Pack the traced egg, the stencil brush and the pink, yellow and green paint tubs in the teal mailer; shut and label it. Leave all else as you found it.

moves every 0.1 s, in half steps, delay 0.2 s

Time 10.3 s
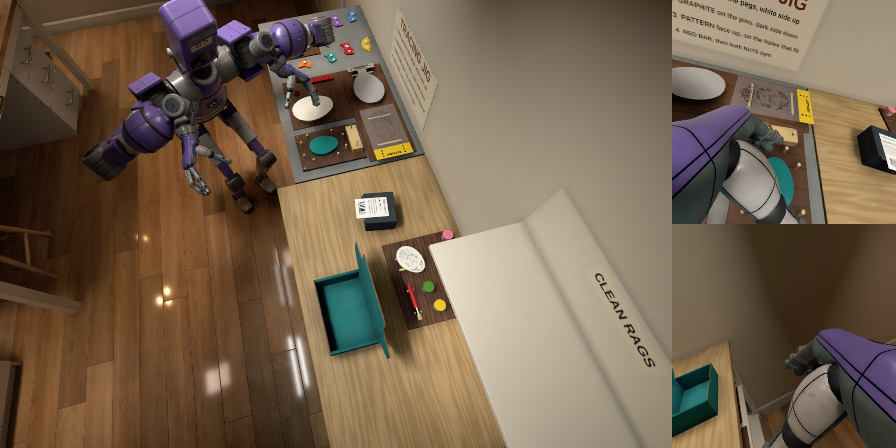C567 R404717383568565466458496409096t515488623i521606624m504606625r487607622e317713396 L464732465510566425414469460096t515512623i521394624m504394625r487393622e482720542

hold
R500496500 L500496500
R498484501e507500497 L498484501e498486501
R499470503e511494495 L498470501e497472503
R499458503e512482497 L498460501e495462504
R500450500e511474500 L500452500500500500500e496460502
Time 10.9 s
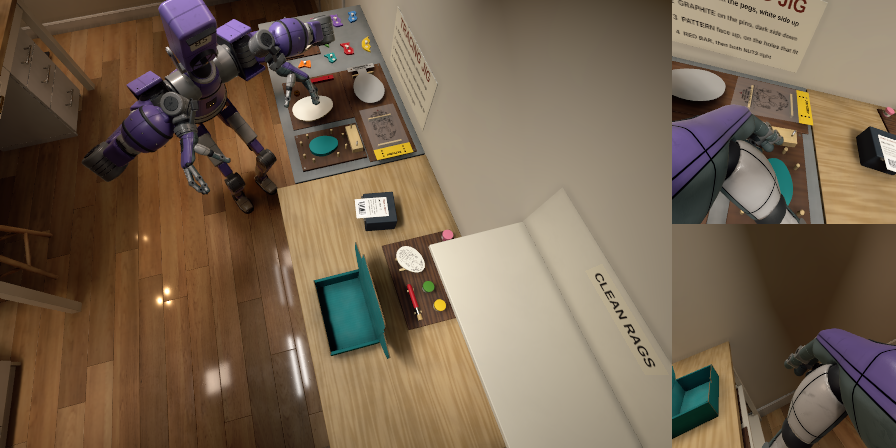C567 R403715383568565466458496409096t515488623i521606624m504606625r487607622e318713395 L464729465510566425413469461096t515512623i521394624m504394625r487393622e481719542

R500446500e509468501 L500446500e496458500
R500454500499500498500e505468502 L500454500e496462500
R500460500e501468502 L500460500e496464502
R500456500e503466503 L500456500e496460502
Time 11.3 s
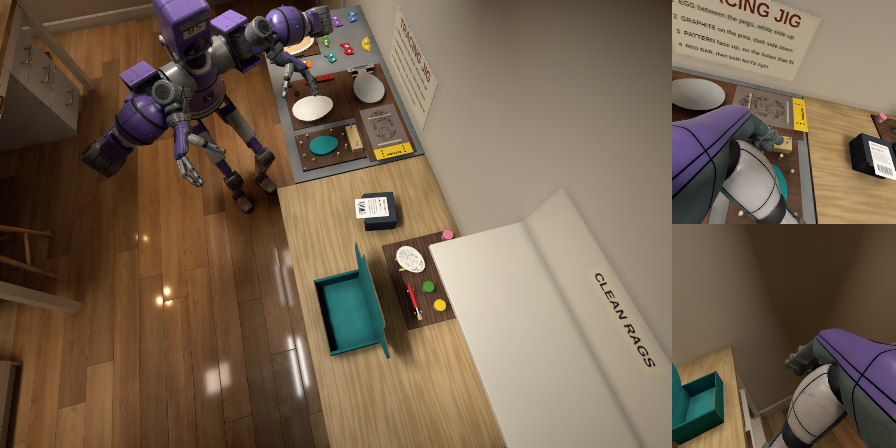C567 R403704384568565466458496409096t515488623i521606624m504606625r487607622e320708395 L464719466510566425413469461096t515512623i521394624m504394625r487393622e480710542

R500458500e503466503 L500456500e496462502
R500464500e503470503 L500464500e497466503
R500468500e503472501 L500468500e497470503
R502460499e503466503 L502460499e496464502
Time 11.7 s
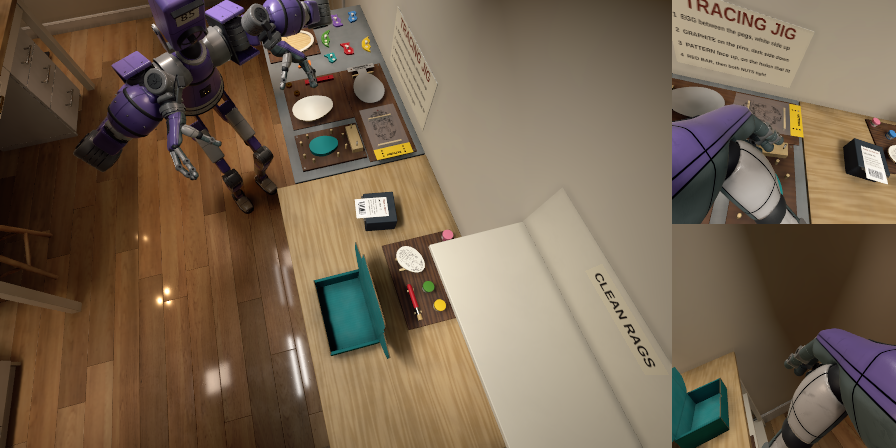C567 R403695384568565466458496409096t515488623i521606624m504606625r487607622e321700396 L464709466510566425413469461096t515512623i521394624m504394625r487393622e479702542

R502462499e503468503 L500462500e497464503
R500464500e503470503 L500464500e498466501
R500462500e502466504 L500462500e497464503
R501470497e499468503 L502468499e495466504
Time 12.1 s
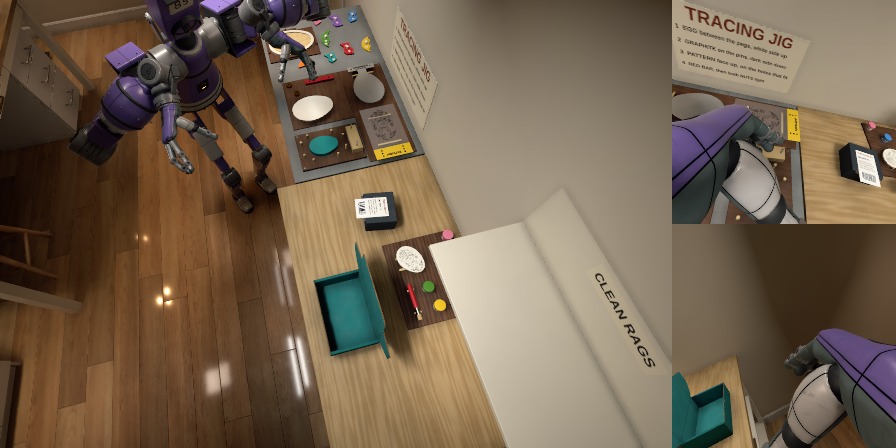C567 R403687384568565466458496409096t515488623i521606624m504606625r487607622e321694396 L464702466510566425413469461096t515512623i521394624m504394625r487393622e479694543

R501482497501500502500e499480503 L502482499e498476505
R502496499e502496499
hold
R500500500
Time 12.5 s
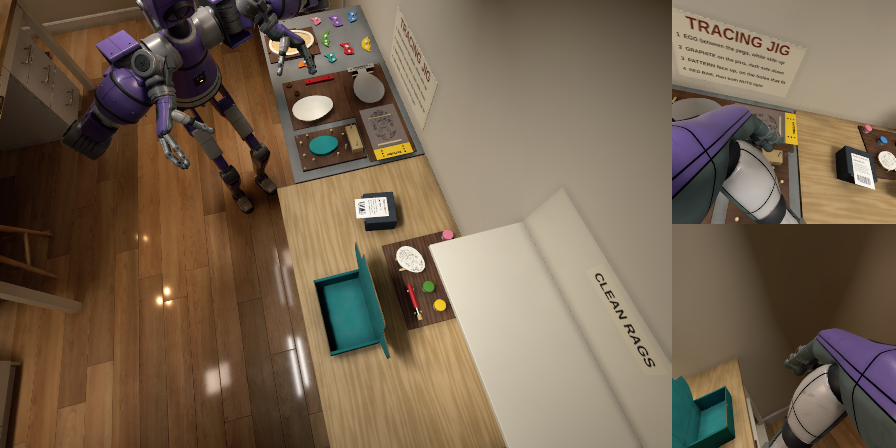C567 R403681383568565466458496409096t515488623i521606624m504606625r487607622e321688397 L464696465510566425413469461096t515512623i521394624m504394625r487393622e478687544

hold
L500498500
hold
B503498501
B507495502
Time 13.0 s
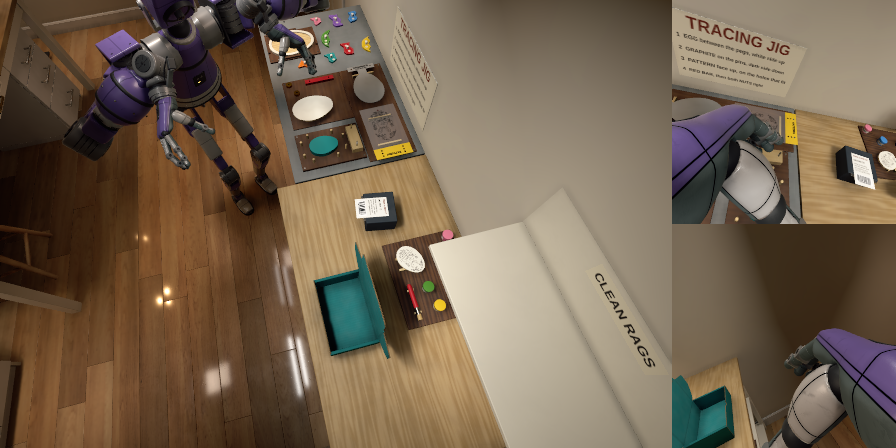C567 R404682383568565466458496409096t515488623i521606624m504606625r487607622e322688397 L464696465510566425413469461096t515512623i521394624m504394625r487393622e478687544

B512491504
B518487506
B522483507
B527480509
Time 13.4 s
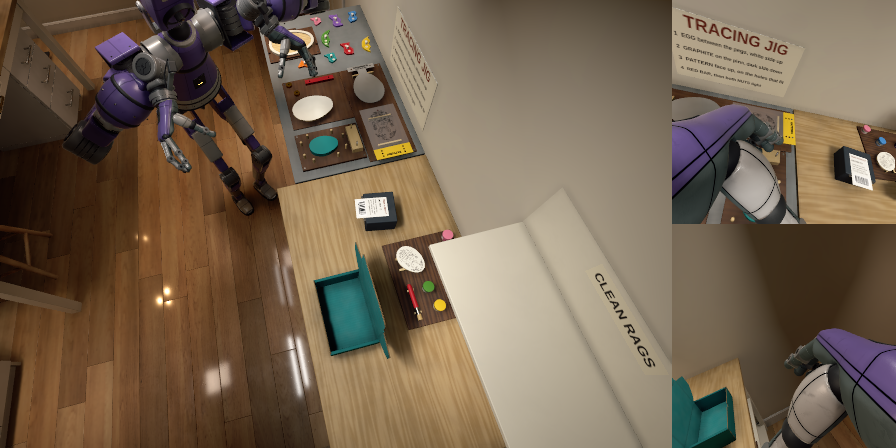C567 R405682380568565467459496409096t515488623i521606624m504606625r487607622e323688393 L465696462511566425414469460096t515512623i521394624m504394625r487393622e478687541

B531477510
B535474511
B539471512
B541470513
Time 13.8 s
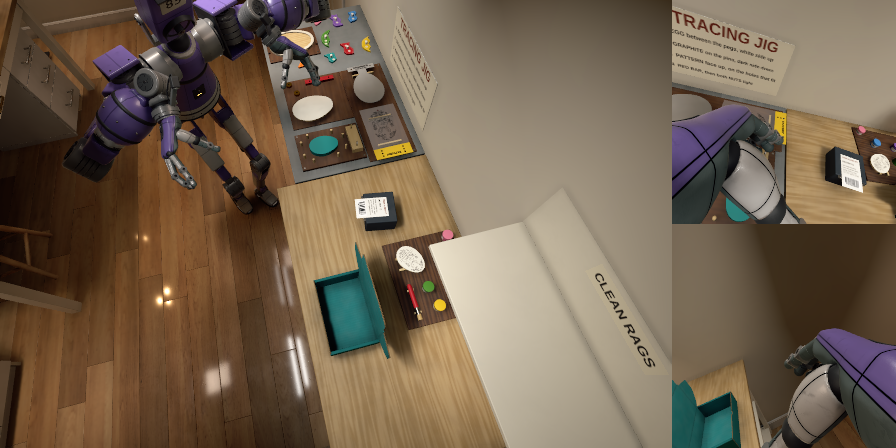C567 R411682366569565469461496408096t515488623i521606624m504606625r487607622e328688379 L468696450513566426415469458096t515512623i521394624m504394625r487393622e479687531

B544468515
B547466516
B548464516
B551463516
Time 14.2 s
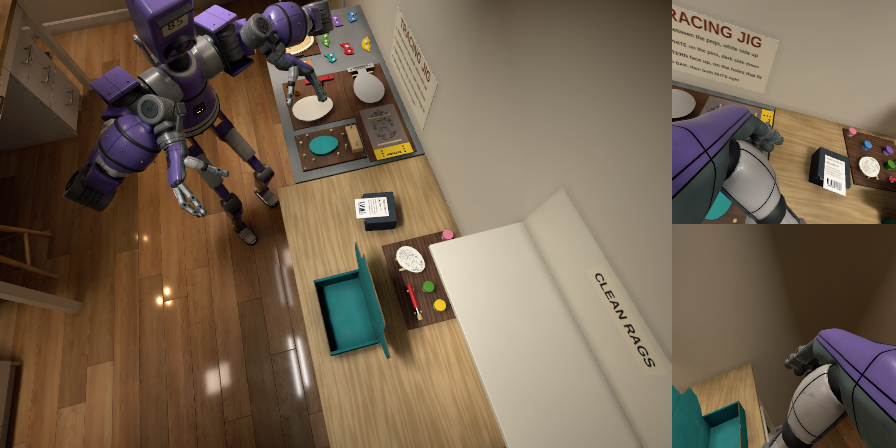C567 R420682346570565472465496406096t515488623i521606624m504606625r487607622e336688356 L474696432516566426417469454096t515512623i521394624m504394625r487393622e481687514

B552462516
B552462517
B551462517
B552462517
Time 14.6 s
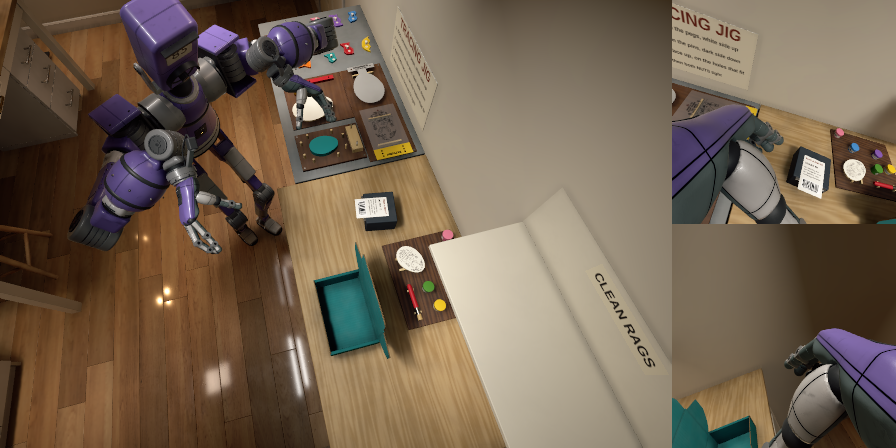C567 R431682322571565475470496405096t515488623i521606624m504606625r487607622e347688328 L481696411520566427419469450096t515512623i521394624m504394625r487393622e484687493

B551463516
B550464516
B548465516
B546466515
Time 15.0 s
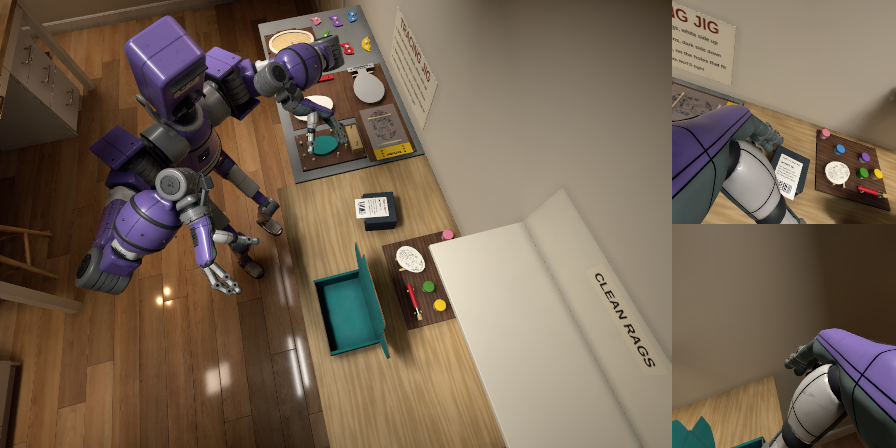C567 R444682299573565479475496403096t515488623i521606624m504606625r487607622e360688301 L490696390523566428422469446096t515512623i521394624m504394625r487393622e489687472

B543468514
B541470513
B537473512
B533476511
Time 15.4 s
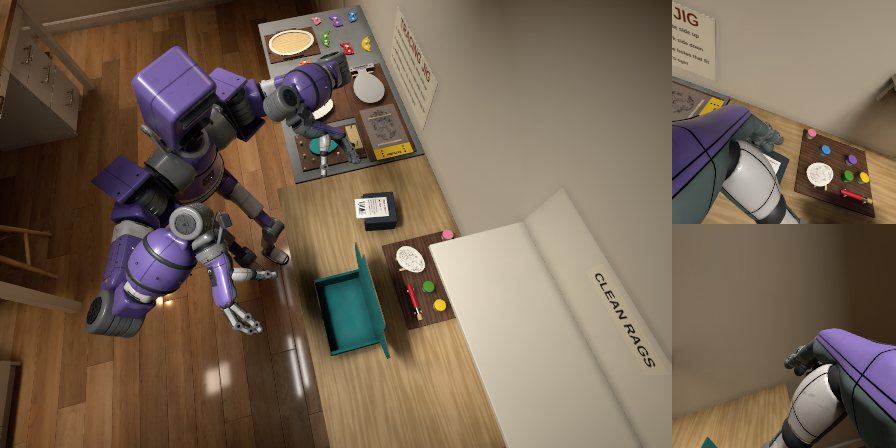C567 R457682279573565482479496402096t515488623i521606624m504606625r487607622e373688277 L498696372527566429424469443096t515512623i521394624m504394625r487393622e494687454

B528479509
B523482507
B519485506
B515489505
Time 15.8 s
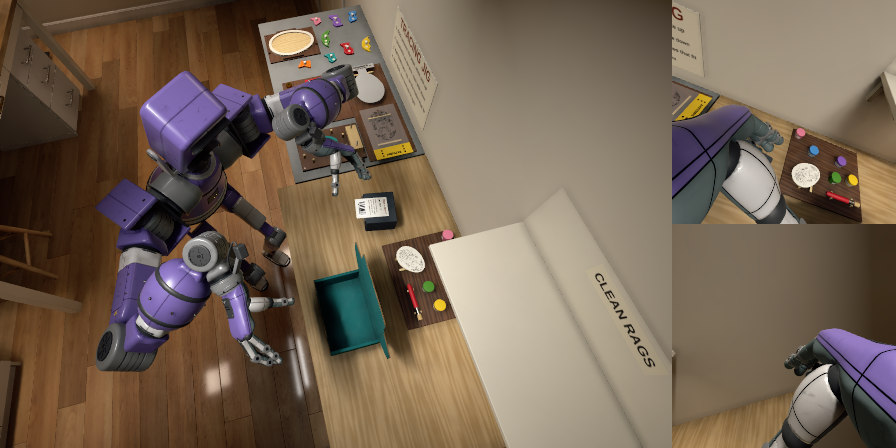C567 R466682265574566484482496402096t515488623i521606624m504606625r487607622e383688260 L505696360529566430426469440096t515512623i521394624m504394625r487393622e498687441

B510493504
B506496502
hold
hold
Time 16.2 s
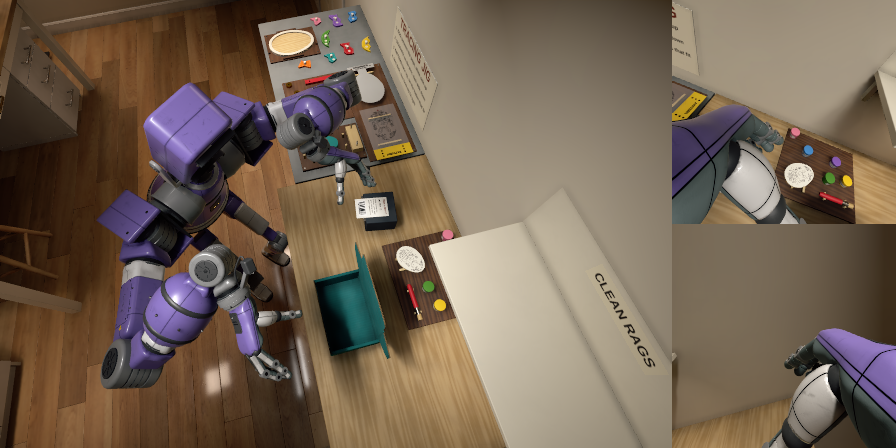C567 R470682260574565485484496401096t515488623i521606624m504606625r487607622e387688252 L507696355530566431427469439096t515512623i521394624m504394625r487393622e500687434

hold
hold
hold
hold
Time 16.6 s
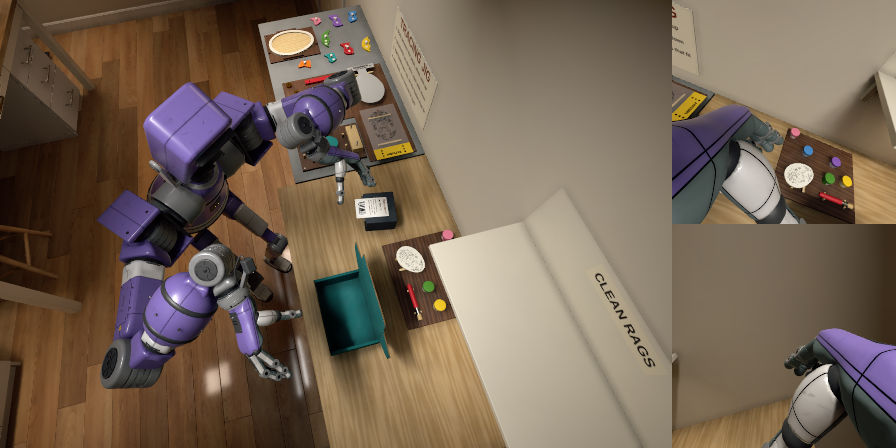C567 R470682260574565485484496401096t515488623i521606624m504606625r487607622e388688251 L507696355530566431427469439096t515512623i521394624m504394625r487393622e500687434

Li499500500m500508500r500503501
Li497500500m500530494r500525500
Li495500500m501553474r501555484
Li495500500m502551453r502559458
Lm502530457r503538446
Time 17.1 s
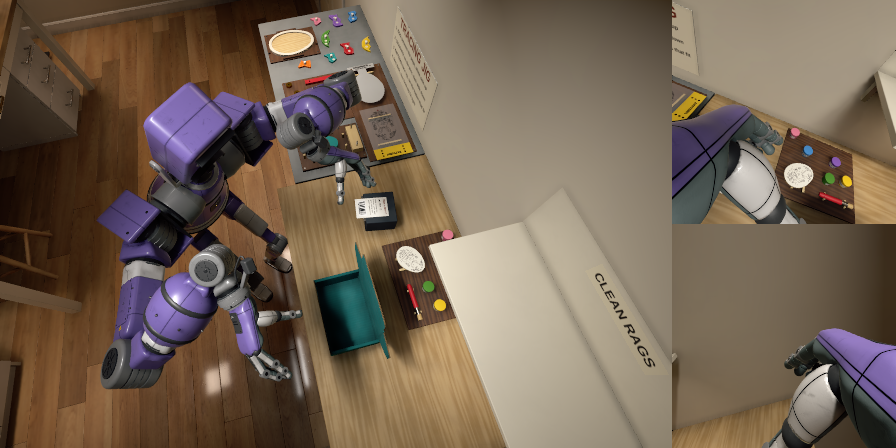C567 R470682260574565485484496401096t515488623i521606624m504606625r487607622e388688251 L507696355530566431427469439096t515512623i520394624m504406625r487401623e500687434

Lr501511464
Lr501501484
Lr500500495
hold
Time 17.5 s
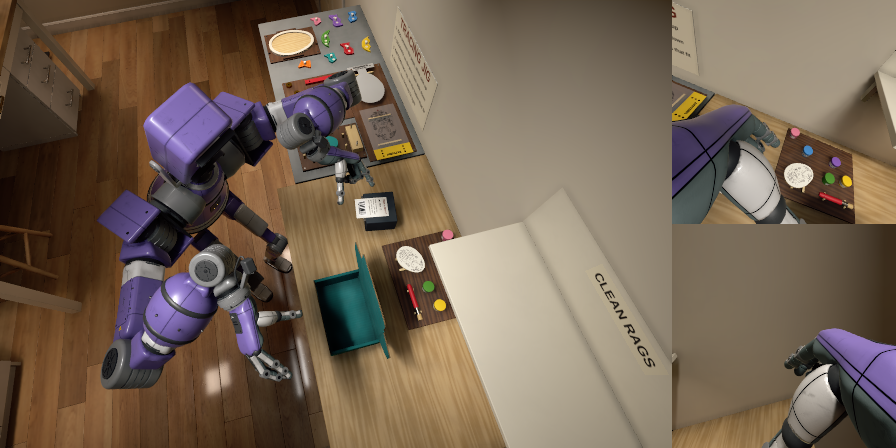C567 R470682260574565485484496401096t515488623i521606624m504606625r487607622e388688251 L507696355530566431427469439072t515512623i515395624m506456576r490460571e500687434

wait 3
Rm500498500
Ri498500500m500481499r500489501
Ri496500500m500456485r500458494
Ri495500500m502445462r502437467
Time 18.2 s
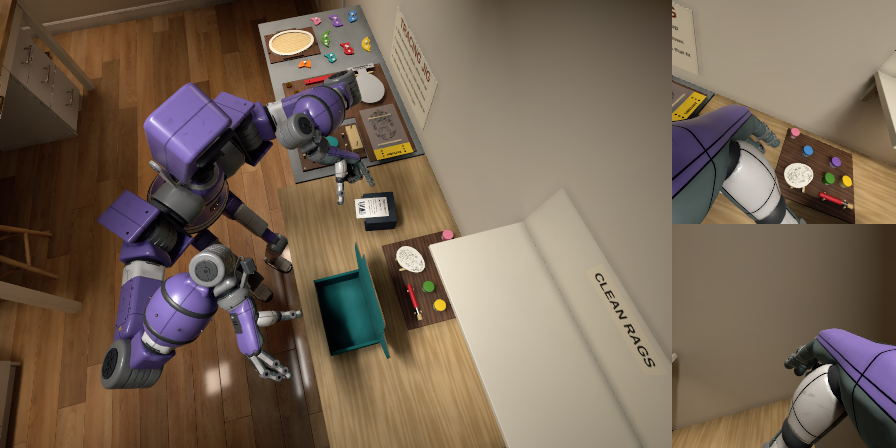C567 R470682260574565485484496401096t515488623i521606624m504606625r487607622e388688251 L507696355530566431427469439072t515512623i515395624m506457575r490460566e500687434

Rm502459456r503449447
Ri498500500m502482469r502478457
Rr501496479
Rm500499494r500499493
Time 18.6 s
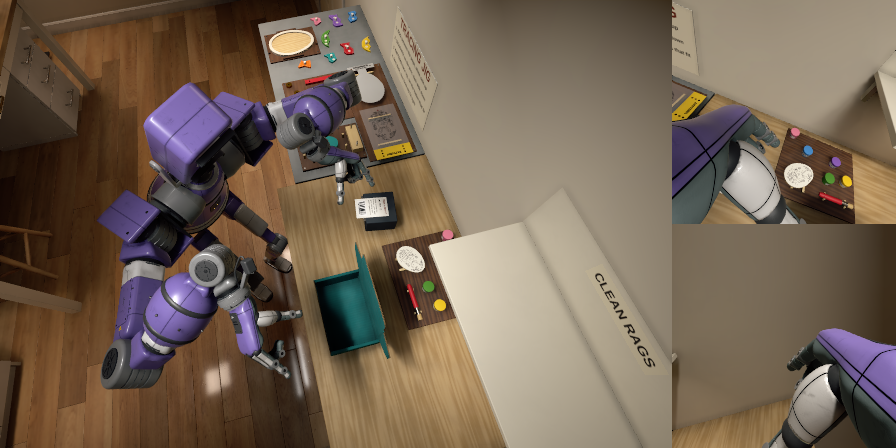C567 R470682260574565485484496401073t515488623i516605624m505548591r489543591e388688251 L507696355530566431427469439072t515512623i515395624m506457575r490460566e500687434

Rm500500495r500500495
hold
hold
hold
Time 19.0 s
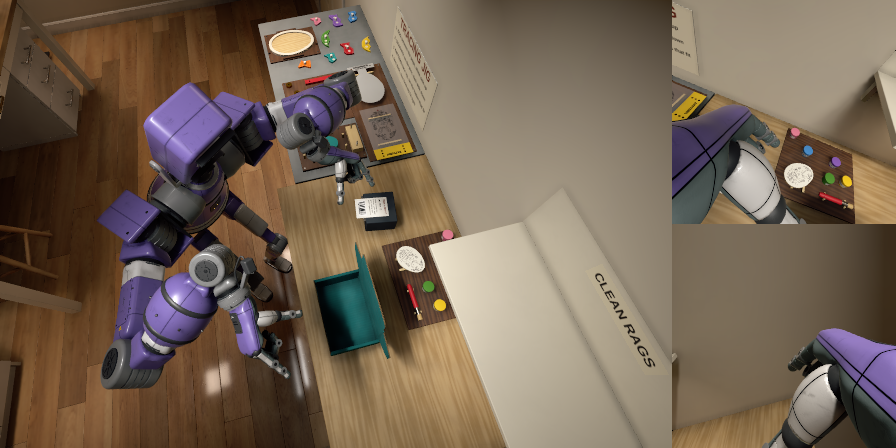C567 R470682260574565485484496401072t515488623i516605624m506543576r490539568e388688251 L507696355530566431427469439072t515512623i515395624m506457575r490460566e500687434

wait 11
R503504503503498501500
R508508508506494499500
R514514512511490500500
R519520518516486502500
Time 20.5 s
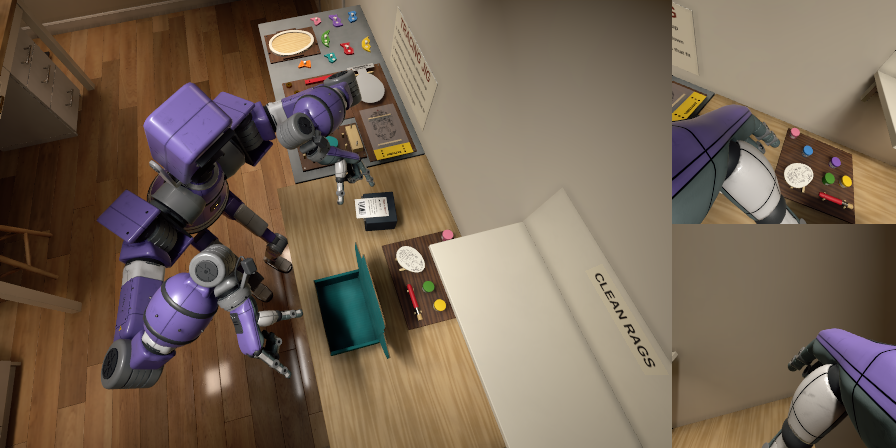C567 R471682260574566487485498401072t515488623i515605624m506544574r490540566e388688251 L507696355530566431427469439072t515512623i515395624m506457575r490460566e500687434

R524524527520480502500e497510497
R527528534526476500500e493506499
R529530542532474499500e495512498
R531528552540472496500e497514499
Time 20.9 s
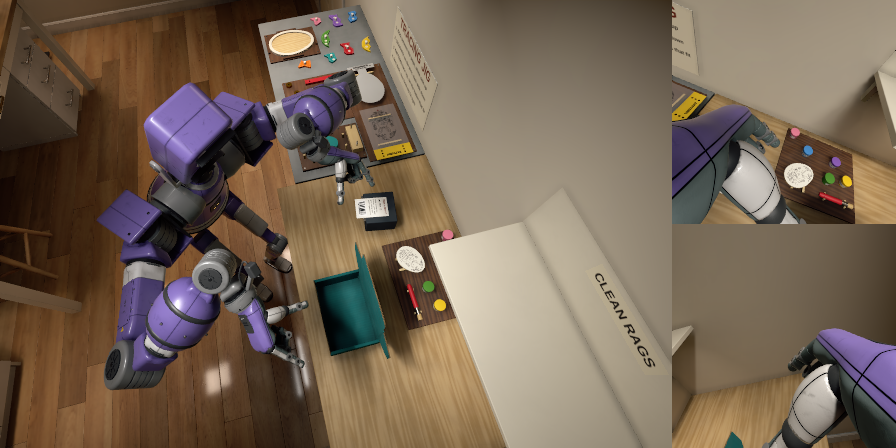C567 R475687266574567505497510401072t515488623i515606624m506544574r490540566e388690251 L507696355530566431427469439072t515512623i515395624m506457575r490460566e500687434

R531526563546470496500e497520497
R529520573554468494500e495518498
R527508578561468491500e495520498
R524494581567470489500e497520499
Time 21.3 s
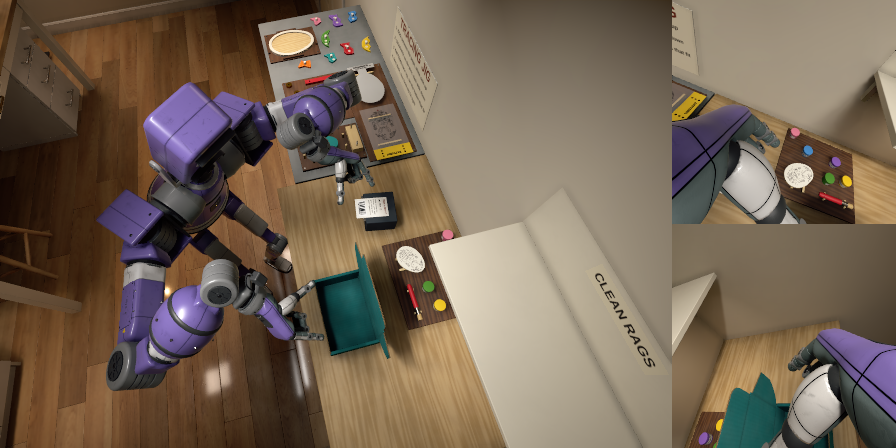C567 R482693279571558540518540410072t515488623i515606624m506544574r490540566e387693251 L507696355530566431427469439072t515512623i515395624m506457575r490460566e500687434

R519480581576474489500e497522499
R518460573584478488500e497522499
R516442558592484487500e500526500
R519426533597490487500e496528500
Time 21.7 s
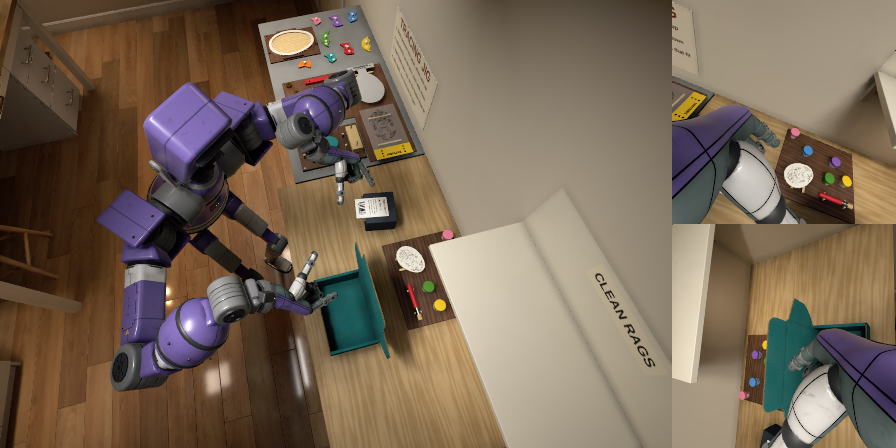C567 R487689298562521575538576447072t515488623i515606624m506544574r490540566e387697251 L507696355530566431427469439072t515512623i515395624m506457575r490460566e500687434

R522410506605498486500e494526501
R524406470610506488500e494526501
R529410431613512491500e496530502
R532422397616518496500e499530503
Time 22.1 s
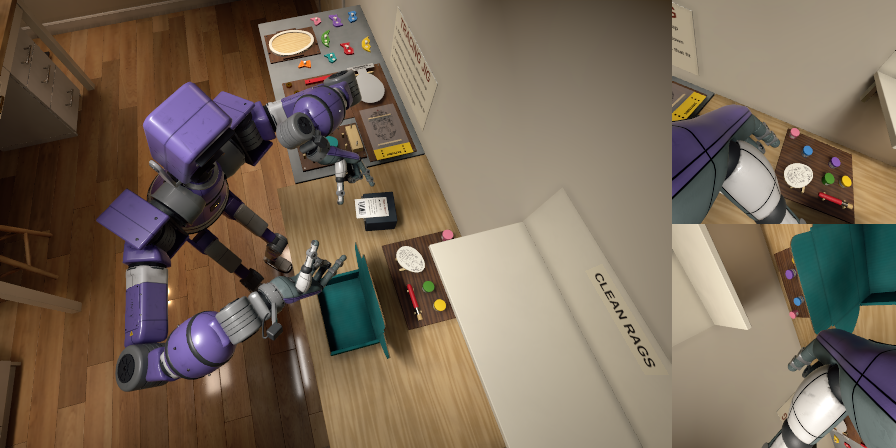C567 R491670303558459571548587512072t515488623i515606624m506544574r490540566e387702251 L507696355530566431427469439072t515512623i515395624m506457575r490460566e500687434

R535442377616520503500e502528504
R537462367622520507500e509528505
R535484372622514511500e516526506
R535510387619506515500
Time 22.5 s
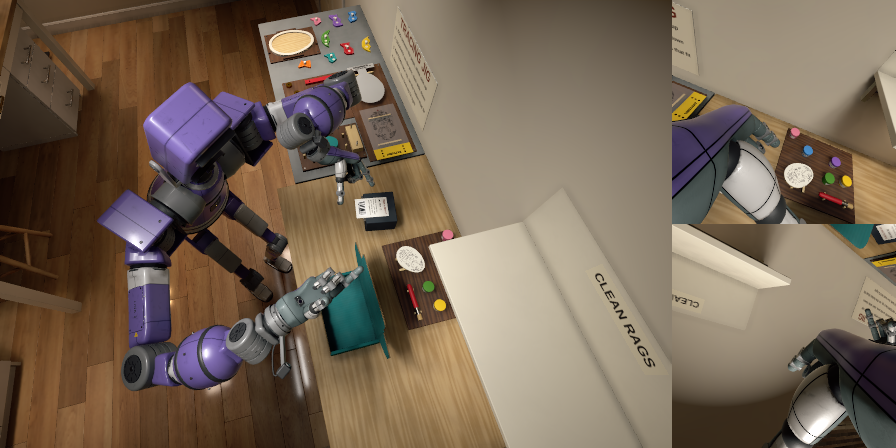C567 R498653278562422507554550567072t515488623i515606624m506544574r490540566e387708251 L507696355530566431427469439072t515512623i515395624m506457575r490460566e500687434

R538532401623502519500
R540554420620498523500e531522511
R540576440615496525500e531526513
R540596461613494530500e530524513
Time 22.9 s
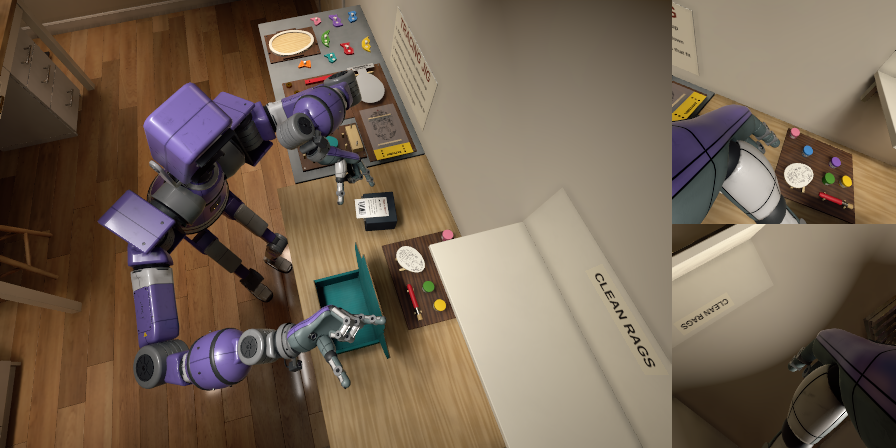C567 R506657252570454445556486582072t515488623i515606624m506544574r490540566e391712252 L507696355530566431427469439072t515512623i515395624m506457575r490460566e500687434

R535606481607494533500e528524514
R526618495604492536500e523522512
R513626499600494540500e515522511
R493628494594500543500e507524510
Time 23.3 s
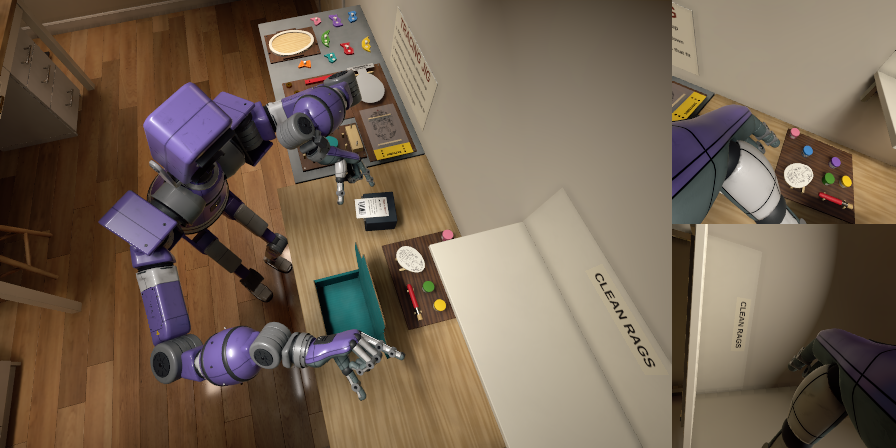C567 R514681245575523438561441552072t515488623i515606624m506544574r490540566e397717255 L507696355530566431427469439072t515512623i515395624m506457575r490460566e500687434

R475632487591504546500e499526509
R456630479585506547500e492526506
R442622477580506544500e484526503
R430610480574506542500e479524502
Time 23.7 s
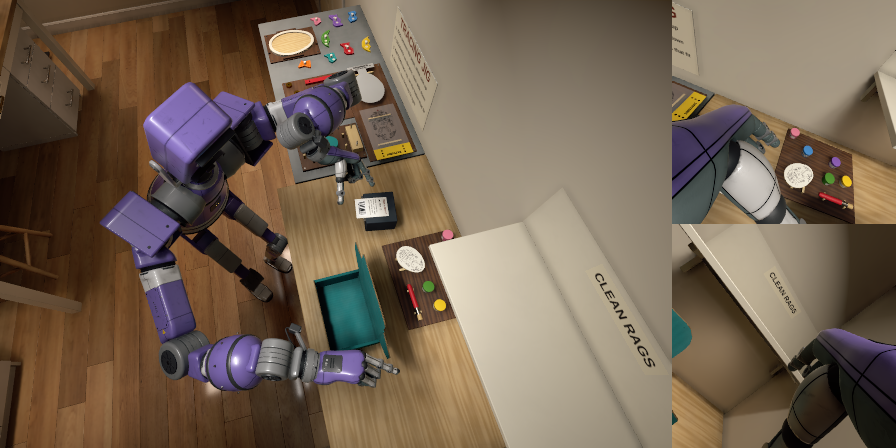C567 R511712244558577475581442508072t515488623i515606624m506544574r490540566e398723257 L507696355530566431427469439072t515512623i515395624m506457575r490460566e500687434

R425594488568504538500e477524503
R428574498562500533500e480520504
R430562504557498528500e480518504
R440542506548496521500e484514503
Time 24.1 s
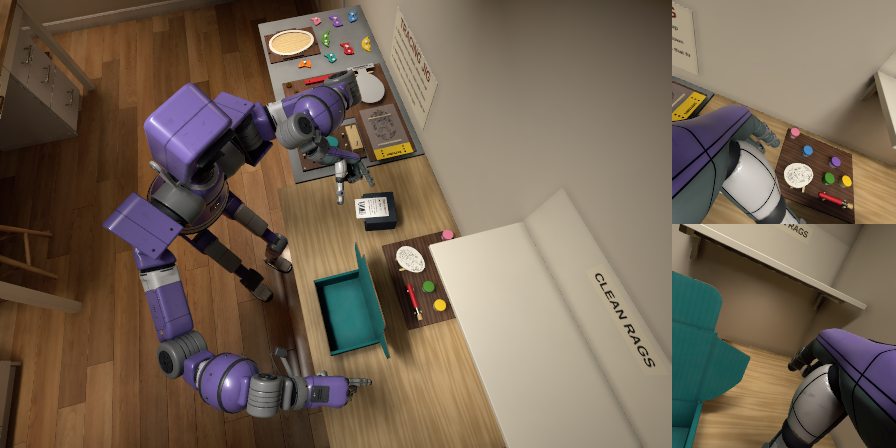C567 R495735243532592521594472481072t515488623i515606624m506544574r490540566e394728258 L507696355530566431427469439072t515512623i515395624m506457575r490460566e500687434

R447530507540496518500e486512502
R453522507534496514500
R466514506525496509500
R476510504518496507500
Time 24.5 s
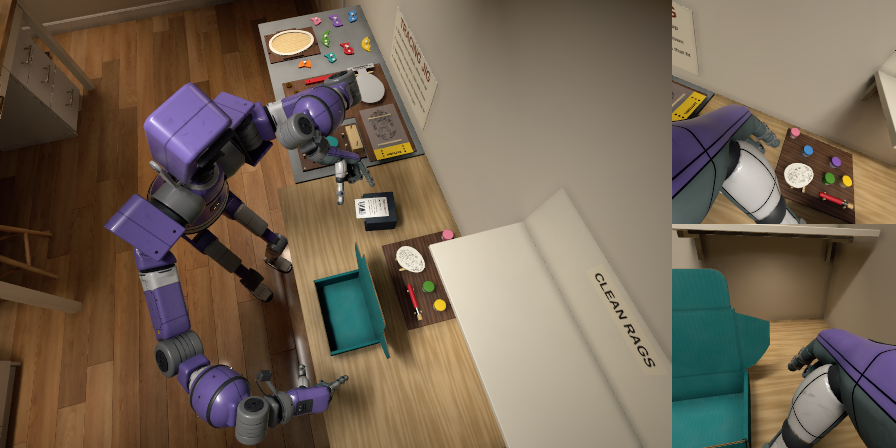C567 R481743246518583553597493477072t515488623i515606624m506544574r490540566e390732259 L507696355530566431427469439072t515512623i515395624m506457575r490460566e500688434

R486504502510498504500
R494502501
hold
hold
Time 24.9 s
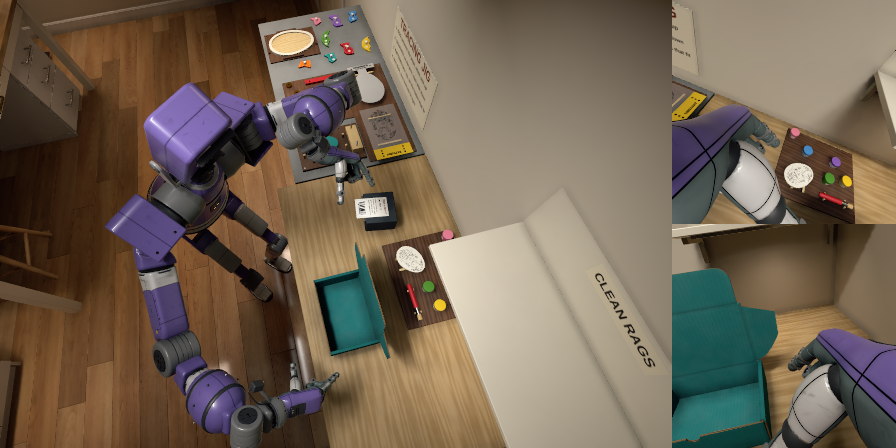C567 R477744247514577563598500479072t515488623i515606624m506544574r490540566e388733259 L507696355530566431427469439072t515512623i515395624m506457575r490460566e500687434

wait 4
L524526496506508498500e493506518
L549552492514516496500e490514533
L563572490518520497500e490526533
L567584489519522494500
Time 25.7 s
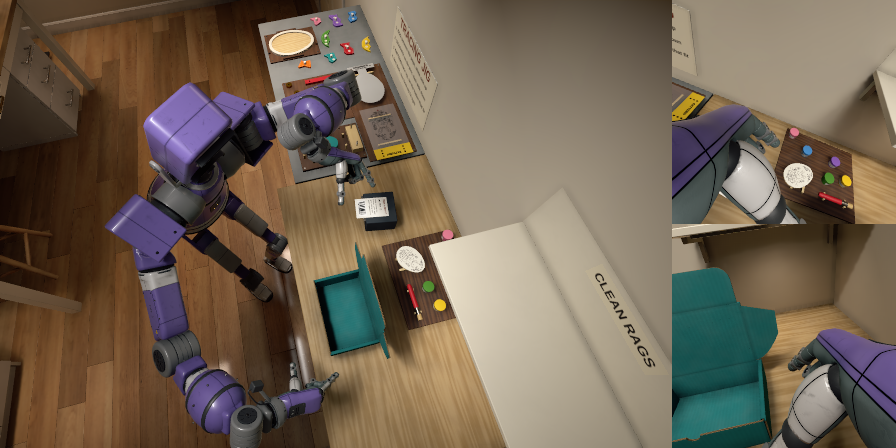C567 R476745247514577563598500479072t515488623i515606624m506544574r490540566e388733259 L509698354529567431425471440072t515512623i515395624m506457575r490460566e500688436

R500500500 L567592489519524494500
L561594489519524494500
L557600491521526493500
L549600492521524493500
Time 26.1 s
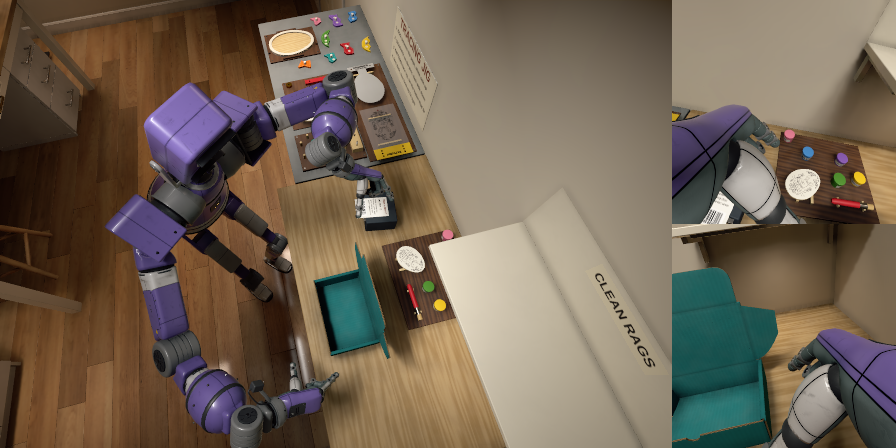C567 R477745247514577562598500479072t515488623i515606624m506544574r490540566e388733259 L522715352521575437416481450072t515512623i515395624m506457575r490460566e498695441

L544604492521524493500
L542606491519524494500
L540604492519524494500
L536602493519522494500
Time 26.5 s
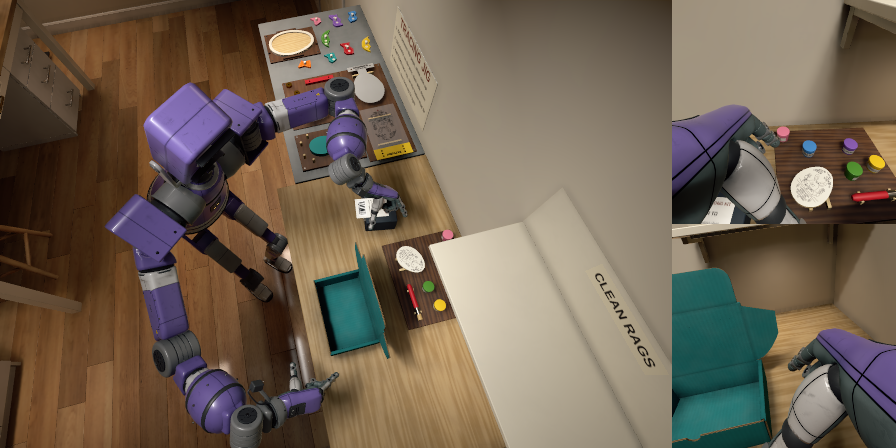C567 R477745247514577562598500479072t515488623i515606624m506544574r490540566e388733259 L533737350513583446407491464072t515512623i515395624m506457575r490460566e498703442

L530586494516518496500e504520483
L522564495512514497500
L512534497
L504512500502502499500
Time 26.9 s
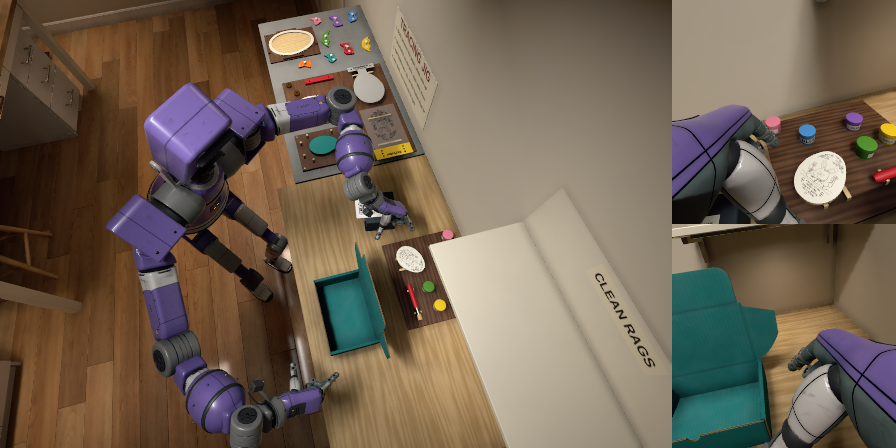C567 R477745247514577562598500479072t515488623i515606624m506544574r490540566e388733259 L541758349508590456402498478072t515512623i515395624m506457575r490460566e498709439

hold
hold
hold
hold
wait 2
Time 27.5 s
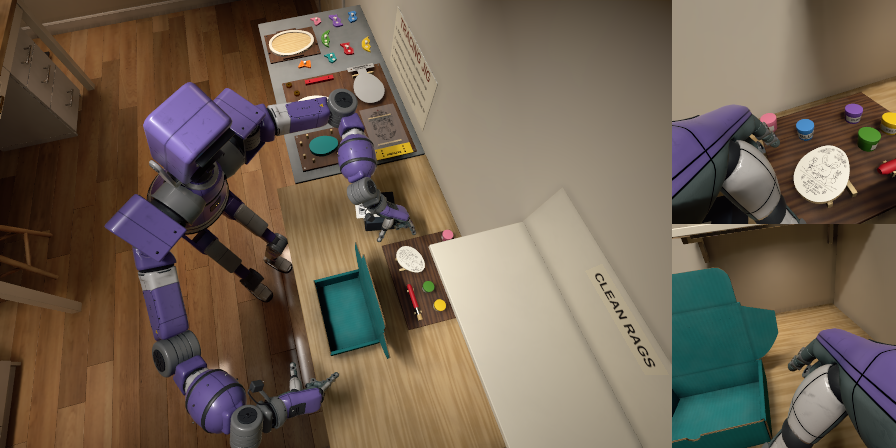C567 R477745247514577563598500479072t515488623i515606624m506544574r490540566e388733259 L542762349508591458402500481072t515512623i515395624m506457575r490460566e498710438

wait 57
L518518481500502500500
L539536464500504500500
L550548455500504500500
L548550456500504500500
L538552462
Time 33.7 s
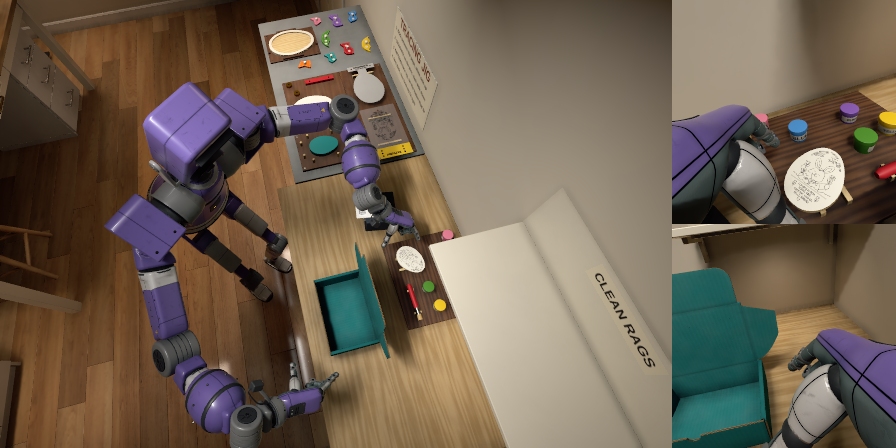C567 R477745247514577562598500479072t515488623i515606624m506544574r490540566e388733259 L548767344507591458401500483072t515512623i515395624m506457575r490460566e499712434

L525552472e504520459
L513550479499500498500
L505538487
L502524495
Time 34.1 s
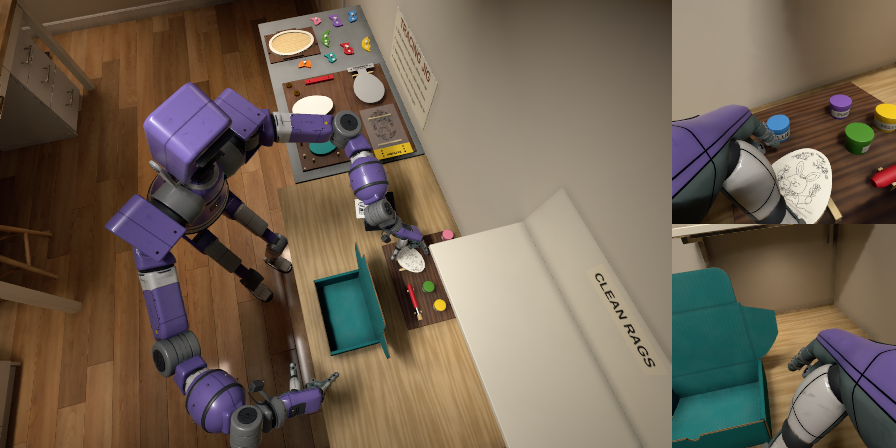C567 R477745247514577562598500479072t515488623i515606624m506544574r490540566e388733259 L555778337506591458401499485072t515512623i515395624m506457575r490460566e501718423

hold
L500500500
hold
hold
hold
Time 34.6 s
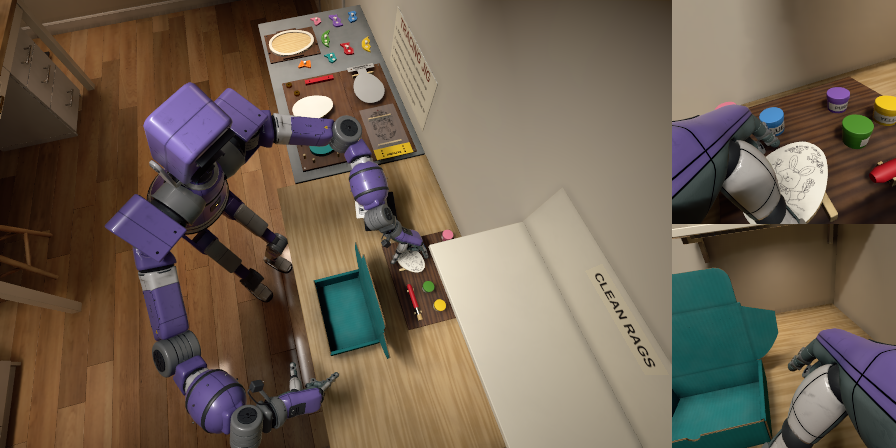C567 R477745247514577562598500479072t515488623i515606624m506544574r490540566e388733259 L555782336506591458401500485072t515512623i515395624m506457575r490460566e501720420

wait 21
Lt500499500i500504501
Lt500495502i500510502
Li500510501
Lt500492501i500507501
Li500505500
Lt500495500i500505500
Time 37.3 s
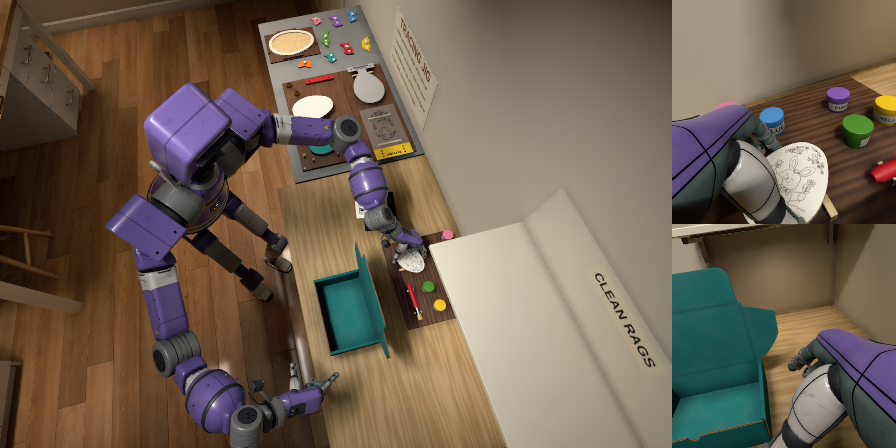C567 R477745247514577563598500479072t515488623i515606624m506544574r490540566e388733259 L555782336506591458401500485062t515508624i515405625m506457575r490460566e501720420

Lt500498501i500505501m500500499
Lt500492502i500509501m500500497r500500498
Lt500486502i500513501r500500497
L496478502t500486502m500500497r500500497
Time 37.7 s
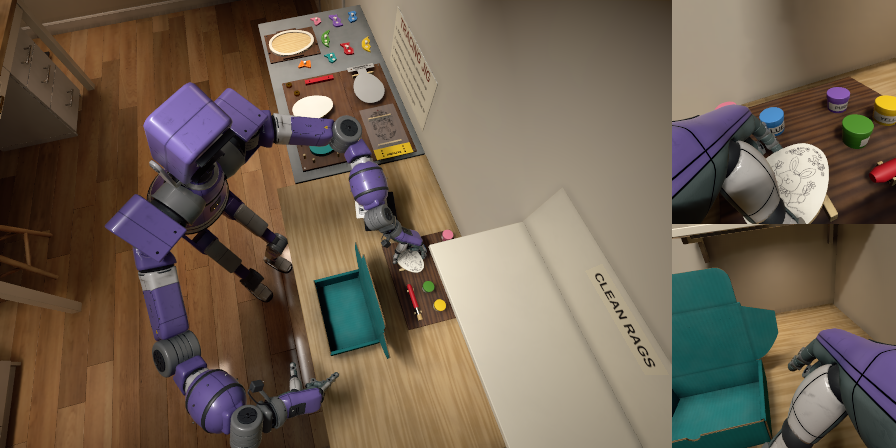C567 R477745247514577563598500479072t515488623i515606624m506544574r490540566e388733259 L555782336506591458401500485059t515505624i515407626m506457574r490460566e501720420

L489448505502502499500i501513501m500500497r500500497
L465434510504502500500m500500497r500500497
L434442519507502501500m500500497e501466534
L413456526510504502500m500500497r500499497
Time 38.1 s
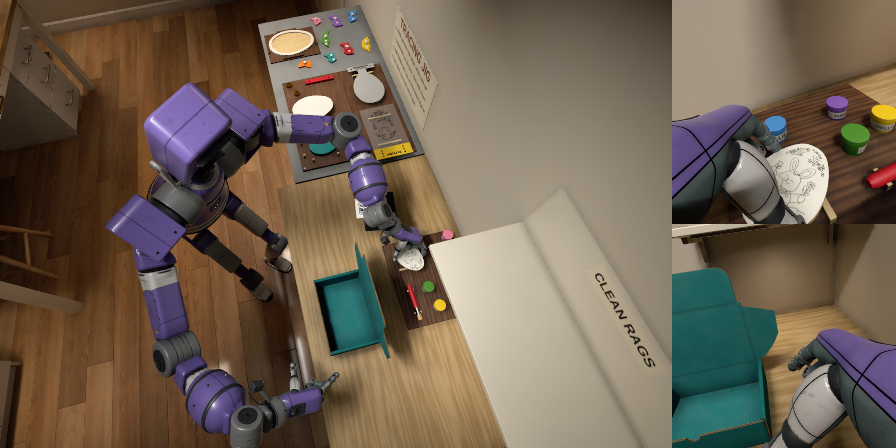C567 R477745247514577563598500479072t515488623i515606624m506544574r490540566e388733259 L553775336507591459401501485057t515504625i515407626m506456570r490460562e501718422

L401470529512504503500
L398482526512504503500m500500497r500499497
L396486522512504502500e497492514
L397492518512506502500m500500497r500499498e500494504
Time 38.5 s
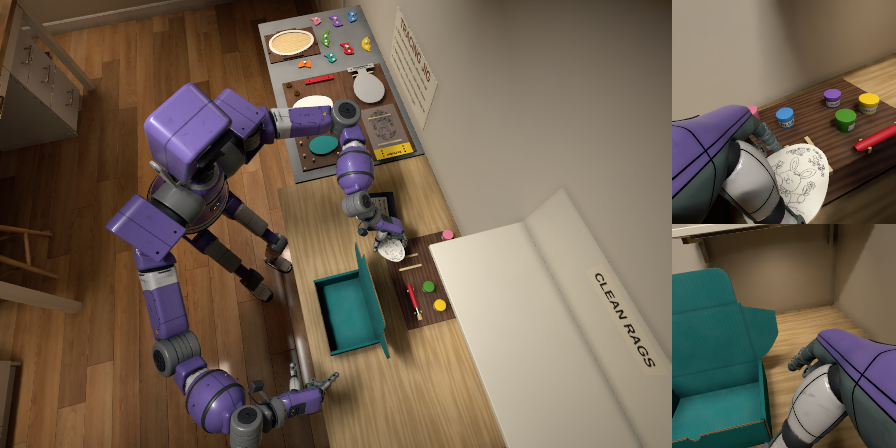C567 R477745247514577563598500479072t515488623i515606624m506544574r490540566e388733259 L534767342505594465401500487057t515504625i515407626m506456567r490459559e501713430

L395496514512506502500e501500493
L394498506508506503500e504506479
L394498495505506502500t501487502m500499499r500499499
L396496479501510502500
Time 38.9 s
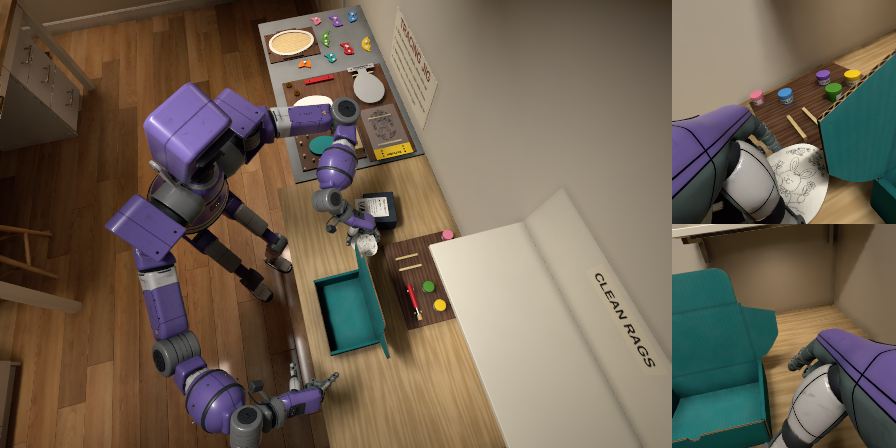C567 R477744247514577563598500479072t515488623i515606624m506544574r490540566e388733259 L512765346503596472400501491057t515504625i515407626m506456564r490458556e500712432

L403492461496512502500
L422490440492514501500e508516421
L449490420494516501500e505508415
L479490405498516501500e503500414
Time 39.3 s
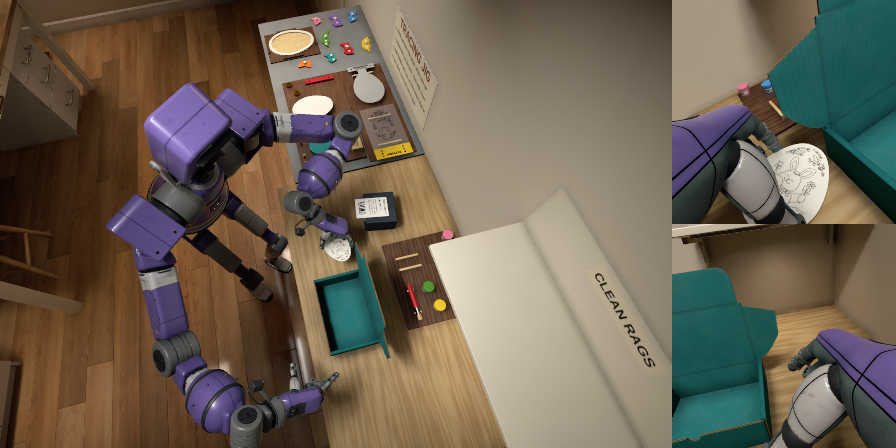C567 R477744247514577562598500479072t515488623i515606624m506544574r490540566e388733259 L491763340501596471400500499057t515503625i515407626m506455563r490457555e502716421

L506492395503514501500e499494416
L529496399506512499500e497488425
L539496403508510499500e494484431
L538496416506508499500e494484440
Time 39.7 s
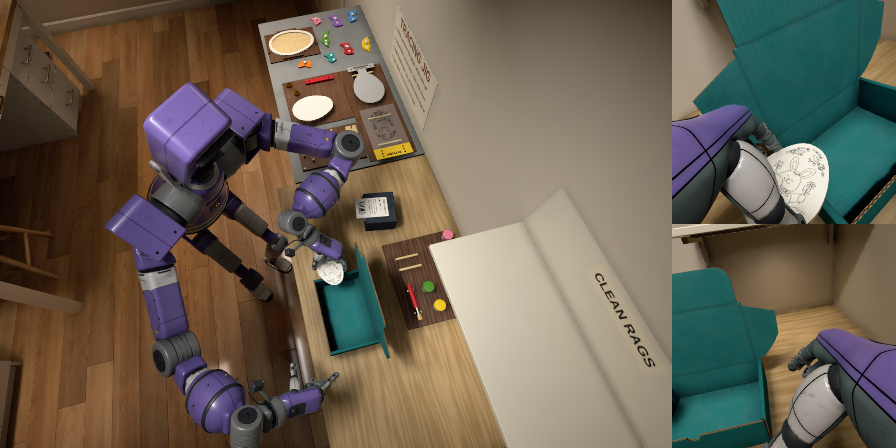C567 R477745247514577562598500479072t515488623i515606624m506544574r490540566e388733259 L488761320497596471400500509057t515503625i515407626m506455563r490457555e502717403

L530496437504506500500
L520498465504504498500
hold
hold
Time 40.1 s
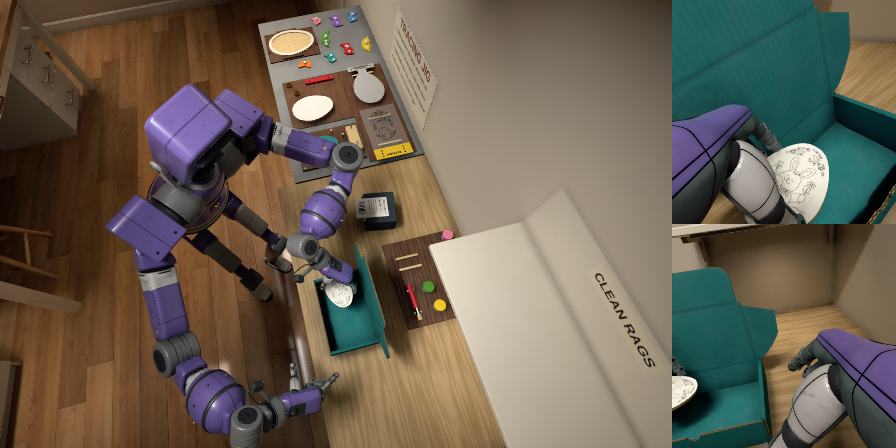C567 R477745247514577562598500479072t515488623i515606624m506544574r490540566e388733259 L494761304496597476401500515057t515503625i515407626m506455563r490457555e501714390

hold
L502526495498500501500
L504552490
L503570492498498501500
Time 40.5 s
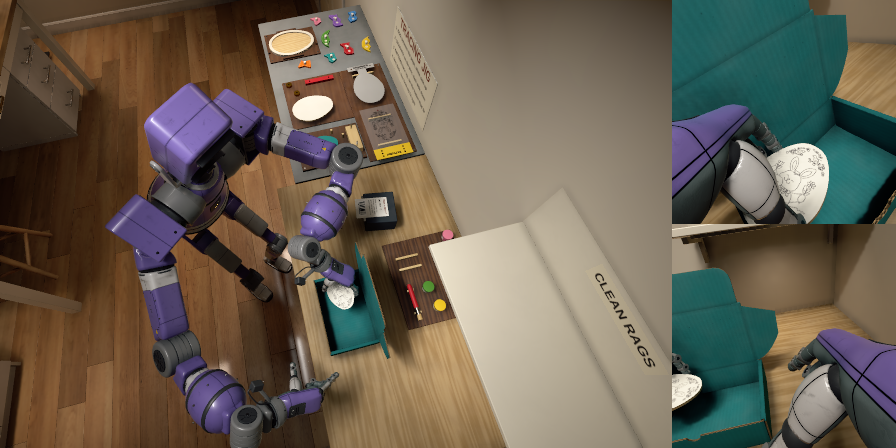C567 R477744247514577562598500479072t515488623i515606624m506544574r490540566e388733259 L495761303497597476401500515057t515503625i515407626m506455563r490457555e501713388

L503572497e489532500
L502570499e491528499
L500560500
L498546501t502488501
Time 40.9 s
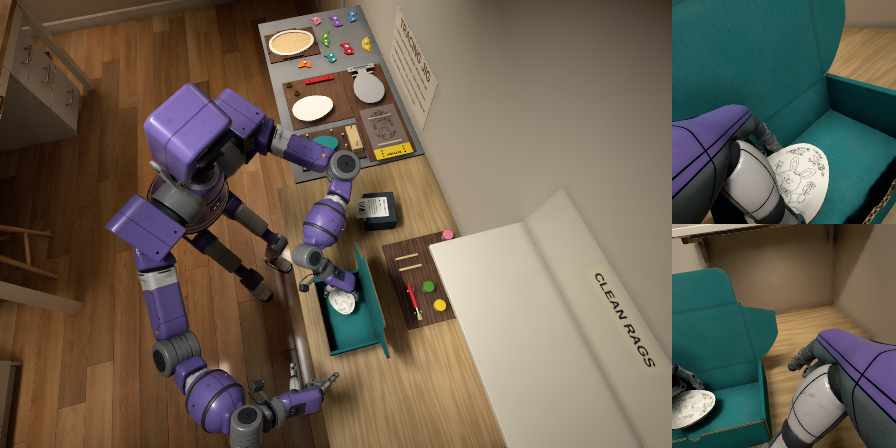C567 R477744247514577562598500479072t515488623i515606624m506544574r490540566e388733259 L496776302496597476401500515057t515503625i515407626m506455563r490457555e499720388

L500528500
L500516500
hold
hold
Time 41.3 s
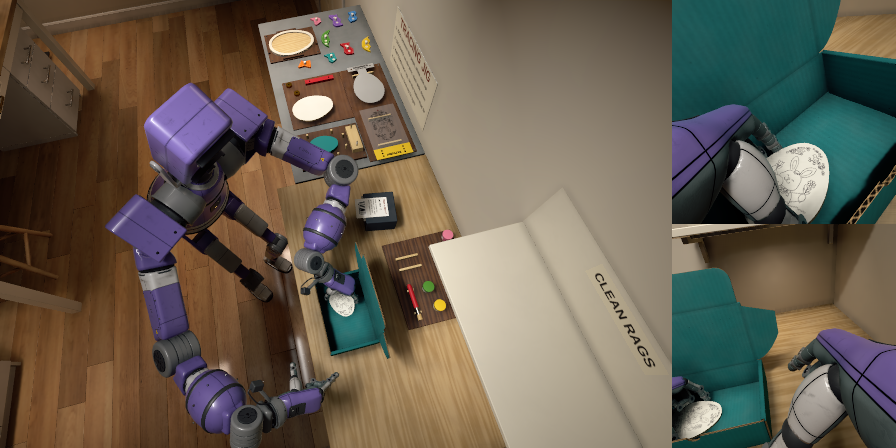C567 R477745247514577562598500479072t515488623i515606624m506544574r490540566e388733259 L496785302496597476401500514057t516503625i515407626m506455563r490457555e497725388

Lt499488502i500514501
Lt499491502i500511501
Lt500497500i500503500
Lt501500500i501499500
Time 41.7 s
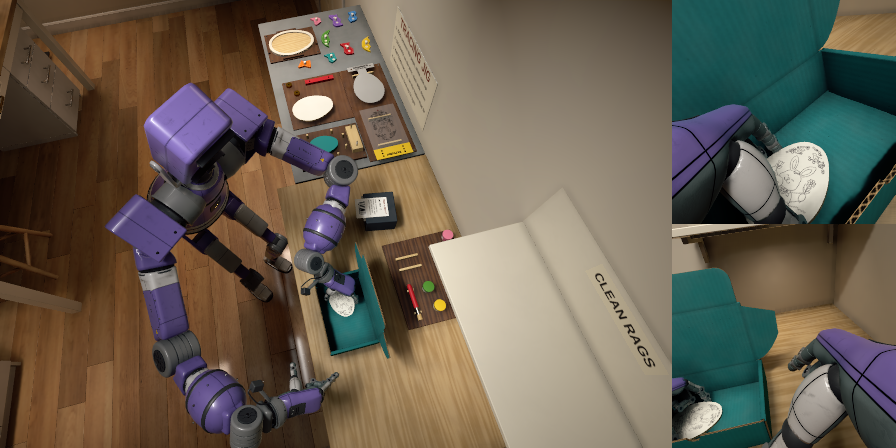C567 R477745247514577562598500479072t515488623i515606624m506544574r490540566e388733259 L496785302496597476401500514057t516504625i515407626m506455563r490457555e497726388

Lt501501500i500498500
Lt500501500i500498500
Lt500502500i500498500
Lt499503500i500494500m500501504r500502504
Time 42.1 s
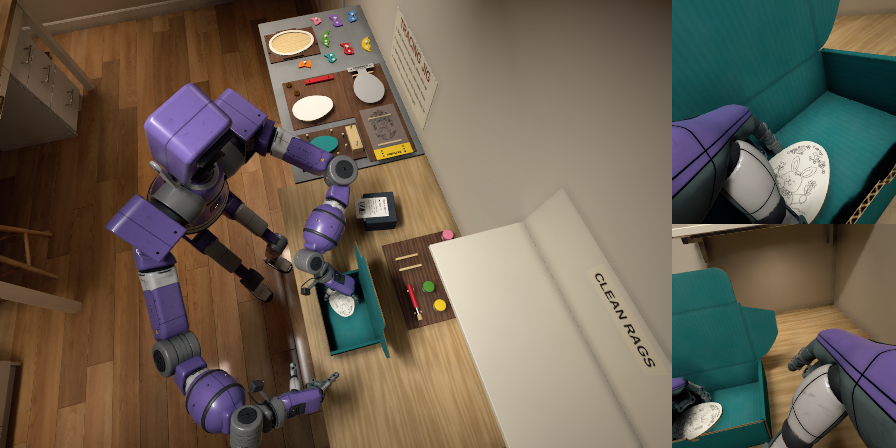C567 R477745247514577563598500479072t515488623i515606624m506544574r490540566e388733259 L496785302496597476401500514060t517505625i515405626m506455563r490457555e497726388

Lm500502507r500503506
Li500496500m500502507r500503507
Lm500500506r500501506
L500496500m500499505r500500504
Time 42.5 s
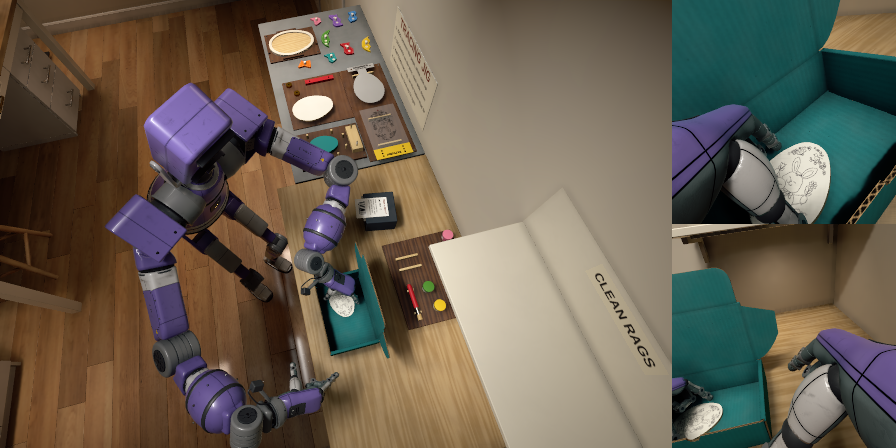C567 R477745247514577563598500479072t515488623i515606624m506544574r490540566e388733259 L496785302496597476401500514065t516508624i515399625m506457568r490459560e497726388

L500478500r500500503
L500456500
L500440500r500500501e511466500
L500434500e511462500
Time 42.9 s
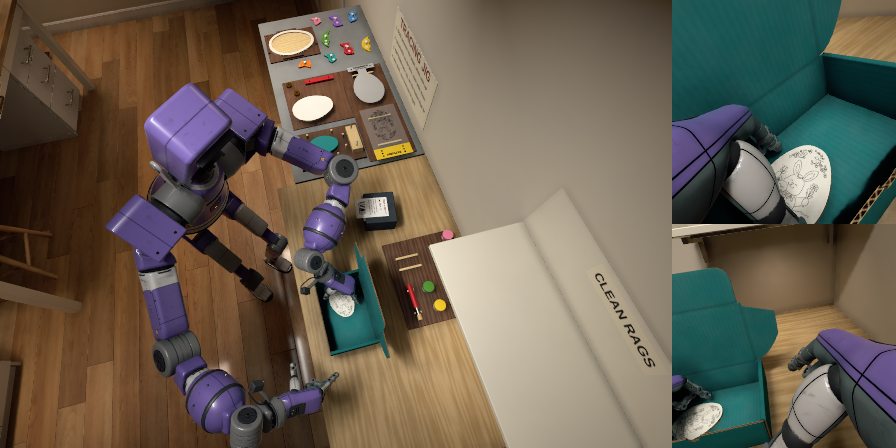C567 R477745247514577563598500479072t515488623i515606624m506544574r490540566e388733259 L496782302496597476401500514065t516508624i515400626m506457574r490460565e497725388

L500436500e511466500
L500448500e508474499
L500470500
L500488500
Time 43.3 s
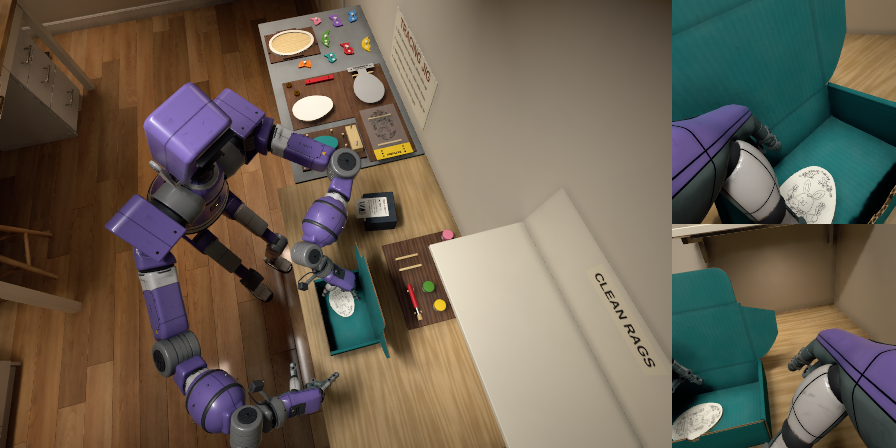C567 R477745247514577563598500479072t515488623i515606624m506544574r490540566e388733259 L496769302496597475401500514065t516508624i515400626m506457574r490460566e499718388

L500500500
hold
L497498503t500496500i499500500
L484490529496500500500t500491500i500506500
L470482556492500501500t499487500i500509500
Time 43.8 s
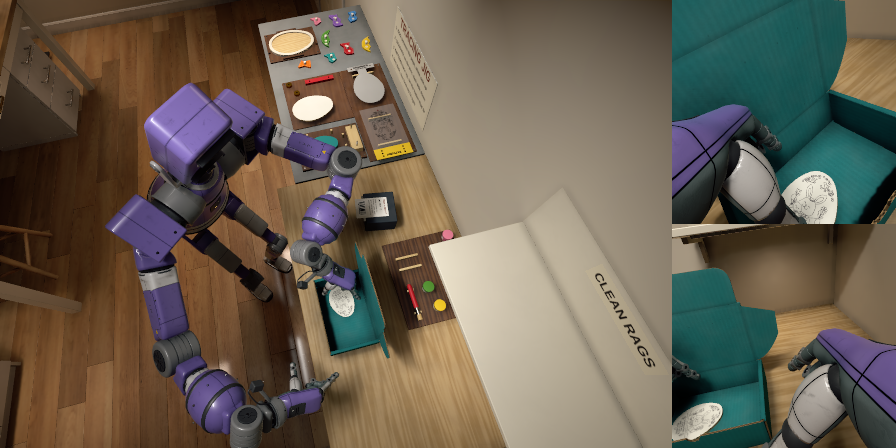C567 R477745247514577562598500479072t515488623i515606624m506544574r490540566e388733259 L496766302496597476401500514064t516508624i515400626m506457574r490460566e500716388

L457476579490500502500t499488500i500509499e513498566
L456474590490498502500t500488500i500509499e512496573
L468484598492492501500t500494500i500510500e506500576
L485498604496484502500t500495500i500505500e503504579
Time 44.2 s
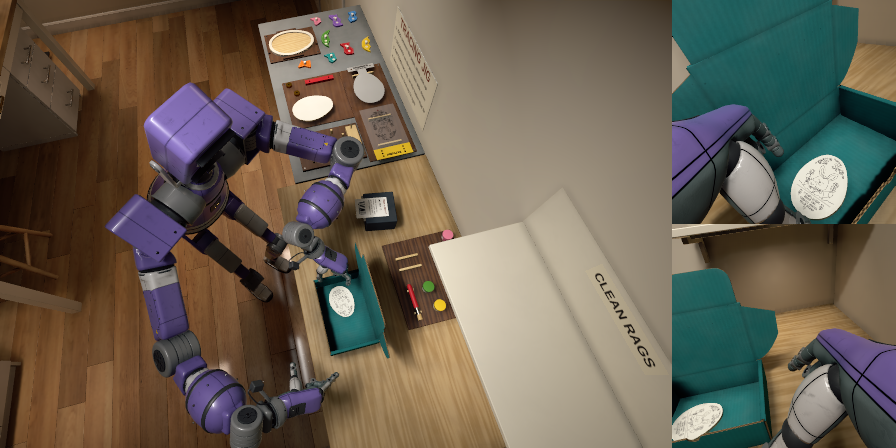C567 R477744247514577563598500479072t515488623i515606624m506544574r490540566e388733259 L489762314496595470401500514045t515494624i515411625m506457574r490460566e502716397

L514512600502478499500t500501500i500501500e499504579
L542522593504474500500t500496500i500504500r500500499e491504582
L567520576503472501500t500499500i500502500r500499500e489494583
L585514557498474501500i500502500r500499500e488486575
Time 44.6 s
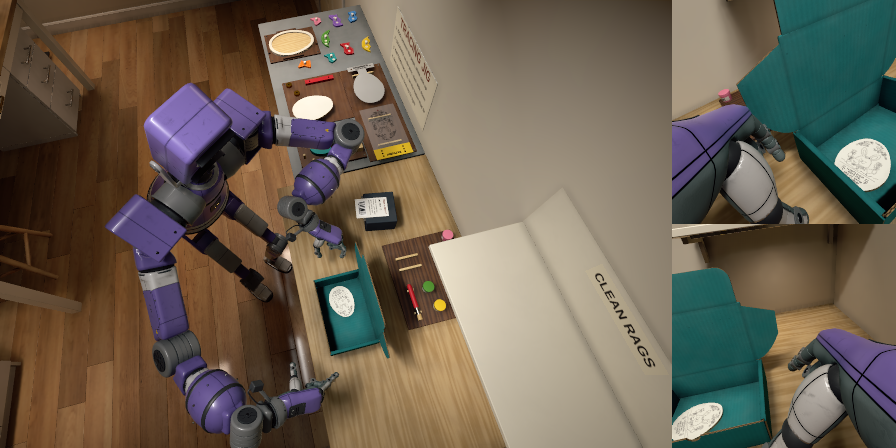C567 R477745247514577563598500479072t515488623i515606624m506544574r490540566e388733259 L489762336500594467400501502037t515489624i515417625m506457574r490460566e503717414

L598510546496476500500t500493499i500507499m500500499r500500499e488484568
L602504535493480499500t500499500i500502500m500500501r500501500e487486556
L608500528492480497500i500499500e488486544
L606500525492482497500m500500501r500500501
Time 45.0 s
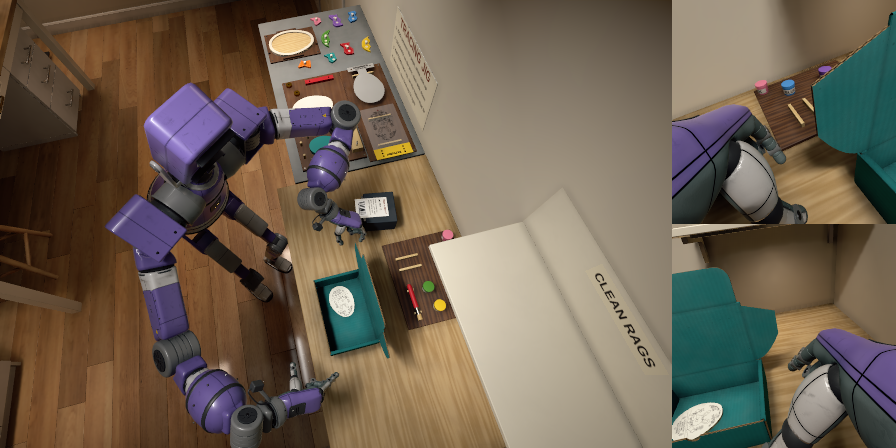C567 R477745247514577563598500479072t515488623i515606624m506544574r490540566e388733259 L507765348506594466401500483029t515484624i515423625m506456574r490459565e500715430

L604498521490482498500
L604498521490482496500
L604498521489482494500
L603498523490482496500e501492502
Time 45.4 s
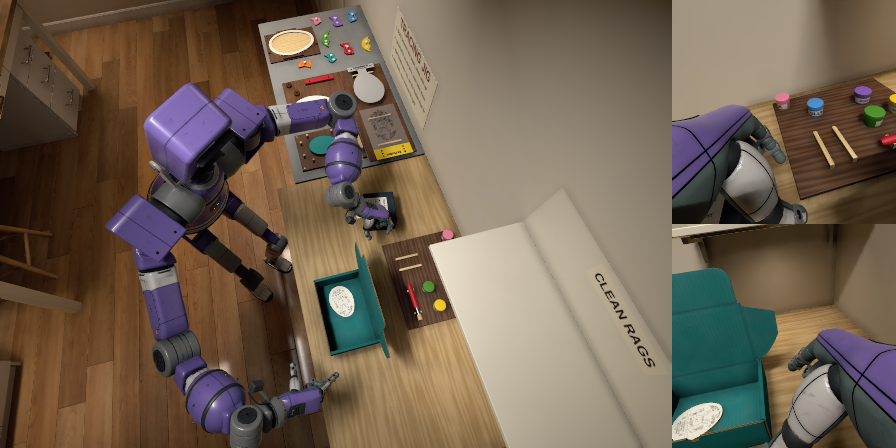C567 R477745247514577562598500479072t515488623i515606624m506544574r490540566e388733259 L531765352512591461405499470032t515486624i515420625m506457575r490460566e498713438

L605498523490482496500
L604496521489482494500
L600498521491482493500
L598496521491482493500
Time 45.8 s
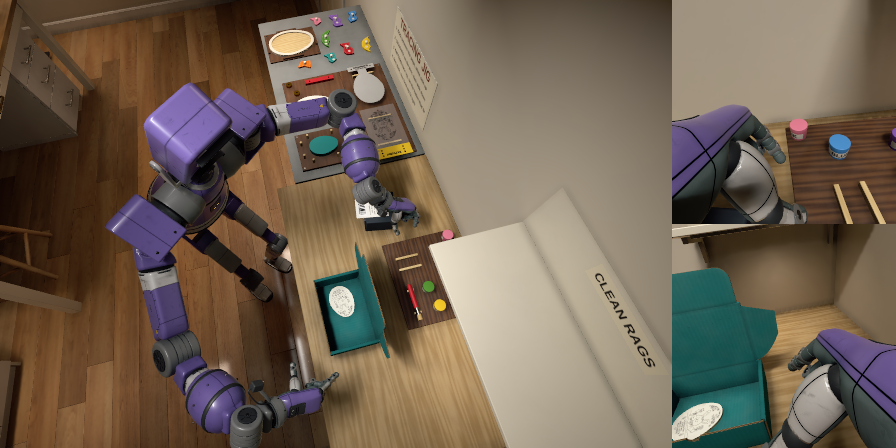C567 R477745247514577562598500479072t515488623i515606624m506544574r490540566e388733259 L554764357520587456409499457033t515486624i515420625m506457575r490460566e498712439

L581498516491486495500
L559498512493488494500
L530500505
hold
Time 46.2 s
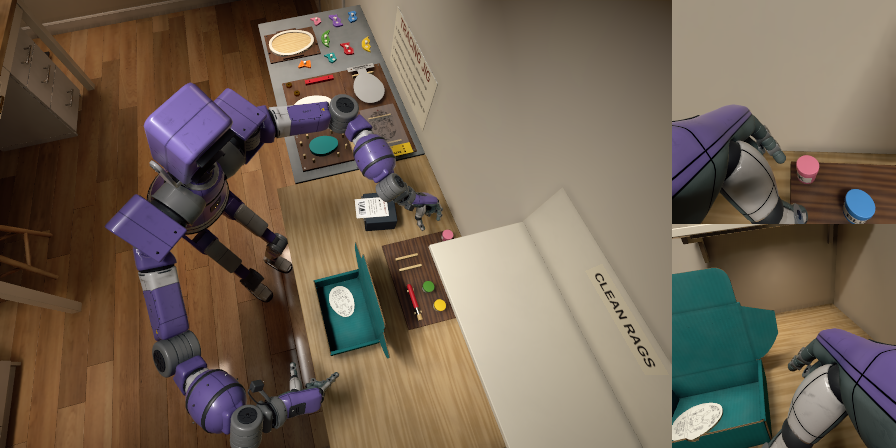C567 R477745247514577562598500479072t515488623i515606624m506544574r490540566e388733259 L573763361528584453415499447033t515486624i515420625m506457575r490460566e499713435

hold
L499500498
L504502498500498500500
L519514494500490500500
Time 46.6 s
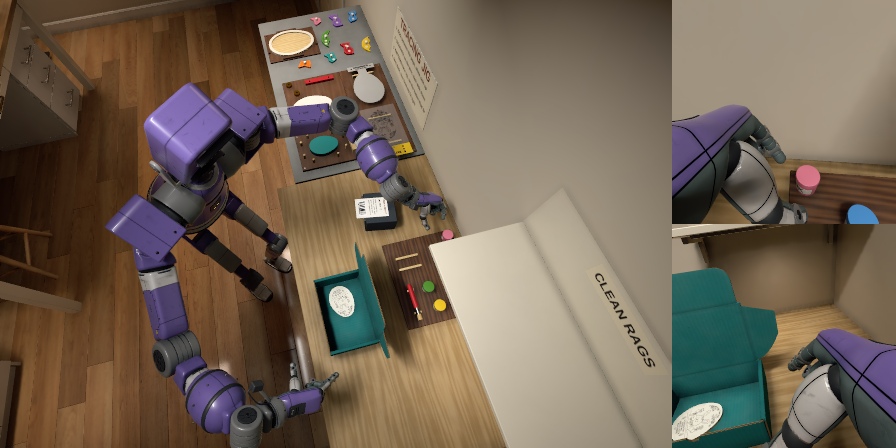C567 R477745247514577562598500479072t515488623i515606624m506544574r490540566e388733259 L576763361531583453416500446033t515486624i515420625m506457575r490460566e499714433

L538526488500482500500e511508450
L548536484500480500500
L549540483500478500500
L538544488500484500500
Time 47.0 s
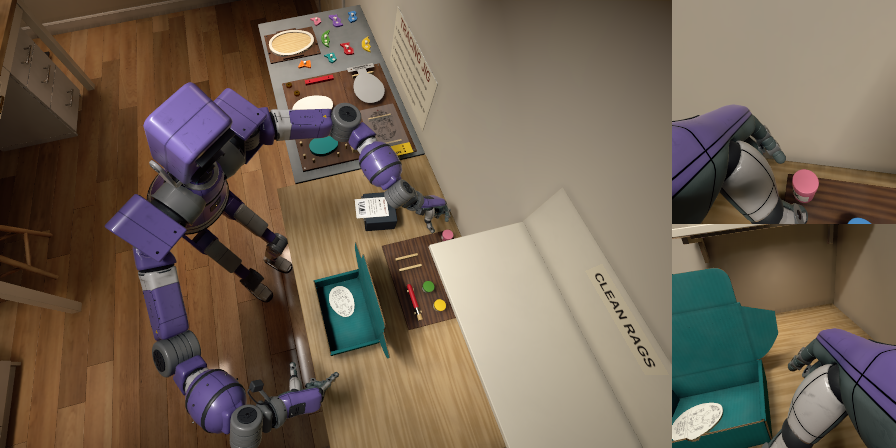C567 R477744247514577562598500479072t515488623i515606624m506544574r490540566e388733259 L582767360534583456421500439033t515486624i515420625m506457575r490460566e501715428

L524544490500490500500
L514540492
L508532492
L503520497
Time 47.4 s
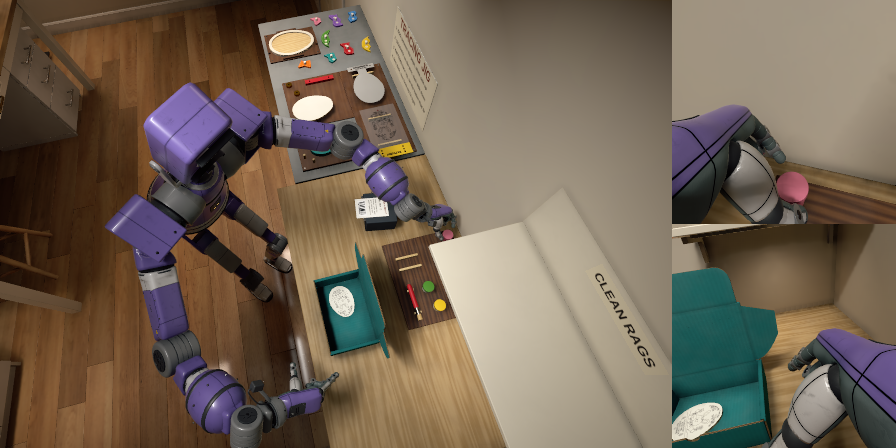C567 R477745247514577562598500479072t515488623i515606624m506544574r490540566e388733259 L589776357538583459428499431033t515486624i515420625m506457575r490460566e502720414

hold
hold
hold
Lt500494500i500505500
hold
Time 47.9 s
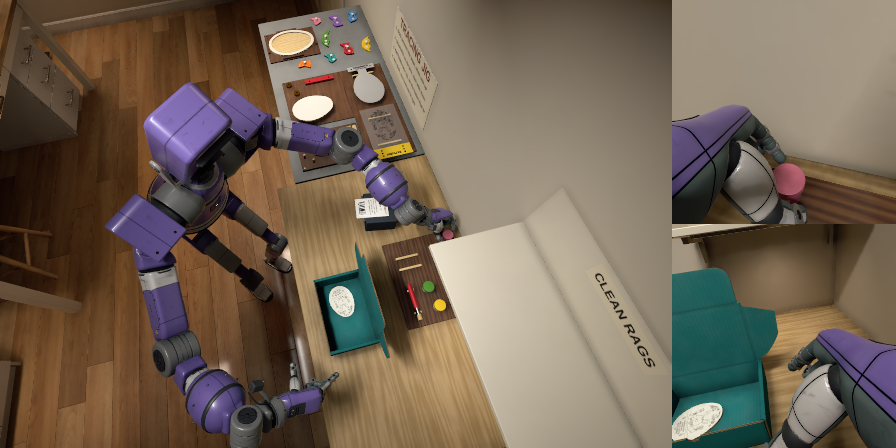C567 R477745247514577562598500479072t515488623i515606624m506544574r490540566e388733259 L590780357538583459428500431033t515486624i515420625m506457575r490460566e501722410

Li500505500
Lt500496500i500505500
Lt500496500i500505500
Lt500496500i500505500
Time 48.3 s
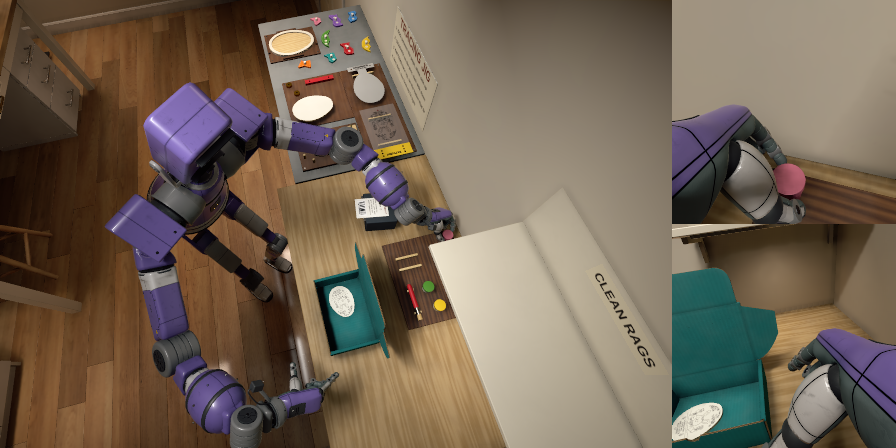C567 R477745247514577563598500479072t515488623i515606624m506544574r490540566e388733259 L590780357538583459428500431025t515481624i515426625m506457575r490460566e501722410

Lt500496500i500505500
Lt500497499i500503499m500500499
Lt501492498i501508498m500500497r500500498
Lt501486497i502513497r500500497
L498484501t501486497m500500497r500500497
L494452501502502499500t501486497i502514497m500500497r500500497
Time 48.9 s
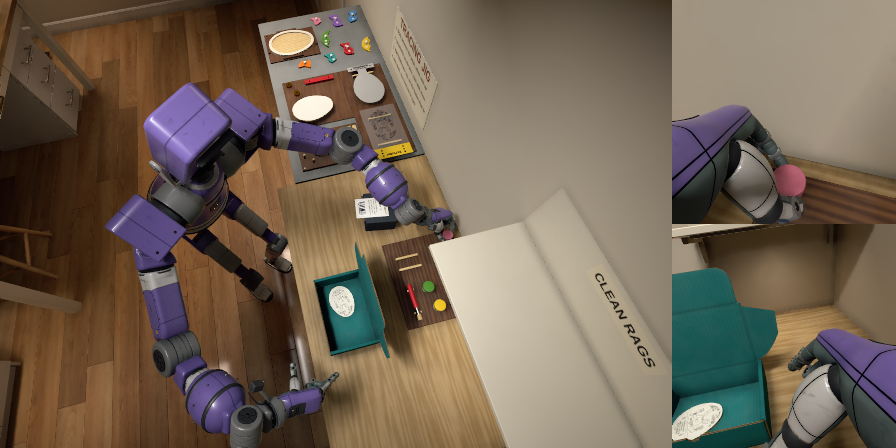C567 R477745247514577563598500479072t515488623i515606624m506544574r490540566e388733259 L590779357538583459428500431019t515477624i515430625m506457573r490460565e501722410

L471436497503506501500t501486497i501514497m500500497r500500497e506466541
L435444495503512503500m500500497r500500497e503466559
L409462495506516504500m500500497r500500497e497476569
L398480495507518506500e492488562
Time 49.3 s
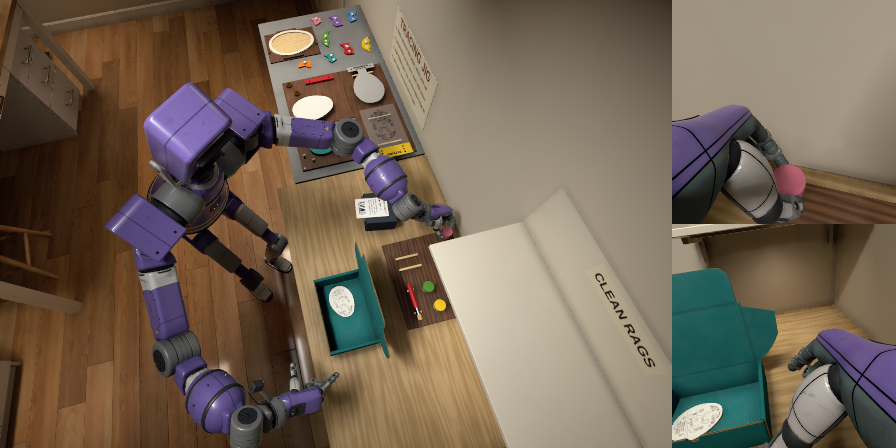C567 R477744247514577563598500479072t515488623i515606624m506544574r490540566e388733259 L585770356537584459426500433018t515477624i515430625m506456569r490460561e502718415

L391490494508518508500m500500497r500499497e490490554
L390496492508520508500e490490543
L392498491507520506500m500500497e491494534
L389498490507520506500m500499498r500499499e491496530
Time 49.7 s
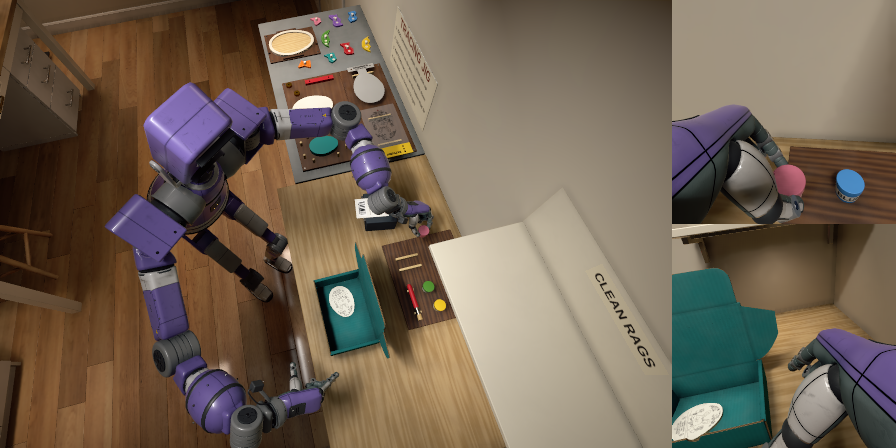C567 R477745247514577563598500479072t515488623i515606624m506544574r490540566e388733259 L563765355529587460418501443018t515477624i515430625m507456566r490459558e501714429

L388500491507520506500e492500523
L389500490509520505500e495500513
L391502488509520505500e499500507
L393500484509520505500
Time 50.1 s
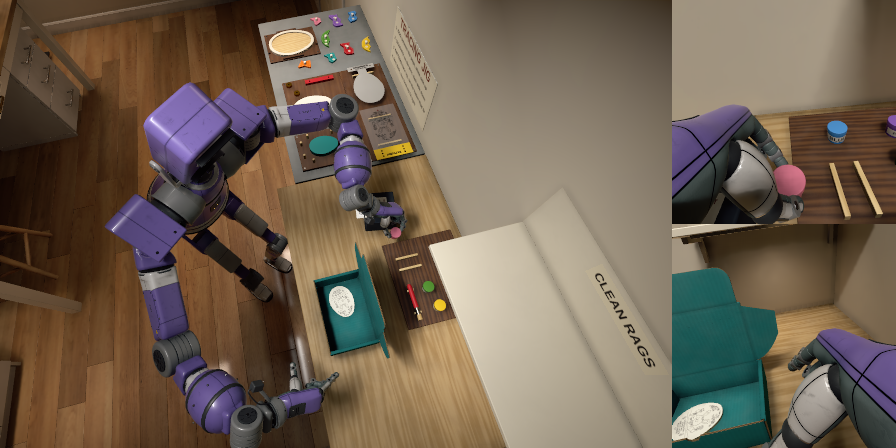C567 R477745247514577563598500479072t515488623i515606624m506544574r490540566e388733259 L539765354521590460410501456019t515477624i515430625m507456563r490458556e499713435

L392498481507522506500
L394494475506522504500
L396490466505524502500e511508459
L401486455503526503500e513506444
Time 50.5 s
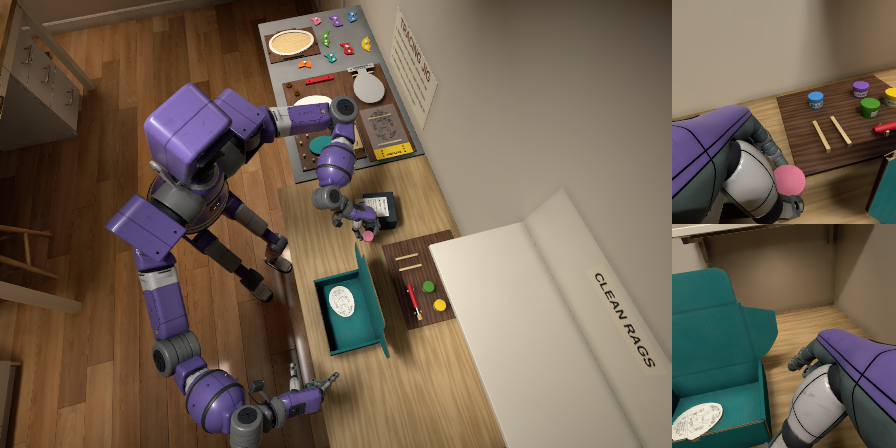C567 R477745247514577563598500479072t515488623i515606624m506544574r490540566e388733259 L516764351512592463405501470019t515477624i515430625m507455563r490458556e499714435

L411480444501526502500e515506433
L419476432498528501500e513504423
L435476419496530502500e510502422
L456482406494532501500e507500430
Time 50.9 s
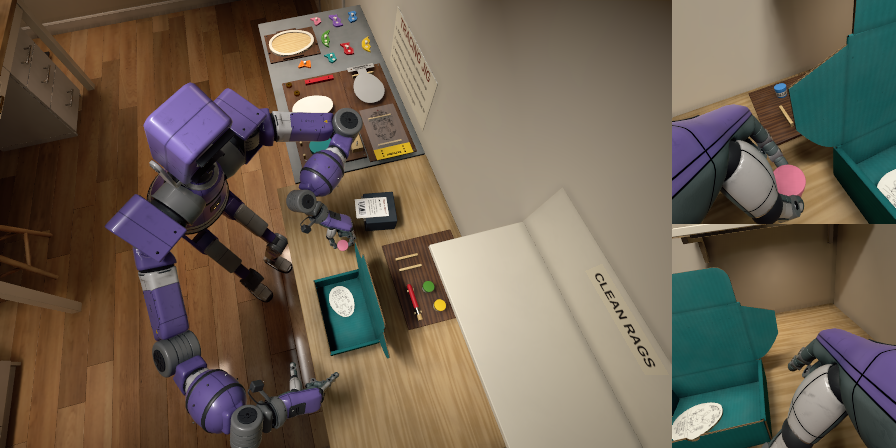C567 R477745247514577563598500479072t515488623i515606624m506544574r490540566e388733259 L495761340505593463401501488019t515477624i515430625m507455563r490458556e501716424

L478490396492534501500e504498442
L494498394488534503500e498500455
L507504393486534504500e497504462
L517508393486532504500e496506465
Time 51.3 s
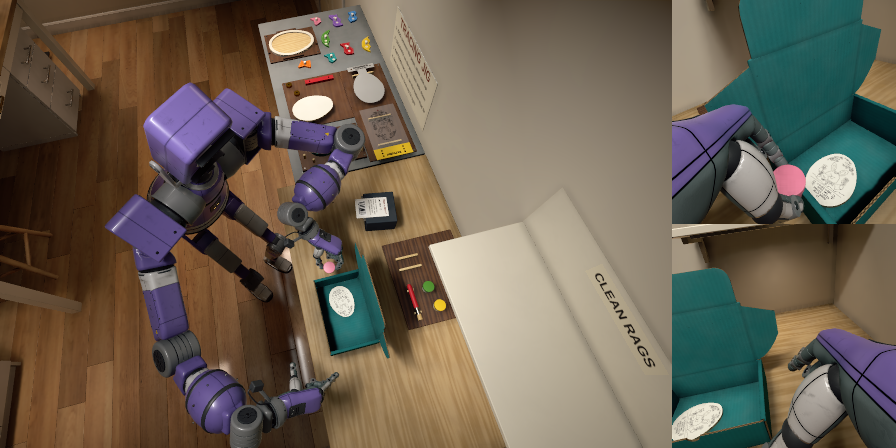C567 R477744247514577562598500479072t515488623i515606624m506544574r490540566e388733259 L486757319495591459401500513019t515477624i515430625m507455563r490458556e503716408

L524510392486530504500e495508463
L527514395486530504500e493508462
L527514410486526504500e491508465
L525510431488520503500
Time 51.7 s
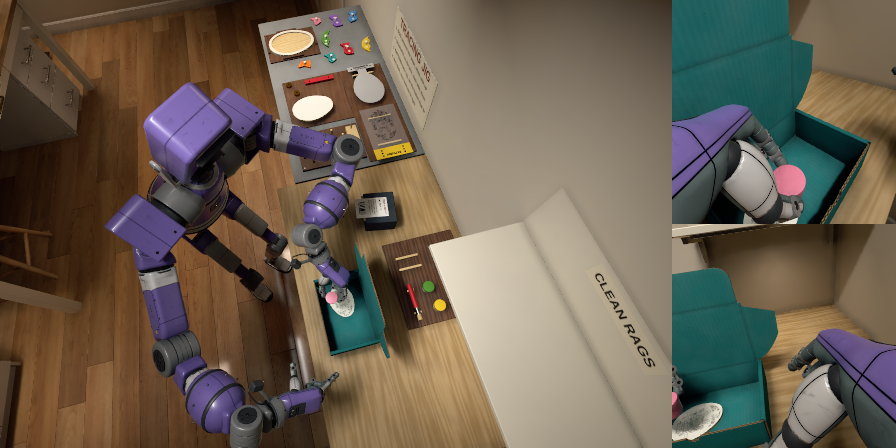C567 R477745247514577562598500479072t515488623i515606624m506544574r490540566e388733259 L489759296482587454406499535019t515477624i515430625m507455563r490458556e502717399

L516508456493512503500
hold
hold
L503500501497500499500
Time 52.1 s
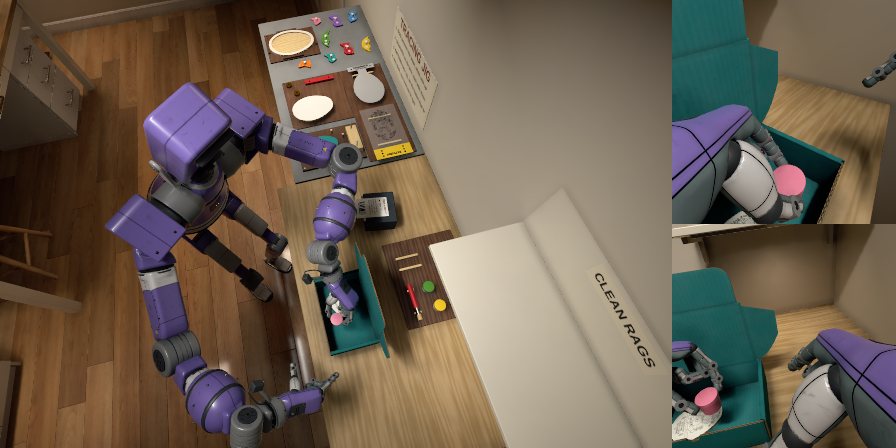C567 R477745247514577562598500479072t515488623i515606624m506544574r490540566e388733259 L492761283473583452412499547019t515477624i515430625m507455563r490458556e500718392

hold
hold
L502522495
L502546490
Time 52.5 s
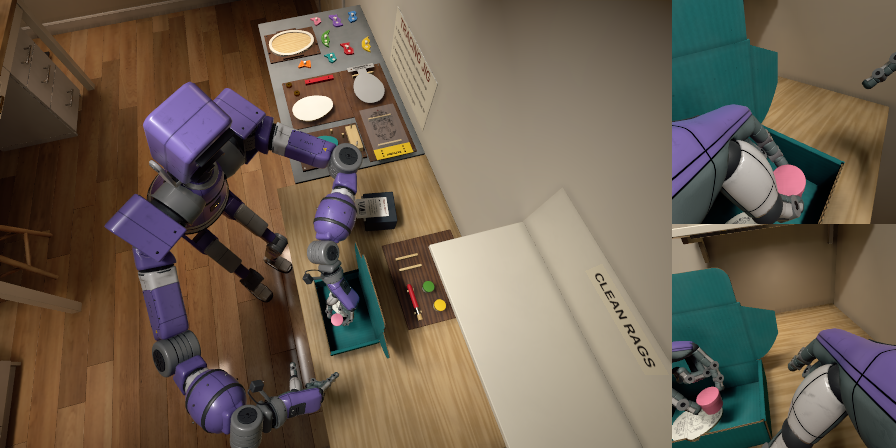C567 R477745247514577563598500479072t515488623i515606624m506544574r490540566e388733259 L492761283474583451412500548019t515477624i515430625m507455563r490458556e500718392

L501560493
L500562496500502500500e491526493
L500558500
L500546500500500500500
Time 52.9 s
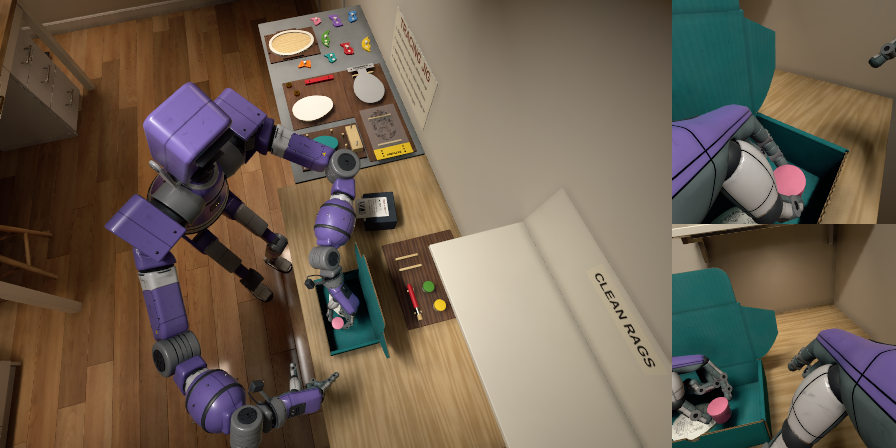C567 R477745247514577563598500479072t515488623i515606624m506544574r490540566e388733259 L493771281473583451412500548019t515477624i515430625m507455563r490458556e498723391

L500534500
L500524500
L500514500
hold
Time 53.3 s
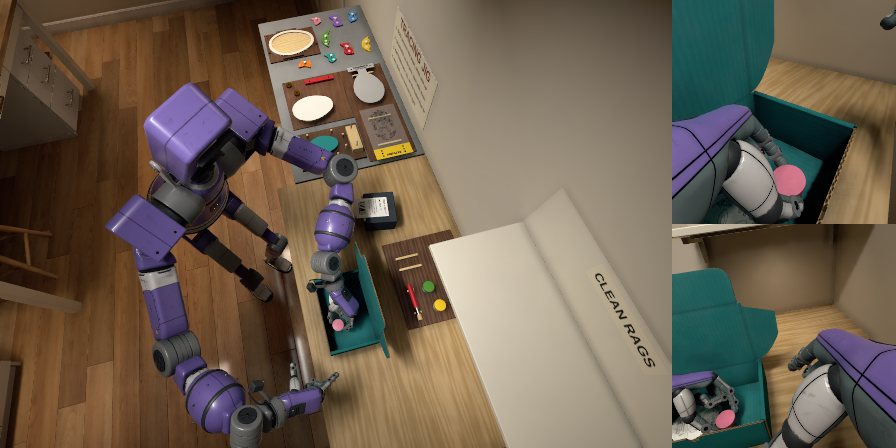C567 R477744247514577562598500479072t515488623i515606624m506544574r490540566e388733259 L493780281473583451412500548019t515477624i515430625m507455563r490458556e497728390

hold
Lt500489498i502510498r500499499
Lt500496499i501504499r500499500
Lt500501500i500499500r500501500
Lt500501500i499499500r500501501
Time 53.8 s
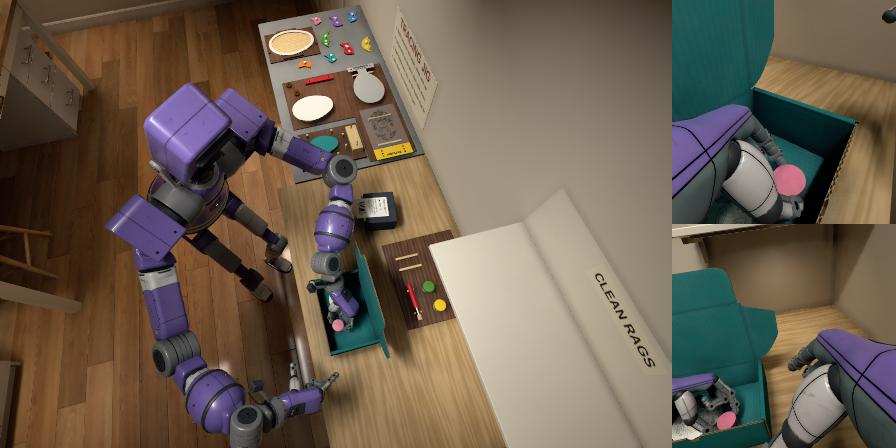C567 R477745247514577562598500479072t515488623i515606624m506544574r490540566e388733259 L493781281473583451412500548019t515477624i515430625m507455563r490457556e496729390

Lt500502500i499498500
Lt500502500i500498500
Lt500505500i500494500m500500502r500500501
Li500495500m500501506r500501505
Lm500502507r500502506
Lm500501507r500501506
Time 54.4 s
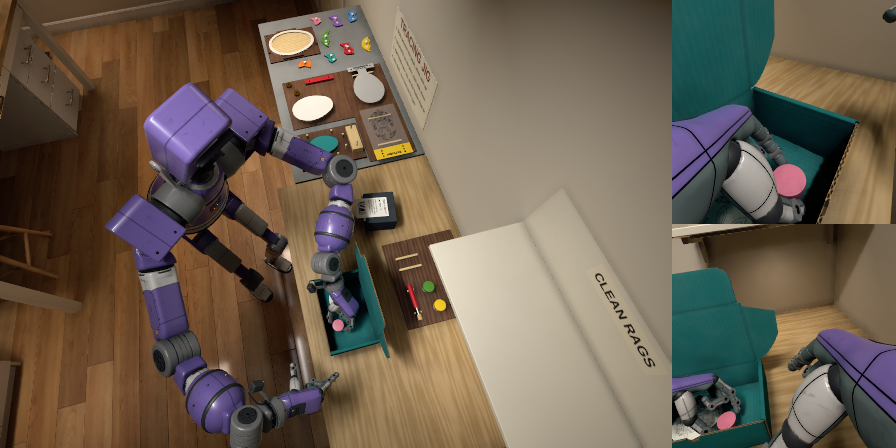C567 R477745247514577563598500479072t515488623i515606624m506544574r490540566e388733259 L493781281473583451412500548027t515482624i515425625m507456564r490458557e496729390

L500496500m500500505r500500504
L500470500r500500503
L499442503m500499502
L496426517e520458517
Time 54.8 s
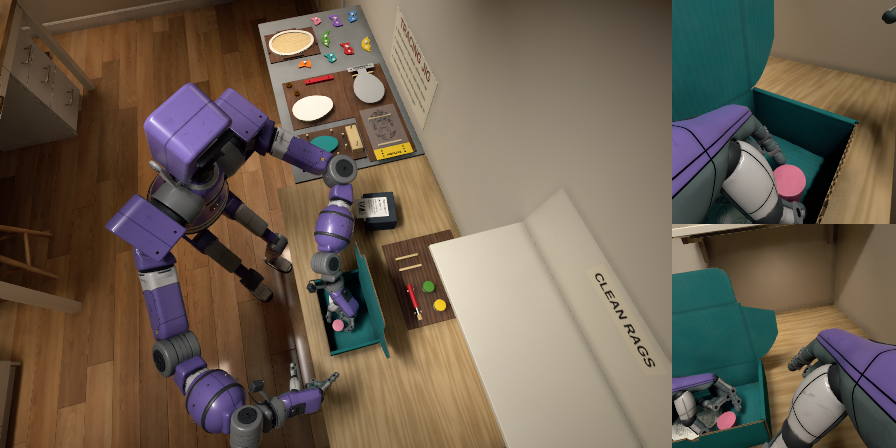C567 R477745247514577563598500479072t515488623i515606624m506544574r490540566e388733259 L493780281473583451412500548029t515484624i515423625m507457573r490459564e496729390

L490430539499500503500e522458536
L481444569497500503500e520472568
L474466593496502502500e514488590
L473484605494502502500e507498603
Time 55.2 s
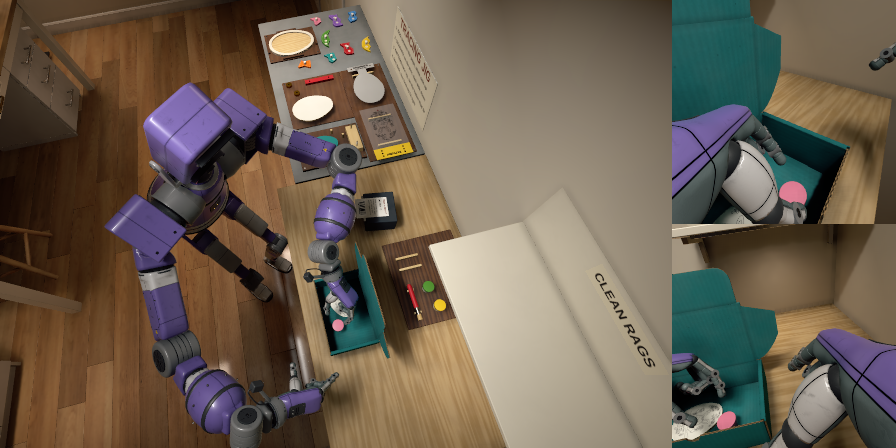C567 R477744247514577563598500479072t515488623i515606624m506544574r490540566e388733259 L491765287473582450412500548029t515484624i515423625m506456574r490460566e500722395

L473492609495502504500e499498611
L473496611495502504500e489496613
L478498612495502504500e480490617
L489502611497502503500
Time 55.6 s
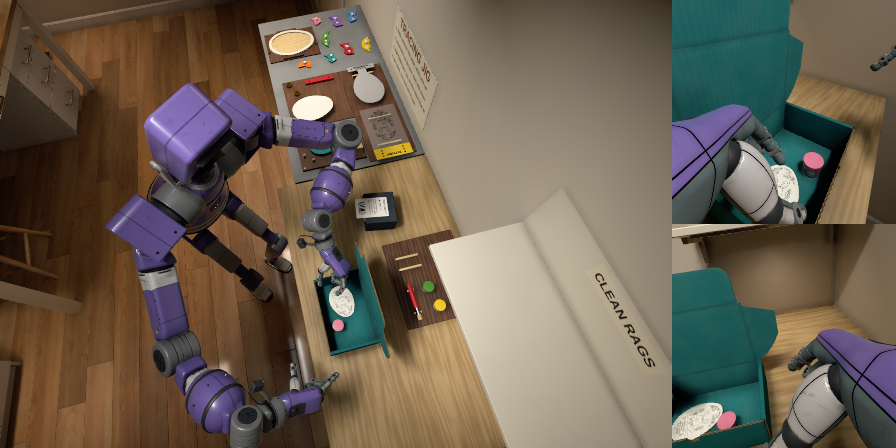C567 R477745247514577563598500479072t515488623i515606624m506544574r490540566e388733259 L485762310471580447413500549030t515484624i515423625m506456574r490460566e502720416

L503502610497502503500
L522504604
L544504594
L572506578500502500500
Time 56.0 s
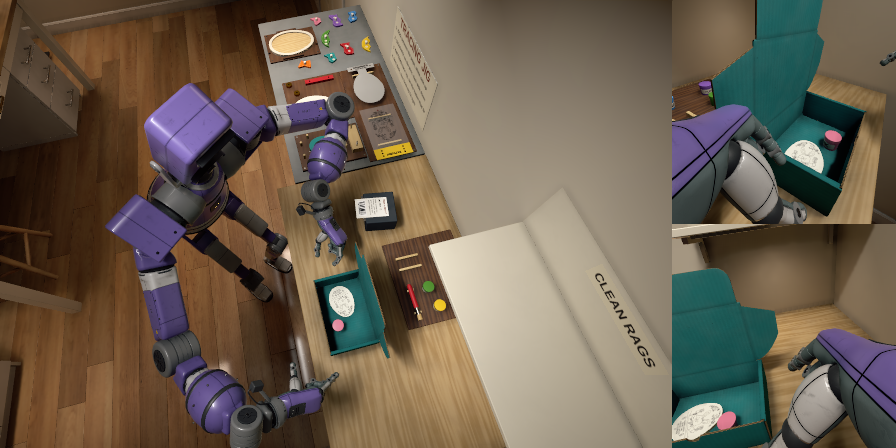C567 R477744247514577563598500479072t515488623i515606624m506544574r490540566e388733259 L484761333469578445413500549030t515484624i515423625m506456574r490460566e495717442

L593508554502500499500
L605506527504494498500e497478508
L609504506506486498500e516484482
L608502483507480497500e531496461
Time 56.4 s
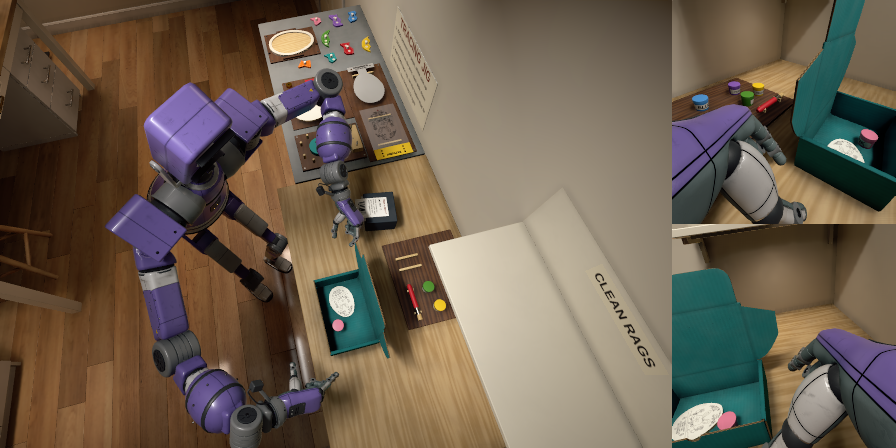C567 R476744247514577563598500479072t515488623i515606624m506544574r490540566e388733259 L501763348469578446413500549030t515484624i515423625m507456574r490460566e486709459

L601502466509474496500
L597498452507470497500
L594498445507466497500
L591500442507462497500
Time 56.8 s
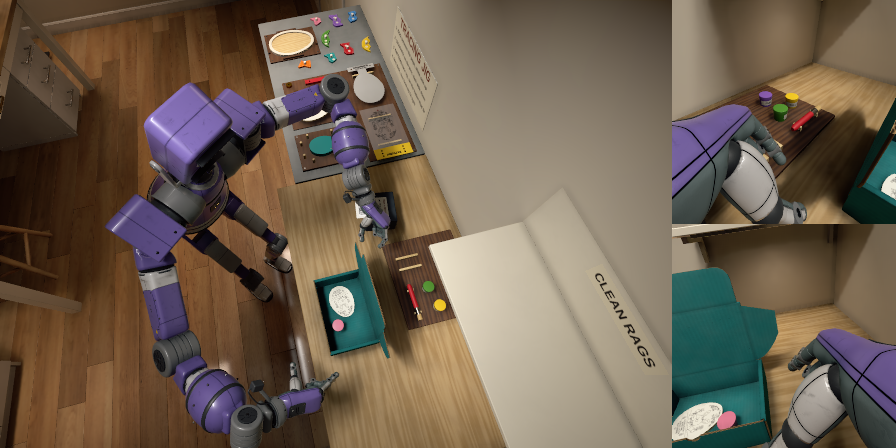C567 R477745247514577562598500479072t515488623i515606624m506544574r490540566e388733259 L524763343479581446406499535030t515484624i515423625m507456574r490460566e492708451

L589500438507460497500e536514405
L585500440506460498500e531510398
L581498440506462498500e523508397
L564498451504468498500e514510411
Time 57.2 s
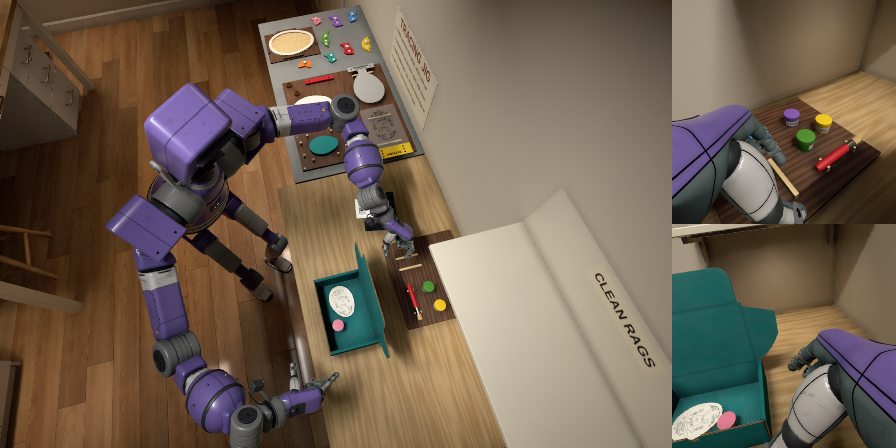C567 R477745247514577562598500479072t515488623i515606624m506544574r490540566e388733259 L544763331495584447400499509030t515484624i515423625m506456574r490460566e500711434

L544500466504476498500e508502436
L523500484e504502464
hold
hold
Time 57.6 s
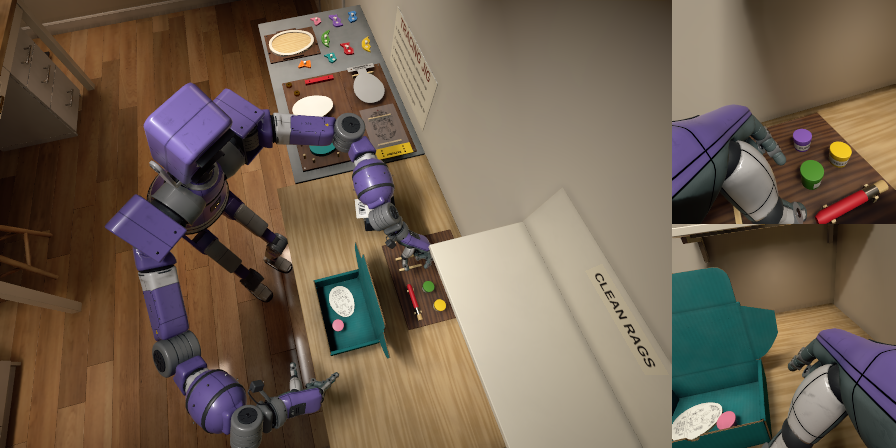C567 R477745247514577562598500479072t515488623i515606624m506544574r490540566e388733259 L557763322505586449401500489030t515484624i515423625m506456574r490460566e503712415

L499500498
L503504497t500502500i500498500
L517514484500502500500
L534528473500504500500
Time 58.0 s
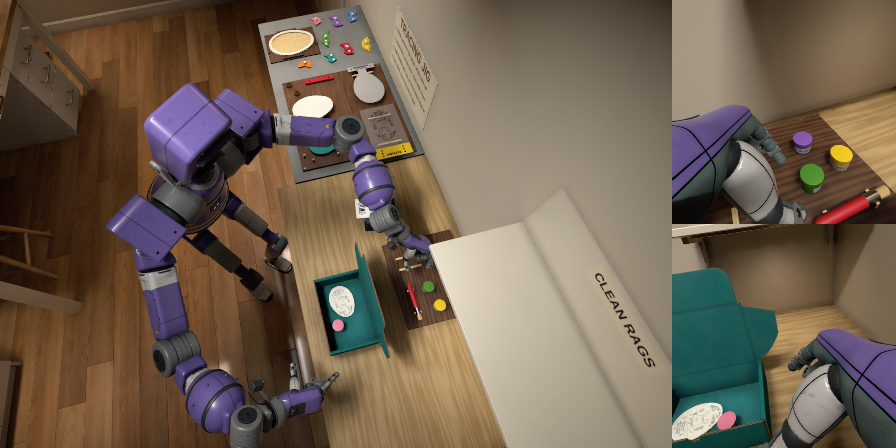C567 R477745247514577562598500479072t515488623i515606624m506544574r490540566e388733259 L557763322506586449401500488030t515484624i515423625m506456574r490460566e503713414

L542538465499506498500
L542540465499506498500
L531542470
L518544477498502501500
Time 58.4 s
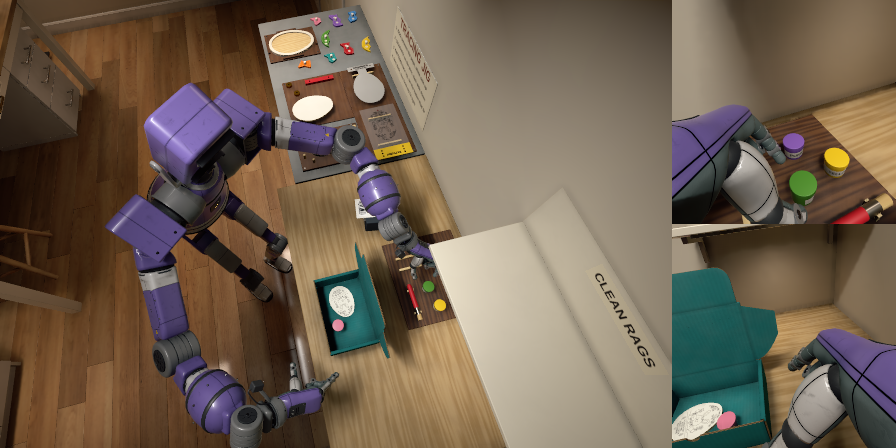C567 R477745247514577562598500479072t515488623i515606624m506544574r490540566e388733259 L564769316504586449400500492032t515486624i515421625m506456574r490460566e503715406

L507540486
L502534490499500498500e492510477
L500520496e496504486
hold
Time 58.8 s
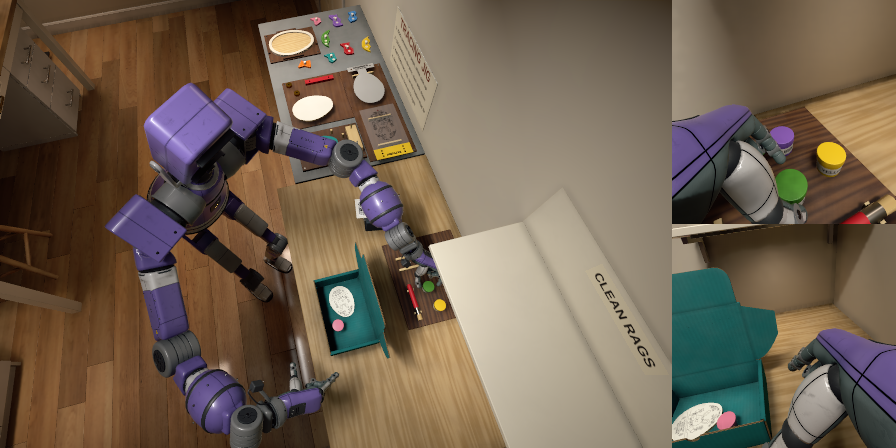C567 R477745247514577562598500479072t515488623i515606624m506544574r490540566e388733259 L568778311503586448400500493032t515486624i515421625m506456574r490460566e501720397

hold
hold
Lt500497500i500503500
Lt500494500i500505500
Li500505500
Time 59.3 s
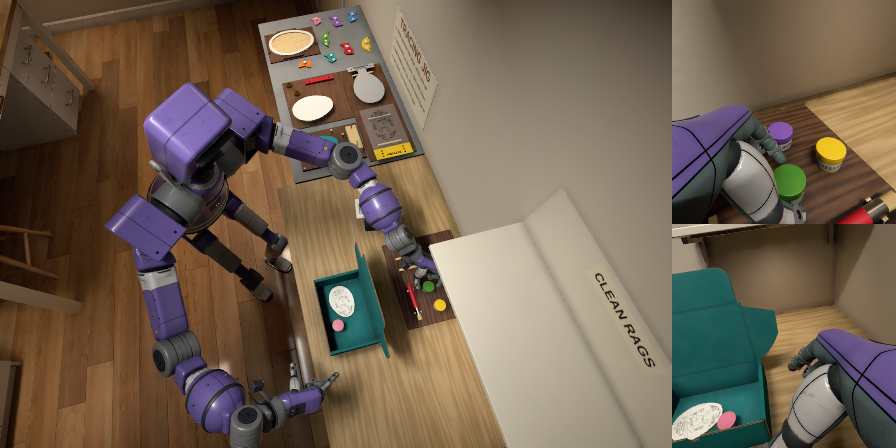C567 R477745247514577563598500479072t515488623i515606624m506544574r490540566e388733259 L568780311504586448400500493032t515486624i515421625m506456574r490460566e500720395

Lt500496500i500505500
Lt500496500i500505500
Li500505500
Lt500496500i500505500
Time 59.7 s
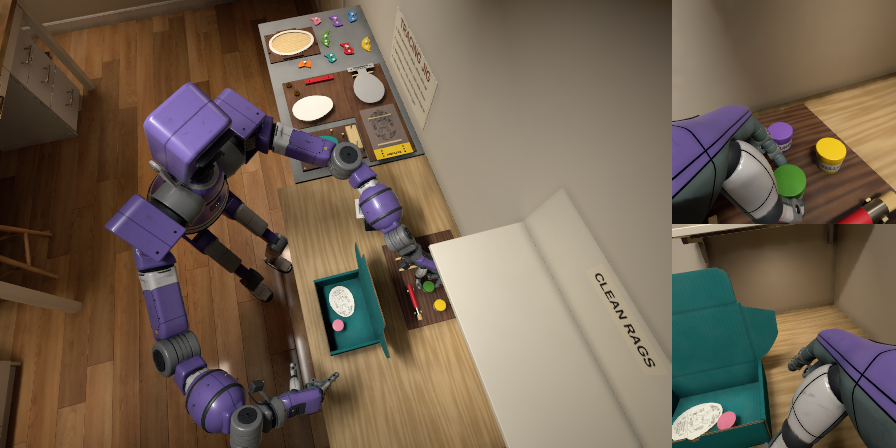C567 R477745247514577563598500479072t515488623i515606624m506544574r490540566e388733259 L568780311504586448400500493023t515480624i515427625m507456574r490460566e500720395

Lt500499500i501503500
Lt500493498i501507498m500500499r500500499
Lt501488497i502512497m500500497r500500497
L500496500t501485497i502514497
L496468502m500500497r500500497
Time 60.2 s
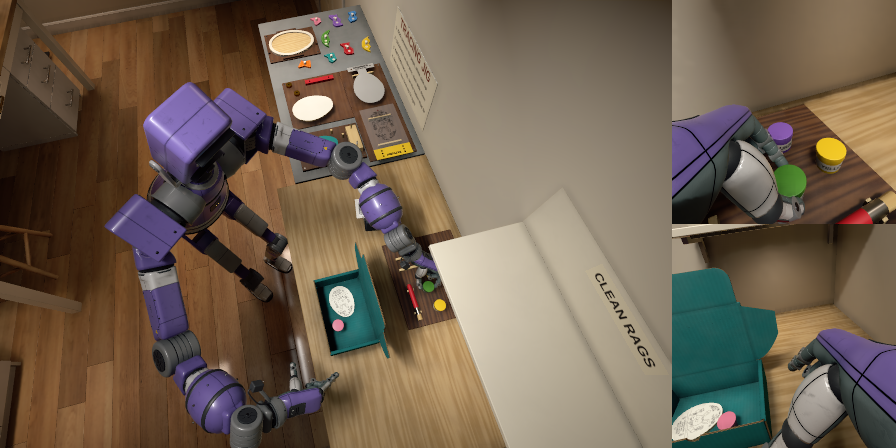C567 R477745247514577563598500479072t515488623i515606624m506544574r490540566e388733259 L568779311504586448400500493020t515478624i515430626m507456574r490460565e500720395

L489440509i501514497m500500497r500500497
L463438531503500501500m500500497
L436454553m500500497r500500497e513474592
L422472566503500501500e505480600
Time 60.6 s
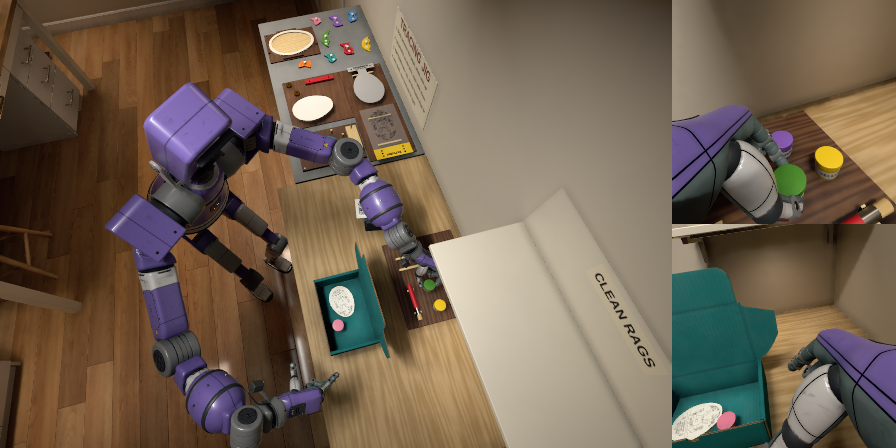C567 R477745247514577563598500479072t515488623i515606624m506544574r490540566e388733259 L567773312504585448400501493019t515477624i516431626m507456570r490460562e502718399

L417486570503500501500m500500497r500499497e496488593
L412492568503498501500e489492587
L408496565503498503500m500500497r500499498e486494575
L404498556505500502500e485496563
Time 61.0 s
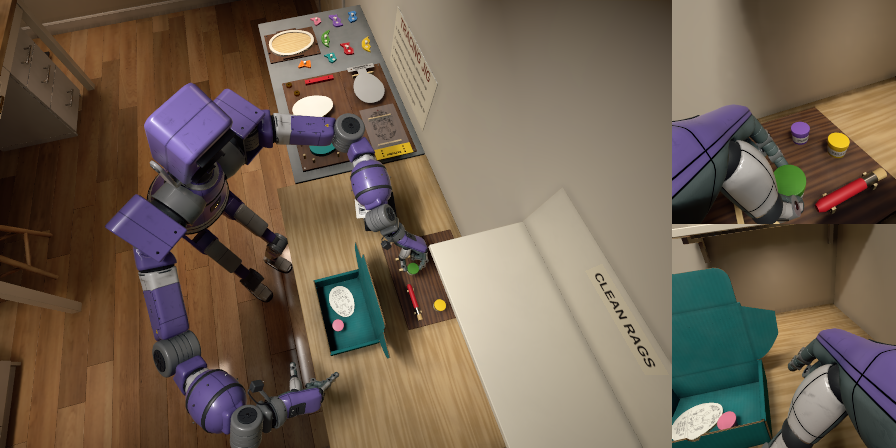C567 R477744247514577563598500479072t515488623i515606624m506544574r490540566e388733259 L552766325504586450400501492019t515477624i515431625m507456567r490459558e503713419

L399500549505498502500e486498549
L395500538505498502500m500499499r500498499e489502531
L390500527505498502500e494506516
L390500516505496502500e499512494
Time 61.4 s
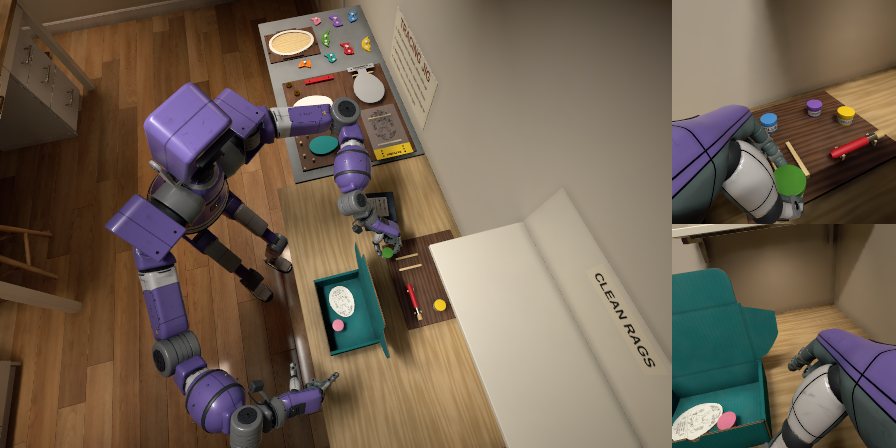C567 R477745247514577563598500479072t515488623i515606624m506544574r490540566e388733259 L531765337505588452400501491019t515477624i515431625m507456564r490458556e500713433

L391500505505496502500e505518470
L389496489505496502500e513520443
L394490471501498502500
L416480445496502500500
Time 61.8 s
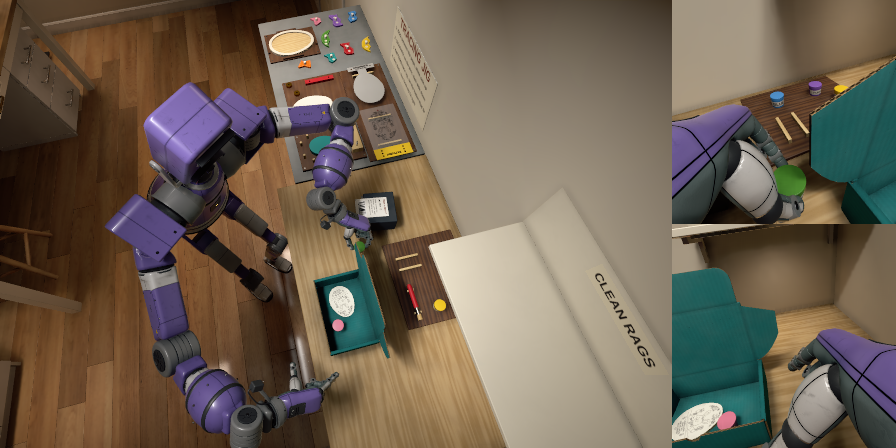C567 R477744247514577563598500479072t515488623i515606624m506544574r490540566e388733259 L508764342506589455401500488019t515477624i515431625m507455563r490457556e499715432

L445470421491504499500
L479472405489500500500e504504403
L505480398489496500500e500498407
L522488393493492499500e492500405
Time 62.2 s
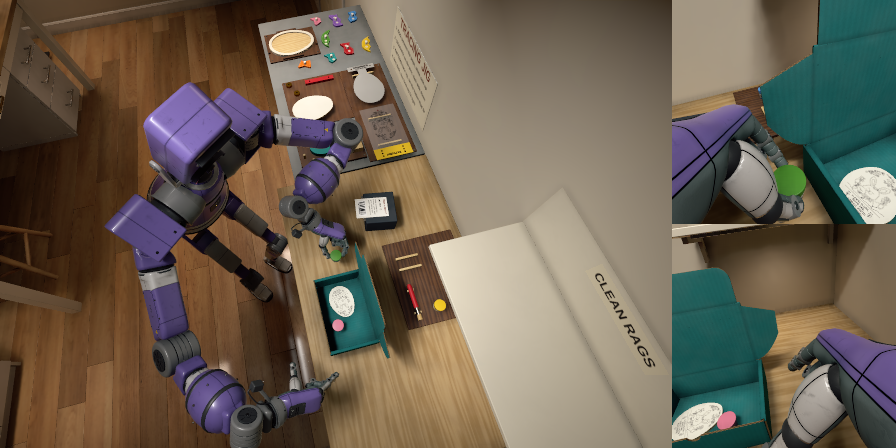C567 R477745247514577562598500479072t515488623i515606624m506544574r490540566e388733259 L491760331506588453401501488019t515477624i515431625m507455563r490457556e502720414

L529498394496486500500e486502406
L533504395497484499500e479502405
L537510397500482500500e473502405
L539512397500480500500e463500403
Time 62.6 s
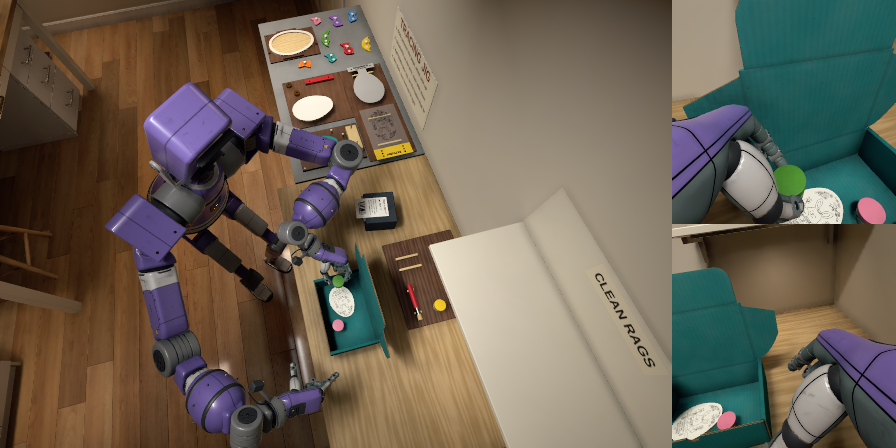C567 R477744247514577562598500479072t515488623i515606624m506544574r490540566e388733259 L494757308509585449402500482019t515477624i515431625m507455563r490457556e500720394

L537514404500480500500e456498408
L533512419500482500500e457496420
L525510442502486499500
L515504470
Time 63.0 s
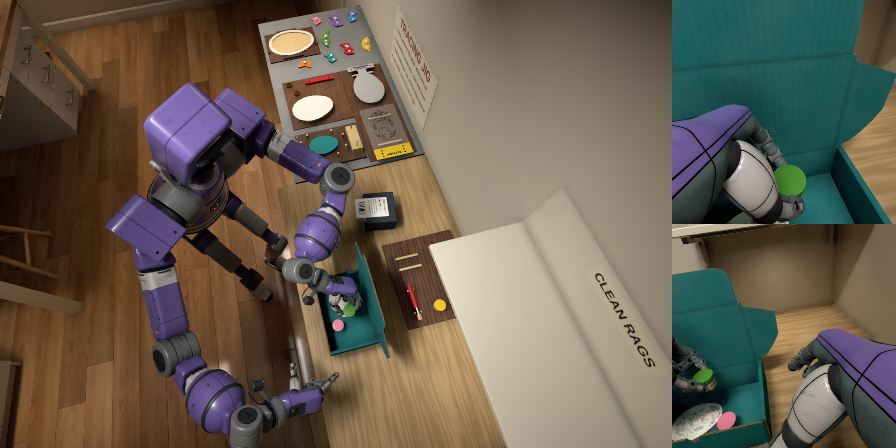C567 R477744247514577562598500479072t515488623i515606624m506544574r490540566e388733259 L502759287516586451405499468019t515477624i515431625m507455563r490457556e493719373

hold
hold
L500502500
L499506498
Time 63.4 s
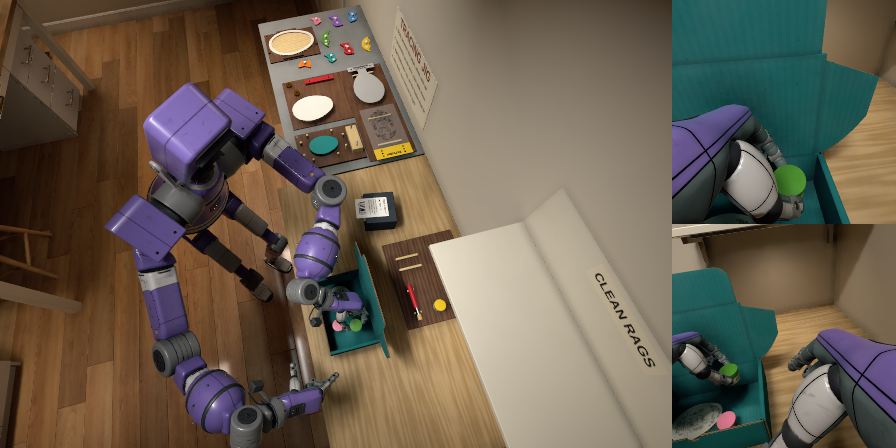C567 R477745247514577562598500479072t515488623i515606624m506544574r490540566e388733259 L505760279519586453407500462019t515477624i515431625m507455563r490457556e488719365

L502522495497500499500
L502544490
L501560493
L500564496500498500500
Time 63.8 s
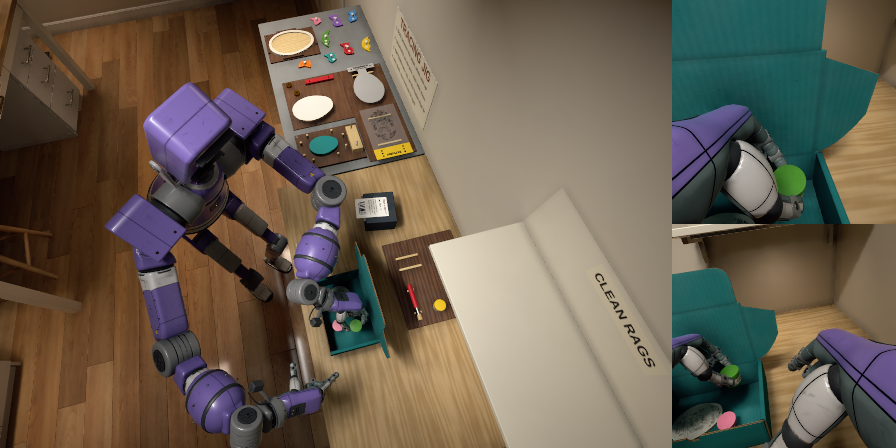C567 R477745247514577562598500479072t515488623i515606624m506544574r490540566e388733259 L506762278519586452407500462019t515477624i515431625m507455563r490457556e487720365

L502558499e487522495
L500546500e490514498
L500536500
L500528500
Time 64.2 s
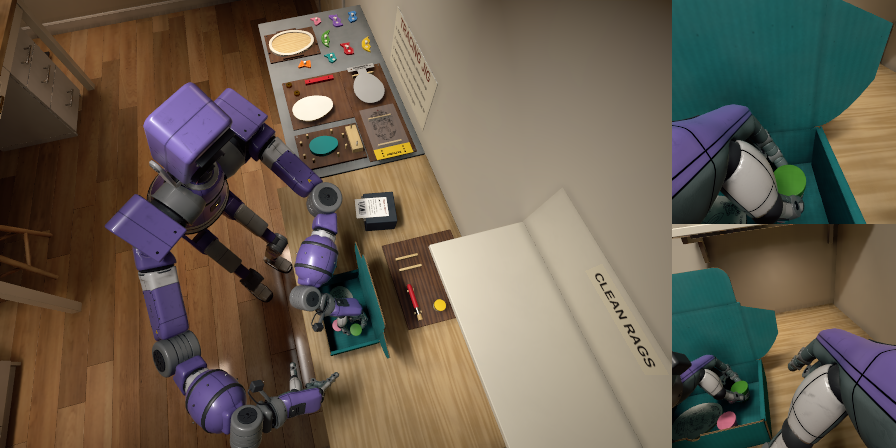C567 R477745247514577562598500479072t515488623i515606624m506544574r490540566e388733259 L506775277520586452408500461019t515477624i515431625m507455563r490457556e484726364

L500514500
hold
hold
L500502500t500493499i501507499
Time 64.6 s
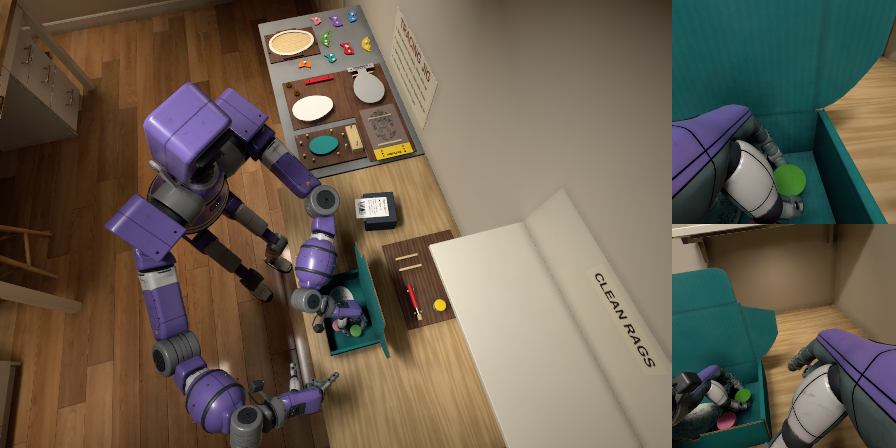C567 R477745247514577562598500479072t515488623i515606624m506544574r490540566e388733259 L506781277520585452408500461019t515477624i515431625m507455563r490457556e482729363

Lt499500500i500501500
Lt500501500i500499500
Lt500501500i500498500
Lt500502500i500498500
L500500500t500503500i500498500
Lt500506500i500494500m500501504r500502504
Lt500504500m500500506r500503506
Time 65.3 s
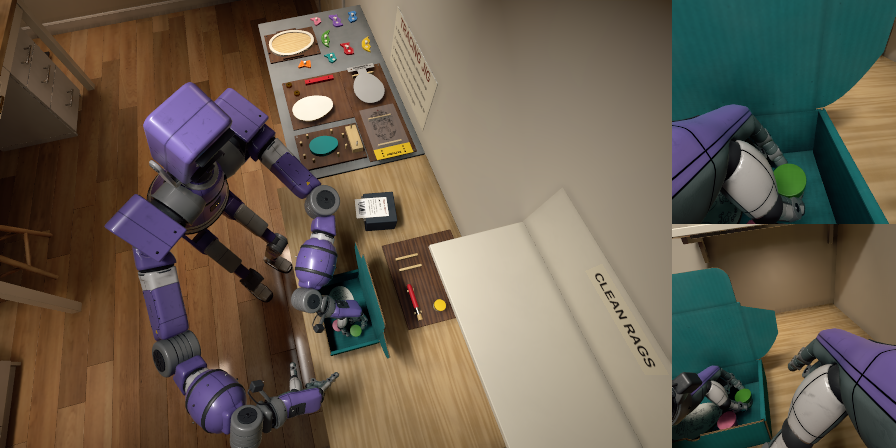C567 R477745247514577563598500479072t515488623i515606624m506544574r490540566e388733259 L506781277520585452408500461023t515480624i515428626m507455563r490457556e482729363

Lt500502500m500500506r500503507
Lm500500506r500501506
L500484500m500501505r500500504
L500456500r500500503
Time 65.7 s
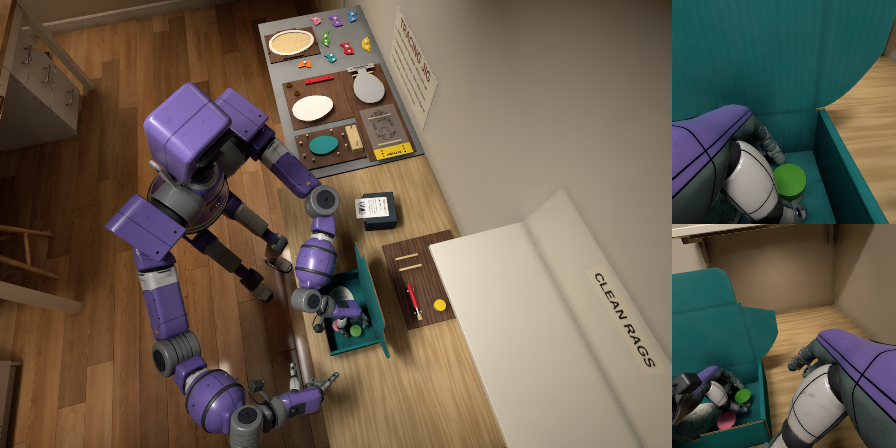C567 R477745247514577563598500479072t515488623i515606624m506544574r490540566e388733259 L506781277520585452408500461030t515484624i515422626m507455569r490460562e482729363

L497434508498502501500
L492424521496502500500m499500501e534468525
L482430545490504496500e544474547
L468450574484508494500m500500501
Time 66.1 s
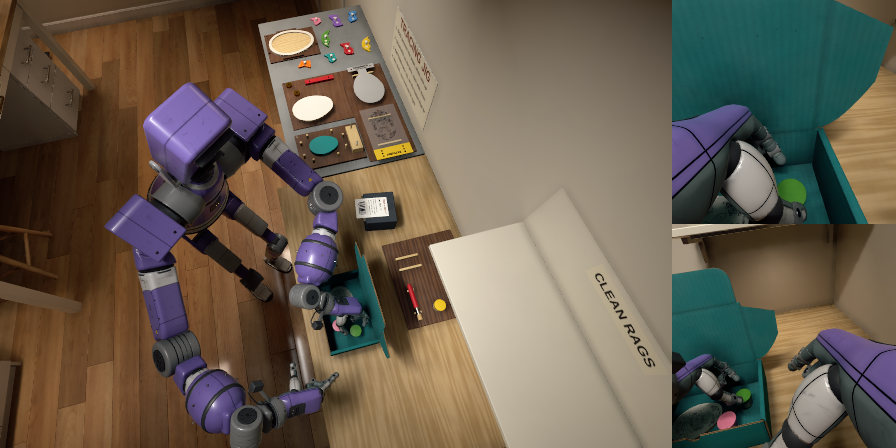C567 R477745247514577563598500479072t515488623i515606624m506544574r490540566e388733259 L505771278520585451407499462030t515484624i515422626m507456573r490460566e485726365

L458472596482510493500
L456488606479510492500i500501500e537518602
L458498607477510492500e529516603
L462502605480508493500e512532606
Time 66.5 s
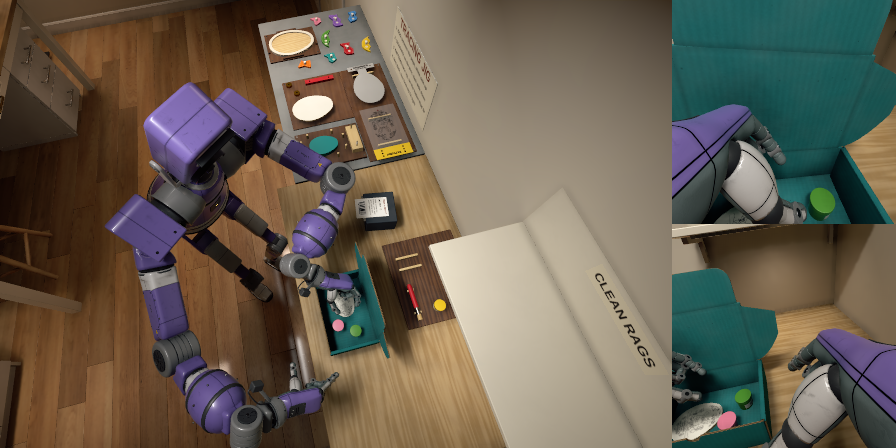C567 R477745247514577563598500479072t515488623i515606624m506544574r490540566e388733259 L498761294521577440405500467030t515484624i515422626m506456574r490460566e494724379

L468508609482504494500e494556613
L477514610483498496500e475570619
L496520608488494498500e465562628
L521522602493494499500e459540635
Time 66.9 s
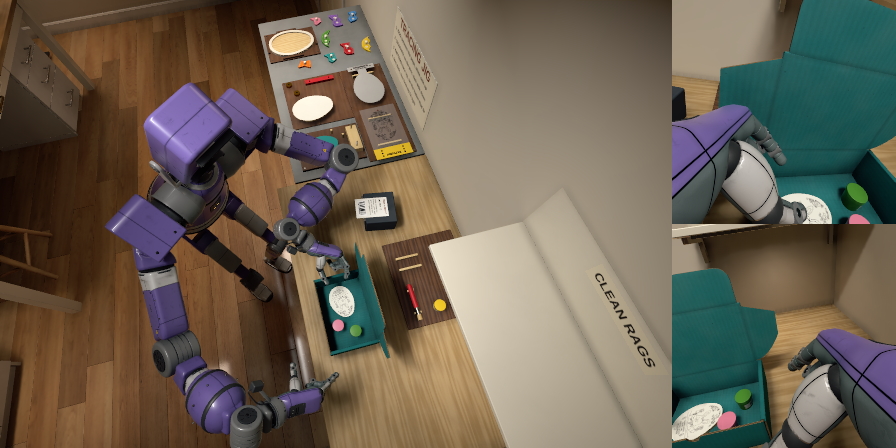C567 R477745247514577563598500479072t515488623i515606624m506544574r490540566e388733259 L491761317521567429404500472029t515484624i515423626m506456574r490460566e497731402

L552522587497498499500e469502633
L580514566502506499500e486458617
L598508541504512500500e500436587
L609504521507514501500e505434559
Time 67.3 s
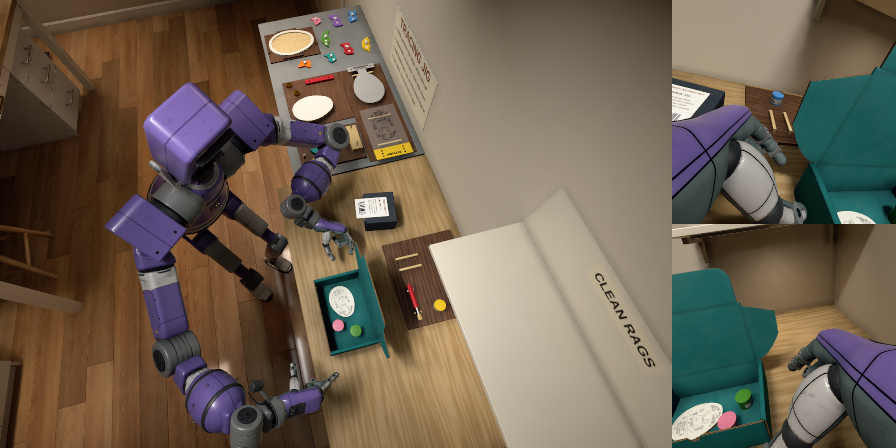C567 R477744247514577563598500479072t515488623i515606624m506544574r490540566e388733259 L498765336523563426405499470029t515484624i515423626m506456574r490460566e490738430

L607502496510516502500e511452521
L606502473510516502500e519470488
L601502451512514503500e527484456
L592502435514512503500e533490429
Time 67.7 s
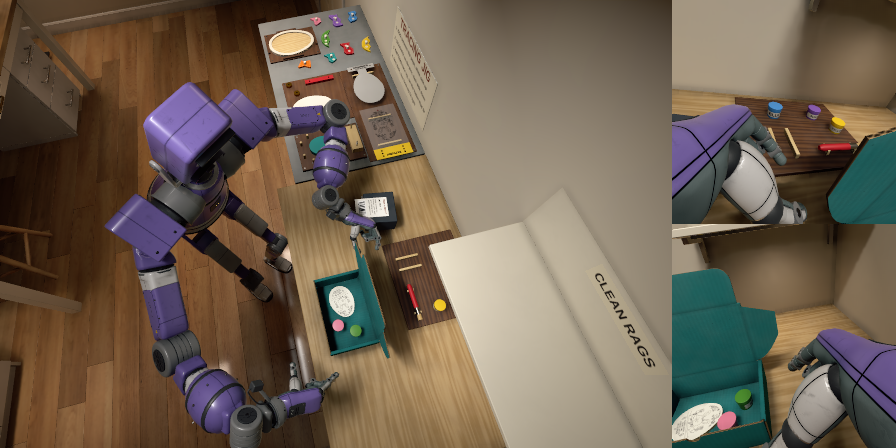C567 R477745247514577562598500479072t515488623i515606624m506544574r490540566e388733259 L521766339514568428402500481029t515484624i515423626m506456574r490460566e491726443

L584504425516510502500e534492416
L579506419518510501500e530492402
L566504424515510500500e524490407
L548502438511508500500e515490424
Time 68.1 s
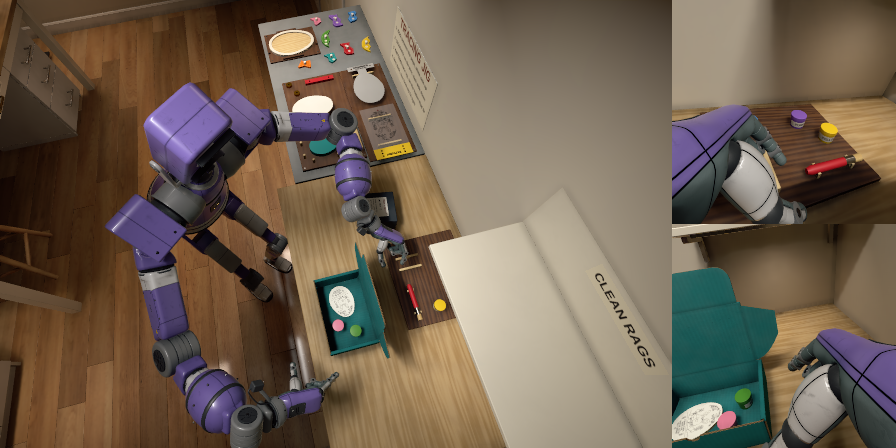C567 R477745247514577562598500479072t515488623i515606624m506544574r490540566e388733259 L540767326507575434401500489029t515484624i515423626m506456574r490460566e498723431

L529502461507504501500
L511500480
hold
hold
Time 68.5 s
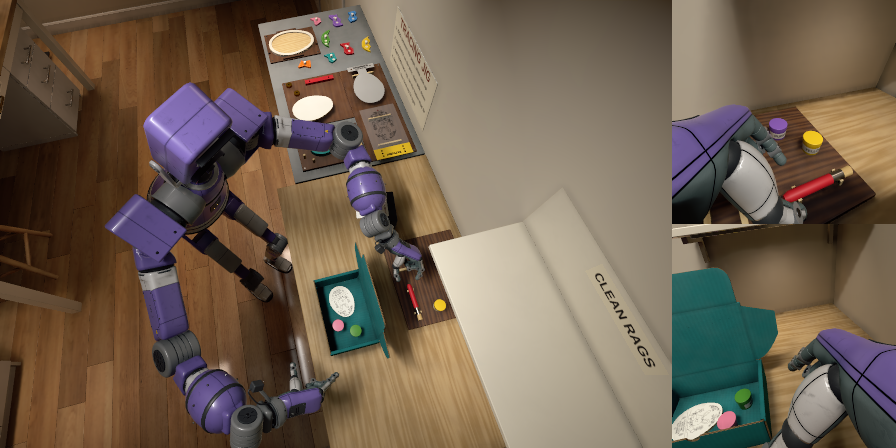C567 R477745247514577562598500479072t515488623i515606624m506544574r490540566e388733259 L549768315503580439400499494029t515484624i515423626m506456574r490460566e501721415

hold
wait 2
L500502500
hold
hold
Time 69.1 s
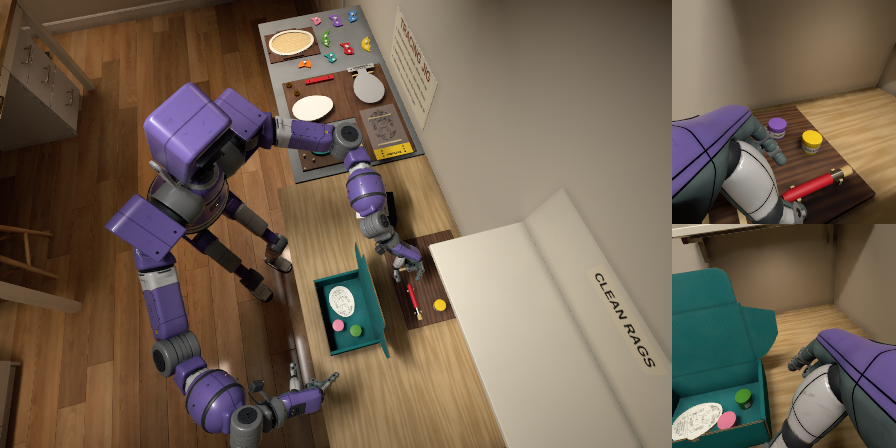C567 R477745247514577563598500479072t515488623i515606624m506544574r490540566e388733259 L549768315503580440400499494029t515484624i515423626m506456574r490460566e501721414

hold
L511512480502504499500t500495500i500506500
L522524460501508497500
L527532452499510498500t500495500
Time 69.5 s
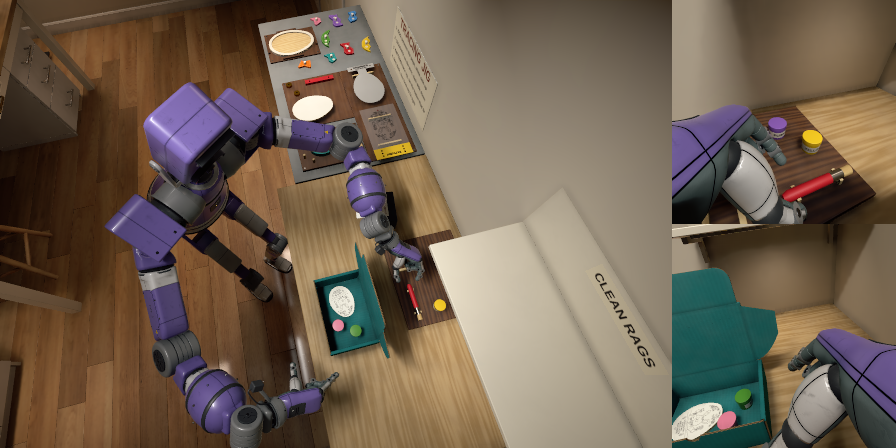C567 R477745247514577562598500479072t515488623i515606624m506544574r490540566e388733259 L549768314503580440400499494029t515484624i515423626m506456574r490460566e501721414

L526536454500510500500i501504499
L517540464500508500500t500498500i500501500
L510538476
L505538485
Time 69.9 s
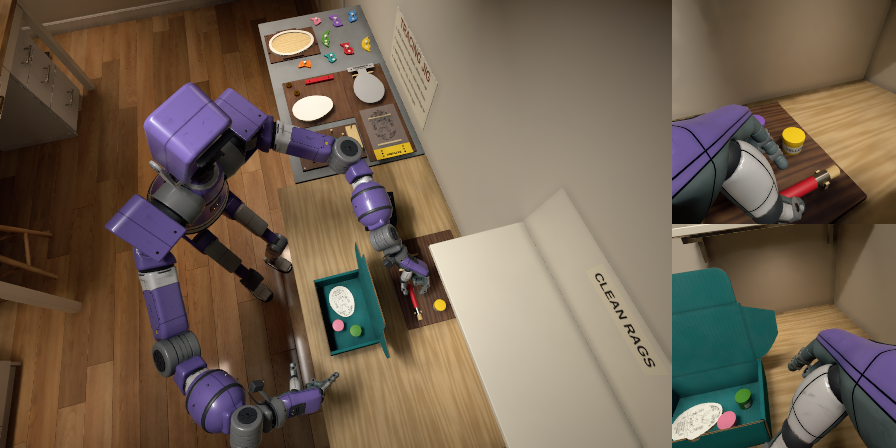C567 R477745247514577562598500479072t515488623i515606624m506544574r490540566e388733259 L555775304499580440400500502020t515479625i515430625m506456574r490460566e500724403

L502532488e493510479
L499518494
hold
hold
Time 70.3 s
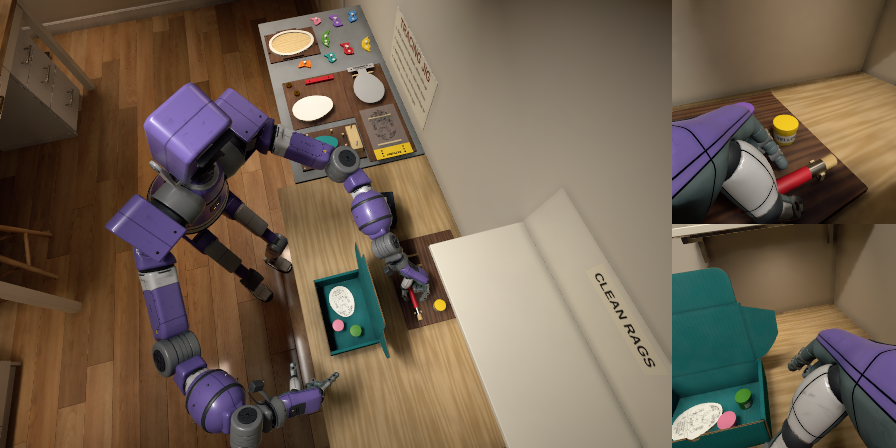C567 R477745247514577562598500479072t515488623i515606624m506544574r490540566e388733259 L555783301498580440400500503020t515478625i515429626m506456574r490460566e498727396

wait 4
L503500501
hold
hold
hold
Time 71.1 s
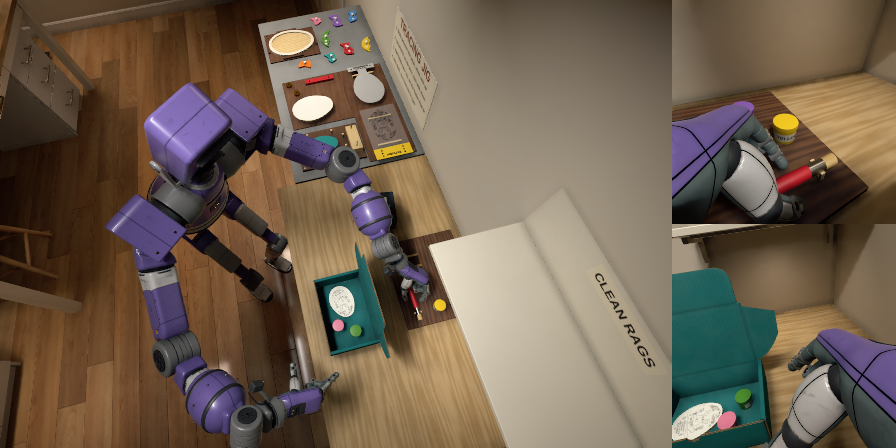C567 R477745247514577562598500479072t515488623i515606624m506544574r490540566e388733259 L555783301499580440400500502020t515478625i515429626m506456574r490460566e498727396

Lt500495500i500507500
hold
Lt499495500i500507500
Lt500495500i501507500
Lt500495500i501507500
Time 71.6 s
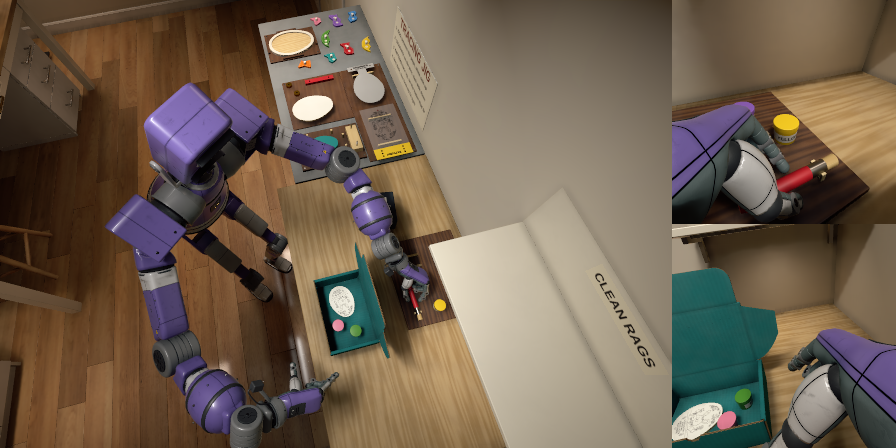C567 R477745247514577563598500479072t515488623i515606624m506544574r490540566e388733259 L556783301499580440400500502013t515474625i515435626m507456574r490460566e498727396

Lt500495500i501507500
Lt500495500i500504500
Lt500495499i501507498m500500499
Lt501490496i502512495m500500497r500500497
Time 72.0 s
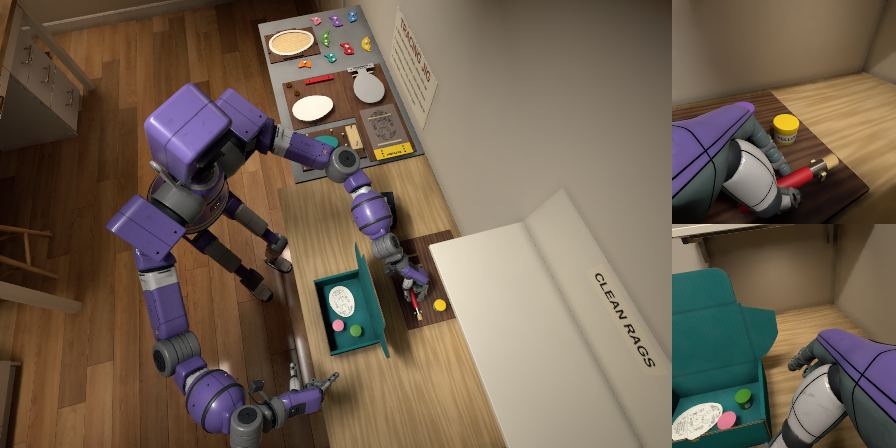C567 R477745247514577563598500479072t515488623i515606624m506544574r490540566e388733259 L556783301499580440400500502006t515470625i516440627m506456574r490460566e498727396

Lt501486495i503517493
L495482504502502499500i503515494m500500497r500500497
L491450510i502514495m500500497r500500497
L480432530506502499500m500500497
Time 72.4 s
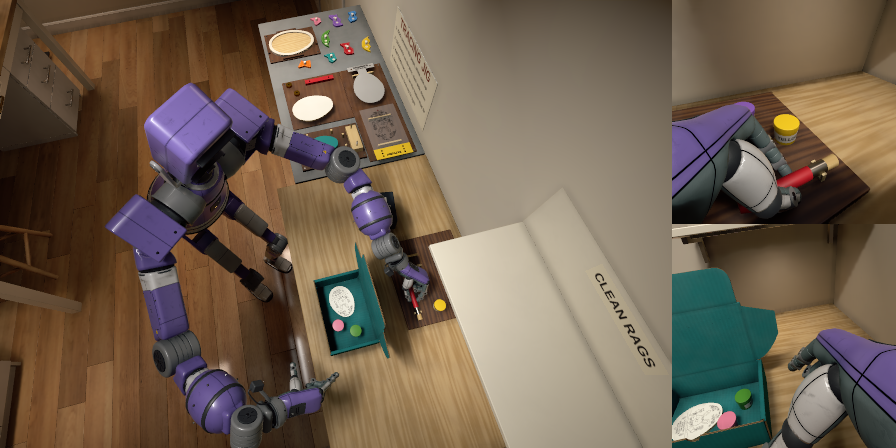C567 R477745247514577563598500479072t515488623i515606624m506544574r490540566e388733259 L556783301499580440400500502004t516469624i516442626m507456572r490460563e498727396

L462442559511502500500m500500497r500500497
L450456582515504500500e514460590
L443468591518504501500m500500497r500499497
L440478589518504501500
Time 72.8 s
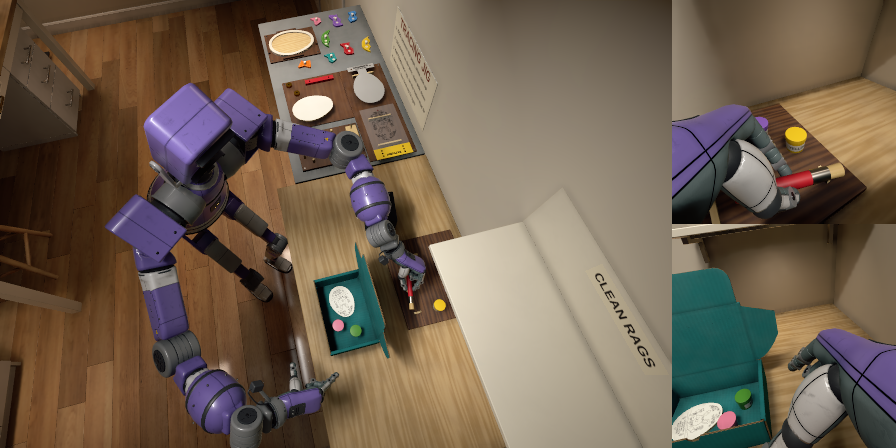C567 R477745247514577563598500479072t515488623i515606624m506544574r490540566e388733259 L550771310499583445400501504004t514468624i516443625m507456568r490460560e501722406

L434486585520504500500m500500497r500499498
L426488581522502500500
L419490576522502500500t503486496m500500497r500499498e489478557
L414494569522502501500e491478545
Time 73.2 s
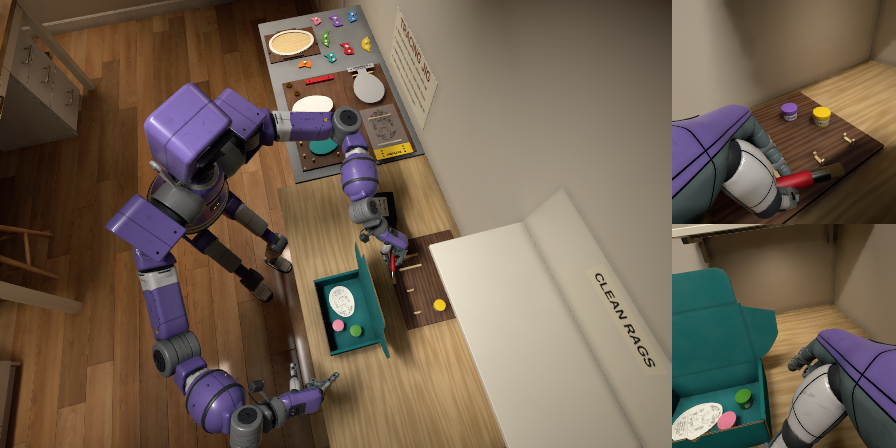C567 R477745247514577563598500479072t515488623i515606624m506544574r490540566e388733259 L536766329498590456400501506004t514468624i516443625m507456565r490459557e501716425

L407496561522500501500e493484529
L402496546522500500500e498494510
L395488529519502498500e504498490
L396482505513502501500e513502464
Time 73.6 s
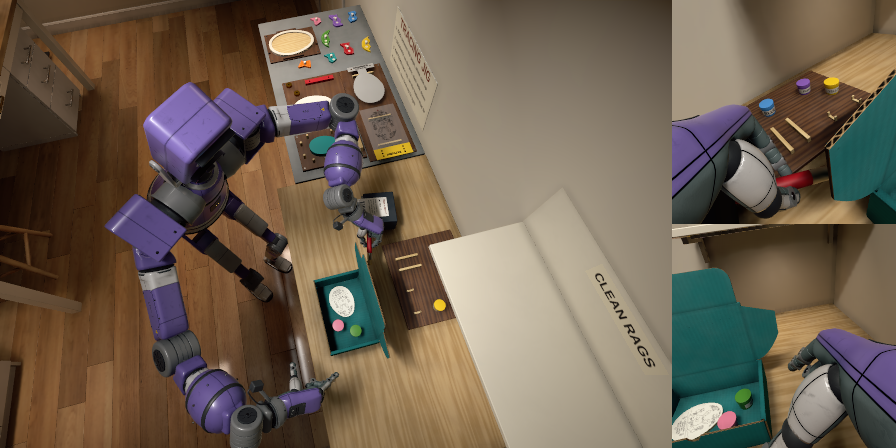C567 R477744247514577563598500479072t515488623i515606624m506544574r490540566e388733259 L517764344499596470400501506004t515468624i516443625m507456563r490458556e499712435

L401474477505504502500e517506438
L416472446501506502500e520508413
L440476419496506502500e517508397
L471488401494506502500e511504398
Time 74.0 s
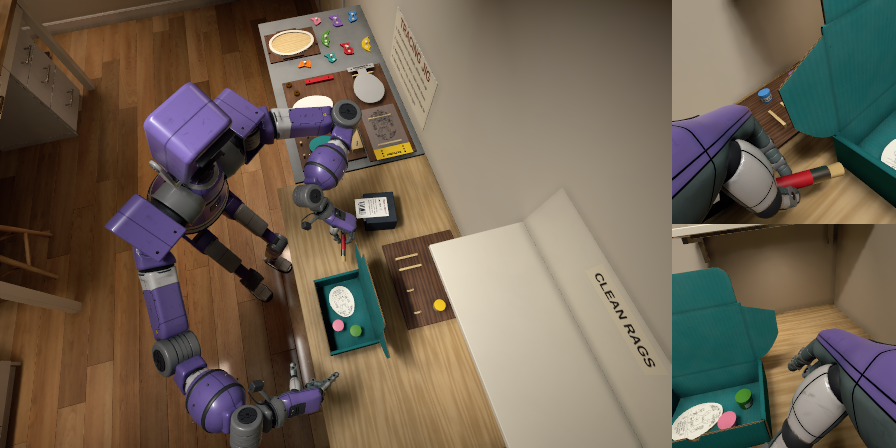C567 R477744247514577562598500479072t515488623i515606624m506544574r490540566e388733259 L496760343499597477400501509004t515468624i516443625m507456563r490458556e501712429

L499498394492504501500
L518508394492502501500
L530514396492500501500
L533516410492500501500
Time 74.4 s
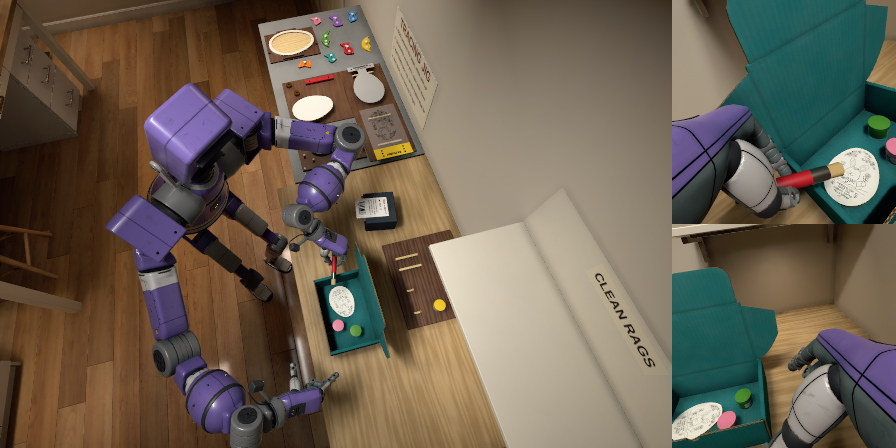C567 R477745247514577562598500479072t515488623i515606624m506544574r490540566e388733259 L491758322497596473401501512004t515468624i516443625m507456563r490458556e503714407

L529514429e493504457
L519508457496500500500e495498474
L510502483
hold
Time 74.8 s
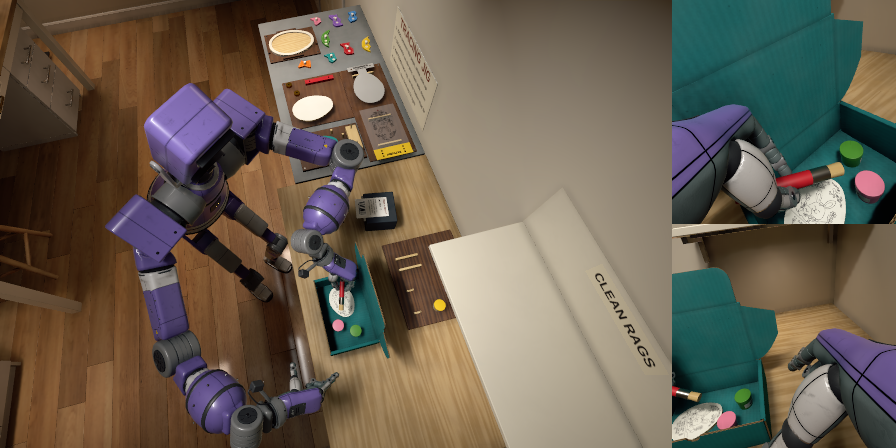C567 R477745247514577562598500479072t515488623i515606624m506544574r490540566e388733259 L497761305496595469401500512004t515468624i516443625m507456563r490458556e501716394

L501502502
hold
L500500500
L502502499
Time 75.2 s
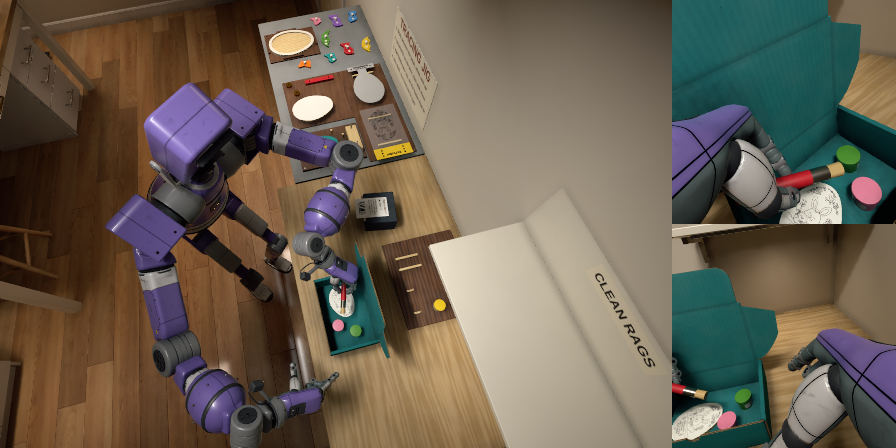C567 R477745247514577562598500479072t515488623i515606624m506544574r490540566e388733259 L498761303496595468401500512004t515468624i516443625m507456563r490458556e501716393

L502514495502490499500
L502532490504482498500
L503554488504482500500
L502572490503486501500
L500572496e486532488
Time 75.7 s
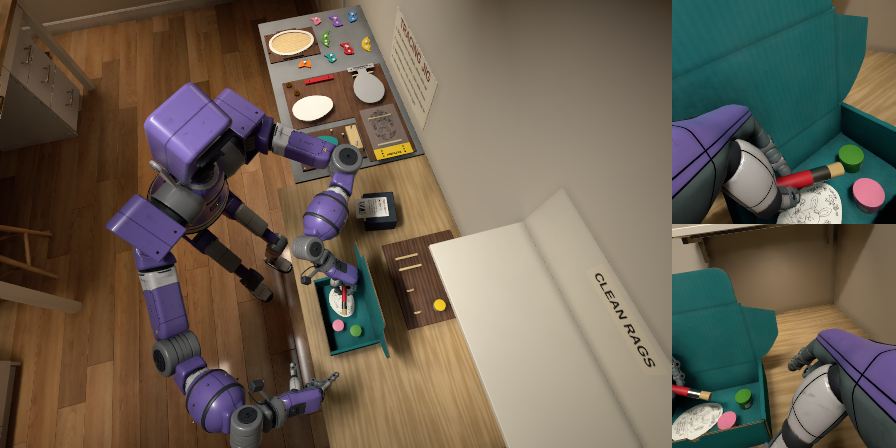C567 R477745247514577562598500479072t515488623i515606624m506544574r490540566e388733259 L498764302499595469400500506004t515468624i516443625m507456563r490458556e500718390

L500564500e490524496
L501550502
L500534500
L500518500
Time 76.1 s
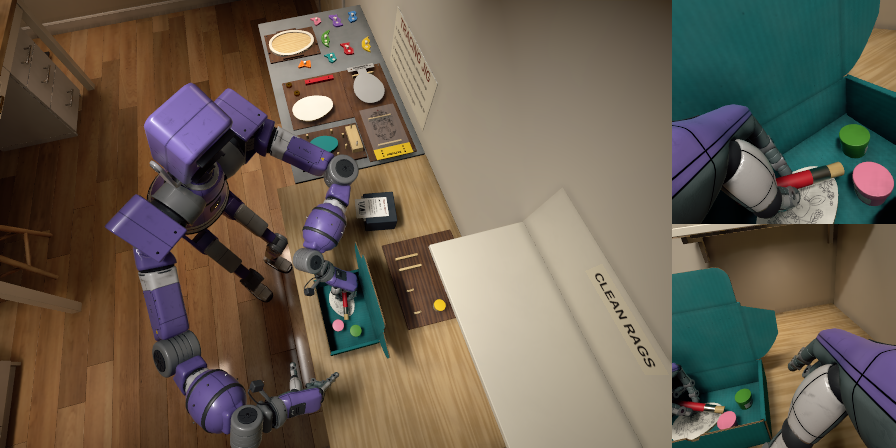C567 R477745247514577562598500479072t515488623i515606624m506544574r490540566e388733259 L499779301500596470400500499004t515468624i516443625m507456563r490458556e497725387

hold
hold
hold
Lt501493498i501507498
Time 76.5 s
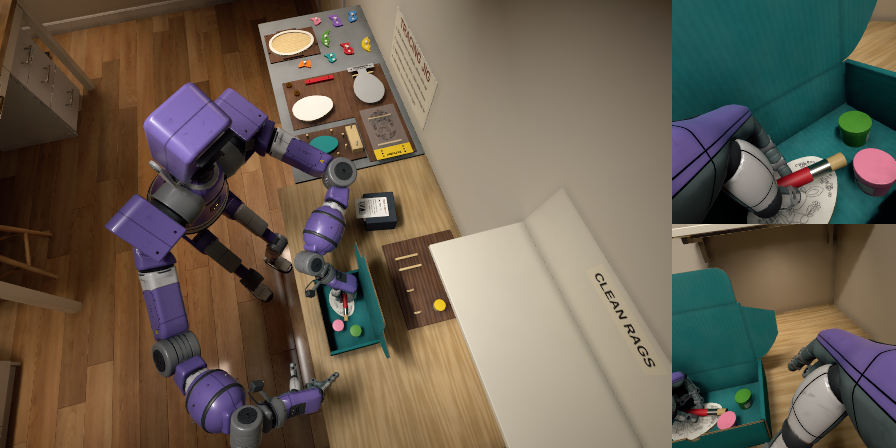C567 R477745247514577562598500479072t515488623i515606624m506544574r490540566e388733259 L499783301500595470400500500004t516468624i516443625m507456563r490458556e496727387

Lt500499500i500501500
Lt500501500i500499500
Lt500502500i500499500
Lt500502500i500498500
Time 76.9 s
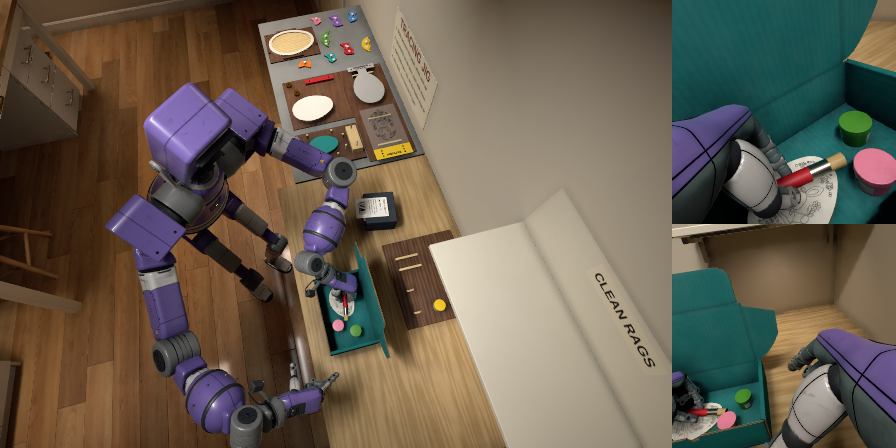C567 R477745247514577563598500479072t515488623i515606624m506544574r490540566e388733259 L499783301500595470400500500005t515469624i516441626m507456563r490458556e496727387

Lt500503500i499497500
Lt500508500i499490500m500499503r500501504
Li499489500m500501504r500501505
Lt500504500m500501508r500501505
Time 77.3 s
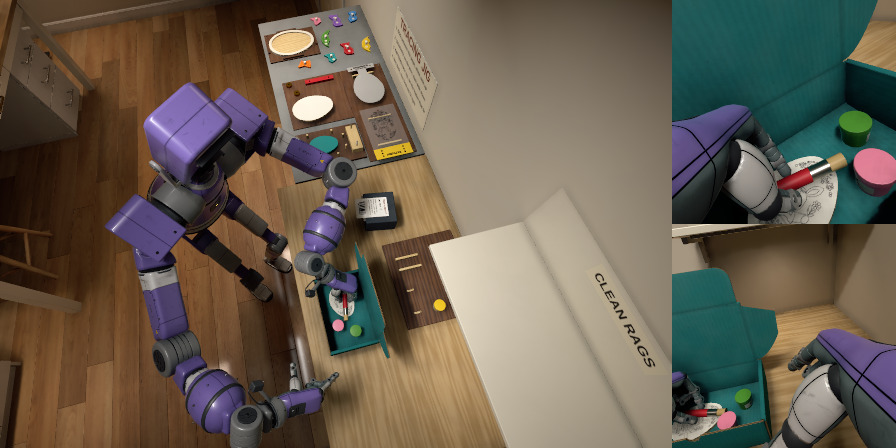C567 R477745247514577563598500479072t515488623i515606624m506544574r490540566e388733259 L499783301500595470400500500010t515472624i515439626m507456563r490458556e496727387

Lm499500505r500501506
Lm500500503r500501505
Lm500500502
L500484500m500500502r500500502
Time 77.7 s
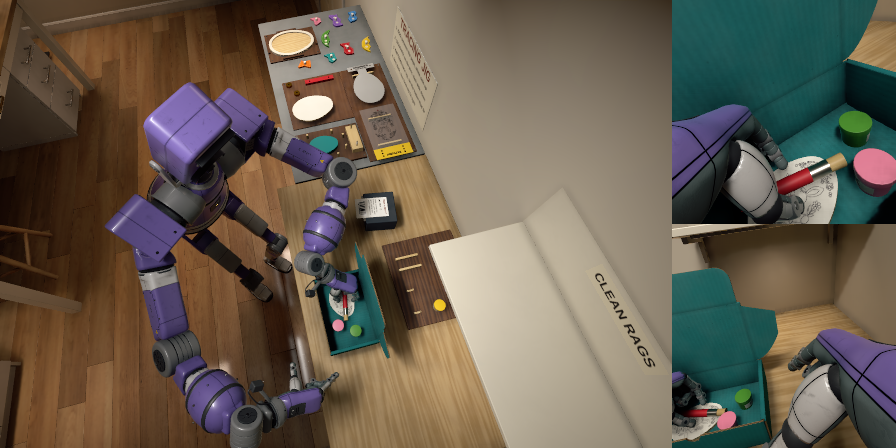C567 R477745247514577563598500479072t515488623i515606624m506544574r490540566e388733259 L499783301500595470400500500020t515478624i515429626m506457570r490460563e496727387

L500456500m500500502
L499432503m500500502e513466499
L499422507m500500502e515458500
L488428529
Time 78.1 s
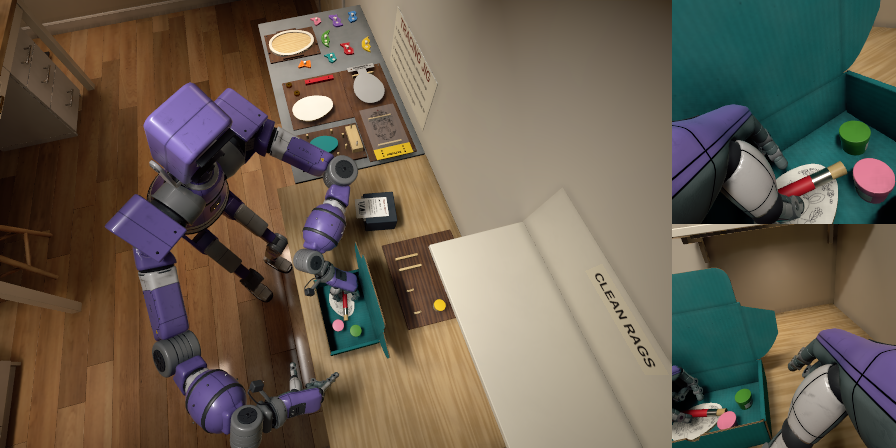C567 R477745247514577563598500479072t515488623i515606624m506544574r490540566e388733259 L499777301500595470400500499020t515478624i515428626m507457572r490460566e496726387

L475452563497500499500
L465470591496498500500
L463492603496498500500e512502580
L471502606496498500500e507500588
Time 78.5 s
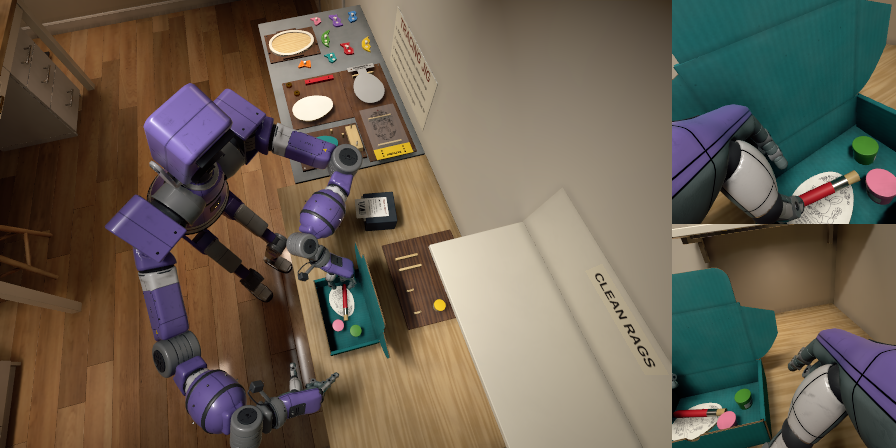C567 R477745247514577563598500479072t515488623i515606624m506544574r490540566e388733259 L495764311501595469400501499020t515478624i515428626m507457573r490460566e500719392

L483506609e502500601
L511504602e499488609
L549502584503498501500
L581496557
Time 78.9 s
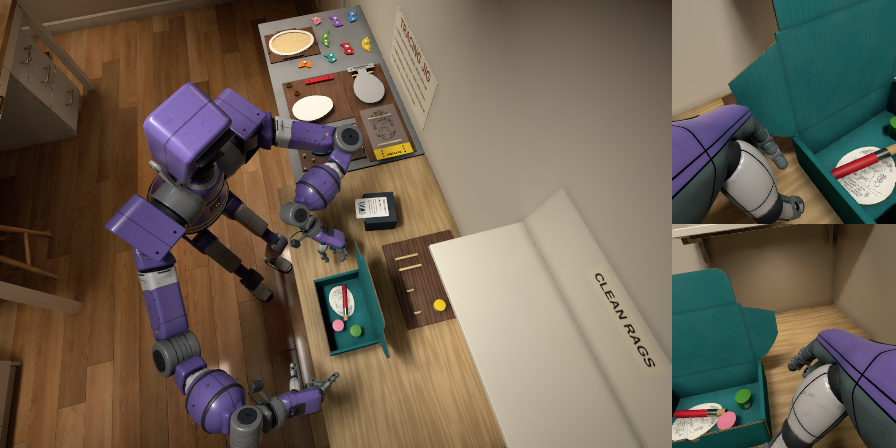C567 R477745247514577563598500479072t515488623i515606624m506544574r490540566e388733259 L490764333501594466400501498020t515478624i515428626m507457573r490460566e502720411

L600494531501500502500
L608496509498500501500
L612496492493500499500e496480526
L610498484489500500500e499484509
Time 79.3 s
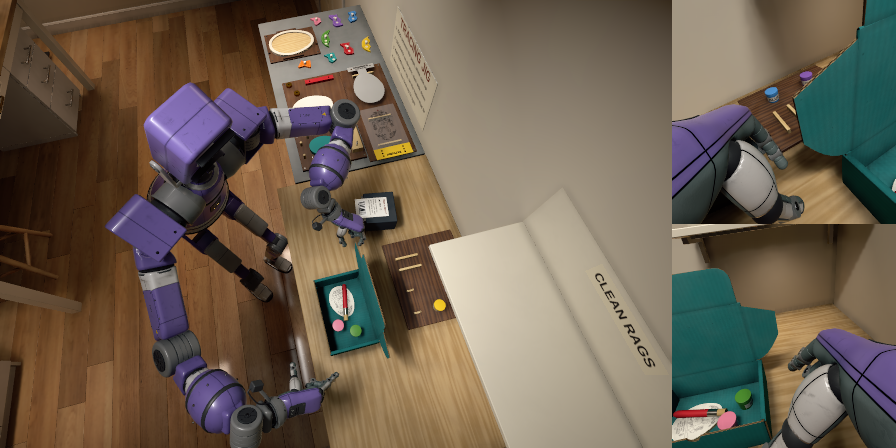C567 R477744247514577562598500479072t515488623i515606624m506544574r490540566e388733259 L508763344501594467400500498020t515478624i515428626m507457573r490460566e500715431

L611498479489500500500e503494497
L611500475488502498500e505502485
L607500470486502497500e507502475
L605502471487500499500
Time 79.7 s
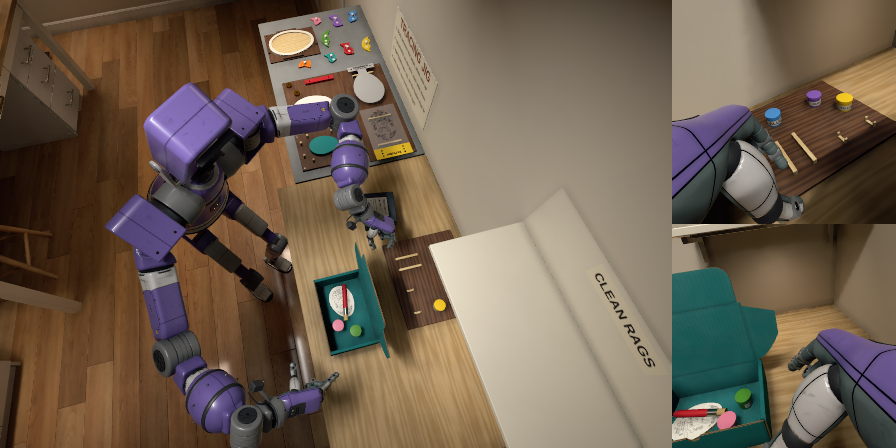C567 R477745247514577563598500479072t515488623i515606624m506544574r490540566e388733259 L532762340500592460400499498020t515478624i515428626m507457573r490460566e500712434

L604504469488500498500
L592502472488500498500
L571502478490500498500
L544502486493498499500
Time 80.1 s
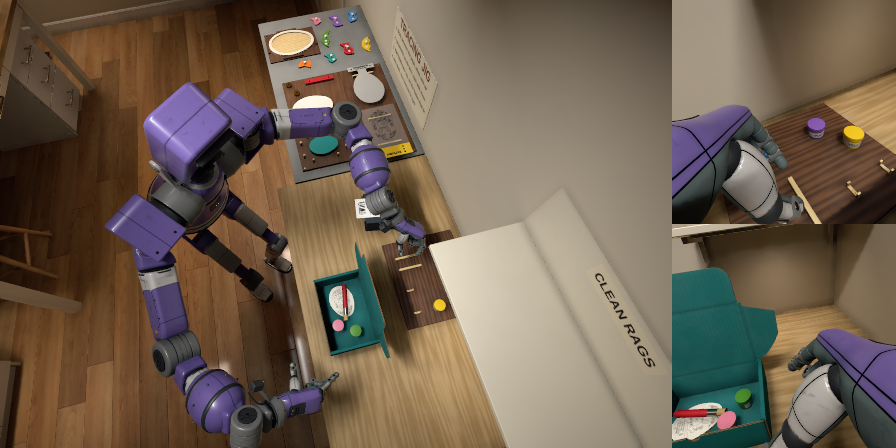C567 R477745247514577562598500479072t515488623i515606624m506544574r490540566e388733259 L555762333500588452400500499020t515478624i515428626m507457573r490460566e501713427

L518502492
hold
hold
hold
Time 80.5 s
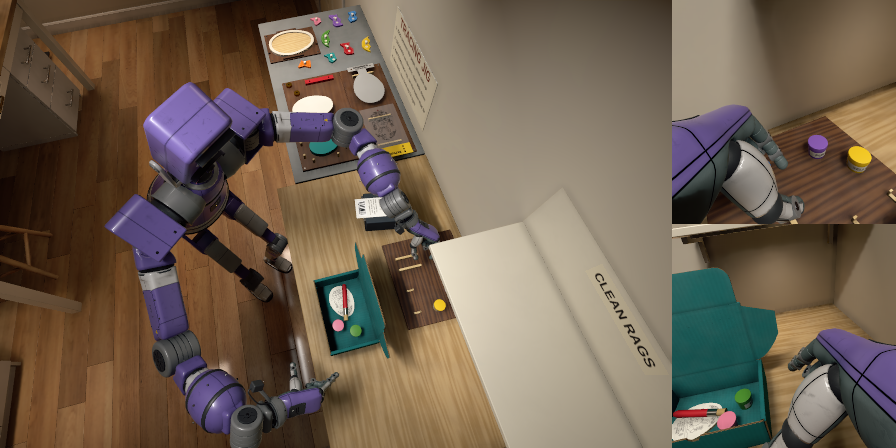C567 R477745247514577562598500479072t515488623i515606624m506544574r490540566e388733259 L563762331501586449400500498020t515478624i515428626m507457573r490460566e502714422

hold
hold
L499502498
hold
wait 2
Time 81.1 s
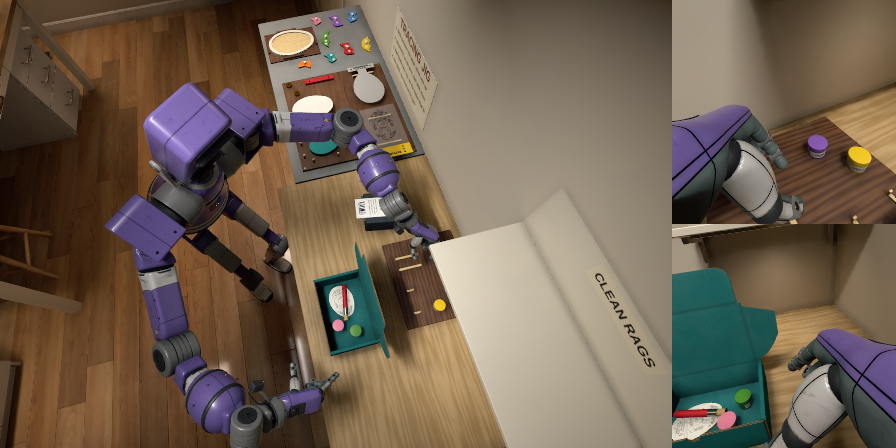C567 R477745247514577563598500479072t515488623i515606624m506544574r490540566e388733259 L562763331501586449400500498020t515478624i515428626m507457573r490460566e502714422

B502498500
B507492500
B514483499
B521475498
B525471498
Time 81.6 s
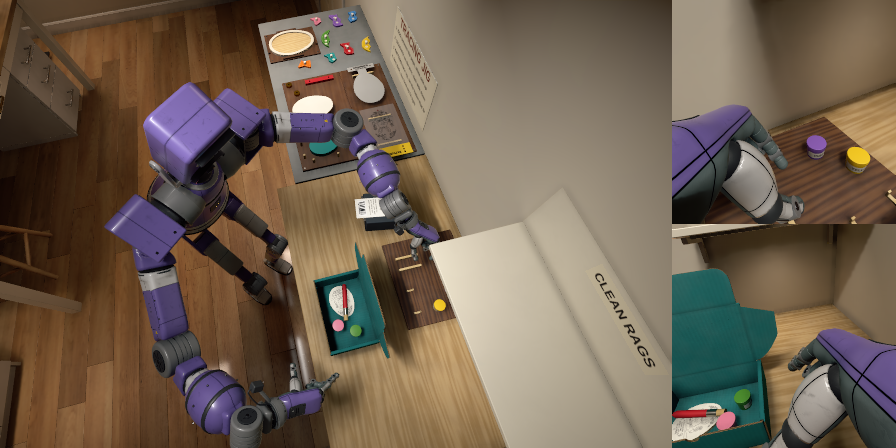C567 R477744246514577562598500479072t515488623i515606624m506544574r490540566e388733257 L563763330501586448400500498020t515478624i515428626m507457573r490460566e502714420

B524472499
B522476499
B515483499
B508491499
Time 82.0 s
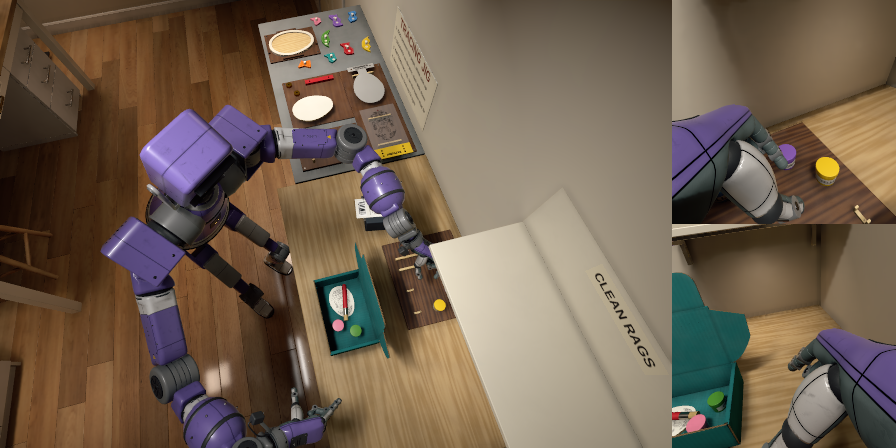C567 R478745229514577562598500478072t515488623i515606624m506544574r490540566e390733242 L565763313501586449400500499020t515478624i515428626m507457573r490460566e505714405

hold
R498496505500500500500
hold
hold
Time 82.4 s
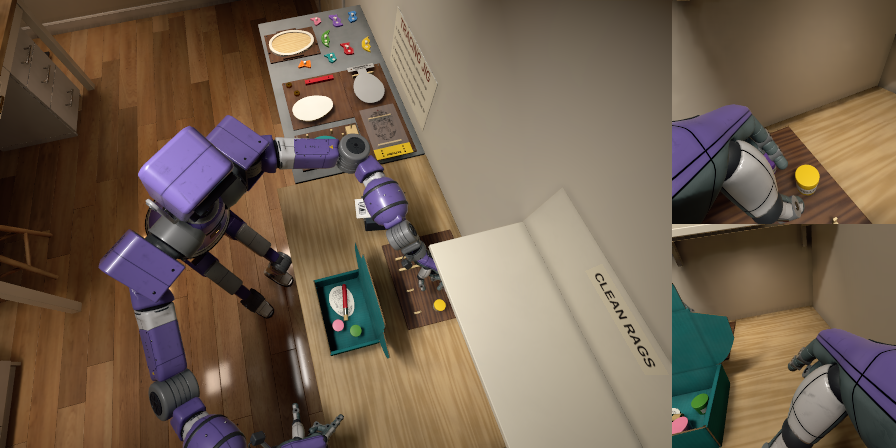C567 R479745223514577563598500478072t515488623i515606624m506544574r490540566e391733236 L566763306501586449400500499020t515478624i515428626m507457573r490460566e506714398

hold
hold
hold
L518514486500506500500t500503500i500498500
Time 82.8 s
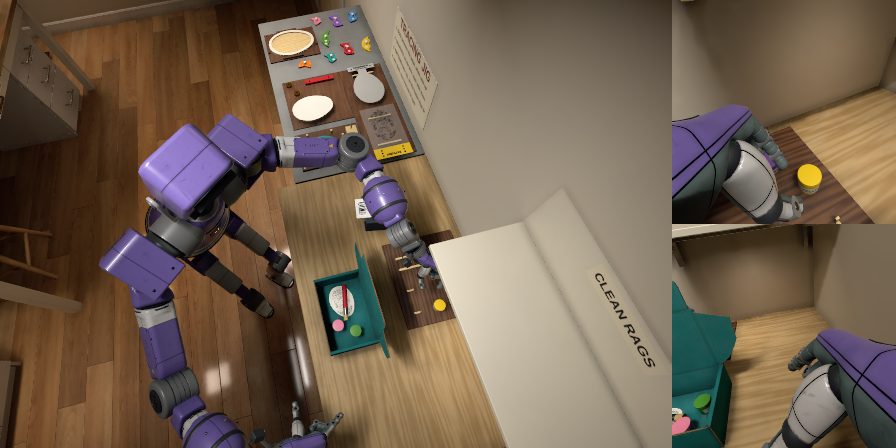C567 R479745223514577563598500478072t515488623i515606624m506544574r490540566e390733236 L565763307501586449400500499020t515478624i515428626m507457573r490460566e506714398

L533528471500512500500t500509500i500492500
L540540461500514500500t500508500
L539542464500514500500m500500501
L527544471500510500500
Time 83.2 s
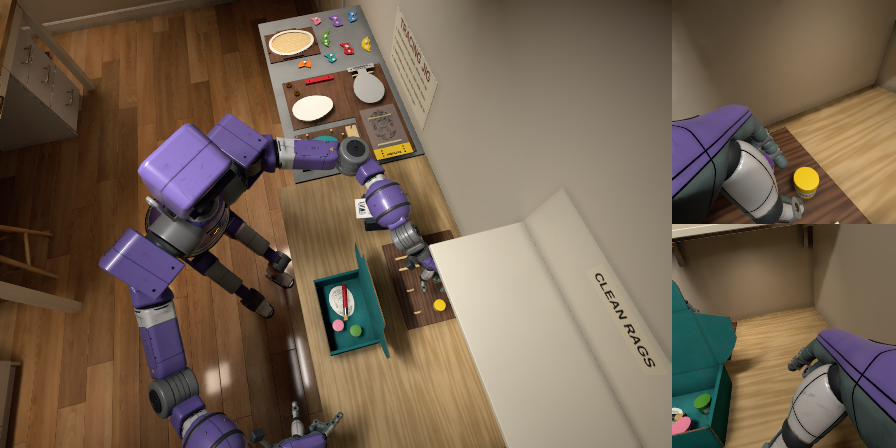C567 R479744224514577563598500478072t515488623i515606624m506544574r490540566e390733236 L569766304498586449400500503024t515481624i515426626m507457574r490460566e506715393

L515542479499504498500
L507540486499502498500
L502534490
L500520496
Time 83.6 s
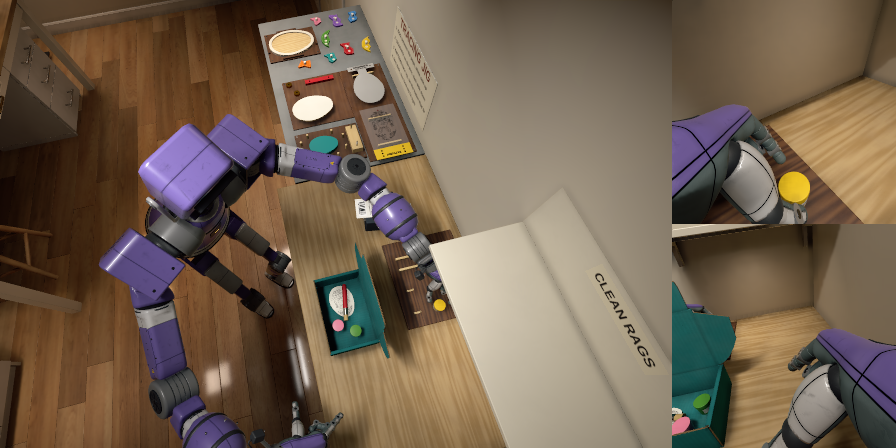C567 R479744223514577563598500478072t515488623i515606624m506544574r490540566e390733236 L575775297494586449401500511032t515486624i515420626m507457574r490460566e505719381

L499506498
hold
L500500500
Lt500496500i500503500
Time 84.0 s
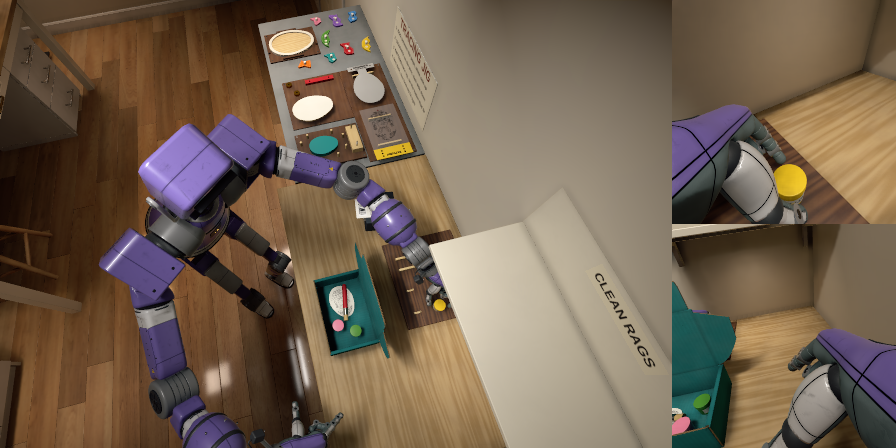C567 R479744223514577563598500478072t515488623i515606624m506544574r490540566e390733236 L575779296494586449401500511032t515486624i515420626m507457574r490460566e504722378

Lt500493500i500506500
Li500506500
Lt500495500i500507500
Lt500496500i500507500
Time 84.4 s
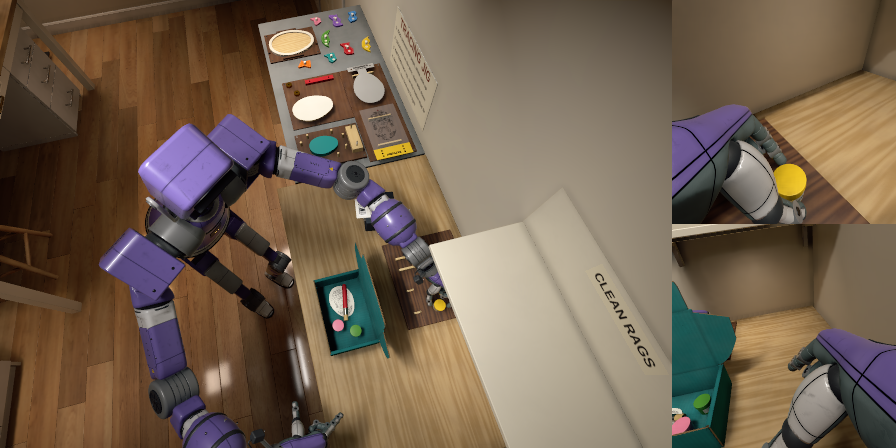C567 R479744223514577563598500478072t515488623i515606624m506544574r490540566e390733236 L575779296494586449401500511026t515481624i515424626m507457574r490460566e504722378

Lt500496500i500507500
Lt500500499i501504499
Lt500494499i501508498m500500499r500500499
Lt501488498i502512497m500500497r500500497
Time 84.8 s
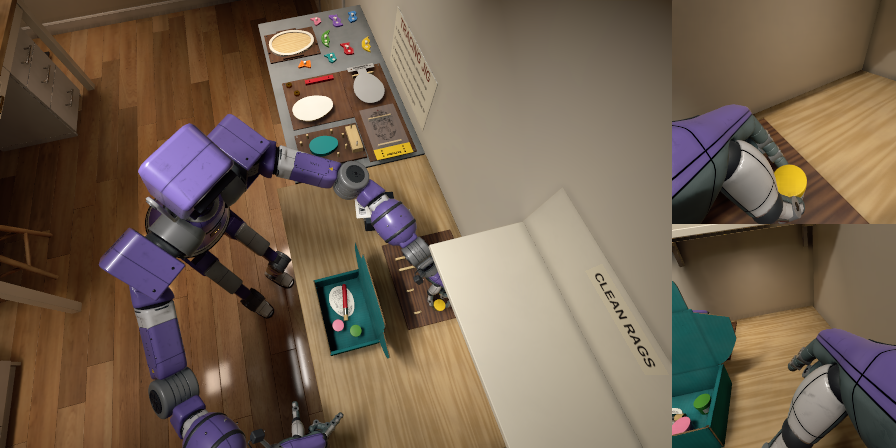C567 R479744223514577563598500478072t515488623i515606624m506544574r490540566e390733236 L575779296494586449401500511020t515478625i515430626m507457574r490460566e504722378

Lt501484496i502514496
R498500501 L500496500m500500497r500500497
R492500506 L500476500t501484496i501515496m500500497r500500497
R481500512 L499452503t501485497m500500497e510472519
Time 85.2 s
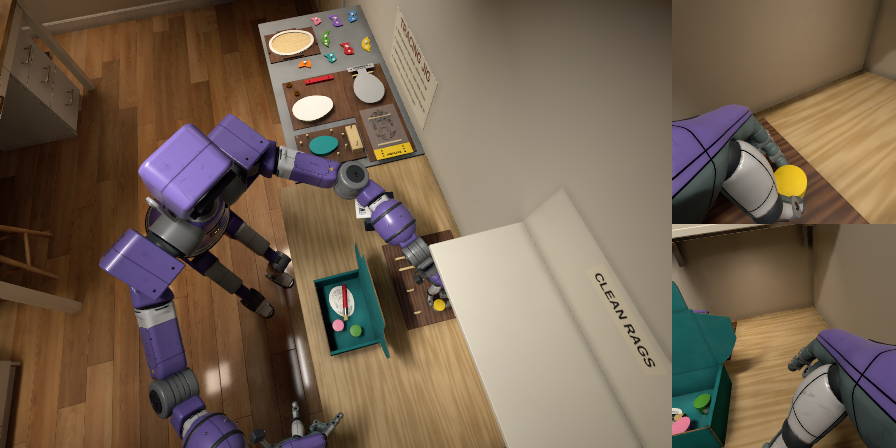C567 R479744223514577563598500478072t515488623i515606624m506544574r490540566e390733236 L575779296494586449401500511018t515477624i516431625m507457572r490460563e504722378

R475498517 L490434513500496500500m500500497r500500497e512464538
R471500519 L480432526500492500500e511466556
R470500517 L469434539500488500500m500500497r500499497e506470571
R476500515 L462444549501486502500e501474574
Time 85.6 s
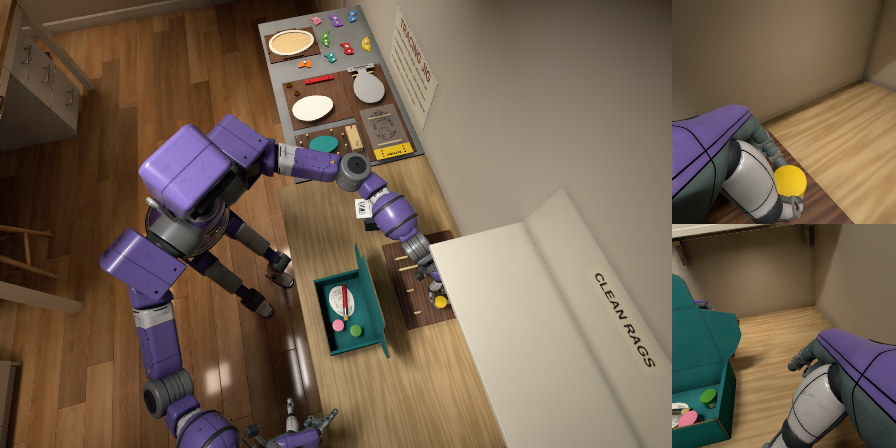C567 R475744226514577563598500478072t515488623i515606624m506544574r490540566e386734236 L573769297496586449400500509018t515478624i515432625m507457568r490460560e506717383

R481498512 L468452542498488501500m500500497r500499498
R486500508 L478468529498492501500
R493502503 L487486514501496502500
L495494504m500499498r500499499
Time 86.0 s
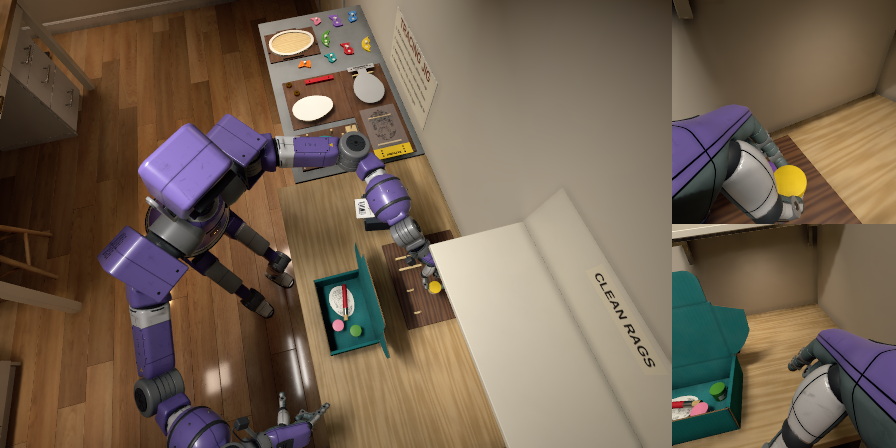C567 R470744229514577562598500478072t515488623i515606624m506544574r490540566e380736237 L567758306501585448400501500018t515478624i515432625m507457565r490459557e507712397

hold
hold
hold
B499498503
B498495508
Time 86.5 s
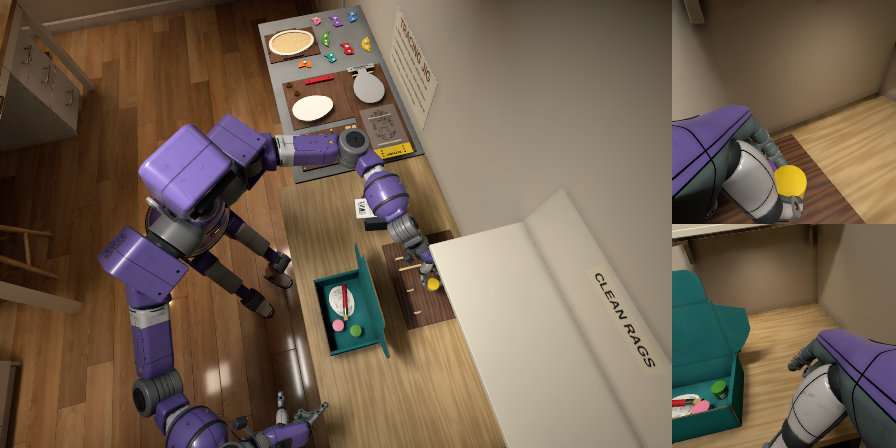C567 R469744229514577563598500478072t515488623i515606624m506544574r490540566e379736237 L566756308501586448400500499019t515478624i515432625m507456563r490458556e506711400

B496490514
B495486519
B493482525
B492479530
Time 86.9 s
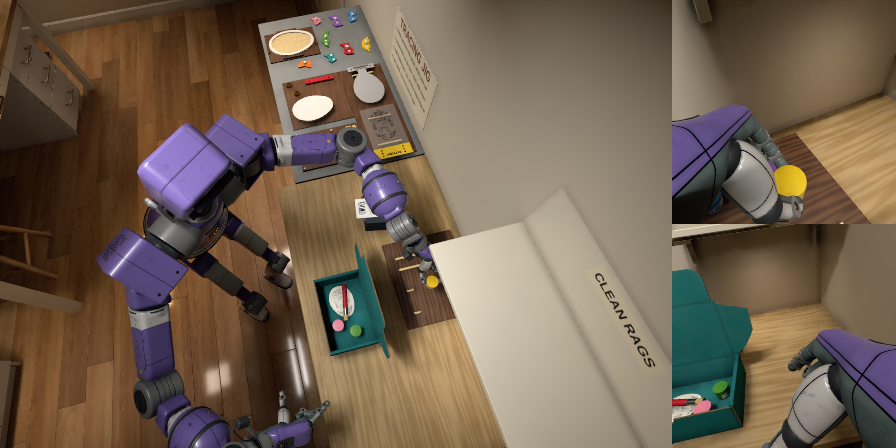C567 R471744230513577563598500480072t515488623i515606624m506544574r490540566e379736235 L565756310501586448400500497019t515478624i515432625m507456563r490458556e503711401

B491476535
B491473539
R500500500 B490469544
B489468546
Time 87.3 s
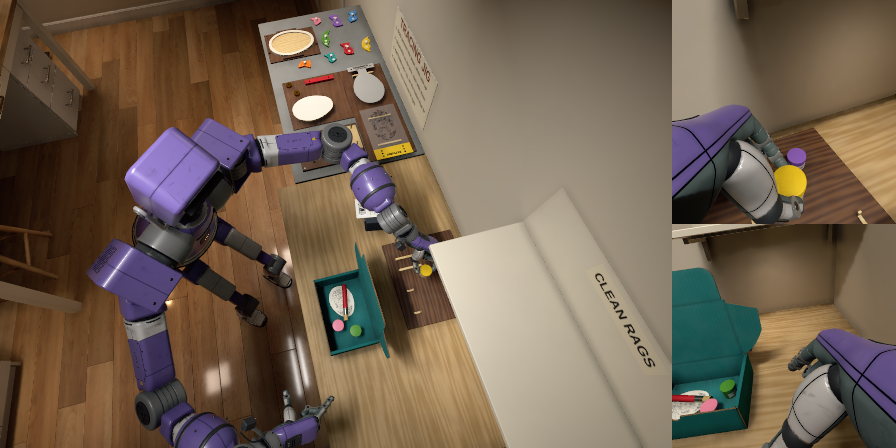C567 R473744232507577564599500489072t515488623i515606624m506544574r490540566e383736229 L561756320506586449401500488019t515478624i515432625m507456563r490458556e492711405

B488465549
B487464551
B487463553
B487461556
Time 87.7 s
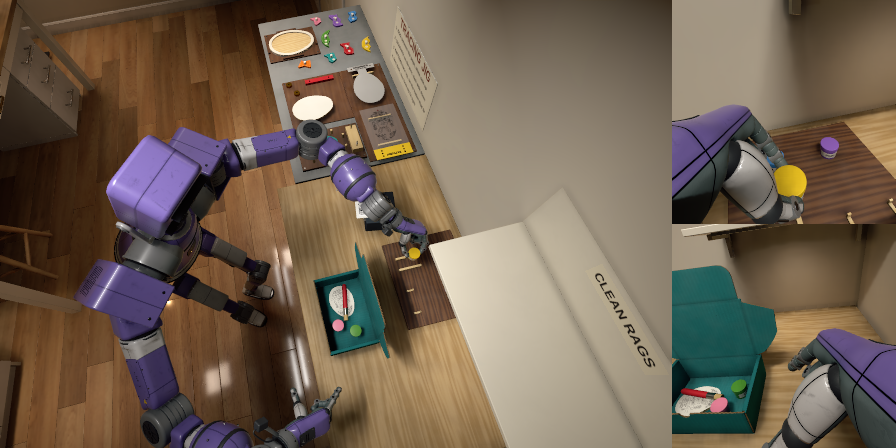C567 R479744235498577564600500503072t515488623i515606624m506544574r490540566e389736220 L553756335513586450403500474019t515478624i515432625m507456563r490458556e472711409

B487460557
B487460556
B487461555
B487462555
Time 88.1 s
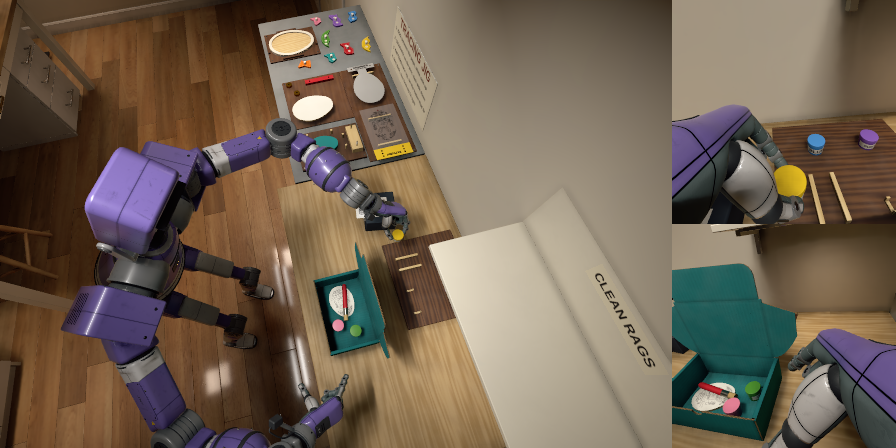C567 R484744240488577563598500519072t515488623i515606624m506544574r490540566e398736210 L541756351521586453409500459019t515478624i515432625m507456563r490458556e449711411

B487463553
B488464551
B489467546
B489470543
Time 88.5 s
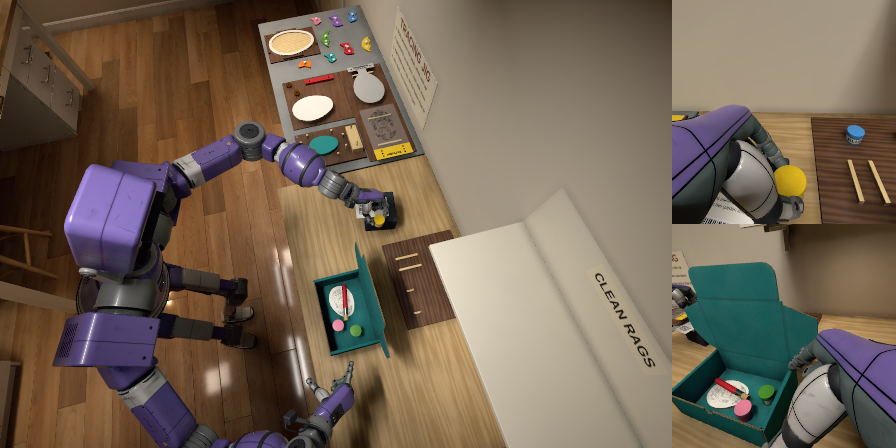C567 R488744246477577560594500535072t515488623i515606624m506544574r490540566e408736202 L526756364529586457417500444019t515478624i515432625m507456563r490458556e426711408

B490473540
B491475536
B492478530
B494482526
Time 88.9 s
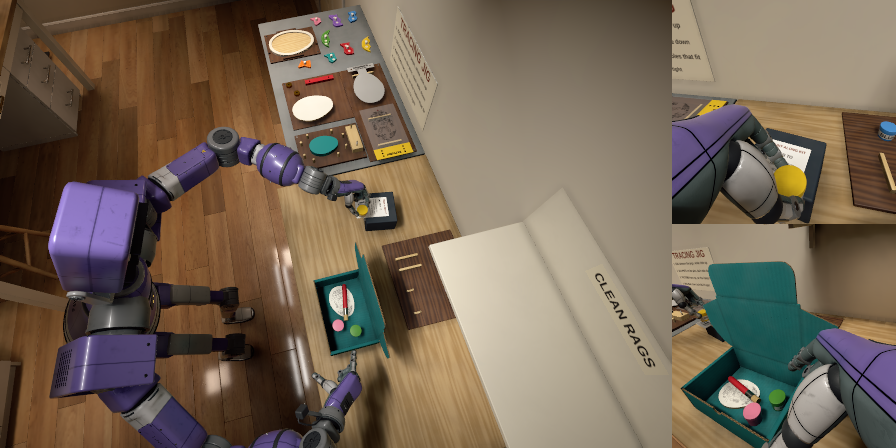C567 R491744251470577557588500547072t515488623i515606624m506544574r490540566e417736197 L512756373534586461425500434019t515478624i515432625m507456563r490458556e407711404

B495486521
B496490515
B497494509
hold
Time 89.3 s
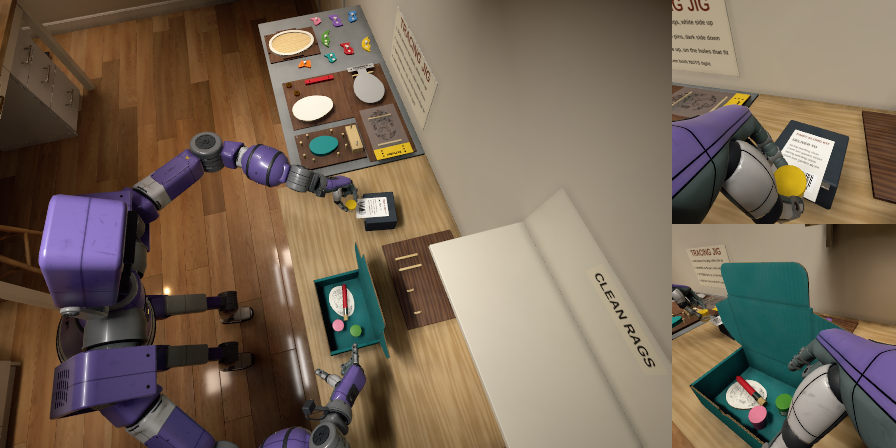C567 R492744254465577554584500554072t515488623i515606624m506544574r490540566e423736195 L504756378537586464431500428019t515478624i515432625m507456563r490458556e397711400

hold
hold
hold
hold
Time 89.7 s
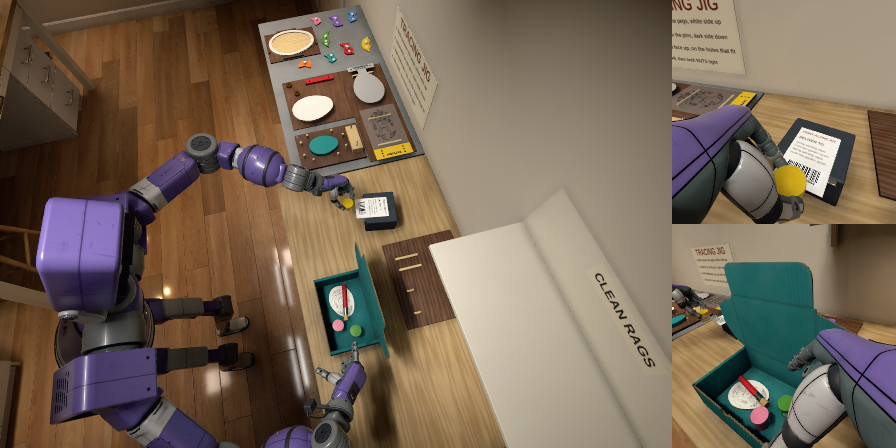C567 R492744255464577553583500556072t515488623i515606624m506544574r490540566e424736194 L502756379538586465432500427019t515478624i515432625m507456563r490458556e394711399

R508500492503504501500t500503501i500498501 L491498469500512500500
R516498487504510500500t500508501i500492501 L481498439500524500500
R523498482505514502500t500511501i500488501 L475496420499532498500
R526498478505516502500t500512500i500489500 L472494408499536498500
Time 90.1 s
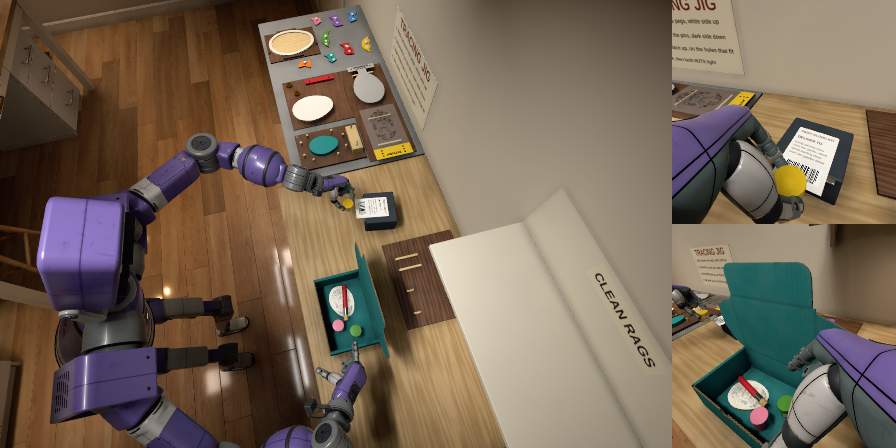C567 R493744255465576554584500555071t515488623i515605624m506544574r490540566e424736194 L501756376536586463429500429019t515478624i515432625m507456563r490458556e394711399

R529496477507518501500t500512500i500493499 L473496401498538501500e504496498
R531496476507520501500t500512500i500492499 L473498396498538501500e509492496
R531498476508520503500t500514500i500488500 L474496394498538501500
R531498476508520503500t500513500i500487500 L477498390500536500500
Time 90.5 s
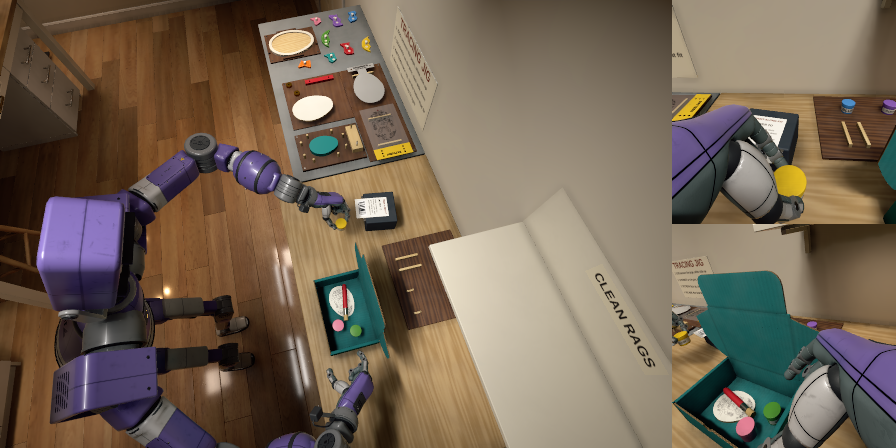C567 R498744251470573561589499545049t515503624i516591625m506544574r490540566e424736194 L495756357527585455414500449019t515478624i515432625m507456563r490458556e393711400

R531496476507520501500t500511500i500488500 L485500389500536500500
R532498478507518501500t500509500i500488500 L493504392501532502500
R533498480507518501500t500508500i500490500 L501506391503532501500e551500457
R534498483508520503500t500503500i500496500 L507508388504530500500e556496448
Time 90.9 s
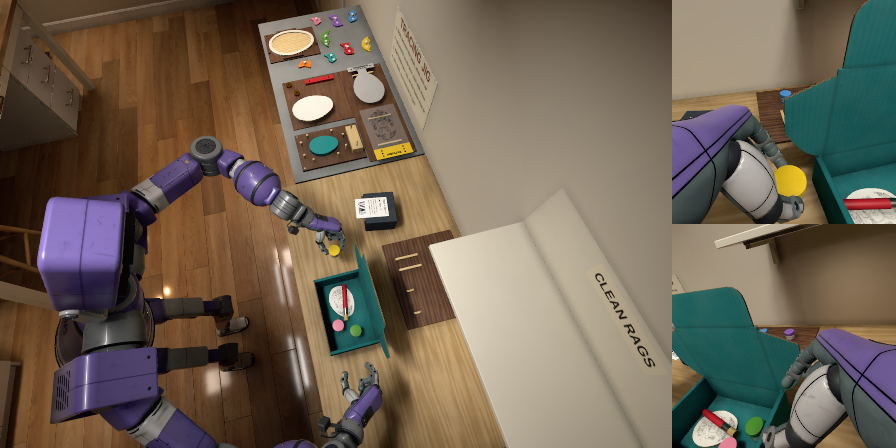C567 R505743246479569569595498531027t515518624i516576625m506544574r490540566e424736193 L490755333514585450403500474019t515478624i515432625m507456563r490458556e399712396

R533498486508520503500t500503500i499497500 L511508387504530500500e559498438
R535498490507520501500t500500499i500498500 L512508391504528500500e556502433
R534500492507518501500t500505499i500493499m500500499r500500499 L514508390506526499500e553502425
R533500497507518501500t500501500i500499500m500500501r501500500 L514510390506526499500e552502417
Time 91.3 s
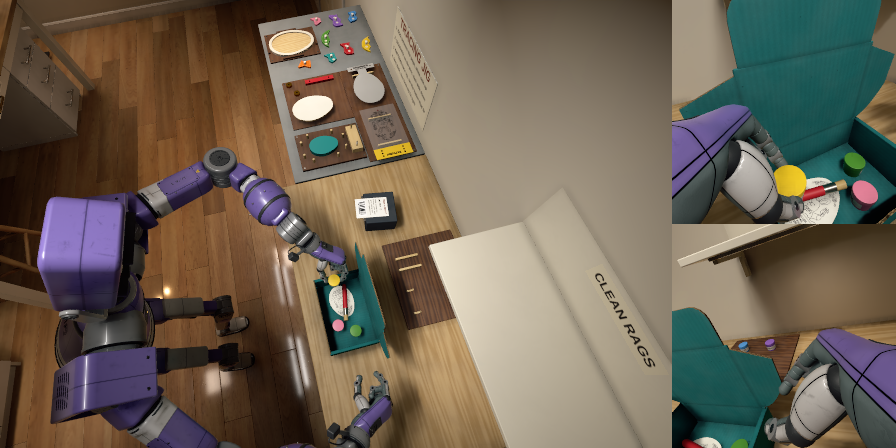C567 R513742242487564576598499517016t515525624i515568625m506543574r490540566e425736194 L490757309501587450400500497019t515478624i515432625m507456563r490458556e410712384

R530500498505516502500t500505500i500495499m500500499r500500499 L515510392506526498500e546500413
R524502501504512500500t500499500i500502500m500500501r500500501 L515510396506524498500
R517500499504510500500t500500501 L512506415506520498500
R513500499 L508506436504516498500
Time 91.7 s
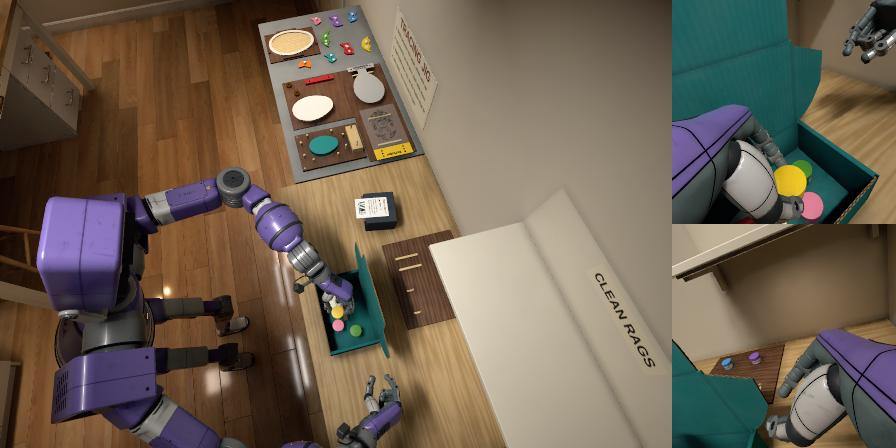C567 R520742241497560580600500504011t515527624i515565625m506543574r490540566e427736197 L493759285492589455402500517019t515478624i515432625m507456563r490458556e422712367

R506500499500504500500 L506504469
R501500502 L502502490
R498500501500500500500
Rt500500499
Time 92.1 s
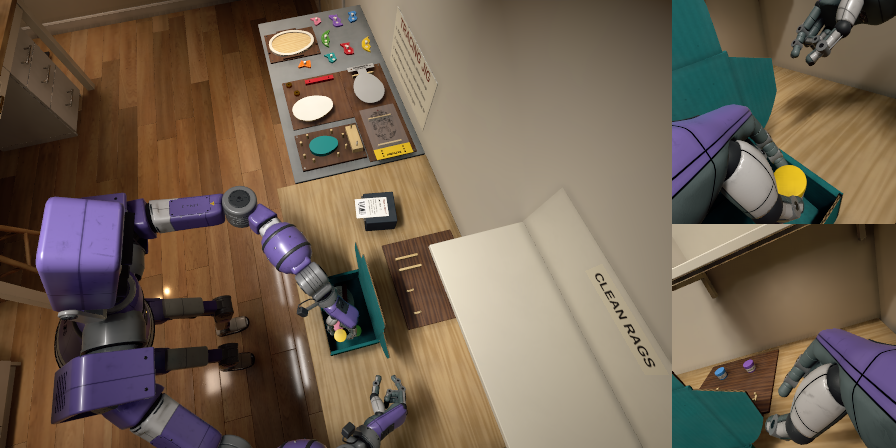C567 R524742241501559581600500499012t515527625i516566625m506543575r490540567e427736198 L495761271487590459404500528019t515478624i515432625m507456563r490458556e426713353

R500500500
hold
hold
hold
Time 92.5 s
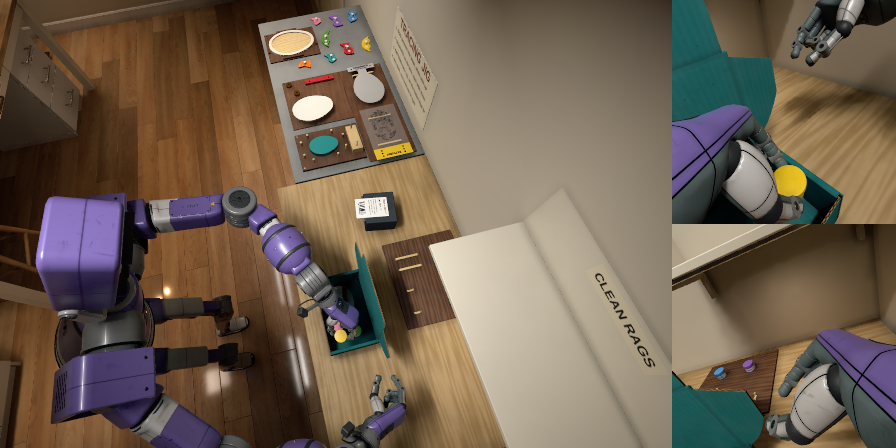C567 R523742241501559581600500499012t515528624i516566625m506543575r490540567e427736198 L495761271488590459404500528019t515478624i515432625m507456563r490458556e426713353

L501498502
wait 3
L502524499498500501500
L504548498
L503562497496500502500
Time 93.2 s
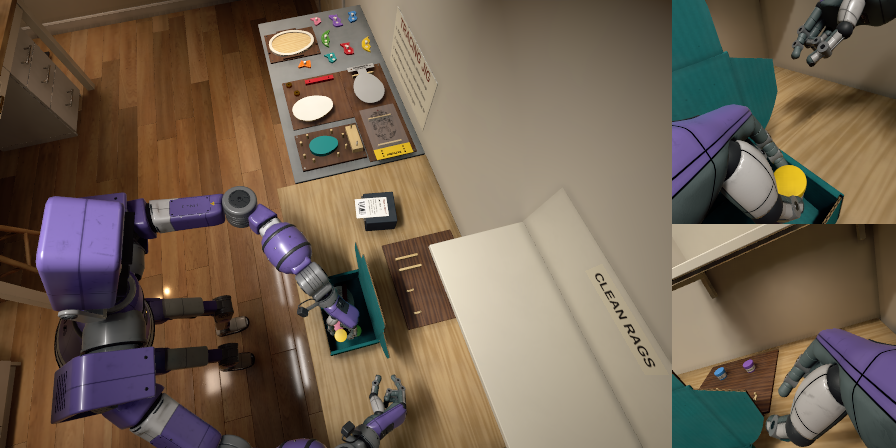C567 R523742241501559581600500499012t515527624i516566625m506543575r490540567e427736198 L495760272488590459404500528019t515478624i515432625m507456563r490458556e426713353

L501562497e495530489
L500556500
R500500500 L501548502
L500536500
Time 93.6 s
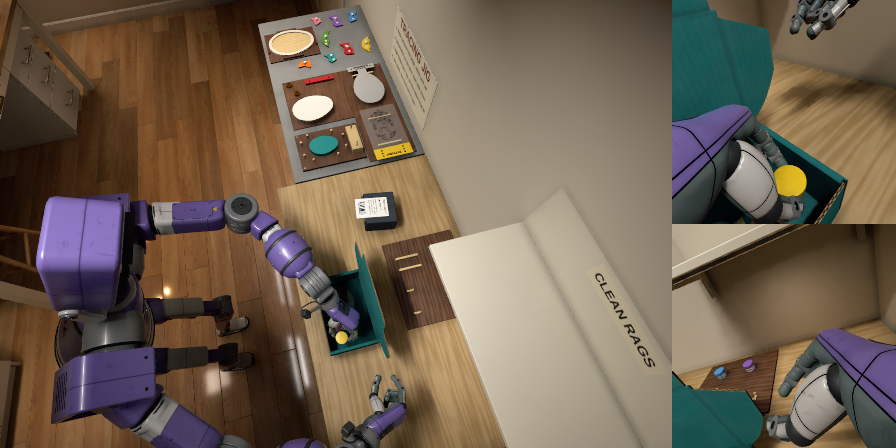C567 R523742241501559581600500499012t515527624i516566625m506543575r490540567e427736198 L495772271487589457404500528019t515478624i515432625m507456563r490458556e425720351

L500526500
L501512502
hold
hold
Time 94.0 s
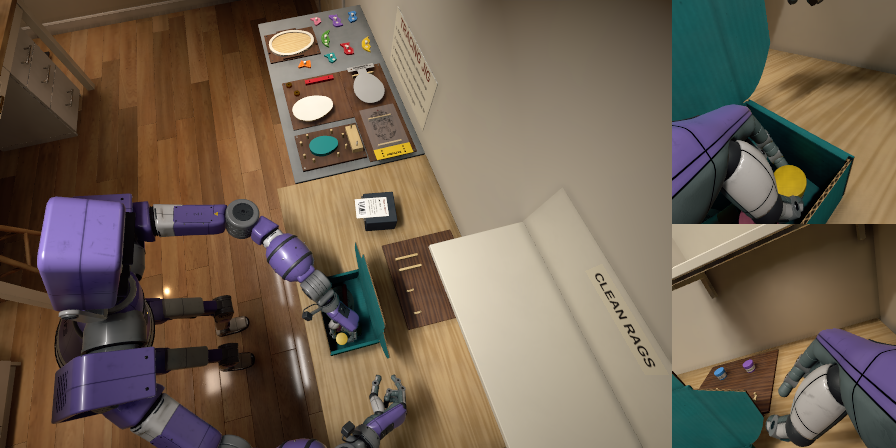C567 R523742241501559581600500499012t515527624i516566625m506543575r490540567e427736198 L496780271487589457404500528019t515478624i515432625m507456563r490458556e424724349

L500500500
Lt501488498i502511498m500499500r500499500
Lt500496499i501504499m500499500r500499500
Lt500501500i500499500m500501500r500501500
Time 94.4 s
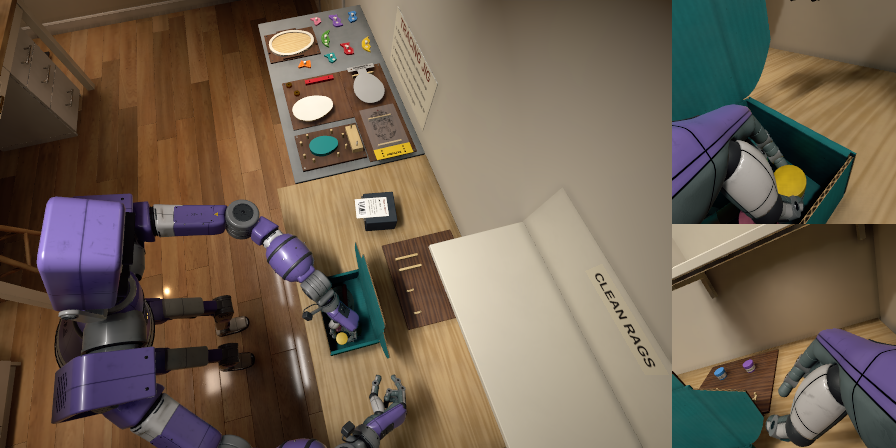C567 R523742241501559581600500499012t515527624i516566625m506543575r490540567e427736198 L495781271487589457404500528019t515478624i515432625m507456563r490458556e424724349

Lt500502500i500499500m500501500r500501500
Lt500502500i500499500
Lt500502500i500498500
Lt500505500i500494500m500500502r500500502
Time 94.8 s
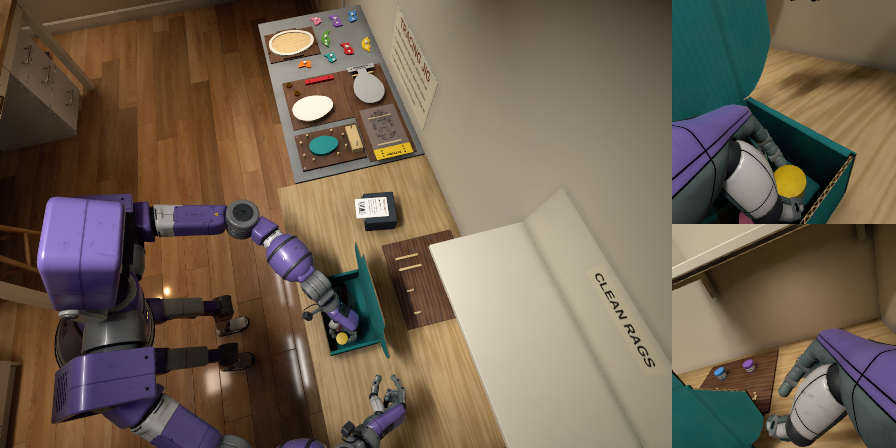C567 R523742241501559581600500499012t515527624i516566625m506543575r490540567e427736198 L496781271487589457404500528021t515479624i515430625m507456563r490458556e424724349

Li500494500m500501506r500501505
Lt500502500m500500507r500501505
Lm500500506r500501506
L500496500m499500506r500501505
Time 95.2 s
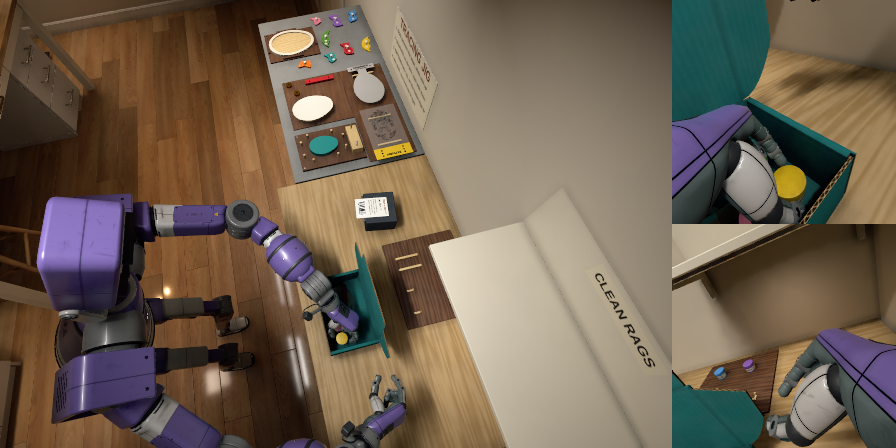C567 R523742241501559581600500499012t515527624i516566625m506543575r490540567e427736198 L495781271487589457404500528029t515484624i515424626m507457567r490459559e424724349

L500472500
R501500502 L500442500r500500502
L500422504e508456523
L498418512498498501500r500500501e504450531
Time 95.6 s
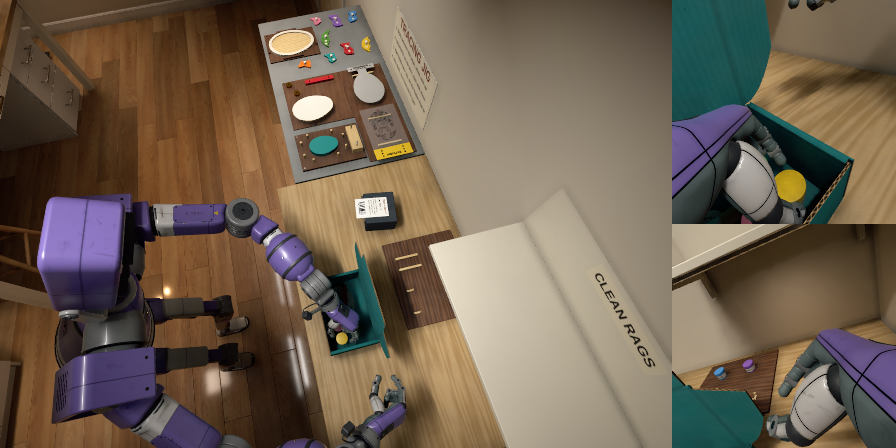C567 R523742241501559581600500499012t515527624i516566625m506543575r490540567e427736198 L496777271487589457404500528029t515484624i515423626m506457573r490460565e424723350

L495430539494490501500e491464556
L492444569488482498500
R499500503 L490458593484476498500
L488470601482474499500
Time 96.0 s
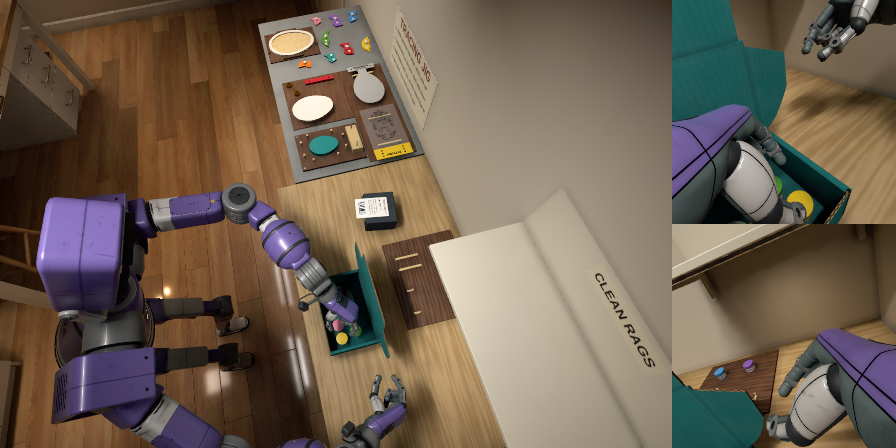C567 R524742241501559581600500499012t515527624i516566625m506543575r490540567e427736198 L495761277490588454403501523029t515484624i515423626m506457574r490460566e425714357

R501500502 L488476601482474499500
L488476601482476499500e443502581
L487478603482474499500e439500576
L487478601484474498500e438500568
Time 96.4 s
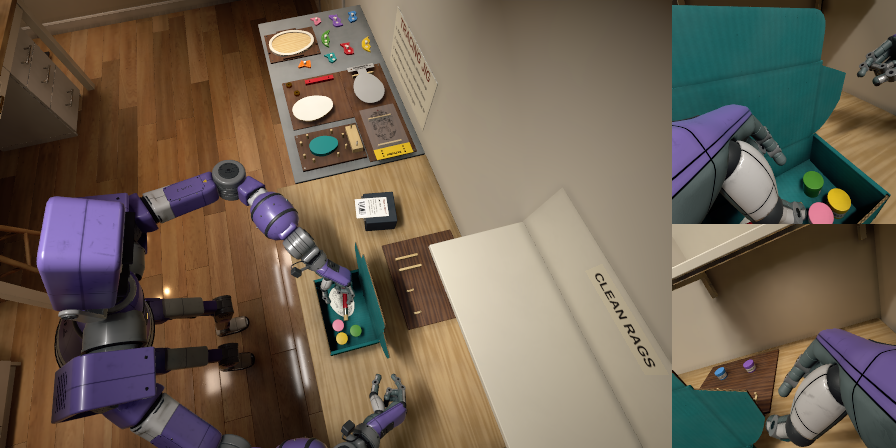C567 R524742242501559581600500499012t515527624i516566625m506543575r490540567e427736198 L493754298502581442400505503029t515484624i515423626m506457574r490460566e415715377

L487478603482474499500e435502562
R501500502 L487476603482474499500e435502556
L488476601482474499500e436500549
L493478601482472499500e437498542
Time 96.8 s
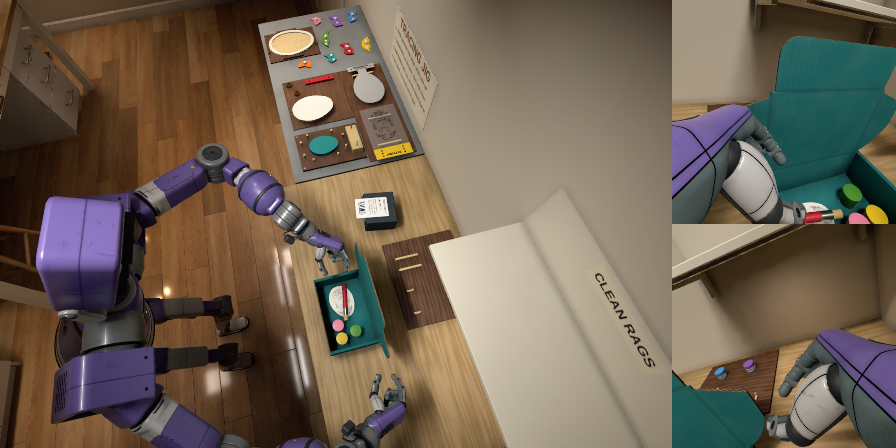C567 R524742242501559581600500499012t515527624i516566625m506543575r490540567e427736198 L491748320515573433402505483029t515484624i515423626m506457574r490460566e402715392

L512482589482472499500e459498526
L532488580482472499500
L543496556487478499500
L539498531491486499500
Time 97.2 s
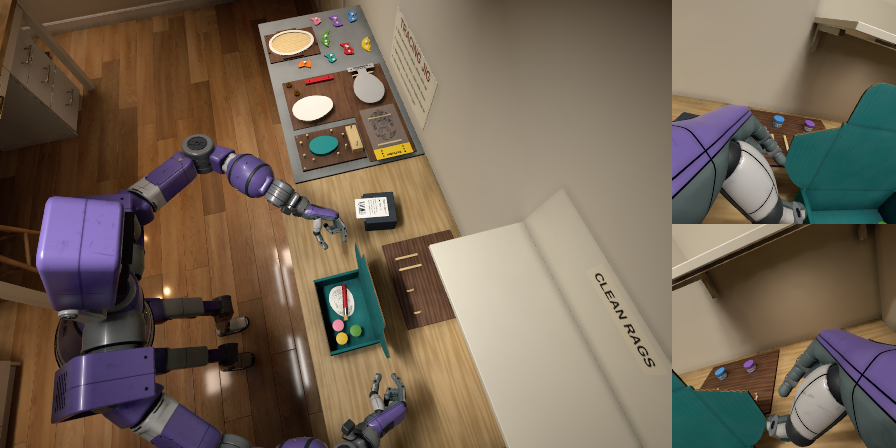C567 R524742242501559581600500499012t515527624i516566625m506543575r490540567e428736198 L492744340530564429407502463029t515484624i515423626m506457574r490460566e389715401

R501500502 L523500512496492500500
hold
hold
hold
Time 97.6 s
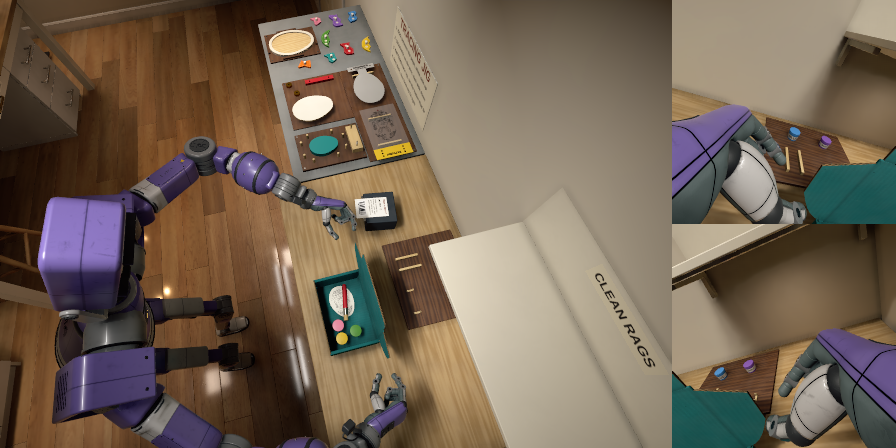C567 R524742242501559581600500499012t515527624i516566625m506543575r490540567e428736198 L499743346537559428411500454029t515484624i515423626m506457574r490460566e391716400

hold
hold
L501500497
hold
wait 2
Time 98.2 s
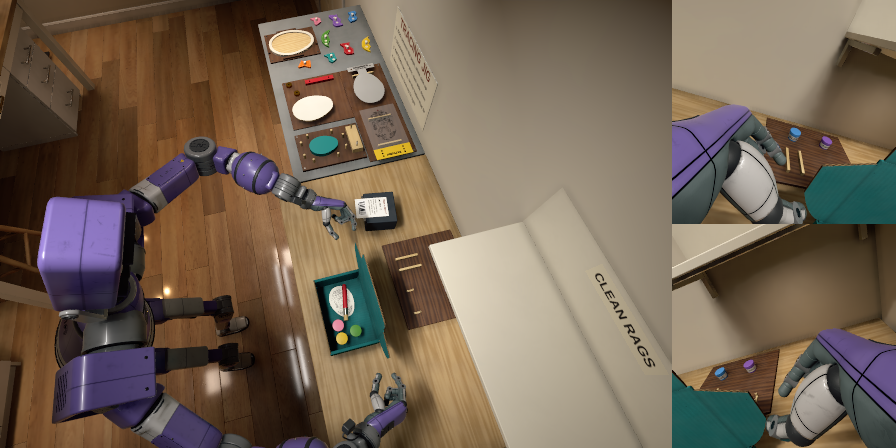C567 R524742242501559581600500499012t515527624i516566625m506543575r490540567e428736198 L499743346537559428411500454029t515484624i515423626m506457574r490460566e391716400

R510508519 L518518486t500495500i500506500
R520518542 L534534473t500489500i500511500
R517522551 L535540465t500496500i500504500
R508522549 L528534464i500502500
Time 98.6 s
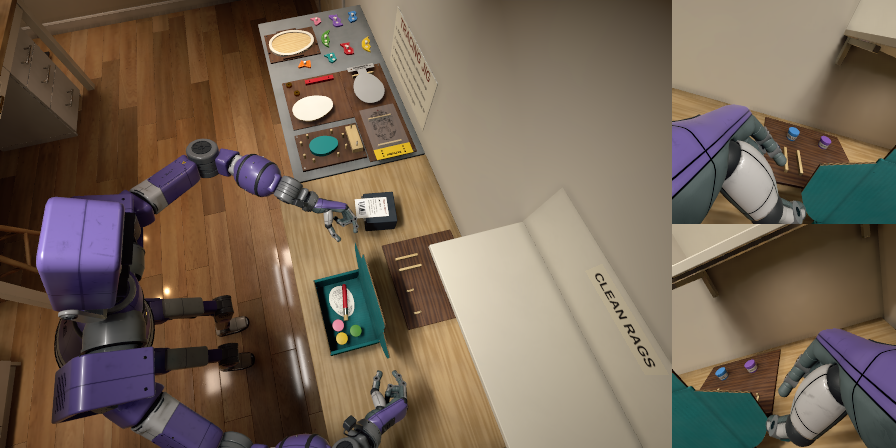C567 R525743245500559581600500499012t515527624i516566625m506543575r490540567e429737199 L501745344537559428411500454025t515481624i515426626m506457574r490460566e392717399

R497518540 L517522464t500498500i500504500
R494514531 L511516469
R494508518 L505508481t500496500
R499502507 L502504495t500497500i500505499
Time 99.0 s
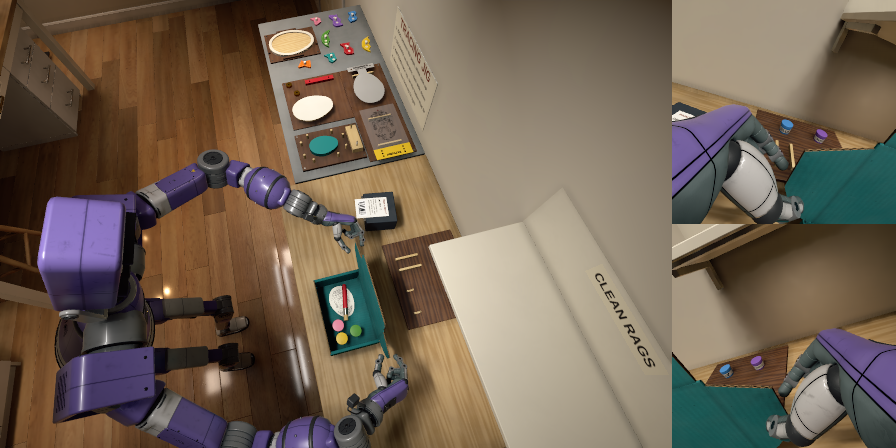C567 R526748255501559581600500499012t515527624i516566625m506543575r490540567e430739205 L507752336537559428411500454017t515476624i515431626m506457574r490460566e399722392

Li500501500
hold
Rt500502500i500499500 Lt500498500i500502500
Rt500504500i500497500 Lt500495500i500506500
hold
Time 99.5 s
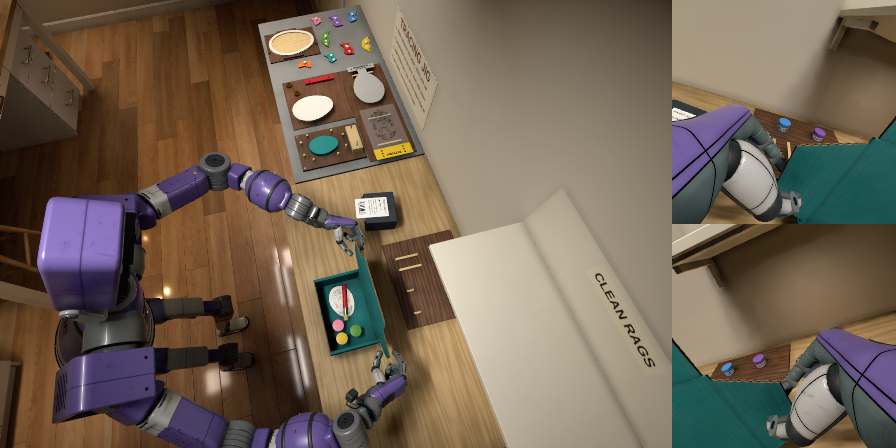C567 R526748256501559581600500499012t515527624i516566625m506543575r490540567e430740205 L507753335537559428411500454012t515473624i515434626m506457574r490460566e400724391

Rt500503500i500497500 Lt500495500i501506500
Rt500503500i500497500 Lt500496500i501506500
Rt500503500i500496500 Lt500496500i501506500
Rt500503500i500496500 Lt500496500i501506500
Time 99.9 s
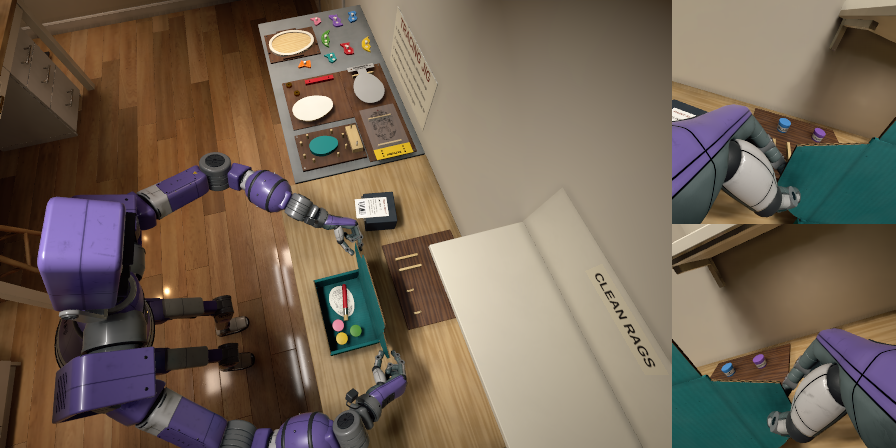C567 R526748256501559581600500499006t515532624i516563625m506543574r490540567e430740205 L507753335537559428411500454003t515467624i516441626m506457574r490460566e400724391

Rt500503500i500496500 Lt500495500i501505499
Rt499503500i500496500 Lt500495500i500504499
Rt499503500i500496500 Lt500497500i500502500
Rt500503500i501496500 Lt501490496i502511496m500500499r500500499
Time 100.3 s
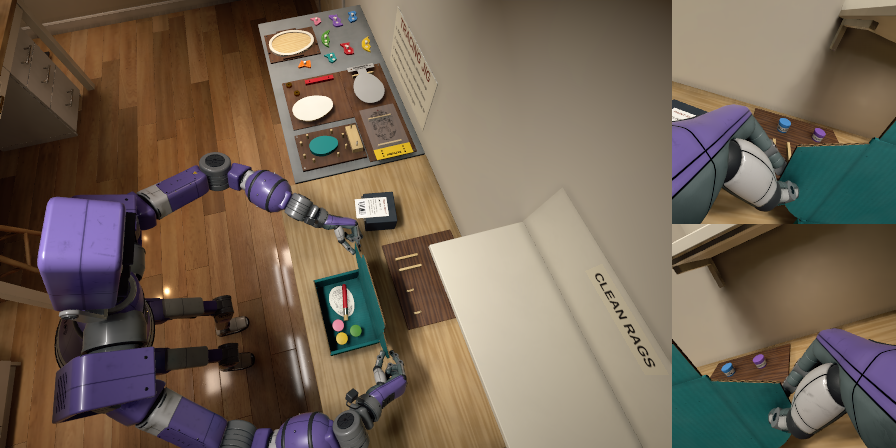C567 R526748256501559581600500499001t516535624i516558625m506543574r490540567e430740205 L507753335537559428411500454000t515463625i517447626m506457574r490460566e400724391

Rt500503500i500496500 Lt502481492i504522490m500500497r500500497
Rt500504500i500496500 Lt503472487i505528485
Rt501504499i501496498r500500499 Lt503471486i504525486m501500497r500500497
Rt502514494i503485493m500500497r500500497 Li505526486m501500497r500500497
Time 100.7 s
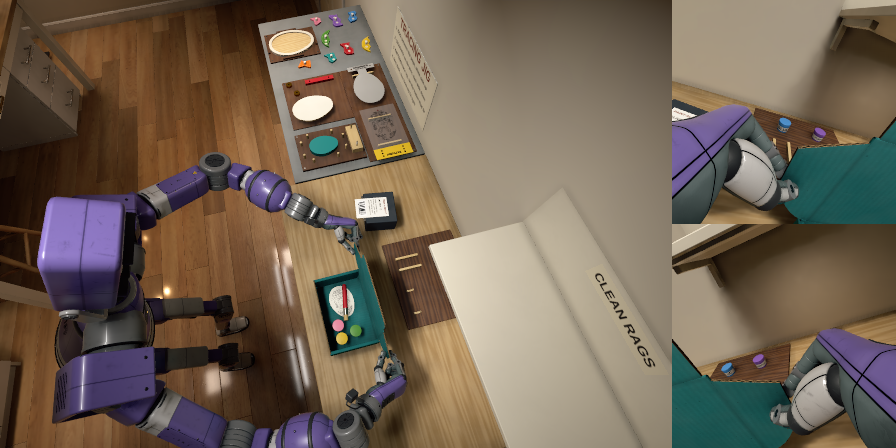C567 R526748256501559581600500499000t515538624i516554626m506543574r490540567e430740205 L507753335537559428411500454000t515462624i517450625m506457572r490460564e400724391

Rt503524489i505477487 L500500500t504472487m500500497
Rt503526488i505475487m500500497r500500497 Li505527486m500500497r500500497
R497500497500504500500m500500497r500500497 L495502498500496500500
R491502495500510500500m500500497r500500497 L488504497499490498500m500500497r500499497
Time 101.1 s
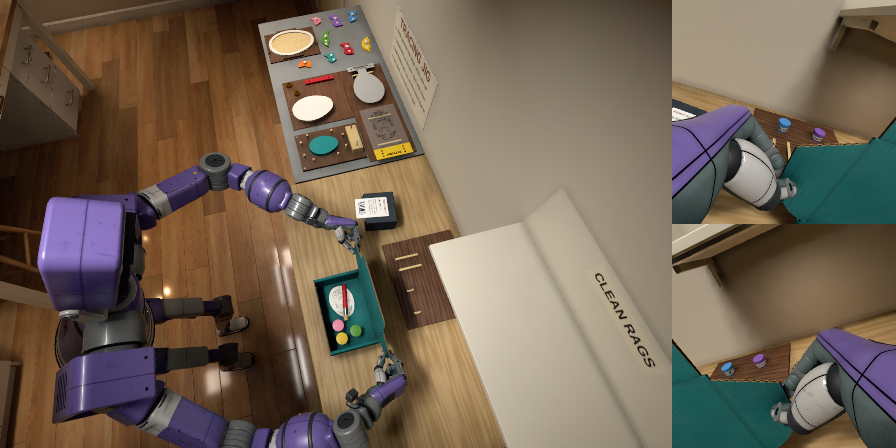C567 R526748256501559581600500499000t515540623i517552624m506543572r490540564e430740205 L507753335537559428411500454000t515461624i517449625m506457568r490460561e400724391

R482504494502518499500m500500497r500500497 L482504493497482499500
R475504498504524498500m500500497r500500497 L478506490497476499500
R470504500504530500500 L474506485497470497500m500499498r500499498e482544488
R469504504504530500500m500500497r500501497 L474506480496468495500e488544481
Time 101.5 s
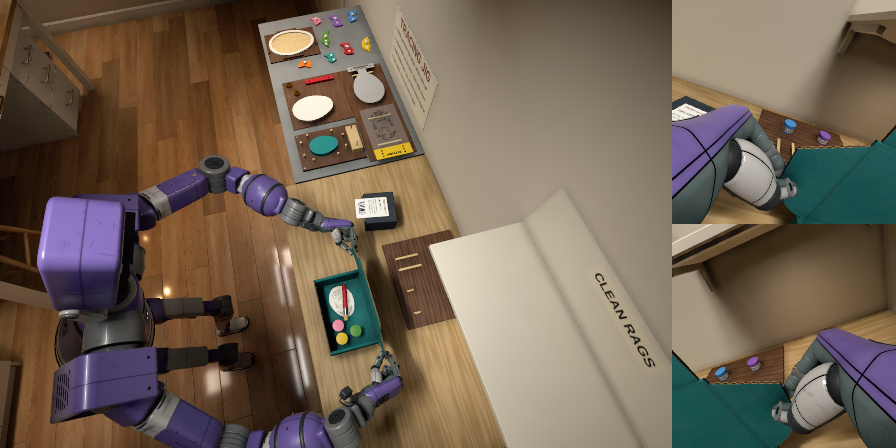C567 R524748256509558581599500490000t515540623i517552625m506544568r490540560e427742203 L505753334544558432416500446000t515461624i517450625m506457565r490459558e398727391

R470504511504530498500 L476504475496470495500
R468504516506530498500t506523489m500500497 L479504470494470496500
R468504522506530499500i505474486m500501498r500501499 L481502465494470496500
R470504528506530499500 L483502459496470495500t506475488i506529485m500499499r500499500
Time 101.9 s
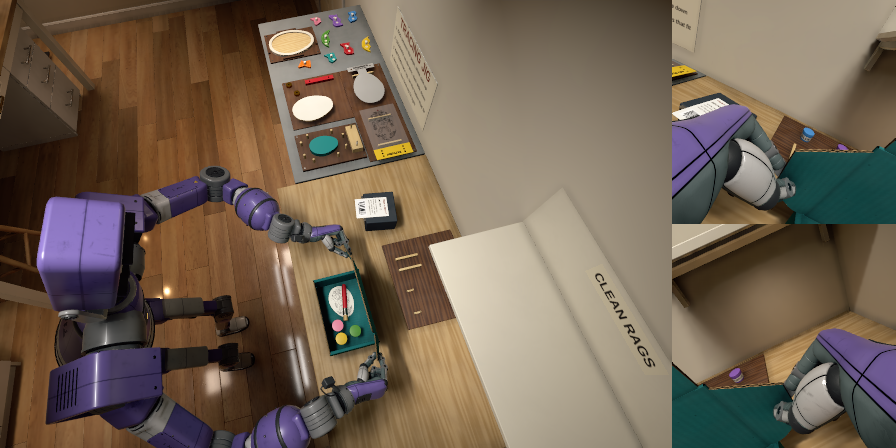C567 R518749255528556578594499467000t513542623i516553625m506544565r490541557e417748199 L500753332561555443431501428000t513460623i517449626m506456563r490458556e395736387

R472504531506530498500 L486504458496470495500
R471506530507530497500 L489506459496470495500e521532443
R471508530507530495500 L489508459495470493500e522528439
R471510530507528495500 L489510459497472493500
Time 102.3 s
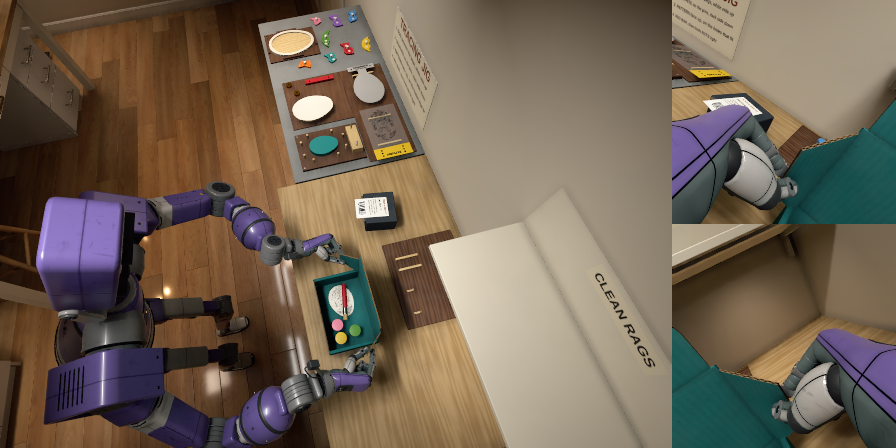C567 R513749259546552572584499446000t516541623i517553625m506545564r490542556e410758205 L497753326574551457450500414000t516461624i517449626m506455563r490457556e396745378

R475510528507524495500e471536556 L491512463497476493500
R479512522507520495500 L491512469497480493500
R477516518508516494500 L490518472497484493500
R475522517508514492500 L487522471496488491500
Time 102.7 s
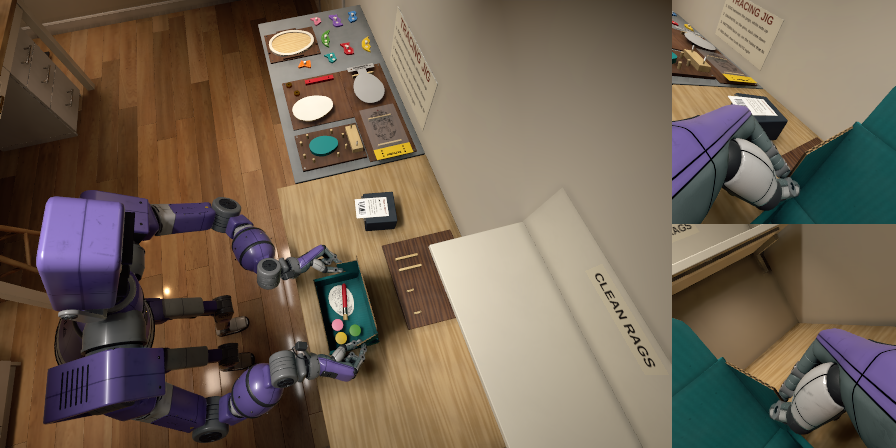C567 R508750263562546563571499430000t517540624i517552625m506545564r490542556e404767218 L495755321584546472469501405000t517462624i517449625m506455563r490457556e400751366

R477526512506510493500 L488526477496492491500
R480528509506504493500t501526488i504475487m500500499r500501499 L490528481496496491500t501472487
R483530507507500495500 L491530484497500493500
R484532504507498495500 L492532486498504494500
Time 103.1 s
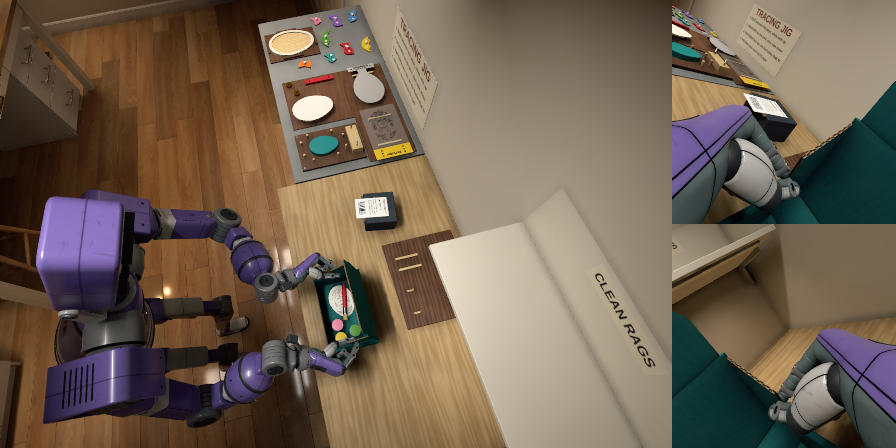C567 R503754264571539558564499423000t517539624i517552625m506545564r490542556e395772226 L492758318590539481479501402000t517462624i517449625m506455562r490457556e399755359

R487534505507498495500 L493536488498506494500
R489534505507498495500 L495536487497506493500
R489536505507496497500 L495538489498504494500e477518492
R491536504506496498500e475502493 L497538493498504494500e475520491
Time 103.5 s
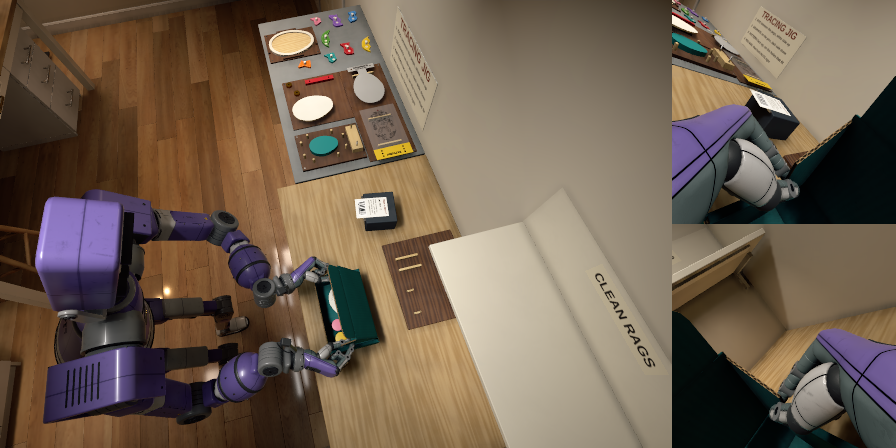C567 R500758264574533559562498422000t516539624i518552625m506545563r490543555e387774227 L490763317593532481480501402000t516462624i517449626m506455563r490457556e396759358

R495530504504496498500e484500487 L499534494e477518492
R498524505504496498500e492498486 L499528494497506499500e480514493
R500522504e497496484 L501526493497506499500e482512493
R502520504501496502500e499496483 L501526493e483512492
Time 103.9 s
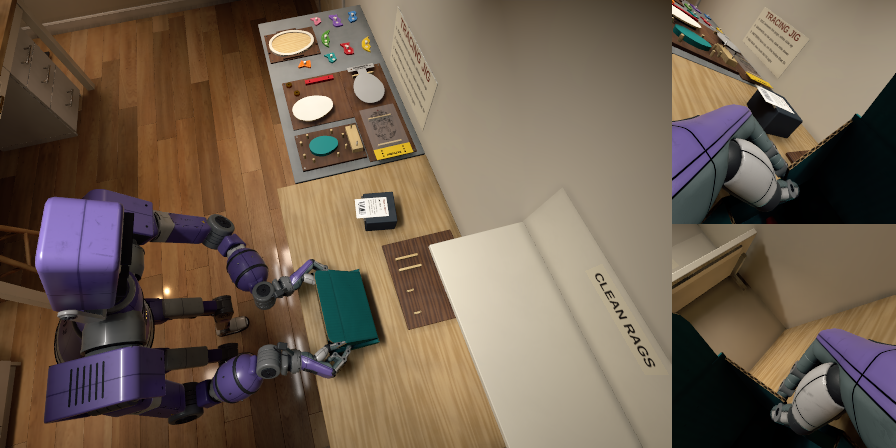C567 R498763263575527560563498422000t514539624i518553625m506545563r490543555e381775227 L489767317595527481480501402000t516462624i517449626m506455563r490457556e391762356

R502514504e503498486 L502520495
Rt506526488i504475487e504498490 L502516495499504503500
R502510506
L503516492
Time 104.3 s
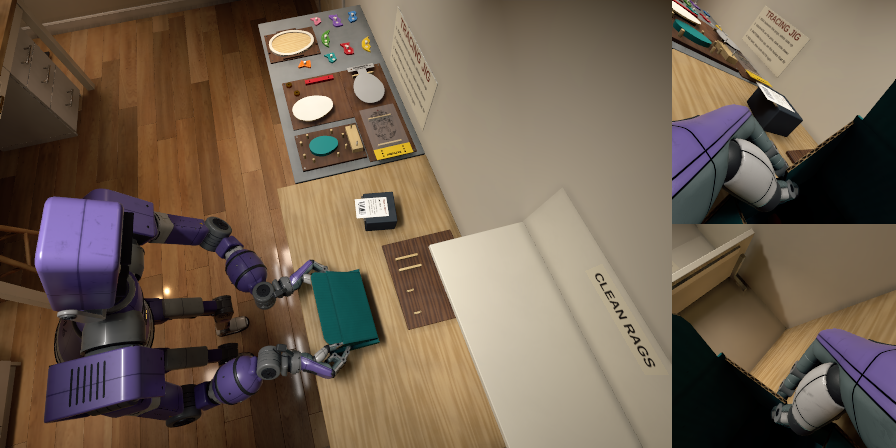C567 R498765263576525561563498422000t514539624i518553625m506545563r490543555e379775226 L488769317595524481480501402000t516463624i517449626m506455563r490457556e388764355

R502508504t504520492i503481491
R501504502499498503500t501507498i501493498
R499500498500500500500t500499500i500501500
R497500497i499501500
R491500495498498501500t500499500i500501500
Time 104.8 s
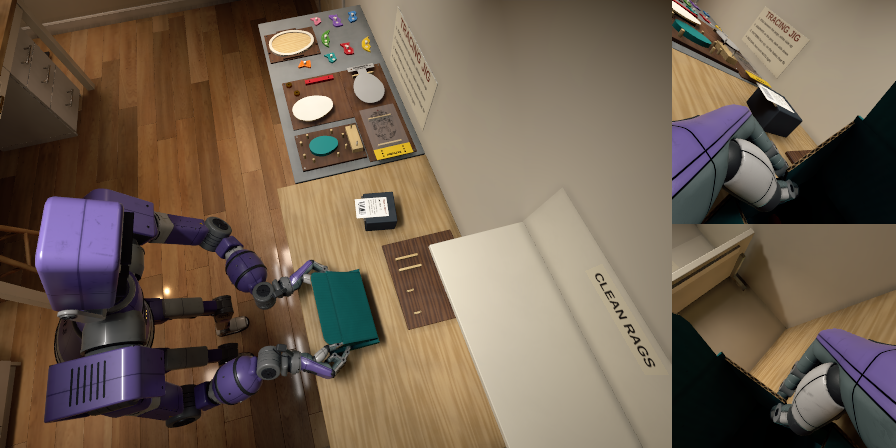C567 R497765263576525560563498422000t515538624i518553625m506545563r490543555e379775226 L488769317595524481480502402000t516463624i517449626m506455563r490457556e388764355

R473494488494496501500t500498499i500501499
R460486478487494501500t500495499i500506499m500500502r500499502
R468472470479488502500t501488500i499513500r500499505e495474415
R484460468473484503500t501488501i499514501m500499507r500497506e522460393
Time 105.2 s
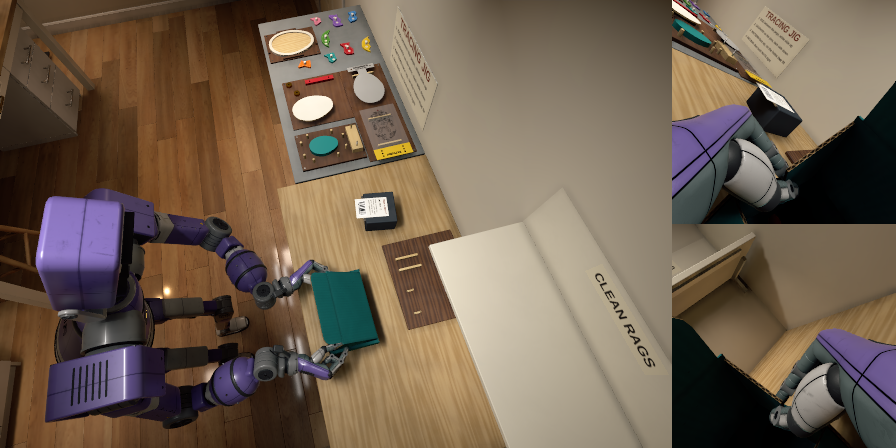C567 R494764261575526561563496423000t514535624i517555625m506545563r490543555e376774224 L488769317595524480480502402000t516463624i517449626m506455563r490457556e388764355

R496454469468482503500t500492501i498509501m500499504r500498507e536450391
R499452472466482501500t500497500i499504500m500499507r500499505e542442400
R501448478466482501500m500500505r500500504e548434408
R505444485468482501500m500500505e553428419
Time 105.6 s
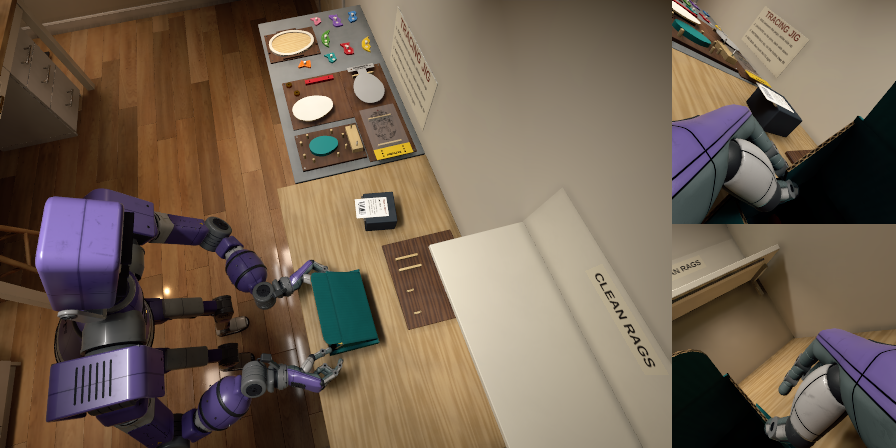C567 R489757255569538562571483432018t515524624i516569626m506544568r490540562e378767204 L488769317595524480480502402000t516463624i517449626m506455563r490457556e388764355

R507436495468482501500e562422430
R509430505468482503500
R510424513467482503500
R511422517466482501500
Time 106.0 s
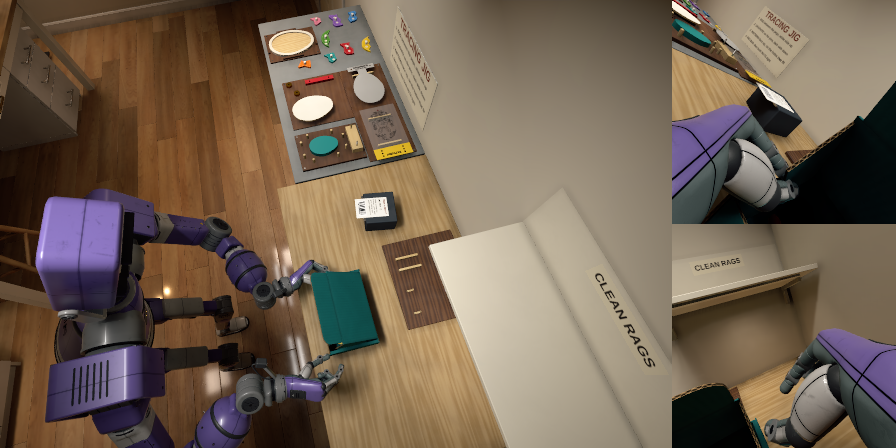C567 R489745252560554559579469448019t515523624i515570625m506543574r490540566e390752186 L488769317595524480480502402000t516463624i517449626m506455563r490457556e388764355

R510426524468482501500
R509432531468482501500
R507446543468482503500
R506456556466482501500
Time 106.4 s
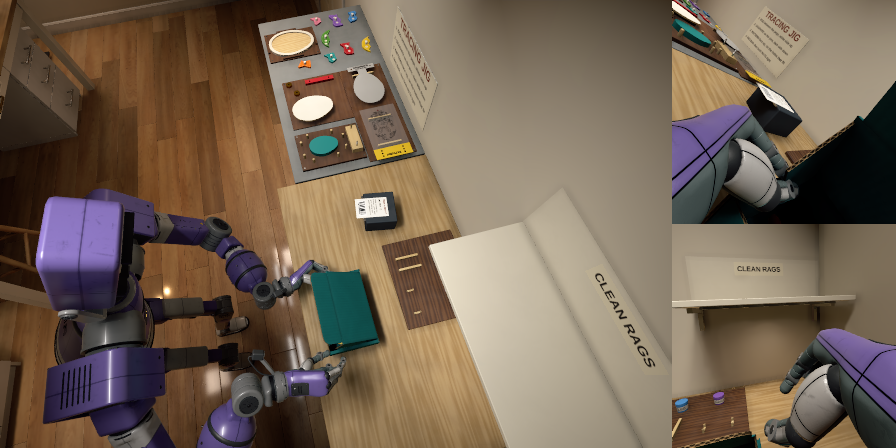C567 R490729255552568551585459468019t515523624i515570625m506543574r490540566e406736180 L488769317595524481480502402000t516463624i517449626m506455563r490457556e388764355

R501476574468482501500
R497490590468482501500
R495508602468484503500
R494518605472484501500e566502594
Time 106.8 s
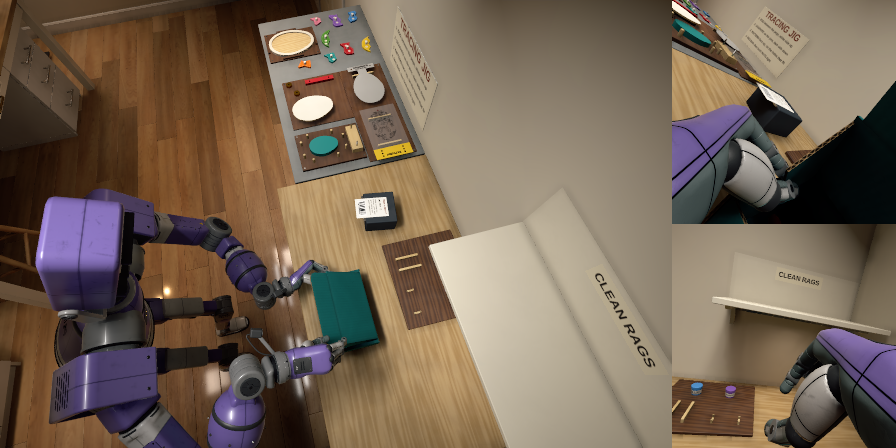C567 R490721266545580539589455490019t515523624i515570625m506543574r490540566e422731189 L488769317595524481480502402000t516463624i517449626m506455563r490457556e388764355

R491524608472484501500e556498596
R492524603474486500500e547496595
R494520583478488500500
R495516561486492502500
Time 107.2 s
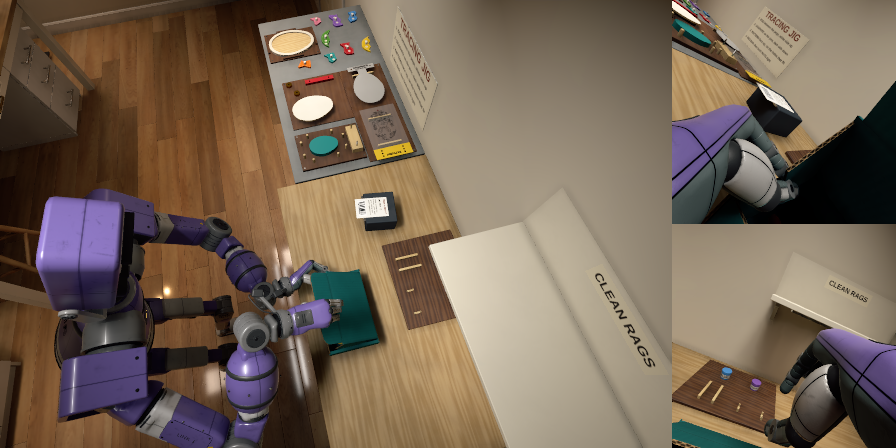C567 R489724288540588525589456511019t515523624i515570625m506543574r490540566e438732209 L488769317595524481480502402000t516463624i517449626m506455562r490457556e388764355

R498508531492496501500
hold
hold
hold
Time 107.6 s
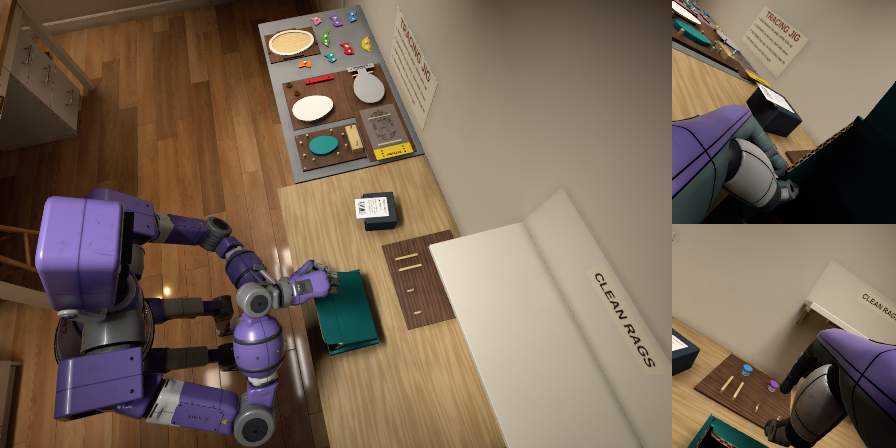C567 R487727302539591516588458522019t515523624i515570625m506543574r490540566e443731223 L488769317595523480480502402000t516463624i517449626m506455563r490457556e388764355

hold
hold
R504502500
R506504499
hold
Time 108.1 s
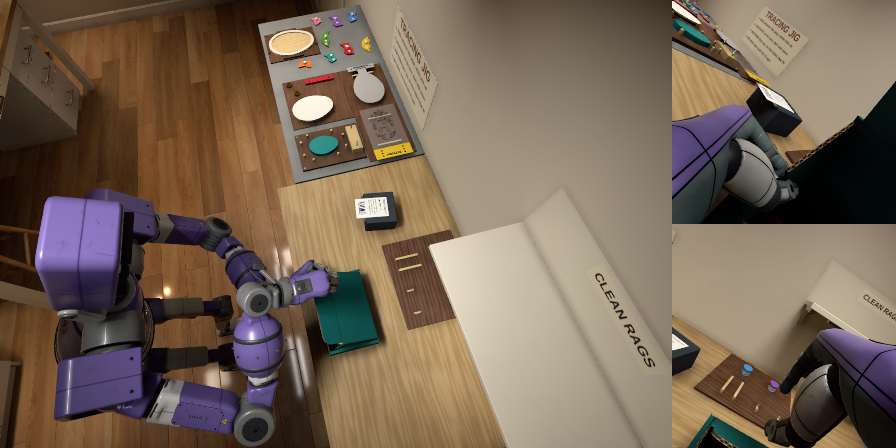C567 R487727302539591516588458522019t515523624i515570625m506543574r490540566e443731223 L488769317595523480480502402000t516463624i517449626m506455563r490457556e388764355

hold
hold
R488514497
R472526495502502499500
R471530493501502497500
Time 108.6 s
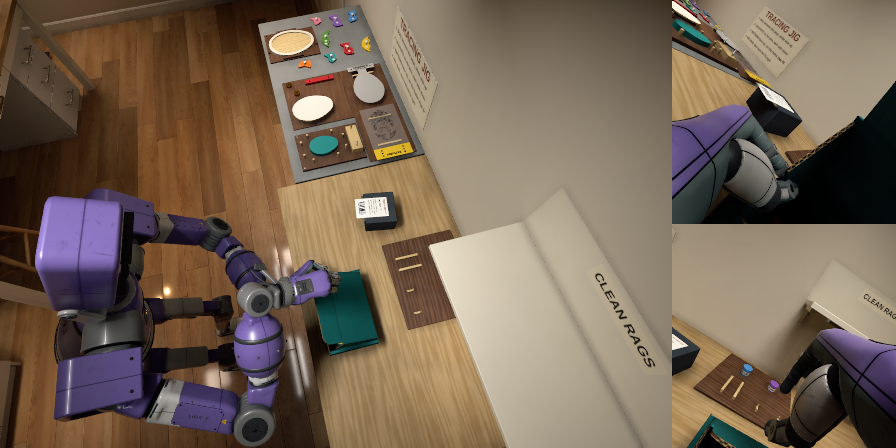C567 R488727302539591516588458522019t515523624i515570625m506543574r490540566e443731222 L488769317595523480480502402000t516463624i517449626m506455563r490457556e388764355

R473530494502500495500
R480532493502500495500
R482536494504500494500
R490540496504500490500t500494502e479522476
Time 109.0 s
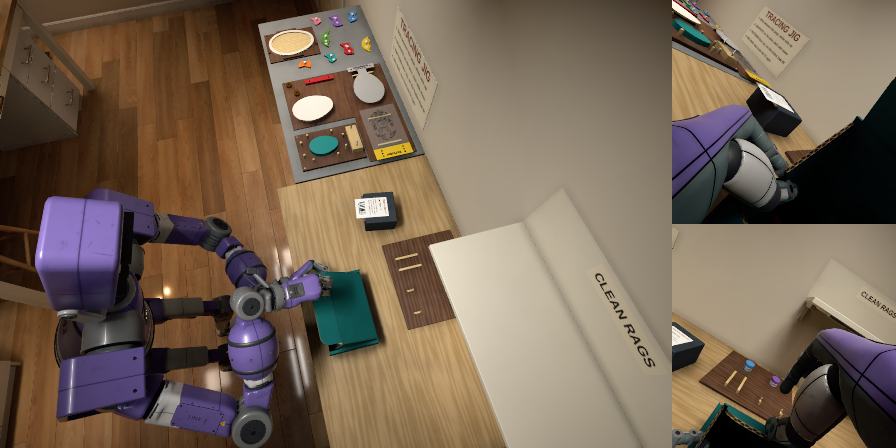C567 R482732301541590517587456521016t515526623i515570625m506543574r490540566e440735220 L488769317595523480479502402000t515463624i517449626m506455563r490457556e388764355

R497542497506500484500e476522473
R508540499508500479500t499491502
R518536501510500476500t499491501
R526532504508500479500t499493501
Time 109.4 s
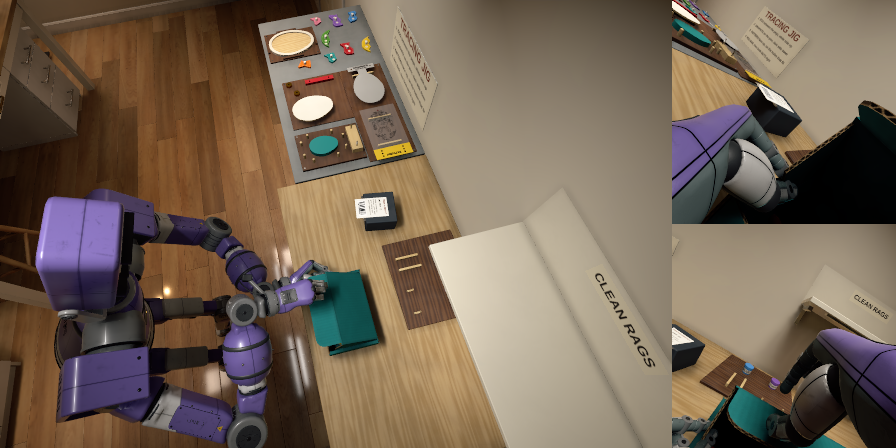C567 R479739300549585520583448518014t516527624i515570625m506543574r490540566e435740215 L488769317595523480479502402000t514463624i517449626m506455563r490457556e388765355

R533524506505500485500
R533520506500500500500t500499500
R531518506494500516500t500503500
R531516506489500526500t500505499
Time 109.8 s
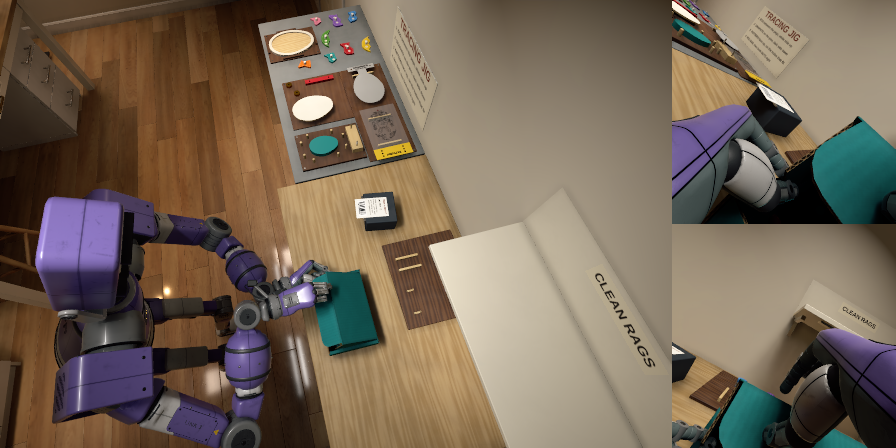C567 R483744301560576525575436515025t515517625i515570625m506543574r490540566e430745212 L488769317595523480479502402000t515463624i517449626m506455563r490457556e388765355

R528516505487502531500t500506499
R526514504485502532500t500507499e531470528
R524512505485500530500t500508499
R521510504489500524500t500508499
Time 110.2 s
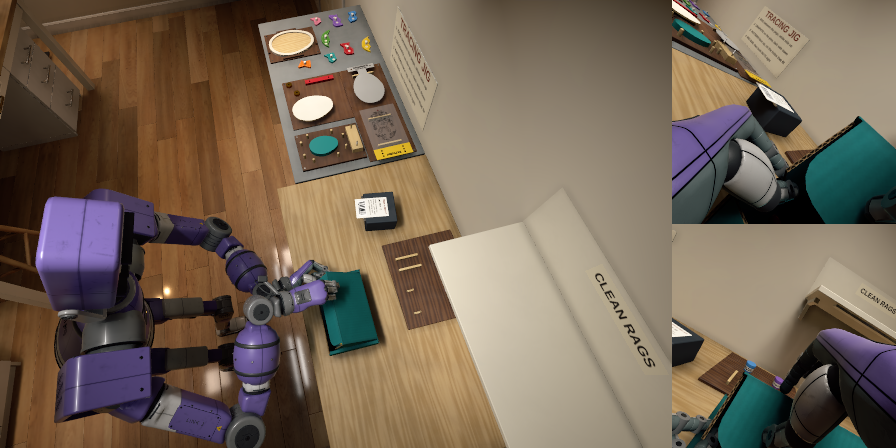C567 R487747302546587519585451519025t515517625i515570625m506543574r490540566e434742216 L488769317595523480479502402000t515463624i517449626m506455563r490457556e388765355

R517508504493500518500t500509499
hold
Rt500509499
hold
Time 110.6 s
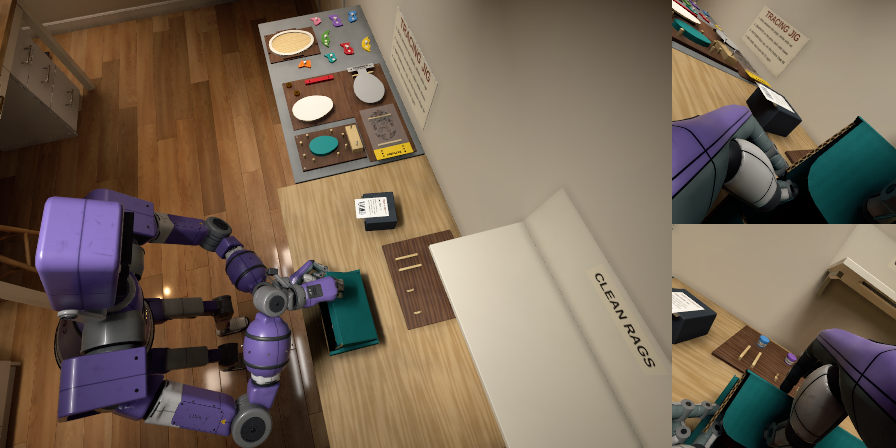C567 R489749302529595512593469522022t515520624i515570625m506543574r490540566e439737221 L488769317595524480479502402000t515463624i517449626m506455563r490457556e388764355

Rt500509499
Rt500509499
hold
Rt501509499
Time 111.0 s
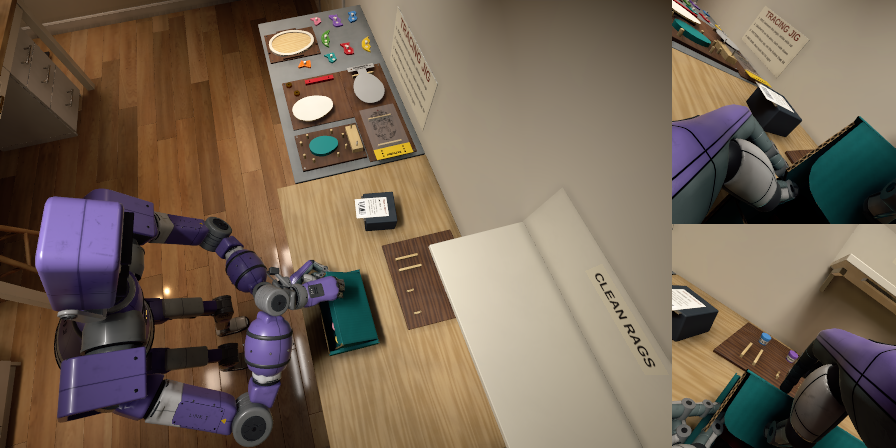C567 R490750303528595511593470523021t515521625i515570625m506543574r490540566e439737221 L488769317595524480479501402000t516463624i517449626m506455563r490457556e388764355

hold
Rt501509499
hold
Lt503471487i505527486
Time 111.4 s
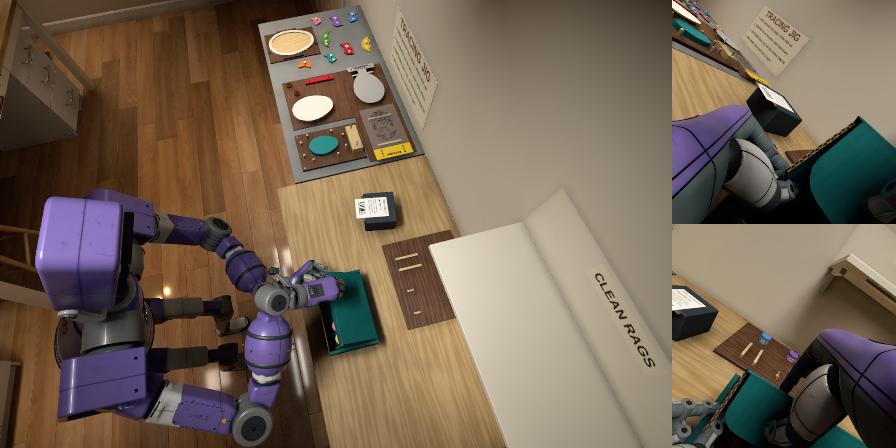C567 R490750303528595511593470523019t515522625i515570625m506543574r490540566e439737221 L488769317595524480479501402000t516463624i517449626m506455563r490457556e388764355

Rt501509498m500501501
Rt500507499i500498500 Lt502476490i504523489
Rt500506499 L502508495499502503500t500491497i501509497
Rt501512497i501491498m500500498r500500499 L501500497500502500500t500501500i500499500
Rt502521494i502483495m500500497r500500497 L501494497t500501500i500499500
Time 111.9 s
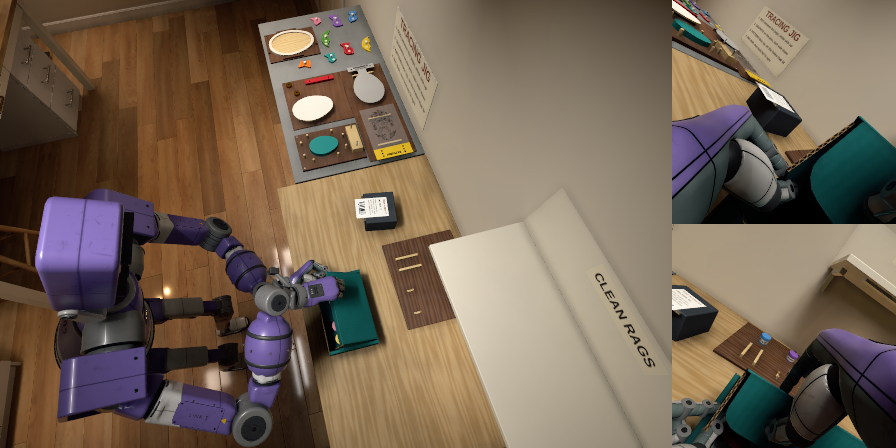C567 R490750302528595511593470523019t515523625i515570625m506544574r490540566e439737221 L488769317595524480480501402000t516463624i517449626m506455563r490457556e388764355

Rt502523494i502482495 L501492497t500501500i500498500
Rm500500497r500500497 L501492497t501501500i500497500
Rm500500497r500500497 L499490498500500500500t501504499i499489501m500500501r500500501
Rt501509497i502490497m500500497 L480490498t500509499i498484498m500501505r500502505
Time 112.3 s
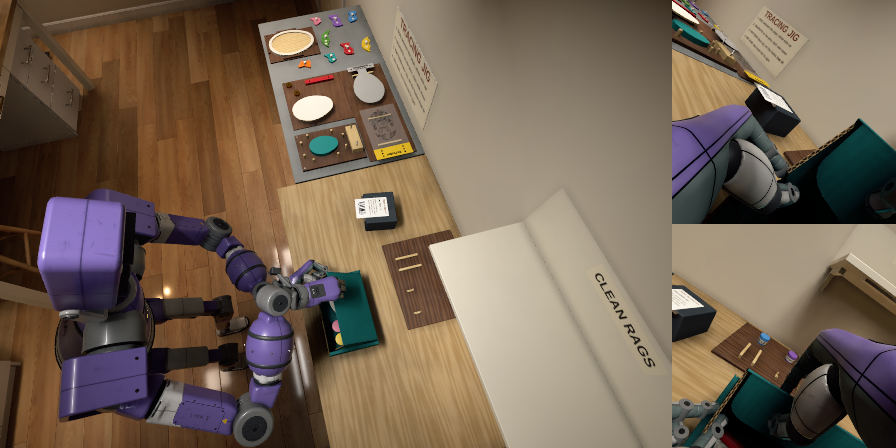C567 R491750302528595511593470522008t515531623i515564624m506544571r490540563e440737221 L489768317595524480479502402000t515466625i517448626m506455562r490457556e388764355

R498504501t500504499i501495499m500500497r500500497 L455492497503500501500i498482497m500502507r500503506
R491514499502500490500t499500500i500499500m500500497r500501497 L437484520508502503500t500503500i499492497m500503505r500502507e463504542
R481524497504500479500t500499500i500501500m500500497 L431472547513504505500t500498500i499499500m500501504r500501505e460492569
R476536495505500472500t500499500i500501500m500500497r500501499 L447468570521506508500m500501503e464478585
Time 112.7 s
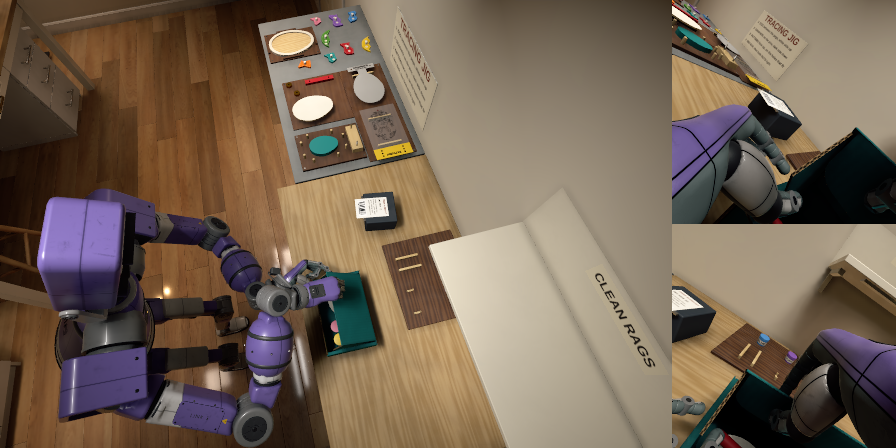C567 R491749302529595512592469522005t515533623i516562624m507544568r490540559e439737221 L482766316595525480479503402014t515474624i516434624m506456568r490459561e385766356

R475544493507500466500t500499500i500501500m500499500r500501501 L474470583529508512500i500503501m500500502r500500502e472464588
R478548494509500464500m500499502r500500502 L505476583534508514500m500500502e488456579
R482548494509500464500t500503500i500496500 L528486575535508516500m500500502e501452565
R487540495507500471500t500508498i501490498m500501500r499500500 L538490573535508516500e506452556
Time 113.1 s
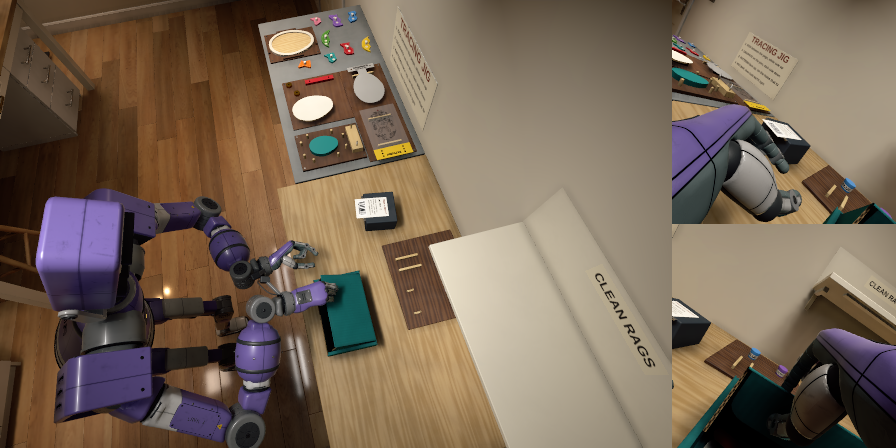C567 R486756301550585516583447520012t515528624i515567624m507544565r490542558e433744216 L473759332592535481473518405010t515471624i515435625m507458571r490460566e378761373

R492530497504500479500t501512497i502487497m500501498r500501498 L539490572536508513500m500499502e507450551
R497520499t501510498i502489498 L540490574537508515500
Rt500508498i501491498m500501498r500501498 L539490571535508516500
R500504500500500500500t500506499i501493499m500501498r500501498 L539490572535508516500
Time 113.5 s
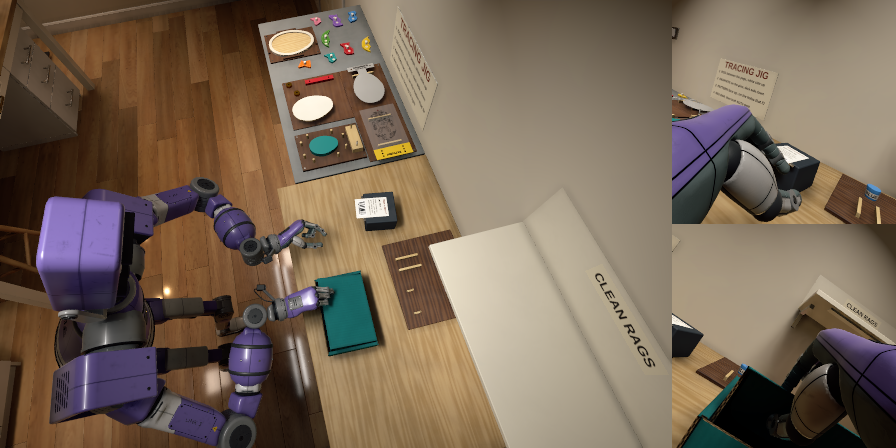C567 R484762301565573520571432518012t515529624i515567625m507544565r490542558e425750212 L481757348587548487465539415010t515471624i515435625m507457573r490460566e379751386

Rt500504499i501494499 L537492571534510514500
Rt500502499i501496499 L536490569534510514500e505454533
Rt500501499i501497499m500499502r500499502 L539490572535508516500e510452528
Ri500498500m500499503r500499503 L538492569534508514500e509458520
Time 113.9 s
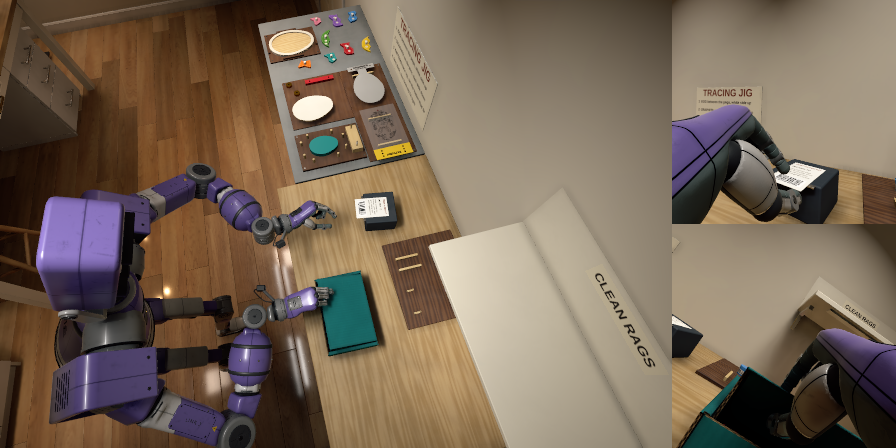C567 R483762301566572520570431517012t515529624i515567625m507545563r490543556e424751212 L489756363580560495454555430010t515471624i515435625m507457574r490460566e379741394

Rt500504500i501494499m500499504r500499503 L537492567532508515500
Rt500510498i501489497m500500502 L531492557527506512500
Rt500514497i502484496m500500499r500500499 L521494539521504508500
Rt500512497i502486496m500500497r500501498 L511498521
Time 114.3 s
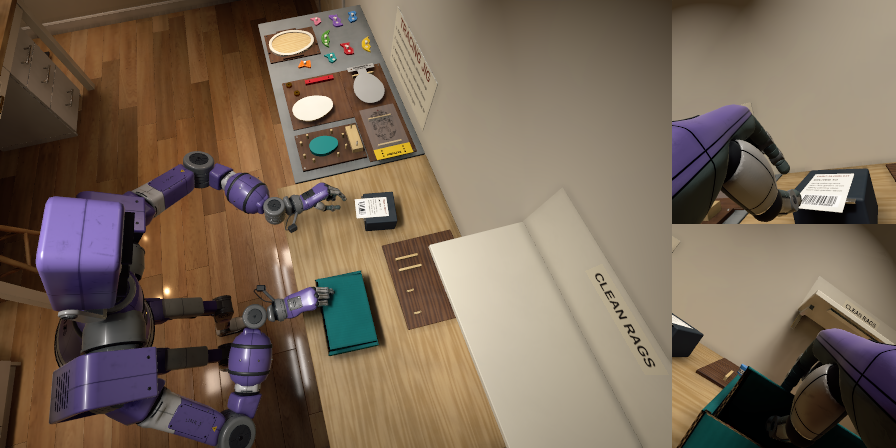C567 R483762301566573520571431518015t515527624i515569625m507544567r490542559e424751212 L497754379573568507444565448010t515471624i515435625m507457574r490460566e381732398

Rt500509498i502489498 L505500507503502501500
Rt500506498i501492498m500501498r500501498
Rt500504499i501493499
Rt500502499i501495499m500500499
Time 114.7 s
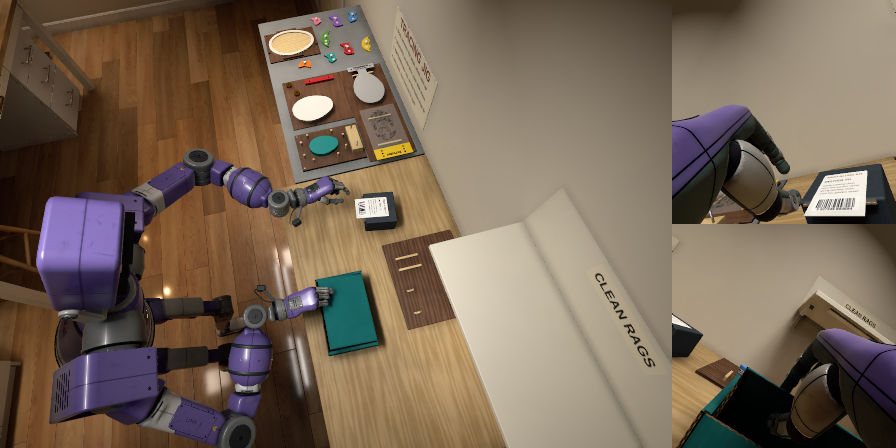C567 R484762301566573520571431517011t515530624i516567625m507544564r490543557e424751212 L499754383571569510441567454010t515471624i515435625m507457574r490460566e382730399

R497502499500500511500t500501500i500498500m500499500r500500501 L502510495507502495500
R497504499498502520500t500501500i500500499m500499501 L507522491516504491500
R497504497497504529500t500501500i500500499 L506534489522506486500
R495506498498504536500t500501500i500499500 L506540489527508482500
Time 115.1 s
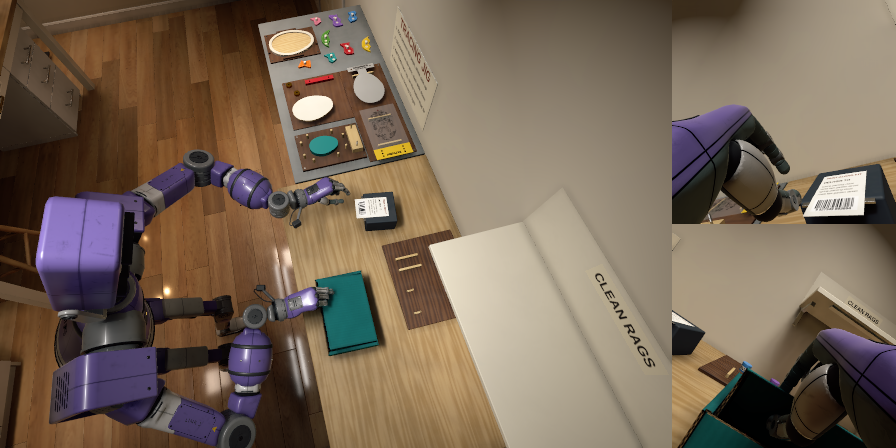C567 R483763301562576520574435517015t515527624i515569626m507544563r490543557e424751212 L499755382573567512443570457010t515471624i515435625m507457574r490460566e382730399

R495508498494504537500t500500499i500499500 L503546488529508481500e503536477
R495506498489502535500t500499499i500499500 L505546487527508482500
R493510499486500534500i501498499e528480519 L512542488525506483500
R493512499488500533500 L522536491522506484500
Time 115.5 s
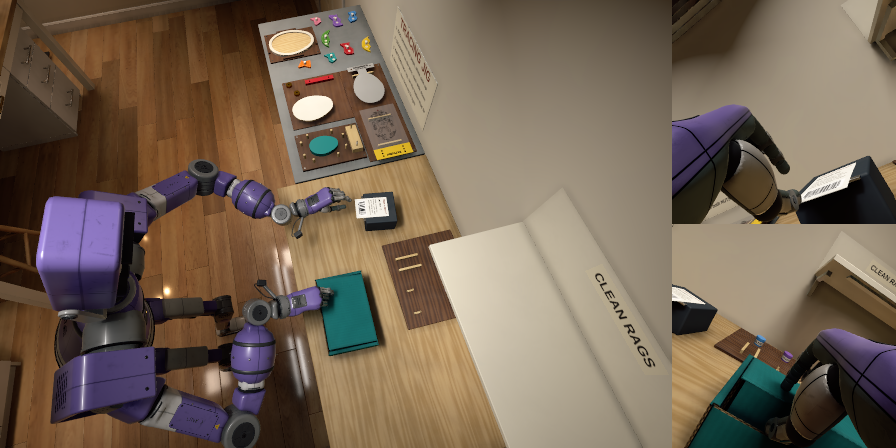C567 R481764300542590515588456517020t514524624i515574626m507544564r490543557e428749214 L501763380581554520450583475010t515471624i515435625m507457574r490460566e383738395

R493514499490500528500i501496499 L530524494514504492500
R493516499492500521500i500495499 L534512499507502497500
R493522499495500513500 L535504500
R496522500497500508500i500495500 L531502502
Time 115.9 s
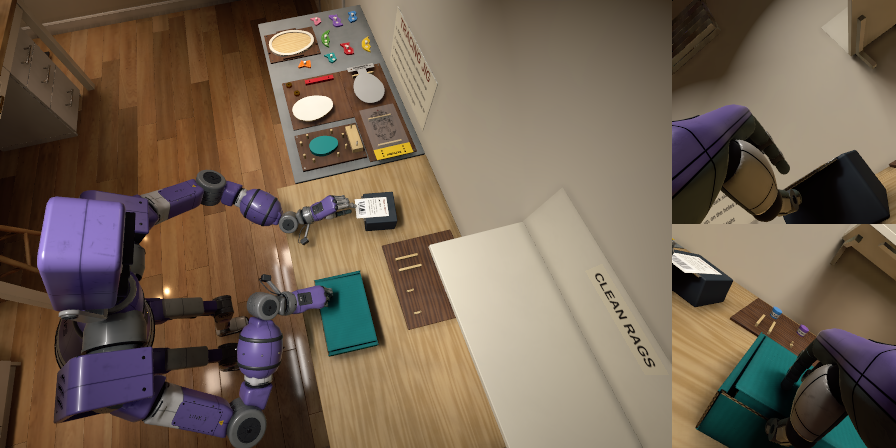C567 R479767300522597508595477520020t515524624i516575625m507544564r490543557e432745218 L506769378587544523457590489010t515471624i515435625m507457574r490460566e387743388

R496516500 L520500502
R497510499499500503500i501496500 L507500501
hold
hold
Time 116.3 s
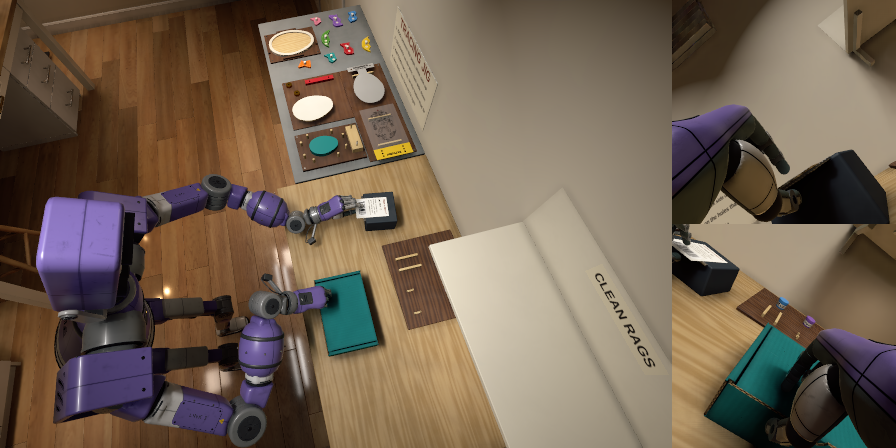C567 R478769300518598506596482520019t515524624i515573625m507544564r490543557e432746219 L511770379587544524458590489010t515471624i515435625m507457574r490460566e392743384

Ri501495500 Lt500497501i500505500
hold
Ri501494500 Lt500496500i501505500
Lt500495500i501505500
Lt500495500i501505500
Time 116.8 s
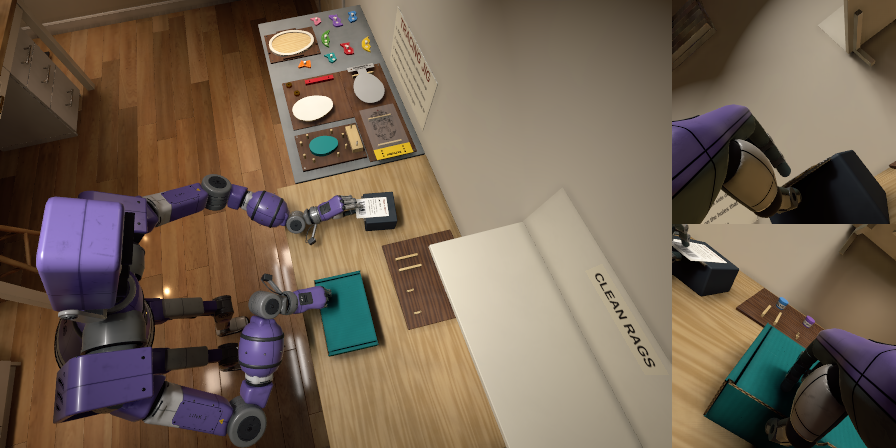C567 R478769300518598506596482520019t515525624i515573625m507544564r490543557e432746219 L511770379587544524458590489006t515469625i515440626m507457574r490460566e392743384

Lt499495500i500505500
Lt499495500i500505500
Lt500495500i501505500
Lt500495500i500503500
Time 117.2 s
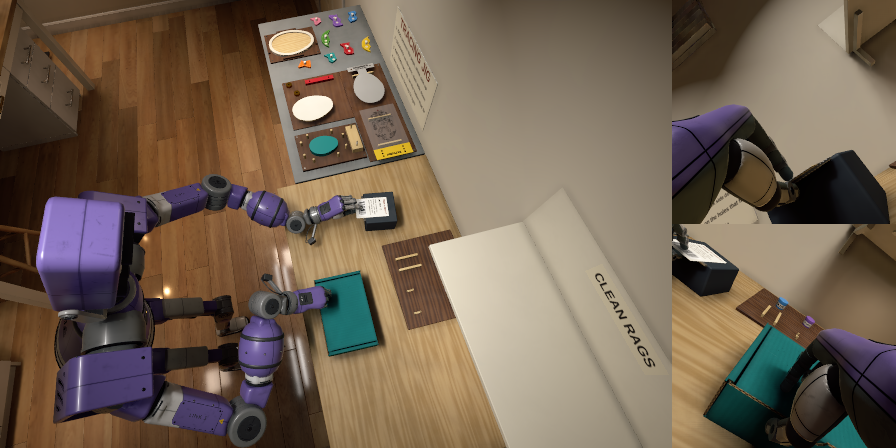C567 R478769300518598506596481520019t515525624i515573625m507544564r490543557e432746219 L511770379587544524458590489000t515463625i516445626m507457574r490460566e392743384

Lt502488496i503514495m500500499r500500499
Ri502493499 Lt503474488i505527486m500500497r500500497
Lt505464479i508539475
Lm500500497r500500497
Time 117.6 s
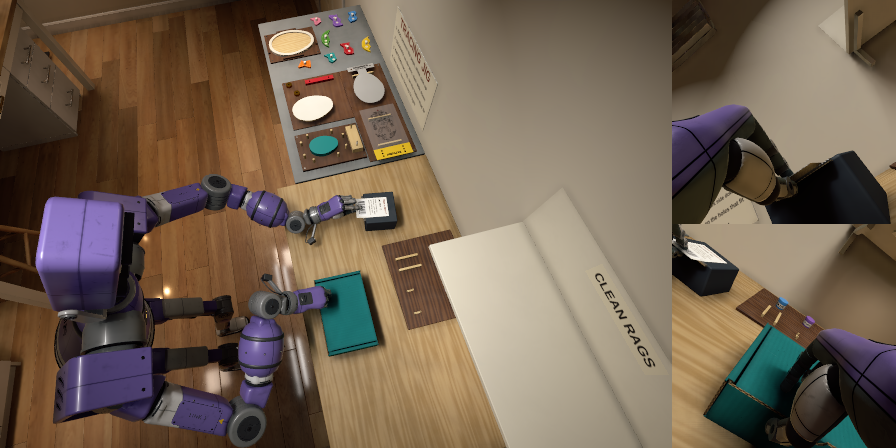C567 R478769300518598506596481520019t515525624i515573625m507544564r490543557e432746219 L511769379587544524458590489000t515460625i517447626m507457574r490460565e392743384

R500500500t500495500i501497499m500500504r500498503 L497500499i508537476m500500497r500500497
R504476498498498501500t500494501i500499500m500500506r500498506 L492492497t505467481i508536477m500500497
R513454490501492497500m500500506r500498506 L483478496i508536476m500500497r500500497
R529446477505482496500i499504500m499500505r500499505 L472460496m500500497
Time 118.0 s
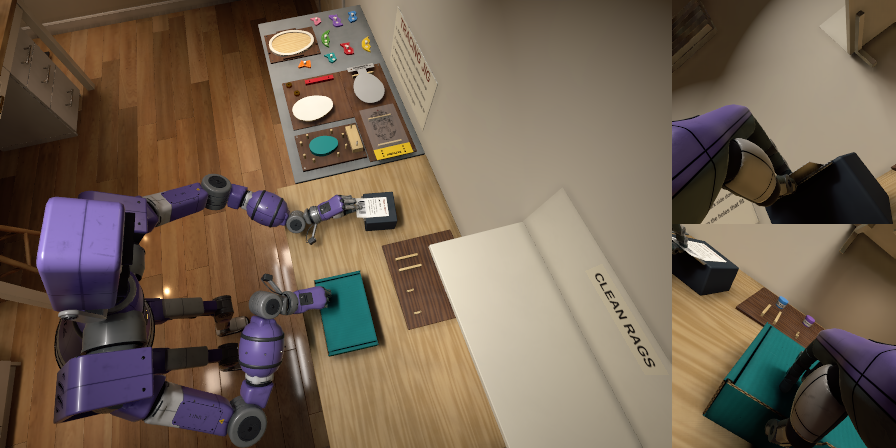C567 R478769299517598506596483520020t514522624i517570625m507544566r490542559e433746219 L511768379587543524458590489000t515457624i517448626m507457569r490460561e392743384

R540458466507472495500m499500504e501460436 L468442496502500499500t506469482i508537476m500500497r500499497e471476539
R551472461508468494500i499503500e493458427 L470428491e473470540
R553480460509466496500r500500501 L475432472m500499497r500499498e481478528
R550482459509466496500 L476448438500498496500e497498503
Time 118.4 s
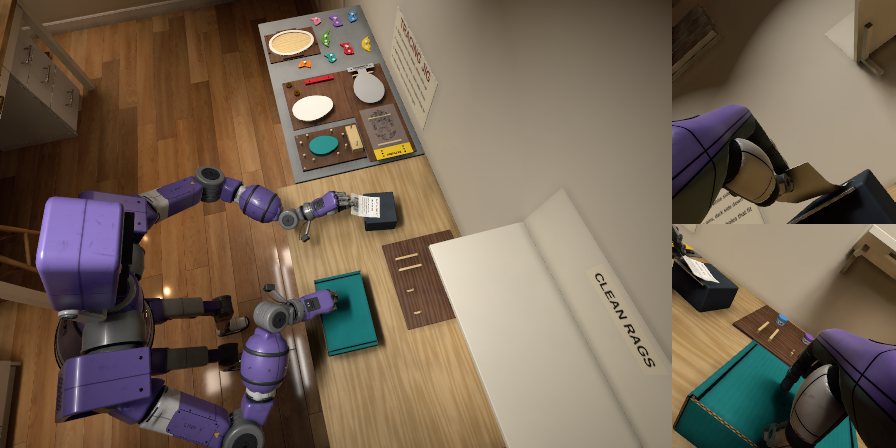C567 R485759294519598511592478534025t514518625i516574625m506544573r490540565e434740212 L506759378587543524458590490000t513456623i517448625m507457566r490459558e387741390

R550482459510466493500 L481472410501496493500t507470483r500499499e515518479
R552480458510466493500 L486488395501496493500e527530460
R550482459508466494500m500500501 L490498394502496495500e531534450
R551482461508466494500 L489502392502496495500e534536442
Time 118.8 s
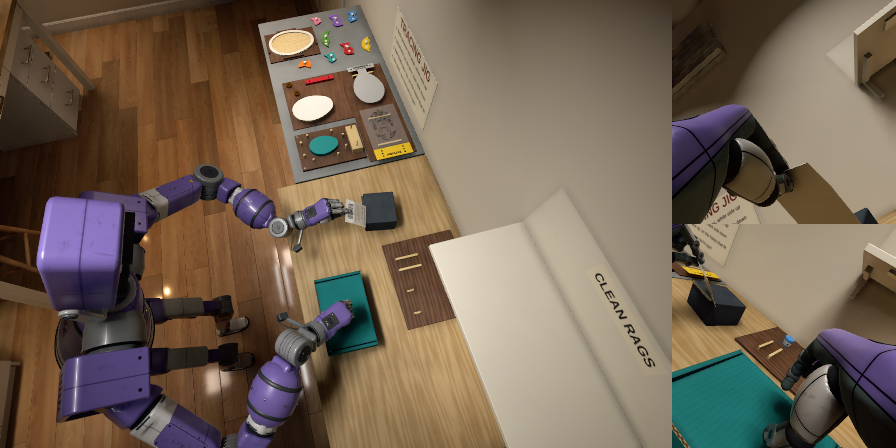C567 R496755286518596523579472554026t514518625i515575625m506544574r490541566e431732199 L501749363588541526461591489000t513455623i517448625m507456563r490458557e387740391

R553482460508466494500 L490502389503496492500e535538435
R551482461509468496500 L491500391503494492500e535534429
R546482465509472496500 L489500387501494493500e534532422
R533486475507478495500 L488498390501496493500t508470483m500499499r500499499e531528419
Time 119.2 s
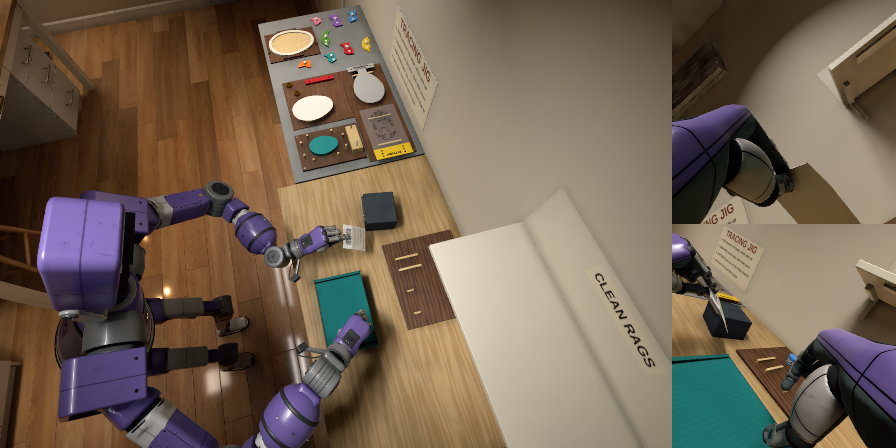C567 R507751278515594532562466570026t514518625i515575625m506544574r490541566e431725195 L499749340589536529466593490000t513455623i517448625m507456563r490458556e393747379

R518492486503484497500 L488500390502496495500e529524414
R507496495 L490498394502496495500e525518411
L488500390501496493500e525514405
R500502500500500500500 L488502394503496492500e520510404
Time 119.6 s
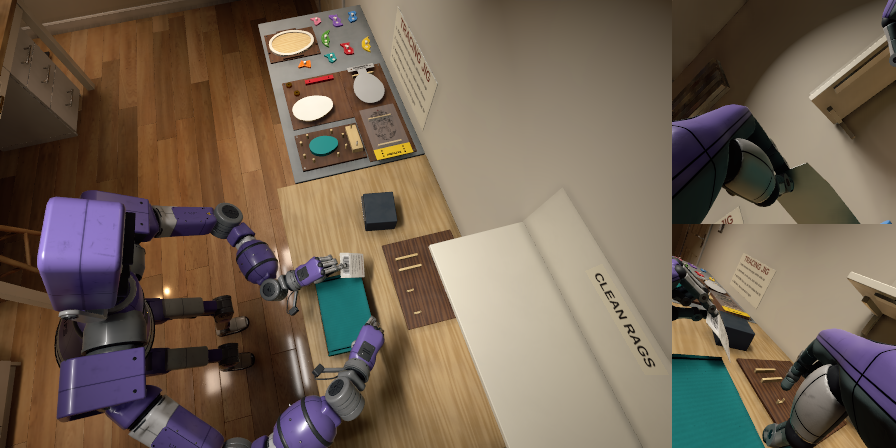C567 R513748273512592538551461577026t514518625i515575625m506544574r490541566e434725198 L496748317589531533470595490000t513455623i517448625m507455562r490457556e400753362

L490500400502496495500e517504408
L492500425501496497500e516496430
L495500452501498497500t509471483i508537476e514490457
L498500479
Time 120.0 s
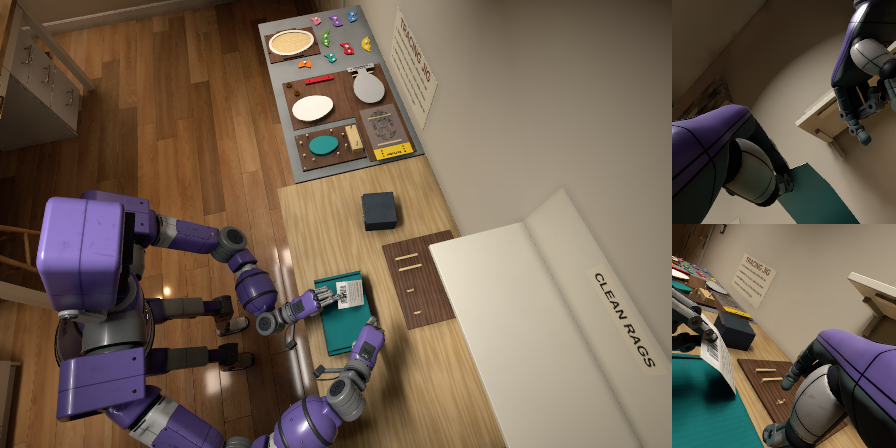C567 R513748273512592538551461577026t514518625i515575625m506544574r490541566e434725198 L494748295589527537475596490000t513455623i517448625m507455562r490457555e404755342

hold
hold
hold
hold
hold
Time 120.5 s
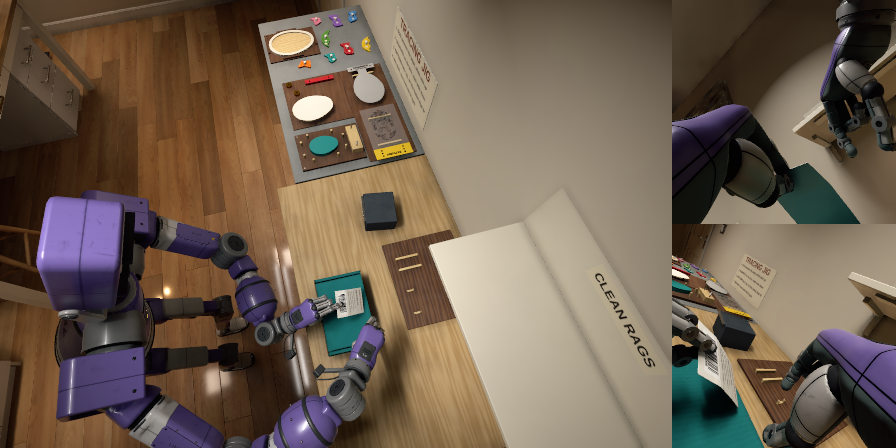C567 R513748273512592538551461577026t514518625i515575625m506544574r490541566e434725198 L493748290589526537476597491000t514456622i517448625m507455562r490457555e406754336

R497498499 L501500502
hold
R498500501
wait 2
R499508524 L495524498498500505500e504496500
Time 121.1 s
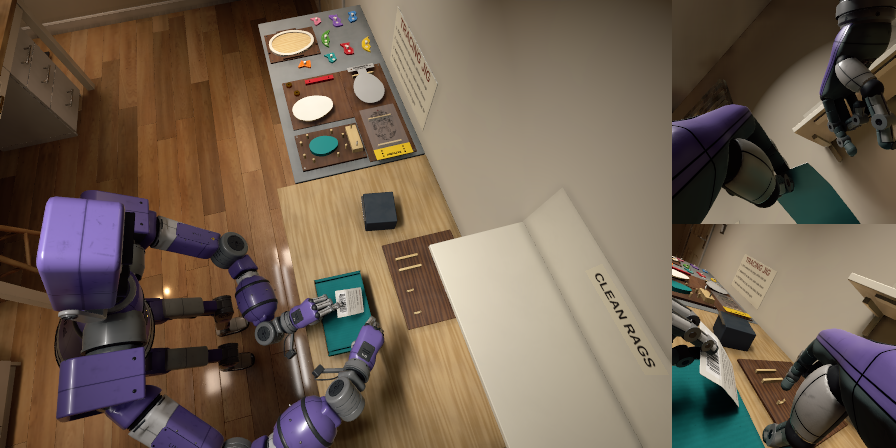C567 R513748273512592538551461577026t514518625i515575625m506544574r490541566e434725198 L493748291589526537476597491000t514456622i517448625m507455562r490457555e406754336

R499518548502500499500 L490546498495498509500t510475487i507532481e501500497
R498524562 L484550498495498509500t509478490i506529484e491508495
R499524564 L481546495496500506500t509481491i505526486
R497524560 L478536494t508482492i505524487
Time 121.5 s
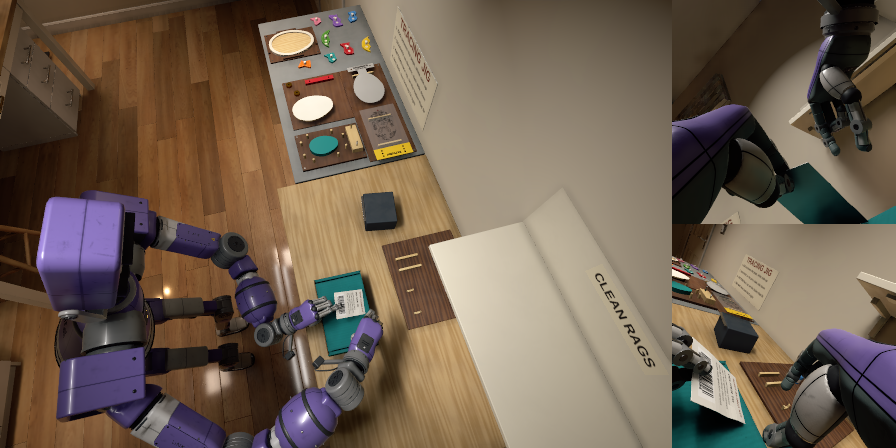C567 R512751280512591539551461577026t514518625i515575625m506544574r490541566e435726200 L492755290588530537472595488000t514456623i517448625m507455562r490457555e407754336

R496530558 L479530496499500503500t508483493i504523489
R492534549 L488516498t508484493i504522489
R492536538 L496506500t508484494i504521490
R492534527 Lt508485494
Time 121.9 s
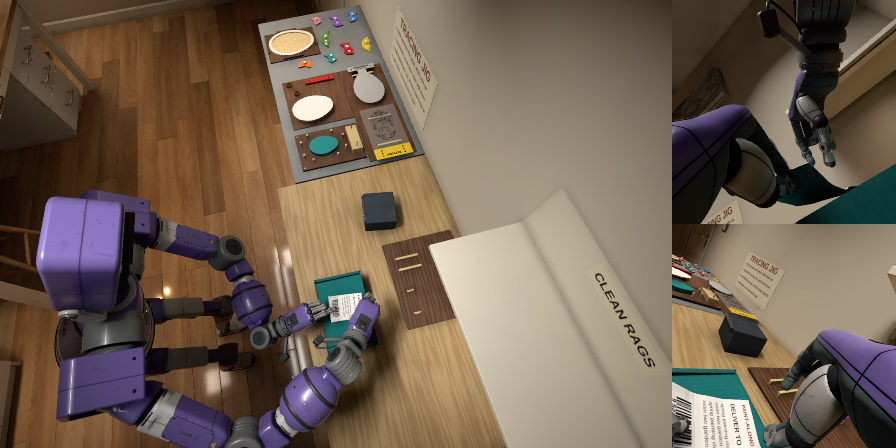C567 R512756293512591539551461577026t514518625i515575625m506544574r490541566e438729208 L487762289587533537470594487000t515457623i517448625m507455562r490457555e403757335

R493534520
R495528509
R497522503 Lt507485494i504520491
R497516499
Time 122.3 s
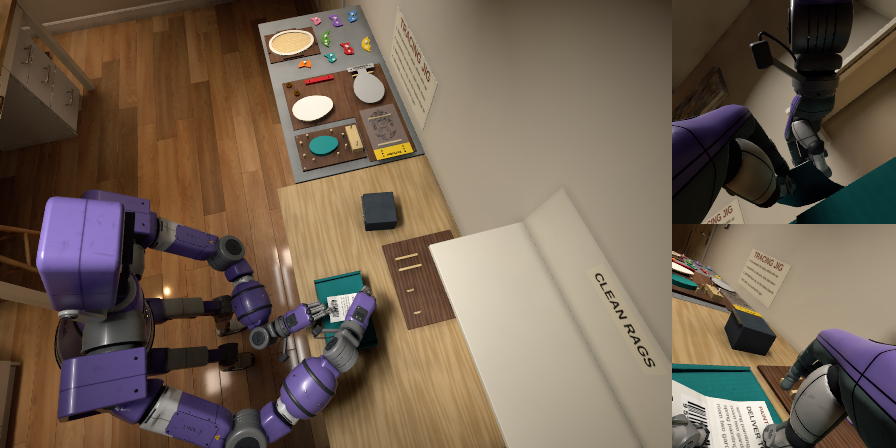C567 R510764298512591539551461577026t515518625i515575625m506544574r490541566e438733212 L487762289587533537470594487000t515458623i517449625m507455562r490457555e403757335

Rt500499500
hold
Rt500496500
Lt505489496i503515493
Lt502496499i501505498
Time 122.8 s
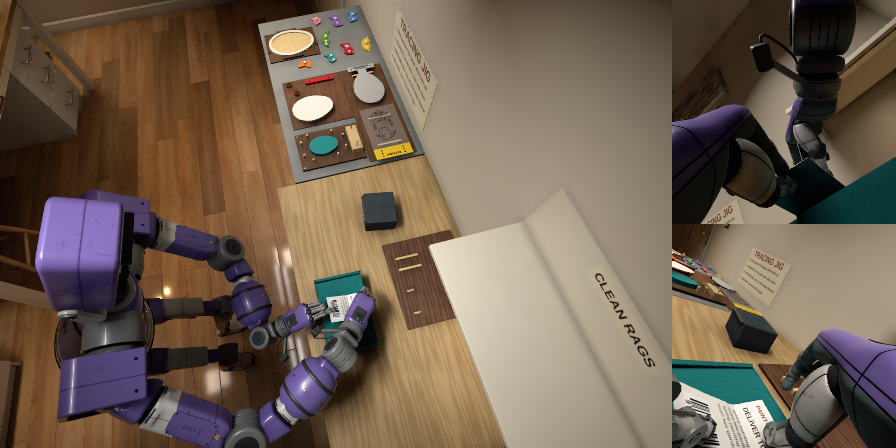C567 R510764298512591539551461577024t515521624i515575625m506544574r490541566e438734212 L487762289587533537470594487000t515458623i517449625m507455562r490457555e403757335

Rt500495501 Lt500501500i499500500
Lt500502500i499499500
Rt500494501 L502500499t500502500i499499500
Lt501502500i500498500
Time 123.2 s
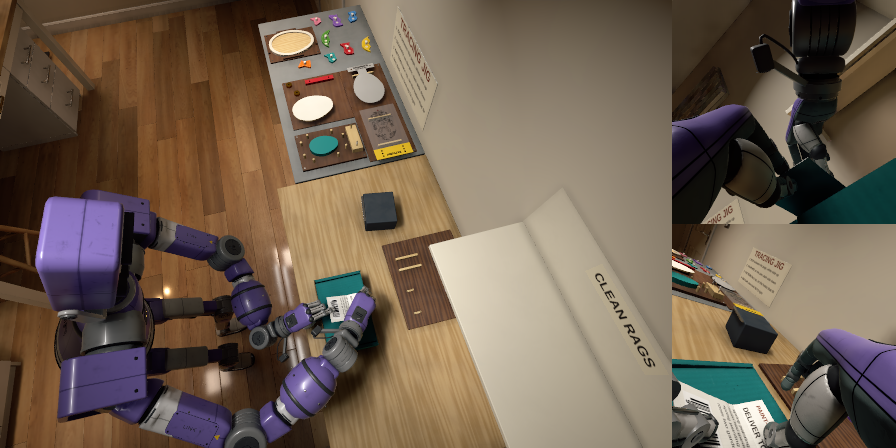C567 R510764298512591539551461577024t515520624i515575625m506544574r490541566e438734212 L487762289587533537470594487000t515459624i517447626m507455562r490457555e403757335

Lt501506500i499493500m500500502r500501502
Rt500494501 Lt501511501i499491500r500501505
Rt501493501 Lt501512501i499492500m500502507r500501505
Lt500511500m500502508r500501505
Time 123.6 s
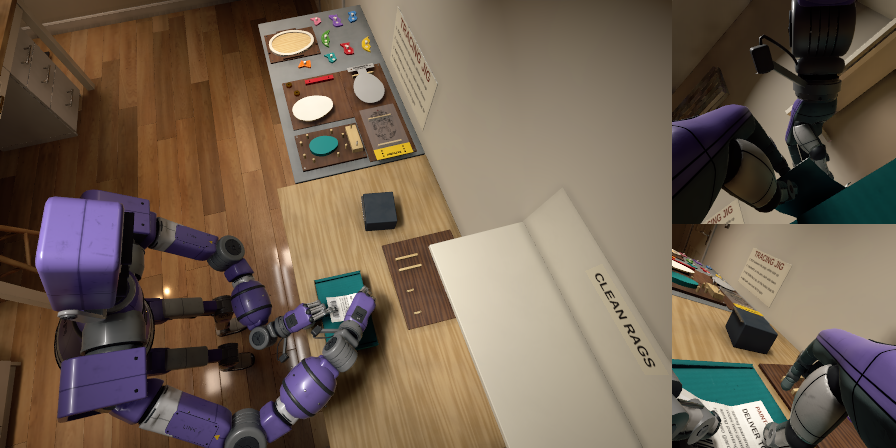C567 R510764298512591539551461577024t515520624i515575625m506544574r490541566e438734212 L487762289587533537470594487000t515463624i516443626m507455563r490457556e403757335

Lr500501505
Rt501492501 Lm499499504r500501505
R498510501t500492501 Lt501501500m499500502r500501503
R496496500 Lt501499501m500500502r500501502
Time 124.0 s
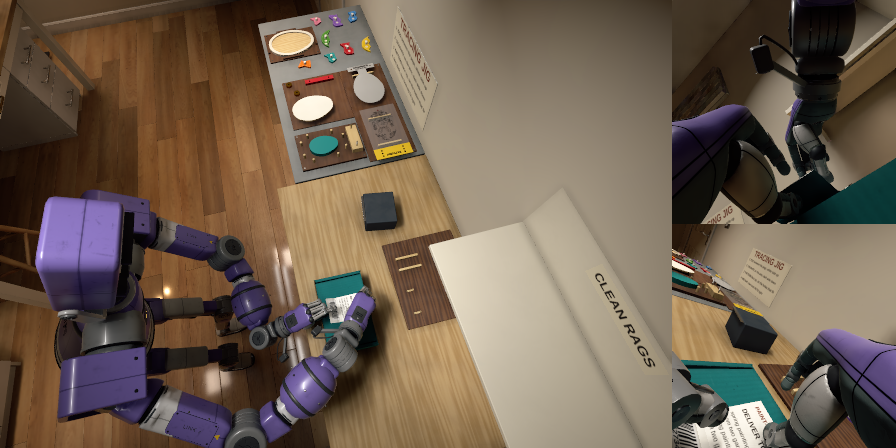C567 R510764298513591539551461577025t515520624i515575625m506544574r490541566e438734212 L487762289587533537470594487014t514476624i515437626m507457571r490459563e403757335

R490484496 Lt501498501m500500502
R477480488t501494501 Lt501497501
R470486480t500502500 Lt501497500
R467500479t500505499 Lt501497500
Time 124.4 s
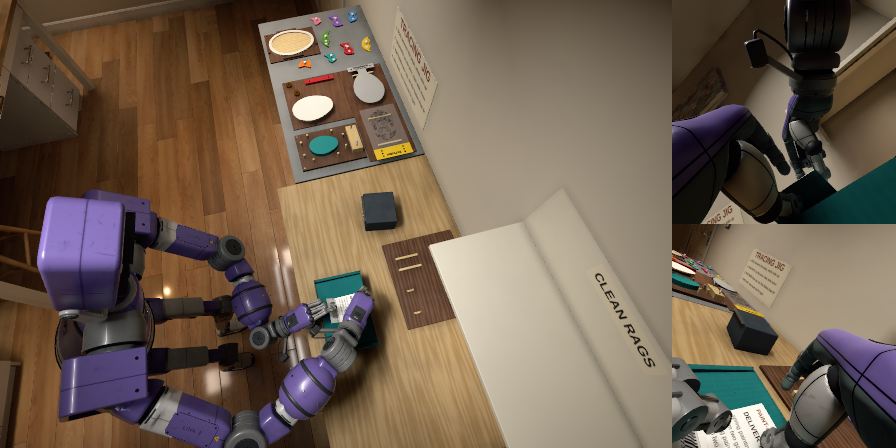C567 R509762297512591539551461577032t515513625i515575625m506544574r490541566e438733211 L487762289587533537470594487014t515475625i516437626m506457574r490460566e403757335

R472508481t500506499 Lt501497500
R483514490
R491518495
R497520499 Lt501499499
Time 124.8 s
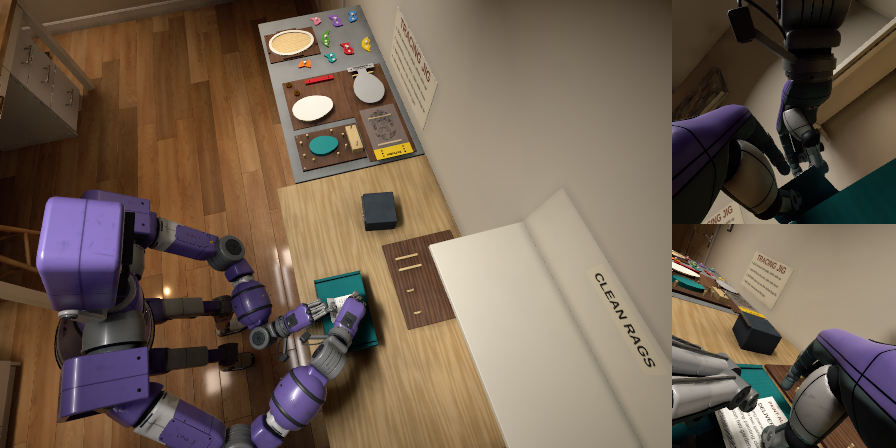C567 R502763293512591539551461577027t515517624i515575625m506544574r490541566e434733204 L487762289587533537470594487010t515472625i516437626m506456574r490460566e403757335

R499518498
R498516501 Lt500497499
Rt499498501 Lt500496499
Lt500495499
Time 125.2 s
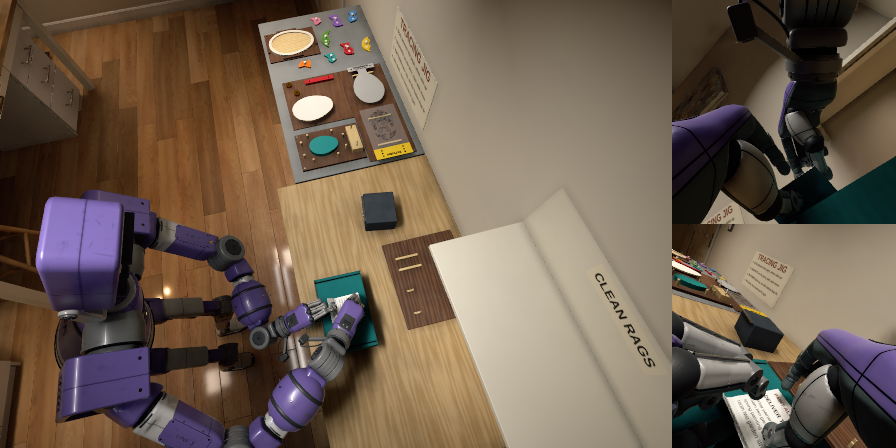C567 R502765293512591539551460576024t516520624i515575625m506544574r490541566e432734203 L487762289587533537470594487012t515474625i516437626m506456574r490460566e403757335

Rt499496501
Lt500495499
Rt498495501 L500494500t500495499
L500490500t500495499
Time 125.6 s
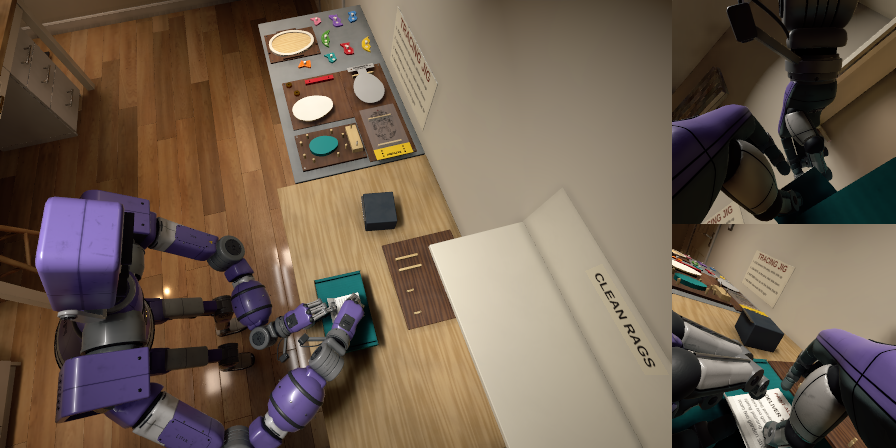C567 R501765293512591539551461577024t516521624i515575625m506544574r490541566e432734203 L487762289587533537470595487011t515473625i516437626m506456574r490460566e403757335

Rt498494501 L497488499
L493488499t500493498
R500500500t498494501 L500500500t500493499
Rt498493501 Lt500498500
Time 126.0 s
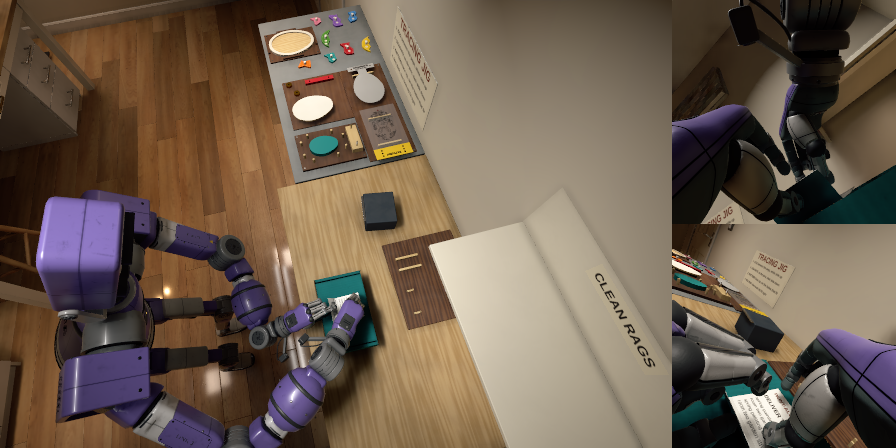C567 R502765293512591539551461577024t516520624i515575625m506544574r490541566e433734203 L487761289587533537470594487012t515474625i516437626m506456574r490460566e403757335

L505506502t500501501
hold
Lt500501500
Rt499496500
hold
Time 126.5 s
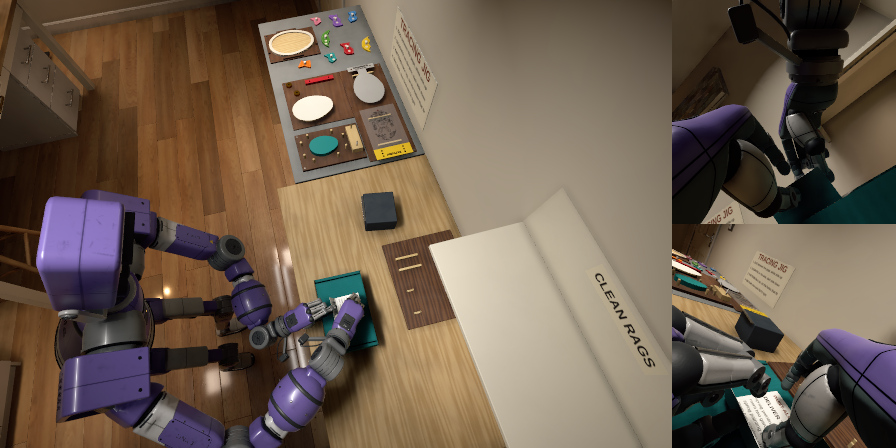C567 R502764293512591539551461577027t515518625i515575625m506544574r490541566e433734203 L487761289587533537470594487007t515469624i516437626m506456574r490460566e403757335

L497500499
L495498498
Rt499497499 L493498499
L491498499
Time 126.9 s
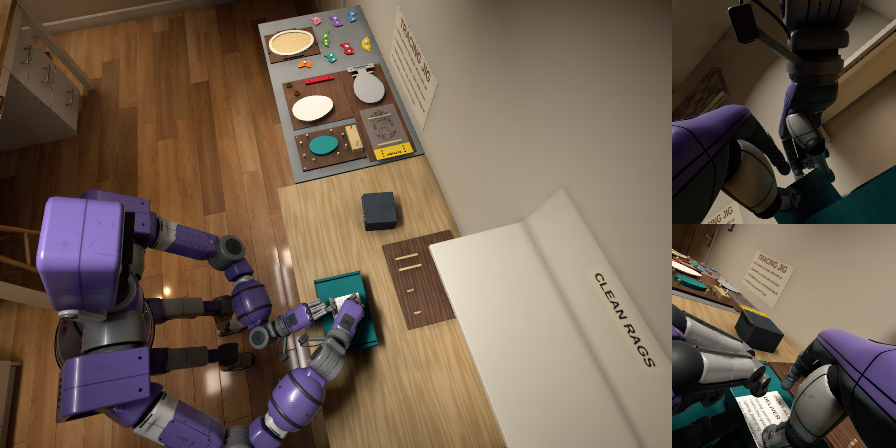C567 R502764293512591539551461577027t515518625i515575625m506544574r490541566e433734203 L487761289587533537470594487008t515469624i516437626m506456574r490460566e403757335

L490498498
L490496496
L490498498
L488498498
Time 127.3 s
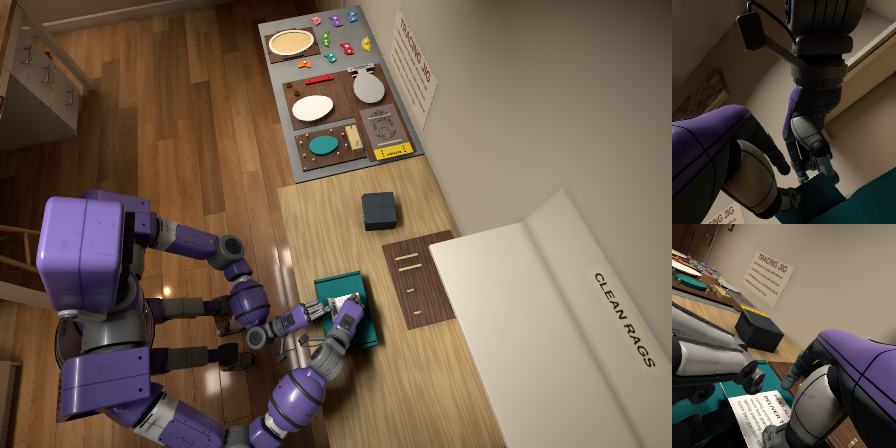C567 R502764293512591539551461577027t515517624i515575625m506544574r490541566e432734203 L485760289587533537470594487008t515469624i516437626m506456574r490460566e402758336

L491498499
Rt500498501 L496500500
hold
hold
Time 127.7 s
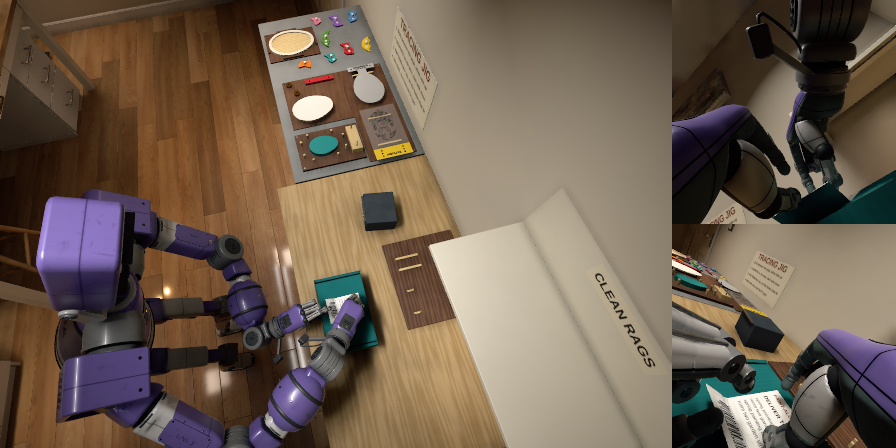C567 R501764293512591539551461577027t515517624i515575625m506544574r490541566e433734203 L483760289587533536470594487008t515469624i516437626m506456574r490460566e402758336

hold
L472496496
R498502501t500498501 L445492499499500503500
R490492502 L443484529498504505500e481510554
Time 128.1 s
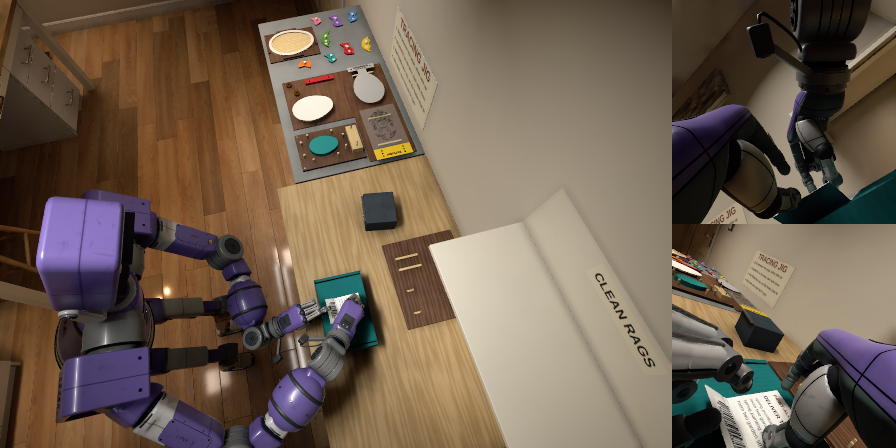C567 R502764293512591539551461577027t515518624i515575625m506544574r490541566e433734203 L482760289587533537470594487008t515469624i516437626m506456574r490460566e401758336

R478482505 L455478563498506510500e483500588
R468482507t500501500 L466474584497508512500e478492603
R459494506 L474470592497508512500e473486605
R463506505 L478470592496508510500e470478604
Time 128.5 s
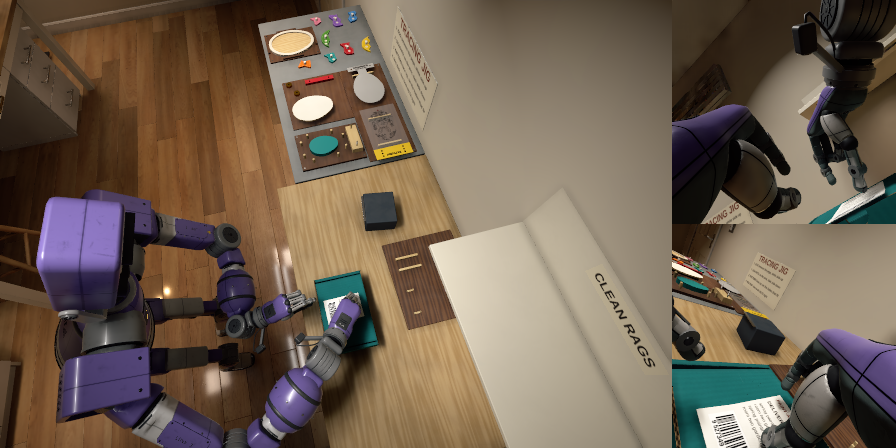C567 R498762293512591539551461577029t515516625i515575625m506544574r490541566e432733202 L471756297586538533464592487008t515469624i516437626m506456574r490460566e397760347

R474512505 L478472592496506510500e467470601
R486516504t500501499 L479472594497506512500e462462599
R494518501 L478472587497508512500e457458594
R497520499 L482478571496506510500e462462575
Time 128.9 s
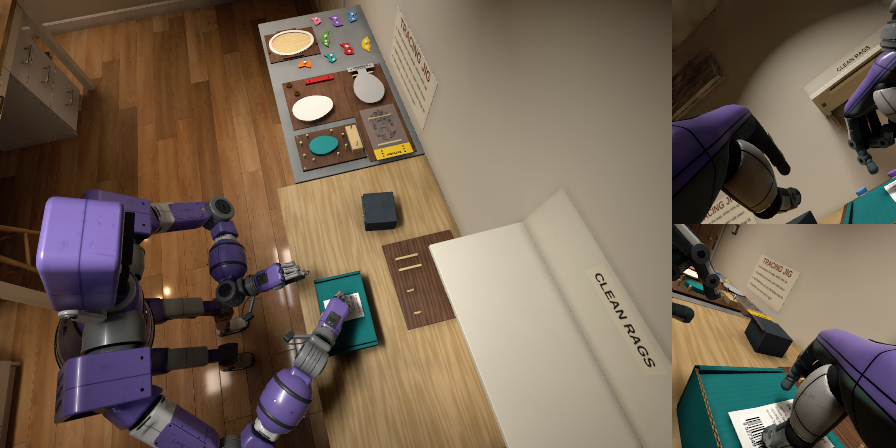C567 R492763294512591539551461577027t515517625i515575625m506544574r490541566e429734198 L466750317584547526455588486008t515469624i516437626m506456574r490460566e391756370

R497518499 L487484551497504508500e472470551
R498518501 L496492526e485482526
L501498508
R502516504t501496501
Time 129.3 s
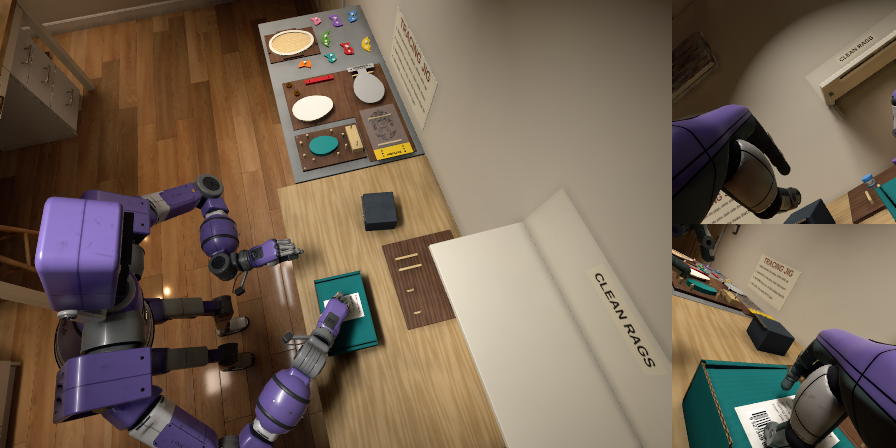C567 R491765294513591539551460577023t515521623i515575625m506544574r490541566e428735198 L462746330582553522448585486008t515469624i516437626m506456574r490460566e383747387

Rt501495501
hold
Rt500494502
Rt500494502 L503502501
Rt500493502 L504502500
hold
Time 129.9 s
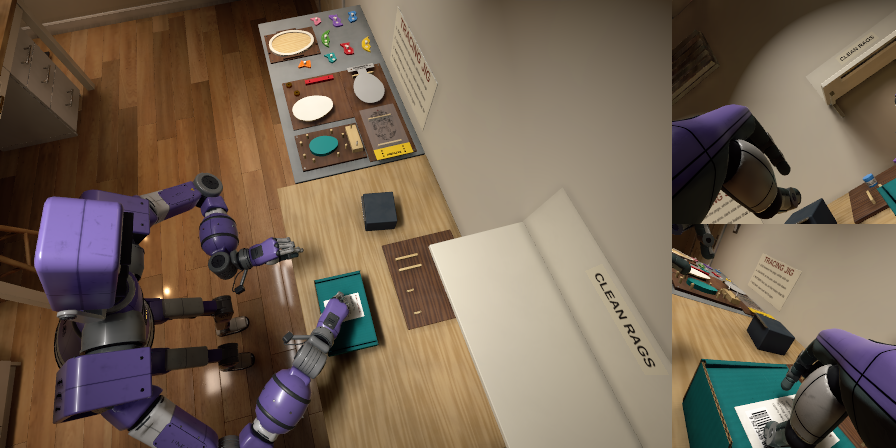C567 R491765294512591539551461577023t515521624i515575625m506544574r490541566e429734198 L462746330582553522448585486008t515469624i516437626m506456574r490460566e382747387

Rt501492501
hold
Rt501491501
R499502503t501486500i500505500 Lt500505500i500495500
R500474500t501480500i500509500 Lt500511500i500489500
R498446494502502499500t501479499 Lt500513500i500487500
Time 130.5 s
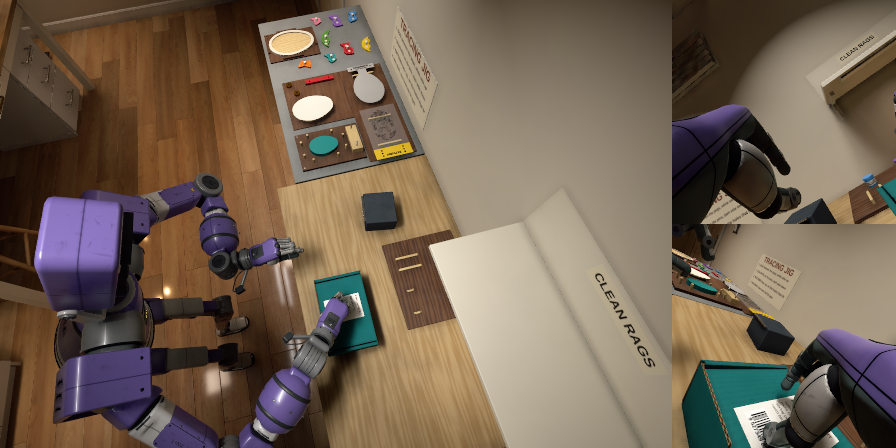C567 R491765294512591538551461577024t515520625i515575625m506544574r490541566e429734198 L462746330582553522448585486008t515470624i516437626m506456574r490460566e383747387

R491430484t500494499
R482432473502502499500t499505500
R476436464502504499500t499508500
R476450464503504501500
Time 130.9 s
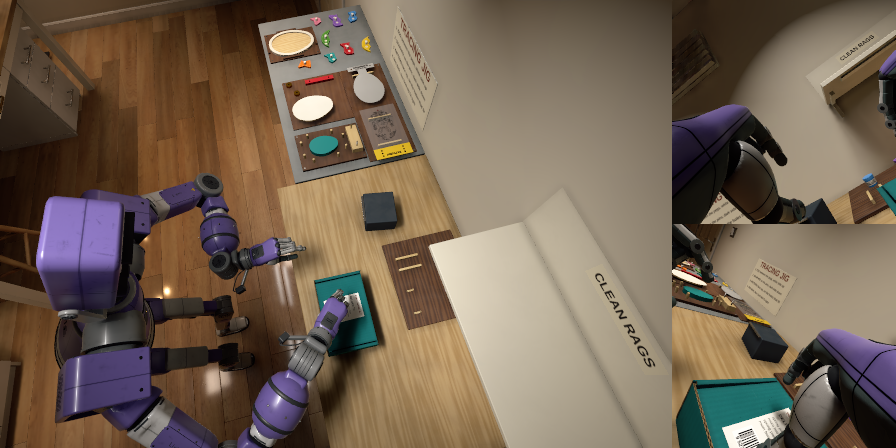C567 R490753292513591539551460576047t516502624i515584625m506544574r490541566e429731196 L462746330582553522448585486027t515482624i516424626m506456574r490460566e383747387

R480462469
R488476481
R495490493500500500500
hold
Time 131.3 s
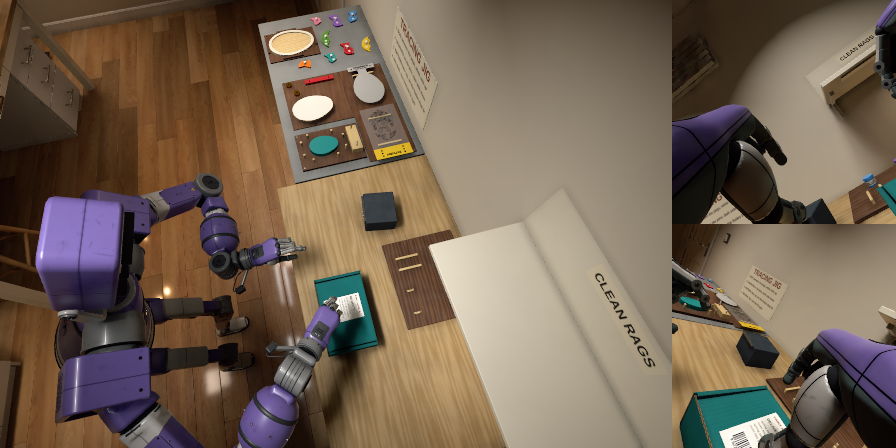C567 R485743285514591540553460574040t515509624i515584625m506544574r490541566e425725188 L462746330582553522448585486028t515483624i516423626m506456574r490460566e383747387

hold
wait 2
L498500501
L497500499
hold
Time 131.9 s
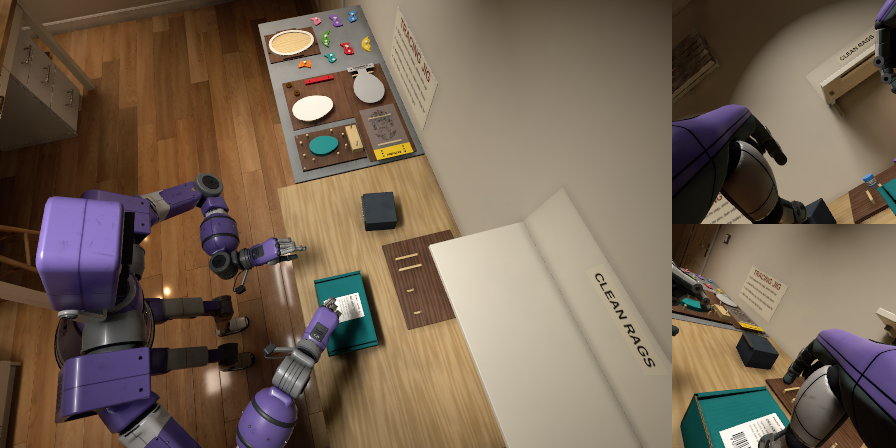C567 R485743285514591540553460574040t515509624i515584625m506544574r490541566e425724187 L462746330582553522448585486028t515483624i516423626m506456574r490460566e383747387

hold
hold
hold
hold
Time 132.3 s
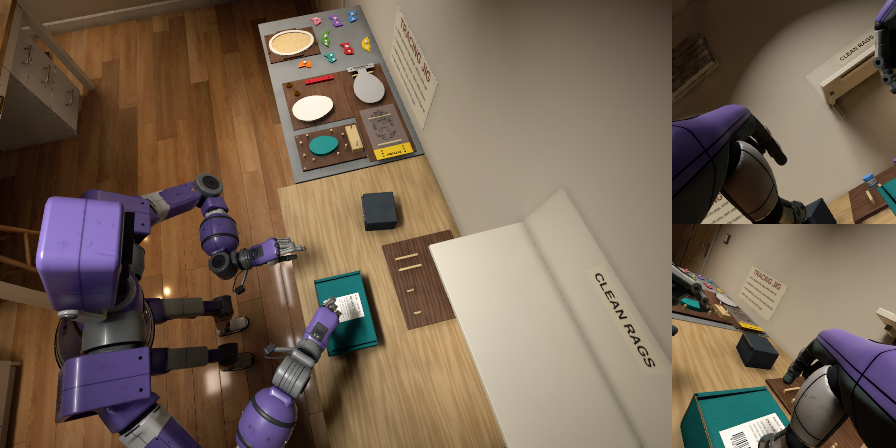C567 R485743285514591540553460574040t515509624i515584625m506544574r490541566e425724187 L462746330582553522448585486028t515483624i516423626m506456574r490460566e382747387

hold
hold
hold
hold
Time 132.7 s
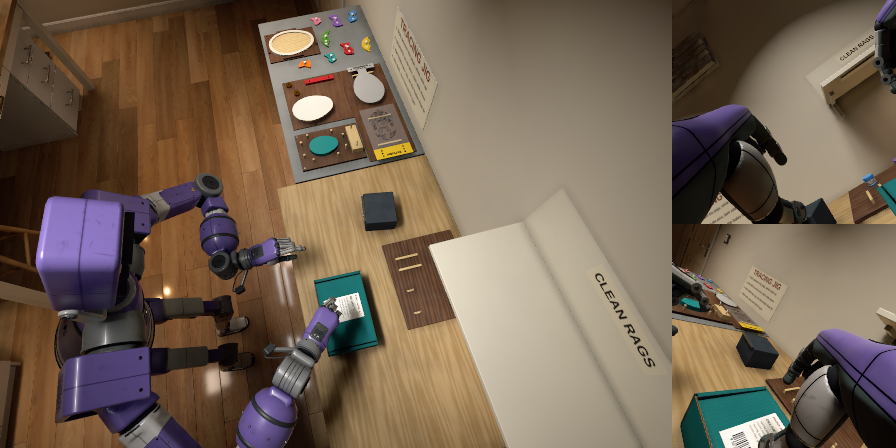C567 R485743285514591540553460574040t515509624i515584625m506544574r490541566e425724187 L462746330582553522448585486028t515483624i516423626m506456574r490460566e382747387

done
